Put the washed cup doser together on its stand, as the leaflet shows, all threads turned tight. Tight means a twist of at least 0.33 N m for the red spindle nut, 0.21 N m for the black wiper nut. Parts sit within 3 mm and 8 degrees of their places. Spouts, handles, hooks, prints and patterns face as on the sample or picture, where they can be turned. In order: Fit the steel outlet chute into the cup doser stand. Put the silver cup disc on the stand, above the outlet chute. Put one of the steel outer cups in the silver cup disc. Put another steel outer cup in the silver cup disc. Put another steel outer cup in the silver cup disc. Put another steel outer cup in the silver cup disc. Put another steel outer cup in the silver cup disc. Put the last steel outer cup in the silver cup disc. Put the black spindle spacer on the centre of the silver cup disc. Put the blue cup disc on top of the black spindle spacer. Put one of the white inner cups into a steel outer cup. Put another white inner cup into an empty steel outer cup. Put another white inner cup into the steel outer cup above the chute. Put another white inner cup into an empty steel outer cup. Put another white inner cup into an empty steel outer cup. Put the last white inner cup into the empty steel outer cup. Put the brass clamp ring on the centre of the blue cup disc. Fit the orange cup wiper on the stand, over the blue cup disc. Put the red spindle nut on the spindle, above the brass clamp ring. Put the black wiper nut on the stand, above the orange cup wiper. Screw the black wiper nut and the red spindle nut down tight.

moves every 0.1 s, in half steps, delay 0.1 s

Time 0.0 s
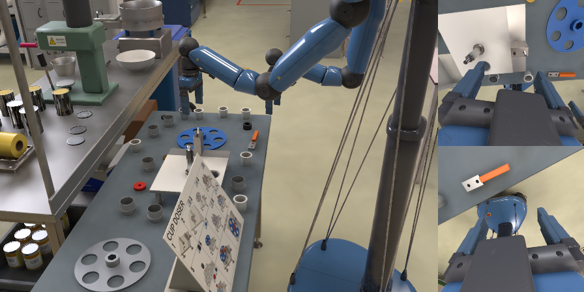C529 R559711701500600500543500590094e634666677 L476679638500600500543500590094e544645604

hold
R500504500 L500504500
R500518500e500518500 L500518500e500518500
R500536500e500536500 L500536500e500536500
R500544500e502544500 L500544500e502544500
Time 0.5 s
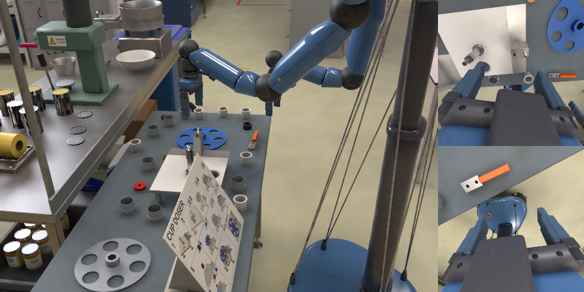C529 R559715701500600500543500590094e634670677 L476683638500600500543500590094e544649604

R500544500e502542500 L500544500e502542500
R500538500e500540500 L500538500e500540500
R500524500e498534500 L502524500e498532500
hold
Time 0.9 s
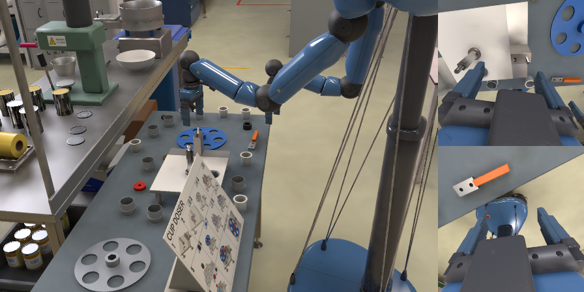C529 R559723701500600500543500590094e634679677 L476692638501600500543500590094e544657604

hold
hold
hold
hold
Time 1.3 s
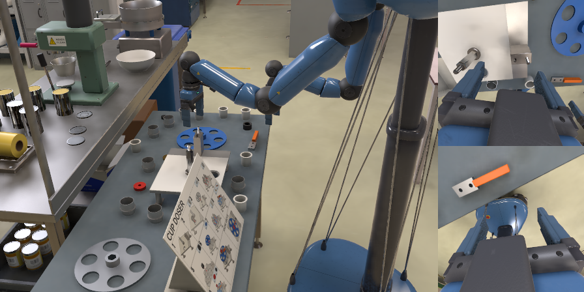C529 R559723701500600500543500590094e634679677 L476691638500600500543500590094e544657604

L495496497500498502466
L492492494501494504500
L489490490503486503500
L487490487503480505500
L482490484501474506500
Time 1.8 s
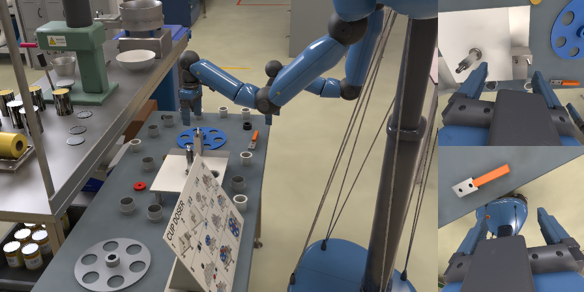C529 R559723701500600500543500590094e634679677 L474689636497600501534500594063e543657603

L481492482501468506500
L481492482502466508500
L482494484502466508500
L482494484500466508500
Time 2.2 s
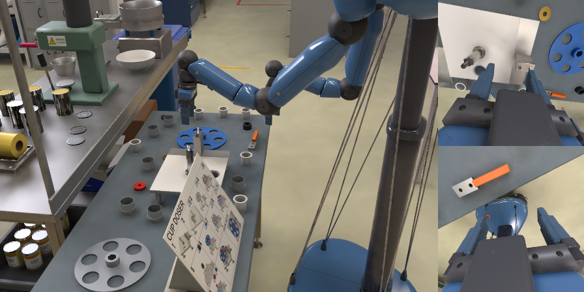C529 R559723701500600500543500590094e634679677 L470688632492600501510500600060e543658601

L483494481499466506500
L484494483499466506500
L484496483499464506500
L484496483499464506500
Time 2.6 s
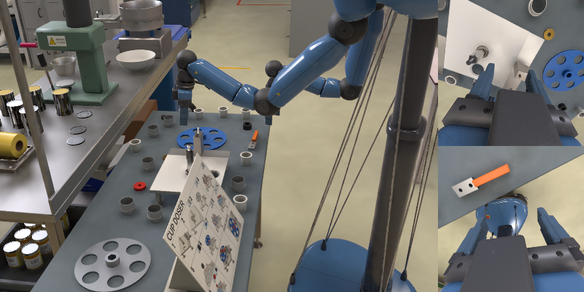C529 R559723701500600500543500590094e634679677 L466687629487599498483500598060e542657600

L486496483498466507500
L486496485498466507500
L486496483498466507500
L486496483498466507500
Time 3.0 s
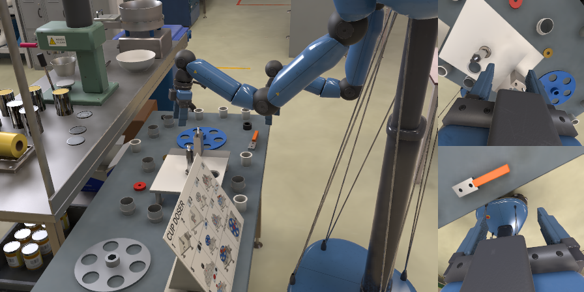C529 R559723701500600500543500590094e634679677 L462686625483598492457500590060e541656600

L488496482497466505500
L488496482497466505500
L488498482497466505500
L489498480495466505500
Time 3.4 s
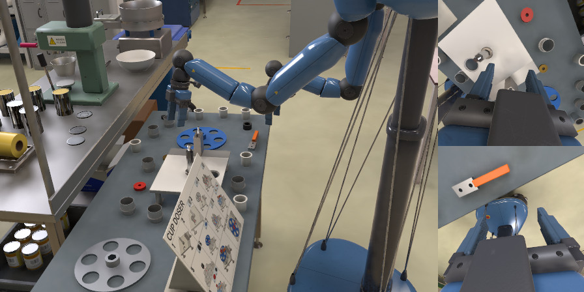C529 R559723701500600500543500590094e634679677 L460685621482597485435500576060e539655601

L489498480495466505500
L491498481495466503500
L491498480495466503500
L491500480495466503500
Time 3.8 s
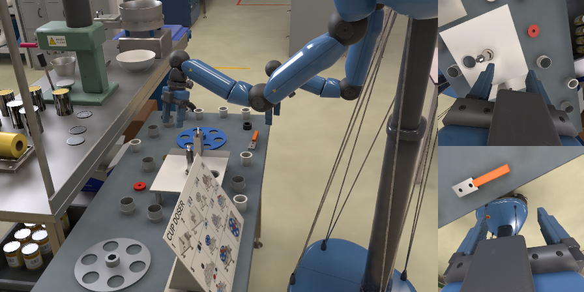C529 R559723701500600500543500590094e634679677 L458685617484596478419500559060e537652601

L493502479495466503500
L493502481495470503500
L496502482495474503500
L498504484497478503500
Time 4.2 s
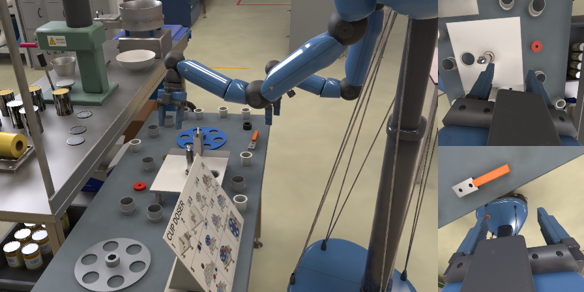C529 R559723701500600500543500590094e634679677 L456686613488595470407500537060e534650602

L501506485498484500500
L502506489498490500500
L502508493498494500500
L501506496
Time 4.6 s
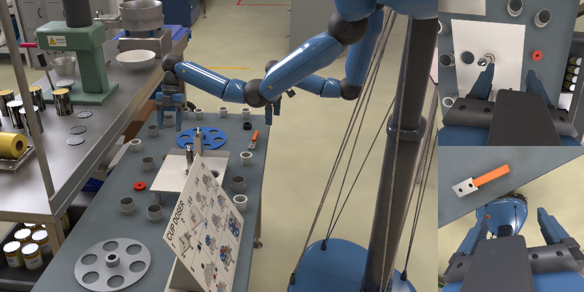C529 R559723701500600500543500590094e634679677 L456687610491594467404500527060e534650601

hold
hold
hold
B500502499
B499506494
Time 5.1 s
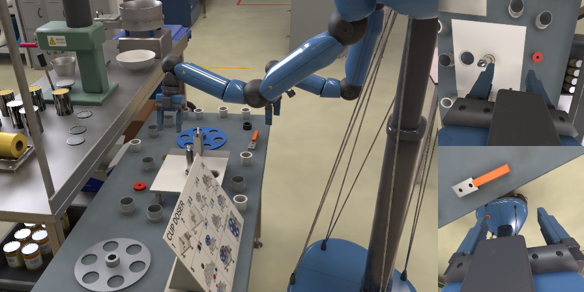C529 R559723701500600500543500590094e634679677 L456688610491594467403500526060e534650601

B498513488
B497520482
B497527476
L498500494 B496532471
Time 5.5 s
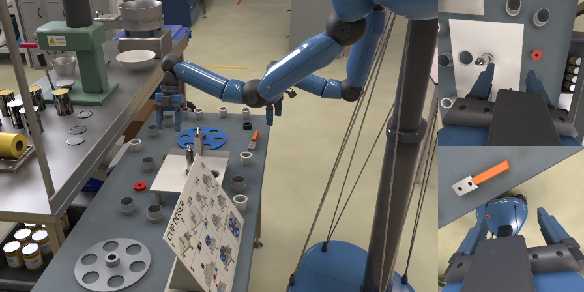C529 R561723697500600500548500588094e635679669 L453688612489594467405500531060e531650599

B496538466
B496542461
B496546457
B495550454
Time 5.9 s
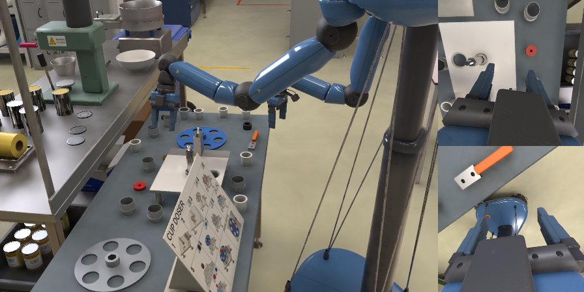C529 R565723688500600500558500582094e634679652 L447688616486594469409500542060e523650594

B495553452
B495555450
B495555449
B494556449
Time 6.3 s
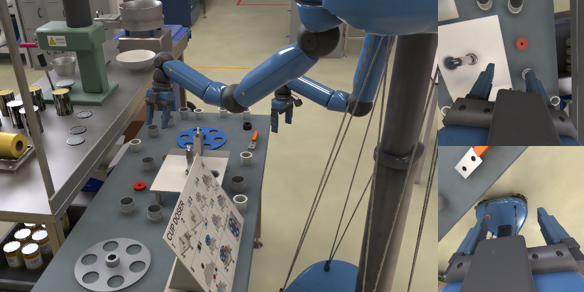C529 R567723676500600500570500572094e631679630 L440687623481594472417500556060e511650590

B494555449
B495553451
B496551453
B495548456
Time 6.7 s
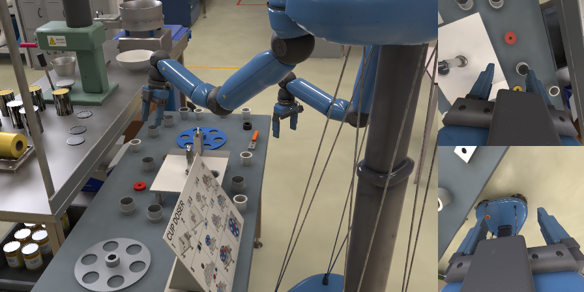C529 R568723664500600500580500560094e624679609 L435687630477594475426500568060e500650587

B495545459
B496540463
B496535468
B496529473
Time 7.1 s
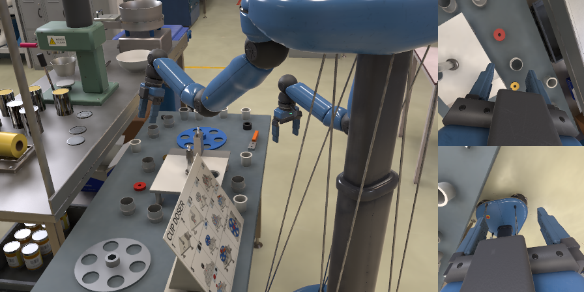C529 R567723654500600500586500551094e616679593 L431688637474594478435500576060e491650586

B497523478
B498516484
B499510491
hold
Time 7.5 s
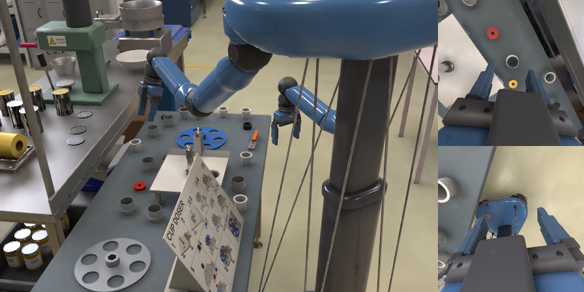C529 R567723650500600500589500546094e613679587 L429688640473594479439500579060e487650586

hold
hold
hold
hold
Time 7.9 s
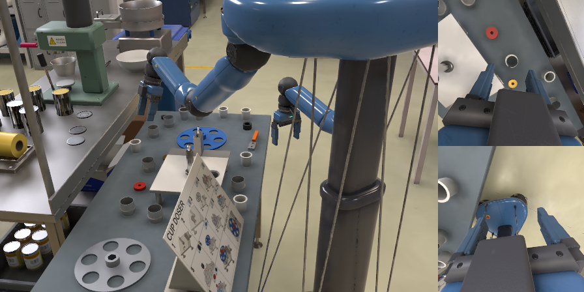C529 R567723651500600500589500546094e613679587 L430688640473594479439500579060e487650586

hold
L492494501501498498500
L483490502504496495500
L471490491505490494500
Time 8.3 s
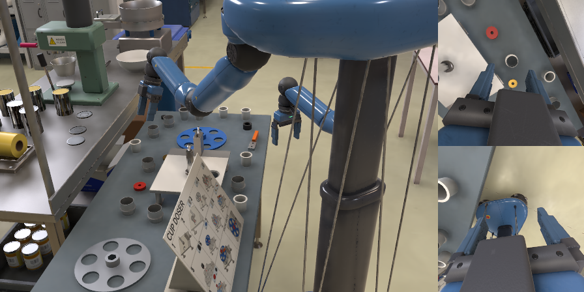C529 R567723651500600500589500546094e613679587 L428686640475595480438500578060e485648587

L461494475505482494500
L454502455505474494500
L451510436504468495500
L456518425501466498500
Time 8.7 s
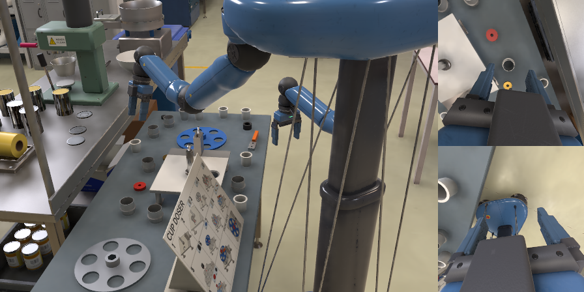C529 R567723651500600500589500546094e613679587 L418687631483596479424500565060e478647583

L460522420502466501500
L465526417500464500500
L469526418500464500500
L472528415499466502500
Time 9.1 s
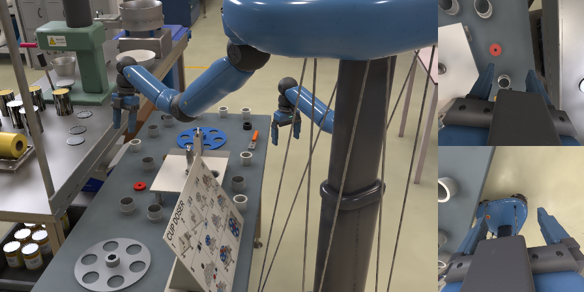C529 R567723651500600500589500546094e613679587 L411692616488596476411500545060e474651574

L474530412497466500500
L476530410497464500500
L479530410496464502500
L483532408494466501500
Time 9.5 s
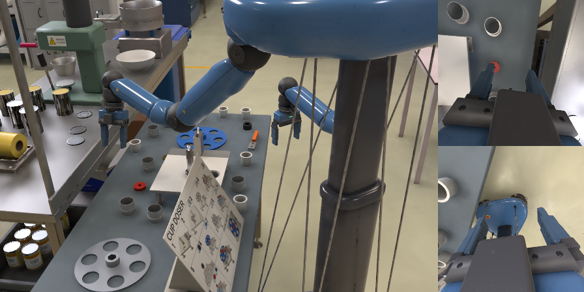C529 R567723651500600500589500546094e613679587 L405699593496596472401500516060e472655565

L485532408494466501500
L490534406494466501500
L492534403494466501500
L495532402494466501500
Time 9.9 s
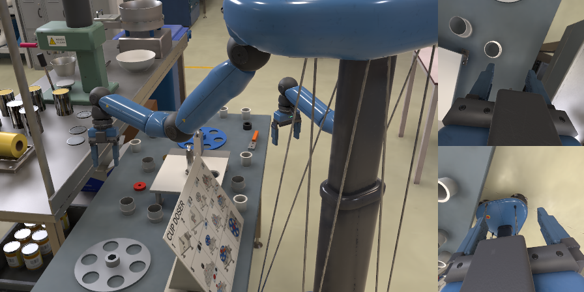C529 R567723651500600500589500546094e613679587 L402707573504595468401500490060e471659555

L498534402496466499500
L501534405494466498500
L505534403491466498500
L508534403491468498500
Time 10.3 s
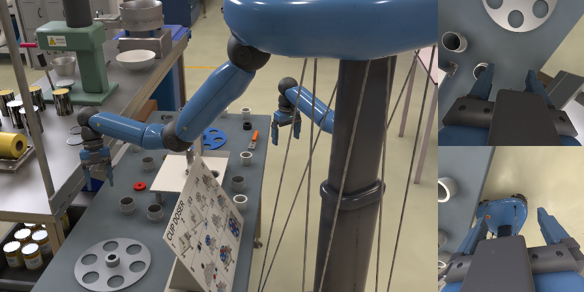C529 R567723651500600500589500546094e613679587 L402714554512593466406501467060e470661546

L511534405493470496500
L515532406493470496500
L521534406491470495500
L528534406489472494500
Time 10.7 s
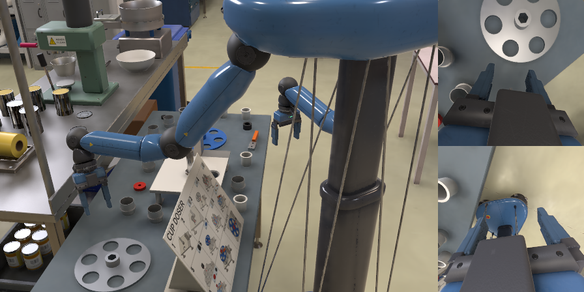C529 R567723651500600500589500546094e613679587 L405722532523591465416500445060e470662538

L533532410491474492500
L534530421491478492500
L535526433491482492500
L534522450492488494500
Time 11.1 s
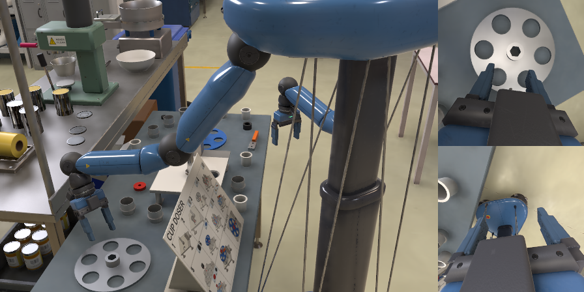C529 R567723651500600500589500546094e613679587 L412729514535586464428500430060e470663531

L531518466492492494500
L523514478494496495500
L515508489495498496500
L508504496
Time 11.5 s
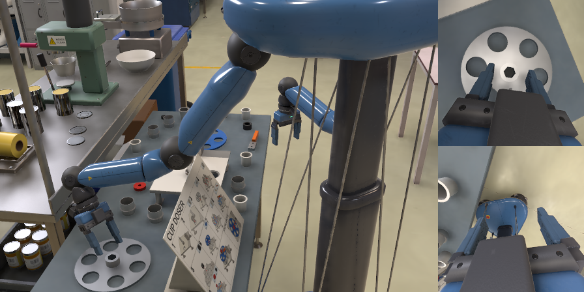C529 R567723651500600500589500546094e613679587 L418733506541583462433500426060e471664529

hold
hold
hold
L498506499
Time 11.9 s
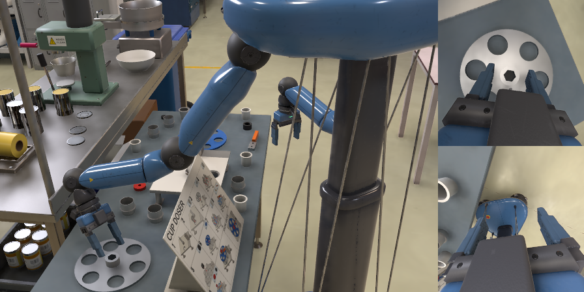C529 R567723651500600500589500546094e613679587 L419733506542582462433500426060e471664529

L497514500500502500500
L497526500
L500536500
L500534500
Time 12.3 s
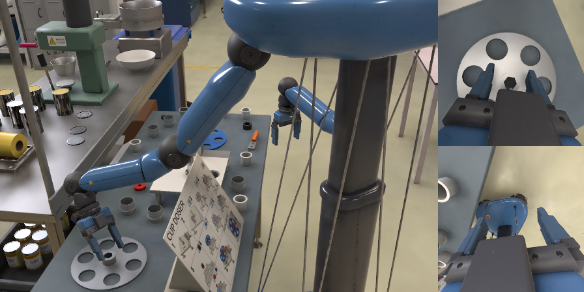C529 R567723651500600500589500546094e613679587 L418739506542582461432500427060e469662529

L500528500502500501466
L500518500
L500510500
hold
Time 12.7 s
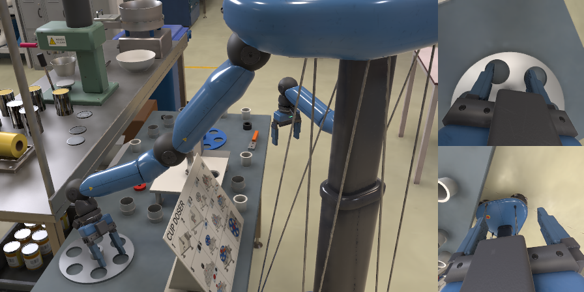C529 R567723651500600500589500546094e613679587 L418743506541583462432500427053e466660529

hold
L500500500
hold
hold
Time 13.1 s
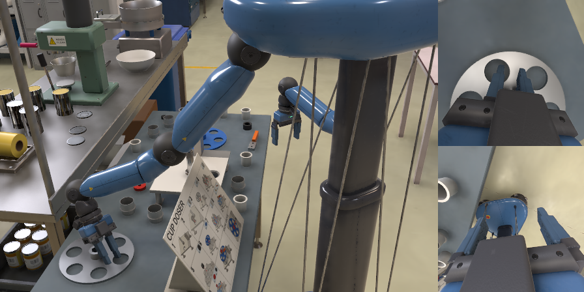C529 R567723651500600500589500546094e613679587 L418743506541583462432500427026e466660529

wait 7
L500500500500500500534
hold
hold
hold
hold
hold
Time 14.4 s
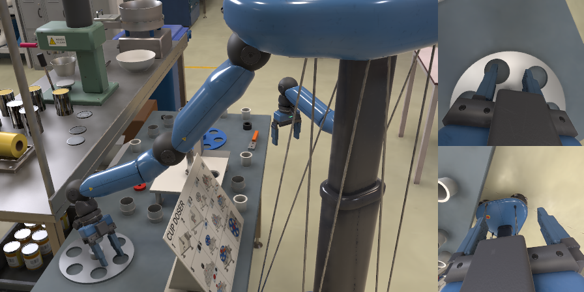C529 R567723651500600500589500546094e613679587 L418743506541583462432500427060e466660529

hold
hold
L500490500
L500478500
L500464500500502500500
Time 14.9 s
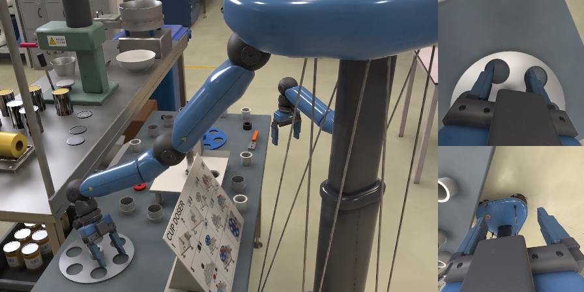C529 R567723651500600500589500546094e613679587 L418742506541583462432500427060e468661529

L497456500500504500500
L491462505498510499500
L484472510498518499500
L476480514500526500500
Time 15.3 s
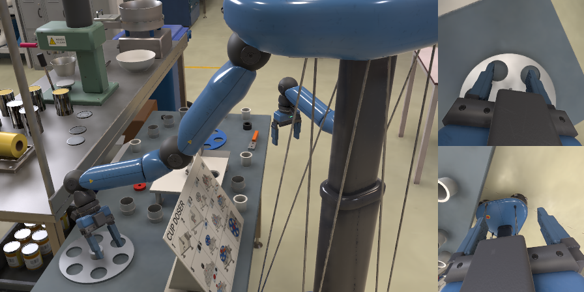C529 R567723651500600500589500546094e613679587 L416733507538583458426500433060e471663530

L470486517501530498500
L466490519500532500500
L466494519500534500500
L470496517500532500500
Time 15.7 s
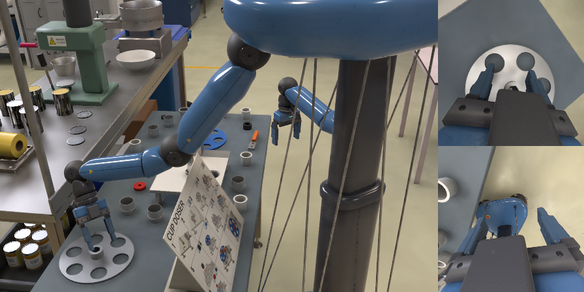C529 R567723651500600500589500546094e613679587 L410731511529583452414500450060e470663534

L474500515500528500500
L479504513500522500500
L483506512500516500500
L488508505500510500500
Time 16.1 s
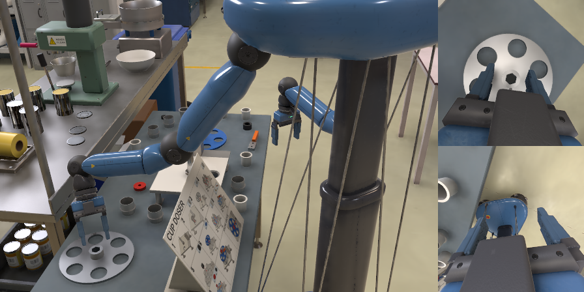C529 R567723651500600500589500546094e613679587 L404731515518583447405501469060e470662536

L493508502500506500500
hold
hold
hold
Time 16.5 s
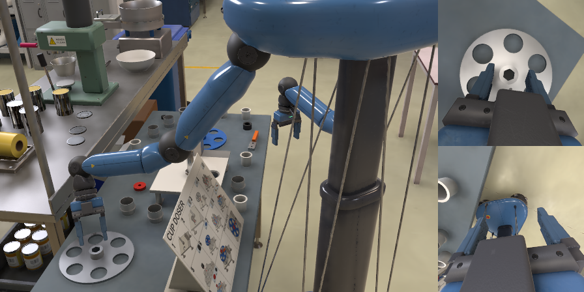C529 R567723651500600500589500546094e613679587 L403732515517583446404501471060e469662536

hold
hold
L502500501
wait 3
L501506498
L501516498
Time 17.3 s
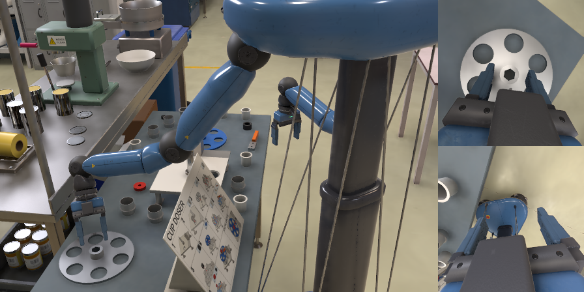C529 R567723651500600500589500546094e613679587 L403733515517582446404501471060e470662536

L501528498
L500536500
L500536500
L500528500500500503466
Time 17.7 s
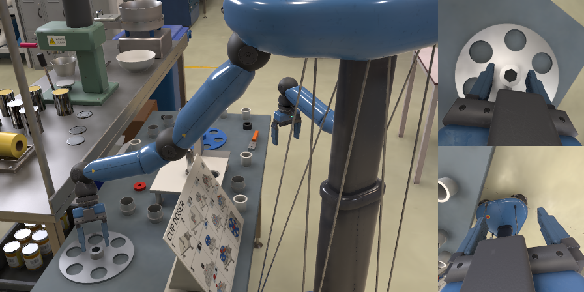C529 R567723651500600500589500546094e613679587 L404741515517582446404501471060e466659537

L500518500
L500510500
L500504500
hold
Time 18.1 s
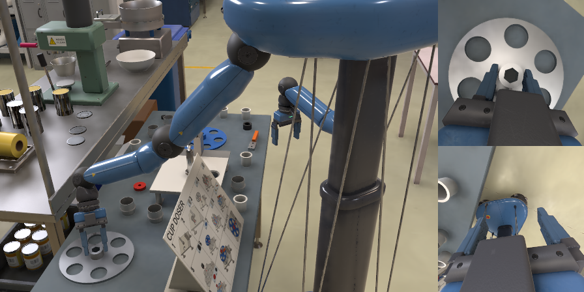C529 R567723651500600500589500546094e613679587 L404743515516583446404500471038e465658537

L500500500
hold
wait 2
R503490503502500501479 L500490500
R511482506503502503500 L500476500
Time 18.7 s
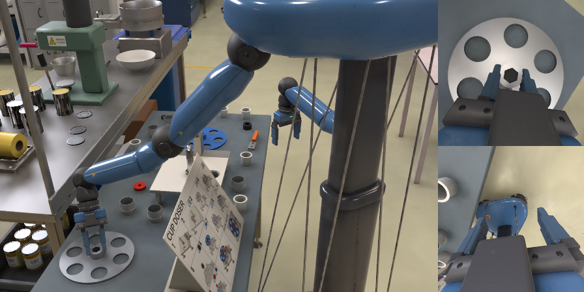C529 R567722651500600500589500546094e613679587 L404743515516583446404500471038e465659537

R529478519507506504500 L498452499500502500500
R549478535513512506500 L500428500
R569484549519516508500 L501408498500504500500
R582490557524518509500 L498398499498508499500
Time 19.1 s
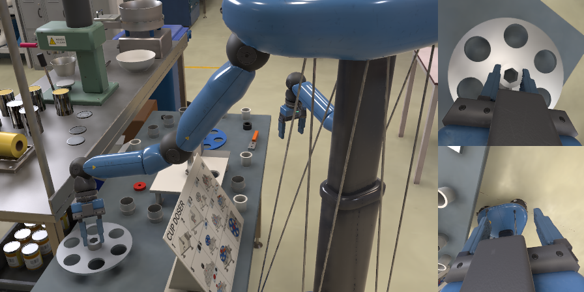C529 R577718658495599510592500539073e616679584 L403729515515583446404500473038e472664536

R588496560525518508500 L497394497497512500500
R588498563525520508500 L493392496499518502500
R587504564526520506500 L489394494500526500500
R587508561527518504500 L487396494498530499500
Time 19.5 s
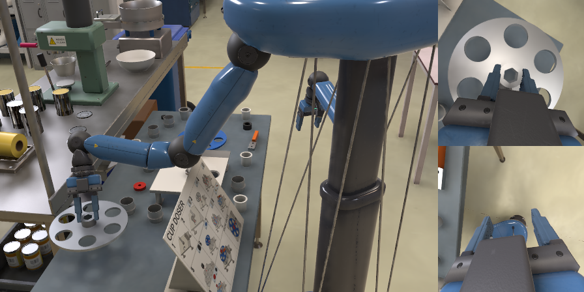C529 R596718672492595529597500525073e618680579 L402705514507583445401500488038e476667535

R580514553525518505500 L487406494497534500500
R570518547522516502500 L485416496497536500500
R552522538517512501500 L487426494498536499500
R538526526512508502500 L485432496500534500500
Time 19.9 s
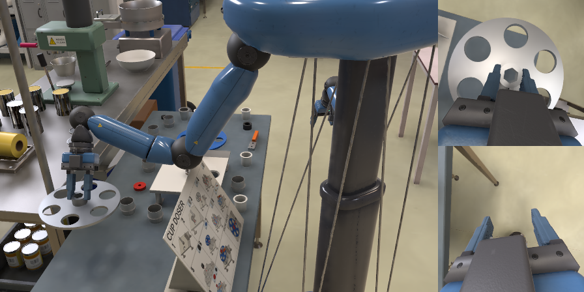C529 R611722682494589544599500514073e619680577 L399687513492583444401500515038e477667535

R521522515507504501500 L485440496500534500500
R508516506 L485448496499536502500
L488456495499532502500
R501502498 L491464495500528500500
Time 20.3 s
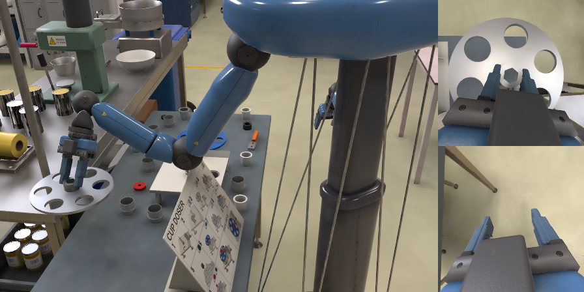C529 R614725684494588547599500512073e618680577 L396676512477583449408500540038e478667534

L491472498500524500500
L493482499500518500500
L497490500498512499500
L498494499499506502500
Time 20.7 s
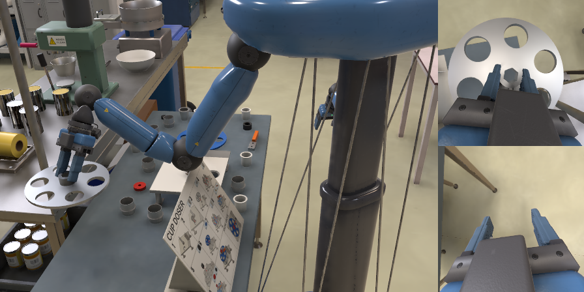C529 R614725684494588547599500512073e618680576 L394672512470583453416500554038e478667533

L500498500499502502500
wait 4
R502500501
hold
hold
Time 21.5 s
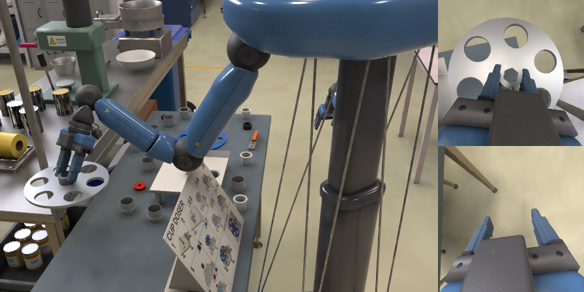C529 R614725684494588547599500512073e618680577 L394672512469582452416500554038e478668533

R503500500
hold
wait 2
B501497504
B502494511
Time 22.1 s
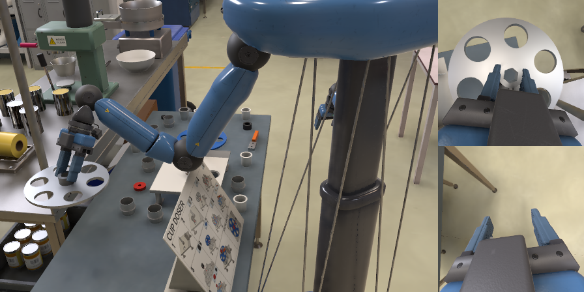C529 R614725684494588547599500512073e619680577 L394672511470582452416500554038e478668533

B503490520
B505486528
B507481535
B508478542
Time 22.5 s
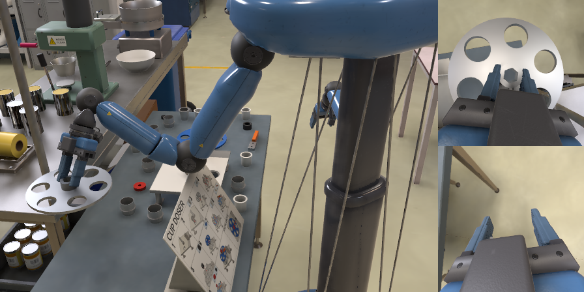C529 R607725690491588547598500519073e619680585 L399672502473583450412500548038e483668530

B509475548
B510472555
B512469561
B513467566
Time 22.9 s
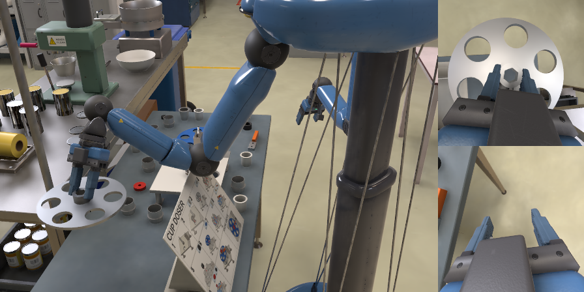C529 R591725702484588545594500534073e619680601 L415672484481582447406500534038e494668523

B514465570
B514463574
B515461577
L501496502 B516460579
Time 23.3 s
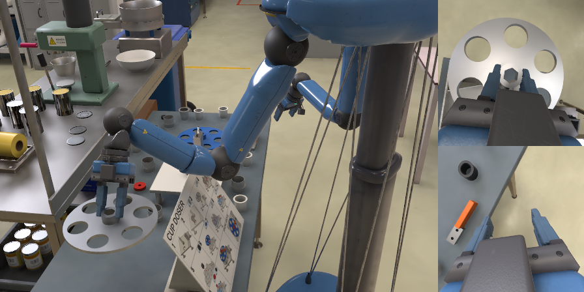C529 R561725715473588539583500556073e615680621 L446672460495582444400500509038e510668518

B517460581
B517459581
B516459581
B516460580
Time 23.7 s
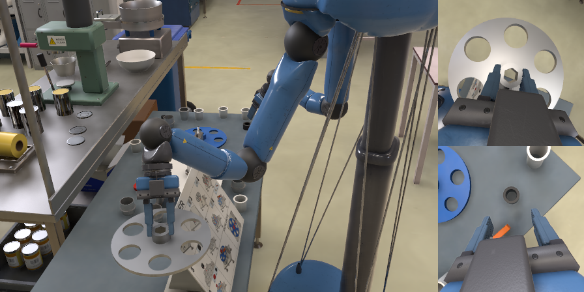C529 R533725720465588532568500573073e604680643 L476672446507583444401500487038e529668517

B516461578
B515462576
B514464573
B513466569
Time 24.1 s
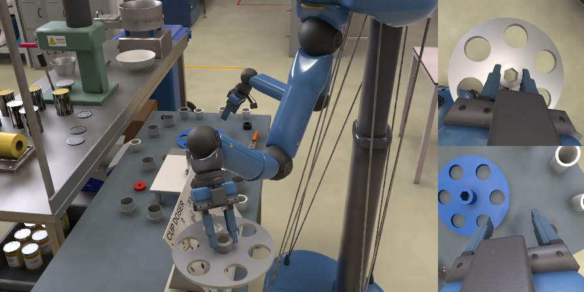C529 R502725718458588523549500587073e590680660 L512672438520582447407500464038e546668520

B512468563
B511470558
B510473552
B509477546
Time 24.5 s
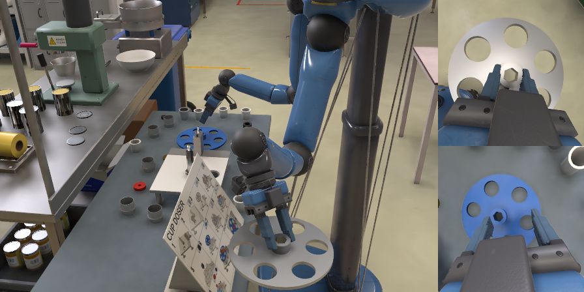C529 R476725711454588514530500596073e576680671 L544672439531582453416500445038e559668525

B507481539
B505484532
B504487524
B503492516
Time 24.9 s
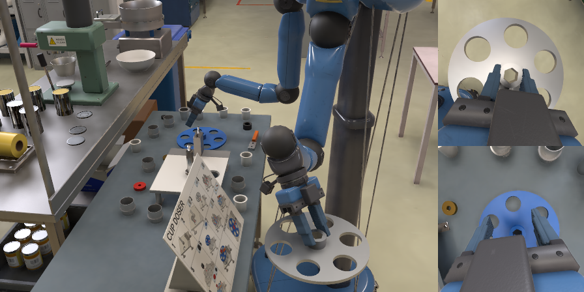C529 R465725705453588510520500598073e568680676 L558672442535582456422500438038e565668529

B501496508
hold
hold
hold
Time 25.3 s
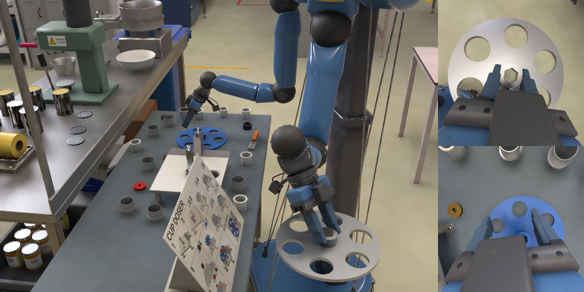C529 R463725704453588509518500598073e567680676 L562672442536582457423500436038e566668529

hold
hold
hold
R500492506
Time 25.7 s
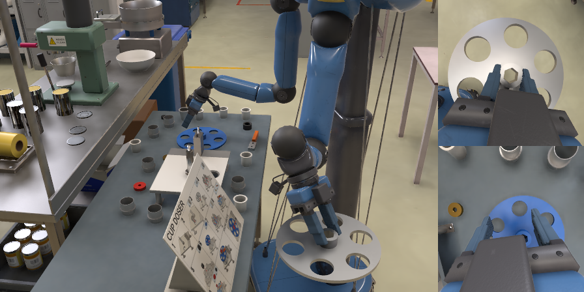C529 R463725704453588509518500598073e567680676 L562672442536582457423500436038e566668529

R498482514499502497500
R496478535497508490500
R493480560497512486500
R490486582496516479500
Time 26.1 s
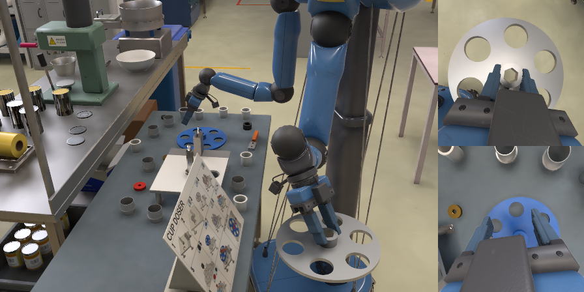C529 R462721711459591510523500597073e560679678 L562672442536583457423500436038e566668529

R488494599493520475500
R487500605491520475500
R487502605491520475500
R488506603491522475500
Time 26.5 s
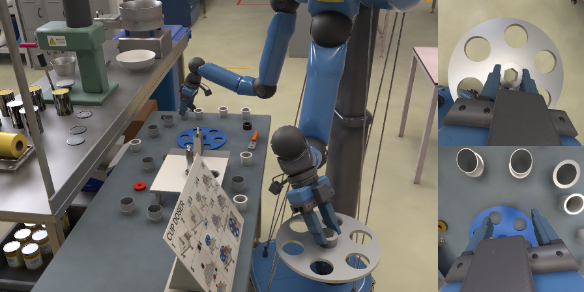C529 R460721731476597508536501593073e541675690 L562672442536582457423500436038e566668529

R490510599490522477500
R489514591491518479500
R490518578492516482500
R493524560493512486500
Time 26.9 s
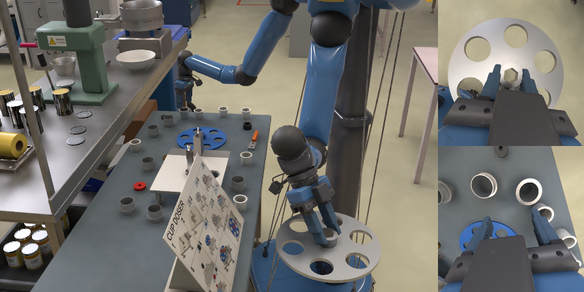C529 R457724752494600503549500587073e524665706 L562672442536582457423500436038e566668529

R496526542495508491500
R499522523498506495500
R501516509
hold
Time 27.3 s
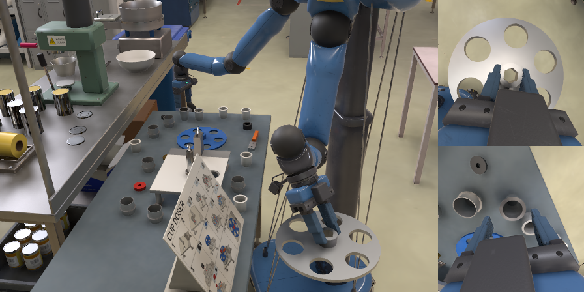C529 R456729760500600500555500584073e519659712 L562672442536582457423500436038e566668529

R500502500
hold
hold
R500510504
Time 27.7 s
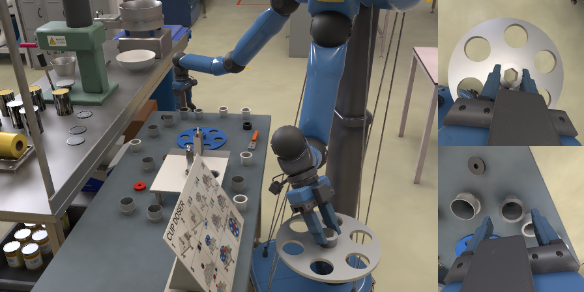C529 R456729760500600500555500584073e519659712 L562672442536582457423500436038e566668529

R500520506
R500528506
R498534504500500500475
R499526502
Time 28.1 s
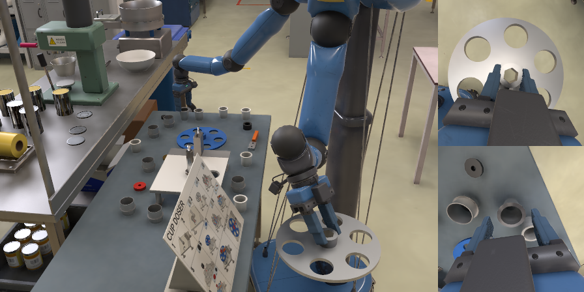C529 R456734761500600500555500584073e517657714 L562672442536582457423500436038e566668529

R499516502
hold
hold
hold
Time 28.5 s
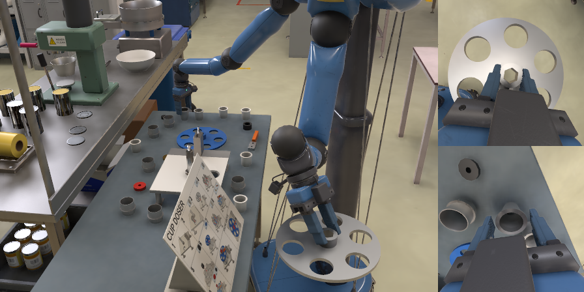C529 R456738761500600500555500584055e516656714 L562672442536582457423500436038e566668529

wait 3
R502500501500500500490
hold
R503500499
hold
hold
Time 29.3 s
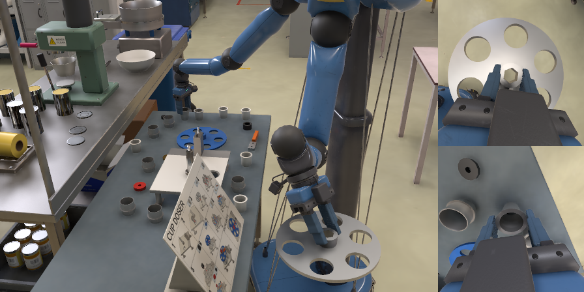C529 R456738761500600500555500584055e517656714 L562672442536582457423500436038e566668529

hold
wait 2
R502490501
R502478501
R504460495502500505500
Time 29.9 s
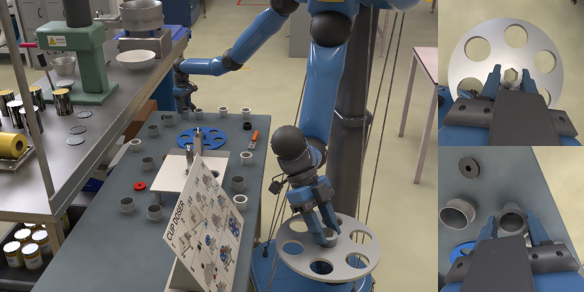C529 R456734761500600500555500584055e518657713 L562672442536582457423500436038e566668529

R508444486505498509500
R517434470506496511500
R524428456508494512500
R529430440507490514500
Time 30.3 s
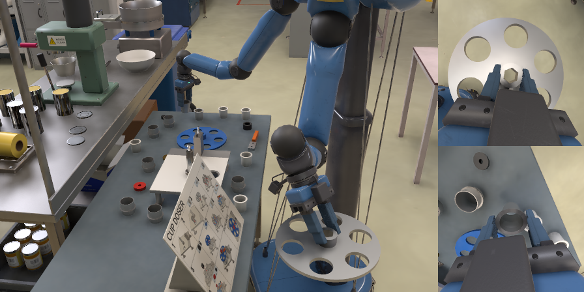C529 R460722755492600505552500585055e528667704 L562672442536582457423500436038e566668529

R531434430507488514500
R531442424506486511500
R531448420504484510500
R529454417504482510500
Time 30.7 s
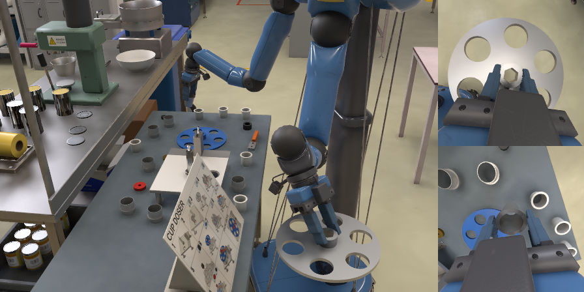C529 R467707736481598509542500591055e541675692 L562672442536582457423500436038e566668529

R529458413504482510500
R531462409503480510500
R529466408503478510500
R528470405503478510500
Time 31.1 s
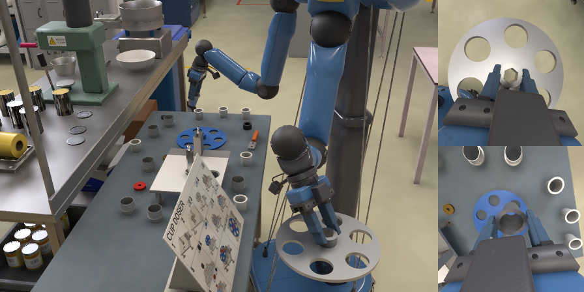C529 R474699715472596508527500596055e554679682 L562672442536582457423500436038e566668529

R526472405501478509500
R525474402501478509500
R525476402500476506500
R524478400500474506500
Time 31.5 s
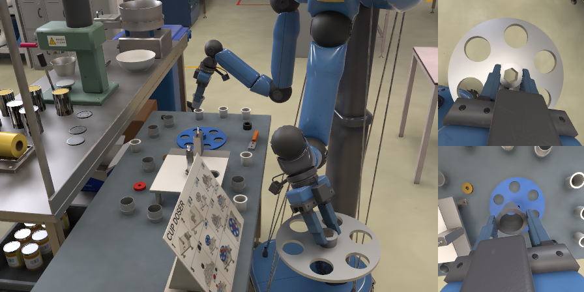C529 R480694694465594504510500599055e566680677 L562672442536582457423500436038e566668529

R524482399500474506500
R522484399498474506500
R520486398498474504500
R521488396498474504500
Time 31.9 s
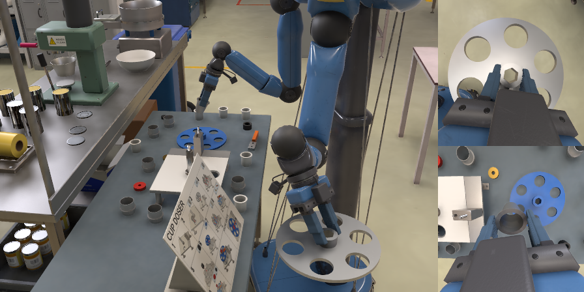C529 R485690671462592497491500600055e574679677 L562672442536582457423500436038e566668529

R521492396499474502500
R519494395497472501500
R517496395498472499500
R515500394499472497500
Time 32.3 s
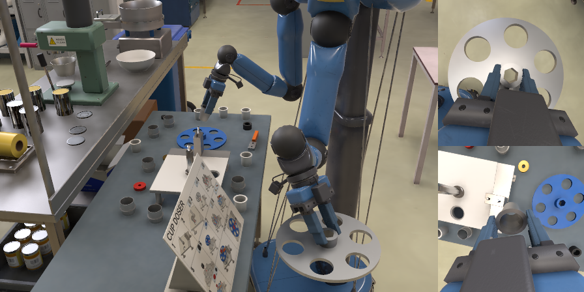C529 R489689652463592490474500596055e573679680 L562672442536582457423500436038e566668529

R513506393499472497500
R513510393502472494500
R513514395503470493500
R512522397505470489500
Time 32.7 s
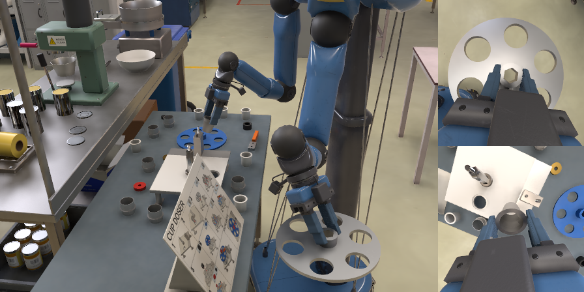C529 R492692626471594484451499587055e565680677 L562672442536582457423500436038e566668529

R508532400505474487500
R505542407509476484500
R505554418513476479500
R502558438515482478500
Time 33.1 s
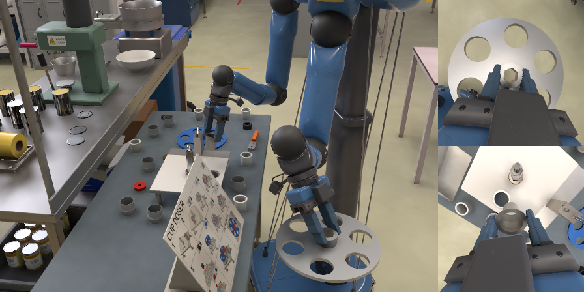C529 R494701609484598487438500578055e554678666 L562672442536582457423500436038e566668529

R498558458516488481500
R496552477513494484500
R497542490510496487500
R498528499507498492500
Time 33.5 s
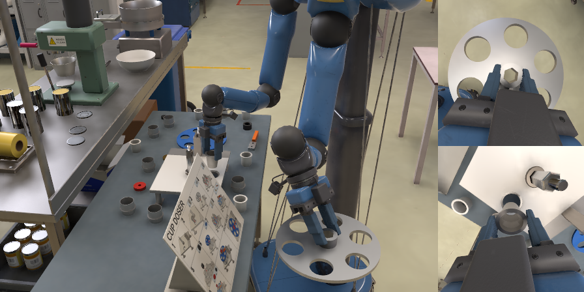C529 R493713603499600498433500574055e548676659 L562672442536582457423500436038e566668529

R499516502504500495500
R502508501
hold
hold
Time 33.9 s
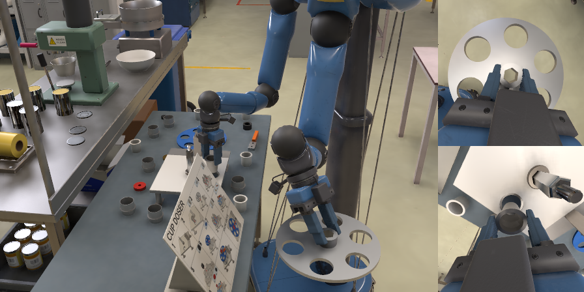C529 R493715603500600500433500574055e547676659 L562672442536582457423500436038e566668529

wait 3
R499496502
hold
hold
R500498500
hold
hold
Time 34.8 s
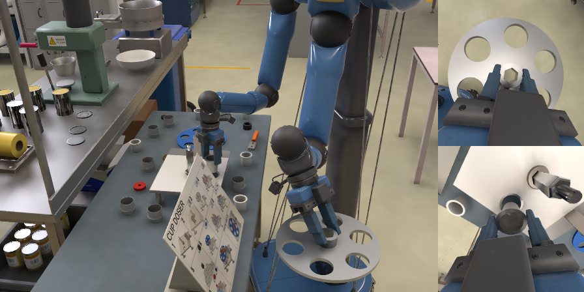C529 R493715603500600499433500574055e547676658 L562672442536582457423500436038e566668529

R498506499
R496514500
R497520501
R500522500
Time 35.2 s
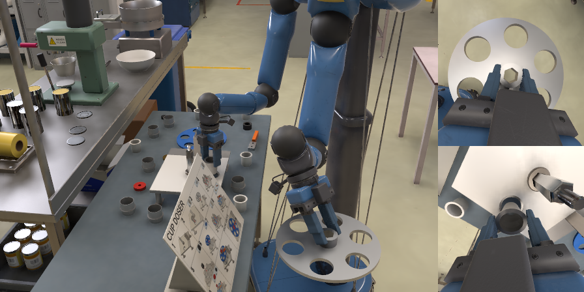C529 R492719602500600500433500574055e547676659 L562672442536582457423500436038e566668529

R502528501
R502532501
R499534502
R499532502
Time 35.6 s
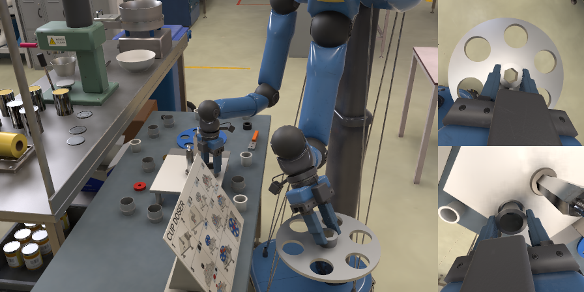C529 R492725602500600500433500574055e548676659 L562672442536582457423500436038e566668529

R502524501
R502514501
R500506500
hold
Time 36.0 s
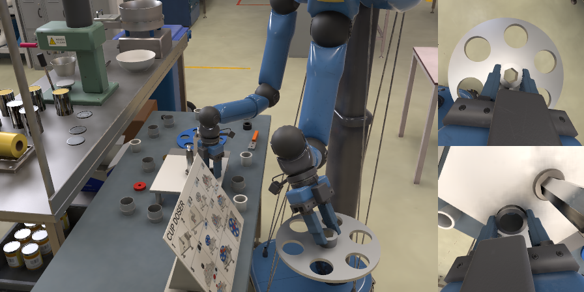C529 R492730602500600499433500574055e548676660 L562672442536582457423500436038e566668529

hold
R501498503500500500512
hold
hold
hold
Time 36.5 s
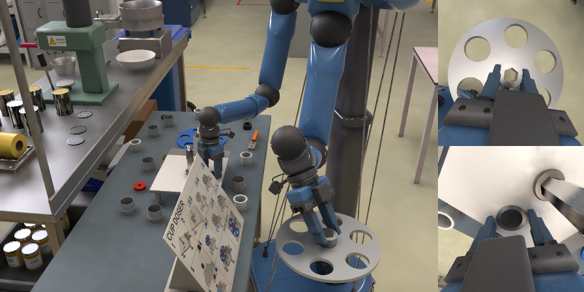C529 R492729602500600500433500574067e548676660 L562672442536582457423500436038e566668529

hold
hold
R497492501 L495492502498502499500
R493480506 L489486506495504496500
R480468518500502500500 L477482519493512495500
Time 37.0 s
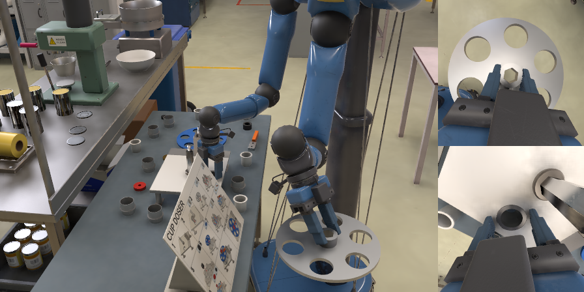C529 R492728602500600500433500574067e548676660 L561671442536582455423500437038e566668530

R467462532501506498500 L464482535493520495500
R455462553500512500500 L454484550495528496500
R447468571499516502500 L446488562495532496500
R445474581499518502500 L445490571496534498500
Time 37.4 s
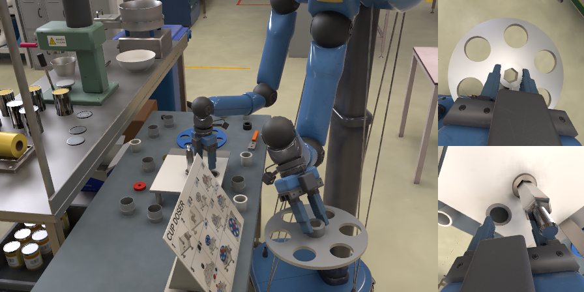C529 R482720613500600499440501580067e545676662 L551668452529578445411500454038e565672539

R448480585499518502500 L447492571498534499500
R451486588499520502500 L447496571498534499500
R452488591501520503500 L447498571498536499500
R452492591501520503500 L446498573500536500500
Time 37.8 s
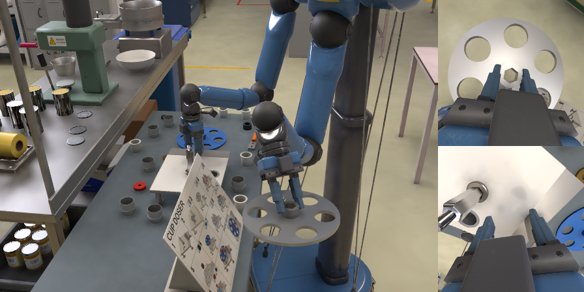C529 R471716633499600499452501588067e542676666 L539667468513577438402500480038e568676551

R454494591498522504500 L448498576500534500500
R458496593498522504500 L447500578500536500500
R460498594500522504500 L449500578500536500500
R460500594500522504500 L449500578500536500500
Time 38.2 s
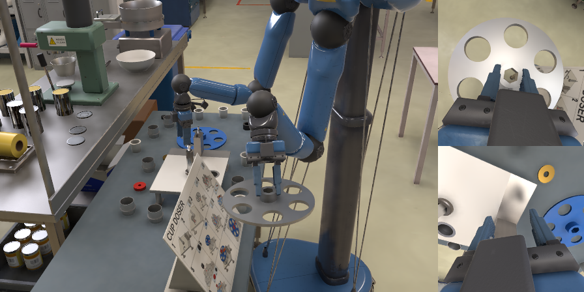C529 R461715653496600498467501595067e539676671 L527667485496577436400501507038e572678560

R462500594500522504500 L449502578502536501500
R463500595500522504500 L450502579502534501500
R463502597500522504500 L450504581500536500500
R464504598500524504500 L449504583500536500500
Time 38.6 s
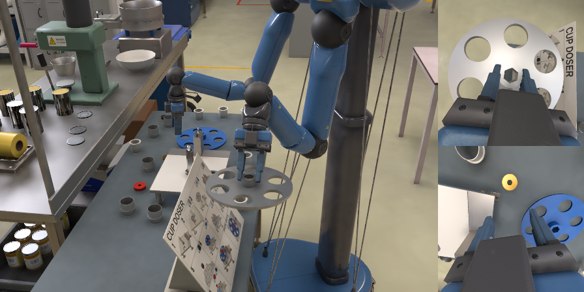C529 R453716674493600498484501599067e535675676 L516668503479577440406501534038e577679567

R467504597501524507500 L451504584502536501500
R469504597501524507500 L453504584503536499500
R469506597500524504500 L453504584503536499500
R471508598500524504500 L453506584503536499500
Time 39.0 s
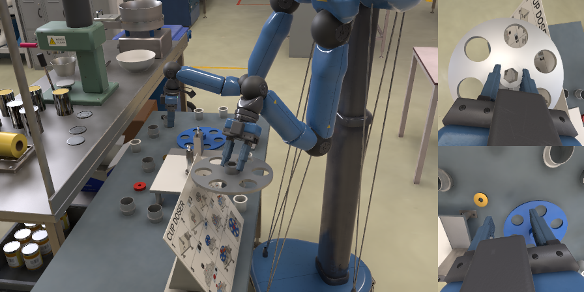C529 R445717696489599500502501600067e530672683 L505669521464578449418501558038e580679569

R473510599501524507500 L452508586502536501500
R475510598501524507500 L454508587502536501500
R477510599501524507500 L456506588503536499500
R479514599503524508500 L457506588501536498500
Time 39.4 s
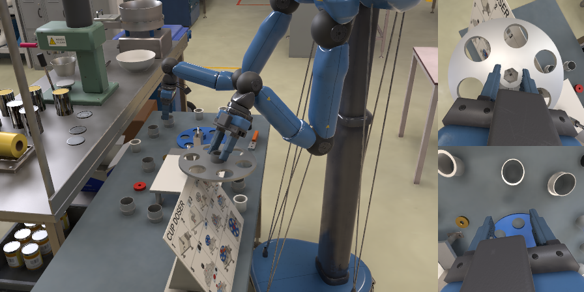C529 R439720718484599503521501598067e524669691 L495671540452579461437500578038e581680570

R482518596504524506500 L457508590501536498500
R488520588504524506500 L457510590503536499500
R493522575503520508500 L457512590503536499500
R501526556503516508500 L460512592501536498500
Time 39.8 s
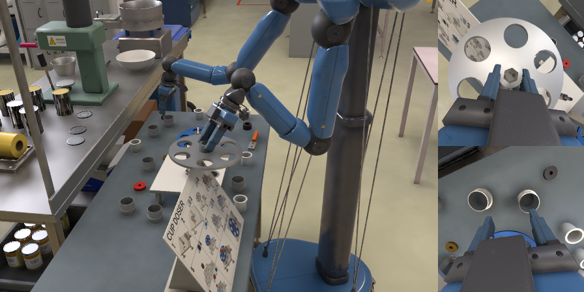C529 R437724736481598507536500593067e520665698 L487673558445580474458500591038e579679571

R506526537502512505500 L462512593501536498500
R508520518503506503500 L462516594501536498500
R506514507503502503500 L463518595503536499500
L465520596503536499500
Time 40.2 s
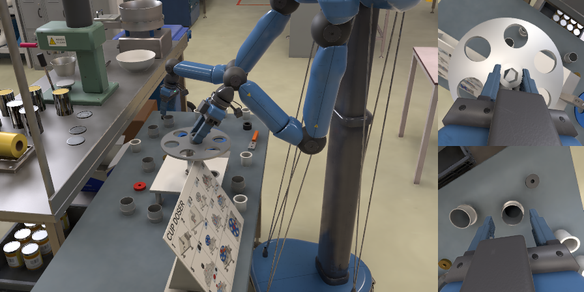C529 R438729743478597510543500590067e521665700 L479677578442581490484501599038e574679573

L468526595502534496500
L474534591503530497500
L479540578507526499500
L488534556503520499500
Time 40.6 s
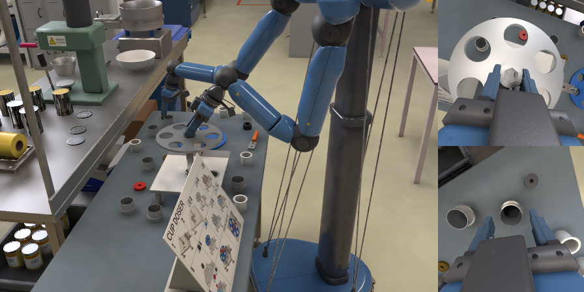C529 R438730743478597511543500590067e521665700 L472684600443582505510501599038e570678575

L495532539501512498500
R503498499 L500524522501506498500
L503514510
L503506503
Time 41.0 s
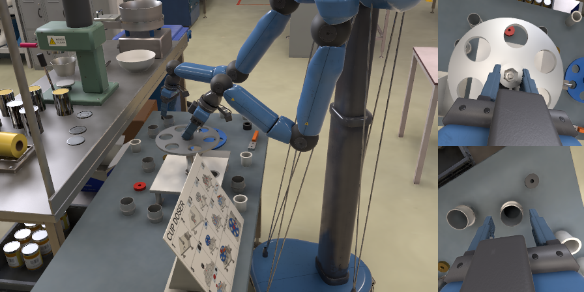C529 R438730743478597511543500590067e521665700 L471690605444583509516500599038e571678575

hold
hold
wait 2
L501496498
L502496496
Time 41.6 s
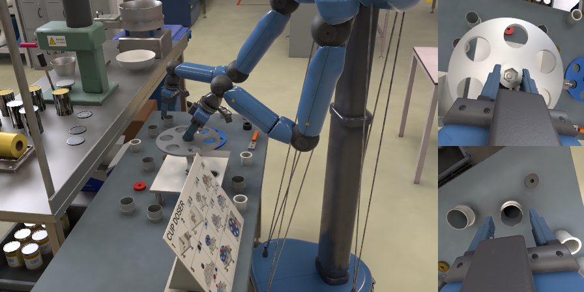C529 R438730743478597511543500590067e521665700 L471691606444583509516500599038e571679575

hold
hold
hold
R500506500 L503506503
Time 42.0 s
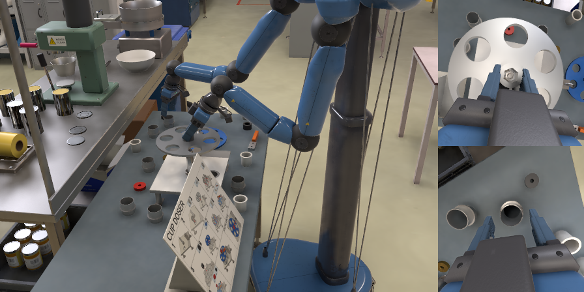C529 R438730743478597511543500590067e521665700 L471691605444583509516500599038e571679575

R501516498 L505516504
R503528499 L506522502
R500536500 L504524500
R500534500 L502530501
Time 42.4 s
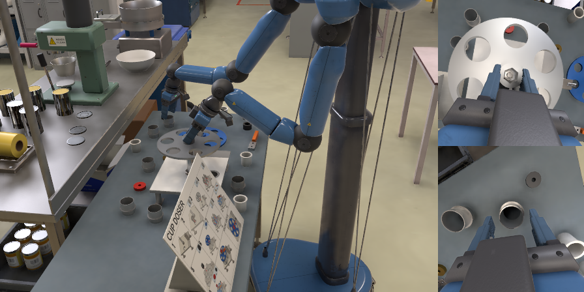C529 R438736743478597511543500590067e521665700 L472695606444583509516500599038e573679574

R500528500500500500475 L500532500
R500518500 L503530499
R500510500 L503528499
L502538501
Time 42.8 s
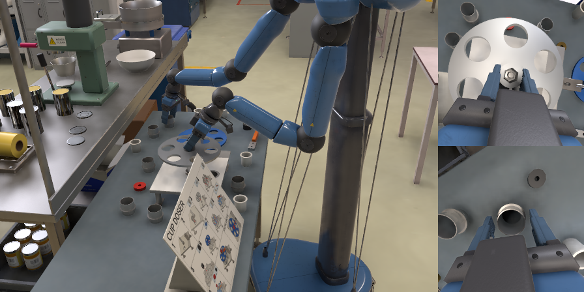C529 R438741743478597511543500590050e519664701 L472704606444582509516500599038e576679574

L503550499
L503556499
L503556499
L503548499
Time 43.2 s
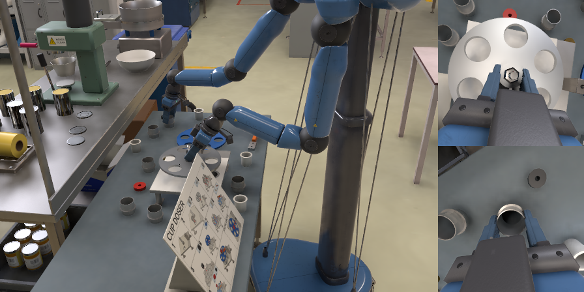C529 R438741743478597511543500590048e519664701 L472717606444583509516500599038e579679573

R503498499500500500490 L503538499
L503526499
L503514499
L503504499
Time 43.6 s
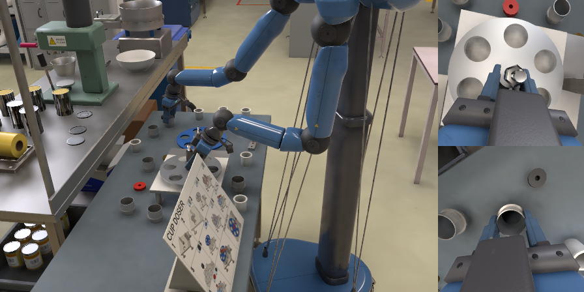C529 R438741743478597511543500590048e520664700 L472722606444582509516500599038e579679572

hold
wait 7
L503500499500498500515
hold
hold
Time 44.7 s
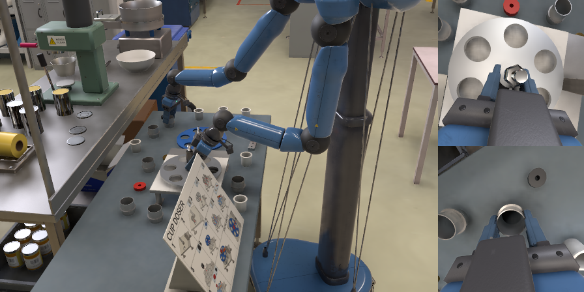C529 R438741743478597511543500590048e520664700 L472722606444583509515500599044e579679572

hold
hold
L500498500
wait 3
R500488500 L500490500
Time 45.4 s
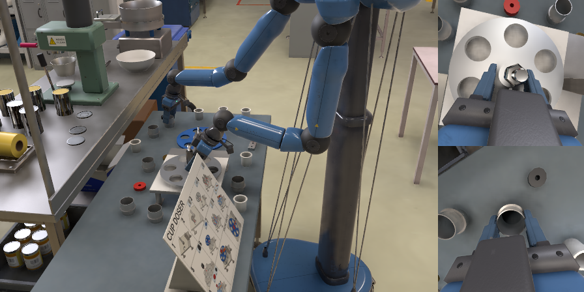C529 R438741743478597511543500590048e520664700 L472722606444583509515500599053e579679572

R501474498 L500476500
R501452492 L501456498
R506434479500496500500 L503440499
R513430451500488500500 L503432499
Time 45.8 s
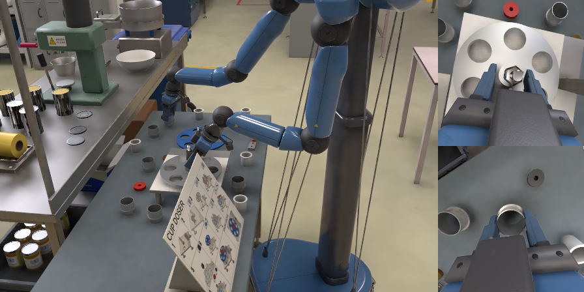C529 R438732741478597510542500591048e522666698 L472713606444583509515500599053e578679573

R518436425499484502500 L500430500
R522448410500480500500 L501434498
R523458401500478500500 L507444499499502497500
R523468397500478500500 L525462497499506493500
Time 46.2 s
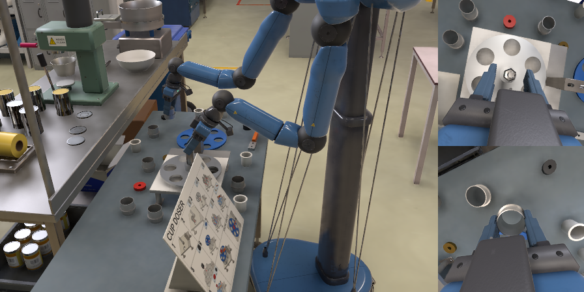C529 R442721725477597508530500595048e531672690 L472701606444583509516500599053e575679574

R524472398500476500500 L549482496498510488500
R525476396500476500500 L576504494496514483500
R525478396500476500500 L595522494495518481500
R526480394498476499500 L601540491494518478500
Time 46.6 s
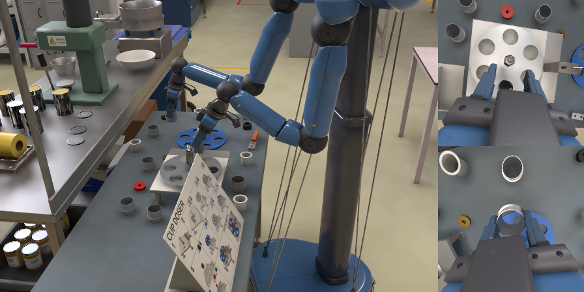C529 R448715700476597503511499599048e539676682 L488699605456589512526500596053e582680571

R526480394498476499500 L601550491494518478500
R526484394500476500500 L594560493493518480500
R523486395499476502500 L583570493492516482500
R524488393498478499500 L566574492493512484500
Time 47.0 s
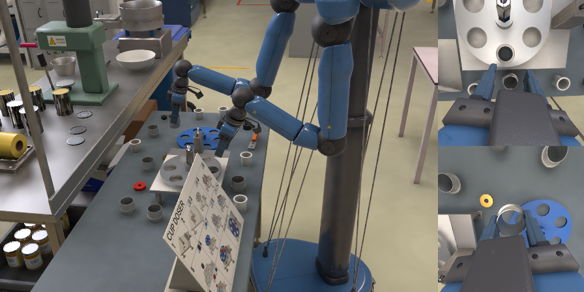C529 R453712679475597499495500600048e545677677 L506710603470595512538500593053e595679565

R526490394498478499500 L547572495496510490500
R525490396500476500500 L529562499498506495500
R526492394500476500500 L516552498500502496500
R526494394500476500500 L505534498
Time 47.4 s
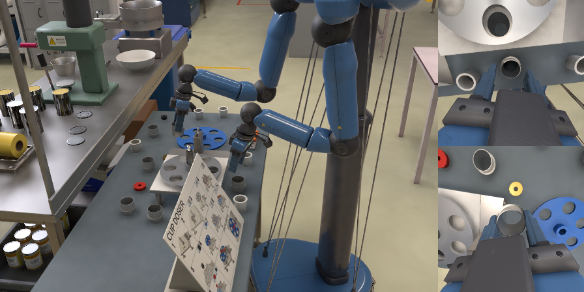C529 R458710656476597495478500598048e547678673 L515725602477597511543500590053e601678563

R525496396498476499500 L502520501
R522500403497478501500 L502510501
R519504415497480501500
R517506431500484500500
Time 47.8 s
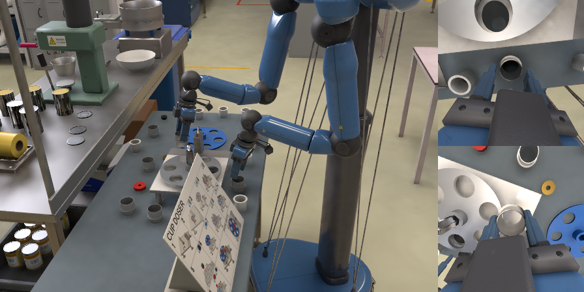C529 R463710634477597491462500592048e547677669 L516730602478597511543500590053e601677562

R512508449500488500500 L500498500
R508510469
R504510484
R502506494500498500500
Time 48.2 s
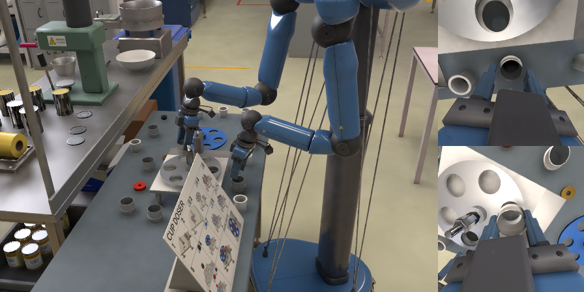C529 R466713624478597489455500589048e547677667 L516729602478597511543500590053e601677562

R502500501
hold
hold
R498504499
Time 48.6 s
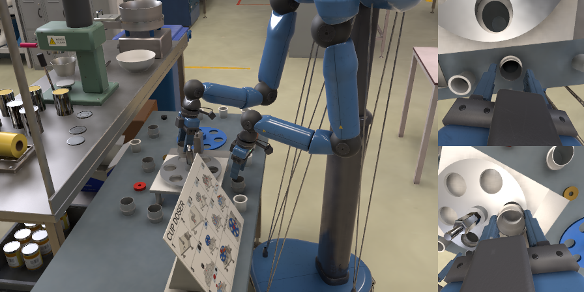C529 R466713624478597489455500589048e547677667 L516729602478597511543500590053e601678563

R496514500
R497518501
R502520501
R502520501
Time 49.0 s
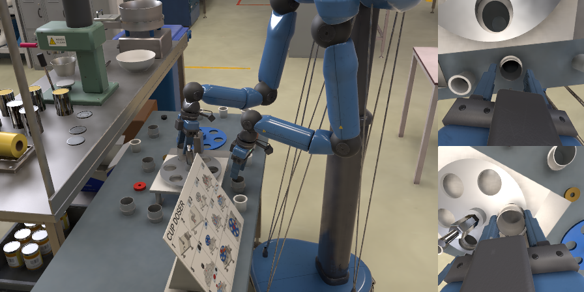C529 R465717624478597489455500589048e547677668 L516729602478597511543500590053e601678563

R502520501
R500516500
R500510500
hold
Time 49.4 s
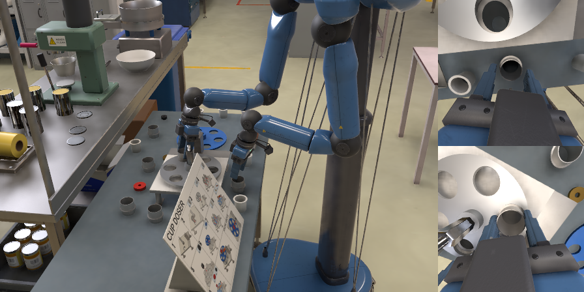C529 R465722624478597489455500589048e548678668 L516729602478597511543500590053e601677563

hold
hold
R503500499500500500511
hold
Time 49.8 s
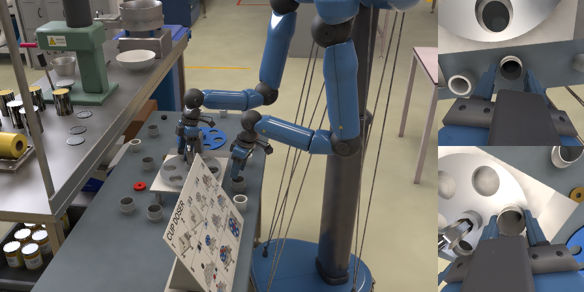C529 R465722624478597489455500589048e548678668 L516729602478597511543500590053e601677562

hold
hold
hold
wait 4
R500490500 L500500500500500500513
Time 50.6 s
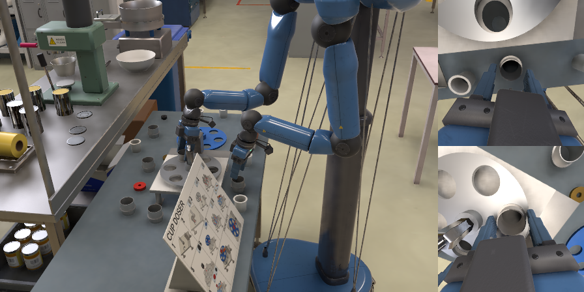C529 R466722624478597489455500589059e548678668 L516729602478597511543500590053e601677563

R500480500500500500507 L501500503
R497466501
R497456503
R484458508500504500500
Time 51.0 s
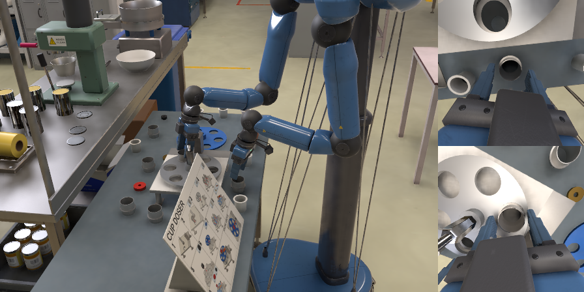C529 R465717624478597489455500589059e547677667 L516729602478597511543500590066e601678562

R465470516500508500500
R442486526500510500500
R426498534500514500500
R417510540500516500500
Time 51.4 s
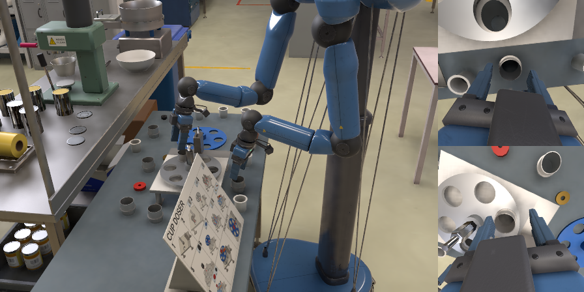C529 R456711629477597490460500592066e538675665 L516729602478597511543500590066e601678562

R414518543500516500500
R416526541500516500500
R422534537500516500500
R435542532499514502500
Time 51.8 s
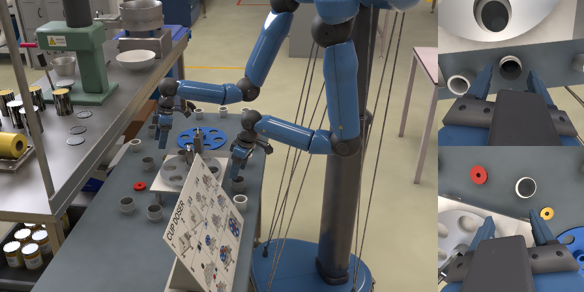C529 R435717639477597493473501596066e525669665 L516729603478597511543500590066e601678562

R449544525501510503500
R468544515502506501500
R484540508500504500500
R494530504
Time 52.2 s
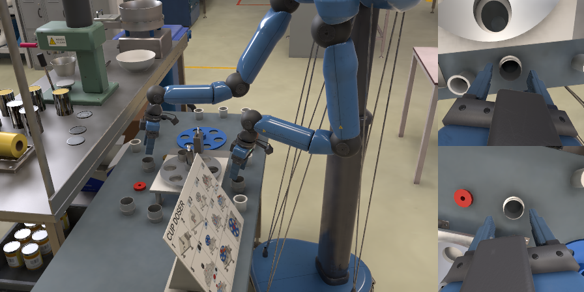C529 R427727643477597495479500598066e518666665 L516729602478597511543500590066e601678562

R498516499
R501506498
hold
R500500500
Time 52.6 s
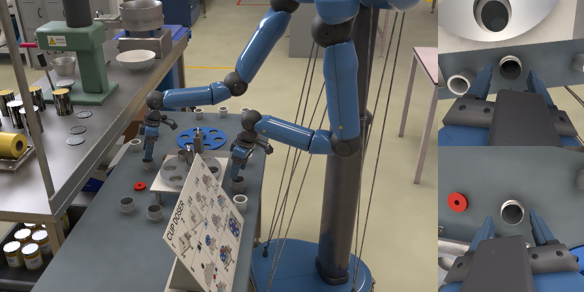C529 R427729643476597495479500598066e518666665 L516729602478597511543500590066e601678562

hold
R500500500 L500500500
R500506500 L500508500
R499516502 L502516501
R499528502 L504528502
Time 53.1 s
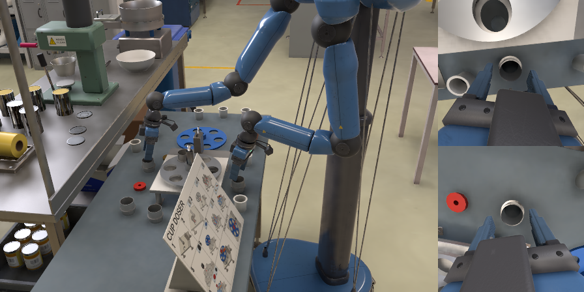C529 R426732643476597495479500598066e518665665 L516732603478597511543500590066e601677562

R500538500 L504538502
R500536500 L503536499
R500530500499500502476 L500528500499500502476
R500520500 L500520500
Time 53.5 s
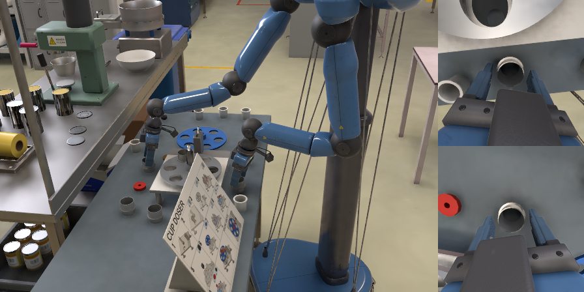C529 R426739643476597494479500598066e516665665 L516739603478597510543500590066e601677562

R502512501 L502512501
R500504500
L500500500
hold
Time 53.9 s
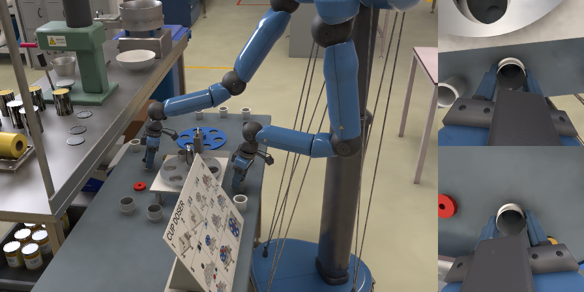C529 R426741643475597494479500598048e516665665 L517741603477597510543500590048e602677562

hold
hold
L500500500500500500490
R500498500500500500490
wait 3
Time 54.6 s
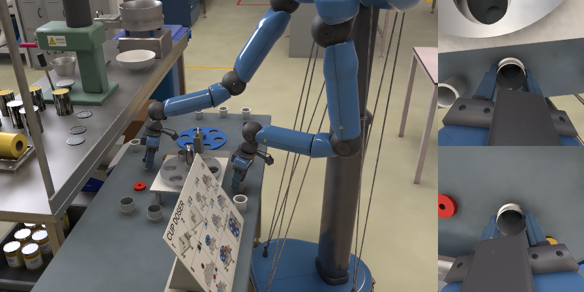C529 R426741643475597494479500598048e516665665 L516741603477597510543500590048e602677562

hold
hold
L500502500
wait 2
R500488500 L500492500
R501474498 L500482500
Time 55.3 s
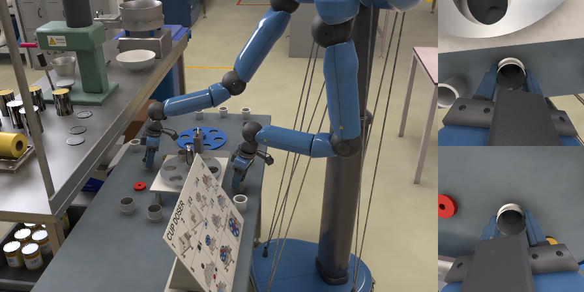C529 R426740643476597494479500598048e516665665 L517740603478597510543500590048e602677562

R502452496 L500466500
R509432493 L502460501
R520418478500498500500 L502464501
R534416460500496500500 L502476501
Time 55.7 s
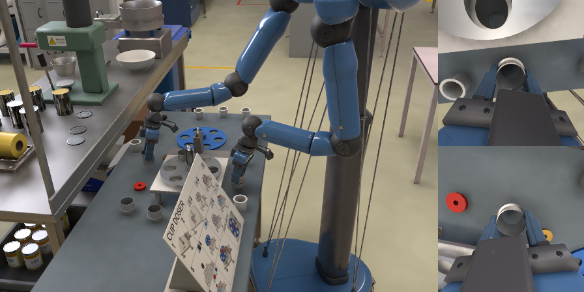C529 R428727641476597494479501598048e520667665 L516733603478597510543500590048e602677562

R545426443500494500500 L502486501
R553438433500492500500
R559452425500492500500 L501498498
R562464422500492500500
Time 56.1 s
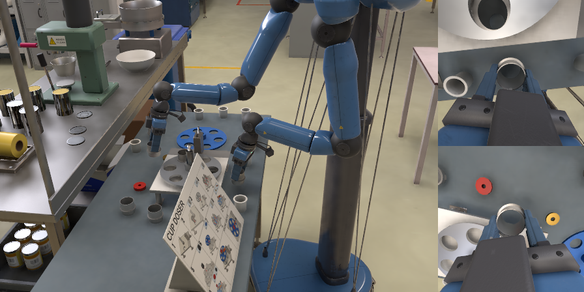C529 R439713626476597493473500596048e526669661 L516732603478597510543500590048e602677562

R560476427500492500500
R553486433500492500500
R543500446500494500500
R533512462500496500500
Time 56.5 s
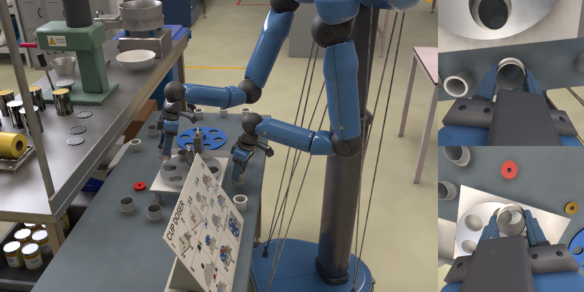C529 R451711612476597492468500595048e532671657 L516732603478597510543500590048e602677562

R517514479
R506512491498498499500
R503506499
R502500501500500500500
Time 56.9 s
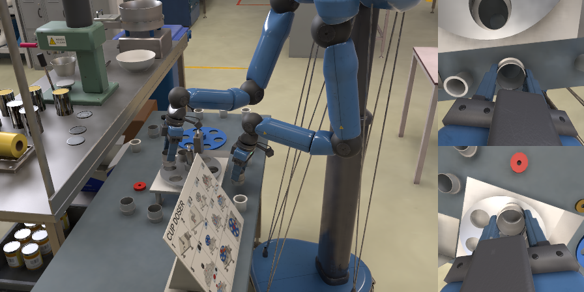C529 R453714609477597491467501594048e533671656 L516732603478597510543500590048e602677562

hold
hold
R503504499
R501512498
R500516500
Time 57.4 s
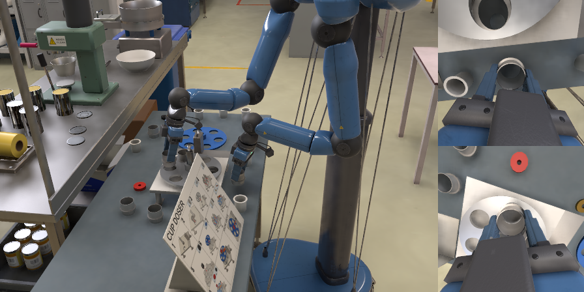C529 R453716609477597492467500594048e533671656 L516732603478597510543500590048e602677562

R502518501
R502520501
R502520501
R502516501
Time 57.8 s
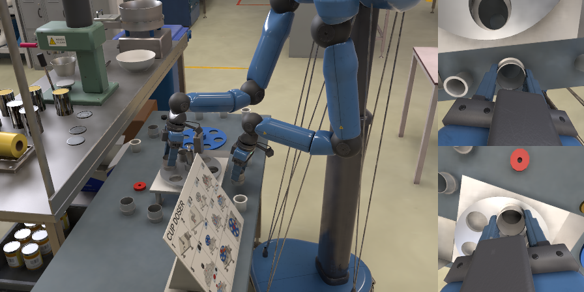C529 R453720609477597492467500594048e534672657 L516732603478597510543500590048e602677562

R503510499
hold
R502498501
hold
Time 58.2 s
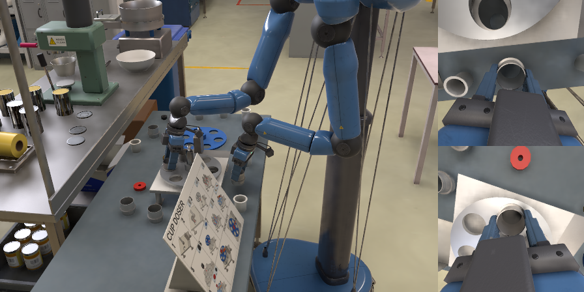C529 R453722609477597492467500594048e534672657 L516732603478597510543500590048e602677562

hold
R500500500500500500511
hold
R502498501
hold
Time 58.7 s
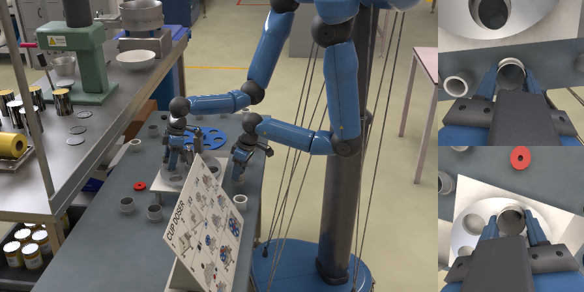C529 R453722609477597491467500594059e534672657 L516732603478597510543500590048e602677562

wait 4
R500500500
hold
R500500500
hold
hold
R502488501 L500488500
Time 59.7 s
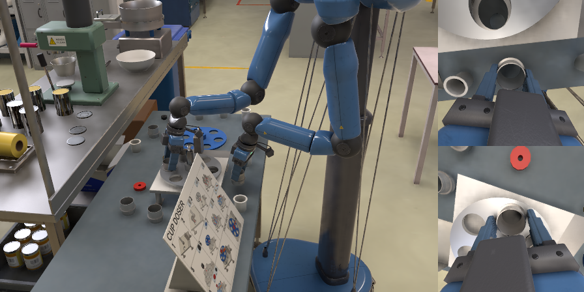C529 R453722609477597492467500594059e534672657 L516732603478597510543500590048e602677562

R502476501500500500507 L500478500
R501466503 L494462498
R498458506 L488446493500498500500
R492462525500504500500 L473436487500494500500
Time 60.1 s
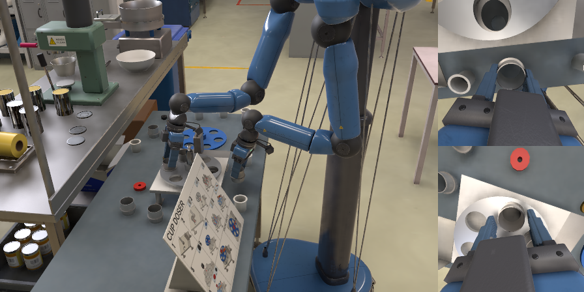C529 R453717609477597492467500594059e533672657 L515726602477597510543500590048e600678563

R487474549500510500500 L454434479500490500500
R479486573500514500500 L436440472500486500500
R473492593500516500500 L425454467500482500500
R472496601500516500500 L419468467500482500500
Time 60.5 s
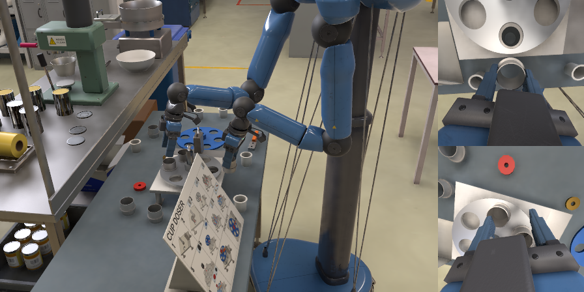C529 R449712622476597493475501597066e533673662 L504713597477597509535500594048e589679569

R470498600502518501500 L418480467498482499500
R472502601502518501500 L426490470498484499500
R472504601500518500500 L437500474500488500500
R471504603500518500500 L450508480501490503500
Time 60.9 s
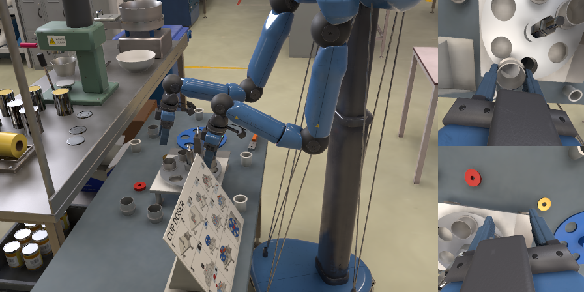C529 R442712647475597497489501599066e532673668 L485711589477597505522500598048e573679572

R472504601502518501500 L464512488
R474508602502518501500 L478510495499496502500
R474510602500518500500 L492508499499498502500
R471510603500518500500
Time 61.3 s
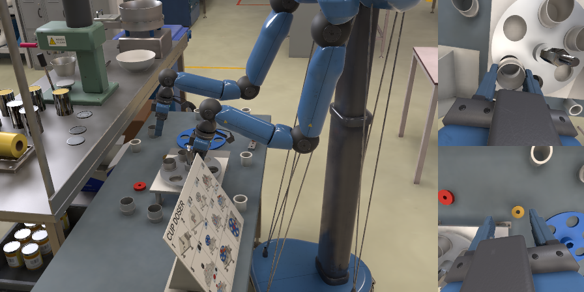C529 R436714667475597500502500600066e529672674 L480713587476597504518500598048e570679573

R471510603502518501500
R473514599502518501500
R473516599502516501500
R472518601502516501500 L500498500
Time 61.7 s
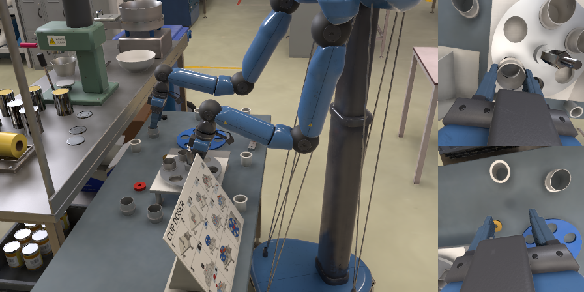C529 R429717692476597504516500599066e522669681 L480714587476597505519500598048e570679573

R473522597500518500500
R477526588500516500500
R481530574502514501500
R484532554502510501500
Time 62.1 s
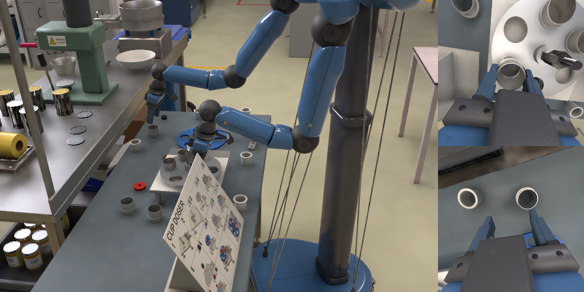C529 R424722710476597506527500596066e515664689 L480714587476597505519500598048e570679573

R490532535500506500500
R497526518
R500516506
hold
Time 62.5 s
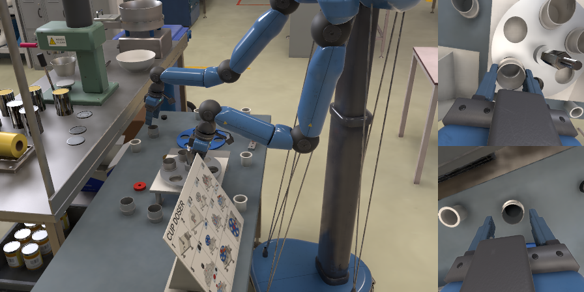C529 R422729717477597507531500595066e512661691 L480714587476597505519500598048e570679573

R500500500 L502496501
hold
hold
R502506501 L500506500
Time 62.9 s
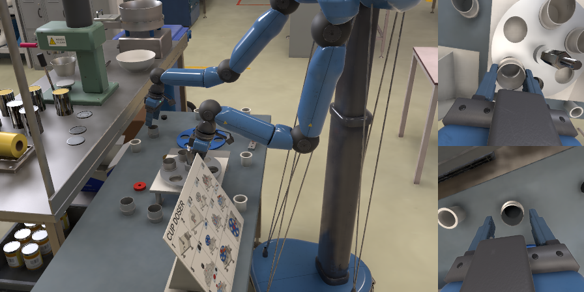C529 R422730717477597507531500595066e512661691 L480714587476597505519500598048e570679573

R502516501 L500514500
R502528501 L502516501
R502536501 L502518501
R502536501 L502520501
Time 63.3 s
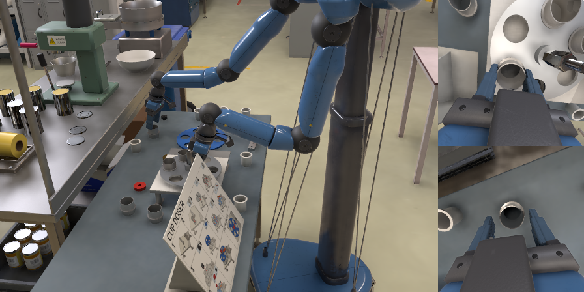C529 R422737717477597507531500595066e511660692 L480719587476597504519500598048e571679573

R502530501501500503476 L503520499
R502520501 L502516501
R503510499500500500500 L500510500
R500504500 L502504501
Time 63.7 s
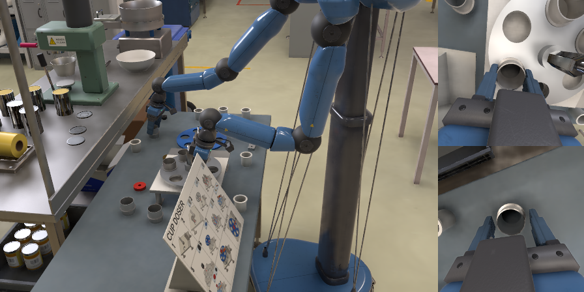C529 R423741717476597508531500595056e510660692 L480722587476597504519500598048e572679572

hold
hold
L500498500
R500498500500500500491
hold
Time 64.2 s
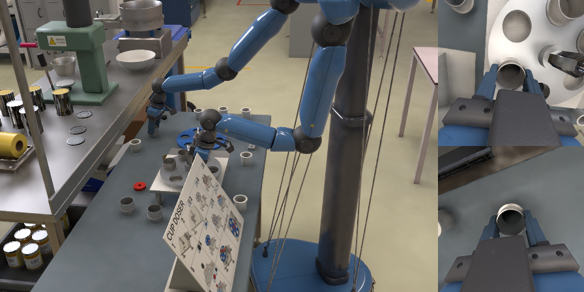C529 R422741717476597508531500595048e510659692 L480722587476597504519500598048e572679572

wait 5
L500500500500500500511
hold
hold
hold
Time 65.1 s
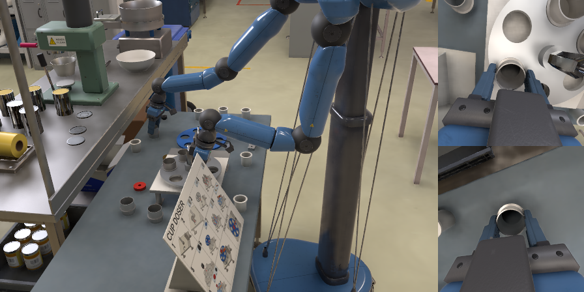C529 R422741717476597508531500595048e510659692 L480722587476597504519500598059e572679572

hold
hold
R500488500 L503490499
R501476498 L503480499500500500507
R502458496 L501462498
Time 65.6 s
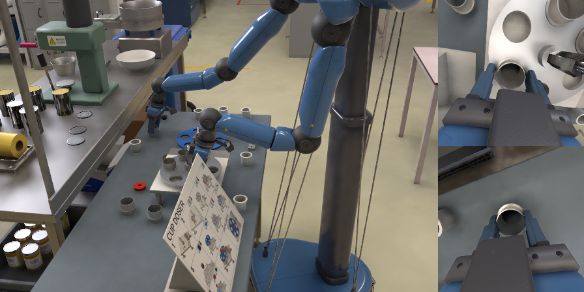C529 R422739717476597508531500595048e511660692 L480720587476597504519500598059e572679572

R506442490500498500500 L497444497500498500500
R517430470500492500500 L485436483502492501500
R527430450500486500500 L469438466500484500500
R535440434500482500500 L454448449500474500500
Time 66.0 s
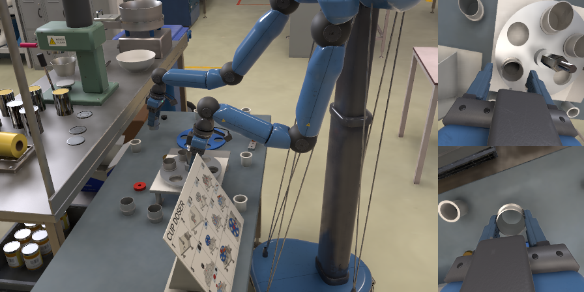C529 R426725711476597506525500597048e517665688 L476707584475597503512500599066e565678573

R540450423500480500500 L441460437500468500500
R543462416500478500500 L437470431500466500500
R544468414500476500500 L437478431500466500500
R544474412500476500500 L439482432500466500500
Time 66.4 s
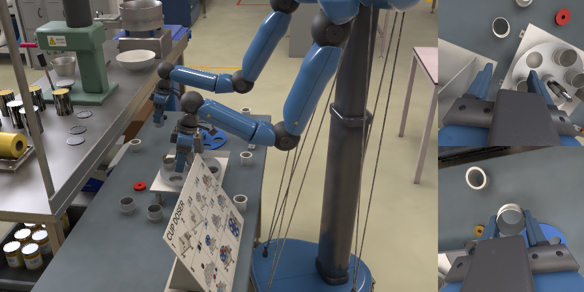C529 R436715691475597502507499600048e528672682 L461700567476597497484500599066e551674571

R547478411498476499500 L438486434500466500500
R547482411498476499500 L438490434499466502500
R547484411500476500500 L440494435499468502500
R546488413500476500500 L446500441500470500500
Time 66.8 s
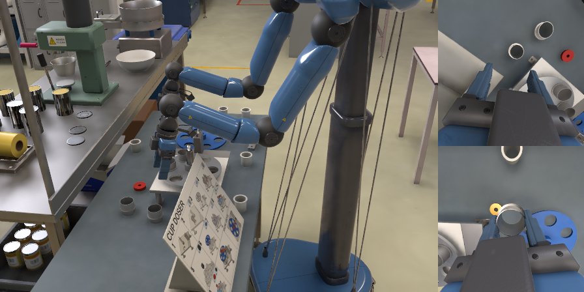C529 R445712674475597498491500600048e537675676 L449698555477597491462499593066e538667566

R545494415500476500500 L454506449500474500500
R541498422500478500500 L465512460497480501500
R536502433498482499500 L475516472499486502500
R529508449498486499500 L484514485499490502500
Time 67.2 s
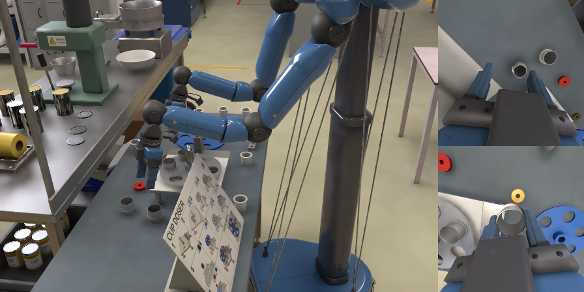C529 R455712656476597494474500596048e544677673 L440701545479597487447500585066e530662563

R521512463500488500500 L494512493
R514512477
R506510490
R502504496499498502500
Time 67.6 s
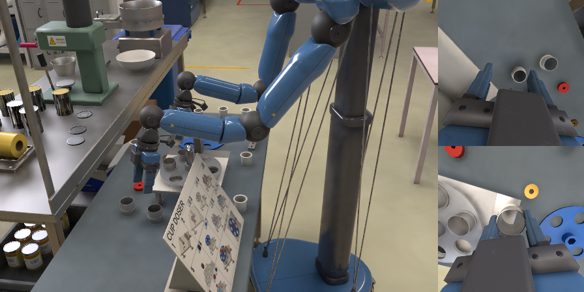C529 R457715651477597493470500595048e546678673 L439703544479597487446500584066e529661563

hold
hold
B500500499
B500500491
B499501475
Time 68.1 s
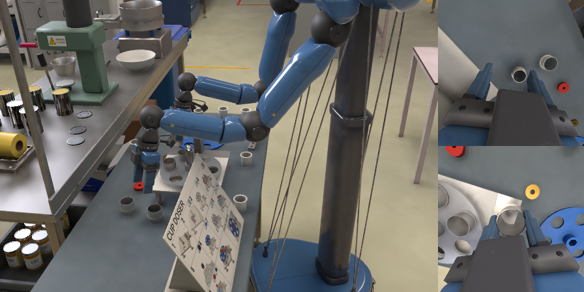C529 R457715652476597493469500595048e547678673 L439703545479597487446500584066e529661564

B499501458
B499501445
L501498503 B499501438
B499501435
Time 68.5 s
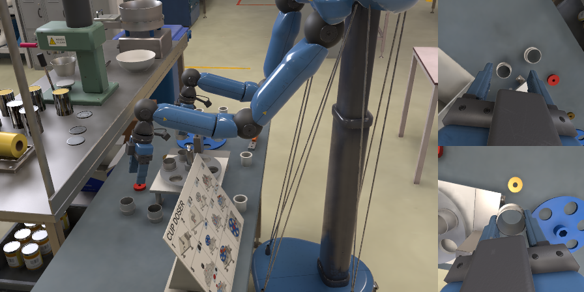C529 R462715670475597496483500599048e555678679 L429703567477597490459500591066e520661574

B499501439
B499501448
R502496498 B499501462
B499500478
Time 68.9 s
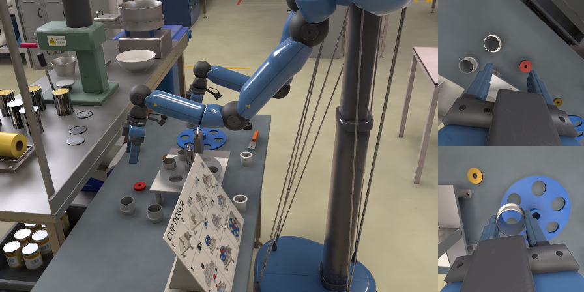C529 R472715692475597500500500600048e565678685 L422703596476597494475500597066e513661587

hold
hold
hold
hold
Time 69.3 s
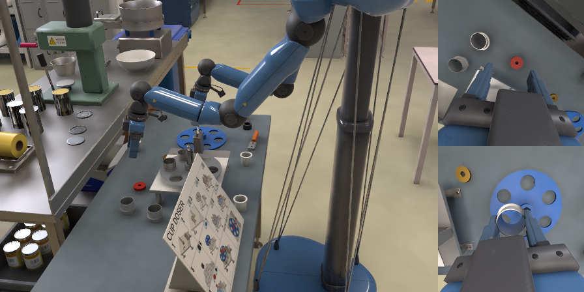C529 R474715695475597501503500600048e566678685 L422703600476597494477500597066e513661588

hold
hold
R510492494500500498500 L504490496500498500500
R519488485500498496500 L506482490500494500500
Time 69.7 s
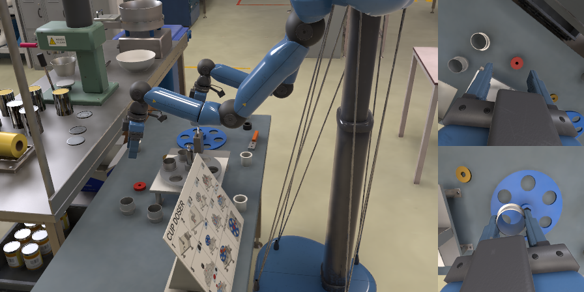C529 R475715695476597501503500600048e566678685 L422702600476597494477500597066e513661588

R530486467500496494500 L513484477500488500500
R538486450500494494500 L522490461500480500500
R543486430500490496500 L528500447500472500500
R546486414500486496500 L533508439500466500500
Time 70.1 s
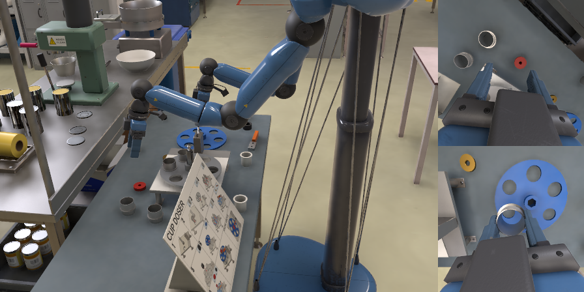C529 R482712684479598500497499600048e571679683 L426700592477597491463500593066e516664585

R544486406498484496500 L537518436500464500500
R536488404498484498500 L537524436500464500500
R531490401500482500500 L535530438500464500500
R525492399500480502500 L535536436500464500500
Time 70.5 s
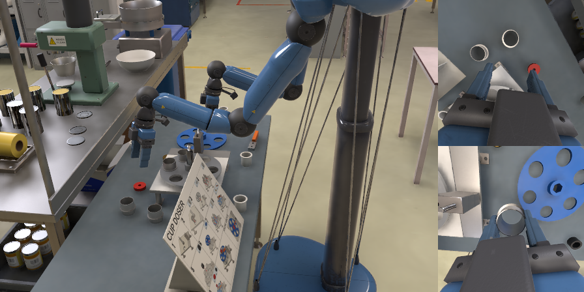C529 R491710663481598498485499599048e575679681 L434705578480597485439500579066e523668580

R519494397498480502500 L535546436500464500500
R515494395498480502500 L535554438500466500500
R507496394498478502500 L530562447500472500500
R497498396498478504500 L524566461500478500500
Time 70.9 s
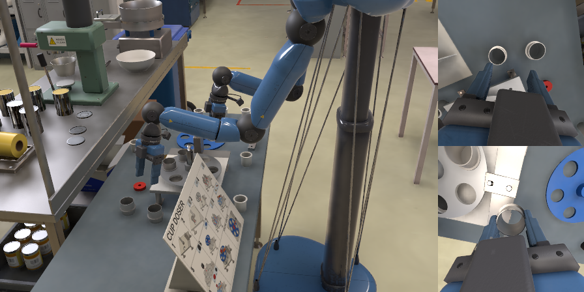C529 R494710640480598495470499595048e573679677 L441717565485597481421500561066e529672576

R484502407498480504500 L513560477500486500500
R475506423498482504500 L507548488500492500500
R468510445496486504500 L502532496
R467512466496490504500 L502520498
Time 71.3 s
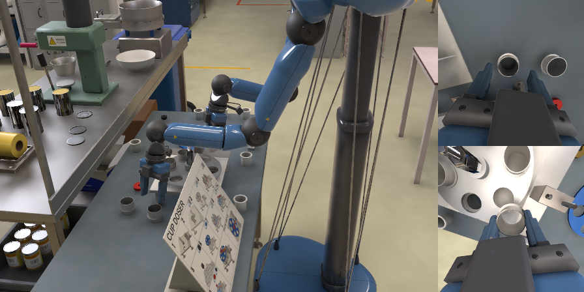C529 R489712623478597491457499590048e566677671 L443728561486597480416500555066e531672575

R475510487498494502500 L502508500
R484506497
R494502502
hold
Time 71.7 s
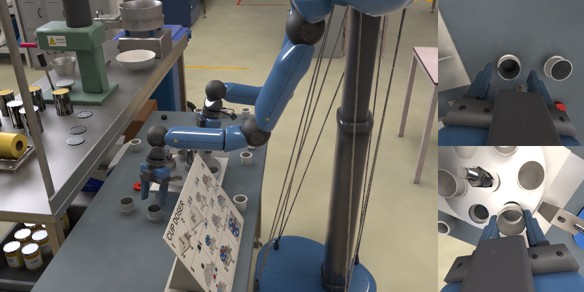C529 R485714622478597489455500589048e564676670 L443730561486597480416500555066e531672575

hold
R500496500
R500498500 L500500500
R500504498 L502506500
R500512498 L502516500
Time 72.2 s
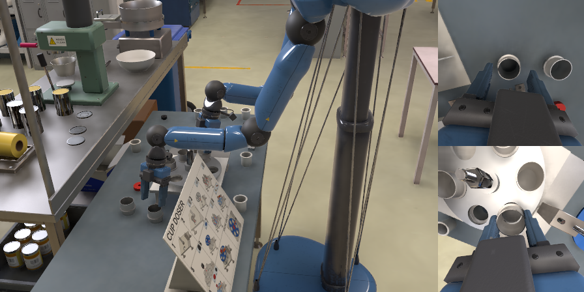C529 R485715621478597489455500589048e564676670 L443731561486597480417500555066e531672575

R500518498 L502528498
R500520498 L502536498
R500520500 L502536500
R502520500 L502530500498500500476
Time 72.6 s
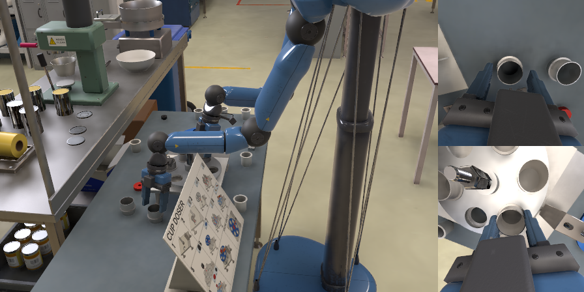C529 R485720621478597489455500589048e564676670 L443738561486597479416500555066e531672575

R502516500 L500518500
R500510500 L500510502
hold
hold
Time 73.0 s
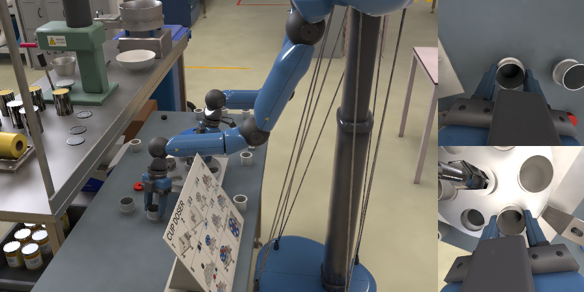C529 R485722621478597489455500589048e565676670 L443740561486597479416500555048e530672576

hold
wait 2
R500500500500500502511 L502500500502500500490
hold
hold
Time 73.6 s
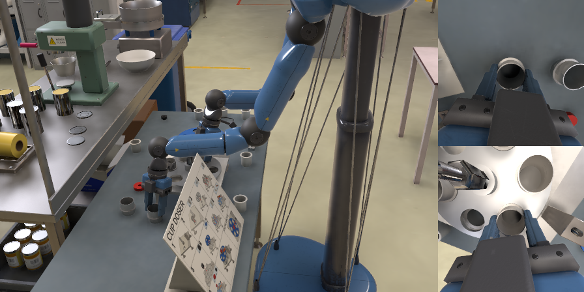C529 R485722621477597489455500589048e565677670 L443740561486597479417500555048e531672575

hold
hold
hold
hold
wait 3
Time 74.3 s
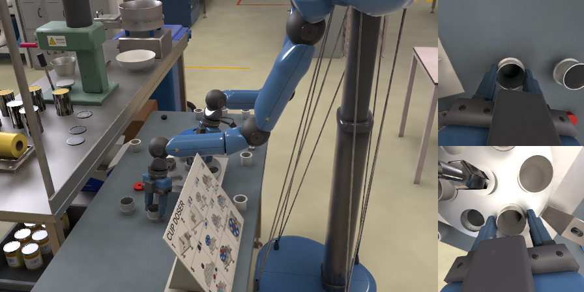C529 R485722621477597489455500589059e565677670 L443740561486597479417500555048e531672576

R502500500
hold
R500500500
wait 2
R500490500 L500490500
R500478500 L500478500
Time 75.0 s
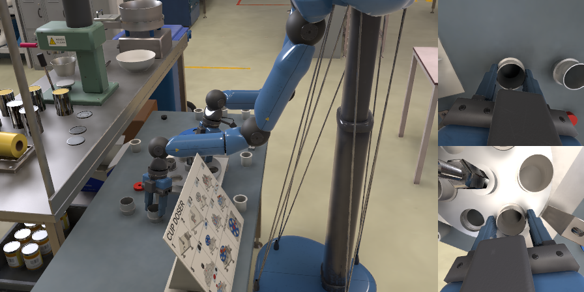C529 R485722621477597489455500589059e565677670 L444740561487597480417500555048e531672575

R502460500 L498456500
R504444504500502500500 L504436506498502502500
R509434518500510500500 L513418521498510502500
R516434537500518500500 L522414537500518500500
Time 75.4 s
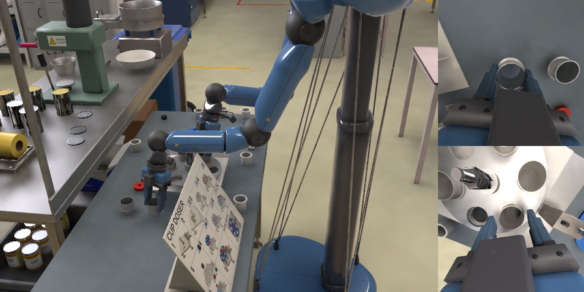C529 R486711623477597490458500591059e564676670 L445728563485597480418500558048e533673576

R522446551500526498500 L530422551500526500500
R525460559500532498500 L537436564500532500500
R527472563500534500500 L539452568500534500500
R527482563500534500500 L539464568500534498500
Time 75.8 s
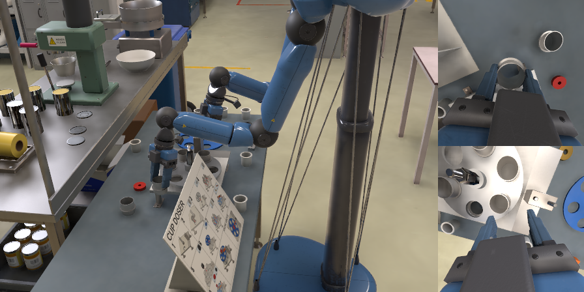C529 R490701633476597494476500597059e568678674 L451714574481597483431499572048e541676579

R523492557502532500500 L535478562500532498500
R520498549502528500500 L530488555500528500500
R516506539500522500500 L526500543500522500500
R513510529500516500500 L519508533500516500500
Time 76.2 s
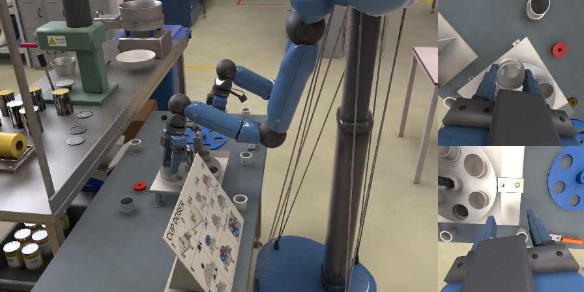C529 R495700646475597500501500600059e574679678 L459711588478597488450500587048e546677580

R509514518500510500500 L511514521500510500500
R504512508 L506512508
R502508502 L502506502500502500500
hold
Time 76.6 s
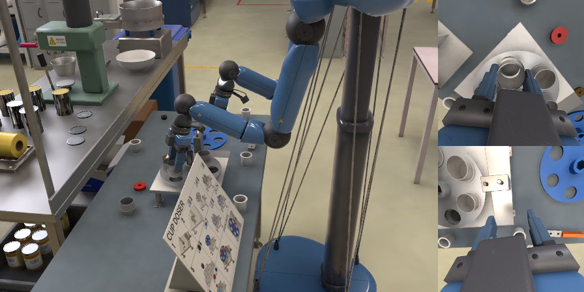C529 R496703649475597501505500600059e577679679 L460714590478597489454500589048e549678580

R500500500
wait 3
L502496500
L502496502
hold
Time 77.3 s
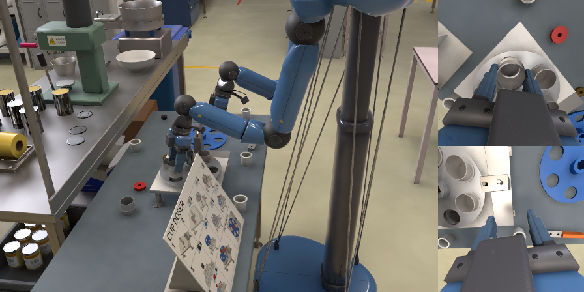C529 R496703649475597501505500600059e577679679 L460714590478597489455500589048e549678581

hold
hold
L500504498
L500512496
L502516498
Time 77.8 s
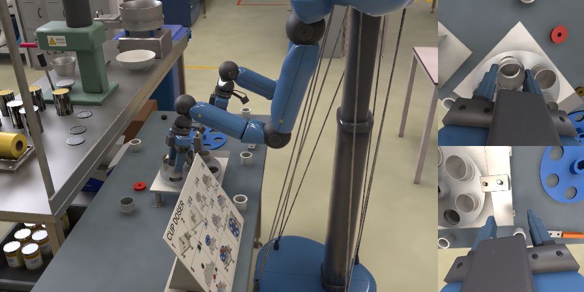C529 R496703649475597501505500600059e577679679 L460715590478597489455500589048e549678580

L502516500
L502520500
L502522500
L500516500
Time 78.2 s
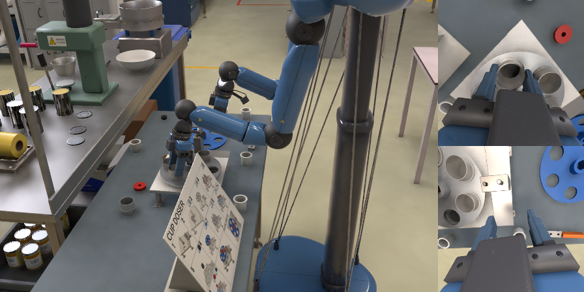C529 R496703649475597501505500600059e577679679 L460720590478597489455500589048e550678580

L500508502
hold
L500498500
hold
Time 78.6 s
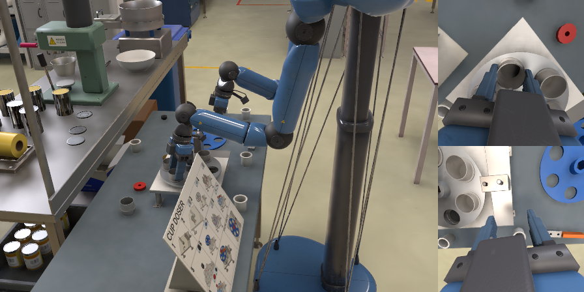C529 R496703649475597501505500600059e577679679 L460722590478597489455500589048e550678580

hold
L502498500500500500511
hold
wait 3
L500500500
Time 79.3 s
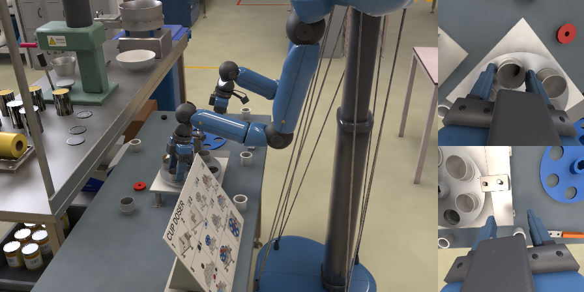C529 R496703649475597501505500600059e577679679 L460722590478597489455500589059e550678580

hold
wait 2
L500490500
L500478500500500502507
L500466500
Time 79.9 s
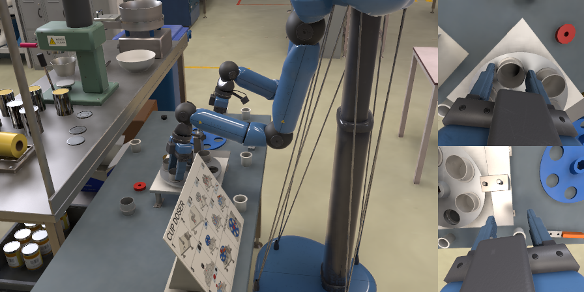C529 R496703649475597501505500600059e577679679 L460719590477597489455500589060e550678580

L498458498
L480460491500504498500
L459472484500508498500
L435488475500510500500
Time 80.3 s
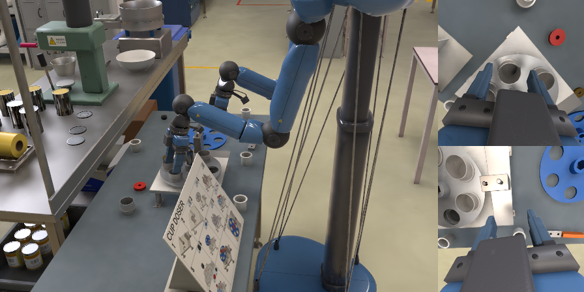C529 R497703649475597501505500600059e577679679 L456712588477597489458500591066e544677581

L417498468500514500500
L412508464500516500500
L410516462500516500500
L412526462500516502500
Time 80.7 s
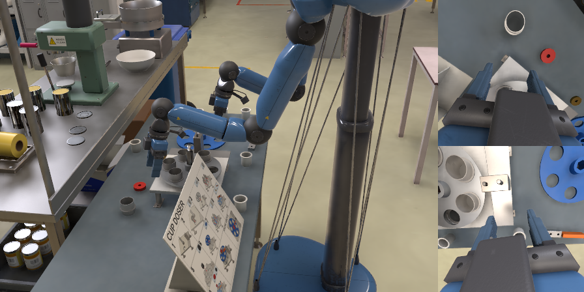C529 R496703649475597501505500600059e577679679 L434714580477597493470500595066e528671579

L415532466500514502500
L427538473500512502500
L443542477500510502500
L465544484500508500500
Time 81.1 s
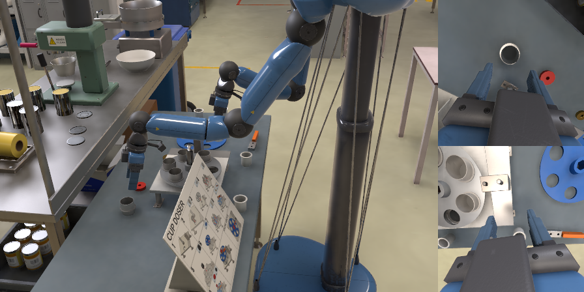C529 R496703649475597501505500600059e577679679 L419723574476597495478500598066e515663577

L480540493
L490530498
L498520500
hold
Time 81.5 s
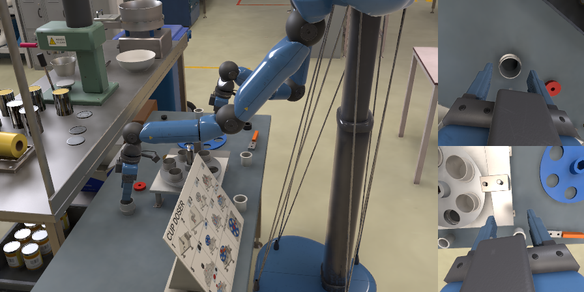C529 R496703649475597501505500600059e577679679 L417729573476597495479500598066e511660576

hold
hold
L500508500
L500518500
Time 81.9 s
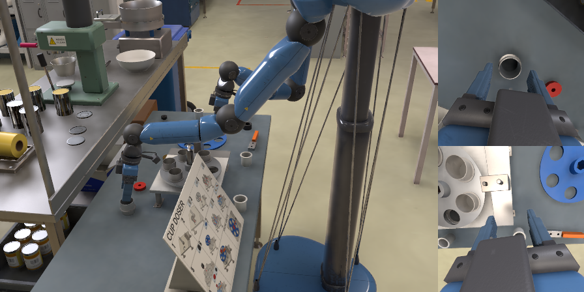C529 R496703649475597501505500600059e577679679 L417730573476597495479500598066e511660576

L500530500
L500538502
L500538502
L500532500500502502476
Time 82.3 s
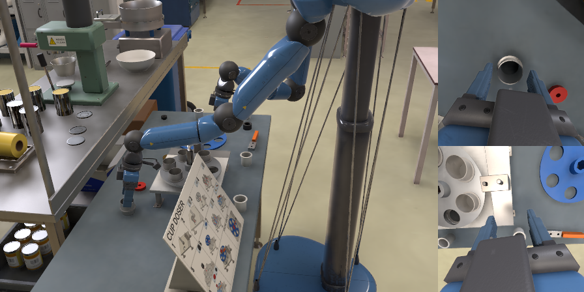C529 R496703649475597501505500600059e577679679 L417738573476597495479500598066e508659576

L500520500
L502512500500500500500
hold
hold
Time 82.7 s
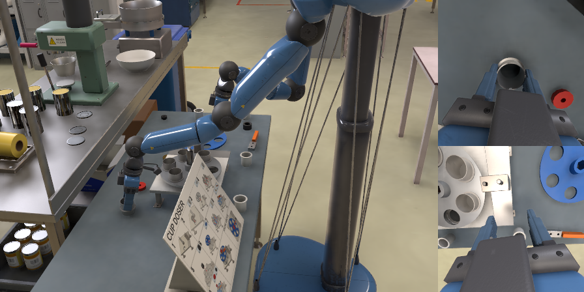C529 R496703649475597501505500600059e577679679 L417740573475597495480500598048e508658576

hold
hold
L500502500500500500490
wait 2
R502492504500504500500 L502492500
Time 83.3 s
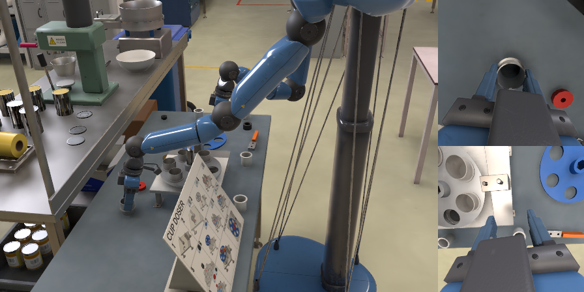C529 R497703649475597501505500600059e577679679 L418740573475597495479500598048e508658576

R504486510500508500500 L502480500
R511486525500512500500 L504456500
R518488539500520500500 L512434503
R524494551500528500500 L528416505500502500500
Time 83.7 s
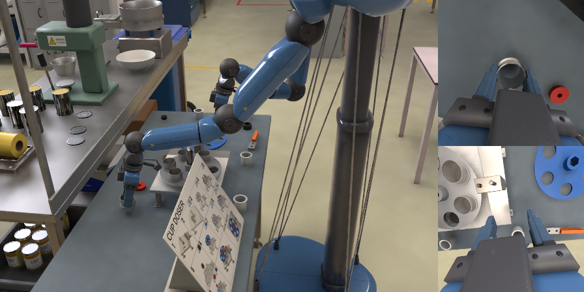C529 R499700655475597504518500598059e579679680 L419730573475597495480500598048e512662576

R529498559502532500500 L544408510500504500500
R529502563502534500500 L559416515498506500500
R529506563500534500500 L569428517498510500500
R529510563500536500500 L579438522500512500500
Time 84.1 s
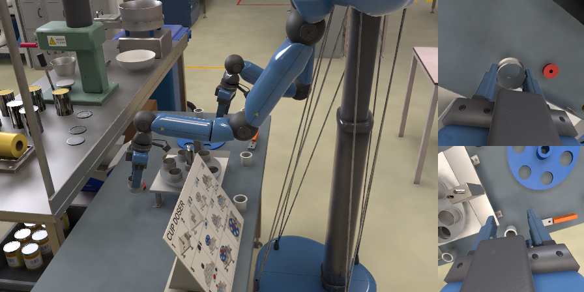C529 R505701669477597510543500590059e586680683 L433713577475597496486500599048e525669577

R527510563500536500500 L587448526500514500500
R527512563500534500500 L591460530500514500500
R529512563502534500500 L595470532500516500500
R531514563502534500500 L597478534500518500500
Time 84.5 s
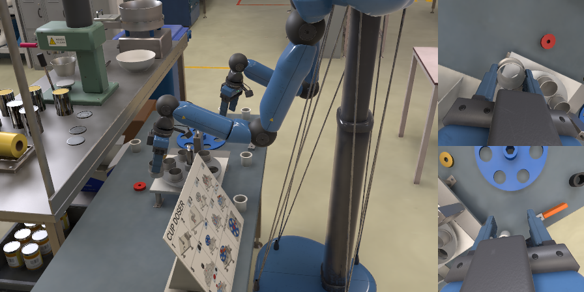C529 R510704681481597515563500578059e594679684 L450706583474597499495500600048e541676578

R529516563500534500500 L596484536500520500500
R529518563500536500500 L596492538500520500500
R529518563502536500500 L596498540500520500500
R529520561502534500500 L596504542500522500500
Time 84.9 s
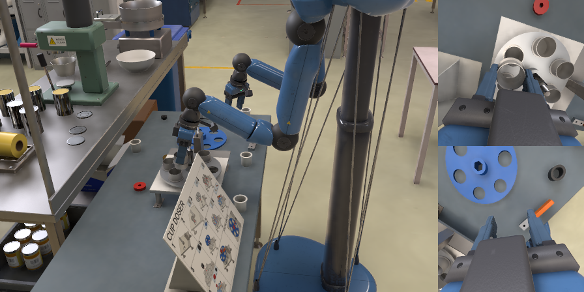C529 R517708696485597520581500558059e600678683 L472704591474597502510500599048e559679578

R529520561500534500500 L592510542500522500500
R529522563500534500500 L582518540500520498500
R529526563502534500500 L568524537500520498500
R529530561502536500500 L545530530500516500500
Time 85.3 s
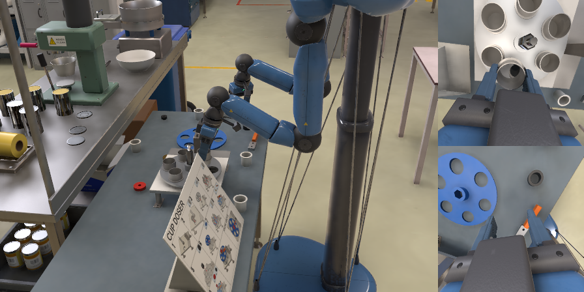C529 R523713710491597523594500535059e603677678 L490708600475597506526501597048e575679574

R529532561500536500500 L525532521500510500500
R527538561500534500500 L509526512500506498500
R527544559502532500500 L500514506
R524550553502530500500 L498506502
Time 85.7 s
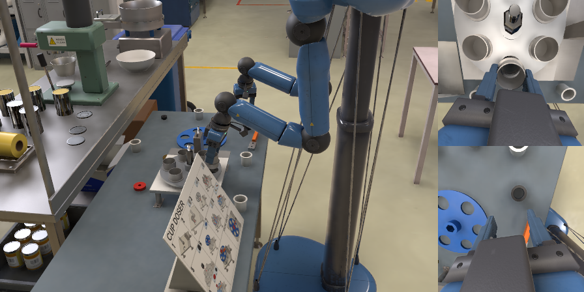C529 R530721723497597524600501509059e602677674 L493714603476597507531500595048e579679572

R520554543502524500500
R513550529500516500500
R507544514500508500500
R504532506
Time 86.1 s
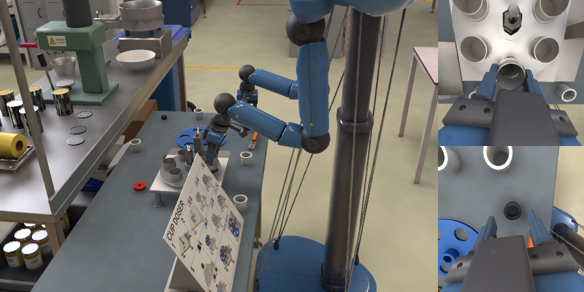C529 R533734730501597524600500495059e600678673 L492714603476597507531501595048e579679572

R502518502
R500508500
R500502500500502500500
hold
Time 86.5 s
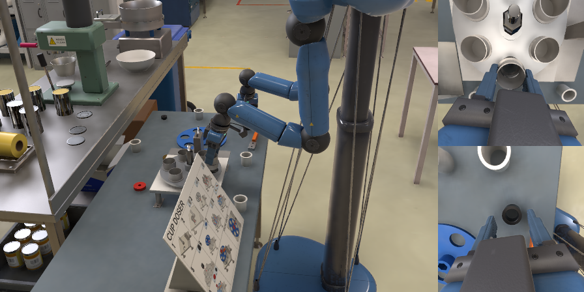C529 R533735730501597525600500495059e600678673 L492714603476597507531501595048e579679572

R500498500
L500498500
R500506500 L500504500
R500514500 L500512500
R500524500 L500516500
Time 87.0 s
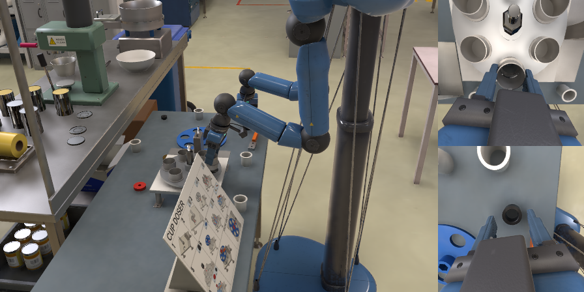C529 R533737730501597525600500494059e600678673 L492716603476597507531501595048e579679572

R502532500 L500518500
R502532500 L502520500
R502526500500500500477 L502520500
R500518500 L500516500
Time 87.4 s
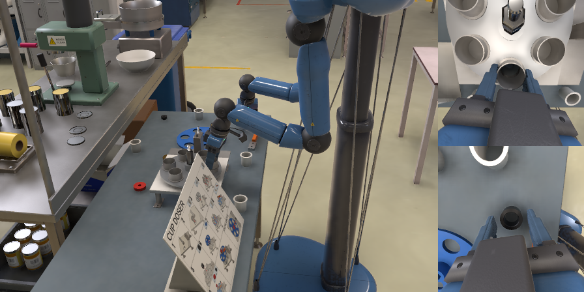C529 R533743730501597525600500494059e599678673 L492720603476597507531501595048e580678571

R500510500 L500508500
hold
L500498500
hold
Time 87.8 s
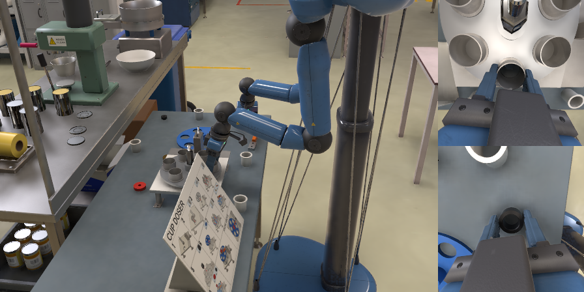C529 R533745730501597525600500494041e599678673 L492722603476597507531500595048e580678571

hold
R500500500500500500493
hold
hold
hold
L500500500500500500511
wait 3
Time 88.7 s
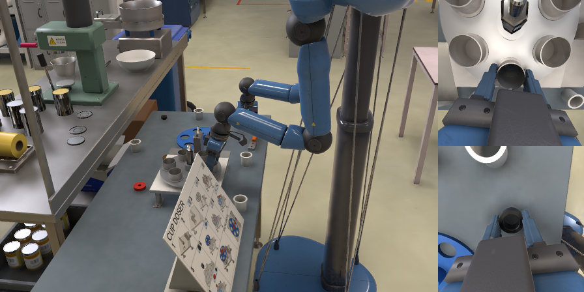C529 R533745730501597525600500494041e599678673 L492722603476597507531500595059e580678571

hold
hold
R500492500 L502490500
R500480500 L502478500
R500464500 L502466502
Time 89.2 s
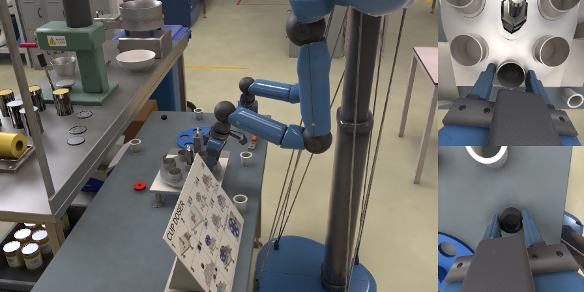C529 R533743730501597525600500494041e599678673 L492720603476597507531500595059e580678572

R500450498 L504460508500502500500
R500440498 L511466531502508502500
R500438500 L516476555502516504500
R502446500 L516488581502522504500
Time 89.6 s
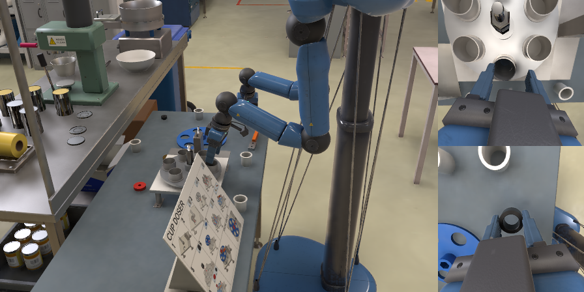C529 R533729730501597525600501494041e600678673 L495712612475596510539501592059e578679571

R500458502 L513496601504528504500
R500472502 L509502609504532506500
R500484502 L505508610504532506500
R500492500 L503512612506534506500
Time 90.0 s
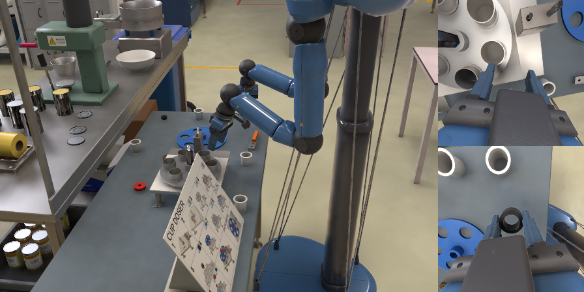C529 R533724730501597525600500494041e599678673 L497713636474595518559501580059e571679573

L499512612508534506500
L495514610508534504500
L491516610506532504500
L487518610506532504500
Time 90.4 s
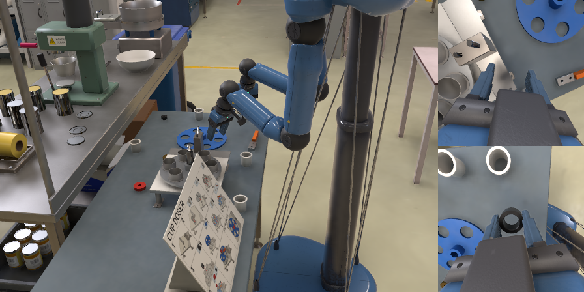C529 R533723730501597525600500494041e599678673 L495717660476593528577501563059e561679582

L483520607508532504500
L477522605508530504500
L473524605508528504500
L469526603508526504500
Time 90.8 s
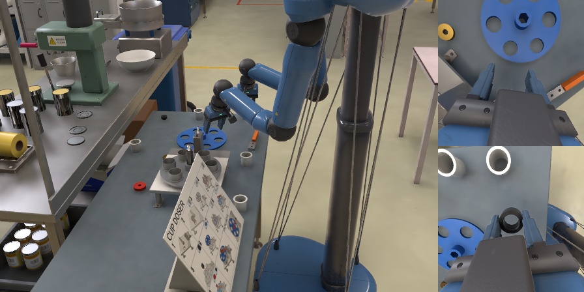C529 R533724730501597525600500494041e599678673 L491722683481591538590501545059e552676596

L466528597508524502500
L462530586506520502500
L461530572506516502500
L466528552506510502500
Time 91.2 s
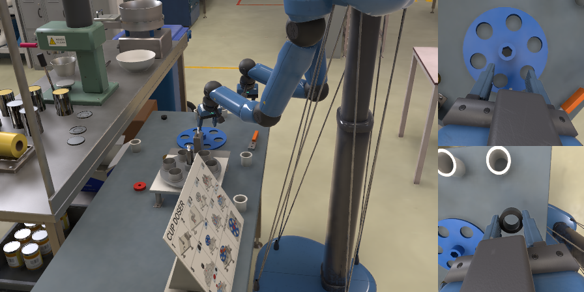C529 R533724730501597525600500494041e599678673 L483729701485589544595500531059e541669611

L470526537504506502500
L479522521
L486514507502502500500
L494506502
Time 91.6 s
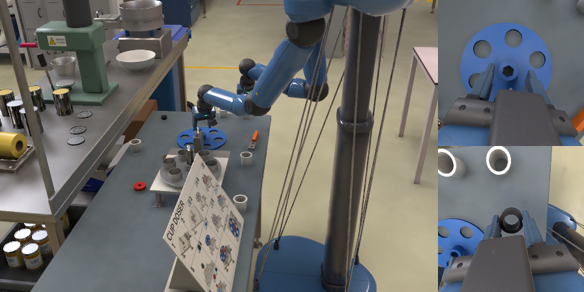C529 R533724730501597525600500494041e599678673 L479733705486588545596500529059e535664617

hold
hold
hold
L500508500
L500516502
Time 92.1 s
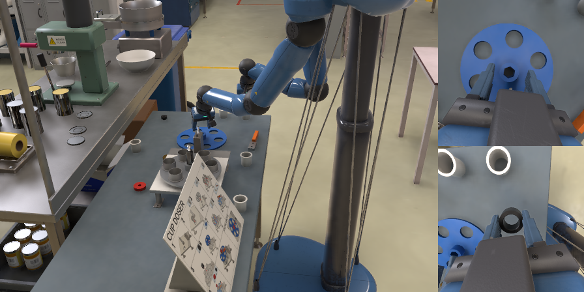C529 R533724730501597525600500494041e599678673 L479733705486588546596500529059e535664617

L498528502
L498536502
L500534500
L500526500500500500467
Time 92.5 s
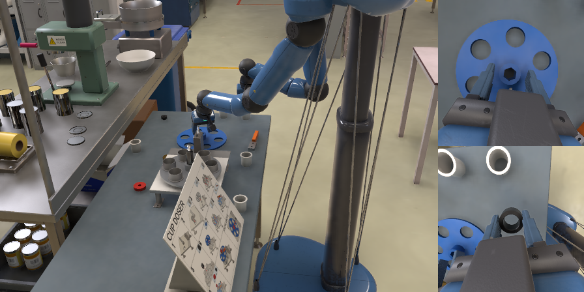C529 R533724730501597525600500494041e599678673 L479741706486588546596500529059e533661620

L500520500
L500512500
hold
hold
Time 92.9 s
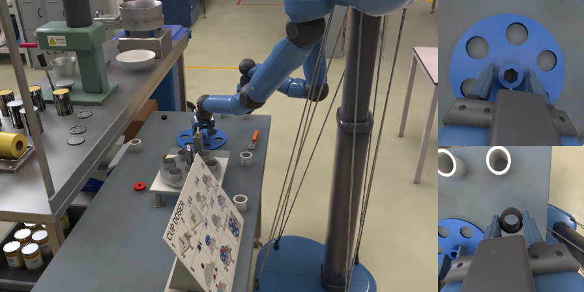C529 R533724730501597525600500494041e599678673 L479744706486588546596500529048e532660621

hold
hold
hold
hold
R494492496500498500500 L500490500
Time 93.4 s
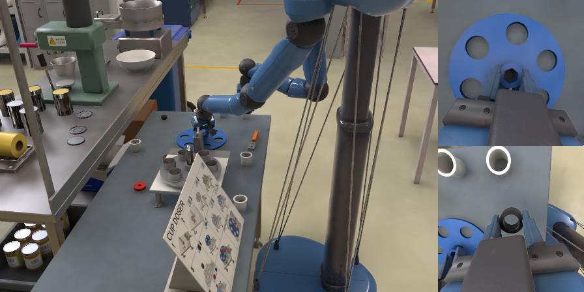C529 R533724730501597525600500494041e599678673 L479744706486588546596500529038e532660621

R489484487500494500500 L498478500
R477476471500488500500 L492462500
R468472454500482500500 L482450497
R461468438502474500500 L465440484500498500500
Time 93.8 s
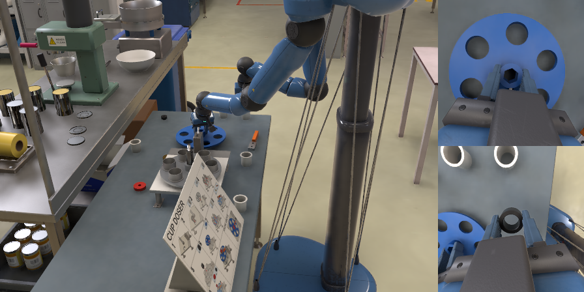C529 R528719724499597525600500503041e599678676 L477737706486588546596500529038e533662619

R457466426502468500500 L447438470498494500500
R458468420502464500500 L440442451498492500500
R458472420502464500500 L437448437500490500500
R460472420502464502500 L439454425500490500500
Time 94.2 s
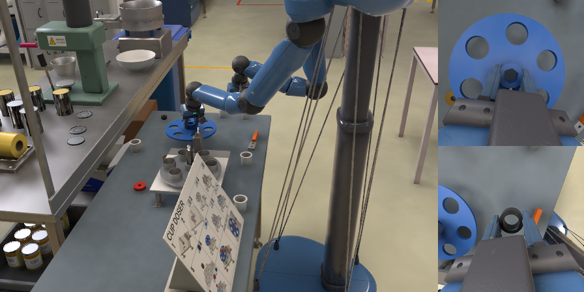C529 R517711705492596527595500532041e599678681 L462723693483588544594500535038e530663613

R462472420502464502500 L444458419500490500500
R464474420502464502500 L448464418500488500500
R464474420502464502500 L452468416500488500500
R464474420502464502500 L454470412500488502500
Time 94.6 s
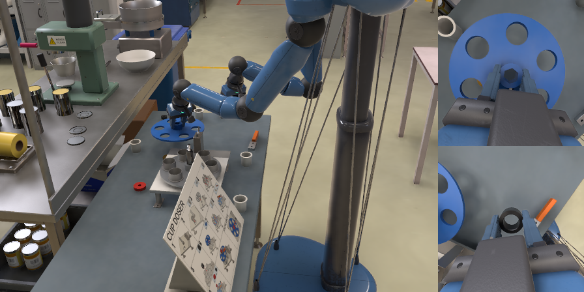C529 R510706690484595526584500554041e594679684 L452716677480589542591500542038e528666605

R464474420502464502500 L456472408500488502500
R464476420502464502500 L458474406500490500500
R464476418502464502500 L458474408502490500500
R464476416502464502500 L462476406502488500500
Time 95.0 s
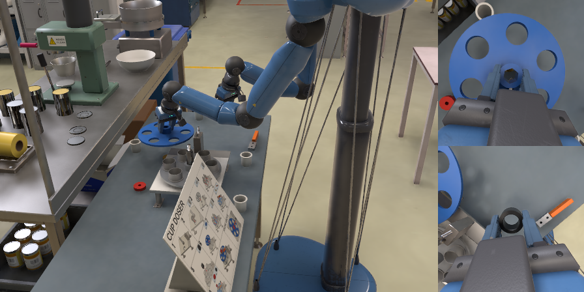C529 R502701672476594522567500575041e584680683 L443710657477588541587500549038e527668597

R464476414500466502500 L464478404500488500500
R464478414500466502500 L464478404500488502500
R464478414500464502500 L464480404500488502500
R464480410500464502500 L466482402500488500500
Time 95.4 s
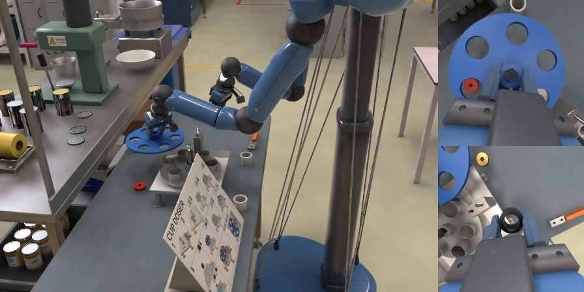C529 R493695650469594515541500591041e574679677 L434706633472588539581500558038e526669589

R462480408500464500500 L468480400500488500500
R460482406498464500500 L470482401500488502500
R460484404498466500500 L472484401502490502500
R460486404498466498500 L472484401502490500500
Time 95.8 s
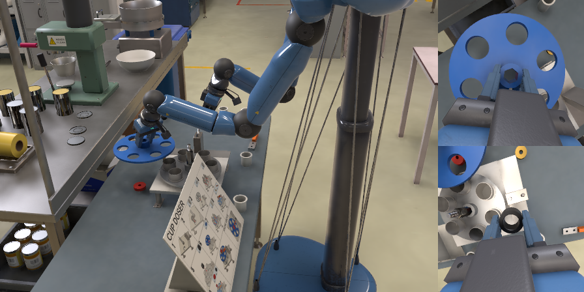C529 R484692629467594506515499599041e562676668 L427702610468587537576500565038e524669582

R460488406498468496500 L472484401500488500500
R462494414498472494500 L474486401500488502500
R465498426500478494500 L476492401500488500500
R473502443500484494500 L480494409498490500500
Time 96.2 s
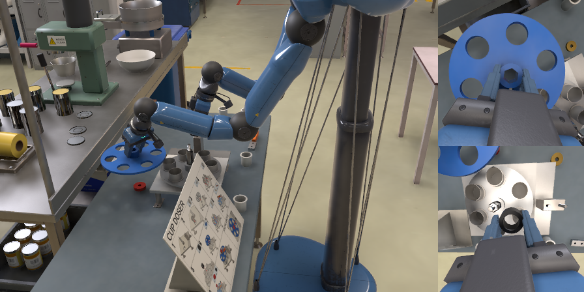C529 R476691613470595500497499600041e551669657 L422701591466587535571500571038e520667574

R480504457498490492500 L484494419498490500500
R489506473498494494500 L489500435500492500500
R493506486500498496500 L492502452500494500500
R498502494 L497504470
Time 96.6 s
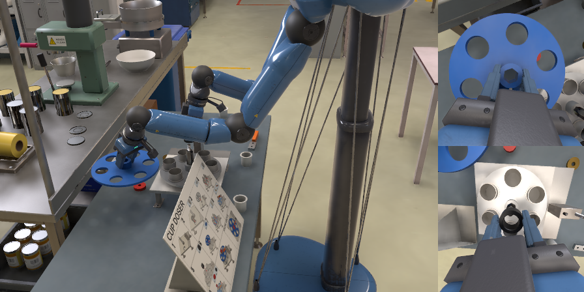C529 R473693606475597499492499600041e546666653 L419701576464587533567500575038e518665569

L503506484498498500500
L504504494
hold
hold
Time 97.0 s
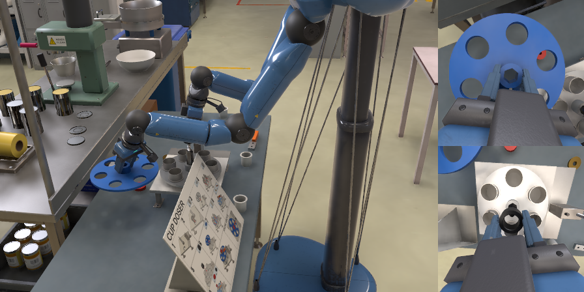C529 R473693606475597498492500600041e546665653 L419702574464588532566500575038e518665568

R498508502
R496518502
R498522502
R500524502
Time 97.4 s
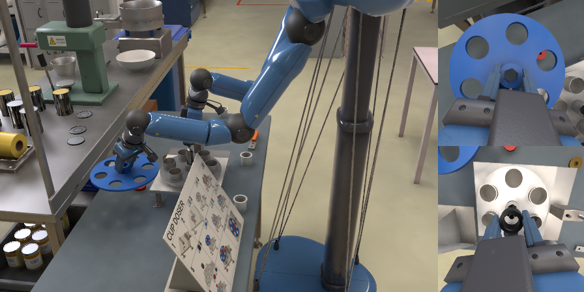C529 R472697606475597499492499600041e546666653 L419702574464588532566500575038e518665568

R502528500
R502534500
R502532500
R502528500
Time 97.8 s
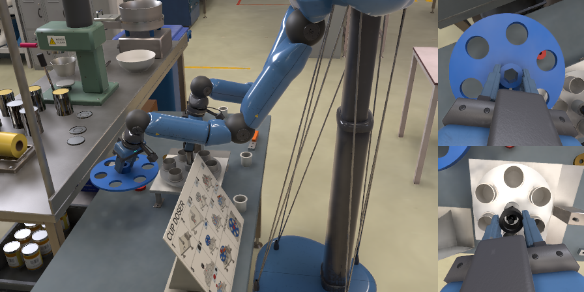C529 R472704606475597499492499600041e548667654 L419702574464588532566500575038e518665568

R502534500
R500544500
R500546500
R502538502
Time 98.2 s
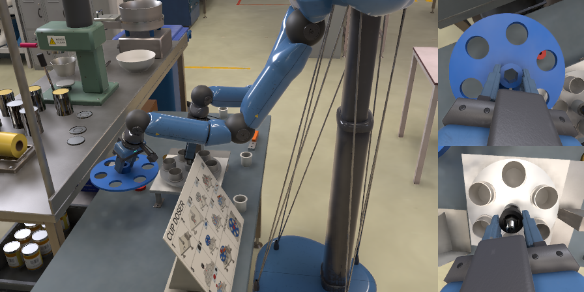C529 R472712606475597499492499600041e549668655 L419702574464588532566500575038e518665568

R502526502
R502516500
R500508500
hold
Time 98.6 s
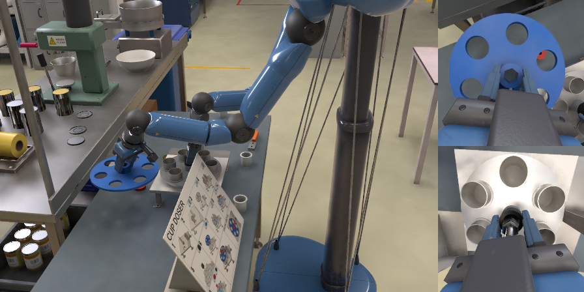C529 R472716606475597498492500600041e550668656 L419702574464588532566500575038e518665568

L500498500
hold
R500500500
hold
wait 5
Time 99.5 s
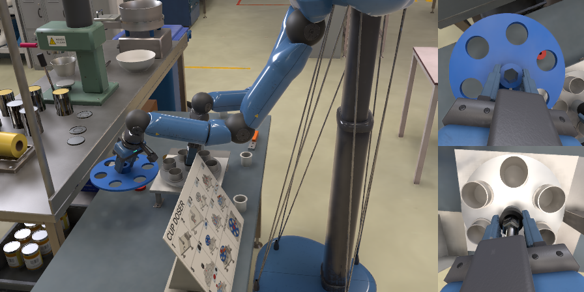C529 R472716606475597498492500600041e549668656 L419702574464588532566500575038e518665568

hold
R500498500500500500512
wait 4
R502500500
hold
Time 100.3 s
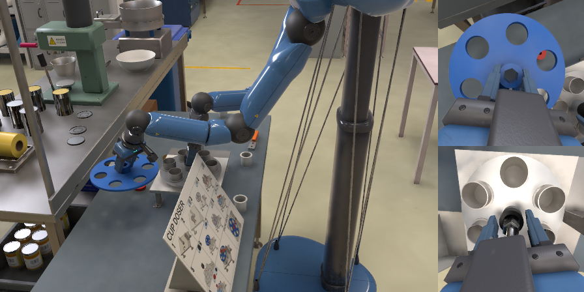C529 R472716606475597498492500600053e549668656 L419702574464588532566500575038e518665568

hold
hold
R502490502
R502480502
R502462500
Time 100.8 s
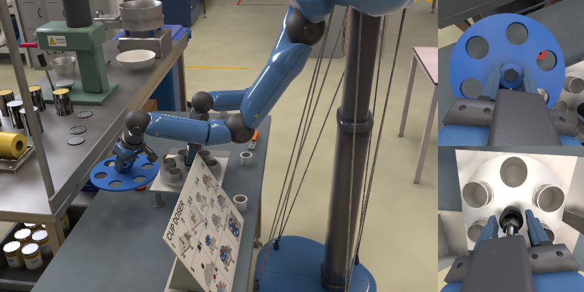C529 R472713606475597498492500600053e549668656 L419702574464588532566500575038e518665568

R500444500500500500514 L502496500
R500438500 L502488500
R502442504 L506476502500498500500
R507452518500502498500 L520462511500494500500
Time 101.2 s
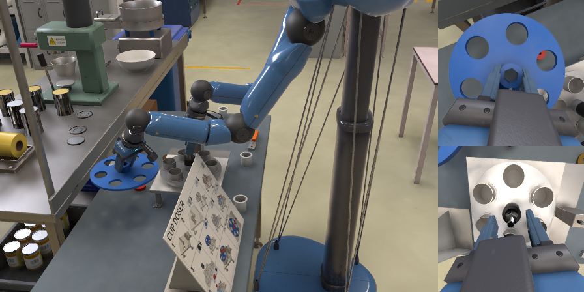C529 R472702606475597498492500600067e548667654 L419700574464588531566500576038e518665568

R510462539500506498500 L535454522500490500500
R515474565500510498500 L556454535500484500500
R520482585500512500500 L574458545500480500500
R524492599500514500500 L584468552502476500500
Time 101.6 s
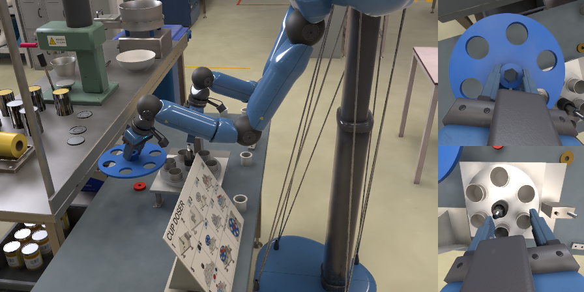C529 R475695619476597500499500600067e550670660 L431691581460588526556501583038e527671573

R521498603500514500500 L586476554502476500500
R519502603500514500500 L588482554500476500500
R519506601502516500500 L586488552500474500500
R519508601502516500500 L586494552502474500500
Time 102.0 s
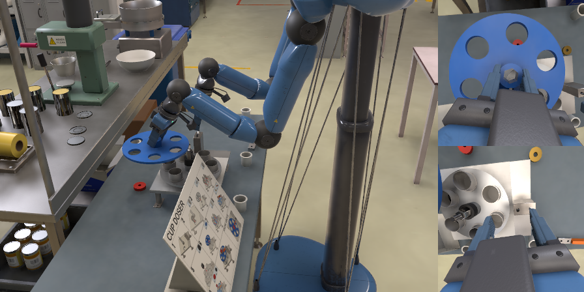C529 R480696645476597503512500599067e558675671 L452686594455588517536501593038e544677578

R519510601502514500500 L586496550502476500500
R519512601500514500500 L580500546500478500500
R517512601500516500500 L570506541500480500500
R517512601502516500500 L552512534502484500500
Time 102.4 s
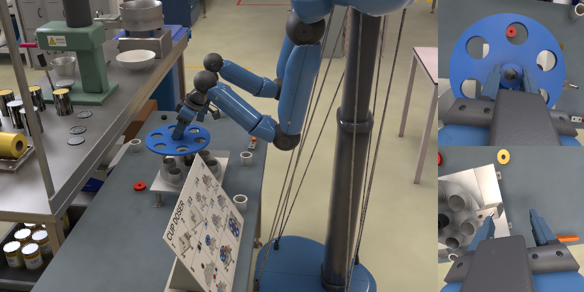C529 R484698667476597505523501597067e567678679 L468687603452587509520500598038e559679579

R517514601502516500500 L539516524502490498500
R517516601502514500500 L523516513500494498500
R517518601502514500500 L510514504
R518518599502516502500 L502508502
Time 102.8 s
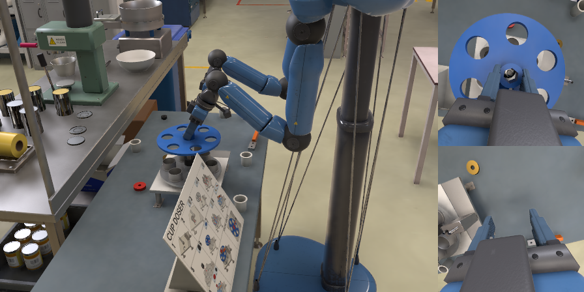C529 R488702690477597508534500594067e574679683 L473691606453588508516500599038e565680577

R517518601502516502500
R517518601502514500500
R518520599502514500500
R518520599502514500500
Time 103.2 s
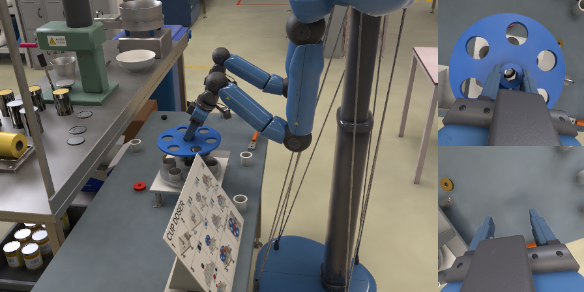C529 R492706709477597510543500590067e577679685 L472691606453588508516500599038e565680577

R515522601502514500500
R515524601502514500500
R518526599502514500500
R518528599502514500500
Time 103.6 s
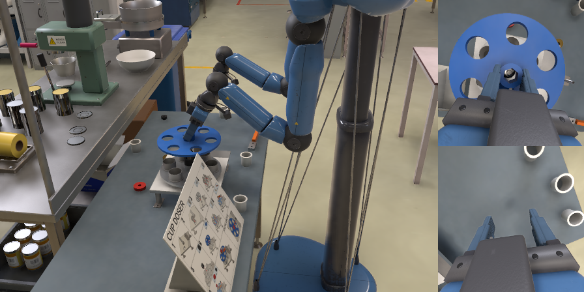C529 R496711731478597513552500585067e575679688 L472691606453588508516500599038e565680577

R518530599500514500500
R516532597500514500500
R516536593502514500500
R514538583502512500500
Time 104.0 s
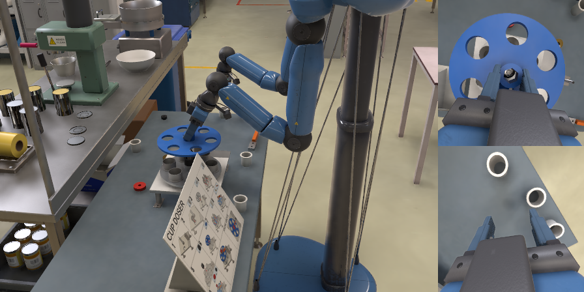C529 R500720755480597515562500579067e572678693 L472691606453588508516500599038e565680577

R513540569502508500500
R510538550500506500500
R506534534
R503526516
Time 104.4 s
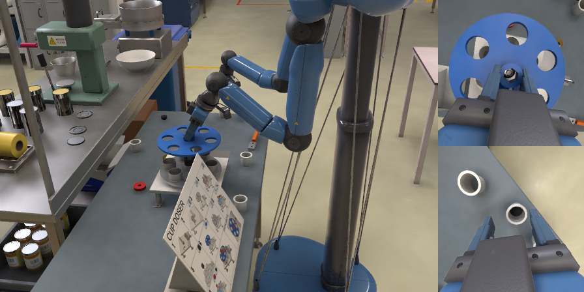C529 R502727764481597516565501576067e569677698 L472691606453588508516500599038e565680577

R502518506
R500508502
hold
hold
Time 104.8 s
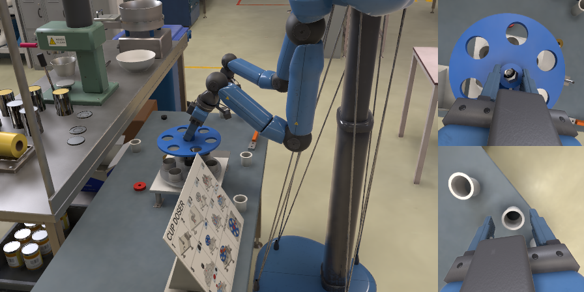C529 R502730765481597516564500576067e569677698 L472691606453588508516500599038e565680577

R502510500 L500506500
R504520500500502498500 L500516500500498500500
R504530500 L500522500
R500532500500500500476 L500522500
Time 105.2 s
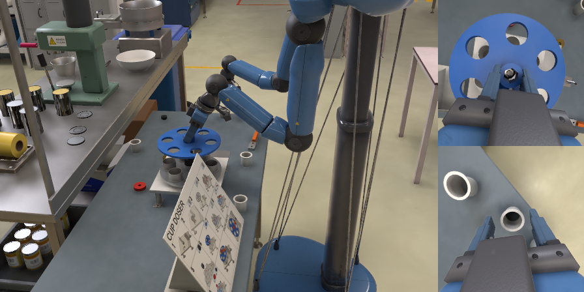C529 R503735765482597516565500576067e569677698 L472695606453588507515500599038e566680577

R500526500 L500526500
R502516500 L500532500
L502530500
L502524498
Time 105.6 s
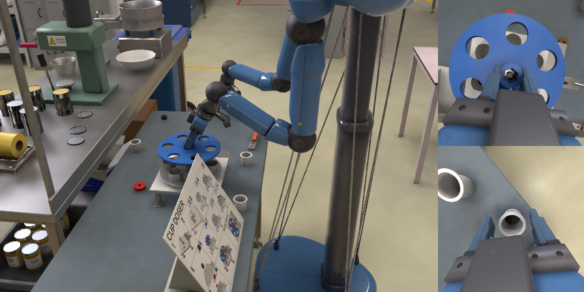C529 R503738765481597516565500576049e569677698 L472702606453588507515500599038e569680575

R500500500 L502526498
L502532500
L502526500
R500500500500500500492 L502516500
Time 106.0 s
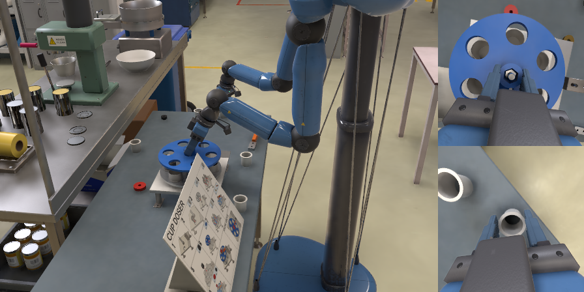C529 R503738765481597516565500576049e569677698 L472707606452588507515500599038e571679575

hold
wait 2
L502500500500500500515
hold
hold
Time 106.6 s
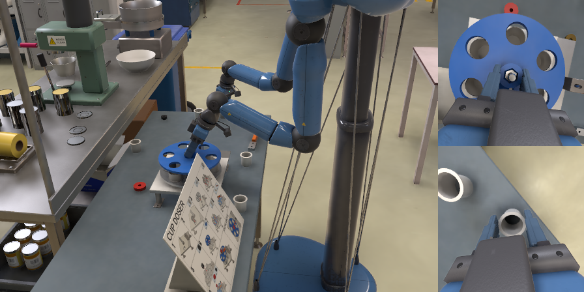C529 R503738765481597516565500576049e569677698 L472708606452588507515500599038e572679575

hold
L500498500
hold
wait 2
R500488500 L500490500
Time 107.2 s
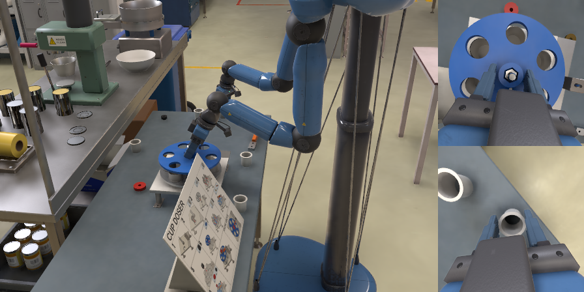C529 R503738765481597516565500576049e569677698 L472708606453588507515500599053e572679575

R500476498 L500478500
R498456490500498500500 L500462500
R493438476500494498500 L502452502
R484432451498488498500 L514454509500504502500
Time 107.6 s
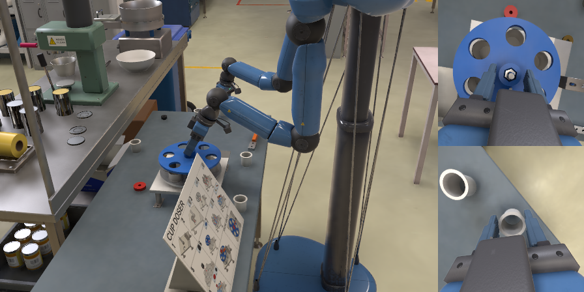C529 R502731764481597516564500577049e570677697 L472702606452588507515500599053e569680575

R479438429498484498500 L527466517502510504500
R474446413498480498500 L548482534502518508500
R468454406498478498500 L570496547503526512500
R468462402498476500500 L580510554503530512500
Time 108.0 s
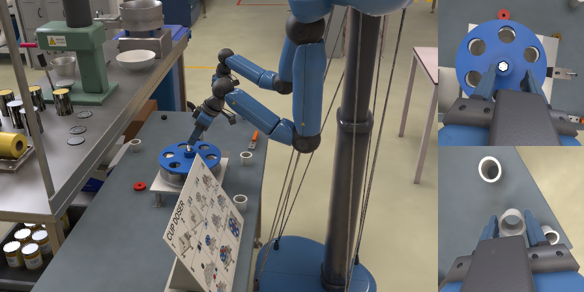C529 R497718747481597513553499585049e571678692 L480696612449585513525500597053e578679571

R469466400498476500500 L583520558505532512500
R467470400498476498500 L581530558505532512500
R464474400498474498500 L578540554506530510500
R463476398498474500500 L566550545506524508500
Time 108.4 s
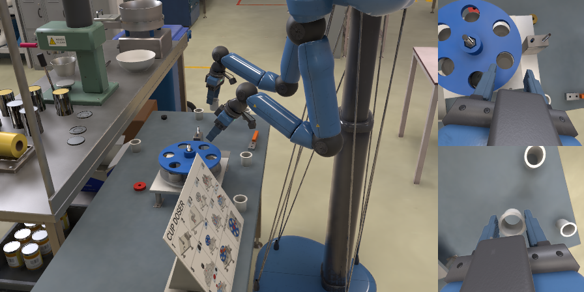C529 R490711726480598509537499593049e570678689 L498701624446580528547501588053e589674556

R463478398498474500500 L550554536506520506500
R465478398498474500500 L533552524504514502500
R465480396498476500500 L519546513502508500500
R465480396498476500500 L510532506
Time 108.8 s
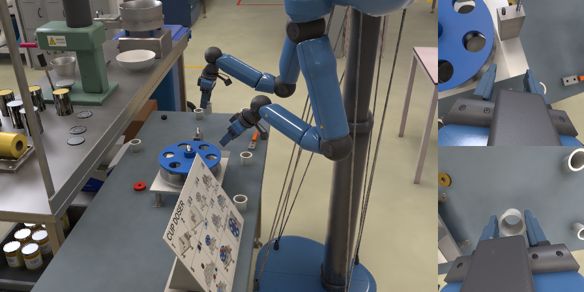C529 R481705700479598504516499599049e567678686 L508713631448577537558501581053e590672548

R467482398498474500500 L504520502502500500500
R467482396500474500500
R469484396500474500500 L500504500
R469484396498474500500
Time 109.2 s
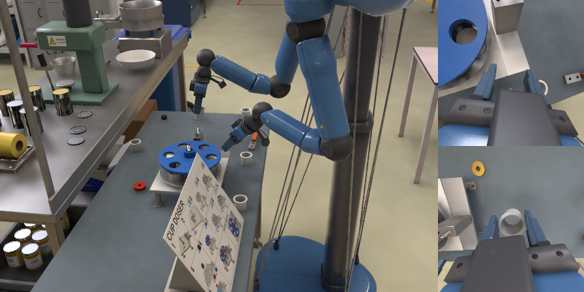C529 R474701677479598500497499600049e559676681 L509716631448576538558500581053e590672548

R471486397498474500500
R473486397498474502500
R473486395498476502500
R475488395500476502500
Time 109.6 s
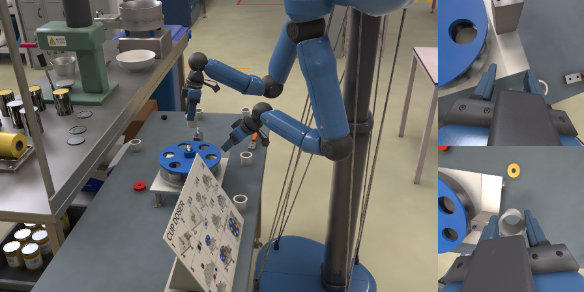C529 R468698654479598495477500597049e551673675 L508716631448576538558500581053e590672548

R477490395500474502500
R482492403498476502500
R488494413498480502500
R493498430498484502500
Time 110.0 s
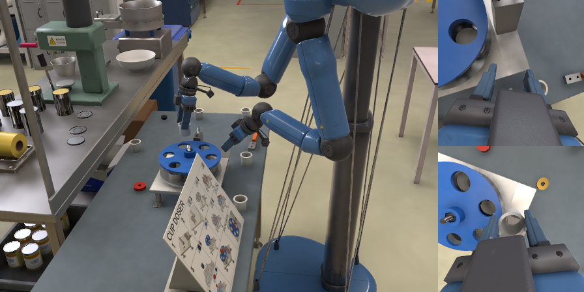C529 R464697633479597492461499592049e545669666 L508716631448576538558500581053e590672548

R498502446498488502500
R502502464498492502500
R505504480498496502500
R502502492
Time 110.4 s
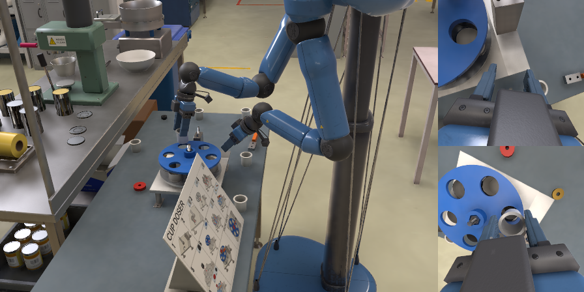C529 R464697624479597489455500589049e544668663 L508716631448576538558500581053e590672548

hold
hold
hold
R500508500
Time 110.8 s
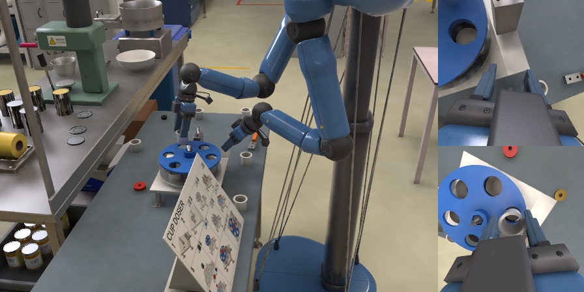C529 R464697623478597489455500589049e544668663 L508716631448576538558500581053e590672548

R500516500
R500518500
R500520500
R500526500
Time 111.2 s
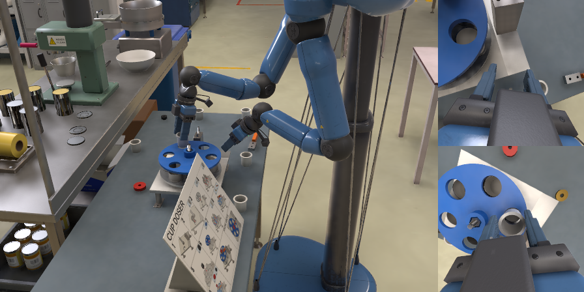C529 R464702623478597489455500589049e545668664 L509716631448576538558500581053e590672548

R500530500
R500530500
R500528500
R500520500
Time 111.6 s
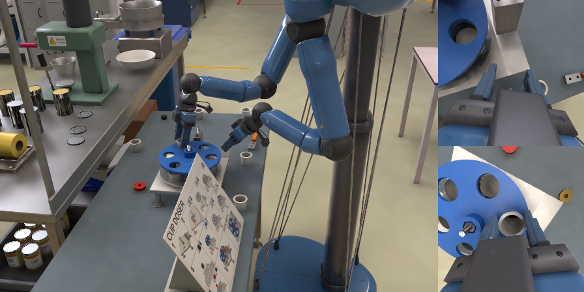C529 R464709623478597489455500589049e546669664 L508716631448576538558500581053e590672548

R500512500
hold
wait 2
R500500500500500500512
hold
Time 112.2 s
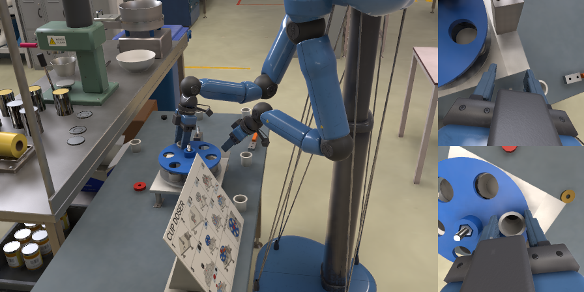C529 R464710623478597489455500589049e547669664 L509716631448576538558500581053e590672548

hold
hold
hold
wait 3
R500490502500500500507 L504492502498502500515
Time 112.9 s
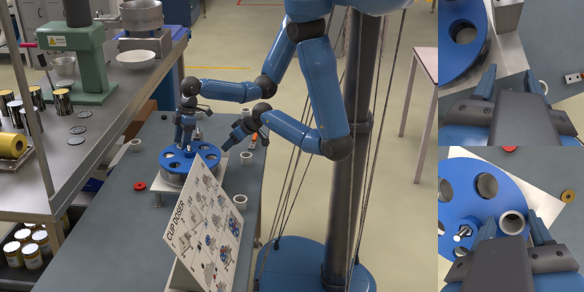C529 R464710623478597489455500589061e546669664 L509716631448577538558500581053e590672548

R498482508 L508488506496506498500
R497480530500506500500 L511490515494510492500
R497482558500514500500 L517494523492514490500
R506490584500520500500 L525500529489520487500
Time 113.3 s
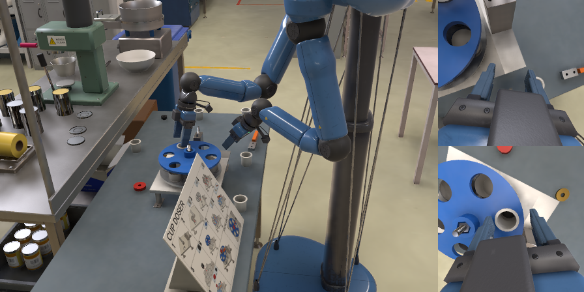C529 R463706630478597490459500591068e547670667 L511714634454580538564500577068e588673550

R516496599500524500500 L531508533485522483500
R525500605502528498500 L532514536483524483500
R529504605502530496500 L532516536481526483500
R535508604500530496500 L533520534481526483500
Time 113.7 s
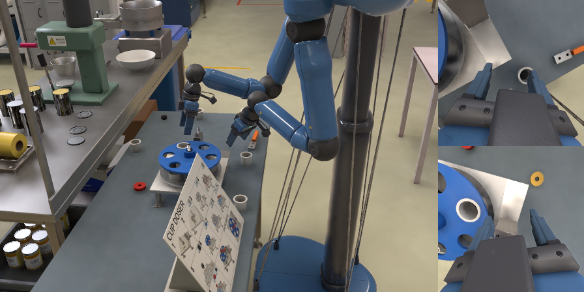C529 R469706655478597495482500598068e554674675 L519717643473591533579501562068e580676557

R537508602500530498500 L531524531483524485500
R540510600502530498500 L529530529483522487500
R541512600502530496500 L525532525484518489500
R545512600502530496500 L517534519488514493500
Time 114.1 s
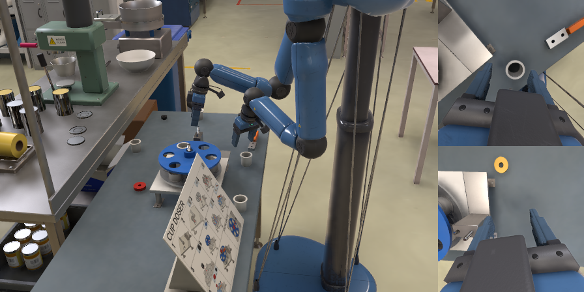C529 R478708678479598501505500600068e564677681 L525724649486596525587500549068e573679565

R548512598500530496500 L511536513492510496500
R548514596500530498500 L508528506496506498500
R548516594502532498500 L504518500
R552516594502532498500 L500508498
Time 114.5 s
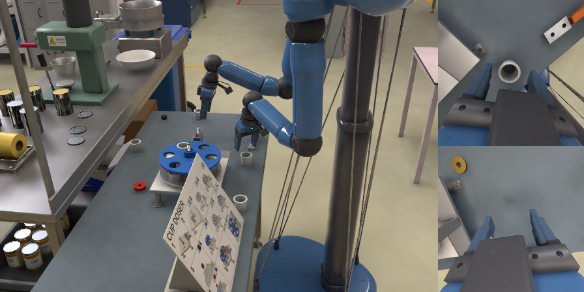C529 R489712699482598505528500596068e573679684 L526730650488597522589500545068e571679567

R554514595500530498500 L500502500500500500500
R554516593500530498500
R554518593500530498500 L500500500
R556518591500530498500
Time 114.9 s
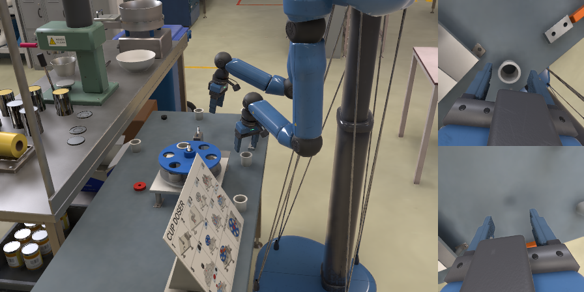C529 R501715720484598508549501587068e580679684 L526730650488597522589500545068e571679567

R556518591502530498500
R558520589502530498500
R560522589502530500500
R562524587502528500500
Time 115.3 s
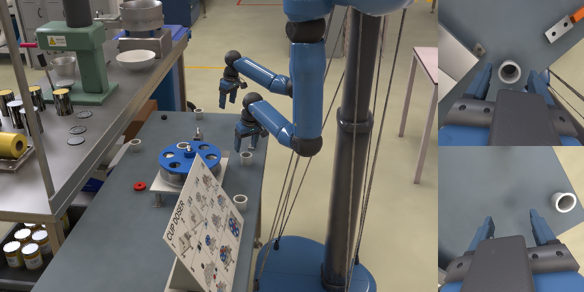C529 R514720740487598512568500573068e583680684 L526730650488597522589500545068e572679567

R562524585502528500500
R557524577504526502500
R553526564506522504500
R544526548508516504500
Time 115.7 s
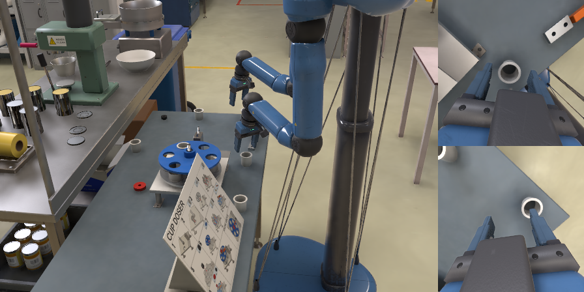C529 R526725754487598515579501561068e583680684 L526730650488597522589500545068e572679567

R535524534508510502500
R521520519506506502500
R512516509
hold
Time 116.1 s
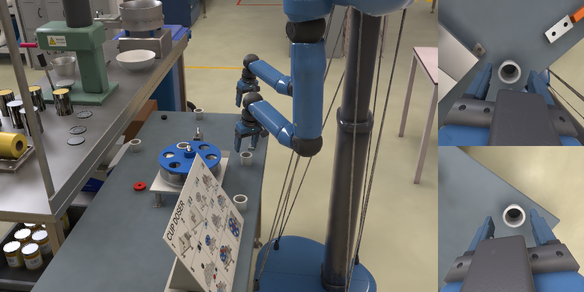C529 R531730759486597520582500557068e585680682 L526730650488597522589500545068e572679567

R500502502502500500500
hold
hold
R500508500 L500510500
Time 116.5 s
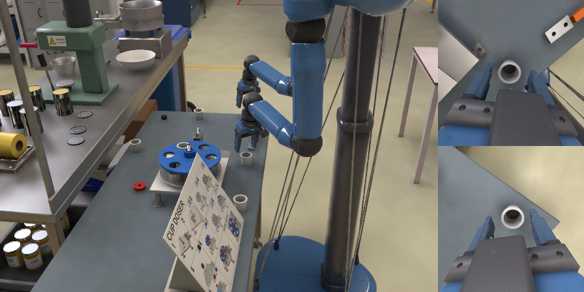C529 R531730759486597520582500557068e585680682 L526730650488597522589500545068e572679567

R500520502 L500520500
R502530504 L500530500
R502534504500500500476 L500534500500500500476
R500526502 L500528500
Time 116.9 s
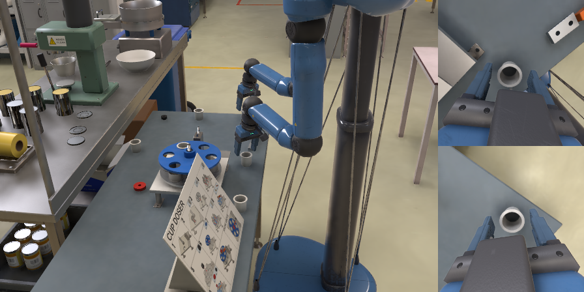C529 R531736760486597520582500557068e585680682 L526736650488597522589500545068e572679567

R500516500 L500516500
L500506500
hold
hold
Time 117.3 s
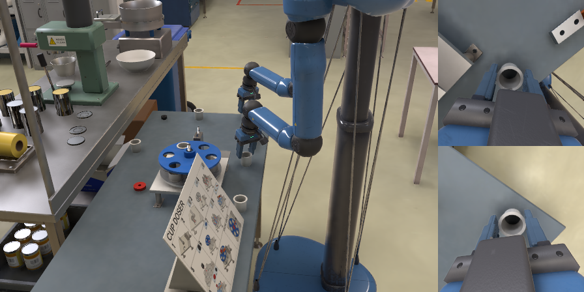C529 R531738760486597521582500557049e585680682 L526738650488597522589500545049e571679567

L502502498500500500492
R498500500500500500492
hold
hold
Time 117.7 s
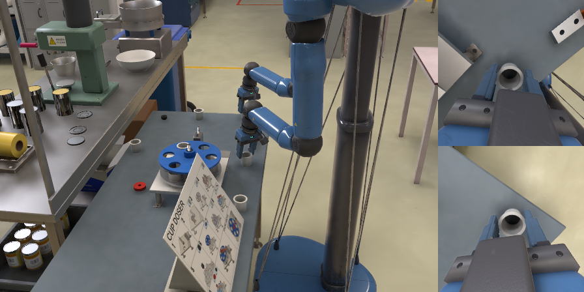C529 R531738760486597521582500557049e585680682 L526738650488597522589500545049e572679567

hold
R500490500 L500494500
R500478500 L500482500
R498458498 L500464500
R494440494500498502500 L500448500502500500500
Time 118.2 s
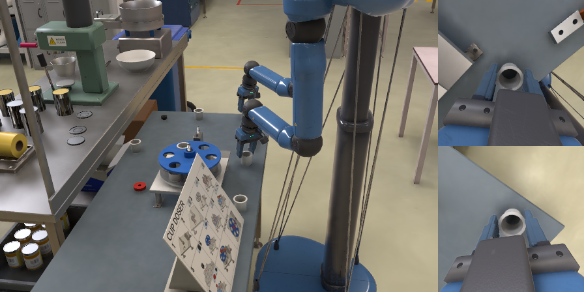C529 R531735760486597521582500557049e585680682 L526735650488597522589500545049e572679567

R481428481504492502500 L500438502510500504500
R465424466506486504500 L498438502516500509500
R450430452506482506500 L498446504518500509500
R441442443508480506500 L498458504520500509500
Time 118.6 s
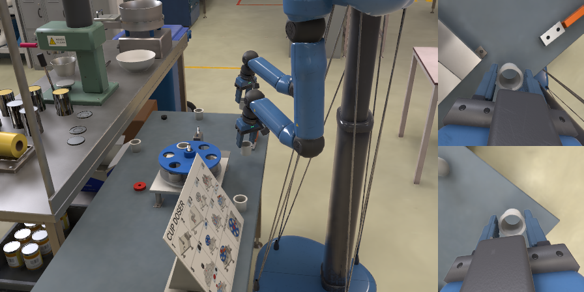C529 R525719754482596523578500563049e586680681 L526722651484594530589500545049e574678563

R433454437510478508500 L498470504518500509500
R429462435510474510500 L498480504514500507500
R427470433507474512500 L498488504510500504500
R429478433507474512500 L498494502506500504500
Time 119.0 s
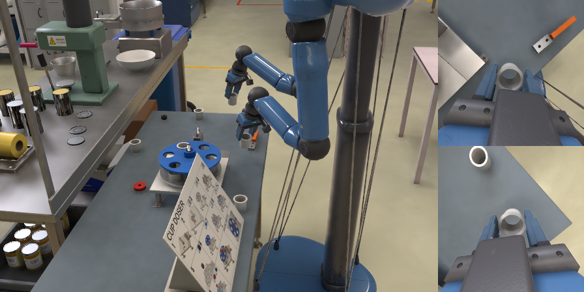C529 R510709740472593525566499575049e588679680 L525716652479589541589500545049e577677559

R433488437506476510500
R440496445506478508500
R452506456504482508500
R465514468502488506500
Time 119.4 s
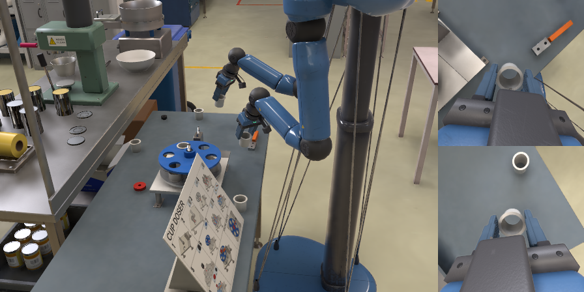C529 R497707727461589524552499586049e588679681 L525716652478588543589500545049e577677558

R481516481502494504500
R492512492
R500508498
hold
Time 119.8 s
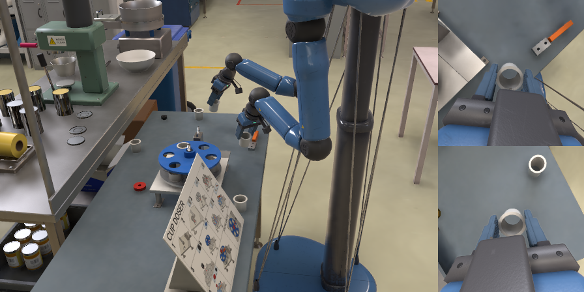C529 R493710723458588524548500588049e589679681 L525716652478588542589500545049e577677558

hold
hold
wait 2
B500499507
B499497518
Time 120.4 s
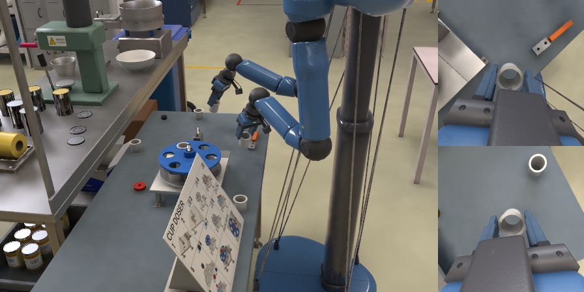C529 R492710723458588523548500588049e589679681 L525716651478588542589500546049e577677558

B498495532
B498493543
R500498500 B498491553
B498490562
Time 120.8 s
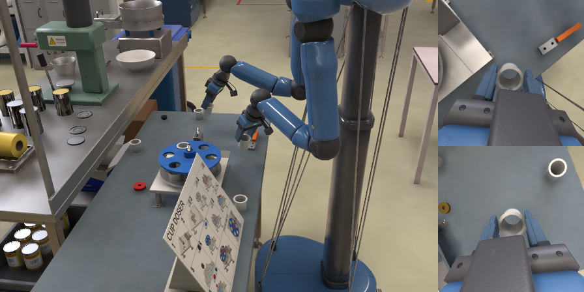C529 R482710712455588518536500593049e583679683 L524716645473588539582500557049e587677559

B498489569
B498488572
B497488574
B497489574
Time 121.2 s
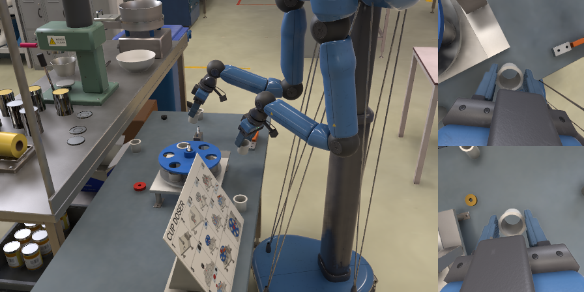C529 R468710690453588508515500599049e573679684 L523716634465588532568500573049e604677564

B497489571
B498489566
B498491558
B498492549
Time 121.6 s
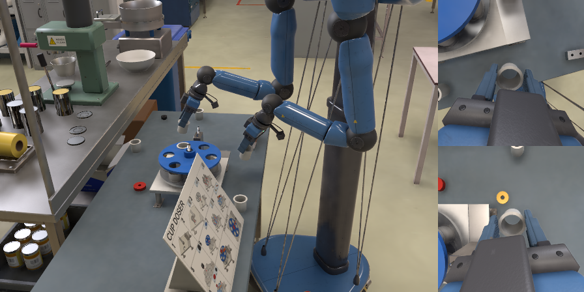C529 R459710665452588497493500600049e563679682 L525716623458588524550500587049e618677572

L500500500 B499494538
B499496526
B499498513
hold
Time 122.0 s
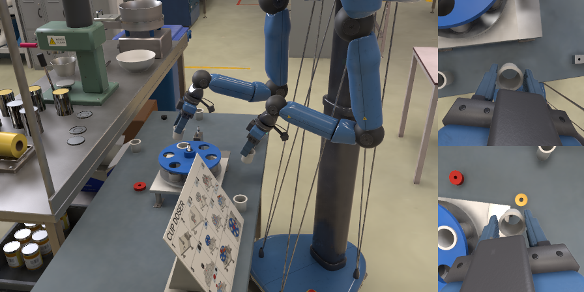C529 R457710657453588494486500599049e559679681 L526716619457588521544500590049e624677576

hold
hold
hold
R500490500
R501478496
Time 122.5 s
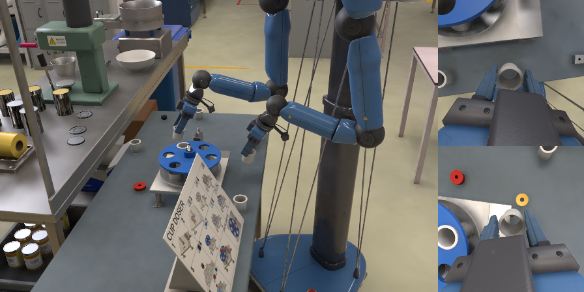C529 R457710658453588494486500599049e559679681 L526716619457588521544500590049e623677576

R498462483500496497500
R495450468501490496500
R493448442502484491500
R494454420502480488500
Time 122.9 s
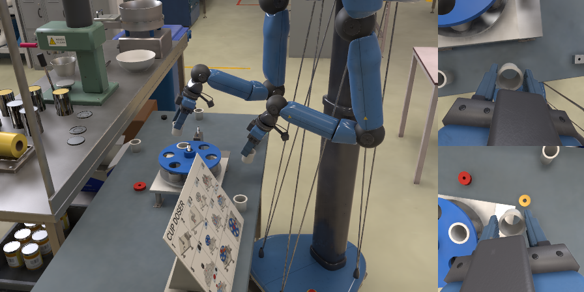C529 R457701652455589492481499598049e551679679 L526716620457588521544500590049e623677576

R491464407503476487500
R491474401504474485500
R490482399504472485500
R490488401506474487500
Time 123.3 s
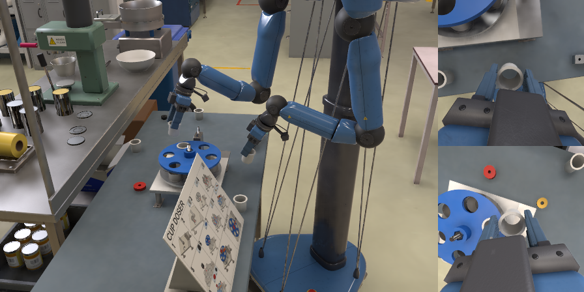C529 R454694629468594487461499592049e535677669 L526716619457588521544500590049e623677576

R493496411505476488500
R494502422503478490500
R496510439504482493500
R497516456502488494500
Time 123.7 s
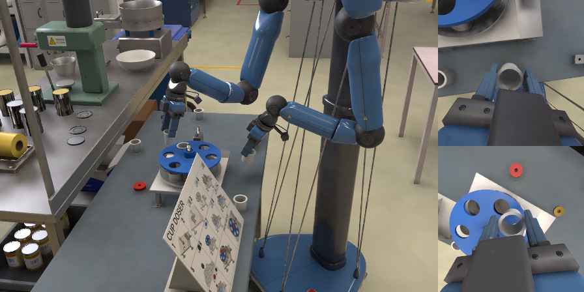C529 R453694613477596486447500585049e525672660 L526716619457588521544500590049e623677576

R498518477500494497500
R499514492500498500500
hold
hold
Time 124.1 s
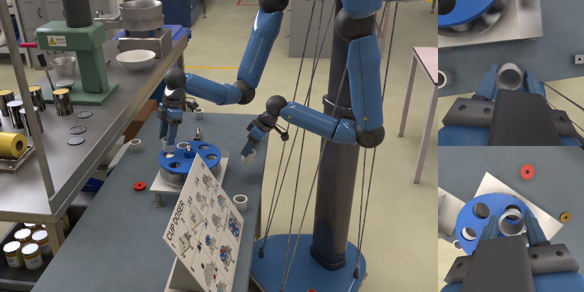C529 R453697608479597486444500583049e524672659 L526716620457588521544500590049e623677576

hold
R500500500
R500502500
R496508499
R493514499
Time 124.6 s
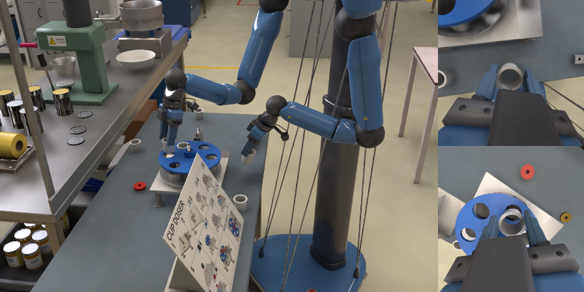C529 R452698608479597486444500583049e525672659 L526716619457588521544500590049e623677576

R493516499
R496520499
R500526500
R500528500
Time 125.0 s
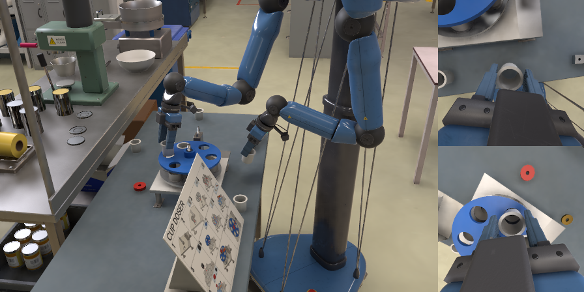C529 R451703608479597486444500583049e525672659 L526716619457588521544500590049e623677576

R500530500
R500530500
R500522500
R502514501
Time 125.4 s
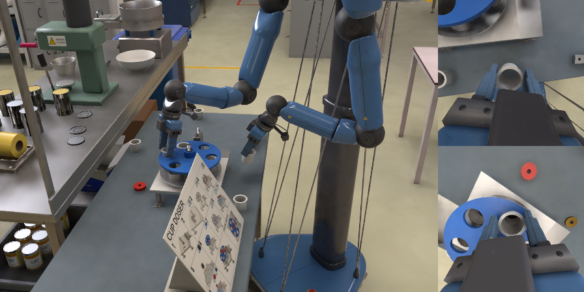C529 R451709608479597486444500583049e526673660 L526716619457588521544500590049e623677576

hold
hold
hold
R500500500500500500512
hold
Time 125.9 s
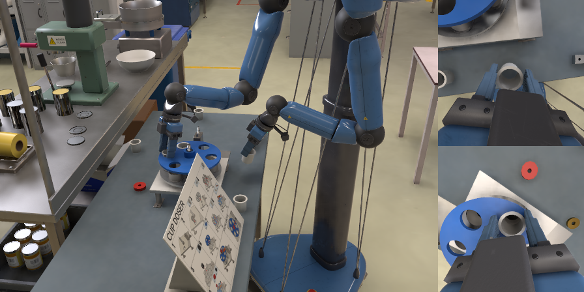C529 R451710608479597486444500583049e527673660 L526716619457588521544500590049e623677576

hold
hold
hold
hold
R500490500500500500507 L500490500
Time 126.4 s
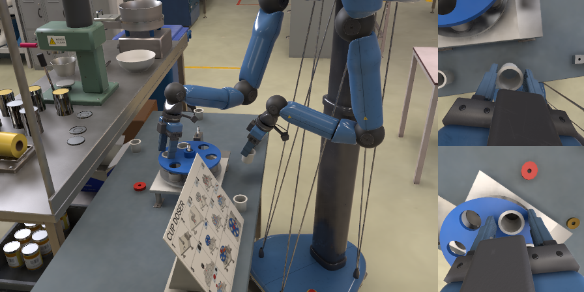C529 R451710608479597486444500583061e527673660 L526716620457588521544500590049e623677576

R502482504 L498480499
R504478524500506500500 L494466498498498499500
R506480546500512500500 L487450494500496497500
R508484572500518500500 L472440487498494493500
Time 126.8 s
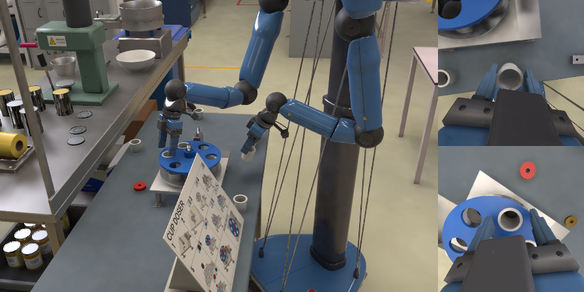C529 R452706613479597487448500585068e528674662 L524709619457588520543500590049e621678577

R510490591501522498500 L454438480495490491500
R513496601500524500500 L438444472495486488500
R513500604500526500500 L429456467493484486500
R513504604501526498500 L423468465494482485500
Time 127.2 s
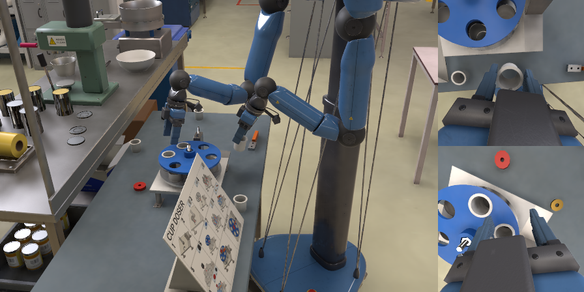C529 R454704632477597490462500592068e536677671 L514698614463592514536500593049e601680585

R514504602503524500500 L424476463494482485500
R514504602502524501500 L431486467496484486500
R513504604500526500500 L442496473496486489500
R514506605500526500500 L455508479496488492500
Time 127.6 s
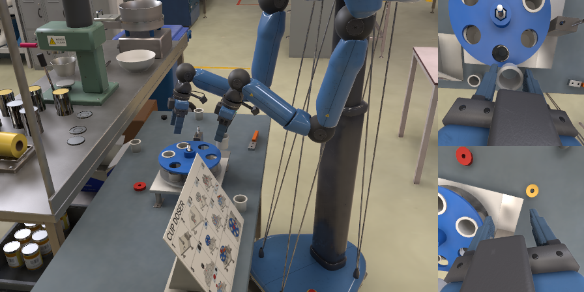C529 R457705654476597495480500598068e544679677 L498694606472596507523500597049e581676589

R516508604502526501500 L469516485499492494500
R516508604503526500500 L484516492500496497500
R513508604501526498500 L494512498
R513510604500526500500 L500506500
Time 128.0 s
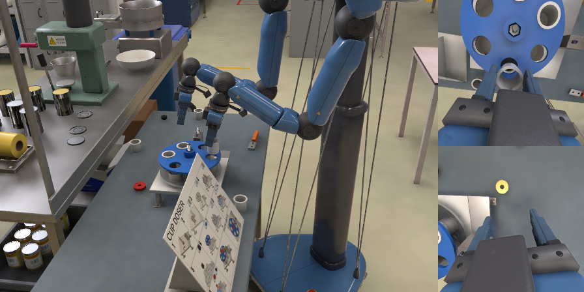C529 R461707680476597500502500600068e550679680 L492697603476597504518500598049e577675589

R513510604502526501500
R516510604503524500500
R514512605503524500500
R513514604500526500500
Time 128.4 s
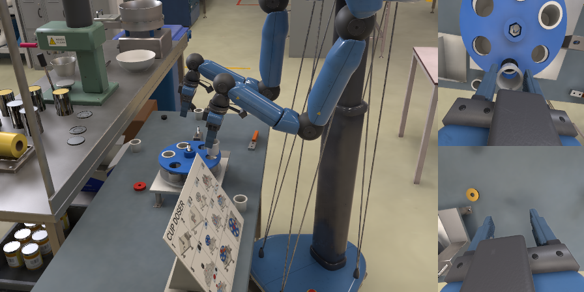C529 R464709701476597504519500598068e551679681 L492697603476597504518500598049e577675589

R513516604500526500500
R513516604503524500500
R513518604503524500500
R514520602501526498500
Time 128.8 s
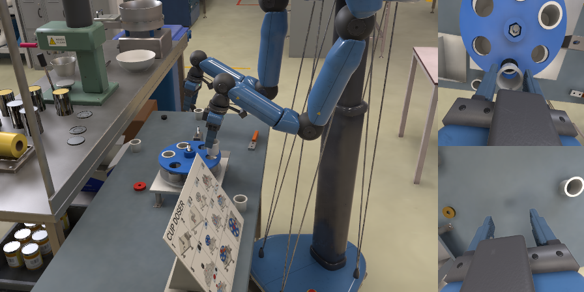C529 R468713726477597510539500592068e548679684 L492697603476597504518500598049e577675589

R514522602500526500500 L500500500
R513524601502524501500
R512528598503524500500
R510532589501522498500
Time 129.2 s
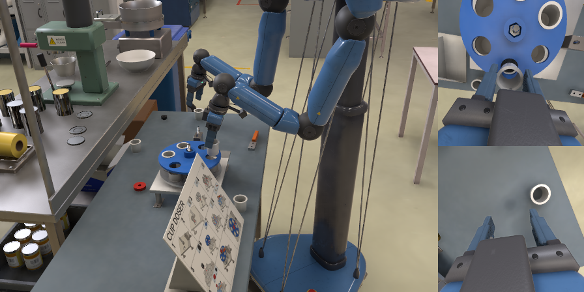C529 R470718746479597513554500584068e543678690 L492697603476597504518500598049e577675589

R509536574500518500500
R505538553502512501500
R503536534503508500500
R502526517
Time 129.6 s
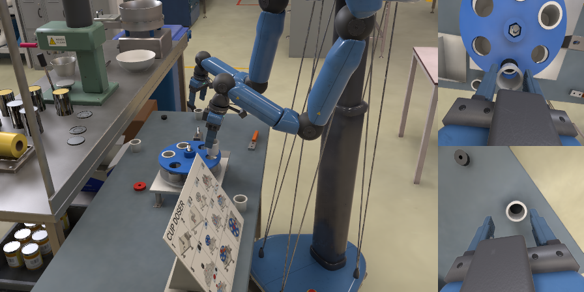C529 R472726760481597516564500577068e540677695 L492697604476597504518500598049e577675589

R501516506500502500500
R499508502
R500502500
hold
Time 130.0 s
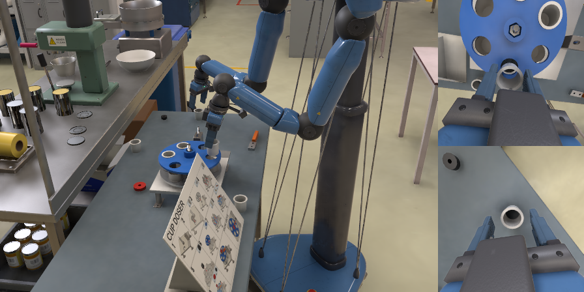C529 R472730762481597516565500576068e539677695 L492697603476597504518500598049e577675589

hold
R500510500 L494506501
R500520500 L492512501
R500530500 L494516501
R502534501500500500476 L497520500
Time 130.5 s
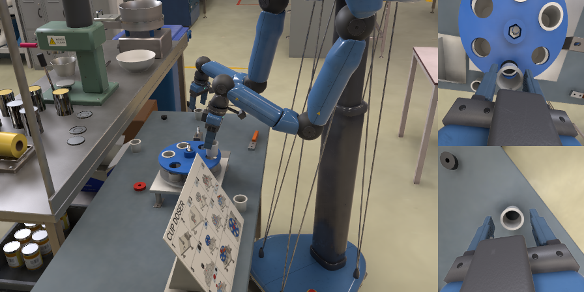C529 R472734762481597516565500576068e539677695 L491700604476597504518500598049e577675589

R502528501 L500526500
R500516500 L501532498
L501534498
L501530498
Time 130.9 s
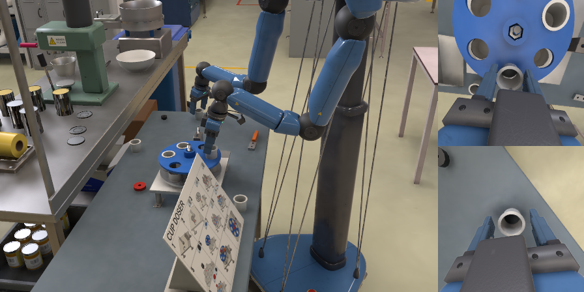C529 R472738762481597516565500576055e539677695 L490706603476597504518500598049e579676588

L501522498
L501512498
L500504500
R500500500500500500492
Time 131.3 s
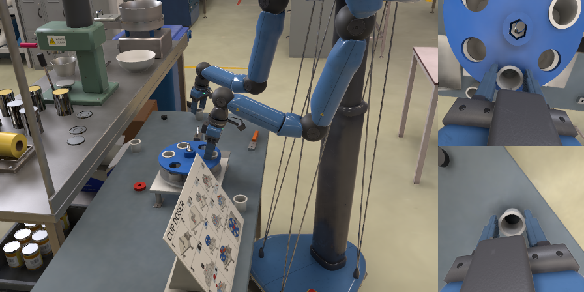C529 R472738762481597516565500576049e539677695 L490710603476597504518500598049e580676588

hold
hold
L500500500500500500512
hold
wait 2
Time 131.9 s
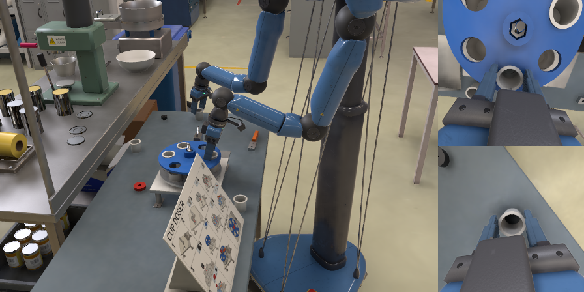C529 R472738762482597516565500576048e539677695 L490710603476597504518500598056e580676588

hold
hold
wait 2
R502490501 L502490501
R500478500 L504482498
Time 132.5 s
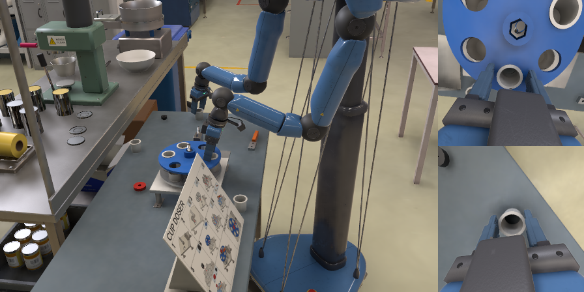C529 R473737762481597516565500576048e539677695 L491709603476597504518500598061e580676588

R497462495502498501500 L513478485500496500500
R493448484502496501500 L524480468500492500500
R488440461502488501500 L540492448500488503500
R484436438502482501500 L553506435500486503500
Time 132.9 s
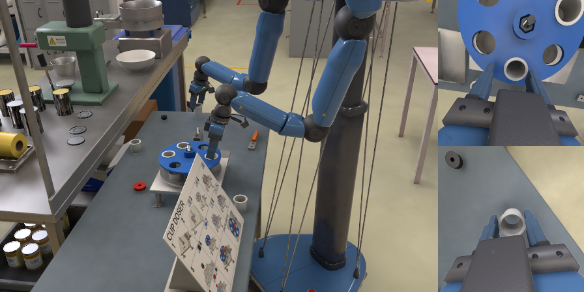C529 R471727758480597516562500579048e540677693 L496706597475597503513500599061e585677586

R484442419500476503500 L557522431500484503500
R483448411500472503500 L553536432500484500500
R484456406500472503500 L542550446498486499500
R485462405500472503500 L528558463498490499500
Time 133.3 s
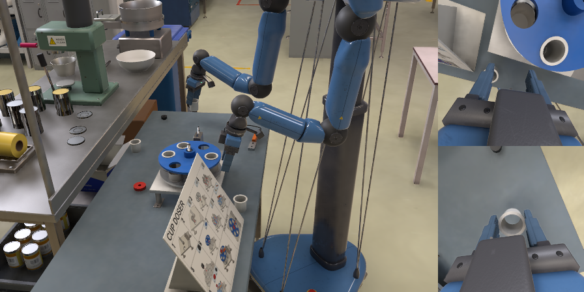C529 R467714736475596513543499590048e545679687 L508715582474597500501500600061e599679584

R486466403500470503500 L517554480500494497500
R488466402500470503500 L509546489
R489468400500470503500 L504532495
R493468398499468502500 L501518498
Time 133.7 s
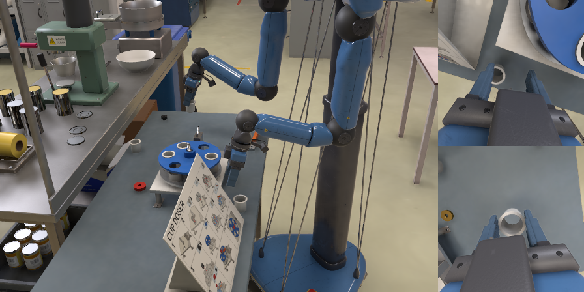C529 R464707714470595508521499598048e550679682 L509724580475597500499500600061e603680584

R493470398499468502500 L500508500
R496472398499470502500
R497474397499470502500
R499474398497468503500
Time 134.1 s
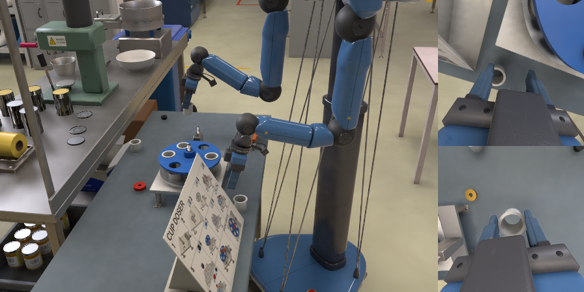C529 R464700692468595500498499600048e553680680 L509724580475597499499500600061e603680584

R501476398499468502500
R503478396499470502500
R507480394497470500500
R508480395497468500500
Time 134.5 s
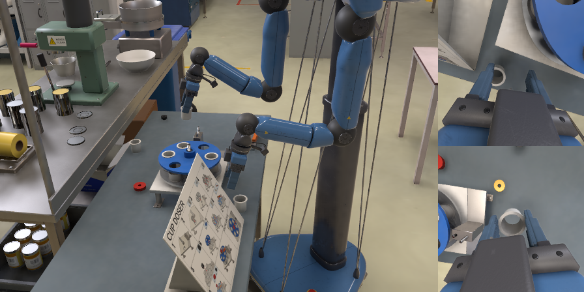C529 R465695669468595492475499597048e553680680 L509724580475597499499500600061e603680584

R513482396498468499500
R516484396498470499500
R520488397498470499500
R526492397498470499500
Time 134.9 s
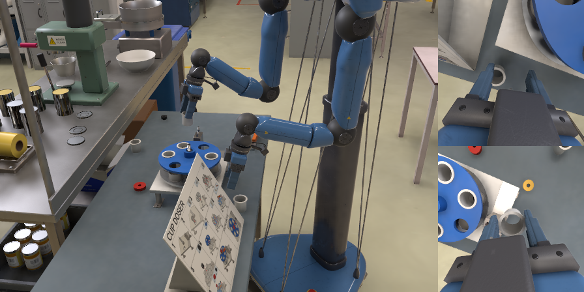C529 R469692646472595485453499588048e550679678 L509724580475597499499500600061e603680584

R530496398501472498500
R536500403503474497500
R539508415502476494500
R540514429502480494500
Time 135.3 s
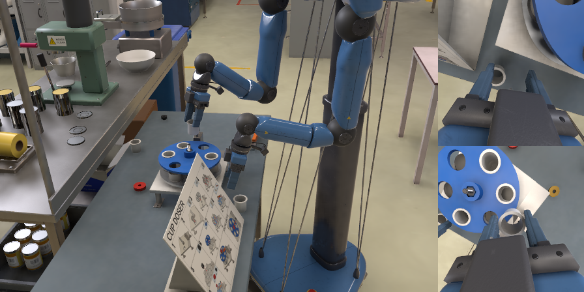C529 R476693628476596483439499579048e547679675 L509724580475597500499500600061e603680584

R536518450502488494500
R531520466502492494500
R522518482
R514514493501498498500
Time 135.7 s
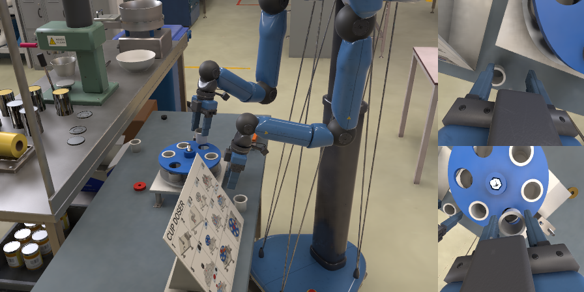C529 R484697620481597483433500575048e548679674 L509724580475597500499500600061e603680584

R507506498
hold
hold
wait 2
R497506500
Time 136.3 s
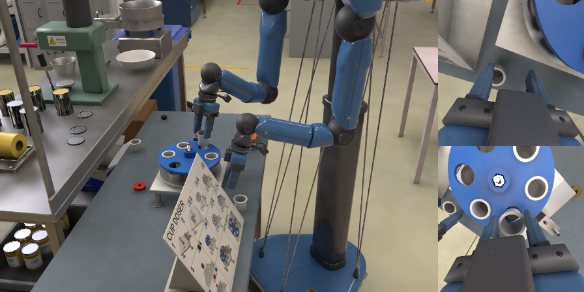C529 R484698620481597484433499574048e548679675 L509724580475597500499500600061e603680584

R497514500
R499518502
R500520500
R500526500
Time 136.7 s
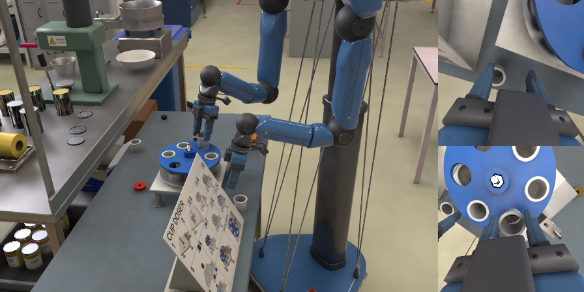C529 R483701620481597484433500574048e550679676 L509724580475597500499500600061e603680584

R500530500
R502532501
R502528501
R500520500
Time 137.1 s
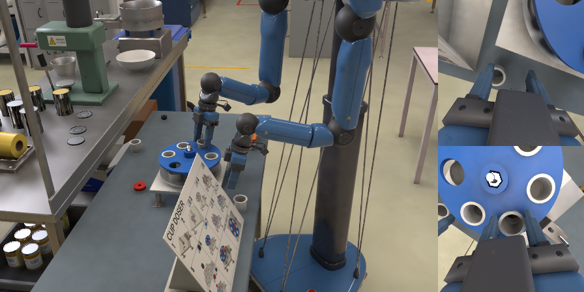C529 R484708620481597484433499574048e552679678 L509724580475597500499500600061e603680584

R501512498
hold
hold
hold
R500500500500500500512
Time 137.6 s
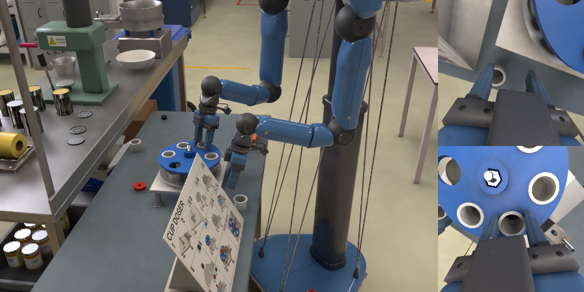C529 R484710620481597484433500574048e552680678 L509724580475597500499500600061e603680584

hold
hold
hold
hold
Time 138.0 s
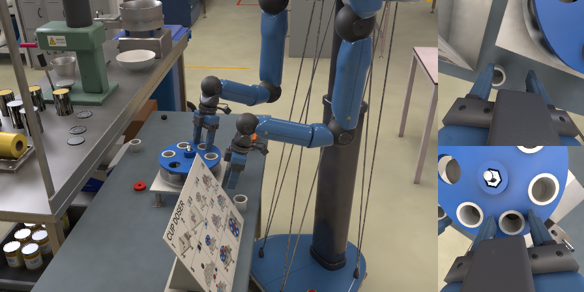C529 R484710620481597484433500574060e552680678 L509724580475597500499500600061e603680584

hold
R500490500500500500507 L504496495500498500507
R497482503 L510494488
R484478513500504500500 L519502477500494500500
R470478524500510500500 L527512468500492500500
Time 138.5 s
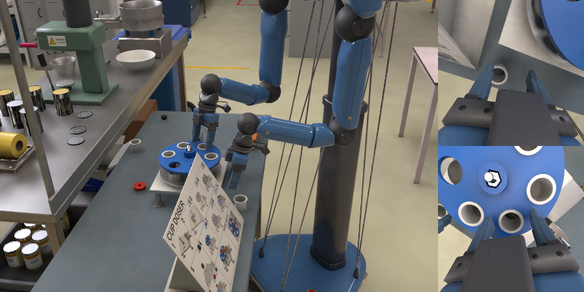C529 R481706622481597484435500576067e551679677 L512725576475597499495500600068e605680584

R451484540500516500500 L523520469500492500500
R434490552500518500500 L516524477
R425498560501520498500 L507522488498498499500
R422502563500522500500 L503516497
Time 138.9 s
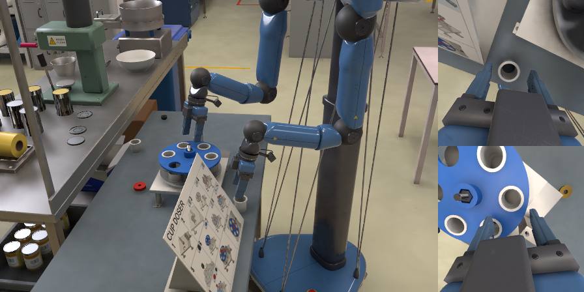C529 R467705633480597487446500584067e545679675 L515729572475597498493500600068e608679585

R421506564502524501500
R421510564502524501500
R422510563502522501500
R424512564500522500500 L501500498
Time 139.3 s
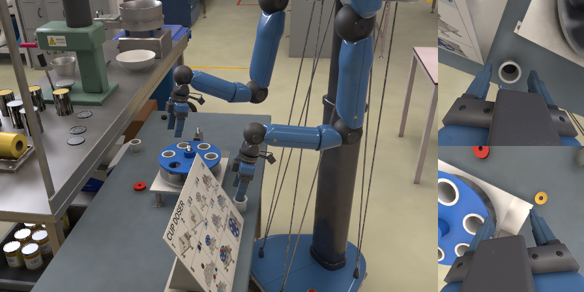C529 R449707648478597491462500592067e536677674 L515730572475597498493500600068e609679585

R422514563500524500500
R422516563502524501500
R424518561502522501500
R424520561500522503500
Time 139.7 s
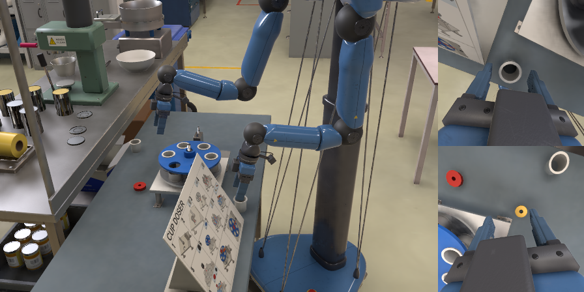C529 R432711662477597495478500598067e524674675 L515730572475597498492500600068e609679585

R424522561500522503500
R426526561502522501500
R428530560502522501500
R430534556500520500500
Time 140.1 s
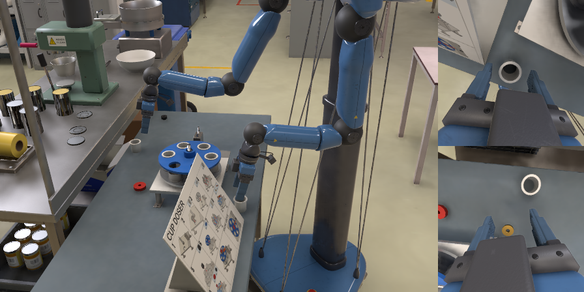C529 R416717675476597499495500600067e511669678 L515730572475597498492500600068e609679585

R439540548500518500500
R451542537502514501500
R467542525500510503500
R481538513500506503500
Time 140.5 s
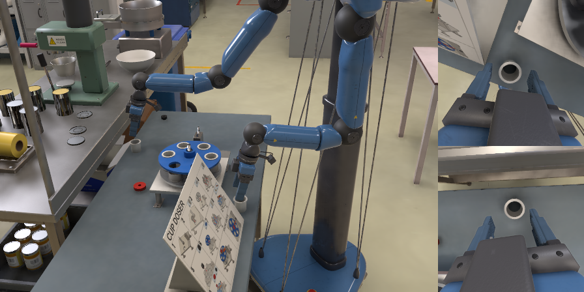C529 R406727683476597501505500600067e501662681 L515730572475597498493501600068e609679585

R493528505
R499516502
R500506500
R498502499500500500500
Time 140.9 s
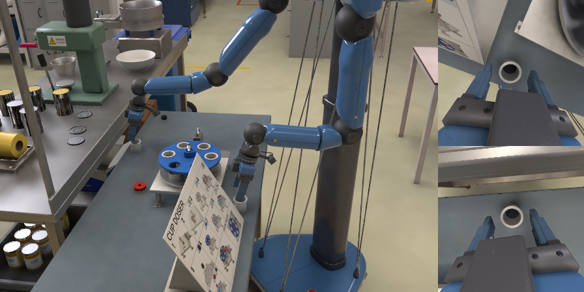C529 R406730683475597502505500600067e499661681 L515730572475597498492500600068e609679585

hold
hold
R500510500 L500510503
R500520500 L500520503
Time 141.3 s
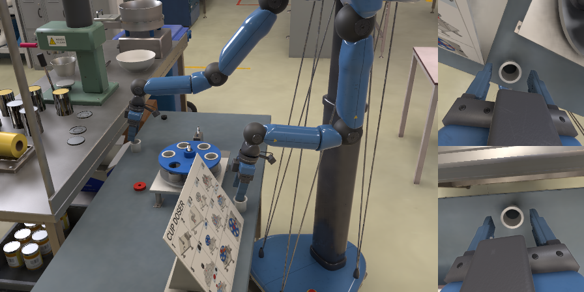C529 R405731683475597502505500600067e499660681 L515731572475597498492500600068e609679585

R497530500 L500530503
R497534500500500500476 L500534503500500500476
R500528500 L500528500
R500516500 L500516500
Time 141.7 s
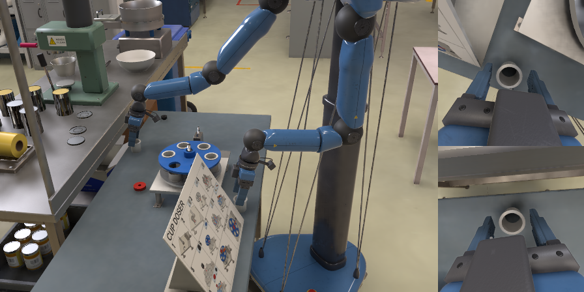C529 R405738683476597502505500600060e496659681 L515737572476597498492501600068e609679585

L502508501
L502502501
hold
R500502500500500500493
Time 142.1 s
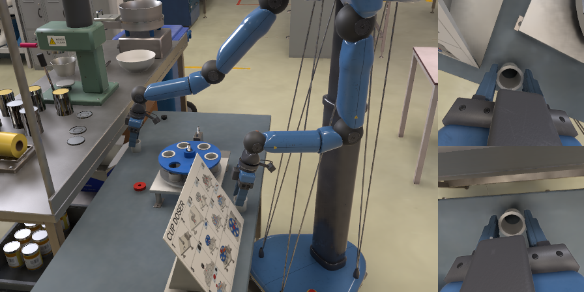C529 R405738683475597502505500600048e496658681 L515738572475597498492501600048e609679585

R500502500500500500504 L500500500500500500494
hold
hold
hold
L498500499
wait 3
R500492500 L500492500
R500480500 L500480500
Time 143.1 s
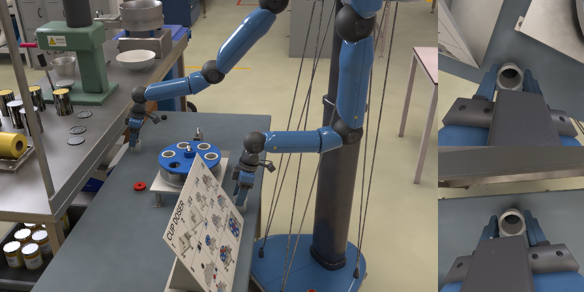C529 R405737683475597502505500600048e496659681 L515737572475597498492501600048e609679585

R501458498 L500468500
R506438492500498500500 L500462500
R515424476500494500500 L500468500
R524420458500490500500 L501480498
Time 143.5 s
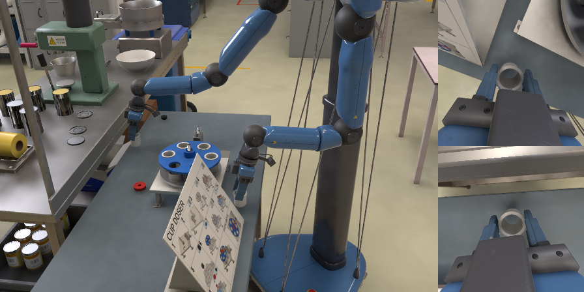C529 R407723680475597501502500600048e501662680 L515730572475597498492501600048e609679585

R533426441500486500500 L501492498
R537438430500484500500 L500498500
R542448421498482499500
R547456417500480497500
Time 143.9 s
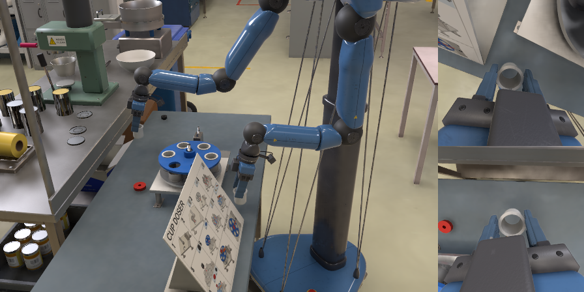C529 R415711666475597498491500600048e508667675 L515730572475597498492501600048e609679585

R549462416501480498500
R547466414500480500500
R548470413498478499500
R550472411498478499500
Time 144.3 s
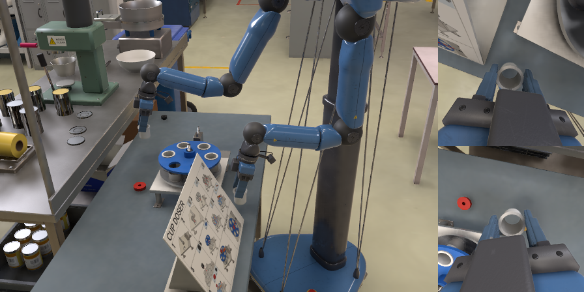C529 R427702645476597494474500597048e514669670 L515730572475597498492501600048e608679585

R550476411500480500500
R550478411500480500500
R550478411498478499500
R550482411498478499500
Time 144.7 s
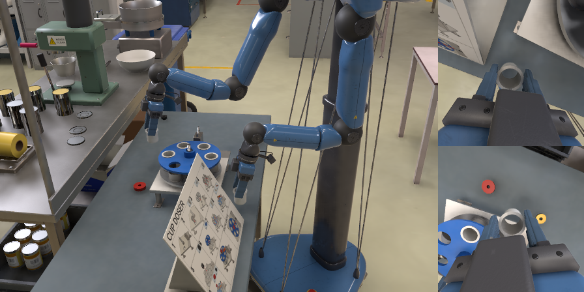C529 R438697625477597490459500591048e518670664 L515730572475597498492501600048e609679585

R551484410500478500500
R553486411500478500500
R551488413498478499500
R550492414498480499500
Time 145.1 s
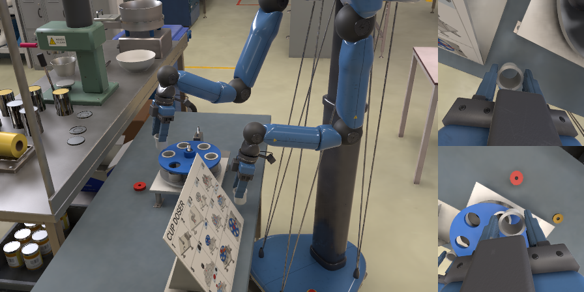C529 R449695606479597487444500583048e521670657 L515730572475597498492501600048e609679585

R545496420500482500500
R539500431500484500500
R532506446498486499500
R524510458498490499500
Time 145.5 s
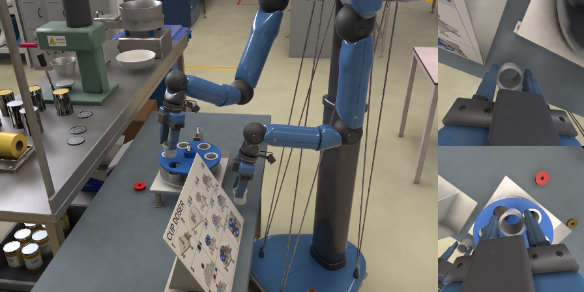C529 R457696592481597484435500576048e523669651 L515730572475597498492501600048e609679585

R515510476500494500500
R506510489500496500500
R503506497
hold
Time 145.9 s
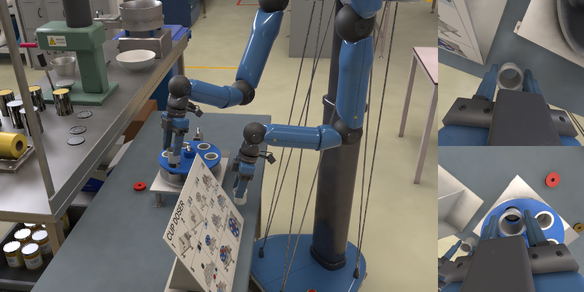C529 R459697589482597484433500574048e523669650 L515730572475597498492501600048e609679585

R500500500
hold
R500500500
R500506500
R500514500
R500518500
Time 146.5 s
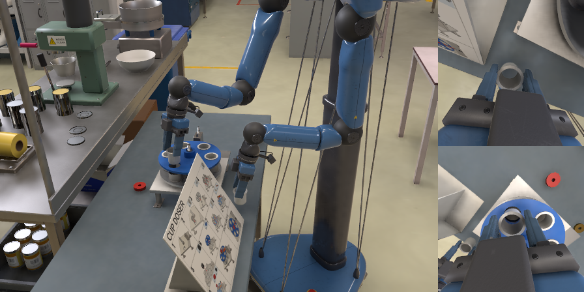C529 R459699589482597484433500574048e524669650 L515730572475597498492501600048e609679585

R500520500
R500526500
R500530500
R502532501
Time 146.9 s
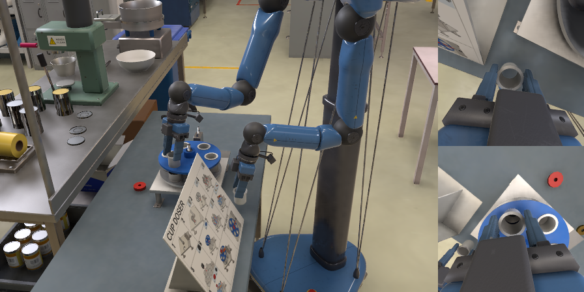C529 R459704589482597484433500574048e525670651 L515730572475597498492501600048e609679585

R502528501
R500520500
R500512500
hold
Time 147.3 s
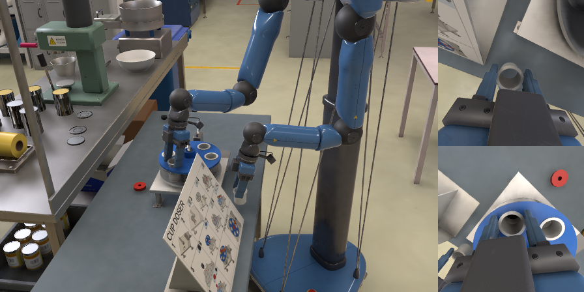C529 R459710589482597484433500574048e526670652 L515730572475597498492501600048e609679585

hold
hold
hold
R500500500500500500512
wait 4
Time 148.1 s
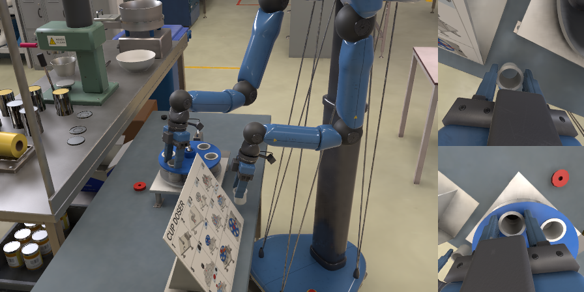C529 R459710589482597484433500574052e526670652 L515730572475597498492501600048e609679585

hold
hold
hold
R500490500 L500488500
R500480503500502500500 L500474500
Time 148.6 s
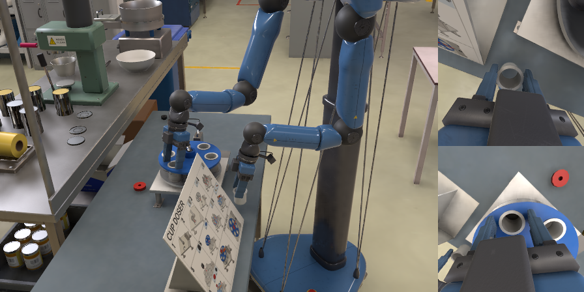C529 R459709589482597484433500574060e526670652 L515729572475597498492501600048e608679585

R496470517499508502500 L496456502
R491466539499514502500 L488438505
R485474563499522502500 L474420512501502498500
R479486582500530500500 L459414518501504498500
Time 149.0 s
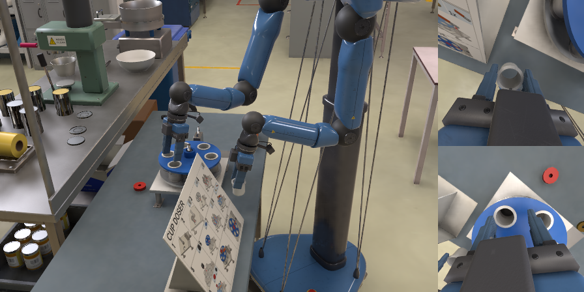C529 R457703597479597485441500581060e526672655 L512716573475597498493500600048e603680584

R477498590500534500500 L443418523500506500500
R477506590500536500500 L430428528500508500500
R477510590500536500500 L421440533500508500500
R477512590502536501500 L415450534500508500500
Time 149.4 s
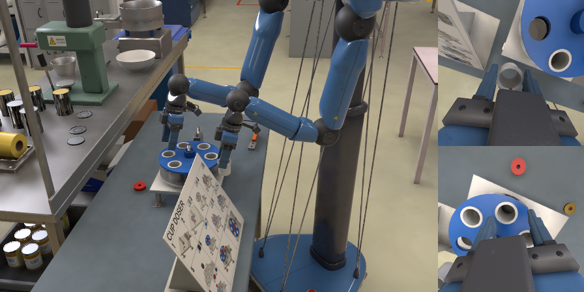C529 R452703617476597491465500594060e529674663 L498700579476597499498500600048e584677583

R477518590502536501500 L419464532502508501500
R479522592500536500500 L426478530502508501500
R482526591500534500500 L440494526500506500500
R482530588500534500500 L455506520500504500500
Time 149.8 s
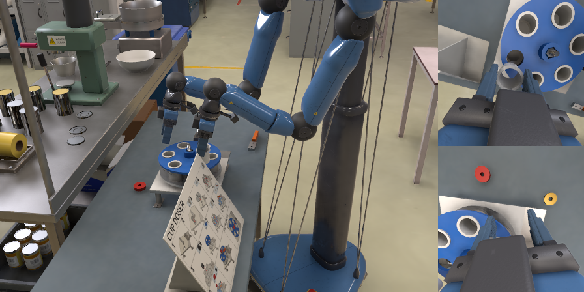C529 R447708637474597497492500600060e532676670 L481695586476597501504500600048e568672585

R482540588501536498500 L475514511
R483548587503536500500 L492514504
R489558579502532501500 L497508500
R491568570500528500500
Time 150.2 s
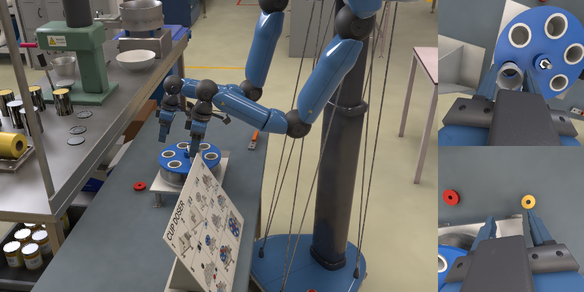C529 R443721658475597505521500598060e534677674 L478697587476597501505500600048e566671585

R494572555500522500500
R496570536500516500500
R500560518
R501546508500504500500
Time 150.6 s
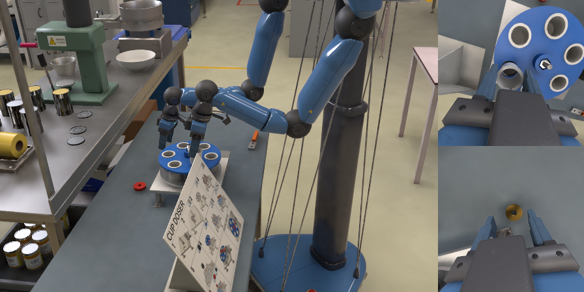C529 R442734665476597507530500595060e534677676 L478697587476597501505500600048e566671585

R503532503
R501518498
R501508498
hold
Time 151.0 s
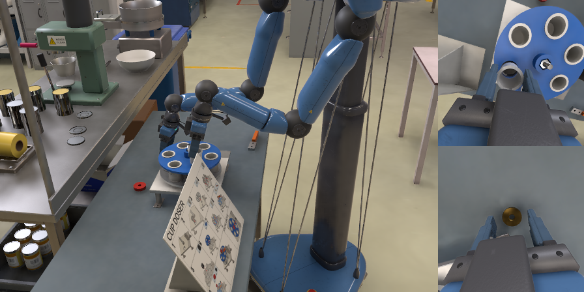C529 R442739665476597508531500595060e534677676 L478697587476597501505500600048e566671585

hold
hold
R500508500 L502506501
R499518502 L503514500
R499526502 L501520498
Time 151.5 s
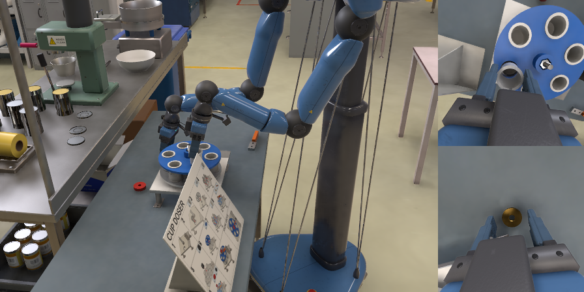C529 R442742665477597508531500595060e534677676 L478699587476597501505500600048e566671585

R500528500500500500476 L500520500
R500522500 L500526500
R500514500 L500530500
L502530501
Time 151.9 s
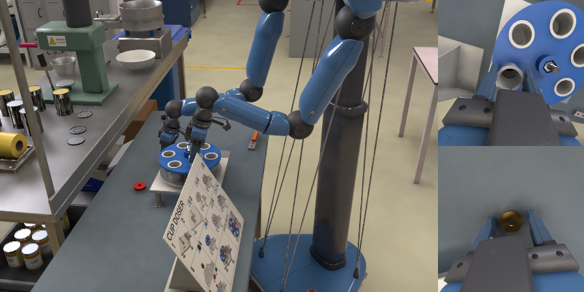C529 R442747665477597508531500595060e533677676 L478705587476597501505500600048e568672585

R500500500 L502528501
L502522501
L500512500
hold
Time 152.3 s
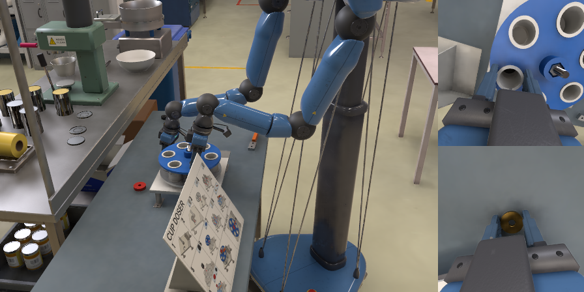C529 R442747665477597508531500595042e533677676 L478710587476597501505500600048e569673585

R500500500500500500492
hold
L503500500
L500500500500500500513
L500500500
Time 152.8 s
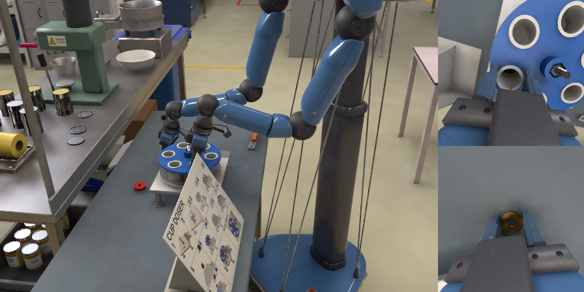C529 R442747665477597508531500595042e533677676 L478710587476597501505500600048e570673585

hold
hold
hold
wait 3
R500490500 L500492500
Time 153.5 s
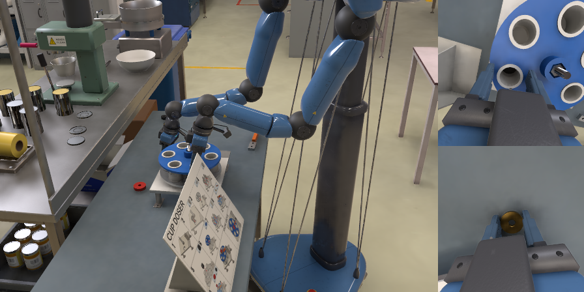C529 R442747665477597508531500595042e533677676 L478710587476597501505500600061e570673585

R500478500 L503482497
R501458498 L511474480500494503500
R503440497500498500500 L522470464500486503500
R506422489500494500500 L534464453500478503500
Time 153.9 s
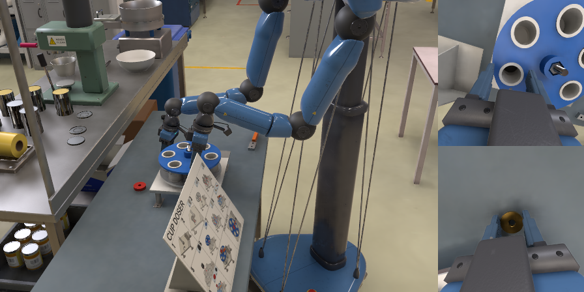C529 R442738665477597507531500595042e535677676 L480705583474597500500500600061e571673584

R511412480500492500500 L539460447500472503500
R517410467502486501500 L539462447499468502500
R520414457501482498500 L532466449498468499500
R525420445501476498500 L522476448501472496500
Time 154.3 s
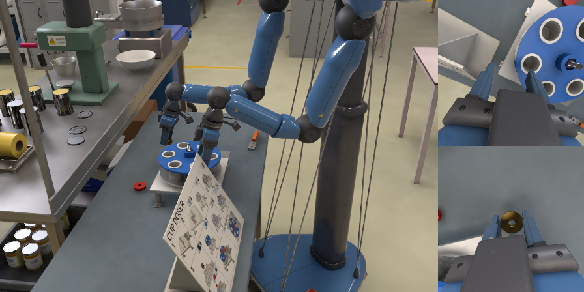C529 R446719658476597505521500598042e536678675 L488697572474596494477500597061e575675582

R527428436500472500500 L514488449502476494500
R532436430500470500500 L504502454502484491500
R535442426498468499500 L499512460502490491500
R536448421498466499500 L498512475501494493500
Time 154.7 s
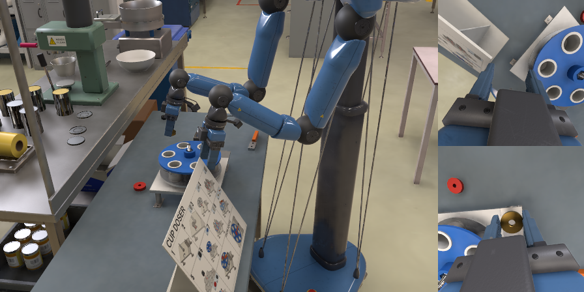C529 R453704643475597500498500600042e536677672 L490696562480598493464500593061e572674579

R538454420500466500500 L497510487501498496500
R539460421500466500500 L498506496
R539466421498466499500 L501502498501500498500
R536470421498466499500
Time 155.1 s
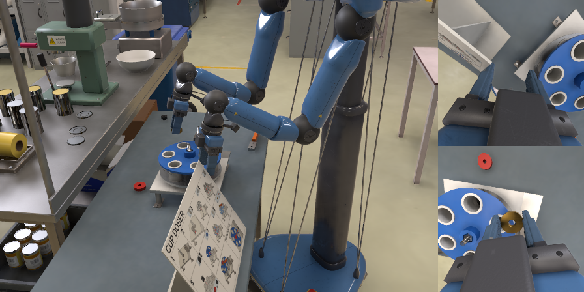C529 R461695626476597493472500596042e535676667 L489698560483598493463500593061e571673578

R537476424500466500500
R533484431500468500500
R531492440500474500500
R524500452498480499500
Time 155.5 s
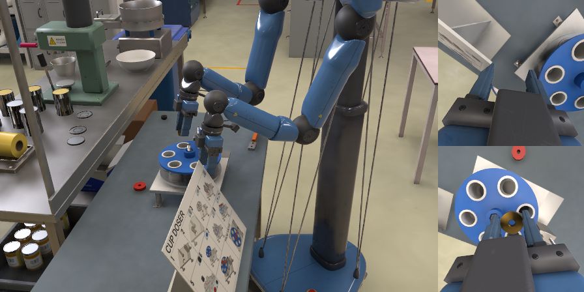C529 R468692612478597489452499588042e534675662 L489698560483598494463500593061e571673578

R518506463498484499500
R512510479500490500500
R505512491500496500500
hold
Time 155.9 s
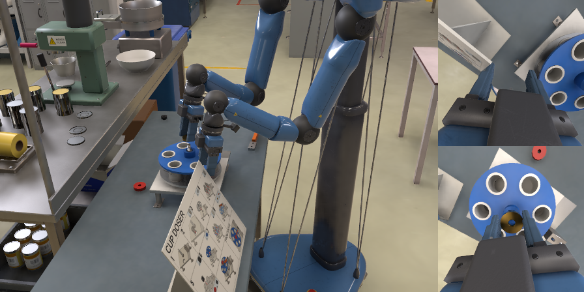C529 R471694605480597487444500583042e534675661 L489698560483598493463500593061e571673578

hold
hold
R502508501
R503518500
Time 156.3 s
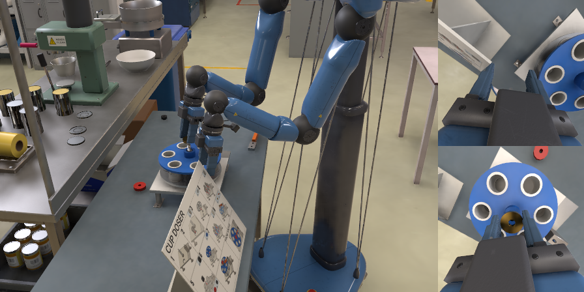C529 R471695605480597486444500583042e535675661 L489698560483598494463500593061e571673578

R501522498
R500522500
R502526501
R500530500
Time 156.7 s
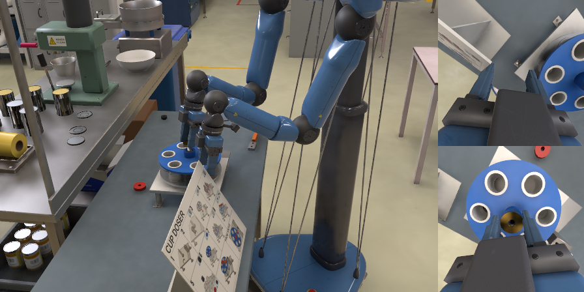C529 R472699605480597486444500583042e536676663 L490698560483598494463500593061e571673578

R500524500
R500514500
R502506501
R502502501
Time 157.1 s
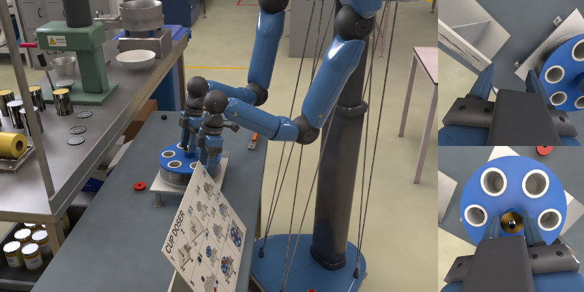C529 R471704605479597486444500583042e537676664 L490698560483598493463500593061e571673578

hold
hold
R500502500500500500511
hold
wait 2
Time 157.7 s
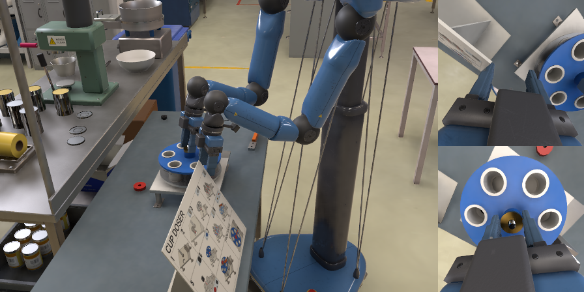C529 R471704605480597486444500583053e538677664 L490698560483598493463500593061e571673578

hold
R502500501
hold
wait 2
R500488500 L500490500499500502504
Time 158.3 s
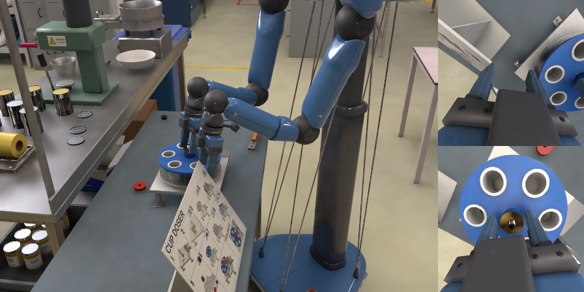C529 R472704605480597486444500583053e538677664 L490698560483598493463500593061e571673578

R503478500500500500494 L500478497497498503500
R508476499501504498500 L500462490496496507500
R520478501501512498500 L505448478495492512500
R540486505501520498500 L512444460493484515500
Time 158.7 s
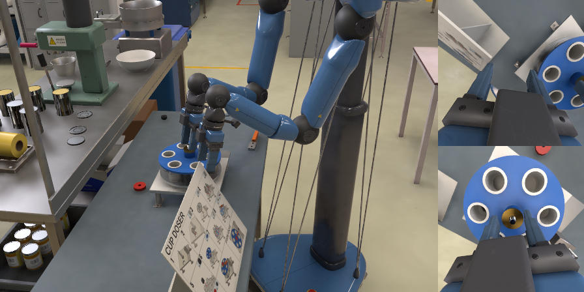C529 R475699605479597488449500586047e537676663 L490688556476597489458500591065e571673577

R558496509501528498500 L518448447492476516500
R569504513500534500500 L522456438492472516500
R575508515499536502500 L523464434490470515500
R577514517500536500500 L525472432490470512500
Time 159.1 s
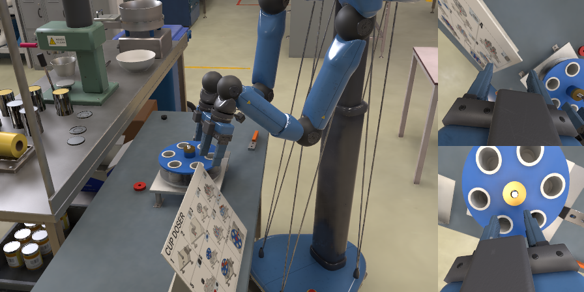C529 R490700608477597493473500596047e546678668 L495679542469592477440500580065e573674575

R578518518500536500500 L525478432490470512500
R580524519499536502500 L526482431488470511500
R580530519499536502500 L526486431490470510500
R574538517500532500500 L524490437491474508500
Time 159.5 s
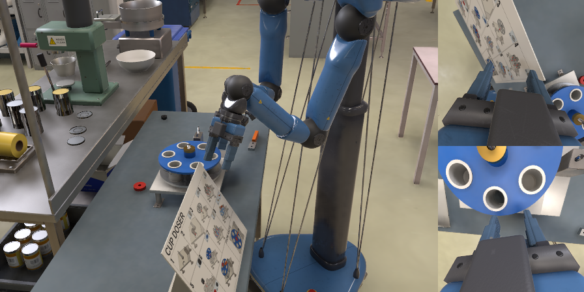C529 R506705612475597499497500600047e554680678 L500676529468588464425500566065e576675573

R564544517500528500500 L525494445489478507500
R547546513501520498500 L520498454491482505500
R528544507501510498500 L514504465493484505500
R514532501498504499500 L508506478495490503500
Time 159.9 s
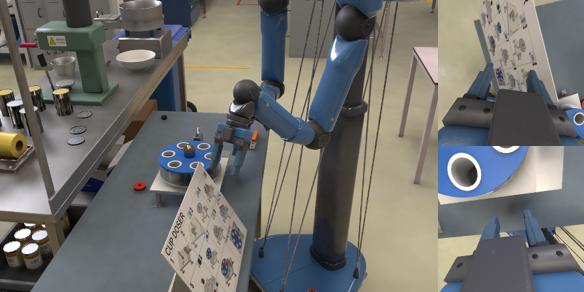C529 R516715614475597504512499599047e556679685 L504676518470584455416500555065e579675572

R507520501 L506506487
R502508501 L502504494
R500502500
hold
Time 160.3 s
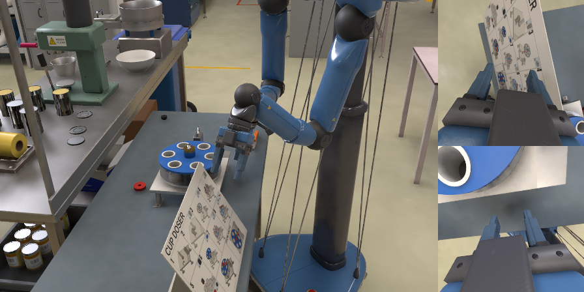C529 R517718614475597503513500599047e557679686 L505677517470583453415500553065e580675572

hold
hold
B500500495
B500500486
B500500476
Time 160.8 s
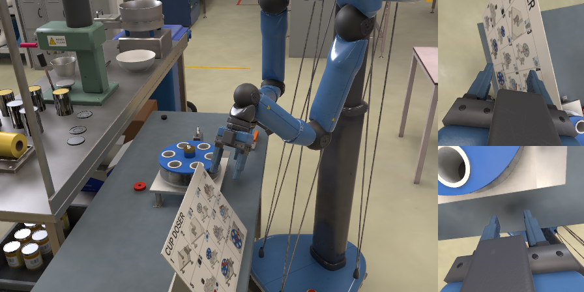C529 R517718616475597504514500599047e557679687 L502677518469583454416500555065e579675573

B500500467
B500500458
B500500449
B500500442
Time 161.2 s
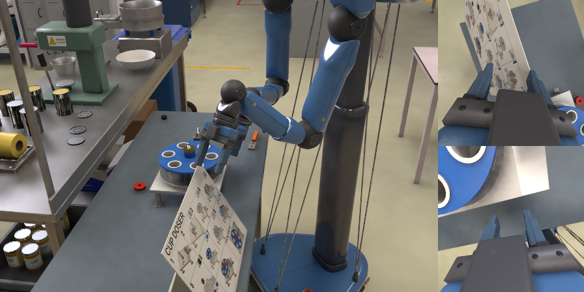C529 R514718626476597507527500596047e563679692 L488677531464583458424500565065e570675576

B500500436
B500500431
B500500426
B500500424
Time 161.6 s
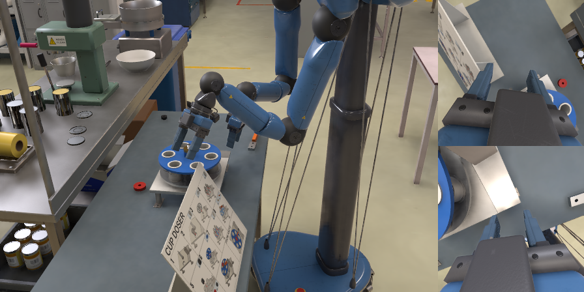C529 R513718644478597512546500589047e575679697 L467677557456583466439500580065e557675583

B500500422
L502500501 B500500421
B500500422
B500500425
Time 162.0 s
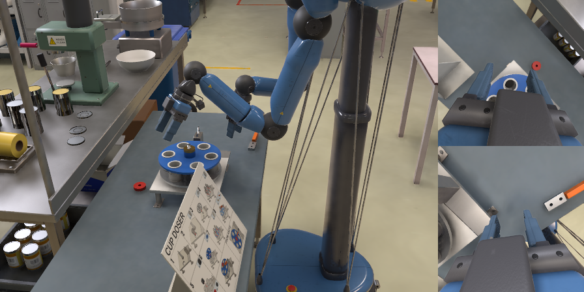C529 R517718666482597517569500573047e589679701 L449677595448583479463500593065e544676594

B499500428
B499500432
B500500437
B501500444
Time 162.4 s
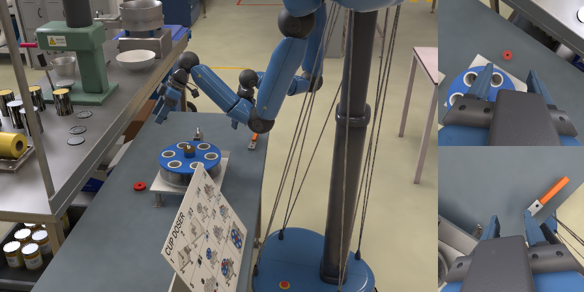C529 R523718681485597520581500559047e602679702 L443677623445583489481500598065e536676606

B500500452
B500500460
B500500469
B500500478
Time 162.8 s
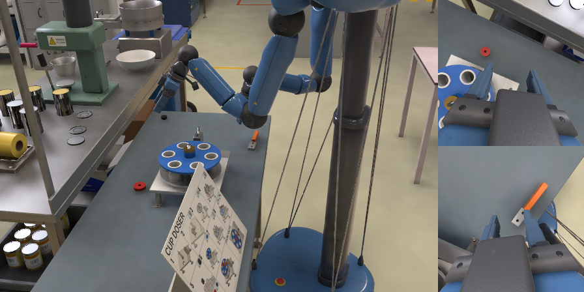C529 R529718690488597522588500548047e610679700 L442677644444583497494500600065e531676615

B500500488
hold
hold
hold
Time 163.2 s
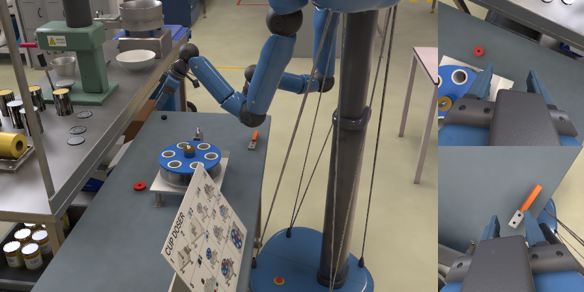C529 R529718691488597522589500546047e611679700 L442677646444583497495500600065e531676616

hold
hold
R502498499500502500500 L499492496499498498500
R503496497498506499500 L497486490501496496500
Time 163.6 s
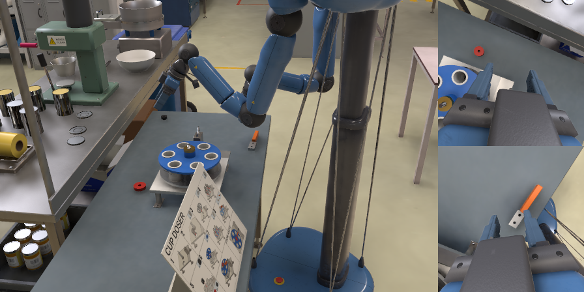C529 R530718691489597522589500545047e611679700 L442676645445584497494500600065e530675616

R505498495495512497500 L490494480502490491500
R506502492495518497500 L482506466501484487500
R507508490493524498500 L479520454501480481500
R511512487491530496500 L475532449504476478500
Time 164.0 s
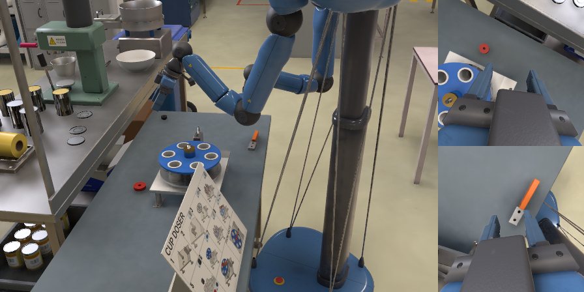C529 R531718690493598519594500534047e610679700 L439677638454588492484500599065e524673617

R511514487489532497500 L475542447506474478500
R511516487489532497500 L474550445506474478500
R512520484489532499500 L474556445508474477500
R510522485489530499500 L477562446508474477500
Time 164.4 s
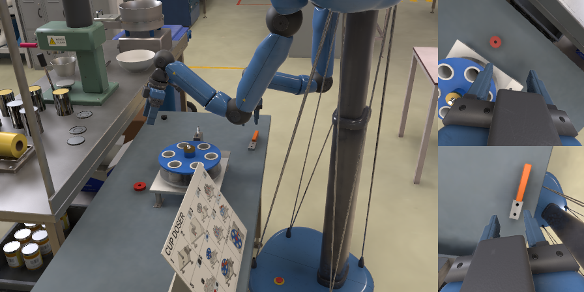C529 R533723686499599511600500507047e610679700 L432690625475596490462500593065e517671613

R510524485487530499500 L475568449509474479500
R508526485488530501500 L475574449511474478500
R509530487490528501500 L476580453511476480500
R507532490492524502500 L478588458510480485500
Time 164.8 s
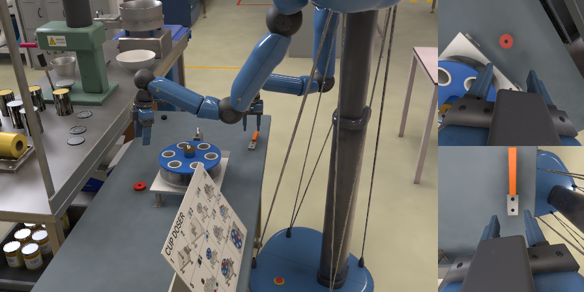C529 R535728683501600503599500487047e612679700 L427705615491599494447500585065e509668609

R504534493494518502500 L482592466509482487500
R503534495496512501500 L486592471508486492500
R501526498498506501500 L490586480505490495500
R501516498498502501500 L493578490503494497500
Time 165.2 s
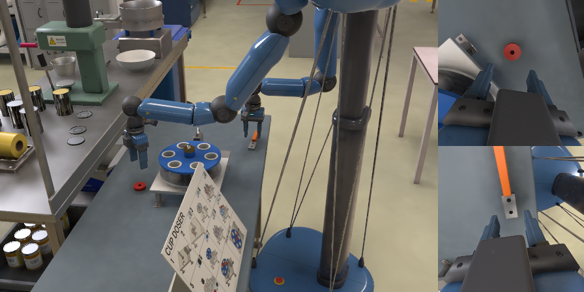C529 R536736682500600500597500477047e613679700 L424728609500600499437501578065e504665605

R502508499 L496564495
L499548498500498500500
L500532500
L500518500
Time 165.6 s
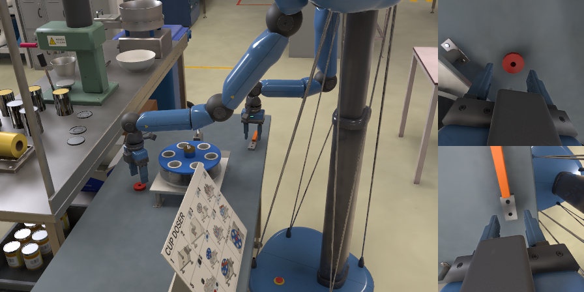C529 R536736682500600500597500477047e614679701 L424738608501600500436501577065e502663605

L500508500
hold
hold
hold
R498506501 L498504501
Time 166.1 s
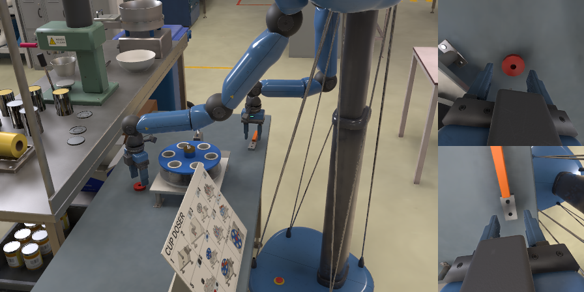C529 R536736682500600500597500477047e614679701 L424738608500600500436501577065e502663605

R496516499500502500500 L497512503
R496530499 L495522504502502499500
R498538501500502500500 L495530504
R498538501 L497530503
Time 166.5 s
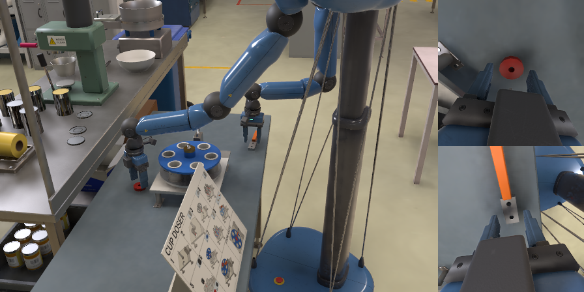C529 R535742682500600500597500475047e613679700 L423743609501600500437500577065e499661605

R500530500500500500473 L499524502501500502476
R502520499 L500516500
R502512499 L502508499
R500506500 L500502500
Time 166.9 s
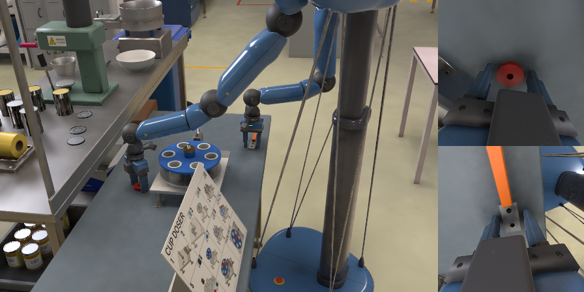C529 R535747682500600500597500475035e612679700 L423747609500600501437499577065e497659605

hold
R500500500 L500500500
hold
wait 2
R500490500 L500492500500500500490
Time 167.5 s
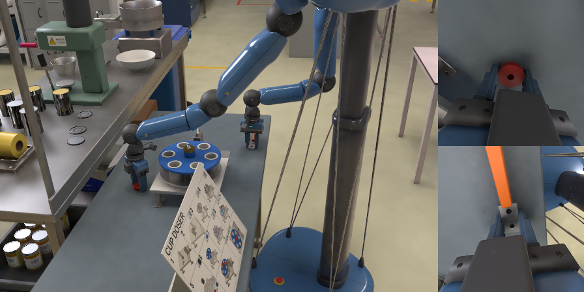C529 R535748682500600500597500475029e612679700 L423747609500600501437500577047e497659605

R500476500 L500480500
R496456499502498499500 L500460500
R491438498504494499500 L502442499
R483428492506482498500 L500424500
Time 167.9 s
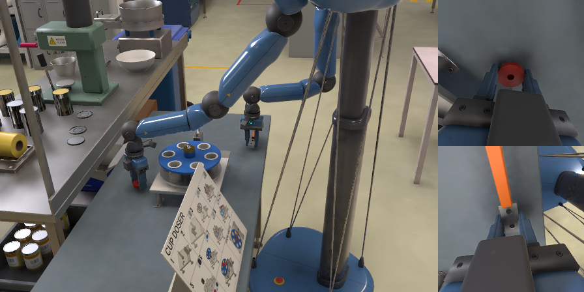C529 R534739682500600501597500477029e612679700 L422739609500600501437499577046e500662605

R476430488506472498500 L502412499
R471440487504468499500 L500406500
R473452487504466499500 L500410500
R473462487504464501500 L500416500
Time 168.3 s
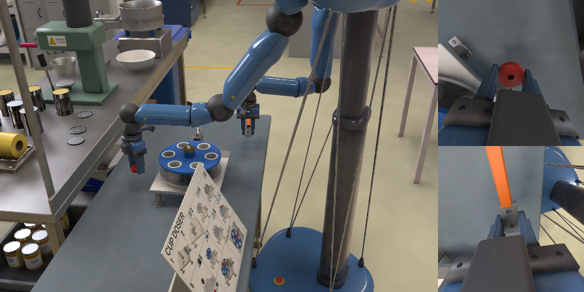C529 R529725679500600504600500501029e604680698 L423719609500600501437499577046e503663605

R473466487502464501500 L500426500
R477470486502464499500 L500440500
R477472486502464499500 L500454500
R477474486502464501500 L500470500
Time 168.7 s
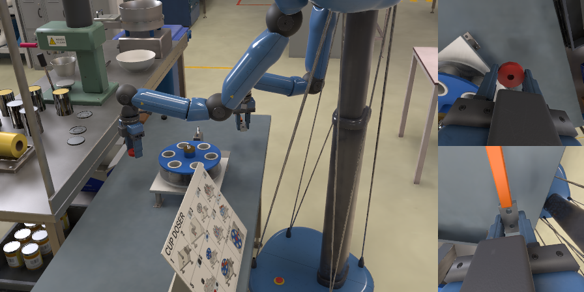C529 R524719676499600506597500526029e598679696 L423707609500600501437499577046e501662605

R477478486502466501500 L500482500
R477480486502466501500 L500490500
R478480488502464501500
R478480488502464501500
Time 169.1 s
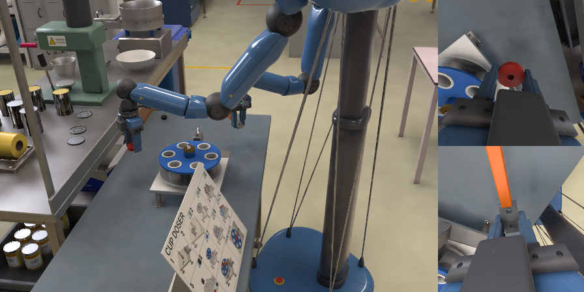C529 R518715673496600507586500551029e593679694 L422703609500600501437500577046e500662605

R480480487502464501500 L502500499
R479482485501464502500
R481484485500466500500
R479484485501466502500
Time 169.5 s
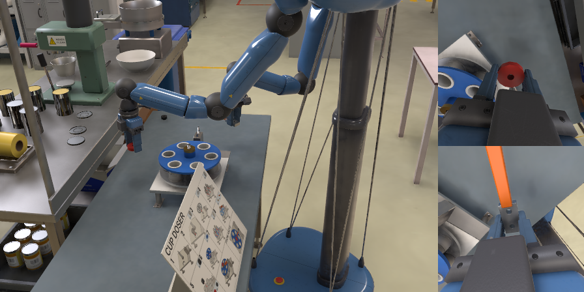C529 R513710669493600506566500575029e588678692 L423703609500600501437500577046e501662605

R480484487501464502500
R480484487502464501500
R479484485502464501500
R481486485501464502500
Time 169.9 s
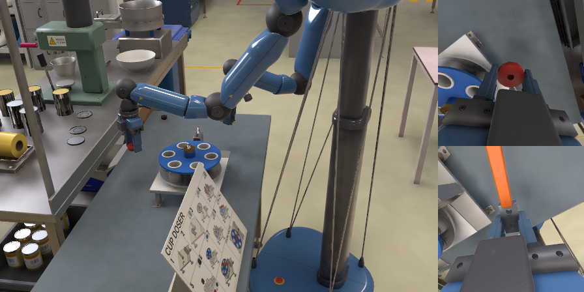C529 R509707667491599505546500589029e584677690 L423703609500600501437500577046e501662605

R481486485500466500500
R482486486500466500500
R482486486501464502500
R481488485501464502500
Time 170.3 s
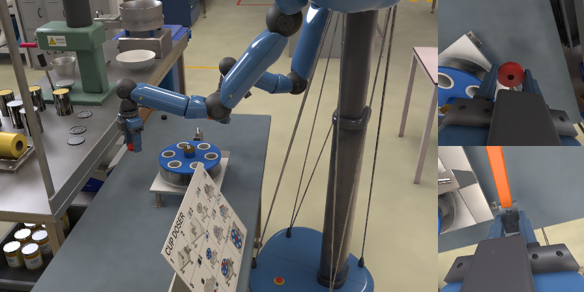C529 R505705664490599502521500598029e579676689 L423703609500600501437500577046e501662605

R481488485501464502500
R481488485498464501500
R482488486498466501500
R482488486501466502500
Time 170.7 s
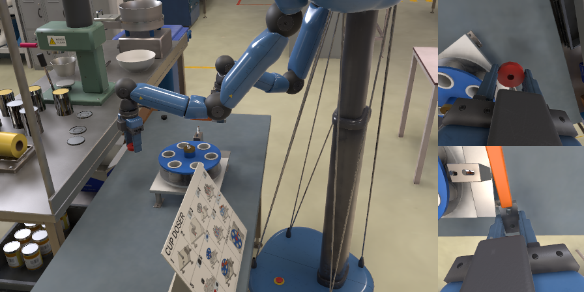C529 R500702660489599499493500600029e575674687 L423703609500600501437500577046e501662605

R482490486501464502500
R481490485500464500500
R481488485500464500500
R484490486500464500500
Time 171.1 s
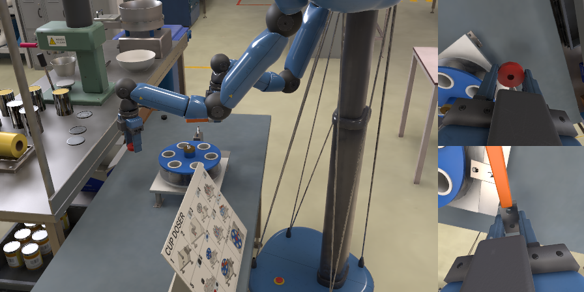C529 R495700656490599496462500593029e570672685 L423703609500600501437500577046e501662605

R484490486500466500500
R482490486500466500500
R482490486500464500500
R484492486500464500500
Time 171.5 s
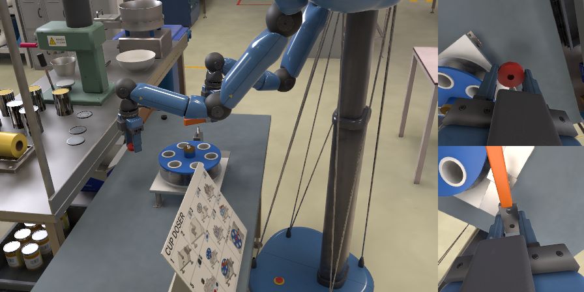C529 R492698654492599494441500581029e565669683 L423703609500600501437500577046e501662605

R483492484500464500500
R481494485502464499500
R482494486502466499500
R482494486502466499500
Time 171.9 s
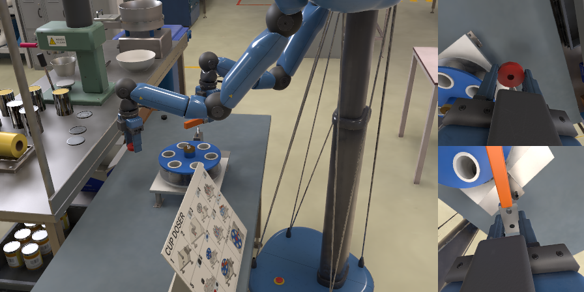C529 R487697650495600493419500559029e560666681 L423703609500600501437500577046e501662605

R482494486502464499500
R482494486502464499500
R482496488502466499500
R482498488504470499500
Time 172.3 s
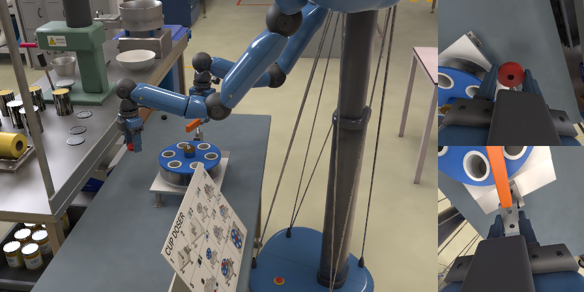C529 R483696647498600494406500535029e555662679 L423703609500600501437500577046e501662605

R485500490504474499500
R488504493506478500500
R490504494506482500500
R495504497504490499500
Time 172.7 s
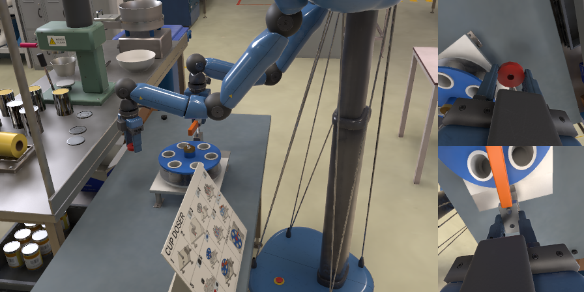C529 R480697645499600498402500518029e552659676 L422703609500600501437500577046e501662605

R498504499504496499500
hold
R500500500
hold
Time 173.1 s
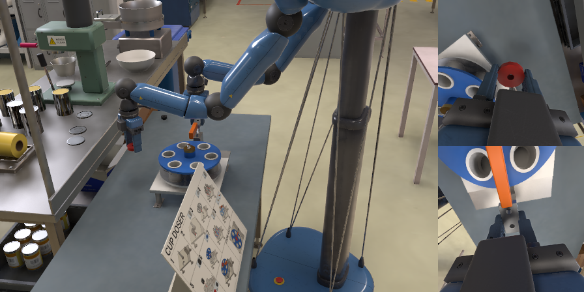C529 R479698645500600500401500516029e551659676 L423703609500600501437500577046e501662605

hold
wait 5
R502500499
R502504499
R500508500
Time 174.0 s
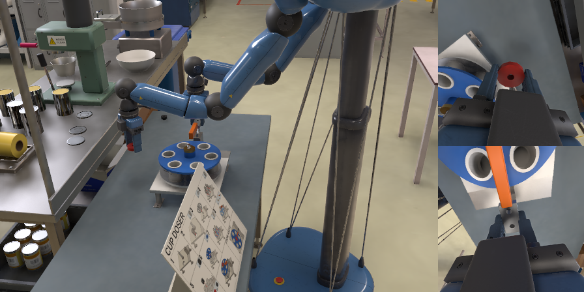C529 R479699645500600500401500516029e551659676 L423703609500600501437500577046e501662605

R501510502
R501510502
R502510499500498500500
R502510499
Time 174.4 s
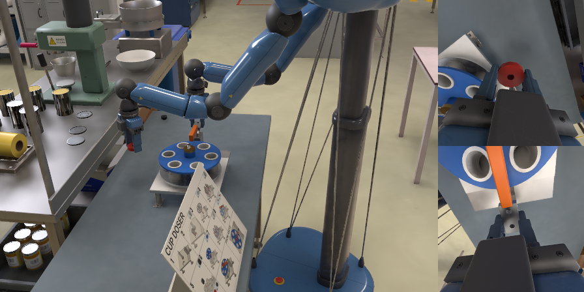C529 R479701645500600500401500515029e551659676 L423703609500600501437500577046e501662605

R500510500
R500510500
R500508500
R502508499
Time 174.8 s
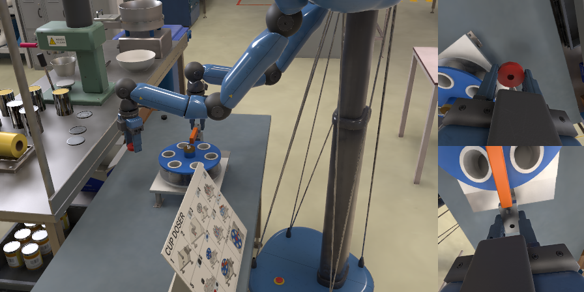C529 R479704645500600500401500515029e552659676 L423703609500600501437500577046e501662605

R502510499
R502510499
R500510500
R500510500
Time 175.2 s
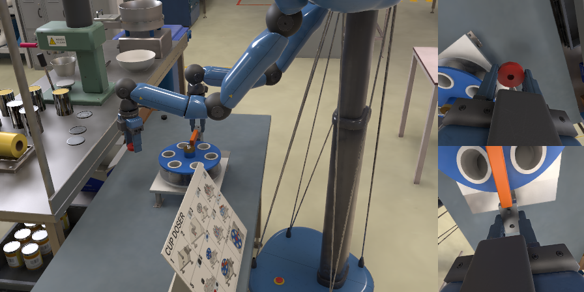C529 R479706645500600500401500515029e552660676 L423703609500600501437500577046e501662605

R500510500
R500508500
R502508499
R502508499
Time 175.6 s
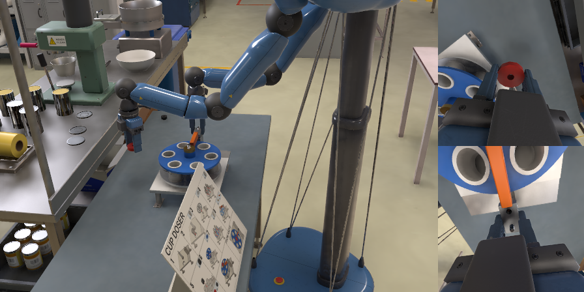C529 R479709645500600500401500515029e552660676 L422703609500600501437500577046e501662605

hold
hold
R500500500500500500510
hold
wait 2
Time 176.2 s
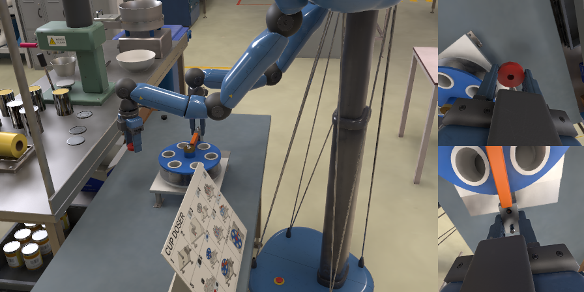C529 R479709645500600500401500515029e552660676 L423703609500600501437500577046e501662605

hold
hold
R502490501 L503494510498500501500
R502478501500500500508 L502490522498502501500
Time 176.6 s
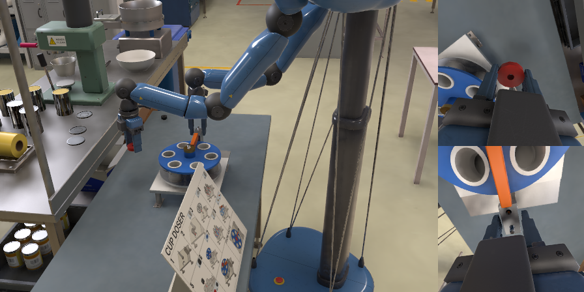C529 R479709645500600500401500515039e553660676 L423703609500600500437500577046e501662606

R502466501 L504486543499508502500
R501460504498502501500 L505484563497512503500
R510470520492508502500 L509482583497518503500
R520484542488514501500 L510478597497526505500
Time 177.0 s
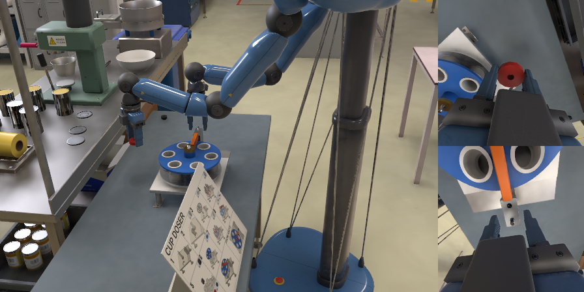C529 R480701647499600498402499518047e553661678 L424700622498600498444500583046e501662612

R533494566488520501500 L513476604497530505500
R542498582488528503500 L513476604499532504500
R547504587490530503500 L514476602499534504500
R549506586494532502500 L515476600499536504500
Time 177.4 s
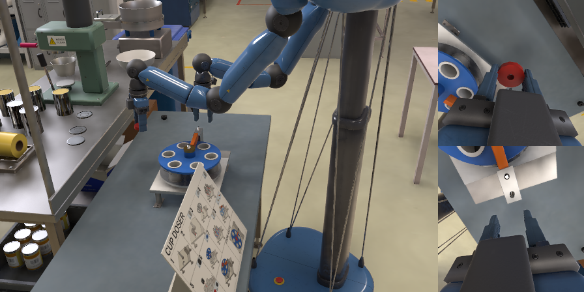C529 R487701661496599490406500534047e564670688 L426696643494600497463500593046e502661621

R549508586494532502500 L515478598499536504500
R550510588497532503500 L516478593501536504500
R550512588499532502500 L520478592501536504500
R551512587498532501500 L521480592501536502500
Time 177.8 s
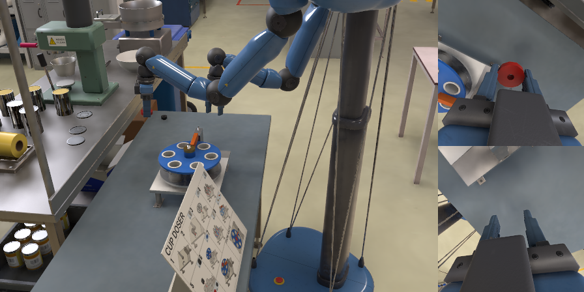C529 R499703683490599488419499558047e579676696 L430690666490599499493500600046e502658631

R551512587496532501500 L525482591500536500500
R551512585499532502500 L529482588499534498500
R551514587501532502500 L530488579501532496500
R551514587500532500500 L532492568500528494500
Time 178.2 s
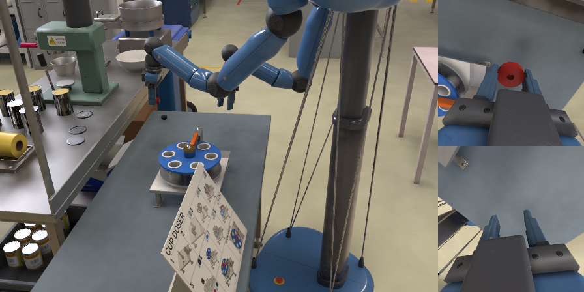C529 R509705700486598488433500574047e592679700 L435687684491600501517500599046e502653640

R551514585498532501500 L531498552497520490500
R551514585501532502500 L526500534497514490500
R553516585501532502500 L519502517500508492500
R553516585501532502500 L512504505498502494500
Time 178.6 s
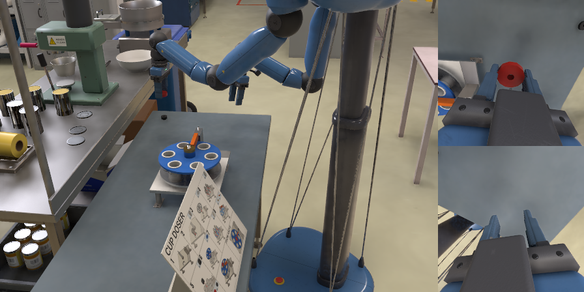C529 R521709719483598491454500589047e602680699 L441687694498600501531500595046e502650645

R553516587500532500500 L504502501499500496500
R553516587502532499500
R553518587502532501500
R555520586501534502500
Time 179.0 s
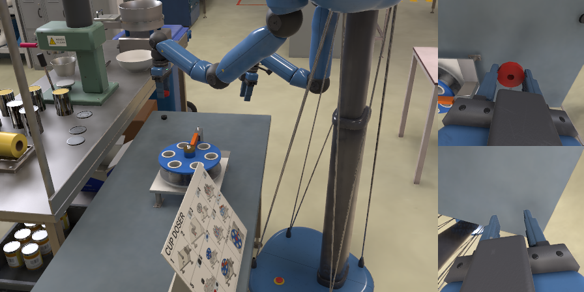C529 R534713741479598495480500598047e607680697 L442688694500600500531500595046e502650646

R555520586500534500500
R555518586502532499500
R555520586502530501500
R555522586502532501500
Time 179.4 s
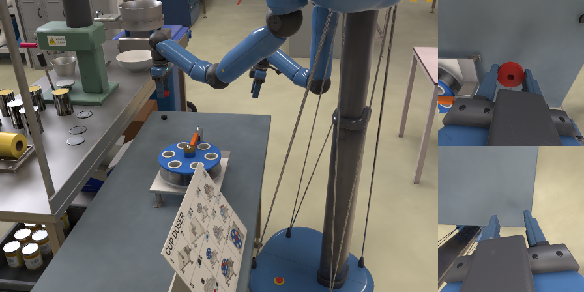C529 R547717760477597501505501600047e606680697 L442688694500600500531500595046e502650646

R555522584502532499500
R556524582502530499500
R552524575502528501500
R547524564501524502500
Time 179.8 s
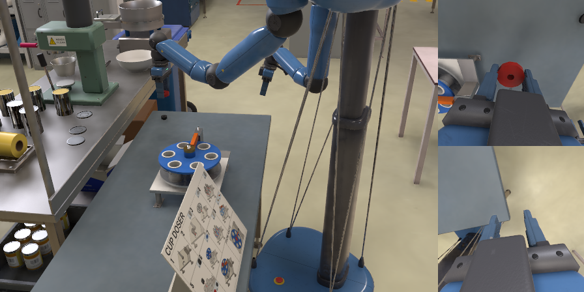C529 R559723777477597506528500596047e603680701 L442688695500600500531500595046e502650646

R536524548501518502500
R526524534502512501500
R516520520502506499500
R508514508502504499500
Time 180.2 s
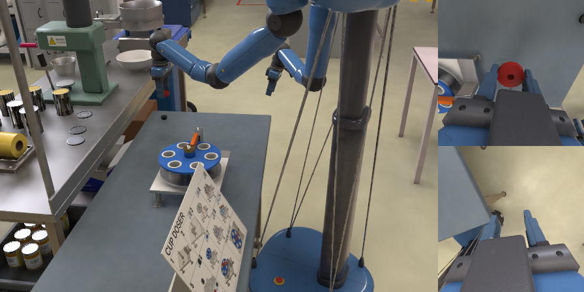C529 R565727785477597509537501593047e603679704 L442688695500600500531500595046e502650646

R504506501
R502502499
hold
hold
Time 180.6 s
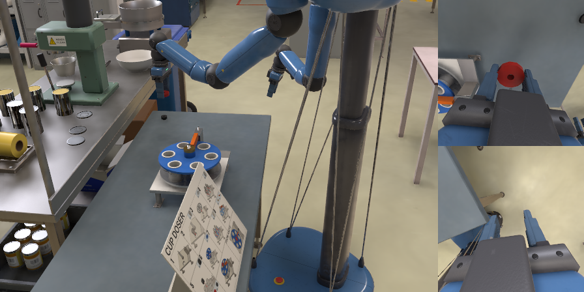C529 R566729785477597510538500592047e603679704 L442688694500600500531500595046e502650646

hold
B499499502
B498496505
B496493509
B495491513
B494489517
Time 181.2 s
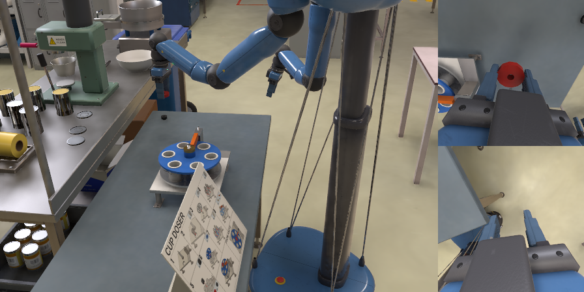C529 R565729786477597509536500593047e604679705 L443688692500600500529500596046e504650645

B492486520
B490483523
L502498500 B489481527
B489479531
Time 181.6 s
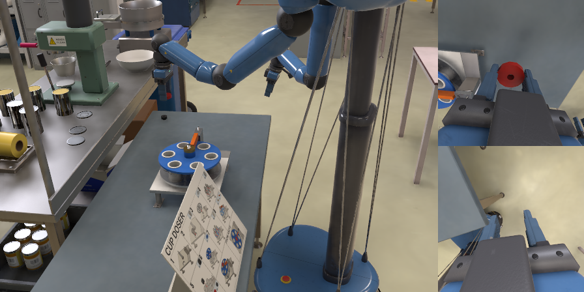C529 R562729788476597508530500595047e606679710 L446688686500600500523500597046e511650643

B488477534
B486474537
B485472540
B484470543
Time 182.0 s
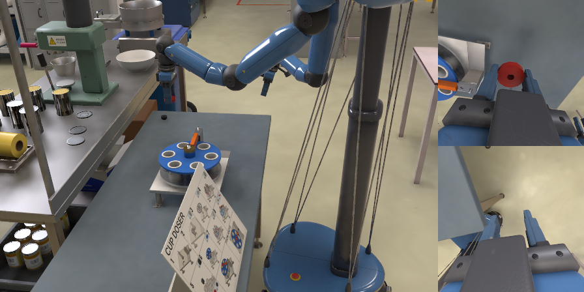C529 R555729790475597505518500598047e609679718 L453688675500600500511500599046e522650640

B483468546
B482466549
B481464551
B480462553
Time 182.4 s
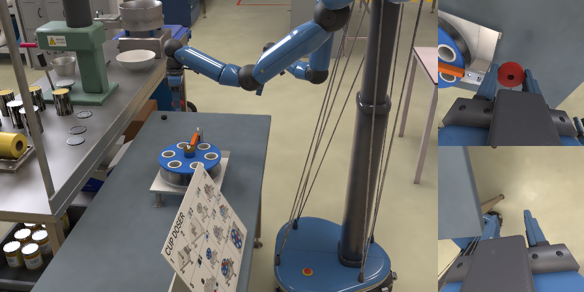C529 R547729792475597501503500600047e611679729 L464688663500600500496500600046e537650639

B480461555
B479459558
B478458560
B478457561
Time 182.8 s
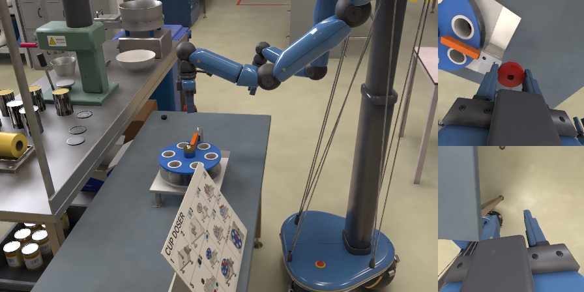C529 R537729793475597497485500599047e611679742 L478688652500600500478500598046e555650641

B478456562
B477454564
R500500500 B476454566
B476453566
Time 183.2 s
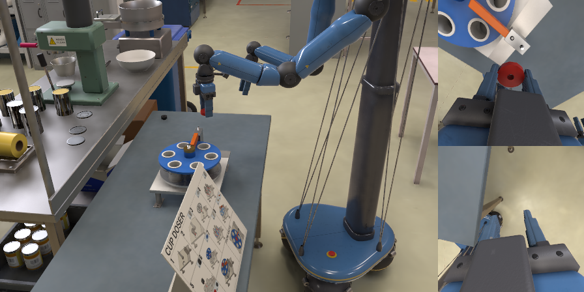C529 R526729792476597492466500594047e609679757 L496688642500600500459500591046e573650646

B476453567
B476452567
B476452568
B476452567
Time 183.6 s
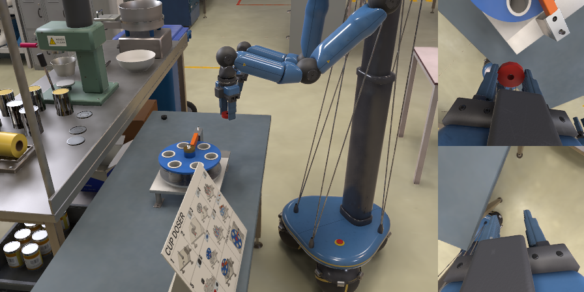C529 R517729790478597488450500586047e603679771 L514688636500600500443500582046e592650656

B476453567
B476453567
B477453567
B477454565
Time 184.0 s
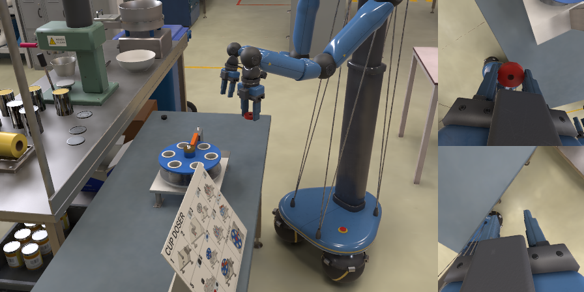C529 R507729784481597483433500574047e595679784 L536688634500600500427500569046e607650668

B477454564
B477455563
B478456562
B478458561
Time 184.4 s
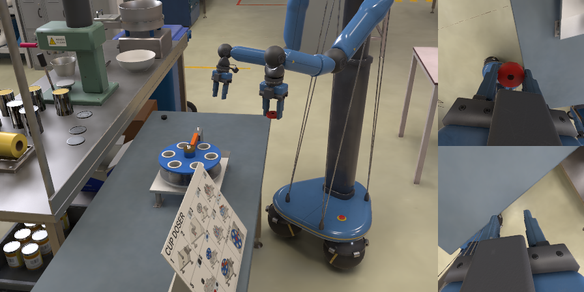C529 R498729777485597480420500559047e585679795 L556688635500600500415500553046e619650684

B478459559
B479460557
B480461555
B481463552
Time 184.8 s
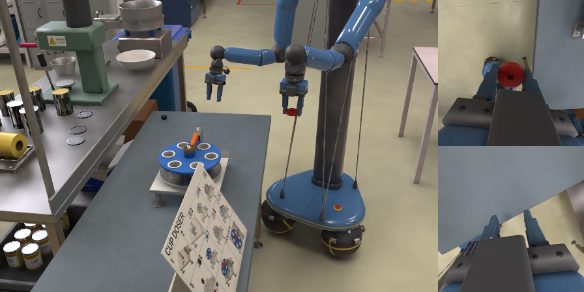C529 R491729769489597477409500542047e574679802 L577688641500600500406500535046e628650699

B482465549
B483467547
B483469545
B484471542
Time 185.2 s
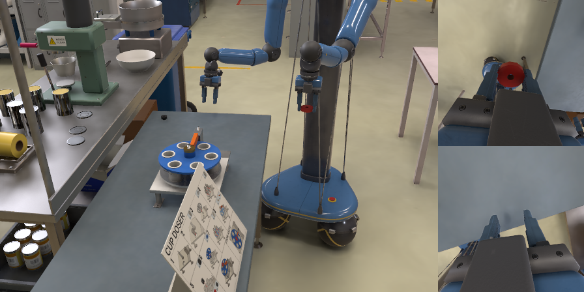C529 R486729761493597476404500528047e564679807 L590688648500600500402500521046e632650713

B485473539
B487475536
B488478532
B489480528
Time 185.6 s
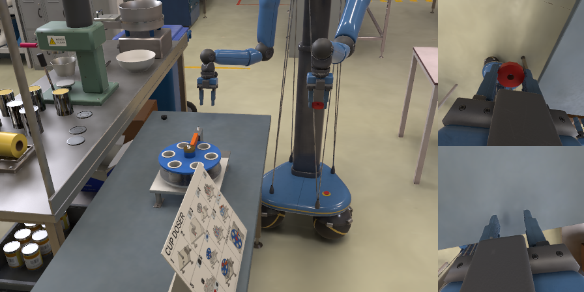C529 R484729756496597475401500517047e556679810 L600688655500600500400500510046e635650724

B490483525
B492485522
B493487519
B494489515
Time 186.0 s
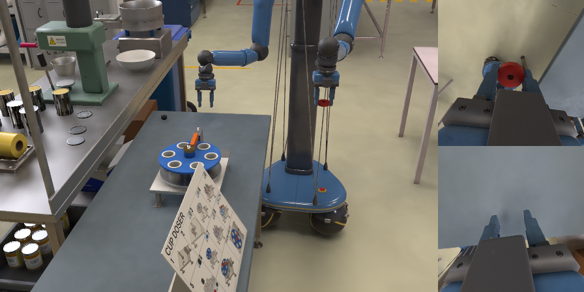C529 R483729752497597475401500511047e551679811 L605688659500600500400500503046e635650731

B495492511
B497495507
B499498504
hold
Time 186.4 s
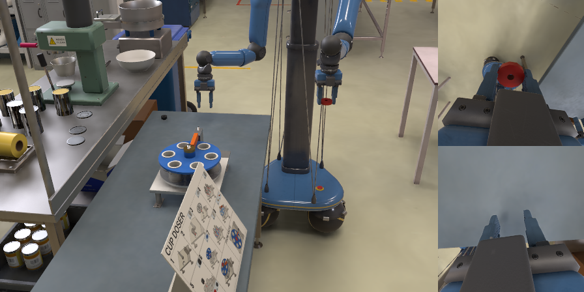C529 R483729751498597475400500508047e549679811 L607688661500600500400500500046e635650733

hold
hold
hold
hold
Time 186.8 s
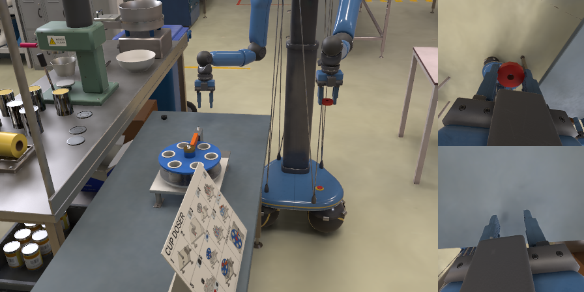C529 R483729750498597475400500508047e549679811 L608688661500600500400500500046e636650733

R496492502500502500500
R488482503502504500500
R466478507504510500500
R443482512508518498500
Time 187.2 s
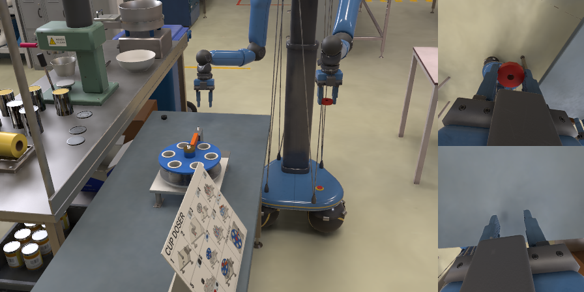C529 R479726751497597476401500512047e547679809 L608688661500600500400500500046e636650733

R421490517510526496500
R405496520512530497500
R399504522514532497500
R399510522514532497500
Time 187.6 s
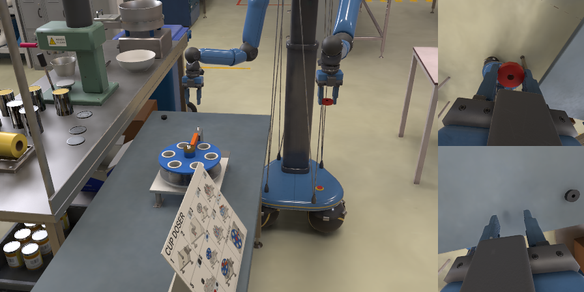C529 R463725754496599485405500530047e532676802 L608688661500600500400500500046e636650733

R401514522512532495500
R405518520512532495500
R415526518510528496500
R429532515508524496500
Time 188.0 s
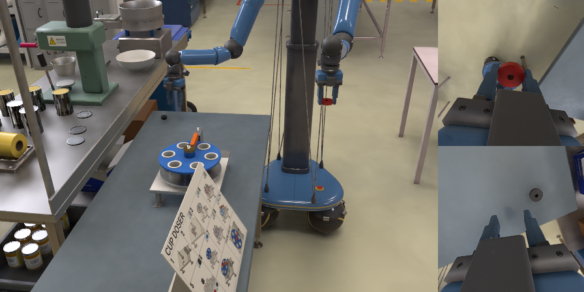C529 R441729759498600495415501552047e512668795 L608688661500600500400500500046e636650733

R449534512506518496500
R468534507504512498500
R486526503
R496516502
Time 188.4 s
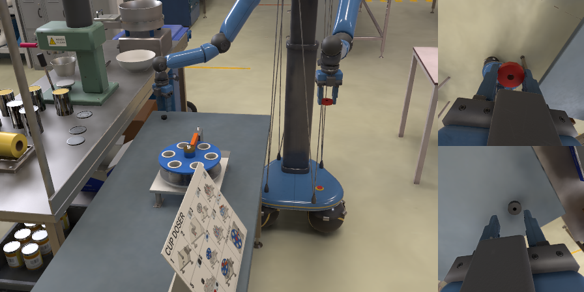C529 R431736761501600500422501562047e502661792 L607688661500600500400500500046e636650733

R500508500
hold
hold
hold
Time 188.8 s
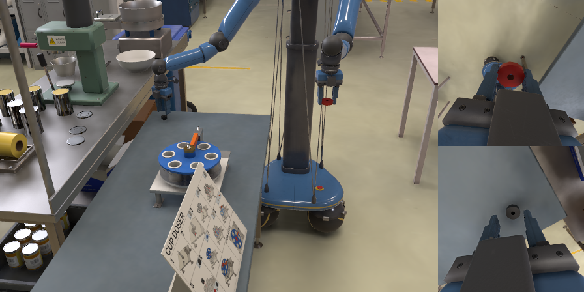C529 R431738761500600499422500562047e502660792 L608688661500600500400500500046e636650733

R500502502500498500500
R500504502500494500500
R500506502500488500500
R500508502500484500500
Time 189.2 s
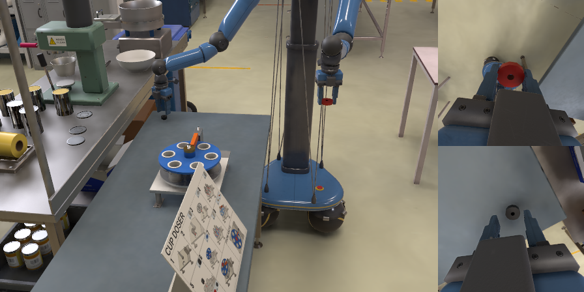C529 R431739761500600499418500557047e502660792 L608688661500600500400500500046e636650733

R498508502502482500500
R498508502500482500500
R500512502500482500500
R500516504500484500500
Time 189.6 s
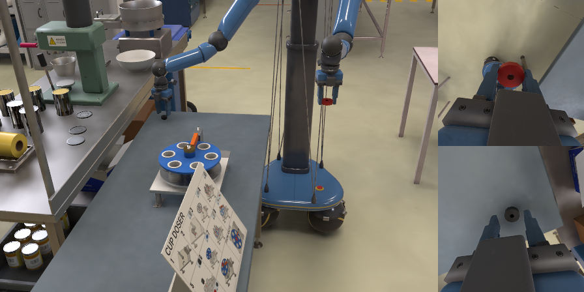C529 R430741762500600500411500546047e501659792 L608688661500600500400500500046e636650733

R498520502
R500526500500498500476
R502522500
R500512500
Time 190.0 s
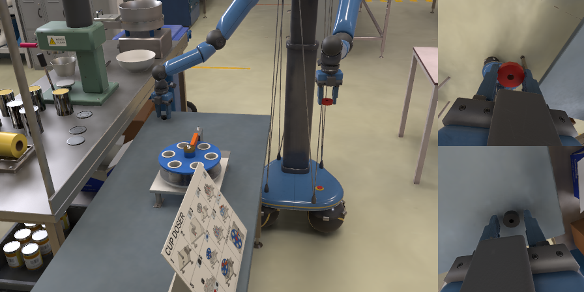C529 R430746762500600500410500543047e498657791 L608688661500600500400500500046e636650733

hold
R500500500
hold
hold
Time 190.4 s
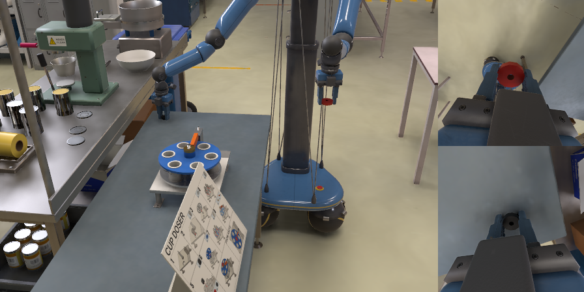C529 R430747762500600500410500543029e498656790 L608688661500600500400500500046e636650733

R500500502500500500491
hold
hold
R502500500
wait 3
R500490500
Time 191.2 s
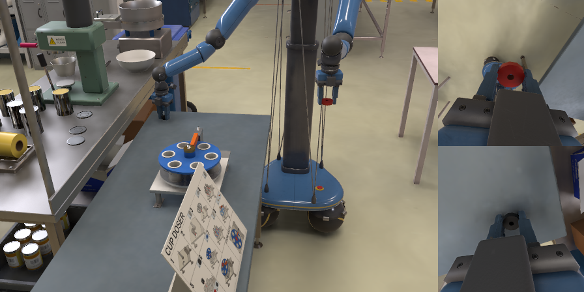C529 R430747762500600500410500543029e498656791 L608688661500600500400500500046e636650733

R500476500
R504454496
R514436493498498502500
R535428479496494502500
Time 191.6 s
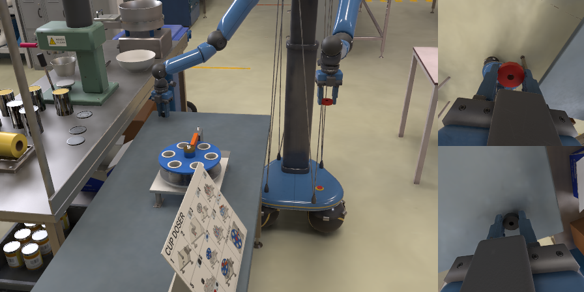C529 R431740761500600500410500543029e504661792 L608688661500600500400500500046e636650733

R555428466494492502500
R572436457492490502500
R580448451492490504500
R584458446492490504500
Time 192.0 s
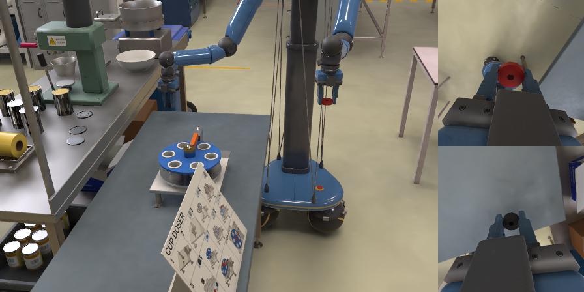C529 R444725754497600495407500537029e518670794 L608688661500600500400500500046e636650733

R586464446490488502500
R588468446490488502500
R588472444490488502500
R588474444488488501500
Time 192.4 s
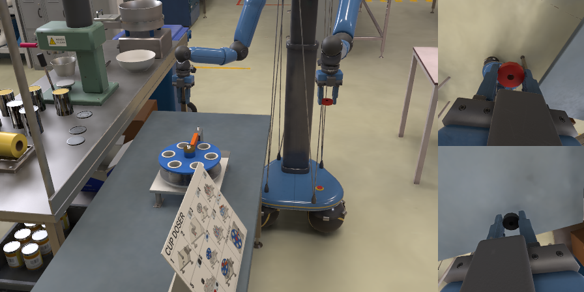C529 R465717740495599487404499528029e530674796 L608688661500600500400500500046e636650733

R590476444488488501500
R592478444490486502500
R590480444490486502500
R590482444488488501500
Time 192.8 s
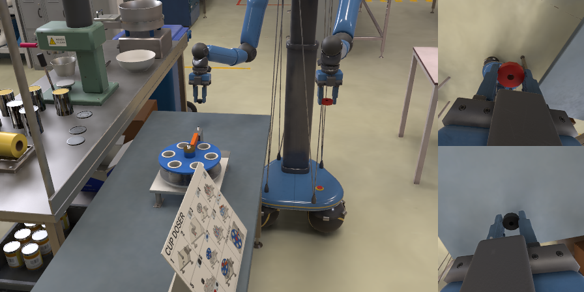C529 R485712727495597478402499518029e539677798 L608688661500600500400500500046e636650733

R590484444488488499500
R590484444488488499500
R593486442488488499500
R593486442488488499500
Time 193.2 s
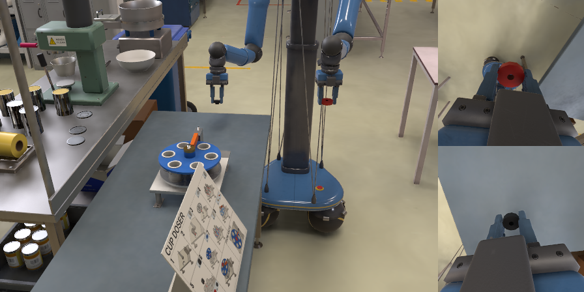C529 R503709716497596471401500511029e545678799 L608688661500600500400500500046e636650733

R592488444490488500500
R590490444490488500500
R592490444488488499500
R592492444488488499500
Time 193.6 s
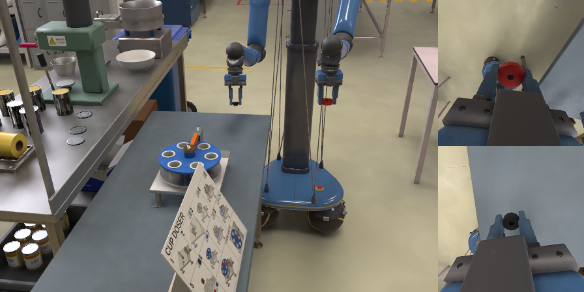C529 R524706704499593463400500502029e548678797 L608688661500600500400500500046e636650733

R590494444488486499500
R582498447488488499500
R574502453490490498500
R560506465492492498500
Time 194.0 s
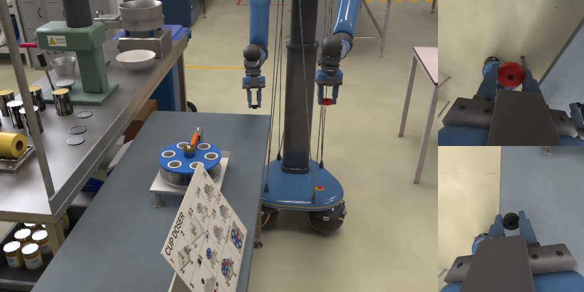C529 R543706692503590456400500493029e551677793 L608688661500600500400500500046e636650733

R545508474494494500500
R527510483496496500500
R512510491
R504506498
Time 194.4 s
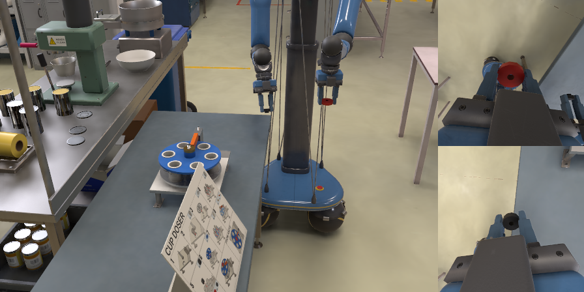C529 R552708686505588453401500488029e553677792 L608688661500600500400500500046e636650733

hold
hold
B501501499
B503504494
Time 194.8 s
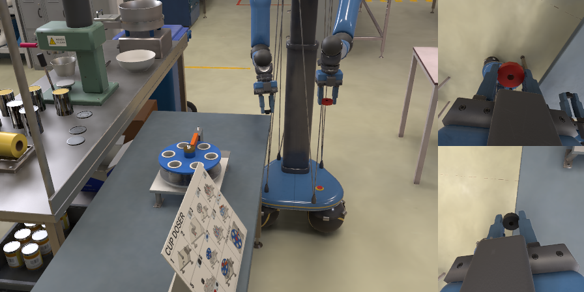C529 R552708686505588452401500489029e553677792 L607688661500600500400500500046e636650733

B506509488
R502500498 B509514481
B512518475
B516522469
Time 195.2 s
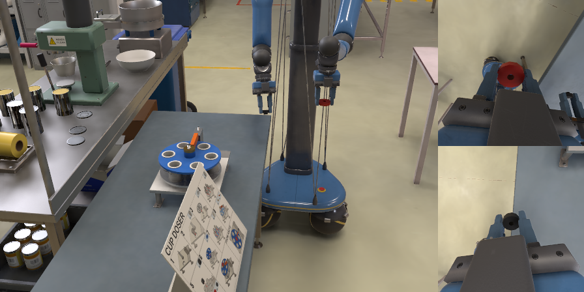C529 R549708685502588452400500495029e556677790 L602688656500600500400500507046e635650727

B519526464
B521530458
B524533453
B526536448
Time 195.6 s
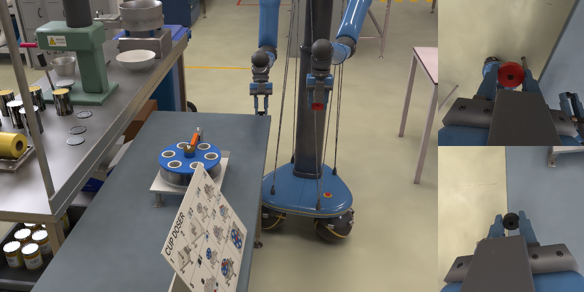C529 R543708682497588452400500507029e563677786 L593688647500600500402500518046e634650713

B529539444
B531542440
B533544437
B534545433
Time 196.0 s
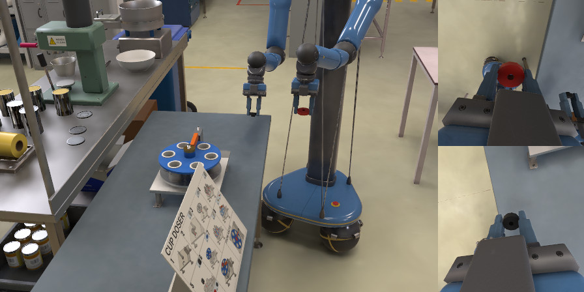C529 R533708680488588454403500525029e572677778 L576688636500600500407500536046e628650694

B536547431
B537548430
B537549429
B538549427
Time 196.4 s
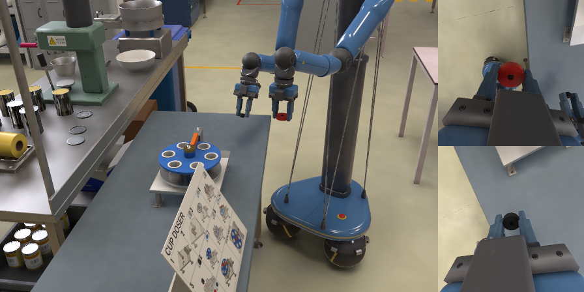C529 R520708680477588458412500548029e580677767 L551688627500600500418500558046e617650673

B538549427
B537549429
B536549430
B536548431
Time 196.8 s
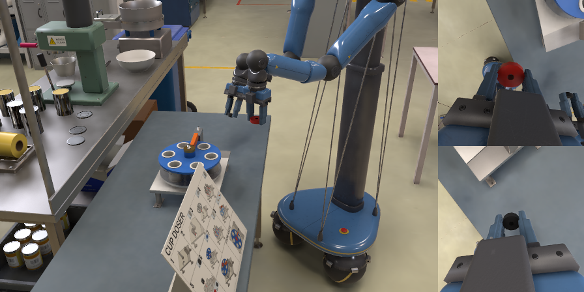C529 R508708682468588464425500566029e586677754 L527688624500600500433500574046e601650654

B535546433
B533544436
B531542439
B529539443
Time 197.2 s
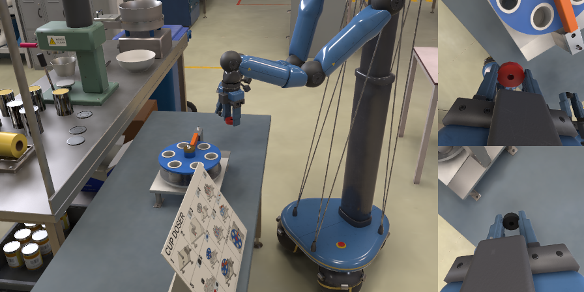C529 R499708686463588470437500578029e588677742 L507688625500600500447500585046e583650641

B527536447
B525534452
B522531456
B519527462
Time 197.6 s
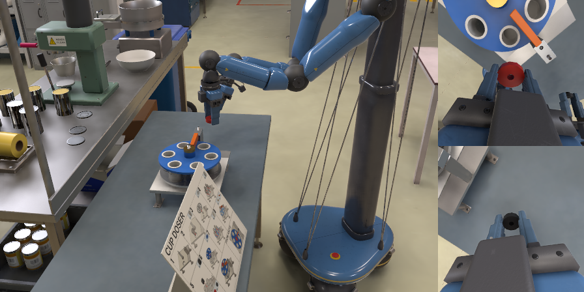C529 R491708691458588477451500587029e589677732 L489688630500600500462500592046e568650633

B515522468
B513518474
B510514479
B507510486
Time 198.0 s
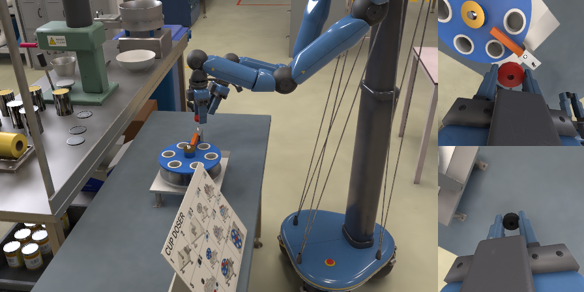C529 R488708694457588480458500591029e588677727 L481688633500600500469500595046e559650630

B503506493
hold
hold
hold
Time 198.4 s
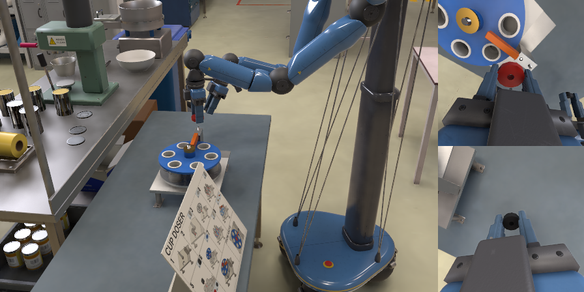C529 R488708694456588480458500591029e588677726 L481688634500600500469500595046e558650629

hold
hold
hold
hold
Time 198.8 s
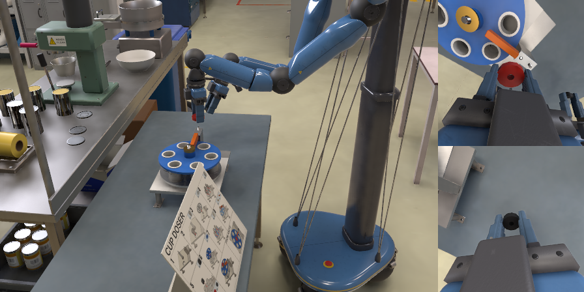C529 R488708694456588480458500591029e588677726 L481688634500600500469500595046e558650629

hold
hold
hold
R500490500 L499490497
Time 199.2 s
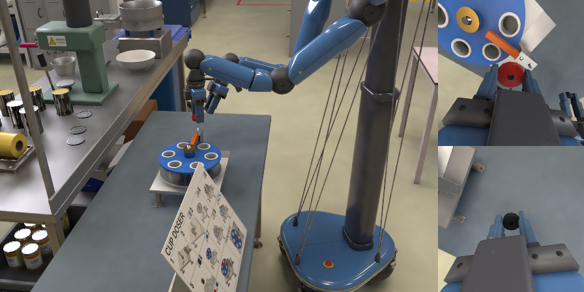C529 R488708694456588480458500591029e588677726 L481688634500600500469500595046e558650629

R500478496501500498500 L498482489500502500500
R498464482502498494500 L491480467500506500500
R496454464503496491500 L484484445500512500500
R488454440507494486500 L479496424500516500500
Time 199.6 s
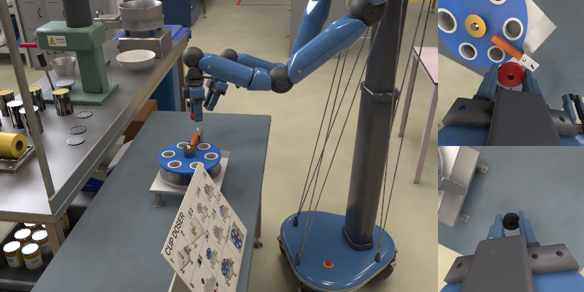C529 R487701691460590481457500590029e583675724 L479684627500600500474500597046e556647626

R485460420512490479500 L478508411500518500500
R485468409513488475500 L476518414500516500500
R483478406513490475500 L480526428499514502500
R483486406513490475500 L486530450499510502500
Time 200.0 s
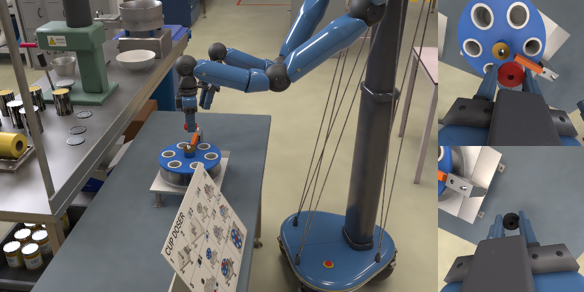C529 R483694669480597489450499586029e565665711 L474689607500600501487499599046e553642617

R483490408513488477500 L492530469499506502500
R484496415512488479500 L497524486
R488504427511492481500 L500516496498502499500
R491512443509494486500 L500508500
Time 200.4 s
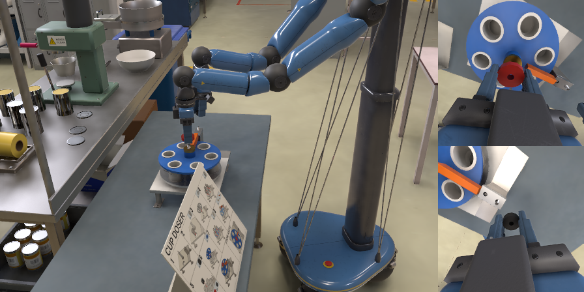C529 R480694653495600497444500583029e551647696 L473694604500600500490500599046e552641615

R494516459505494491500 L500502500500500500500
R498518478502496494500 L502498501
R501514492
R502508501500500500500
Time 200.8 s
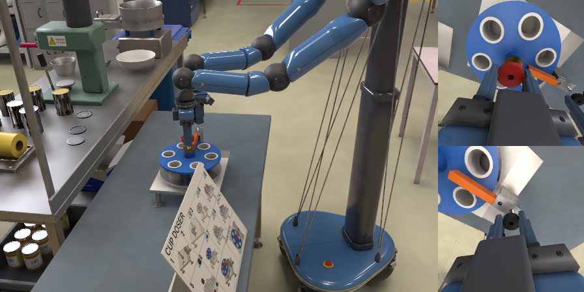C529 R479698647500600500441500581029e546638690 L473694604500600500490500599046e552641615

hold
hold
hold
R501504503 L501504503
R502512505 L504510508
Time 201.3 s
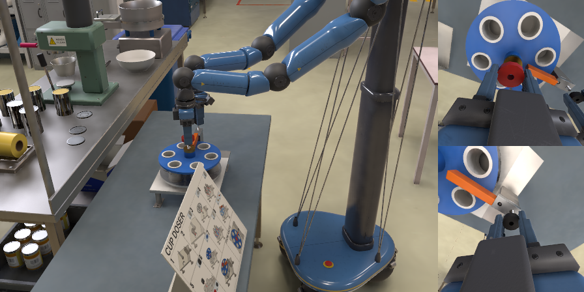C529 R479698647500600500441500581029e546639691 L473694605500600500490500599046e552641615

R500516504 L504516508
R501518503 L502518505
R502518501 L501518503
R502520501 L500516500
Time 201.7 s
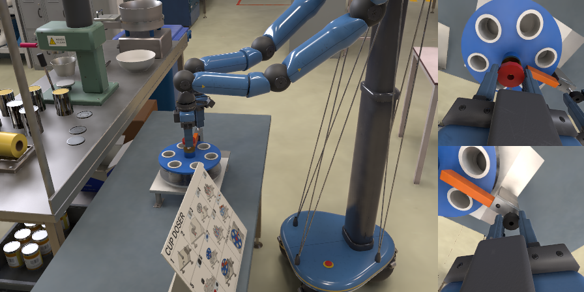C529 R479702648500600500441500581029e547639691 L473698606500600500490500599046e552642616

R500516500 L500512500
R500510500 L500508500
hold
hold
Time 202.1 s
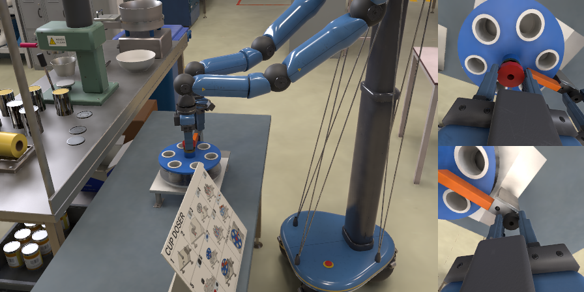C529 R480704647500600500441500581029e546638691 L473700606500600500490500599046e552641616

R499506502500512500500 L502504501500522500500
R499506502500526500500 L502504501500548500500
R499506502500542500500 L502504501500576500500
R500506500500554500500 L500504500500598500500
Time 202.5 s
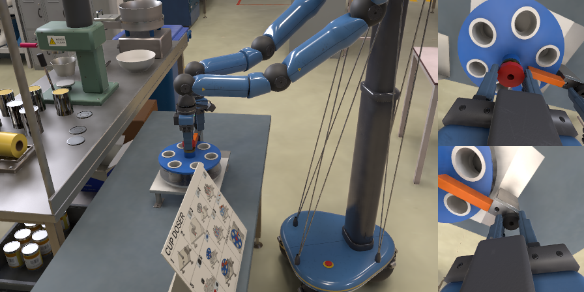C529 R480704647500600500457500590029e546638691 L473700606500600500523500597046e552642616

R500504500500558500500 L500504500500608500500
R500504500500558500500 L500504500499610502500
R500504500500560500500 L500504500499610502500
R500504500500560500500 L500504500499610502500
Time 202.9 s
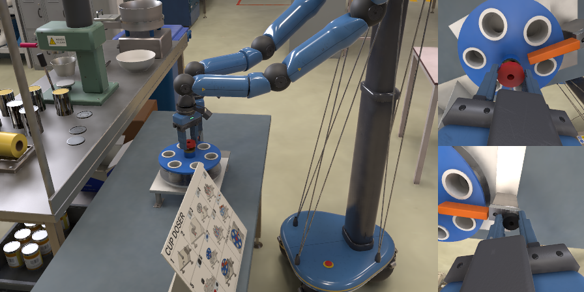C529 R480704648500600500500500600029e546638691 L473700606500600500587500550046e552641616

R500502500500558500500 L500502500499610502500
R501502498500558500500 L500502500499608502500
R501502498500560500500 L500502500499608502500
R501502498500560500500 L499502502499608502500
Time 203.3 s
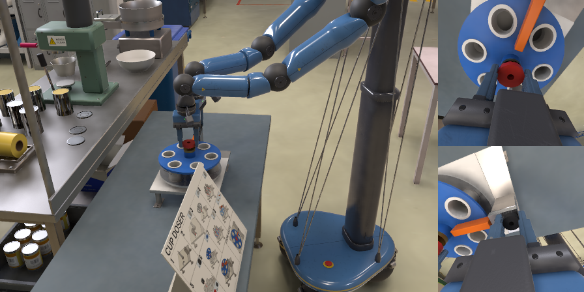C529 R480704648500600500538500593029e546639691 L473700606501600500598500480046e552641616

R501500498500558500500 L499502502499608502500
R501500498500556500510 L499502502499604502510
R501500498500546500509 L500502500499586502509
R501500498500530500500 L500502500500558500500
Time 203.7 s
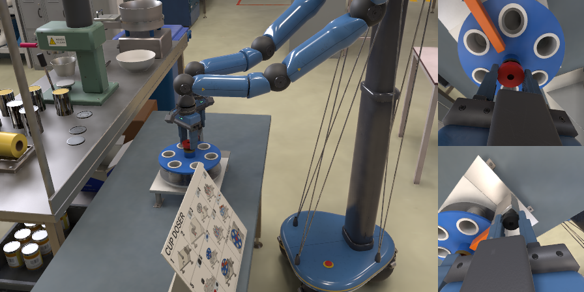C529 R480704648500600500575500566029e546639691 L473701606500600500549500413046e552641616

R501500498500496500500 L500502500500514500500
R501500498500460500500 L498498499499472502500
R501498498500426500500 L500498500499440502500
R500498500500402500500 L500498500502422501500
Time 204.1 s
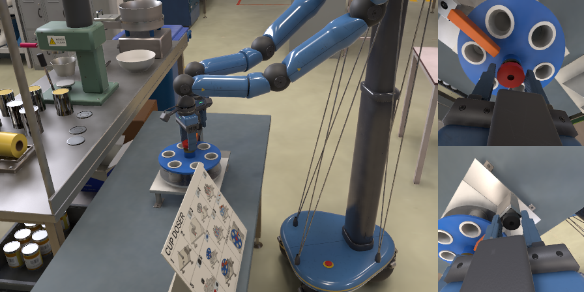C529 R480704647500600500555500584038e546639691 L473701606500600500560500420055e552642616

R500498500500392500500 L500498500502414501500
R500500500500390500500 L500498500500412500500
R500500500500390500500 L502500501500412500500
R500500500500390500500 L502500501500414500500
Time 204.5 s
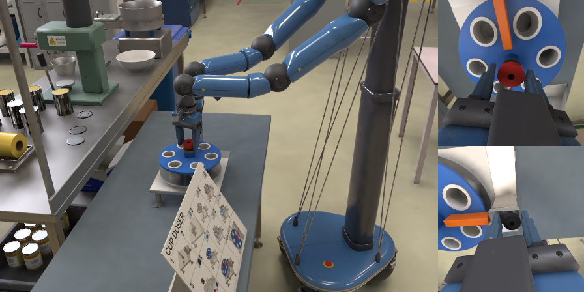C529 R480704647500600500485500599038e546638691 L473701606500600500594500466055e552642616

R502498501500390500500 L500500500500414500500
R502498501500390500500 L500498500500412500500
R502500501500390500500 L500498500500412500500
R500500500500392500500 L502500501500412500500
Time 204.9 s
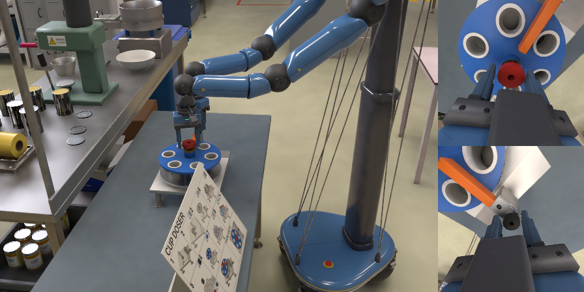C529 R480704647500600500411500546038e546639691 L473701606500600500592500540055e552642616

R500500500500392500500 L500500500500414500500
R500498500500390500500 L500500500500414500500
R500500500500390500500 L500498500502412501500
R500500500500390500500 L502500501502412501500
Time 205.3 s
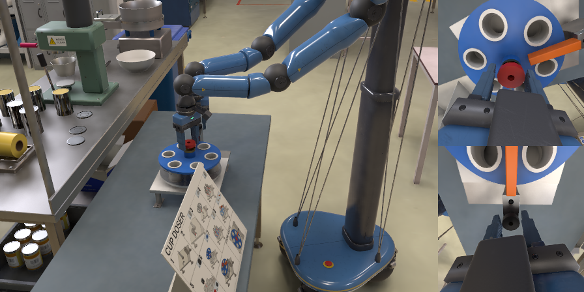C529 R479704647500600500406500466038e546638691 L473701606500600500548500588055e552642616

R502498501500390500500 L502500501500412500500
R502498501500392500500 L500498500500412500500
R500500500500390500500 L500498500500412500500
R500500500500394500483 L500498500500416500483
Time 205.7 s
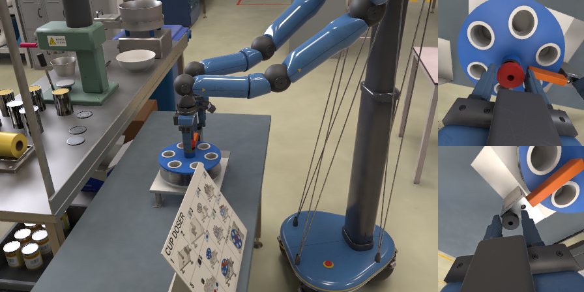C529 R480704647500600500463500407038e546638691 L473701606500600500482500598055e552642616

R500500500500414500500 L500500500502432501500
R500500500500438500500 L502500501502452501500
R500498500500468500500 L502500501500474500500
R501498498499490502500
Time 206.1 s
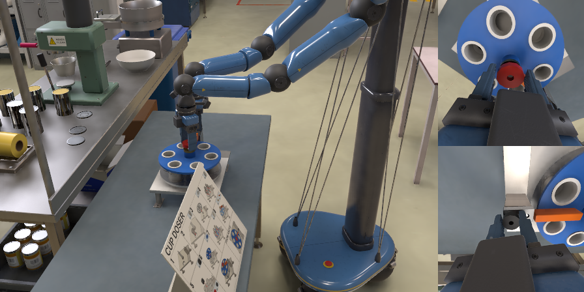C529 R480704648500600501509501400030e546638691 L473701606500600500448500585047e552642616

hold
hold
hold
hold
R501498498498524499500 L500498500500518500500
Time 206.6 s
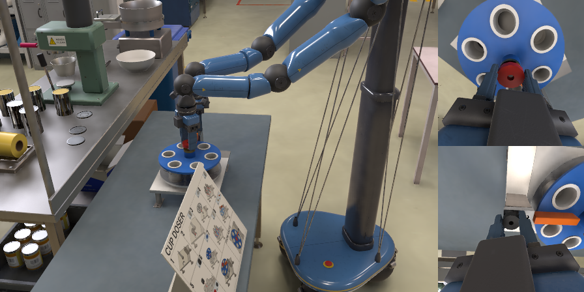C529 R480704648500600501511501401030e546639691 L473701606500600500446500584047e553642616

R501498498498550499500 L500498500500540500500
R501498498500578500500 L500500500500562500500
R501498498500600500500 L500500500500580500500
R501498498499608502500 L500500500500586500500
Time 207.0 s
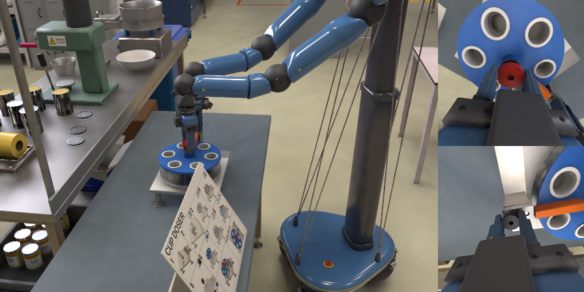C529 R480704648500600501467501406030e546638691 L473701606500600500480500598047e552642616

R501498498499610502500 L500500500498588499500
R501498498500612500500 L500500500498588499500
R501498498499612502500 L500500500498588499500
R499498497499610502500 L500500500498586499500
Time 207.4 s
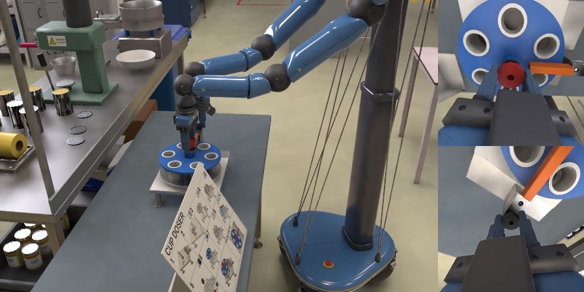C529 R480704648500600501408500462030e546639691 L473701606500600501545499589047e552642616

R500498496499610502500 L500500500497586501500
R499498497499610502500 L500500500497588501500
R499498497499606502500 L500500500497584501500
R499498497499580502500 L500500500499564502500
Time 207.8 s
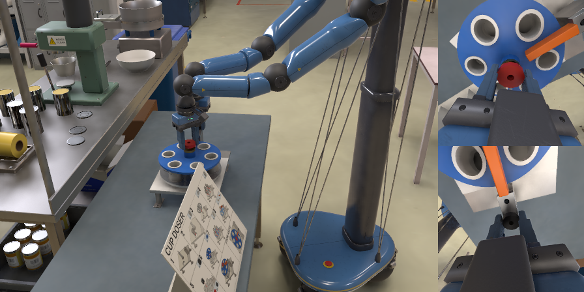C529 R480704648501600500409500542030e546639691 L473701606500600501590499543047e552641616

R497498497499552502500 L500500500499542502500
R497498497499540502500 L500500500499530502500
R497498497499538502500 L500500500499528502500
R497498497499538502500 L500500500499528502500
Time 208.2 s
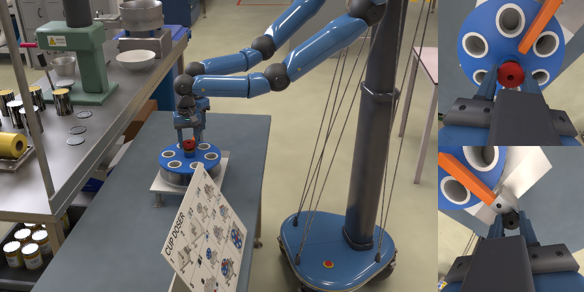C529 R480704648501600500436500577030e546639691 L473701606501600500600499509047e552641616

R497498497499542502500 L500500500499532502500
R497498497499568502500 L500498500499554502500
R497498497501596503500 L500498500499576502500
R496498499501608503500 L500498500499586502500
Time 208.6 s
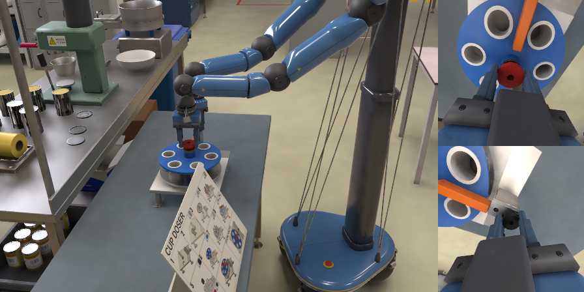C529 R480704648501600500471500596030e546639691 L473701606501600500597499476047e552641616

R496498499501610503500 L500498500499588502500
R496498499502610501500 L500500500499588502500
R496498499502608501510 L500500500499584502510
R498498499502588501508 L500500500500568500509
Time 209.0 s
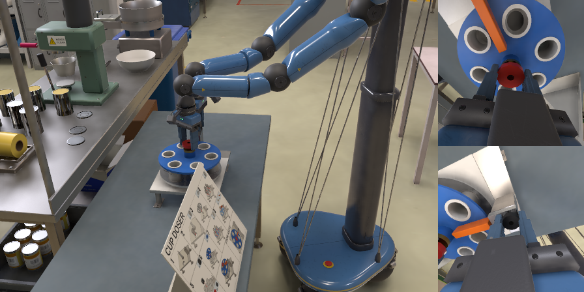C529 R480704647501600500551500586030e546639691 L473701606500600500562500421047e552642616

R498498499502560501500 L500500500500546500500
R498498499502512501500 L498498499501508503500
R500500500500464500500 L500500500501470503500
R502500501500426500500 L502500501500440500500
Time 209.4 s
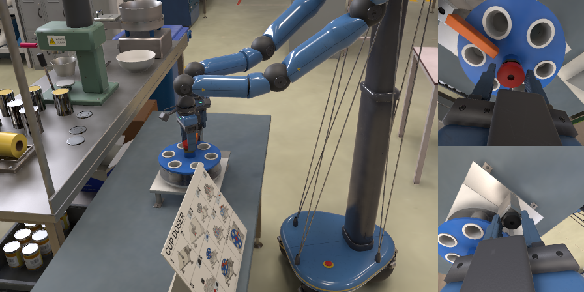C529 R479704647500600500568500573038e546639691 L473701606500600500548500412056e552642616

R501500503500402500500 L502498501500420500500
R501498503500392500500 L500498500500414500500
R499498502500390500500 L500500500500412500500
R500500500500390500500 L500498500500412500500
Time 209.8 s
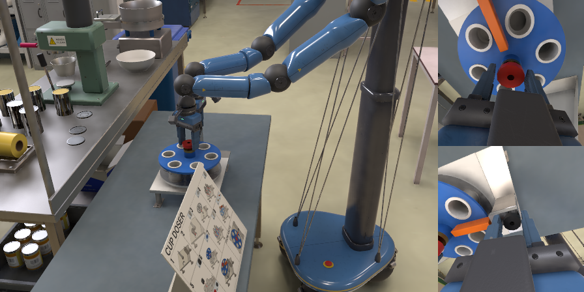C529 R480704647500600500496500600038e546639691 L473701606500600500591500458056e552642616

R500500500500390500500 L500498500500414500500
R502500501500390500500 L500500500500414500500
R502498501500390500500 L500500500502412501500
R502498501500390500500 L502498501502412501500
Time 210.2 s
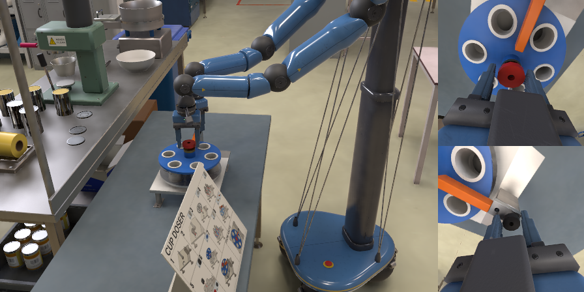C529 R480704647500600500430500571038e546639691 L473701606500600500599500515056e552642616

R500498500500392500500 L502498501500412500500
R500500500500392500500 L500500500500414500500
R500500500500390500500 L500500500500414500500
R500500500500390500500 L500498500501412498500
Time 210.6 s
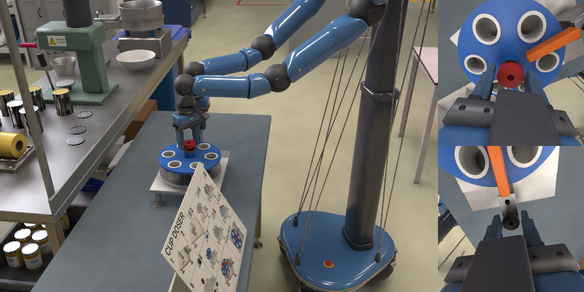C529 R480704647501600500401501486038e546638691 L473701606500600500562500578056e552642616

R500498500499390502500 L500498500500412500500
R500498500499390502500 L500500500500412500500
R502500501500392500500 L502500501502414501500
R503500499500392500500 L502498501502414501500
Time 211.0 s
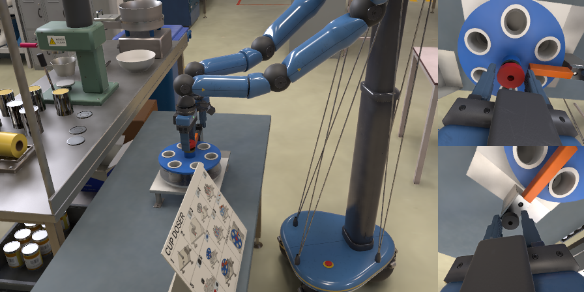C529 R479704647500600500436500423038e546639691 L473701606500600500508500600056e552642616

R500500500500394500483 L502500501500416500483
R500500500500414500500 L500500500500432500500
R500498500500438500500 L500498500500450500500
R501498498500466500500 L500498500500474500500
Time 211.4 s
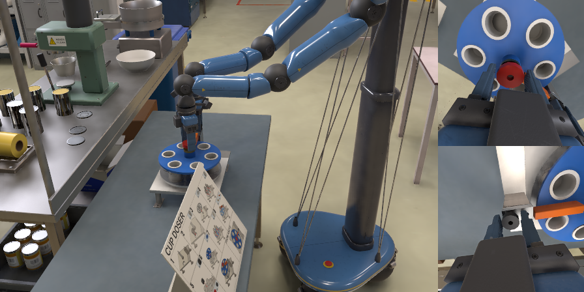C529 R479704648500600500506500400029e546639691 L473701606500600500450500586047e552642616

L501498503500492500500
hold
hold
L501498503500502500490
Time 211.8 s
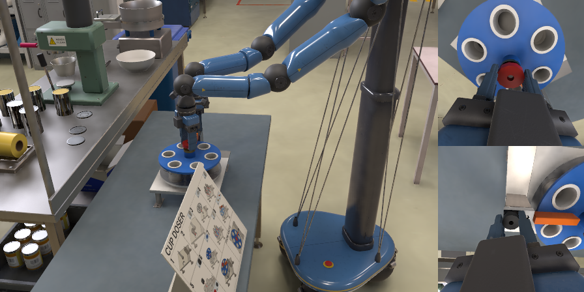C529 R479704648500600500511500401029e546638691 L473701606500600500447500585047e552642616

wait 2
R501498498500524500500 L501498503500520500500
R501498498500552500500 L501498503500540500500
R501498498499578502500 L501498503500562500500
R501498498499600502500 L502498501500582500500
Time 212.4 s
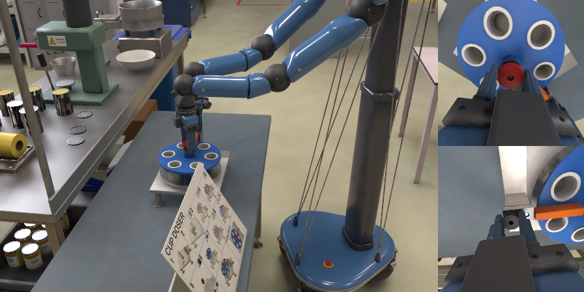C529 R479704648500600500477500403029e546639691 L473701606500600500471500596046e552642616

R501498498500610500500 L502498501500590500500
R501498498500612500500 L502498501500588500500
R501498498499612502500 L500498500500588500500
R501498498500612500500 L500498500500588500500
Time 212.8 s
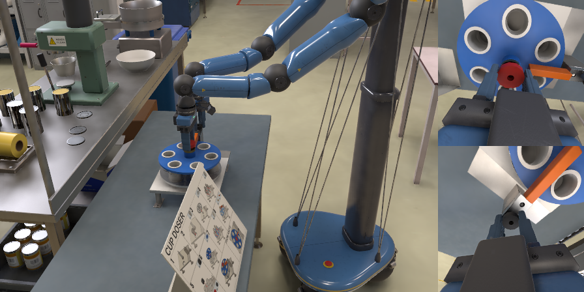C529 R480704648500600500413500451029e547639691 L473701606500600500537500593046e552642616

R499498497500612500500 L500498500500588500500
R499498497500612500500 L500498500500588500500
R499498497500612500500 L500498500500588500500
R499498497500612500500 L500498500499588502500
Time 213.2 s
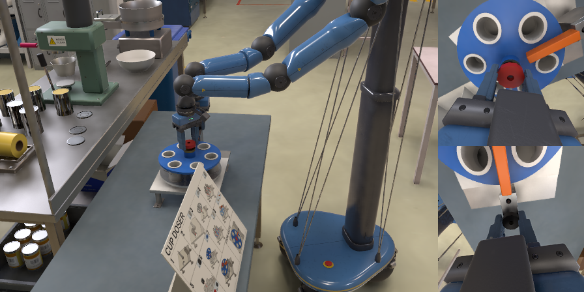C529 R480704648500600500405500532029e546639691 L473701606500600501587500550046e552641616

R499498497500612500500 L500498500499588502500
R499498497500612500500 L500498500499588502500
R497498497500612500500 L500498500499588502500
R497498497500612500500 L500498500499586502500
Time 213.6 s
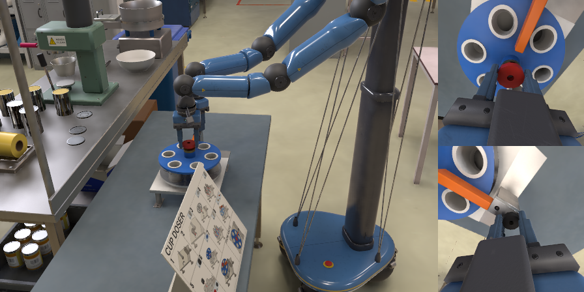C529 R480704648500600500460500592029e547639691 L473701606500600501599500484046e552641616

R497498497500612500500 L498498499499586502500
R496498499502612501500 L498498499499588502500
R496498499502612501500 L498498499499588502500
R496498499500610500510 L498498499499584502510
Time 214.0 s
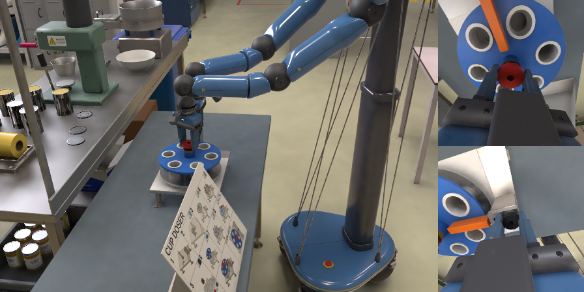C529 R480705647500600500550500586029e546639691 L473701606501600500562500422046e552641616

R498498499502590501509 L498498499499570502509
R498498499502560501500 L498498499499548502500
R498498499500512500500 L498498499499508502500
R500500500500466500500 L500500500500470500500
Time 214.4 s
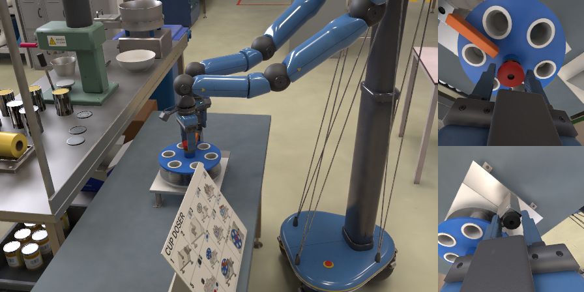C529 R479704647500600500572500569038e546639691 L473701606500600500544500410055e552642616

R499500502500428500500 L502500501500440500500
R502498501500402500500 L502500501500420500500
R502498501500392500500 L502500501500414500500
R502500501500390500500 L500500500500414500500
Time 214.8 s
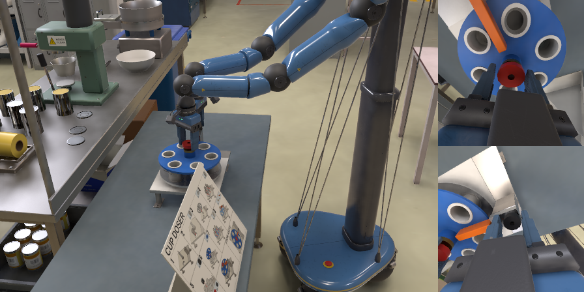C529 R480704647500600500517500599038e546639691 L473701606500600500582500443055e552642616

R500500500500390500500 L500500500500412500500
R500500500500390500500 L500498500500412500500
R500498500500392500500 L502498501500412500500
R500498500500392500500 L502500501500412500500
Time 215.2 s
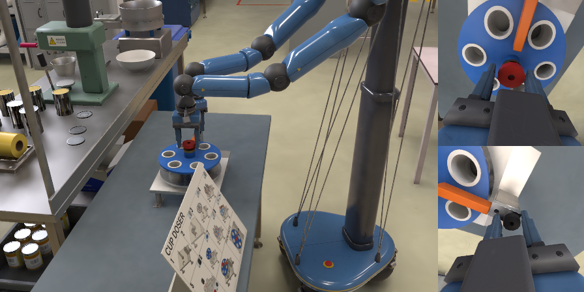C529 R479704647500600500431500572038e546639691 L473701606500600500599500515055e552642616

R502498501500390500500 L502500501500414500500
R502500501500390500500 L500498500500414500500
R500500500500390500500 L500498500502412501500
R500498500500390500500 L500500500502412501500
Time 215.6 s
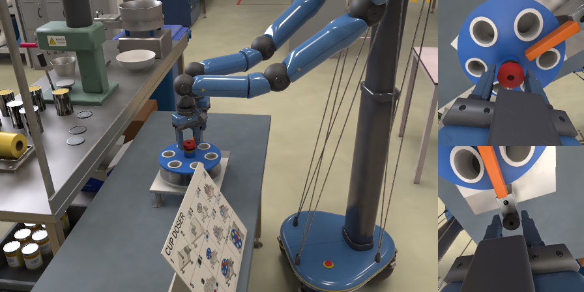C529 R480704647501600500400501507038e546638691 L473701606500600500574500567055e552642616

R500498500500390500500 L502500501500412500500
R500500500499392502500 L500498500500414500500
R500498500499392502500 L500500500500414500500
R502498501500390500500 L502500501500412500500
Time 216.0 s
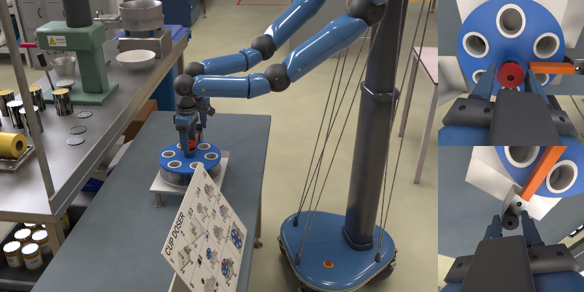C529 R479704647500600500428500431038e546639691 L473701606500600500517500599055e552642616

R502500501500390500500 L502498501500412500500
R500500500500394500483 L500498500500416500483
R500500500500414500500 L500498500500432500500
R500498500500438500500 L500500500502452501500
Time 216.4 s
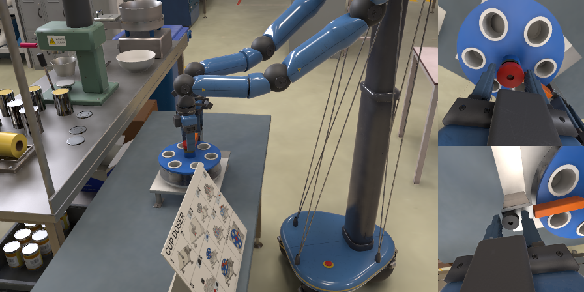C529 R479704647500600500501500400035e546639691 L473701606500600500454500589055e552642616

R502500501500466500500 L500500500502474501500
hold
hold
L499498502500500500500
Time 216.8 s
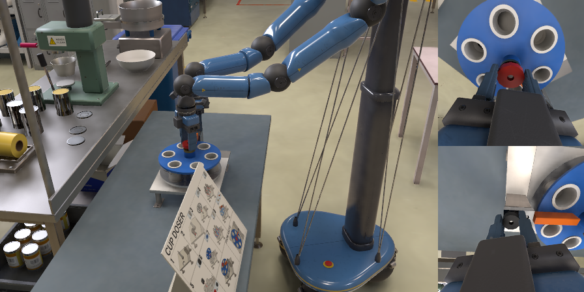C529 R480704648500600500511500401030e546639691 L473701606500600500447500585047e552642616

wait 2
R501498498500524500500 L502498501500518500500
R501498498500552500500 L502498501500540500500
R501498498500578500500 L502498501500562500500
R501500498500600500500 L499498502500580500500
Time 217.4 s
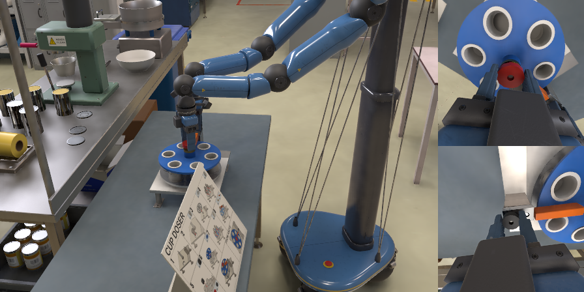C529 R480704648500600500467500406030e546639691 L473701606500600500479500598047e552642616

R501500498500610500500 L499498502500588500500
R501500498500612500500 L500498500500590500500
R501500498500610500500 L500498500500588500500
R501500498500610500500 L500498500499588502500
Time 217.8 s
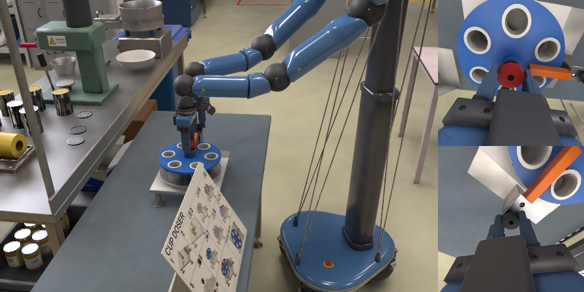C529 R480704648500600500408500461030e546639691 L473701606500600501545499589047e552641616

R499500497500612500500 L500498500499588502500
R499500497500612500500 L500498500498588499500
R499500497500612500500 L500498500497588501500
R499500497500612500500 L500500500499588502500
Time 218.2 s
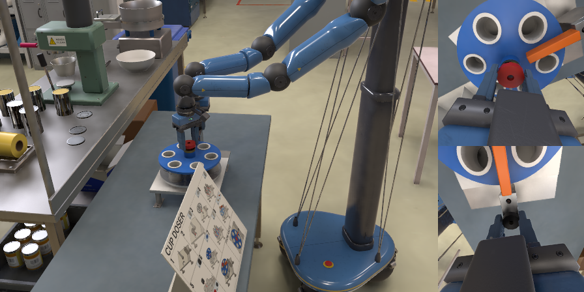C529 R480704648500600500409500542030e546639691 L473701606500600501591499542047e552641616

R499500497500612500500 L500500500499586502500
R499500497500612500500 L500500500499586502500
R497500497500612500500 L500500500499588502500
R497500497500612500500 L498500499499588502500
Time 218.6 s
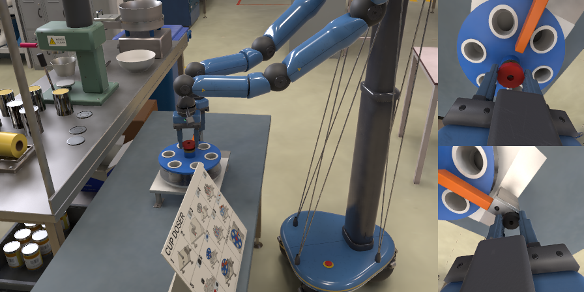C529 R480705648500600500471500596030e547639691 L473701606501600501597499477047e552641616

R497500497500612500500 L498500499499588502500
R496500499500612500500 L498500499499588502500
R496500499500612500500 L498500499499588502500
R498500499500608500510 L498500499499584502510
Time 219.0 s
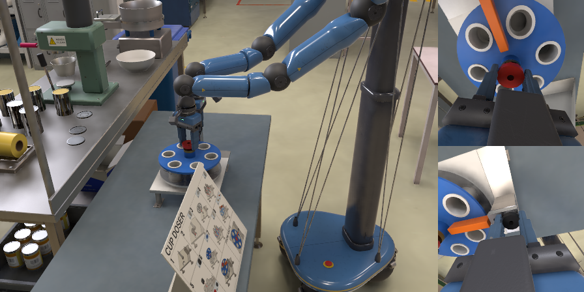C529 R480705647500600500551500586030e546639691 L473701606501600500562500422047e552641616

R498500499500588500508 L498500499499568502508
R498500499500560500500 L498498499499546502500
R498500499500512500500 L498498499502508501500
R498500499500464500500 L500502500502470501500
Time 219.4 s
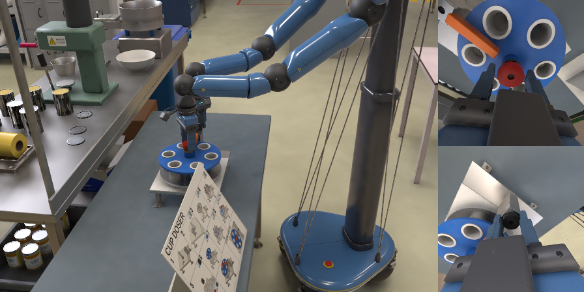C529 R480705647500600500572500569038e546639691 L473701606500600500544500410055e552642616

R500498500500426500500 L500502500500440500500
R502498501500402500500 L502500501500422500500
R502500501500392500500 L502496501500414500500
R502500501500390500500 L502498501500412500500
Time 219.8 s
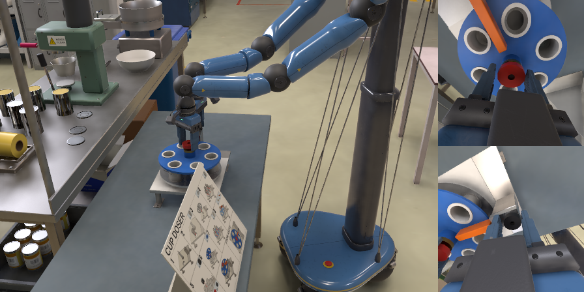C529 R480705647500600500507500600038e546639691 L473701606500600500587500450055e552642616

R500498500500390500500 L500500500500412500500
R500498500502390501500 L500500500500412500500
R500500500500390500500 L500500500500414500500
R502500501500390500500 L500500500500414500500
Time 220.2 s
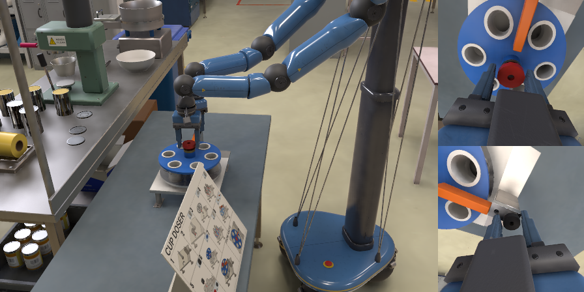C529 R480705647500600500430500572038e546638691 L473701606500600500599500515055e552642616

R499498502500392500500 L502498501500412500500
R500498500500392500500 L502498501500412500500
R500500500500390500500 L500500500502414501500
R502500501500390500500 L500500500502412501500
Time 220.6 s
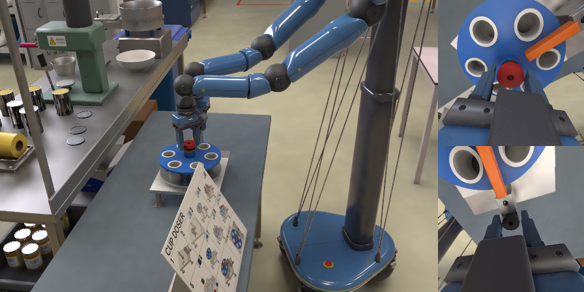C529 R479705647500600500400500496038e546638691 L473701606500600500568500573055e552642616

R502498501500392500500 L500498500500412500500
R500498500500390500500 L500498500500414500500
R500500500500390500500 L500498500500414500500
R500500500500392500500 L502500501500412500500
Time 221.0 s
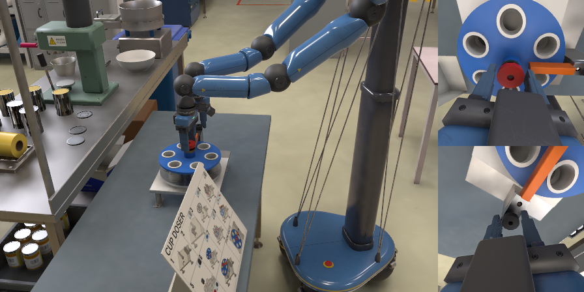C529 R480705647500600500436500424038e546638691 L473701606500600500508500600055e552642616

R500500500500392500500 L502500501500412500500
R500498500500394500483 L502500501502416501483
R502498501500414500500 L500498500502432501500
R503498499500438500500 L500498500500452500500
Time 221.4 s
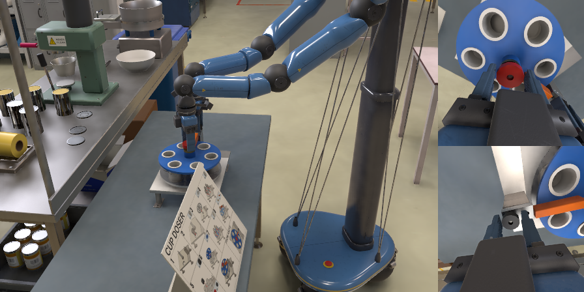C529 R480705647500600500495500400038e546638691 L473701606500600500457500590055e552642616

R500500500500466500500 L500498500500474500500
R500500500
hold
hold
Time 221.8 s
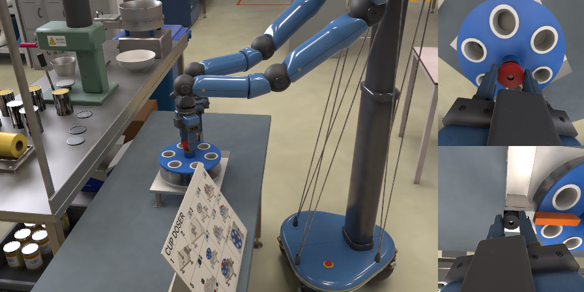C529 R480705648500600501511501401030e546638691 L473701606500600500447500585047e552642616

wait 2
R501500498497524501500 L499500502500518500500
R501500498497550501500 L499500502500540500500
R501500498500578500500 L500500500500564500500
R501500498500600500500 L500500500500580500500
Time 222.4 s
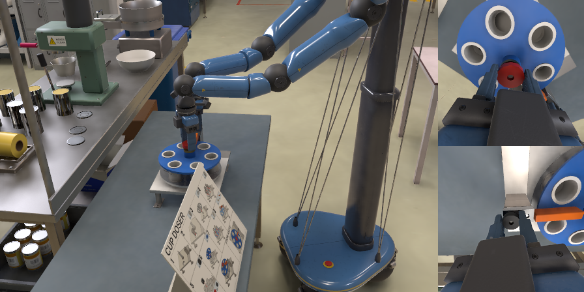C529 R480705648500600501476501403030e546638691 L473701606500600500472500596047e552642616

R501500498499610502500 L500500500500586500500
R501500498499610502500 L500500500500588500500
R499500497499610502500 L500500500500588500500
R499500497499610502500 L500500500500588500500
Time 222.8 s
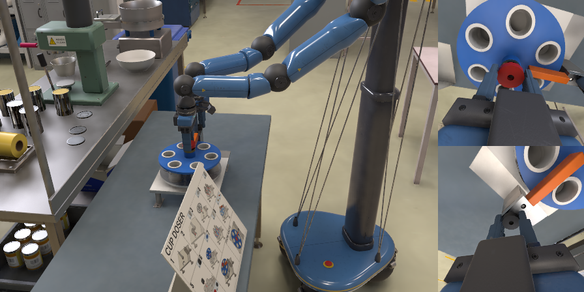C529 R480705648500600501412501452030e546638691 L473701606500600500538500593047e552642616

R499500497499610502500 L500500500498588499500
R499500497499610502500 L500500500498588499500
R499500497499610502500 L500500500500586500500
R499500497499610502500 L500500500499586502500
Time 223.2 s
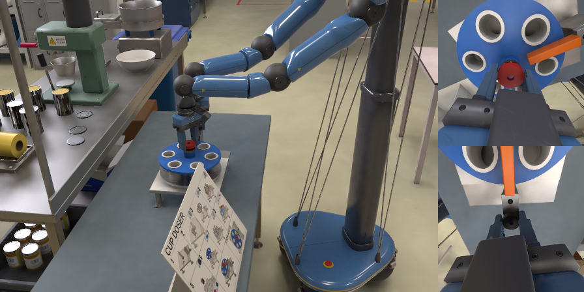C529 R480705648501600500406501533030e546638691 L473701606500600501587499550047e552641616

R499500497499610502500 L500500500499588502500
R499500497501610503500 L500500500499588502500
R499500497501610503500 L500500500499588502500
R499500497501610503500 L498500499499588502500
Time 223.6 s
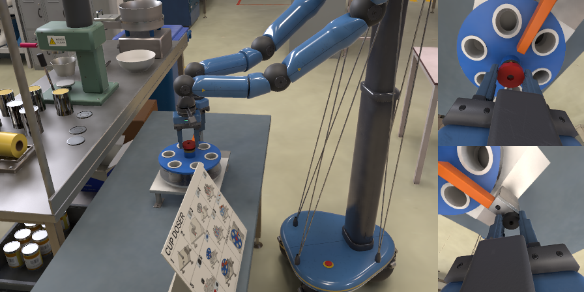C529 R480705648501600500452500588030e546639691 L473701606500600500600500493047e552641616

R498500499502610501500 L498500499499586502500
R498500499502610501500 L498500499499588502500
R498500499502610501500 L498500499499588502500
R498500499502606501510 L498500499499584502510
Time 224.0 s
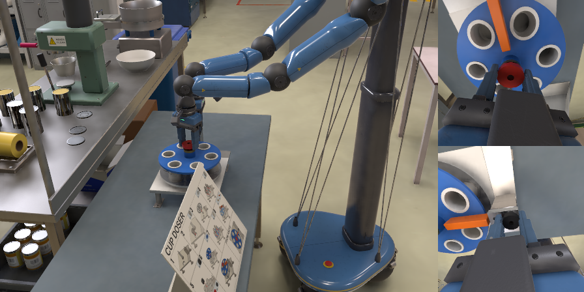C529 R480705647500600499542500591030e546639691 L473702606501600500568500427047e552641616

R498500499502588501508 L498500499499568502508
R498500499502560501500 L498500499499546502500
R498500499502510501500 L498500499500508500500
R500500500502462501500 L500500500500470500500
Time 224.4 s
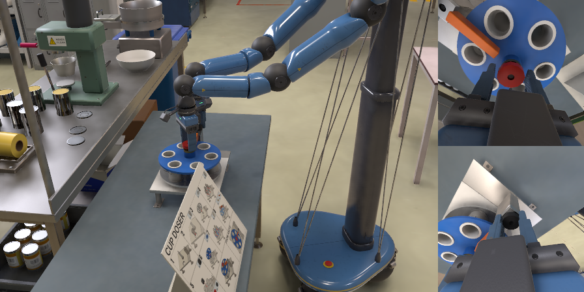C529 R480705647500600500577501564038e546639691 L473701606500600500539500408055e552641616

R502500501500426500500 L500500500502440501500
R502498501501402498500 L502500501502422501500
R502498501500392500500 L502498501500414500500
R500498500500390500500 L502498501500412500500
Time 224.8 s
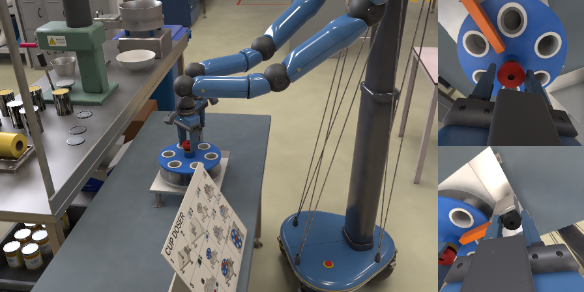C529 R480705647500600500517500599038e546639691 L473702606500600500582500443055e552642616

R502500501500390500500 L500500500500412500500
R500500500500392500500 L500500500500414500500
R500500500502392501500 L500498500500414500500
R500498500500390500500 L500498500500412500500
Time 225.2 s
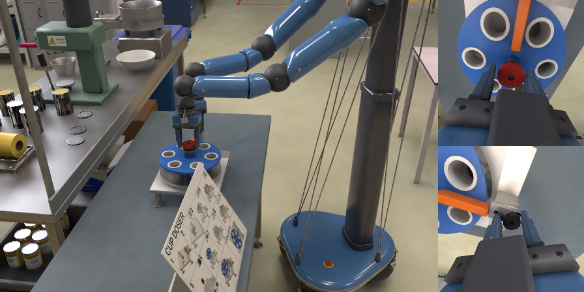C529 R479705647500600500438500579038e546639691 L473702606500600500600500507055e552642616

R502498501500390500500 L502500501500412500500
R501500503500392500500 L502500501500414500500
R500500500500390500500 L502500501500414500500
R500498500500390500500 L500498500500412500500
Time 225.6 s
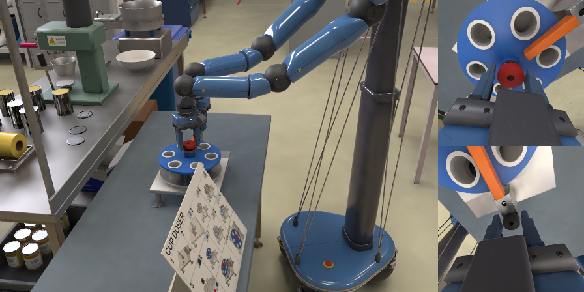C529 R480705647500600500401500517038e546639691 L473702606500600500580500561055e552642616

R500498500500392500500 L500498500502412501500
R500500500500392500500 L500498500502412501500
R500500500500390500500 L501500498501412498500
R502498501500390500500 L500500500501414498500
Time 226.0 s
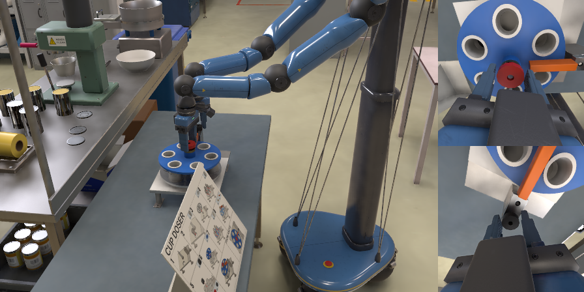C529 R479705647500600500428500430038e546638691 L473702606500600500516500599055e552642616

R500498500500390500500 L500498500500414500500
R500500500500394500483 L502500501500416500483
R500500500500414500500 L502500501500430500500
R502500501500438500500 L502500501500450500500
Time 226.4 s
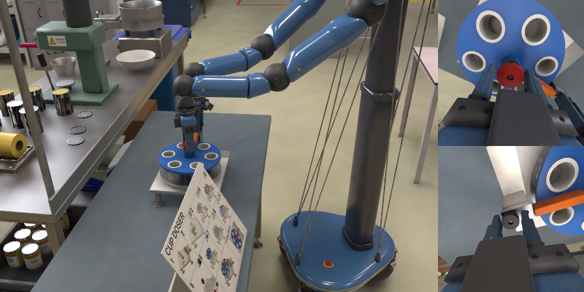C529 R479705647500600500490500401038e546638690 L473702606500600500462500592055e552641616

R502498501499468502500 L500498500500474500500
R500498500500490500500
R501498498
hold
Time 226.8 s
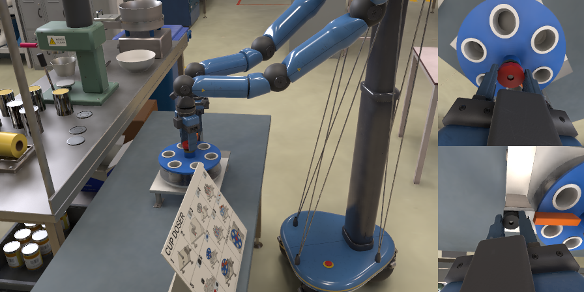C529 R480705648500600501511501401029e546638691 L473702606500600500447500585047e552641616

hold
hold
R501498498499524502500 L499498502499520502500
R501498498499550502500 L499498502499540502500
R501498498500578500500 L499498502500562500500
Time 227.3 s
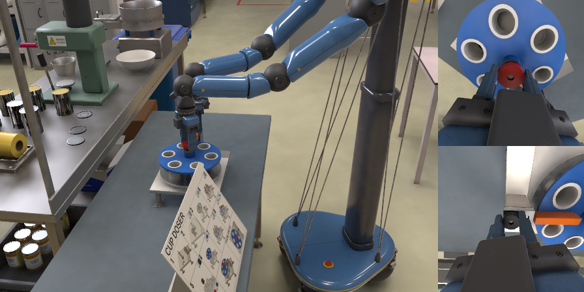C529 R480705648500600501493501400029e546639691 L473702606500600500459500591047e552642616

R501498498500600500500 L500498500500580500500
R501498498499610502500 L500498500500588500500
R501498498499612502500 L500498500500588500500
R501498498500610500500 L500498500500588500500
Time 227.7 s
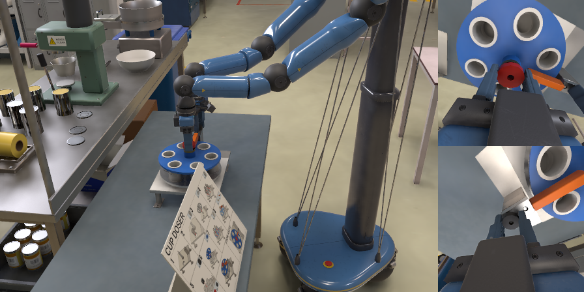C529 R480705648500600500432500427029e546639691 L473702606500600500513500599047e552642616

R501498498500610500500 L500498500500588500500
R499498497499612502500 L500498500500588500500
R499498497499612502500 L500498500500588500500
R499498497500612500500 L500498500500586500500
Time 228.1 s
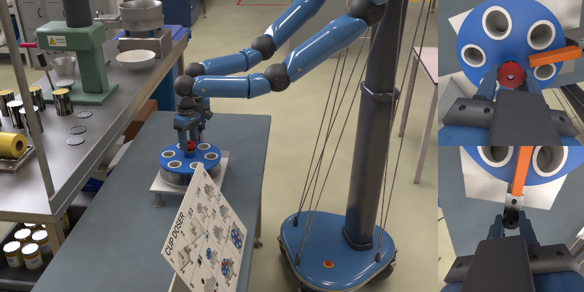C529 R480705648500600500400500502029e546639691 L473702606500600500572500569047e552642616

R499498497499612502500 L500498500500586500500
R499498497499610502500 L500498500500588500500
R499498497500610500500 L500498500500588500500
R497500497499612502500 L500498500500588500500
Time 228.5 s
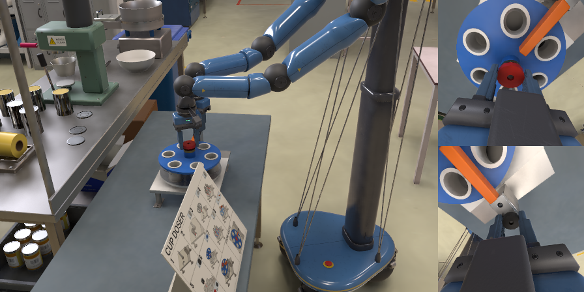C529 R480705648501600500434500575029e546639691 L473702606500600500600500510047e552642616

R497500497499612502500 L500498500500588500500
R497500497499612502500 L500498500500588500500
R496500499501612503500 L498498499499588502500
R496500499502610501500 L498498499499586502500
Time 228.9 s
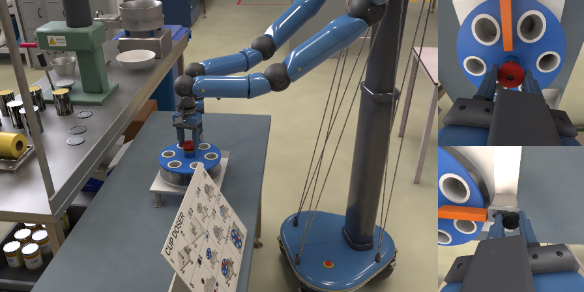C529 R480705647500600500522500598029e546639691 L473702606500600500579500439047e552642616

R498500499502608501510 L498498499499584502510
R498500499502588501509 L498498499499570502508
R498500499502560501500 L498498499499546502500
R498498499502512501500 L498498499500508500500
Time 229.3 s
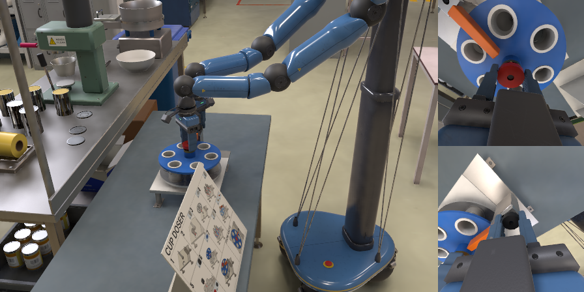C529 R480705647500600500573500568032e546639691 L473702606500600500542500409056e552642616

R500500500500464500500 L502502501500470500500
R500500500500426500500 L502502501500440500500
R501500503500402500500 L502500501500422500500
R502498501500392500500 L500498500500414500500
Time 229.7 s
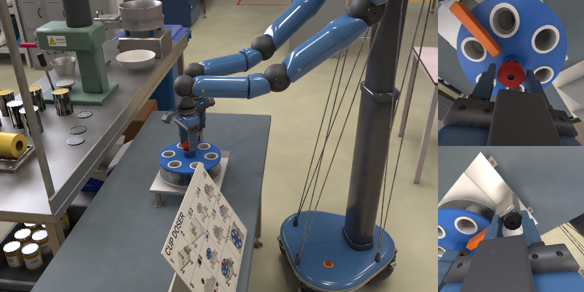C529 R479705647500600500546500589038e546638691 L473702606500600500566500425055e552642616

R502498501500392500500 L502500501500412500500
R500498500500392500500 L500500500500412500500
R500500500500390500500 L500500500500412500500
R500500500500390500500 L500498500500412500500
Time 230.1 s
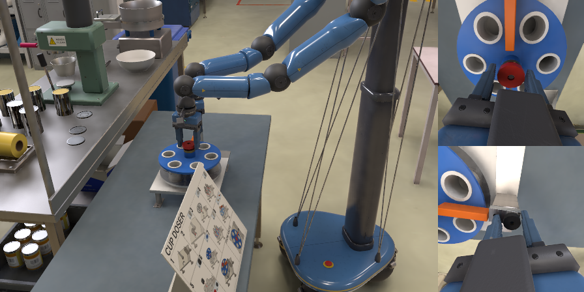C529 R480705647500600500465500594038e546638691 L473702606500600500598500482055e552641616

R502500501500392500500 L502498501500414500500
R502498501500392500500 L502498501500414500500
R500498500500390500500 L502500501500412500500
R500500500500390500500 L500500500500412500500
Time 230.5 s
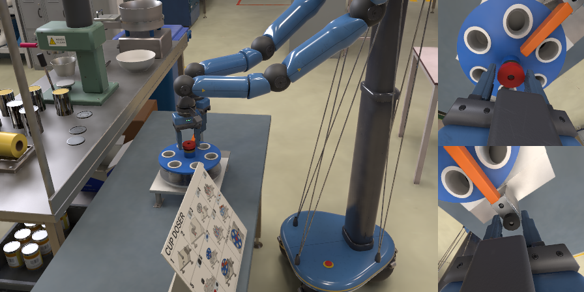C529 R480705647500600500404500527038e546638691 L473702606500600500584500554055e552642616

R500500500500390500500 L500500500502414501500
R500498500500390500500 L500498500502414501500
R500498500500390500500 L502500501500412500500
R500498500500390500500 L500498500500412500500
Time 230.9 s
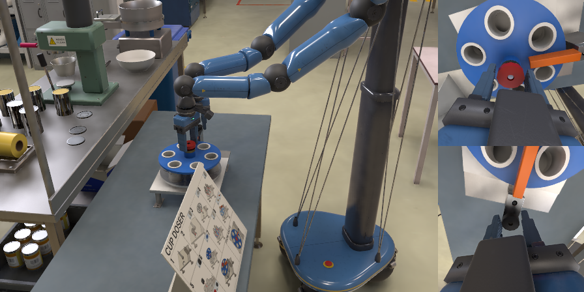C529 R480705647500600500410501456038e546638691 L473702606500600500541500591055e552642616

R502500501499392502500 L500498500500412500500
R502500501499392502500 L500498500500412500500
R502500501500394500483 L502500501500416500483
R500498500500414500500 L502500501500432500500
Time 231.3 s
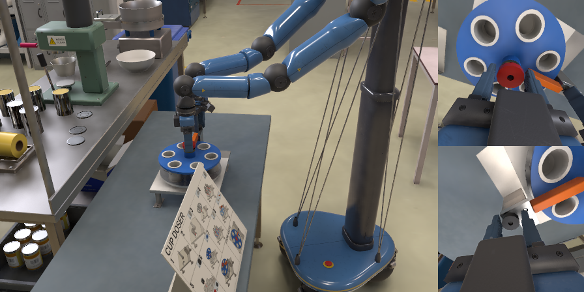C529 R480705647500600500472500404038e547639691 L473702606500600500475500597055e552642616

R500500500500438500500 L500500500502452501500
R500500500500466500500 L500498500502474501500
hold
hold
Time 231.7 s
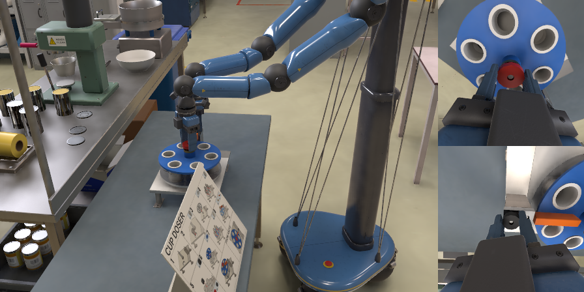C529 R480705648500600500511500401030e546639691 L473702606500600500447500585047e552642616

L499498502500500500500
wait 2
R501500498500524500500 L500498500500520500500
R501500498500550500500 L500498500500540500500
R501500498500578500500 L500498500500562500500
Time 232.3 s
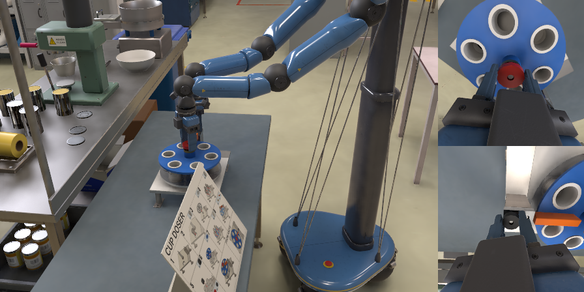C529 R480705648500600500493500400030e546639691 L473702606500600500460500592047e552642616

R501500498500600500500 L500498500500580500500
R501500498500610500500 L500498500500586500500
R501500498500612500500 L500498500500586500500
R501500498500612500500 L500498500500588500500
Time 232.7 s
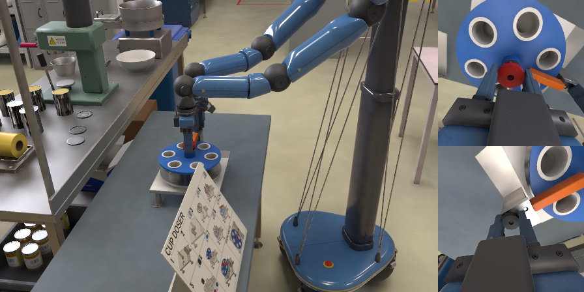C529 R480705648500600500432500427030e546639691 L473702606500600500514500599047e552642616

R501500498500612500500 L500498500500588500500
R499500497500612500500 L500498500500588500500
R499500497500612500500 L500498500500588500500
R499500497499612502500 L500498500499586502500
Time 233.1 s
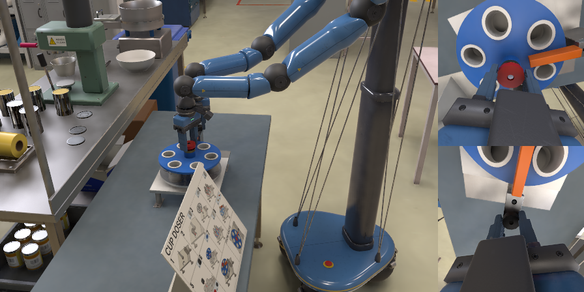C529 R480705648500600500401500512030e546639691 L473702606500600500578500563047e552641616

R499500497500612500500 L500498500499586502500
R499500497500612500500 L500498500499588502500
R499500497499612502500 L500498500499588502500
R499500497499612502500 L500498500499588502500
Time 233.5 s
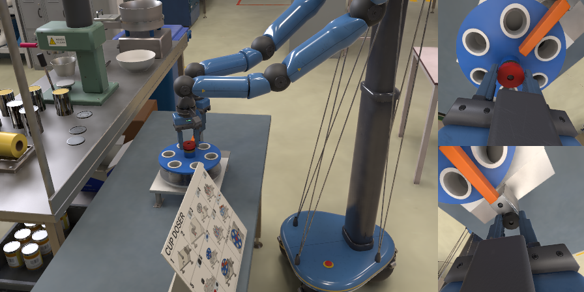C529 R480705648501600500442500581030e546639691 L473702606500600500600500501047e552641616

R497500497499612502500 L500498500499588502500
R497500497501612503500 L498498499499588502500
R496500499502614501500 L498498499499588502500
R498500499502612501500 L498498499499586502500
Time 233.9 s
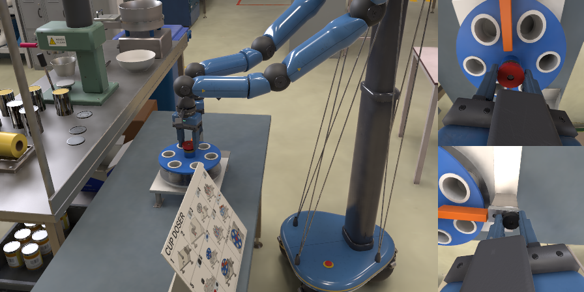C529 R480705648500600500511500599030e546639691 L473702606501600500584500446047e552641616

R498498499502608501510 L498498499499584502510
R498498499502590501508 L498498499499570502508
R498498499502562501500 L498498499499546502500
R498498499502512501500 L500500500499508502500
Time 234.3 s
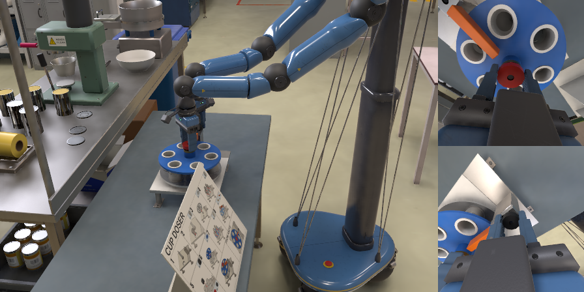C529 R480705647500600500574500568030e546639691 L473702606500600500542500409057e552641616

R498498499500464500500 L502502501500470500500
R500500500500426500500 L500502500500440500500
R502500501500404500500 L500500500500420500500
R502500501500394500500 L502498501502414501500
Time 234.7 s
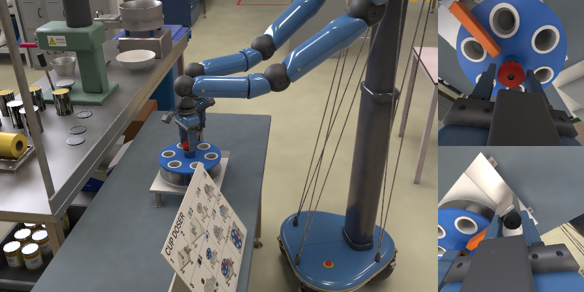C529 R479705647500600500546500589038e546639691 L473702606500600500566500425055e552642616

R502498501500390500500 L502498501502414501500
R500498500502390501500 L502500501500412500500
R500500500502390501500 L500500500500412500500
R500500500500390500500 L500498500500414500500
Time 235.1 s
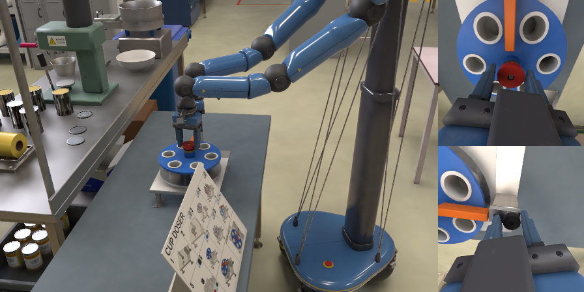C529 R480705647500600500456500590038e546638690 L473702606500600500599500490055e552642616

R500500500500392500500 L500498500500414500500
R502498501500392500500 L500498500500412500500
R502498501500390500500 L502500501500412500500
R500500500500390500500 L502500501502412501500
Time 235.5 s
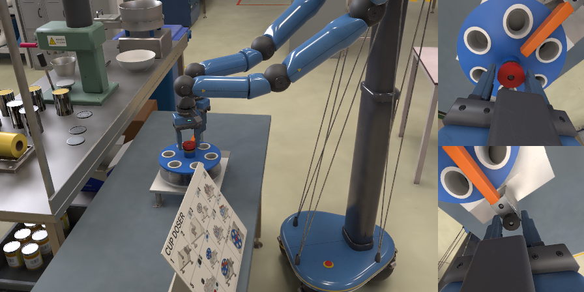C529 R480705647500600500404500527038e547639691 L473702606500600500584500554055e552642616

R500500500500390500500 L500500500502412501500
R500498500500390500500 L500498500501414498500
R502500501500392500500 L500498500501414498500
R502500501500392500500 L500500500500412500500
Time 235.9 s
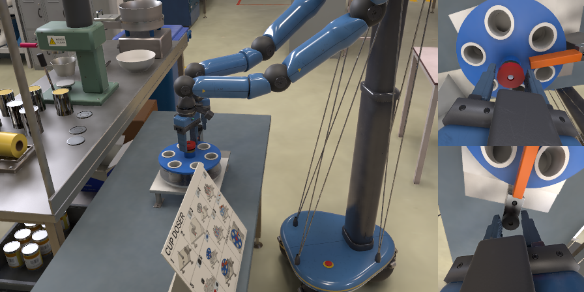C529 R480705647500600500415500447038e546639691 L473702606500600500533500594055e552641616

R500500500500390500500 L502500501500412500500
R500498500500390500500 L502498501500414500500
R500498500500394500484 L500498500500416500483
R500498500500414500500 L500500500500432500500
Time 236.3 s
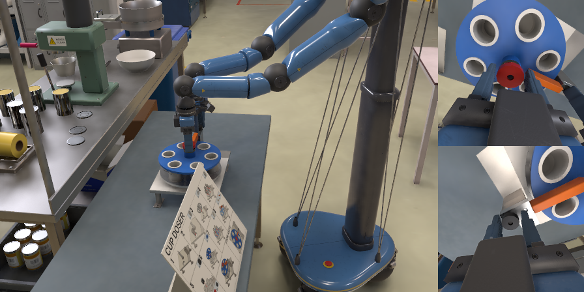C529 R480705647500600500472500404038e546638691 L473702606500600500476500597055e552641616

R500498500500438500500 L500500500500450500500
R500500500500466500500 L502500501500474500500
L502498501500492500500
hold
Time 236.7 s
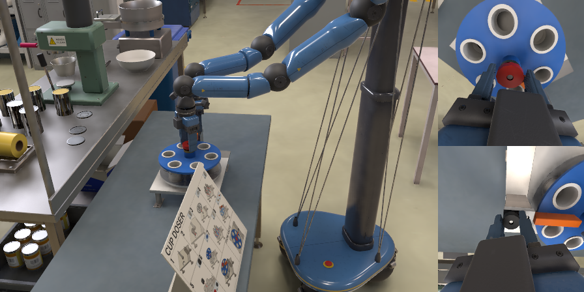C529 R480705648500600500511500401030e546638690 L473702606500600500447500585050e552642616

hold
hold
hold
R501500498499524502500 L498500499502520501500
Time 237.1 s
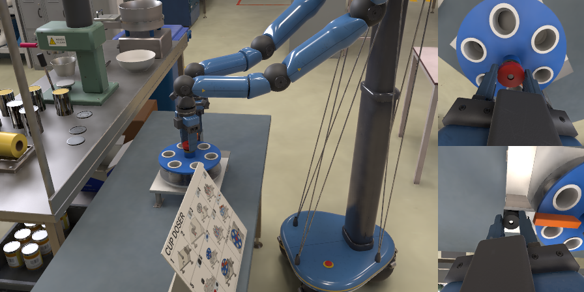C529 R480705648500600500511500401030e546638691 L473702606500600500447500585048e552642616

R501500498499552502500 L498500499502540501500
R501500498500578500500 L498500499502562501500
R501500498500598500500 L498500499502580501500
R501500498500608500500 L498500499502588501500
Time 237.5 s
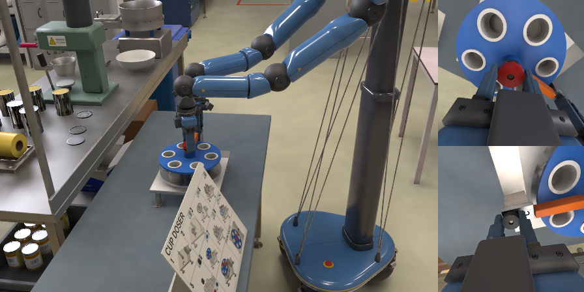C529 R480705648500600500448500414030e546638691 L473702606500600500496500600048e552642616

R501500498500612500500 L497500501500588500500
R501500498500612500500 L497500501500588500500
R501500498500612500500 L497500501500590500500
R500500496500612500500 L499500502500590500500
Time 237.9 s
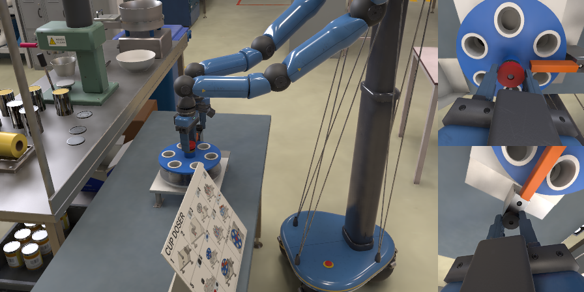C529 R480705648500600500404500471030e546639691 L473702606500600500552500585048e552642616

R500500496500612500500 L499500502500588500500
R499500497500610500500 L499500502500588500500
R499500497500610500500 L499500502500590500500
R499500497500612500500 L499500502500590500500
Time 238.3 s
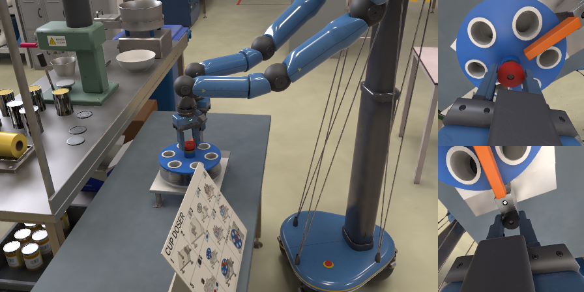C529 R480705648500600500420500560030e546639691 L473702606500600500596500527048e552642616

R499500497500612500500 L499500502500588500500
R497500497500612500500 L499500502500590500500
R497500497500612500500 L499500502500590500500
R497500497500612500500 L499500502500590500500
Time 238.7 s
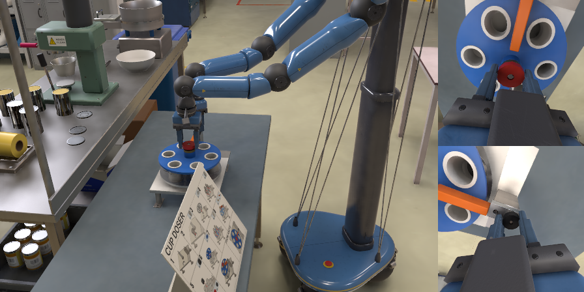C529 R480705648501600500491500600030e546639691 L473702606500600500592500462048e552642616

R496500499502612501500 L499500502500590500500
R496500499502610501500 L499500502500590500500
R496500499502604501510 L499500502500586500510
R498500499502574501508 L500500500500560500508
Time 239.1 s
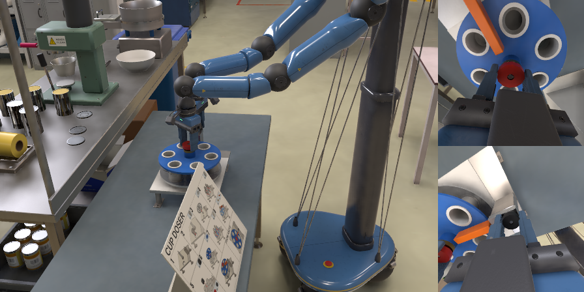C529 R480705647500600500564500577030e546639691 L473702606500600500554500416048e552642616

R498500499502538501500 L500500500500534500500
R500500500500480500500 L500500500500486500500
hold
hold
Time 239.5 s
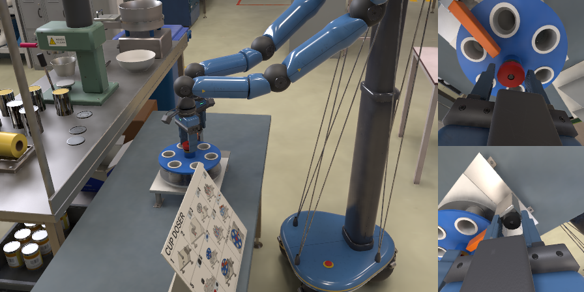C529 R480705647500600499560500580038e546639691 L473702606500600500557500418056e552642616

hold
hold
R500500500
L498500499500496500500
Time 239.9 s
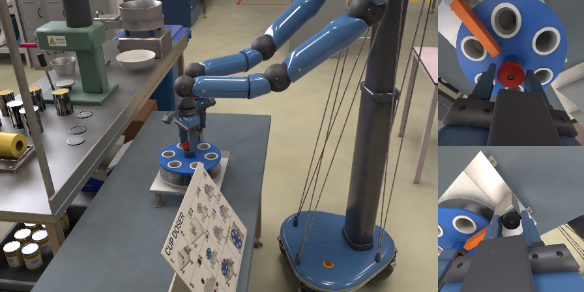C529 R480705647500600500560500580038e546639691 L473702606500600500556500417056e552642616

L500500500500478500500
L500500500500454500500
L502500501500426500500
L502498501500410500483
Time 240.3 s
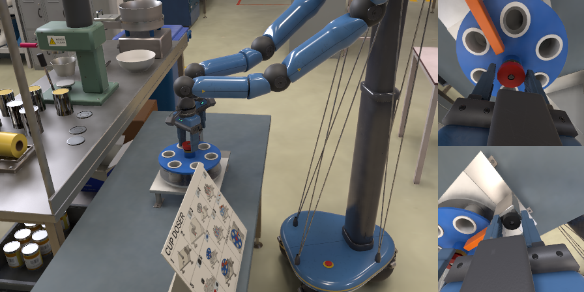C529 R480705647500600500560500580038e546639691 L473702606500600500586500449056e552642616

L502498501500420500500
L500498500500442500500
L500500500500468500500
hold
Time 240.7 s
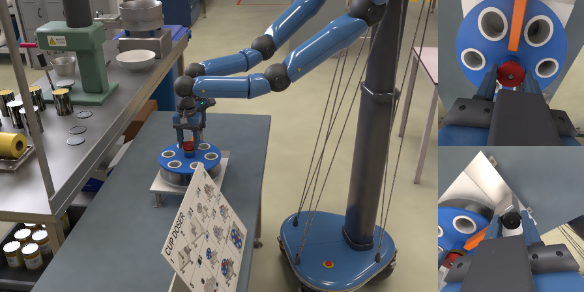C529 R480705647500600500560500580038e546639691 L473702606500600500598500482047e552642616

hold
hold
L499500502500498500490
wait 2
L499500502500514500500
L499500502500530500500
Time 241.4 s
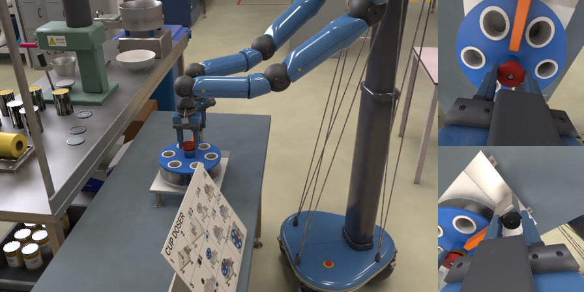C529 R480705647500600500560500580038e546639691 L473702606500600500598500480046e552642616

L499500502500540500500
L500500500500542500500
L500500500500536500500
L499500502500528500500
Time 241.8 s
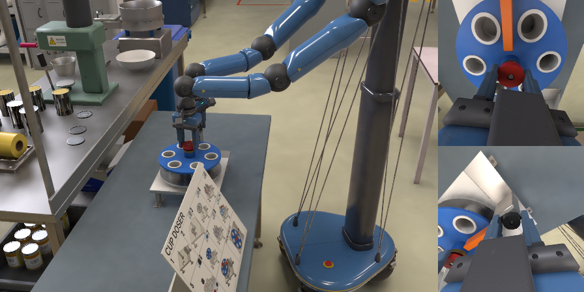C529 R480705647500600500560500580038e546639691 L473702606500600500590500457046e552642616

hold
L499500502500510500500
hold
hold
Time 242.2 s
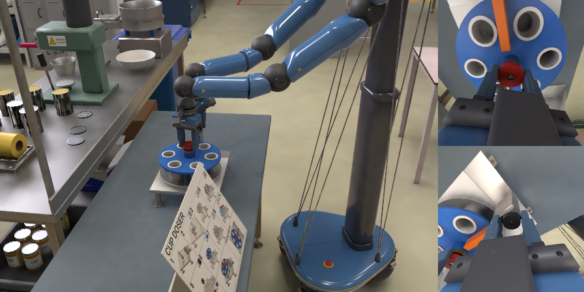C529 R480705647500600500560500580038e546639691 L473702606500600500588500452046e552642616

R499500502500516500483 L500500500500506500510
R499500502500534500500 L500500500500506500509
R499500502500554500500
R500500500500566500507
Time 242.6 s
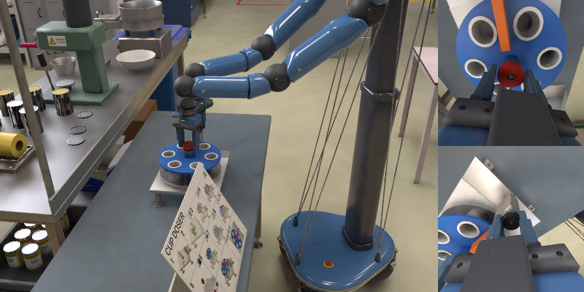C529 R480705648500600500578500563030e546639691 L473702606500600500587500451056e552642616

R500498500502560501500
R500498500502540501500
R500498500500500500500
R502500501500460500500
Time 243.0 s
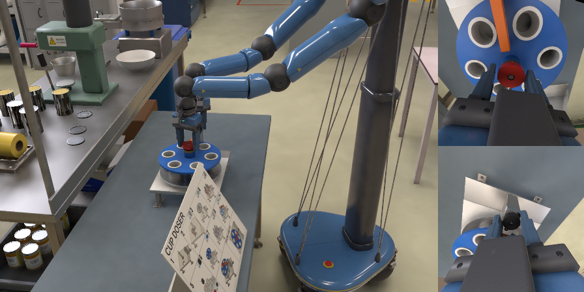C529 R480705647500600500589500545038e546639691 L473702606500600500587500450055e552642616

R502500501500426500500
R502500501500404500500
R500498500500394500500
R500500500500392500500
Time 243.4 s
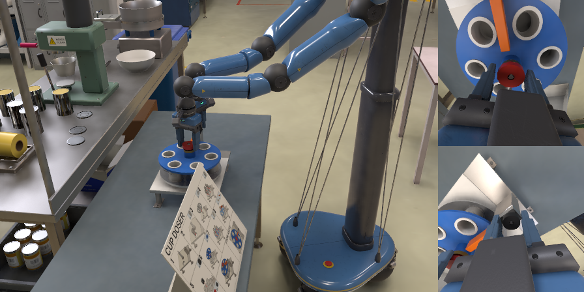C529 R480705647500600500546500589038e547639691 L473702606500600500586500450055e552642616

R500500500500394500500
R502500501500394500500
R502498501500392500500
R502498501502392501500
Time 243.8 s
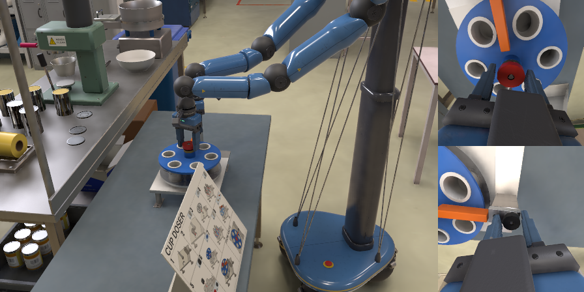C529 R480705647500600500467500594038e547639691 L473702606500600500587500450055e552642616

R500500500502394501500
R500500500500392500500
R500498500500392500500
R502500501500394500500
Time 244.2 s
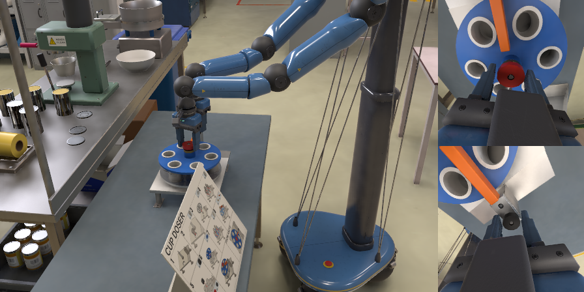C529 R480705648500600500408500540038e547639691 L473702606500600500587500450055e552642616

R502500501500394500500
R500500500500392500500
R500498500500392500500
R500498500500392500500
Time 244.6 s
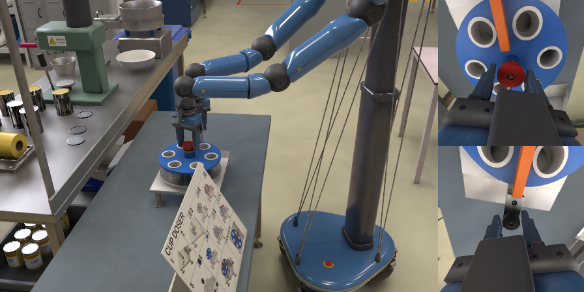C529 R480705647500600500413500451038e547639691 L473702606500600500587500450055e552642616

R502500501500392500500
R500500500500394500500
R500500500500394500500
R500498500500396500483
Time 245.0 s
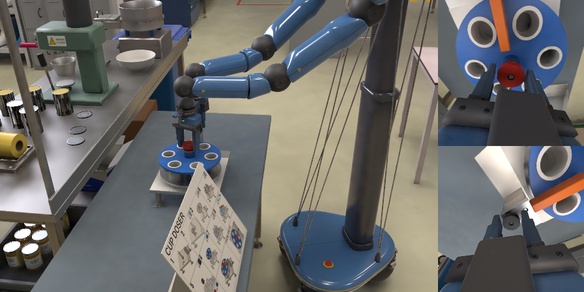C529 R480706647500600500466500406038e546639691 L473702606500600500587500450055e552642616

R502498501500414500500
R502498501500440500500
R500500500500468500500
hold
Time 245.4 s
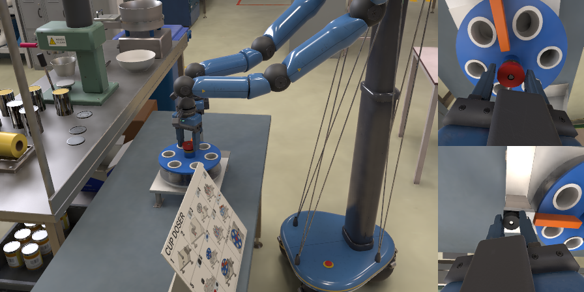C529 R480705648500600500514500401030e546639691 L473702606500600500587500450055e552642616

hold
hold
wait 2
R500500500500522500500
R500500500500550500500
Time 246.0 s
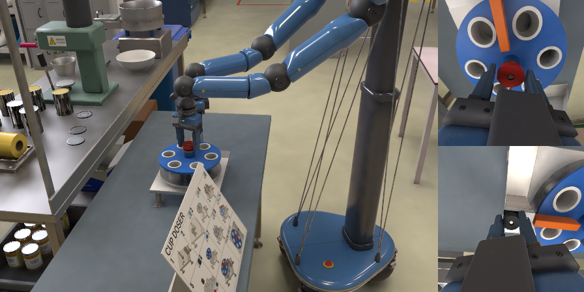C529 R480705648500600500507500400029e546639691 L473702606500600500587500450055e552642616

R500500500500576500500
R500500500500596500500
R500500500500606500500
R500500500500608500500
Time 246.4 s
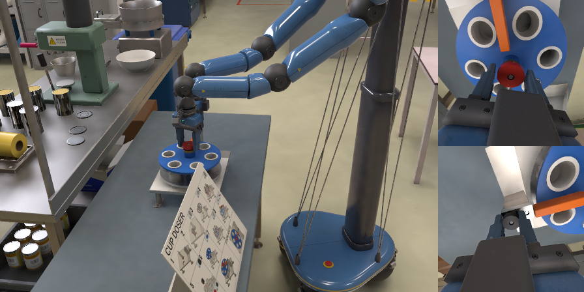C529 R480705648500600500443500418029e546639691 L473702606500600500587500450055e552642616

R500500500500610500500
R500500500500470500500
hold
hold
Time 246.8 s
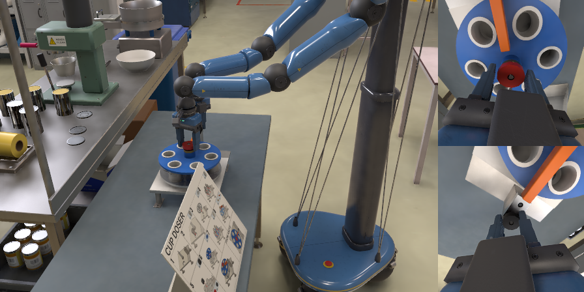C529 R480705648500600500430500428030e546639691 L473702606500600500587500450055e552642616

R500500500500490500500
hold
R500500500500504500500
R500500500500516500500
R500500500500528500500
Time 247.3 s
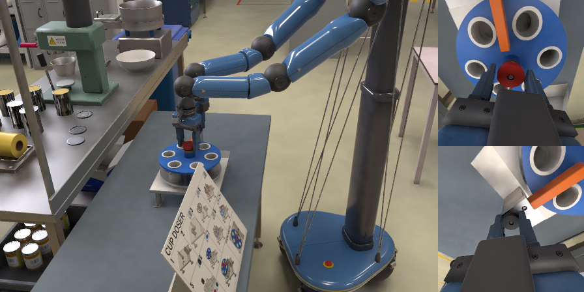C529 R480705648500600500435500424029e546639691 L473702606500600500587500450055e552642616

R500500500500530500500
R501500498500526500500
hold
hold
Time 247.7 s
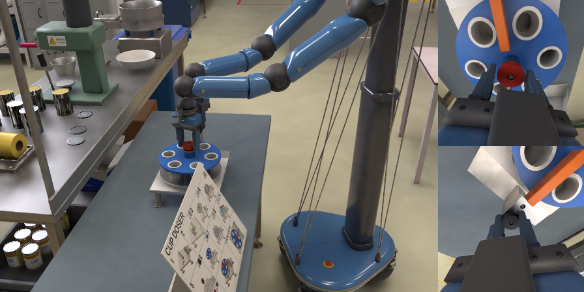C529 R480705648500600500426500433029e546639691 L473702606500600500587500450055e552642616

R500500500500506500510
R500500500500506500508
hold
hold
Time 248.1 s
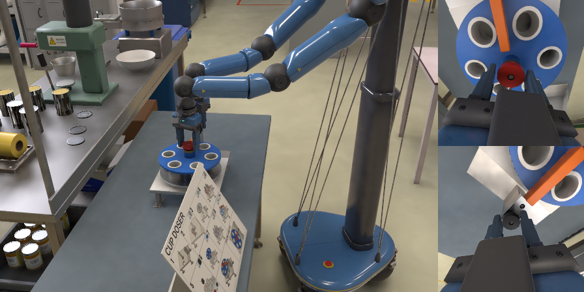C529 R480706647500600500424500435039e546639691 L473702606500600500587500450055e552642616

hold
R502498501
hold
hold
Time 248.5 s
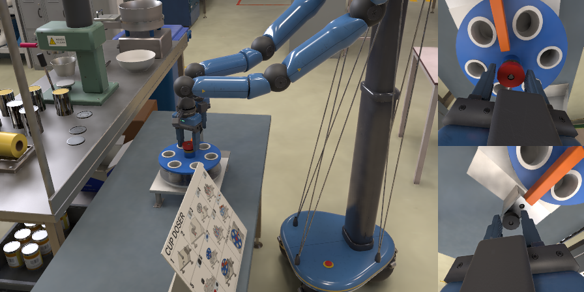C529 R480705648500600500424500435037e546639691 L473702606500600500587500450055e552642616

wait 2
R500490500 L500490500
R500480500500500500520 L502480501500500500520
R502470505499500502500 L504470501
R508462512501498503500 L509462503497500501500
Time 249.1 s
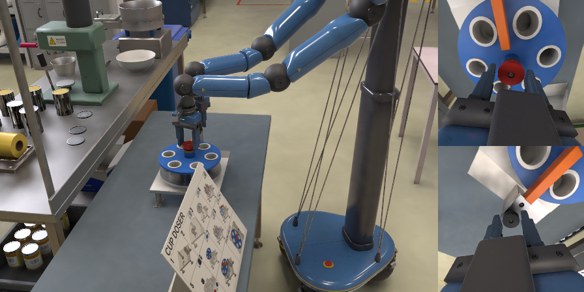C529 R480702648500600500424500435037e547640691 L473699606500600500587500450055e553642616

R517458528508494507500 L524456505489500507500
R525458541513488511500 L540454502481500510500
R533462549516484514500 L554456492476500513500
R535466549519482518500 L562458482473500516500
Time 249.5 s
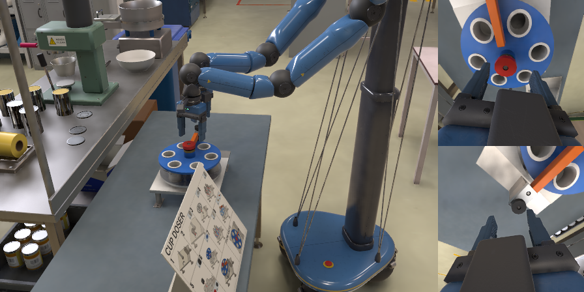C529 R484694654493600506428499431057e555651695 L479690606494599490586500450075e561653620

R533472544520480520500 L563464474471500515500
R528476538520480520500 L561468467471500515500
R527478536518480521500 L556476470474500514500
R525480535516480521500 L551484478479500511500
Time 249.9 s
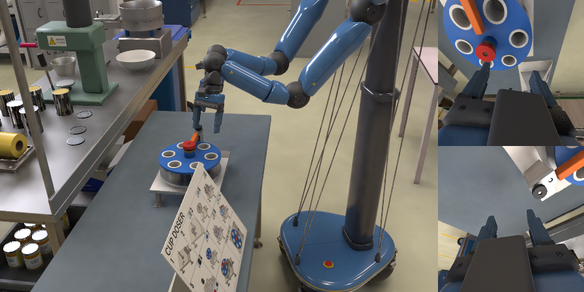C529 R491687665474595518441499419057e566661699 L494682599481593468586500450075e576665623

R525484531515482518500 L545490489482500508500
R523486525512486515500 L537496497486498508500
R520492520508488512500 L525502503492498504500
R515498516505488508500 L513506505
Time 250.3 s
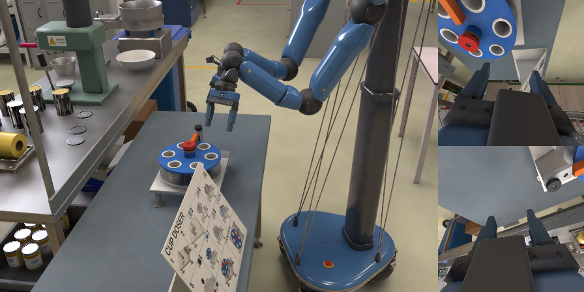C529 R497684671460589522451500413057e575667703 L502681598476588459587500450075e585670624

R511504510502492505500
R509506505
R504504501500498500500 L500500500
hold
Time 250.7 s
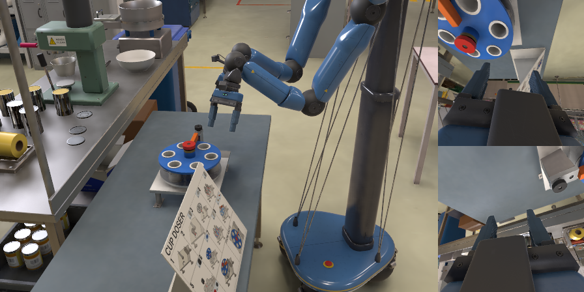C529 R498685672457588521454499411057e578669705 L502681599476588458587500450075e585670625

hold
hold
hold
hold
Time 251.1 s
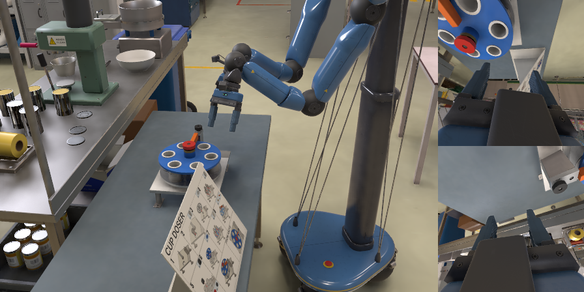C529 R498685672457588521455499411057e578669705 L503681599476588458587500450075e585670625

hold
hold
hold
hold
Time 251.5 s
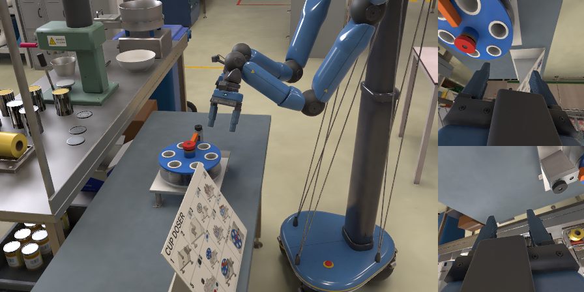C529 R498685672457588521455499411057e578669705 L502681599476588458587500450075e585670625

done
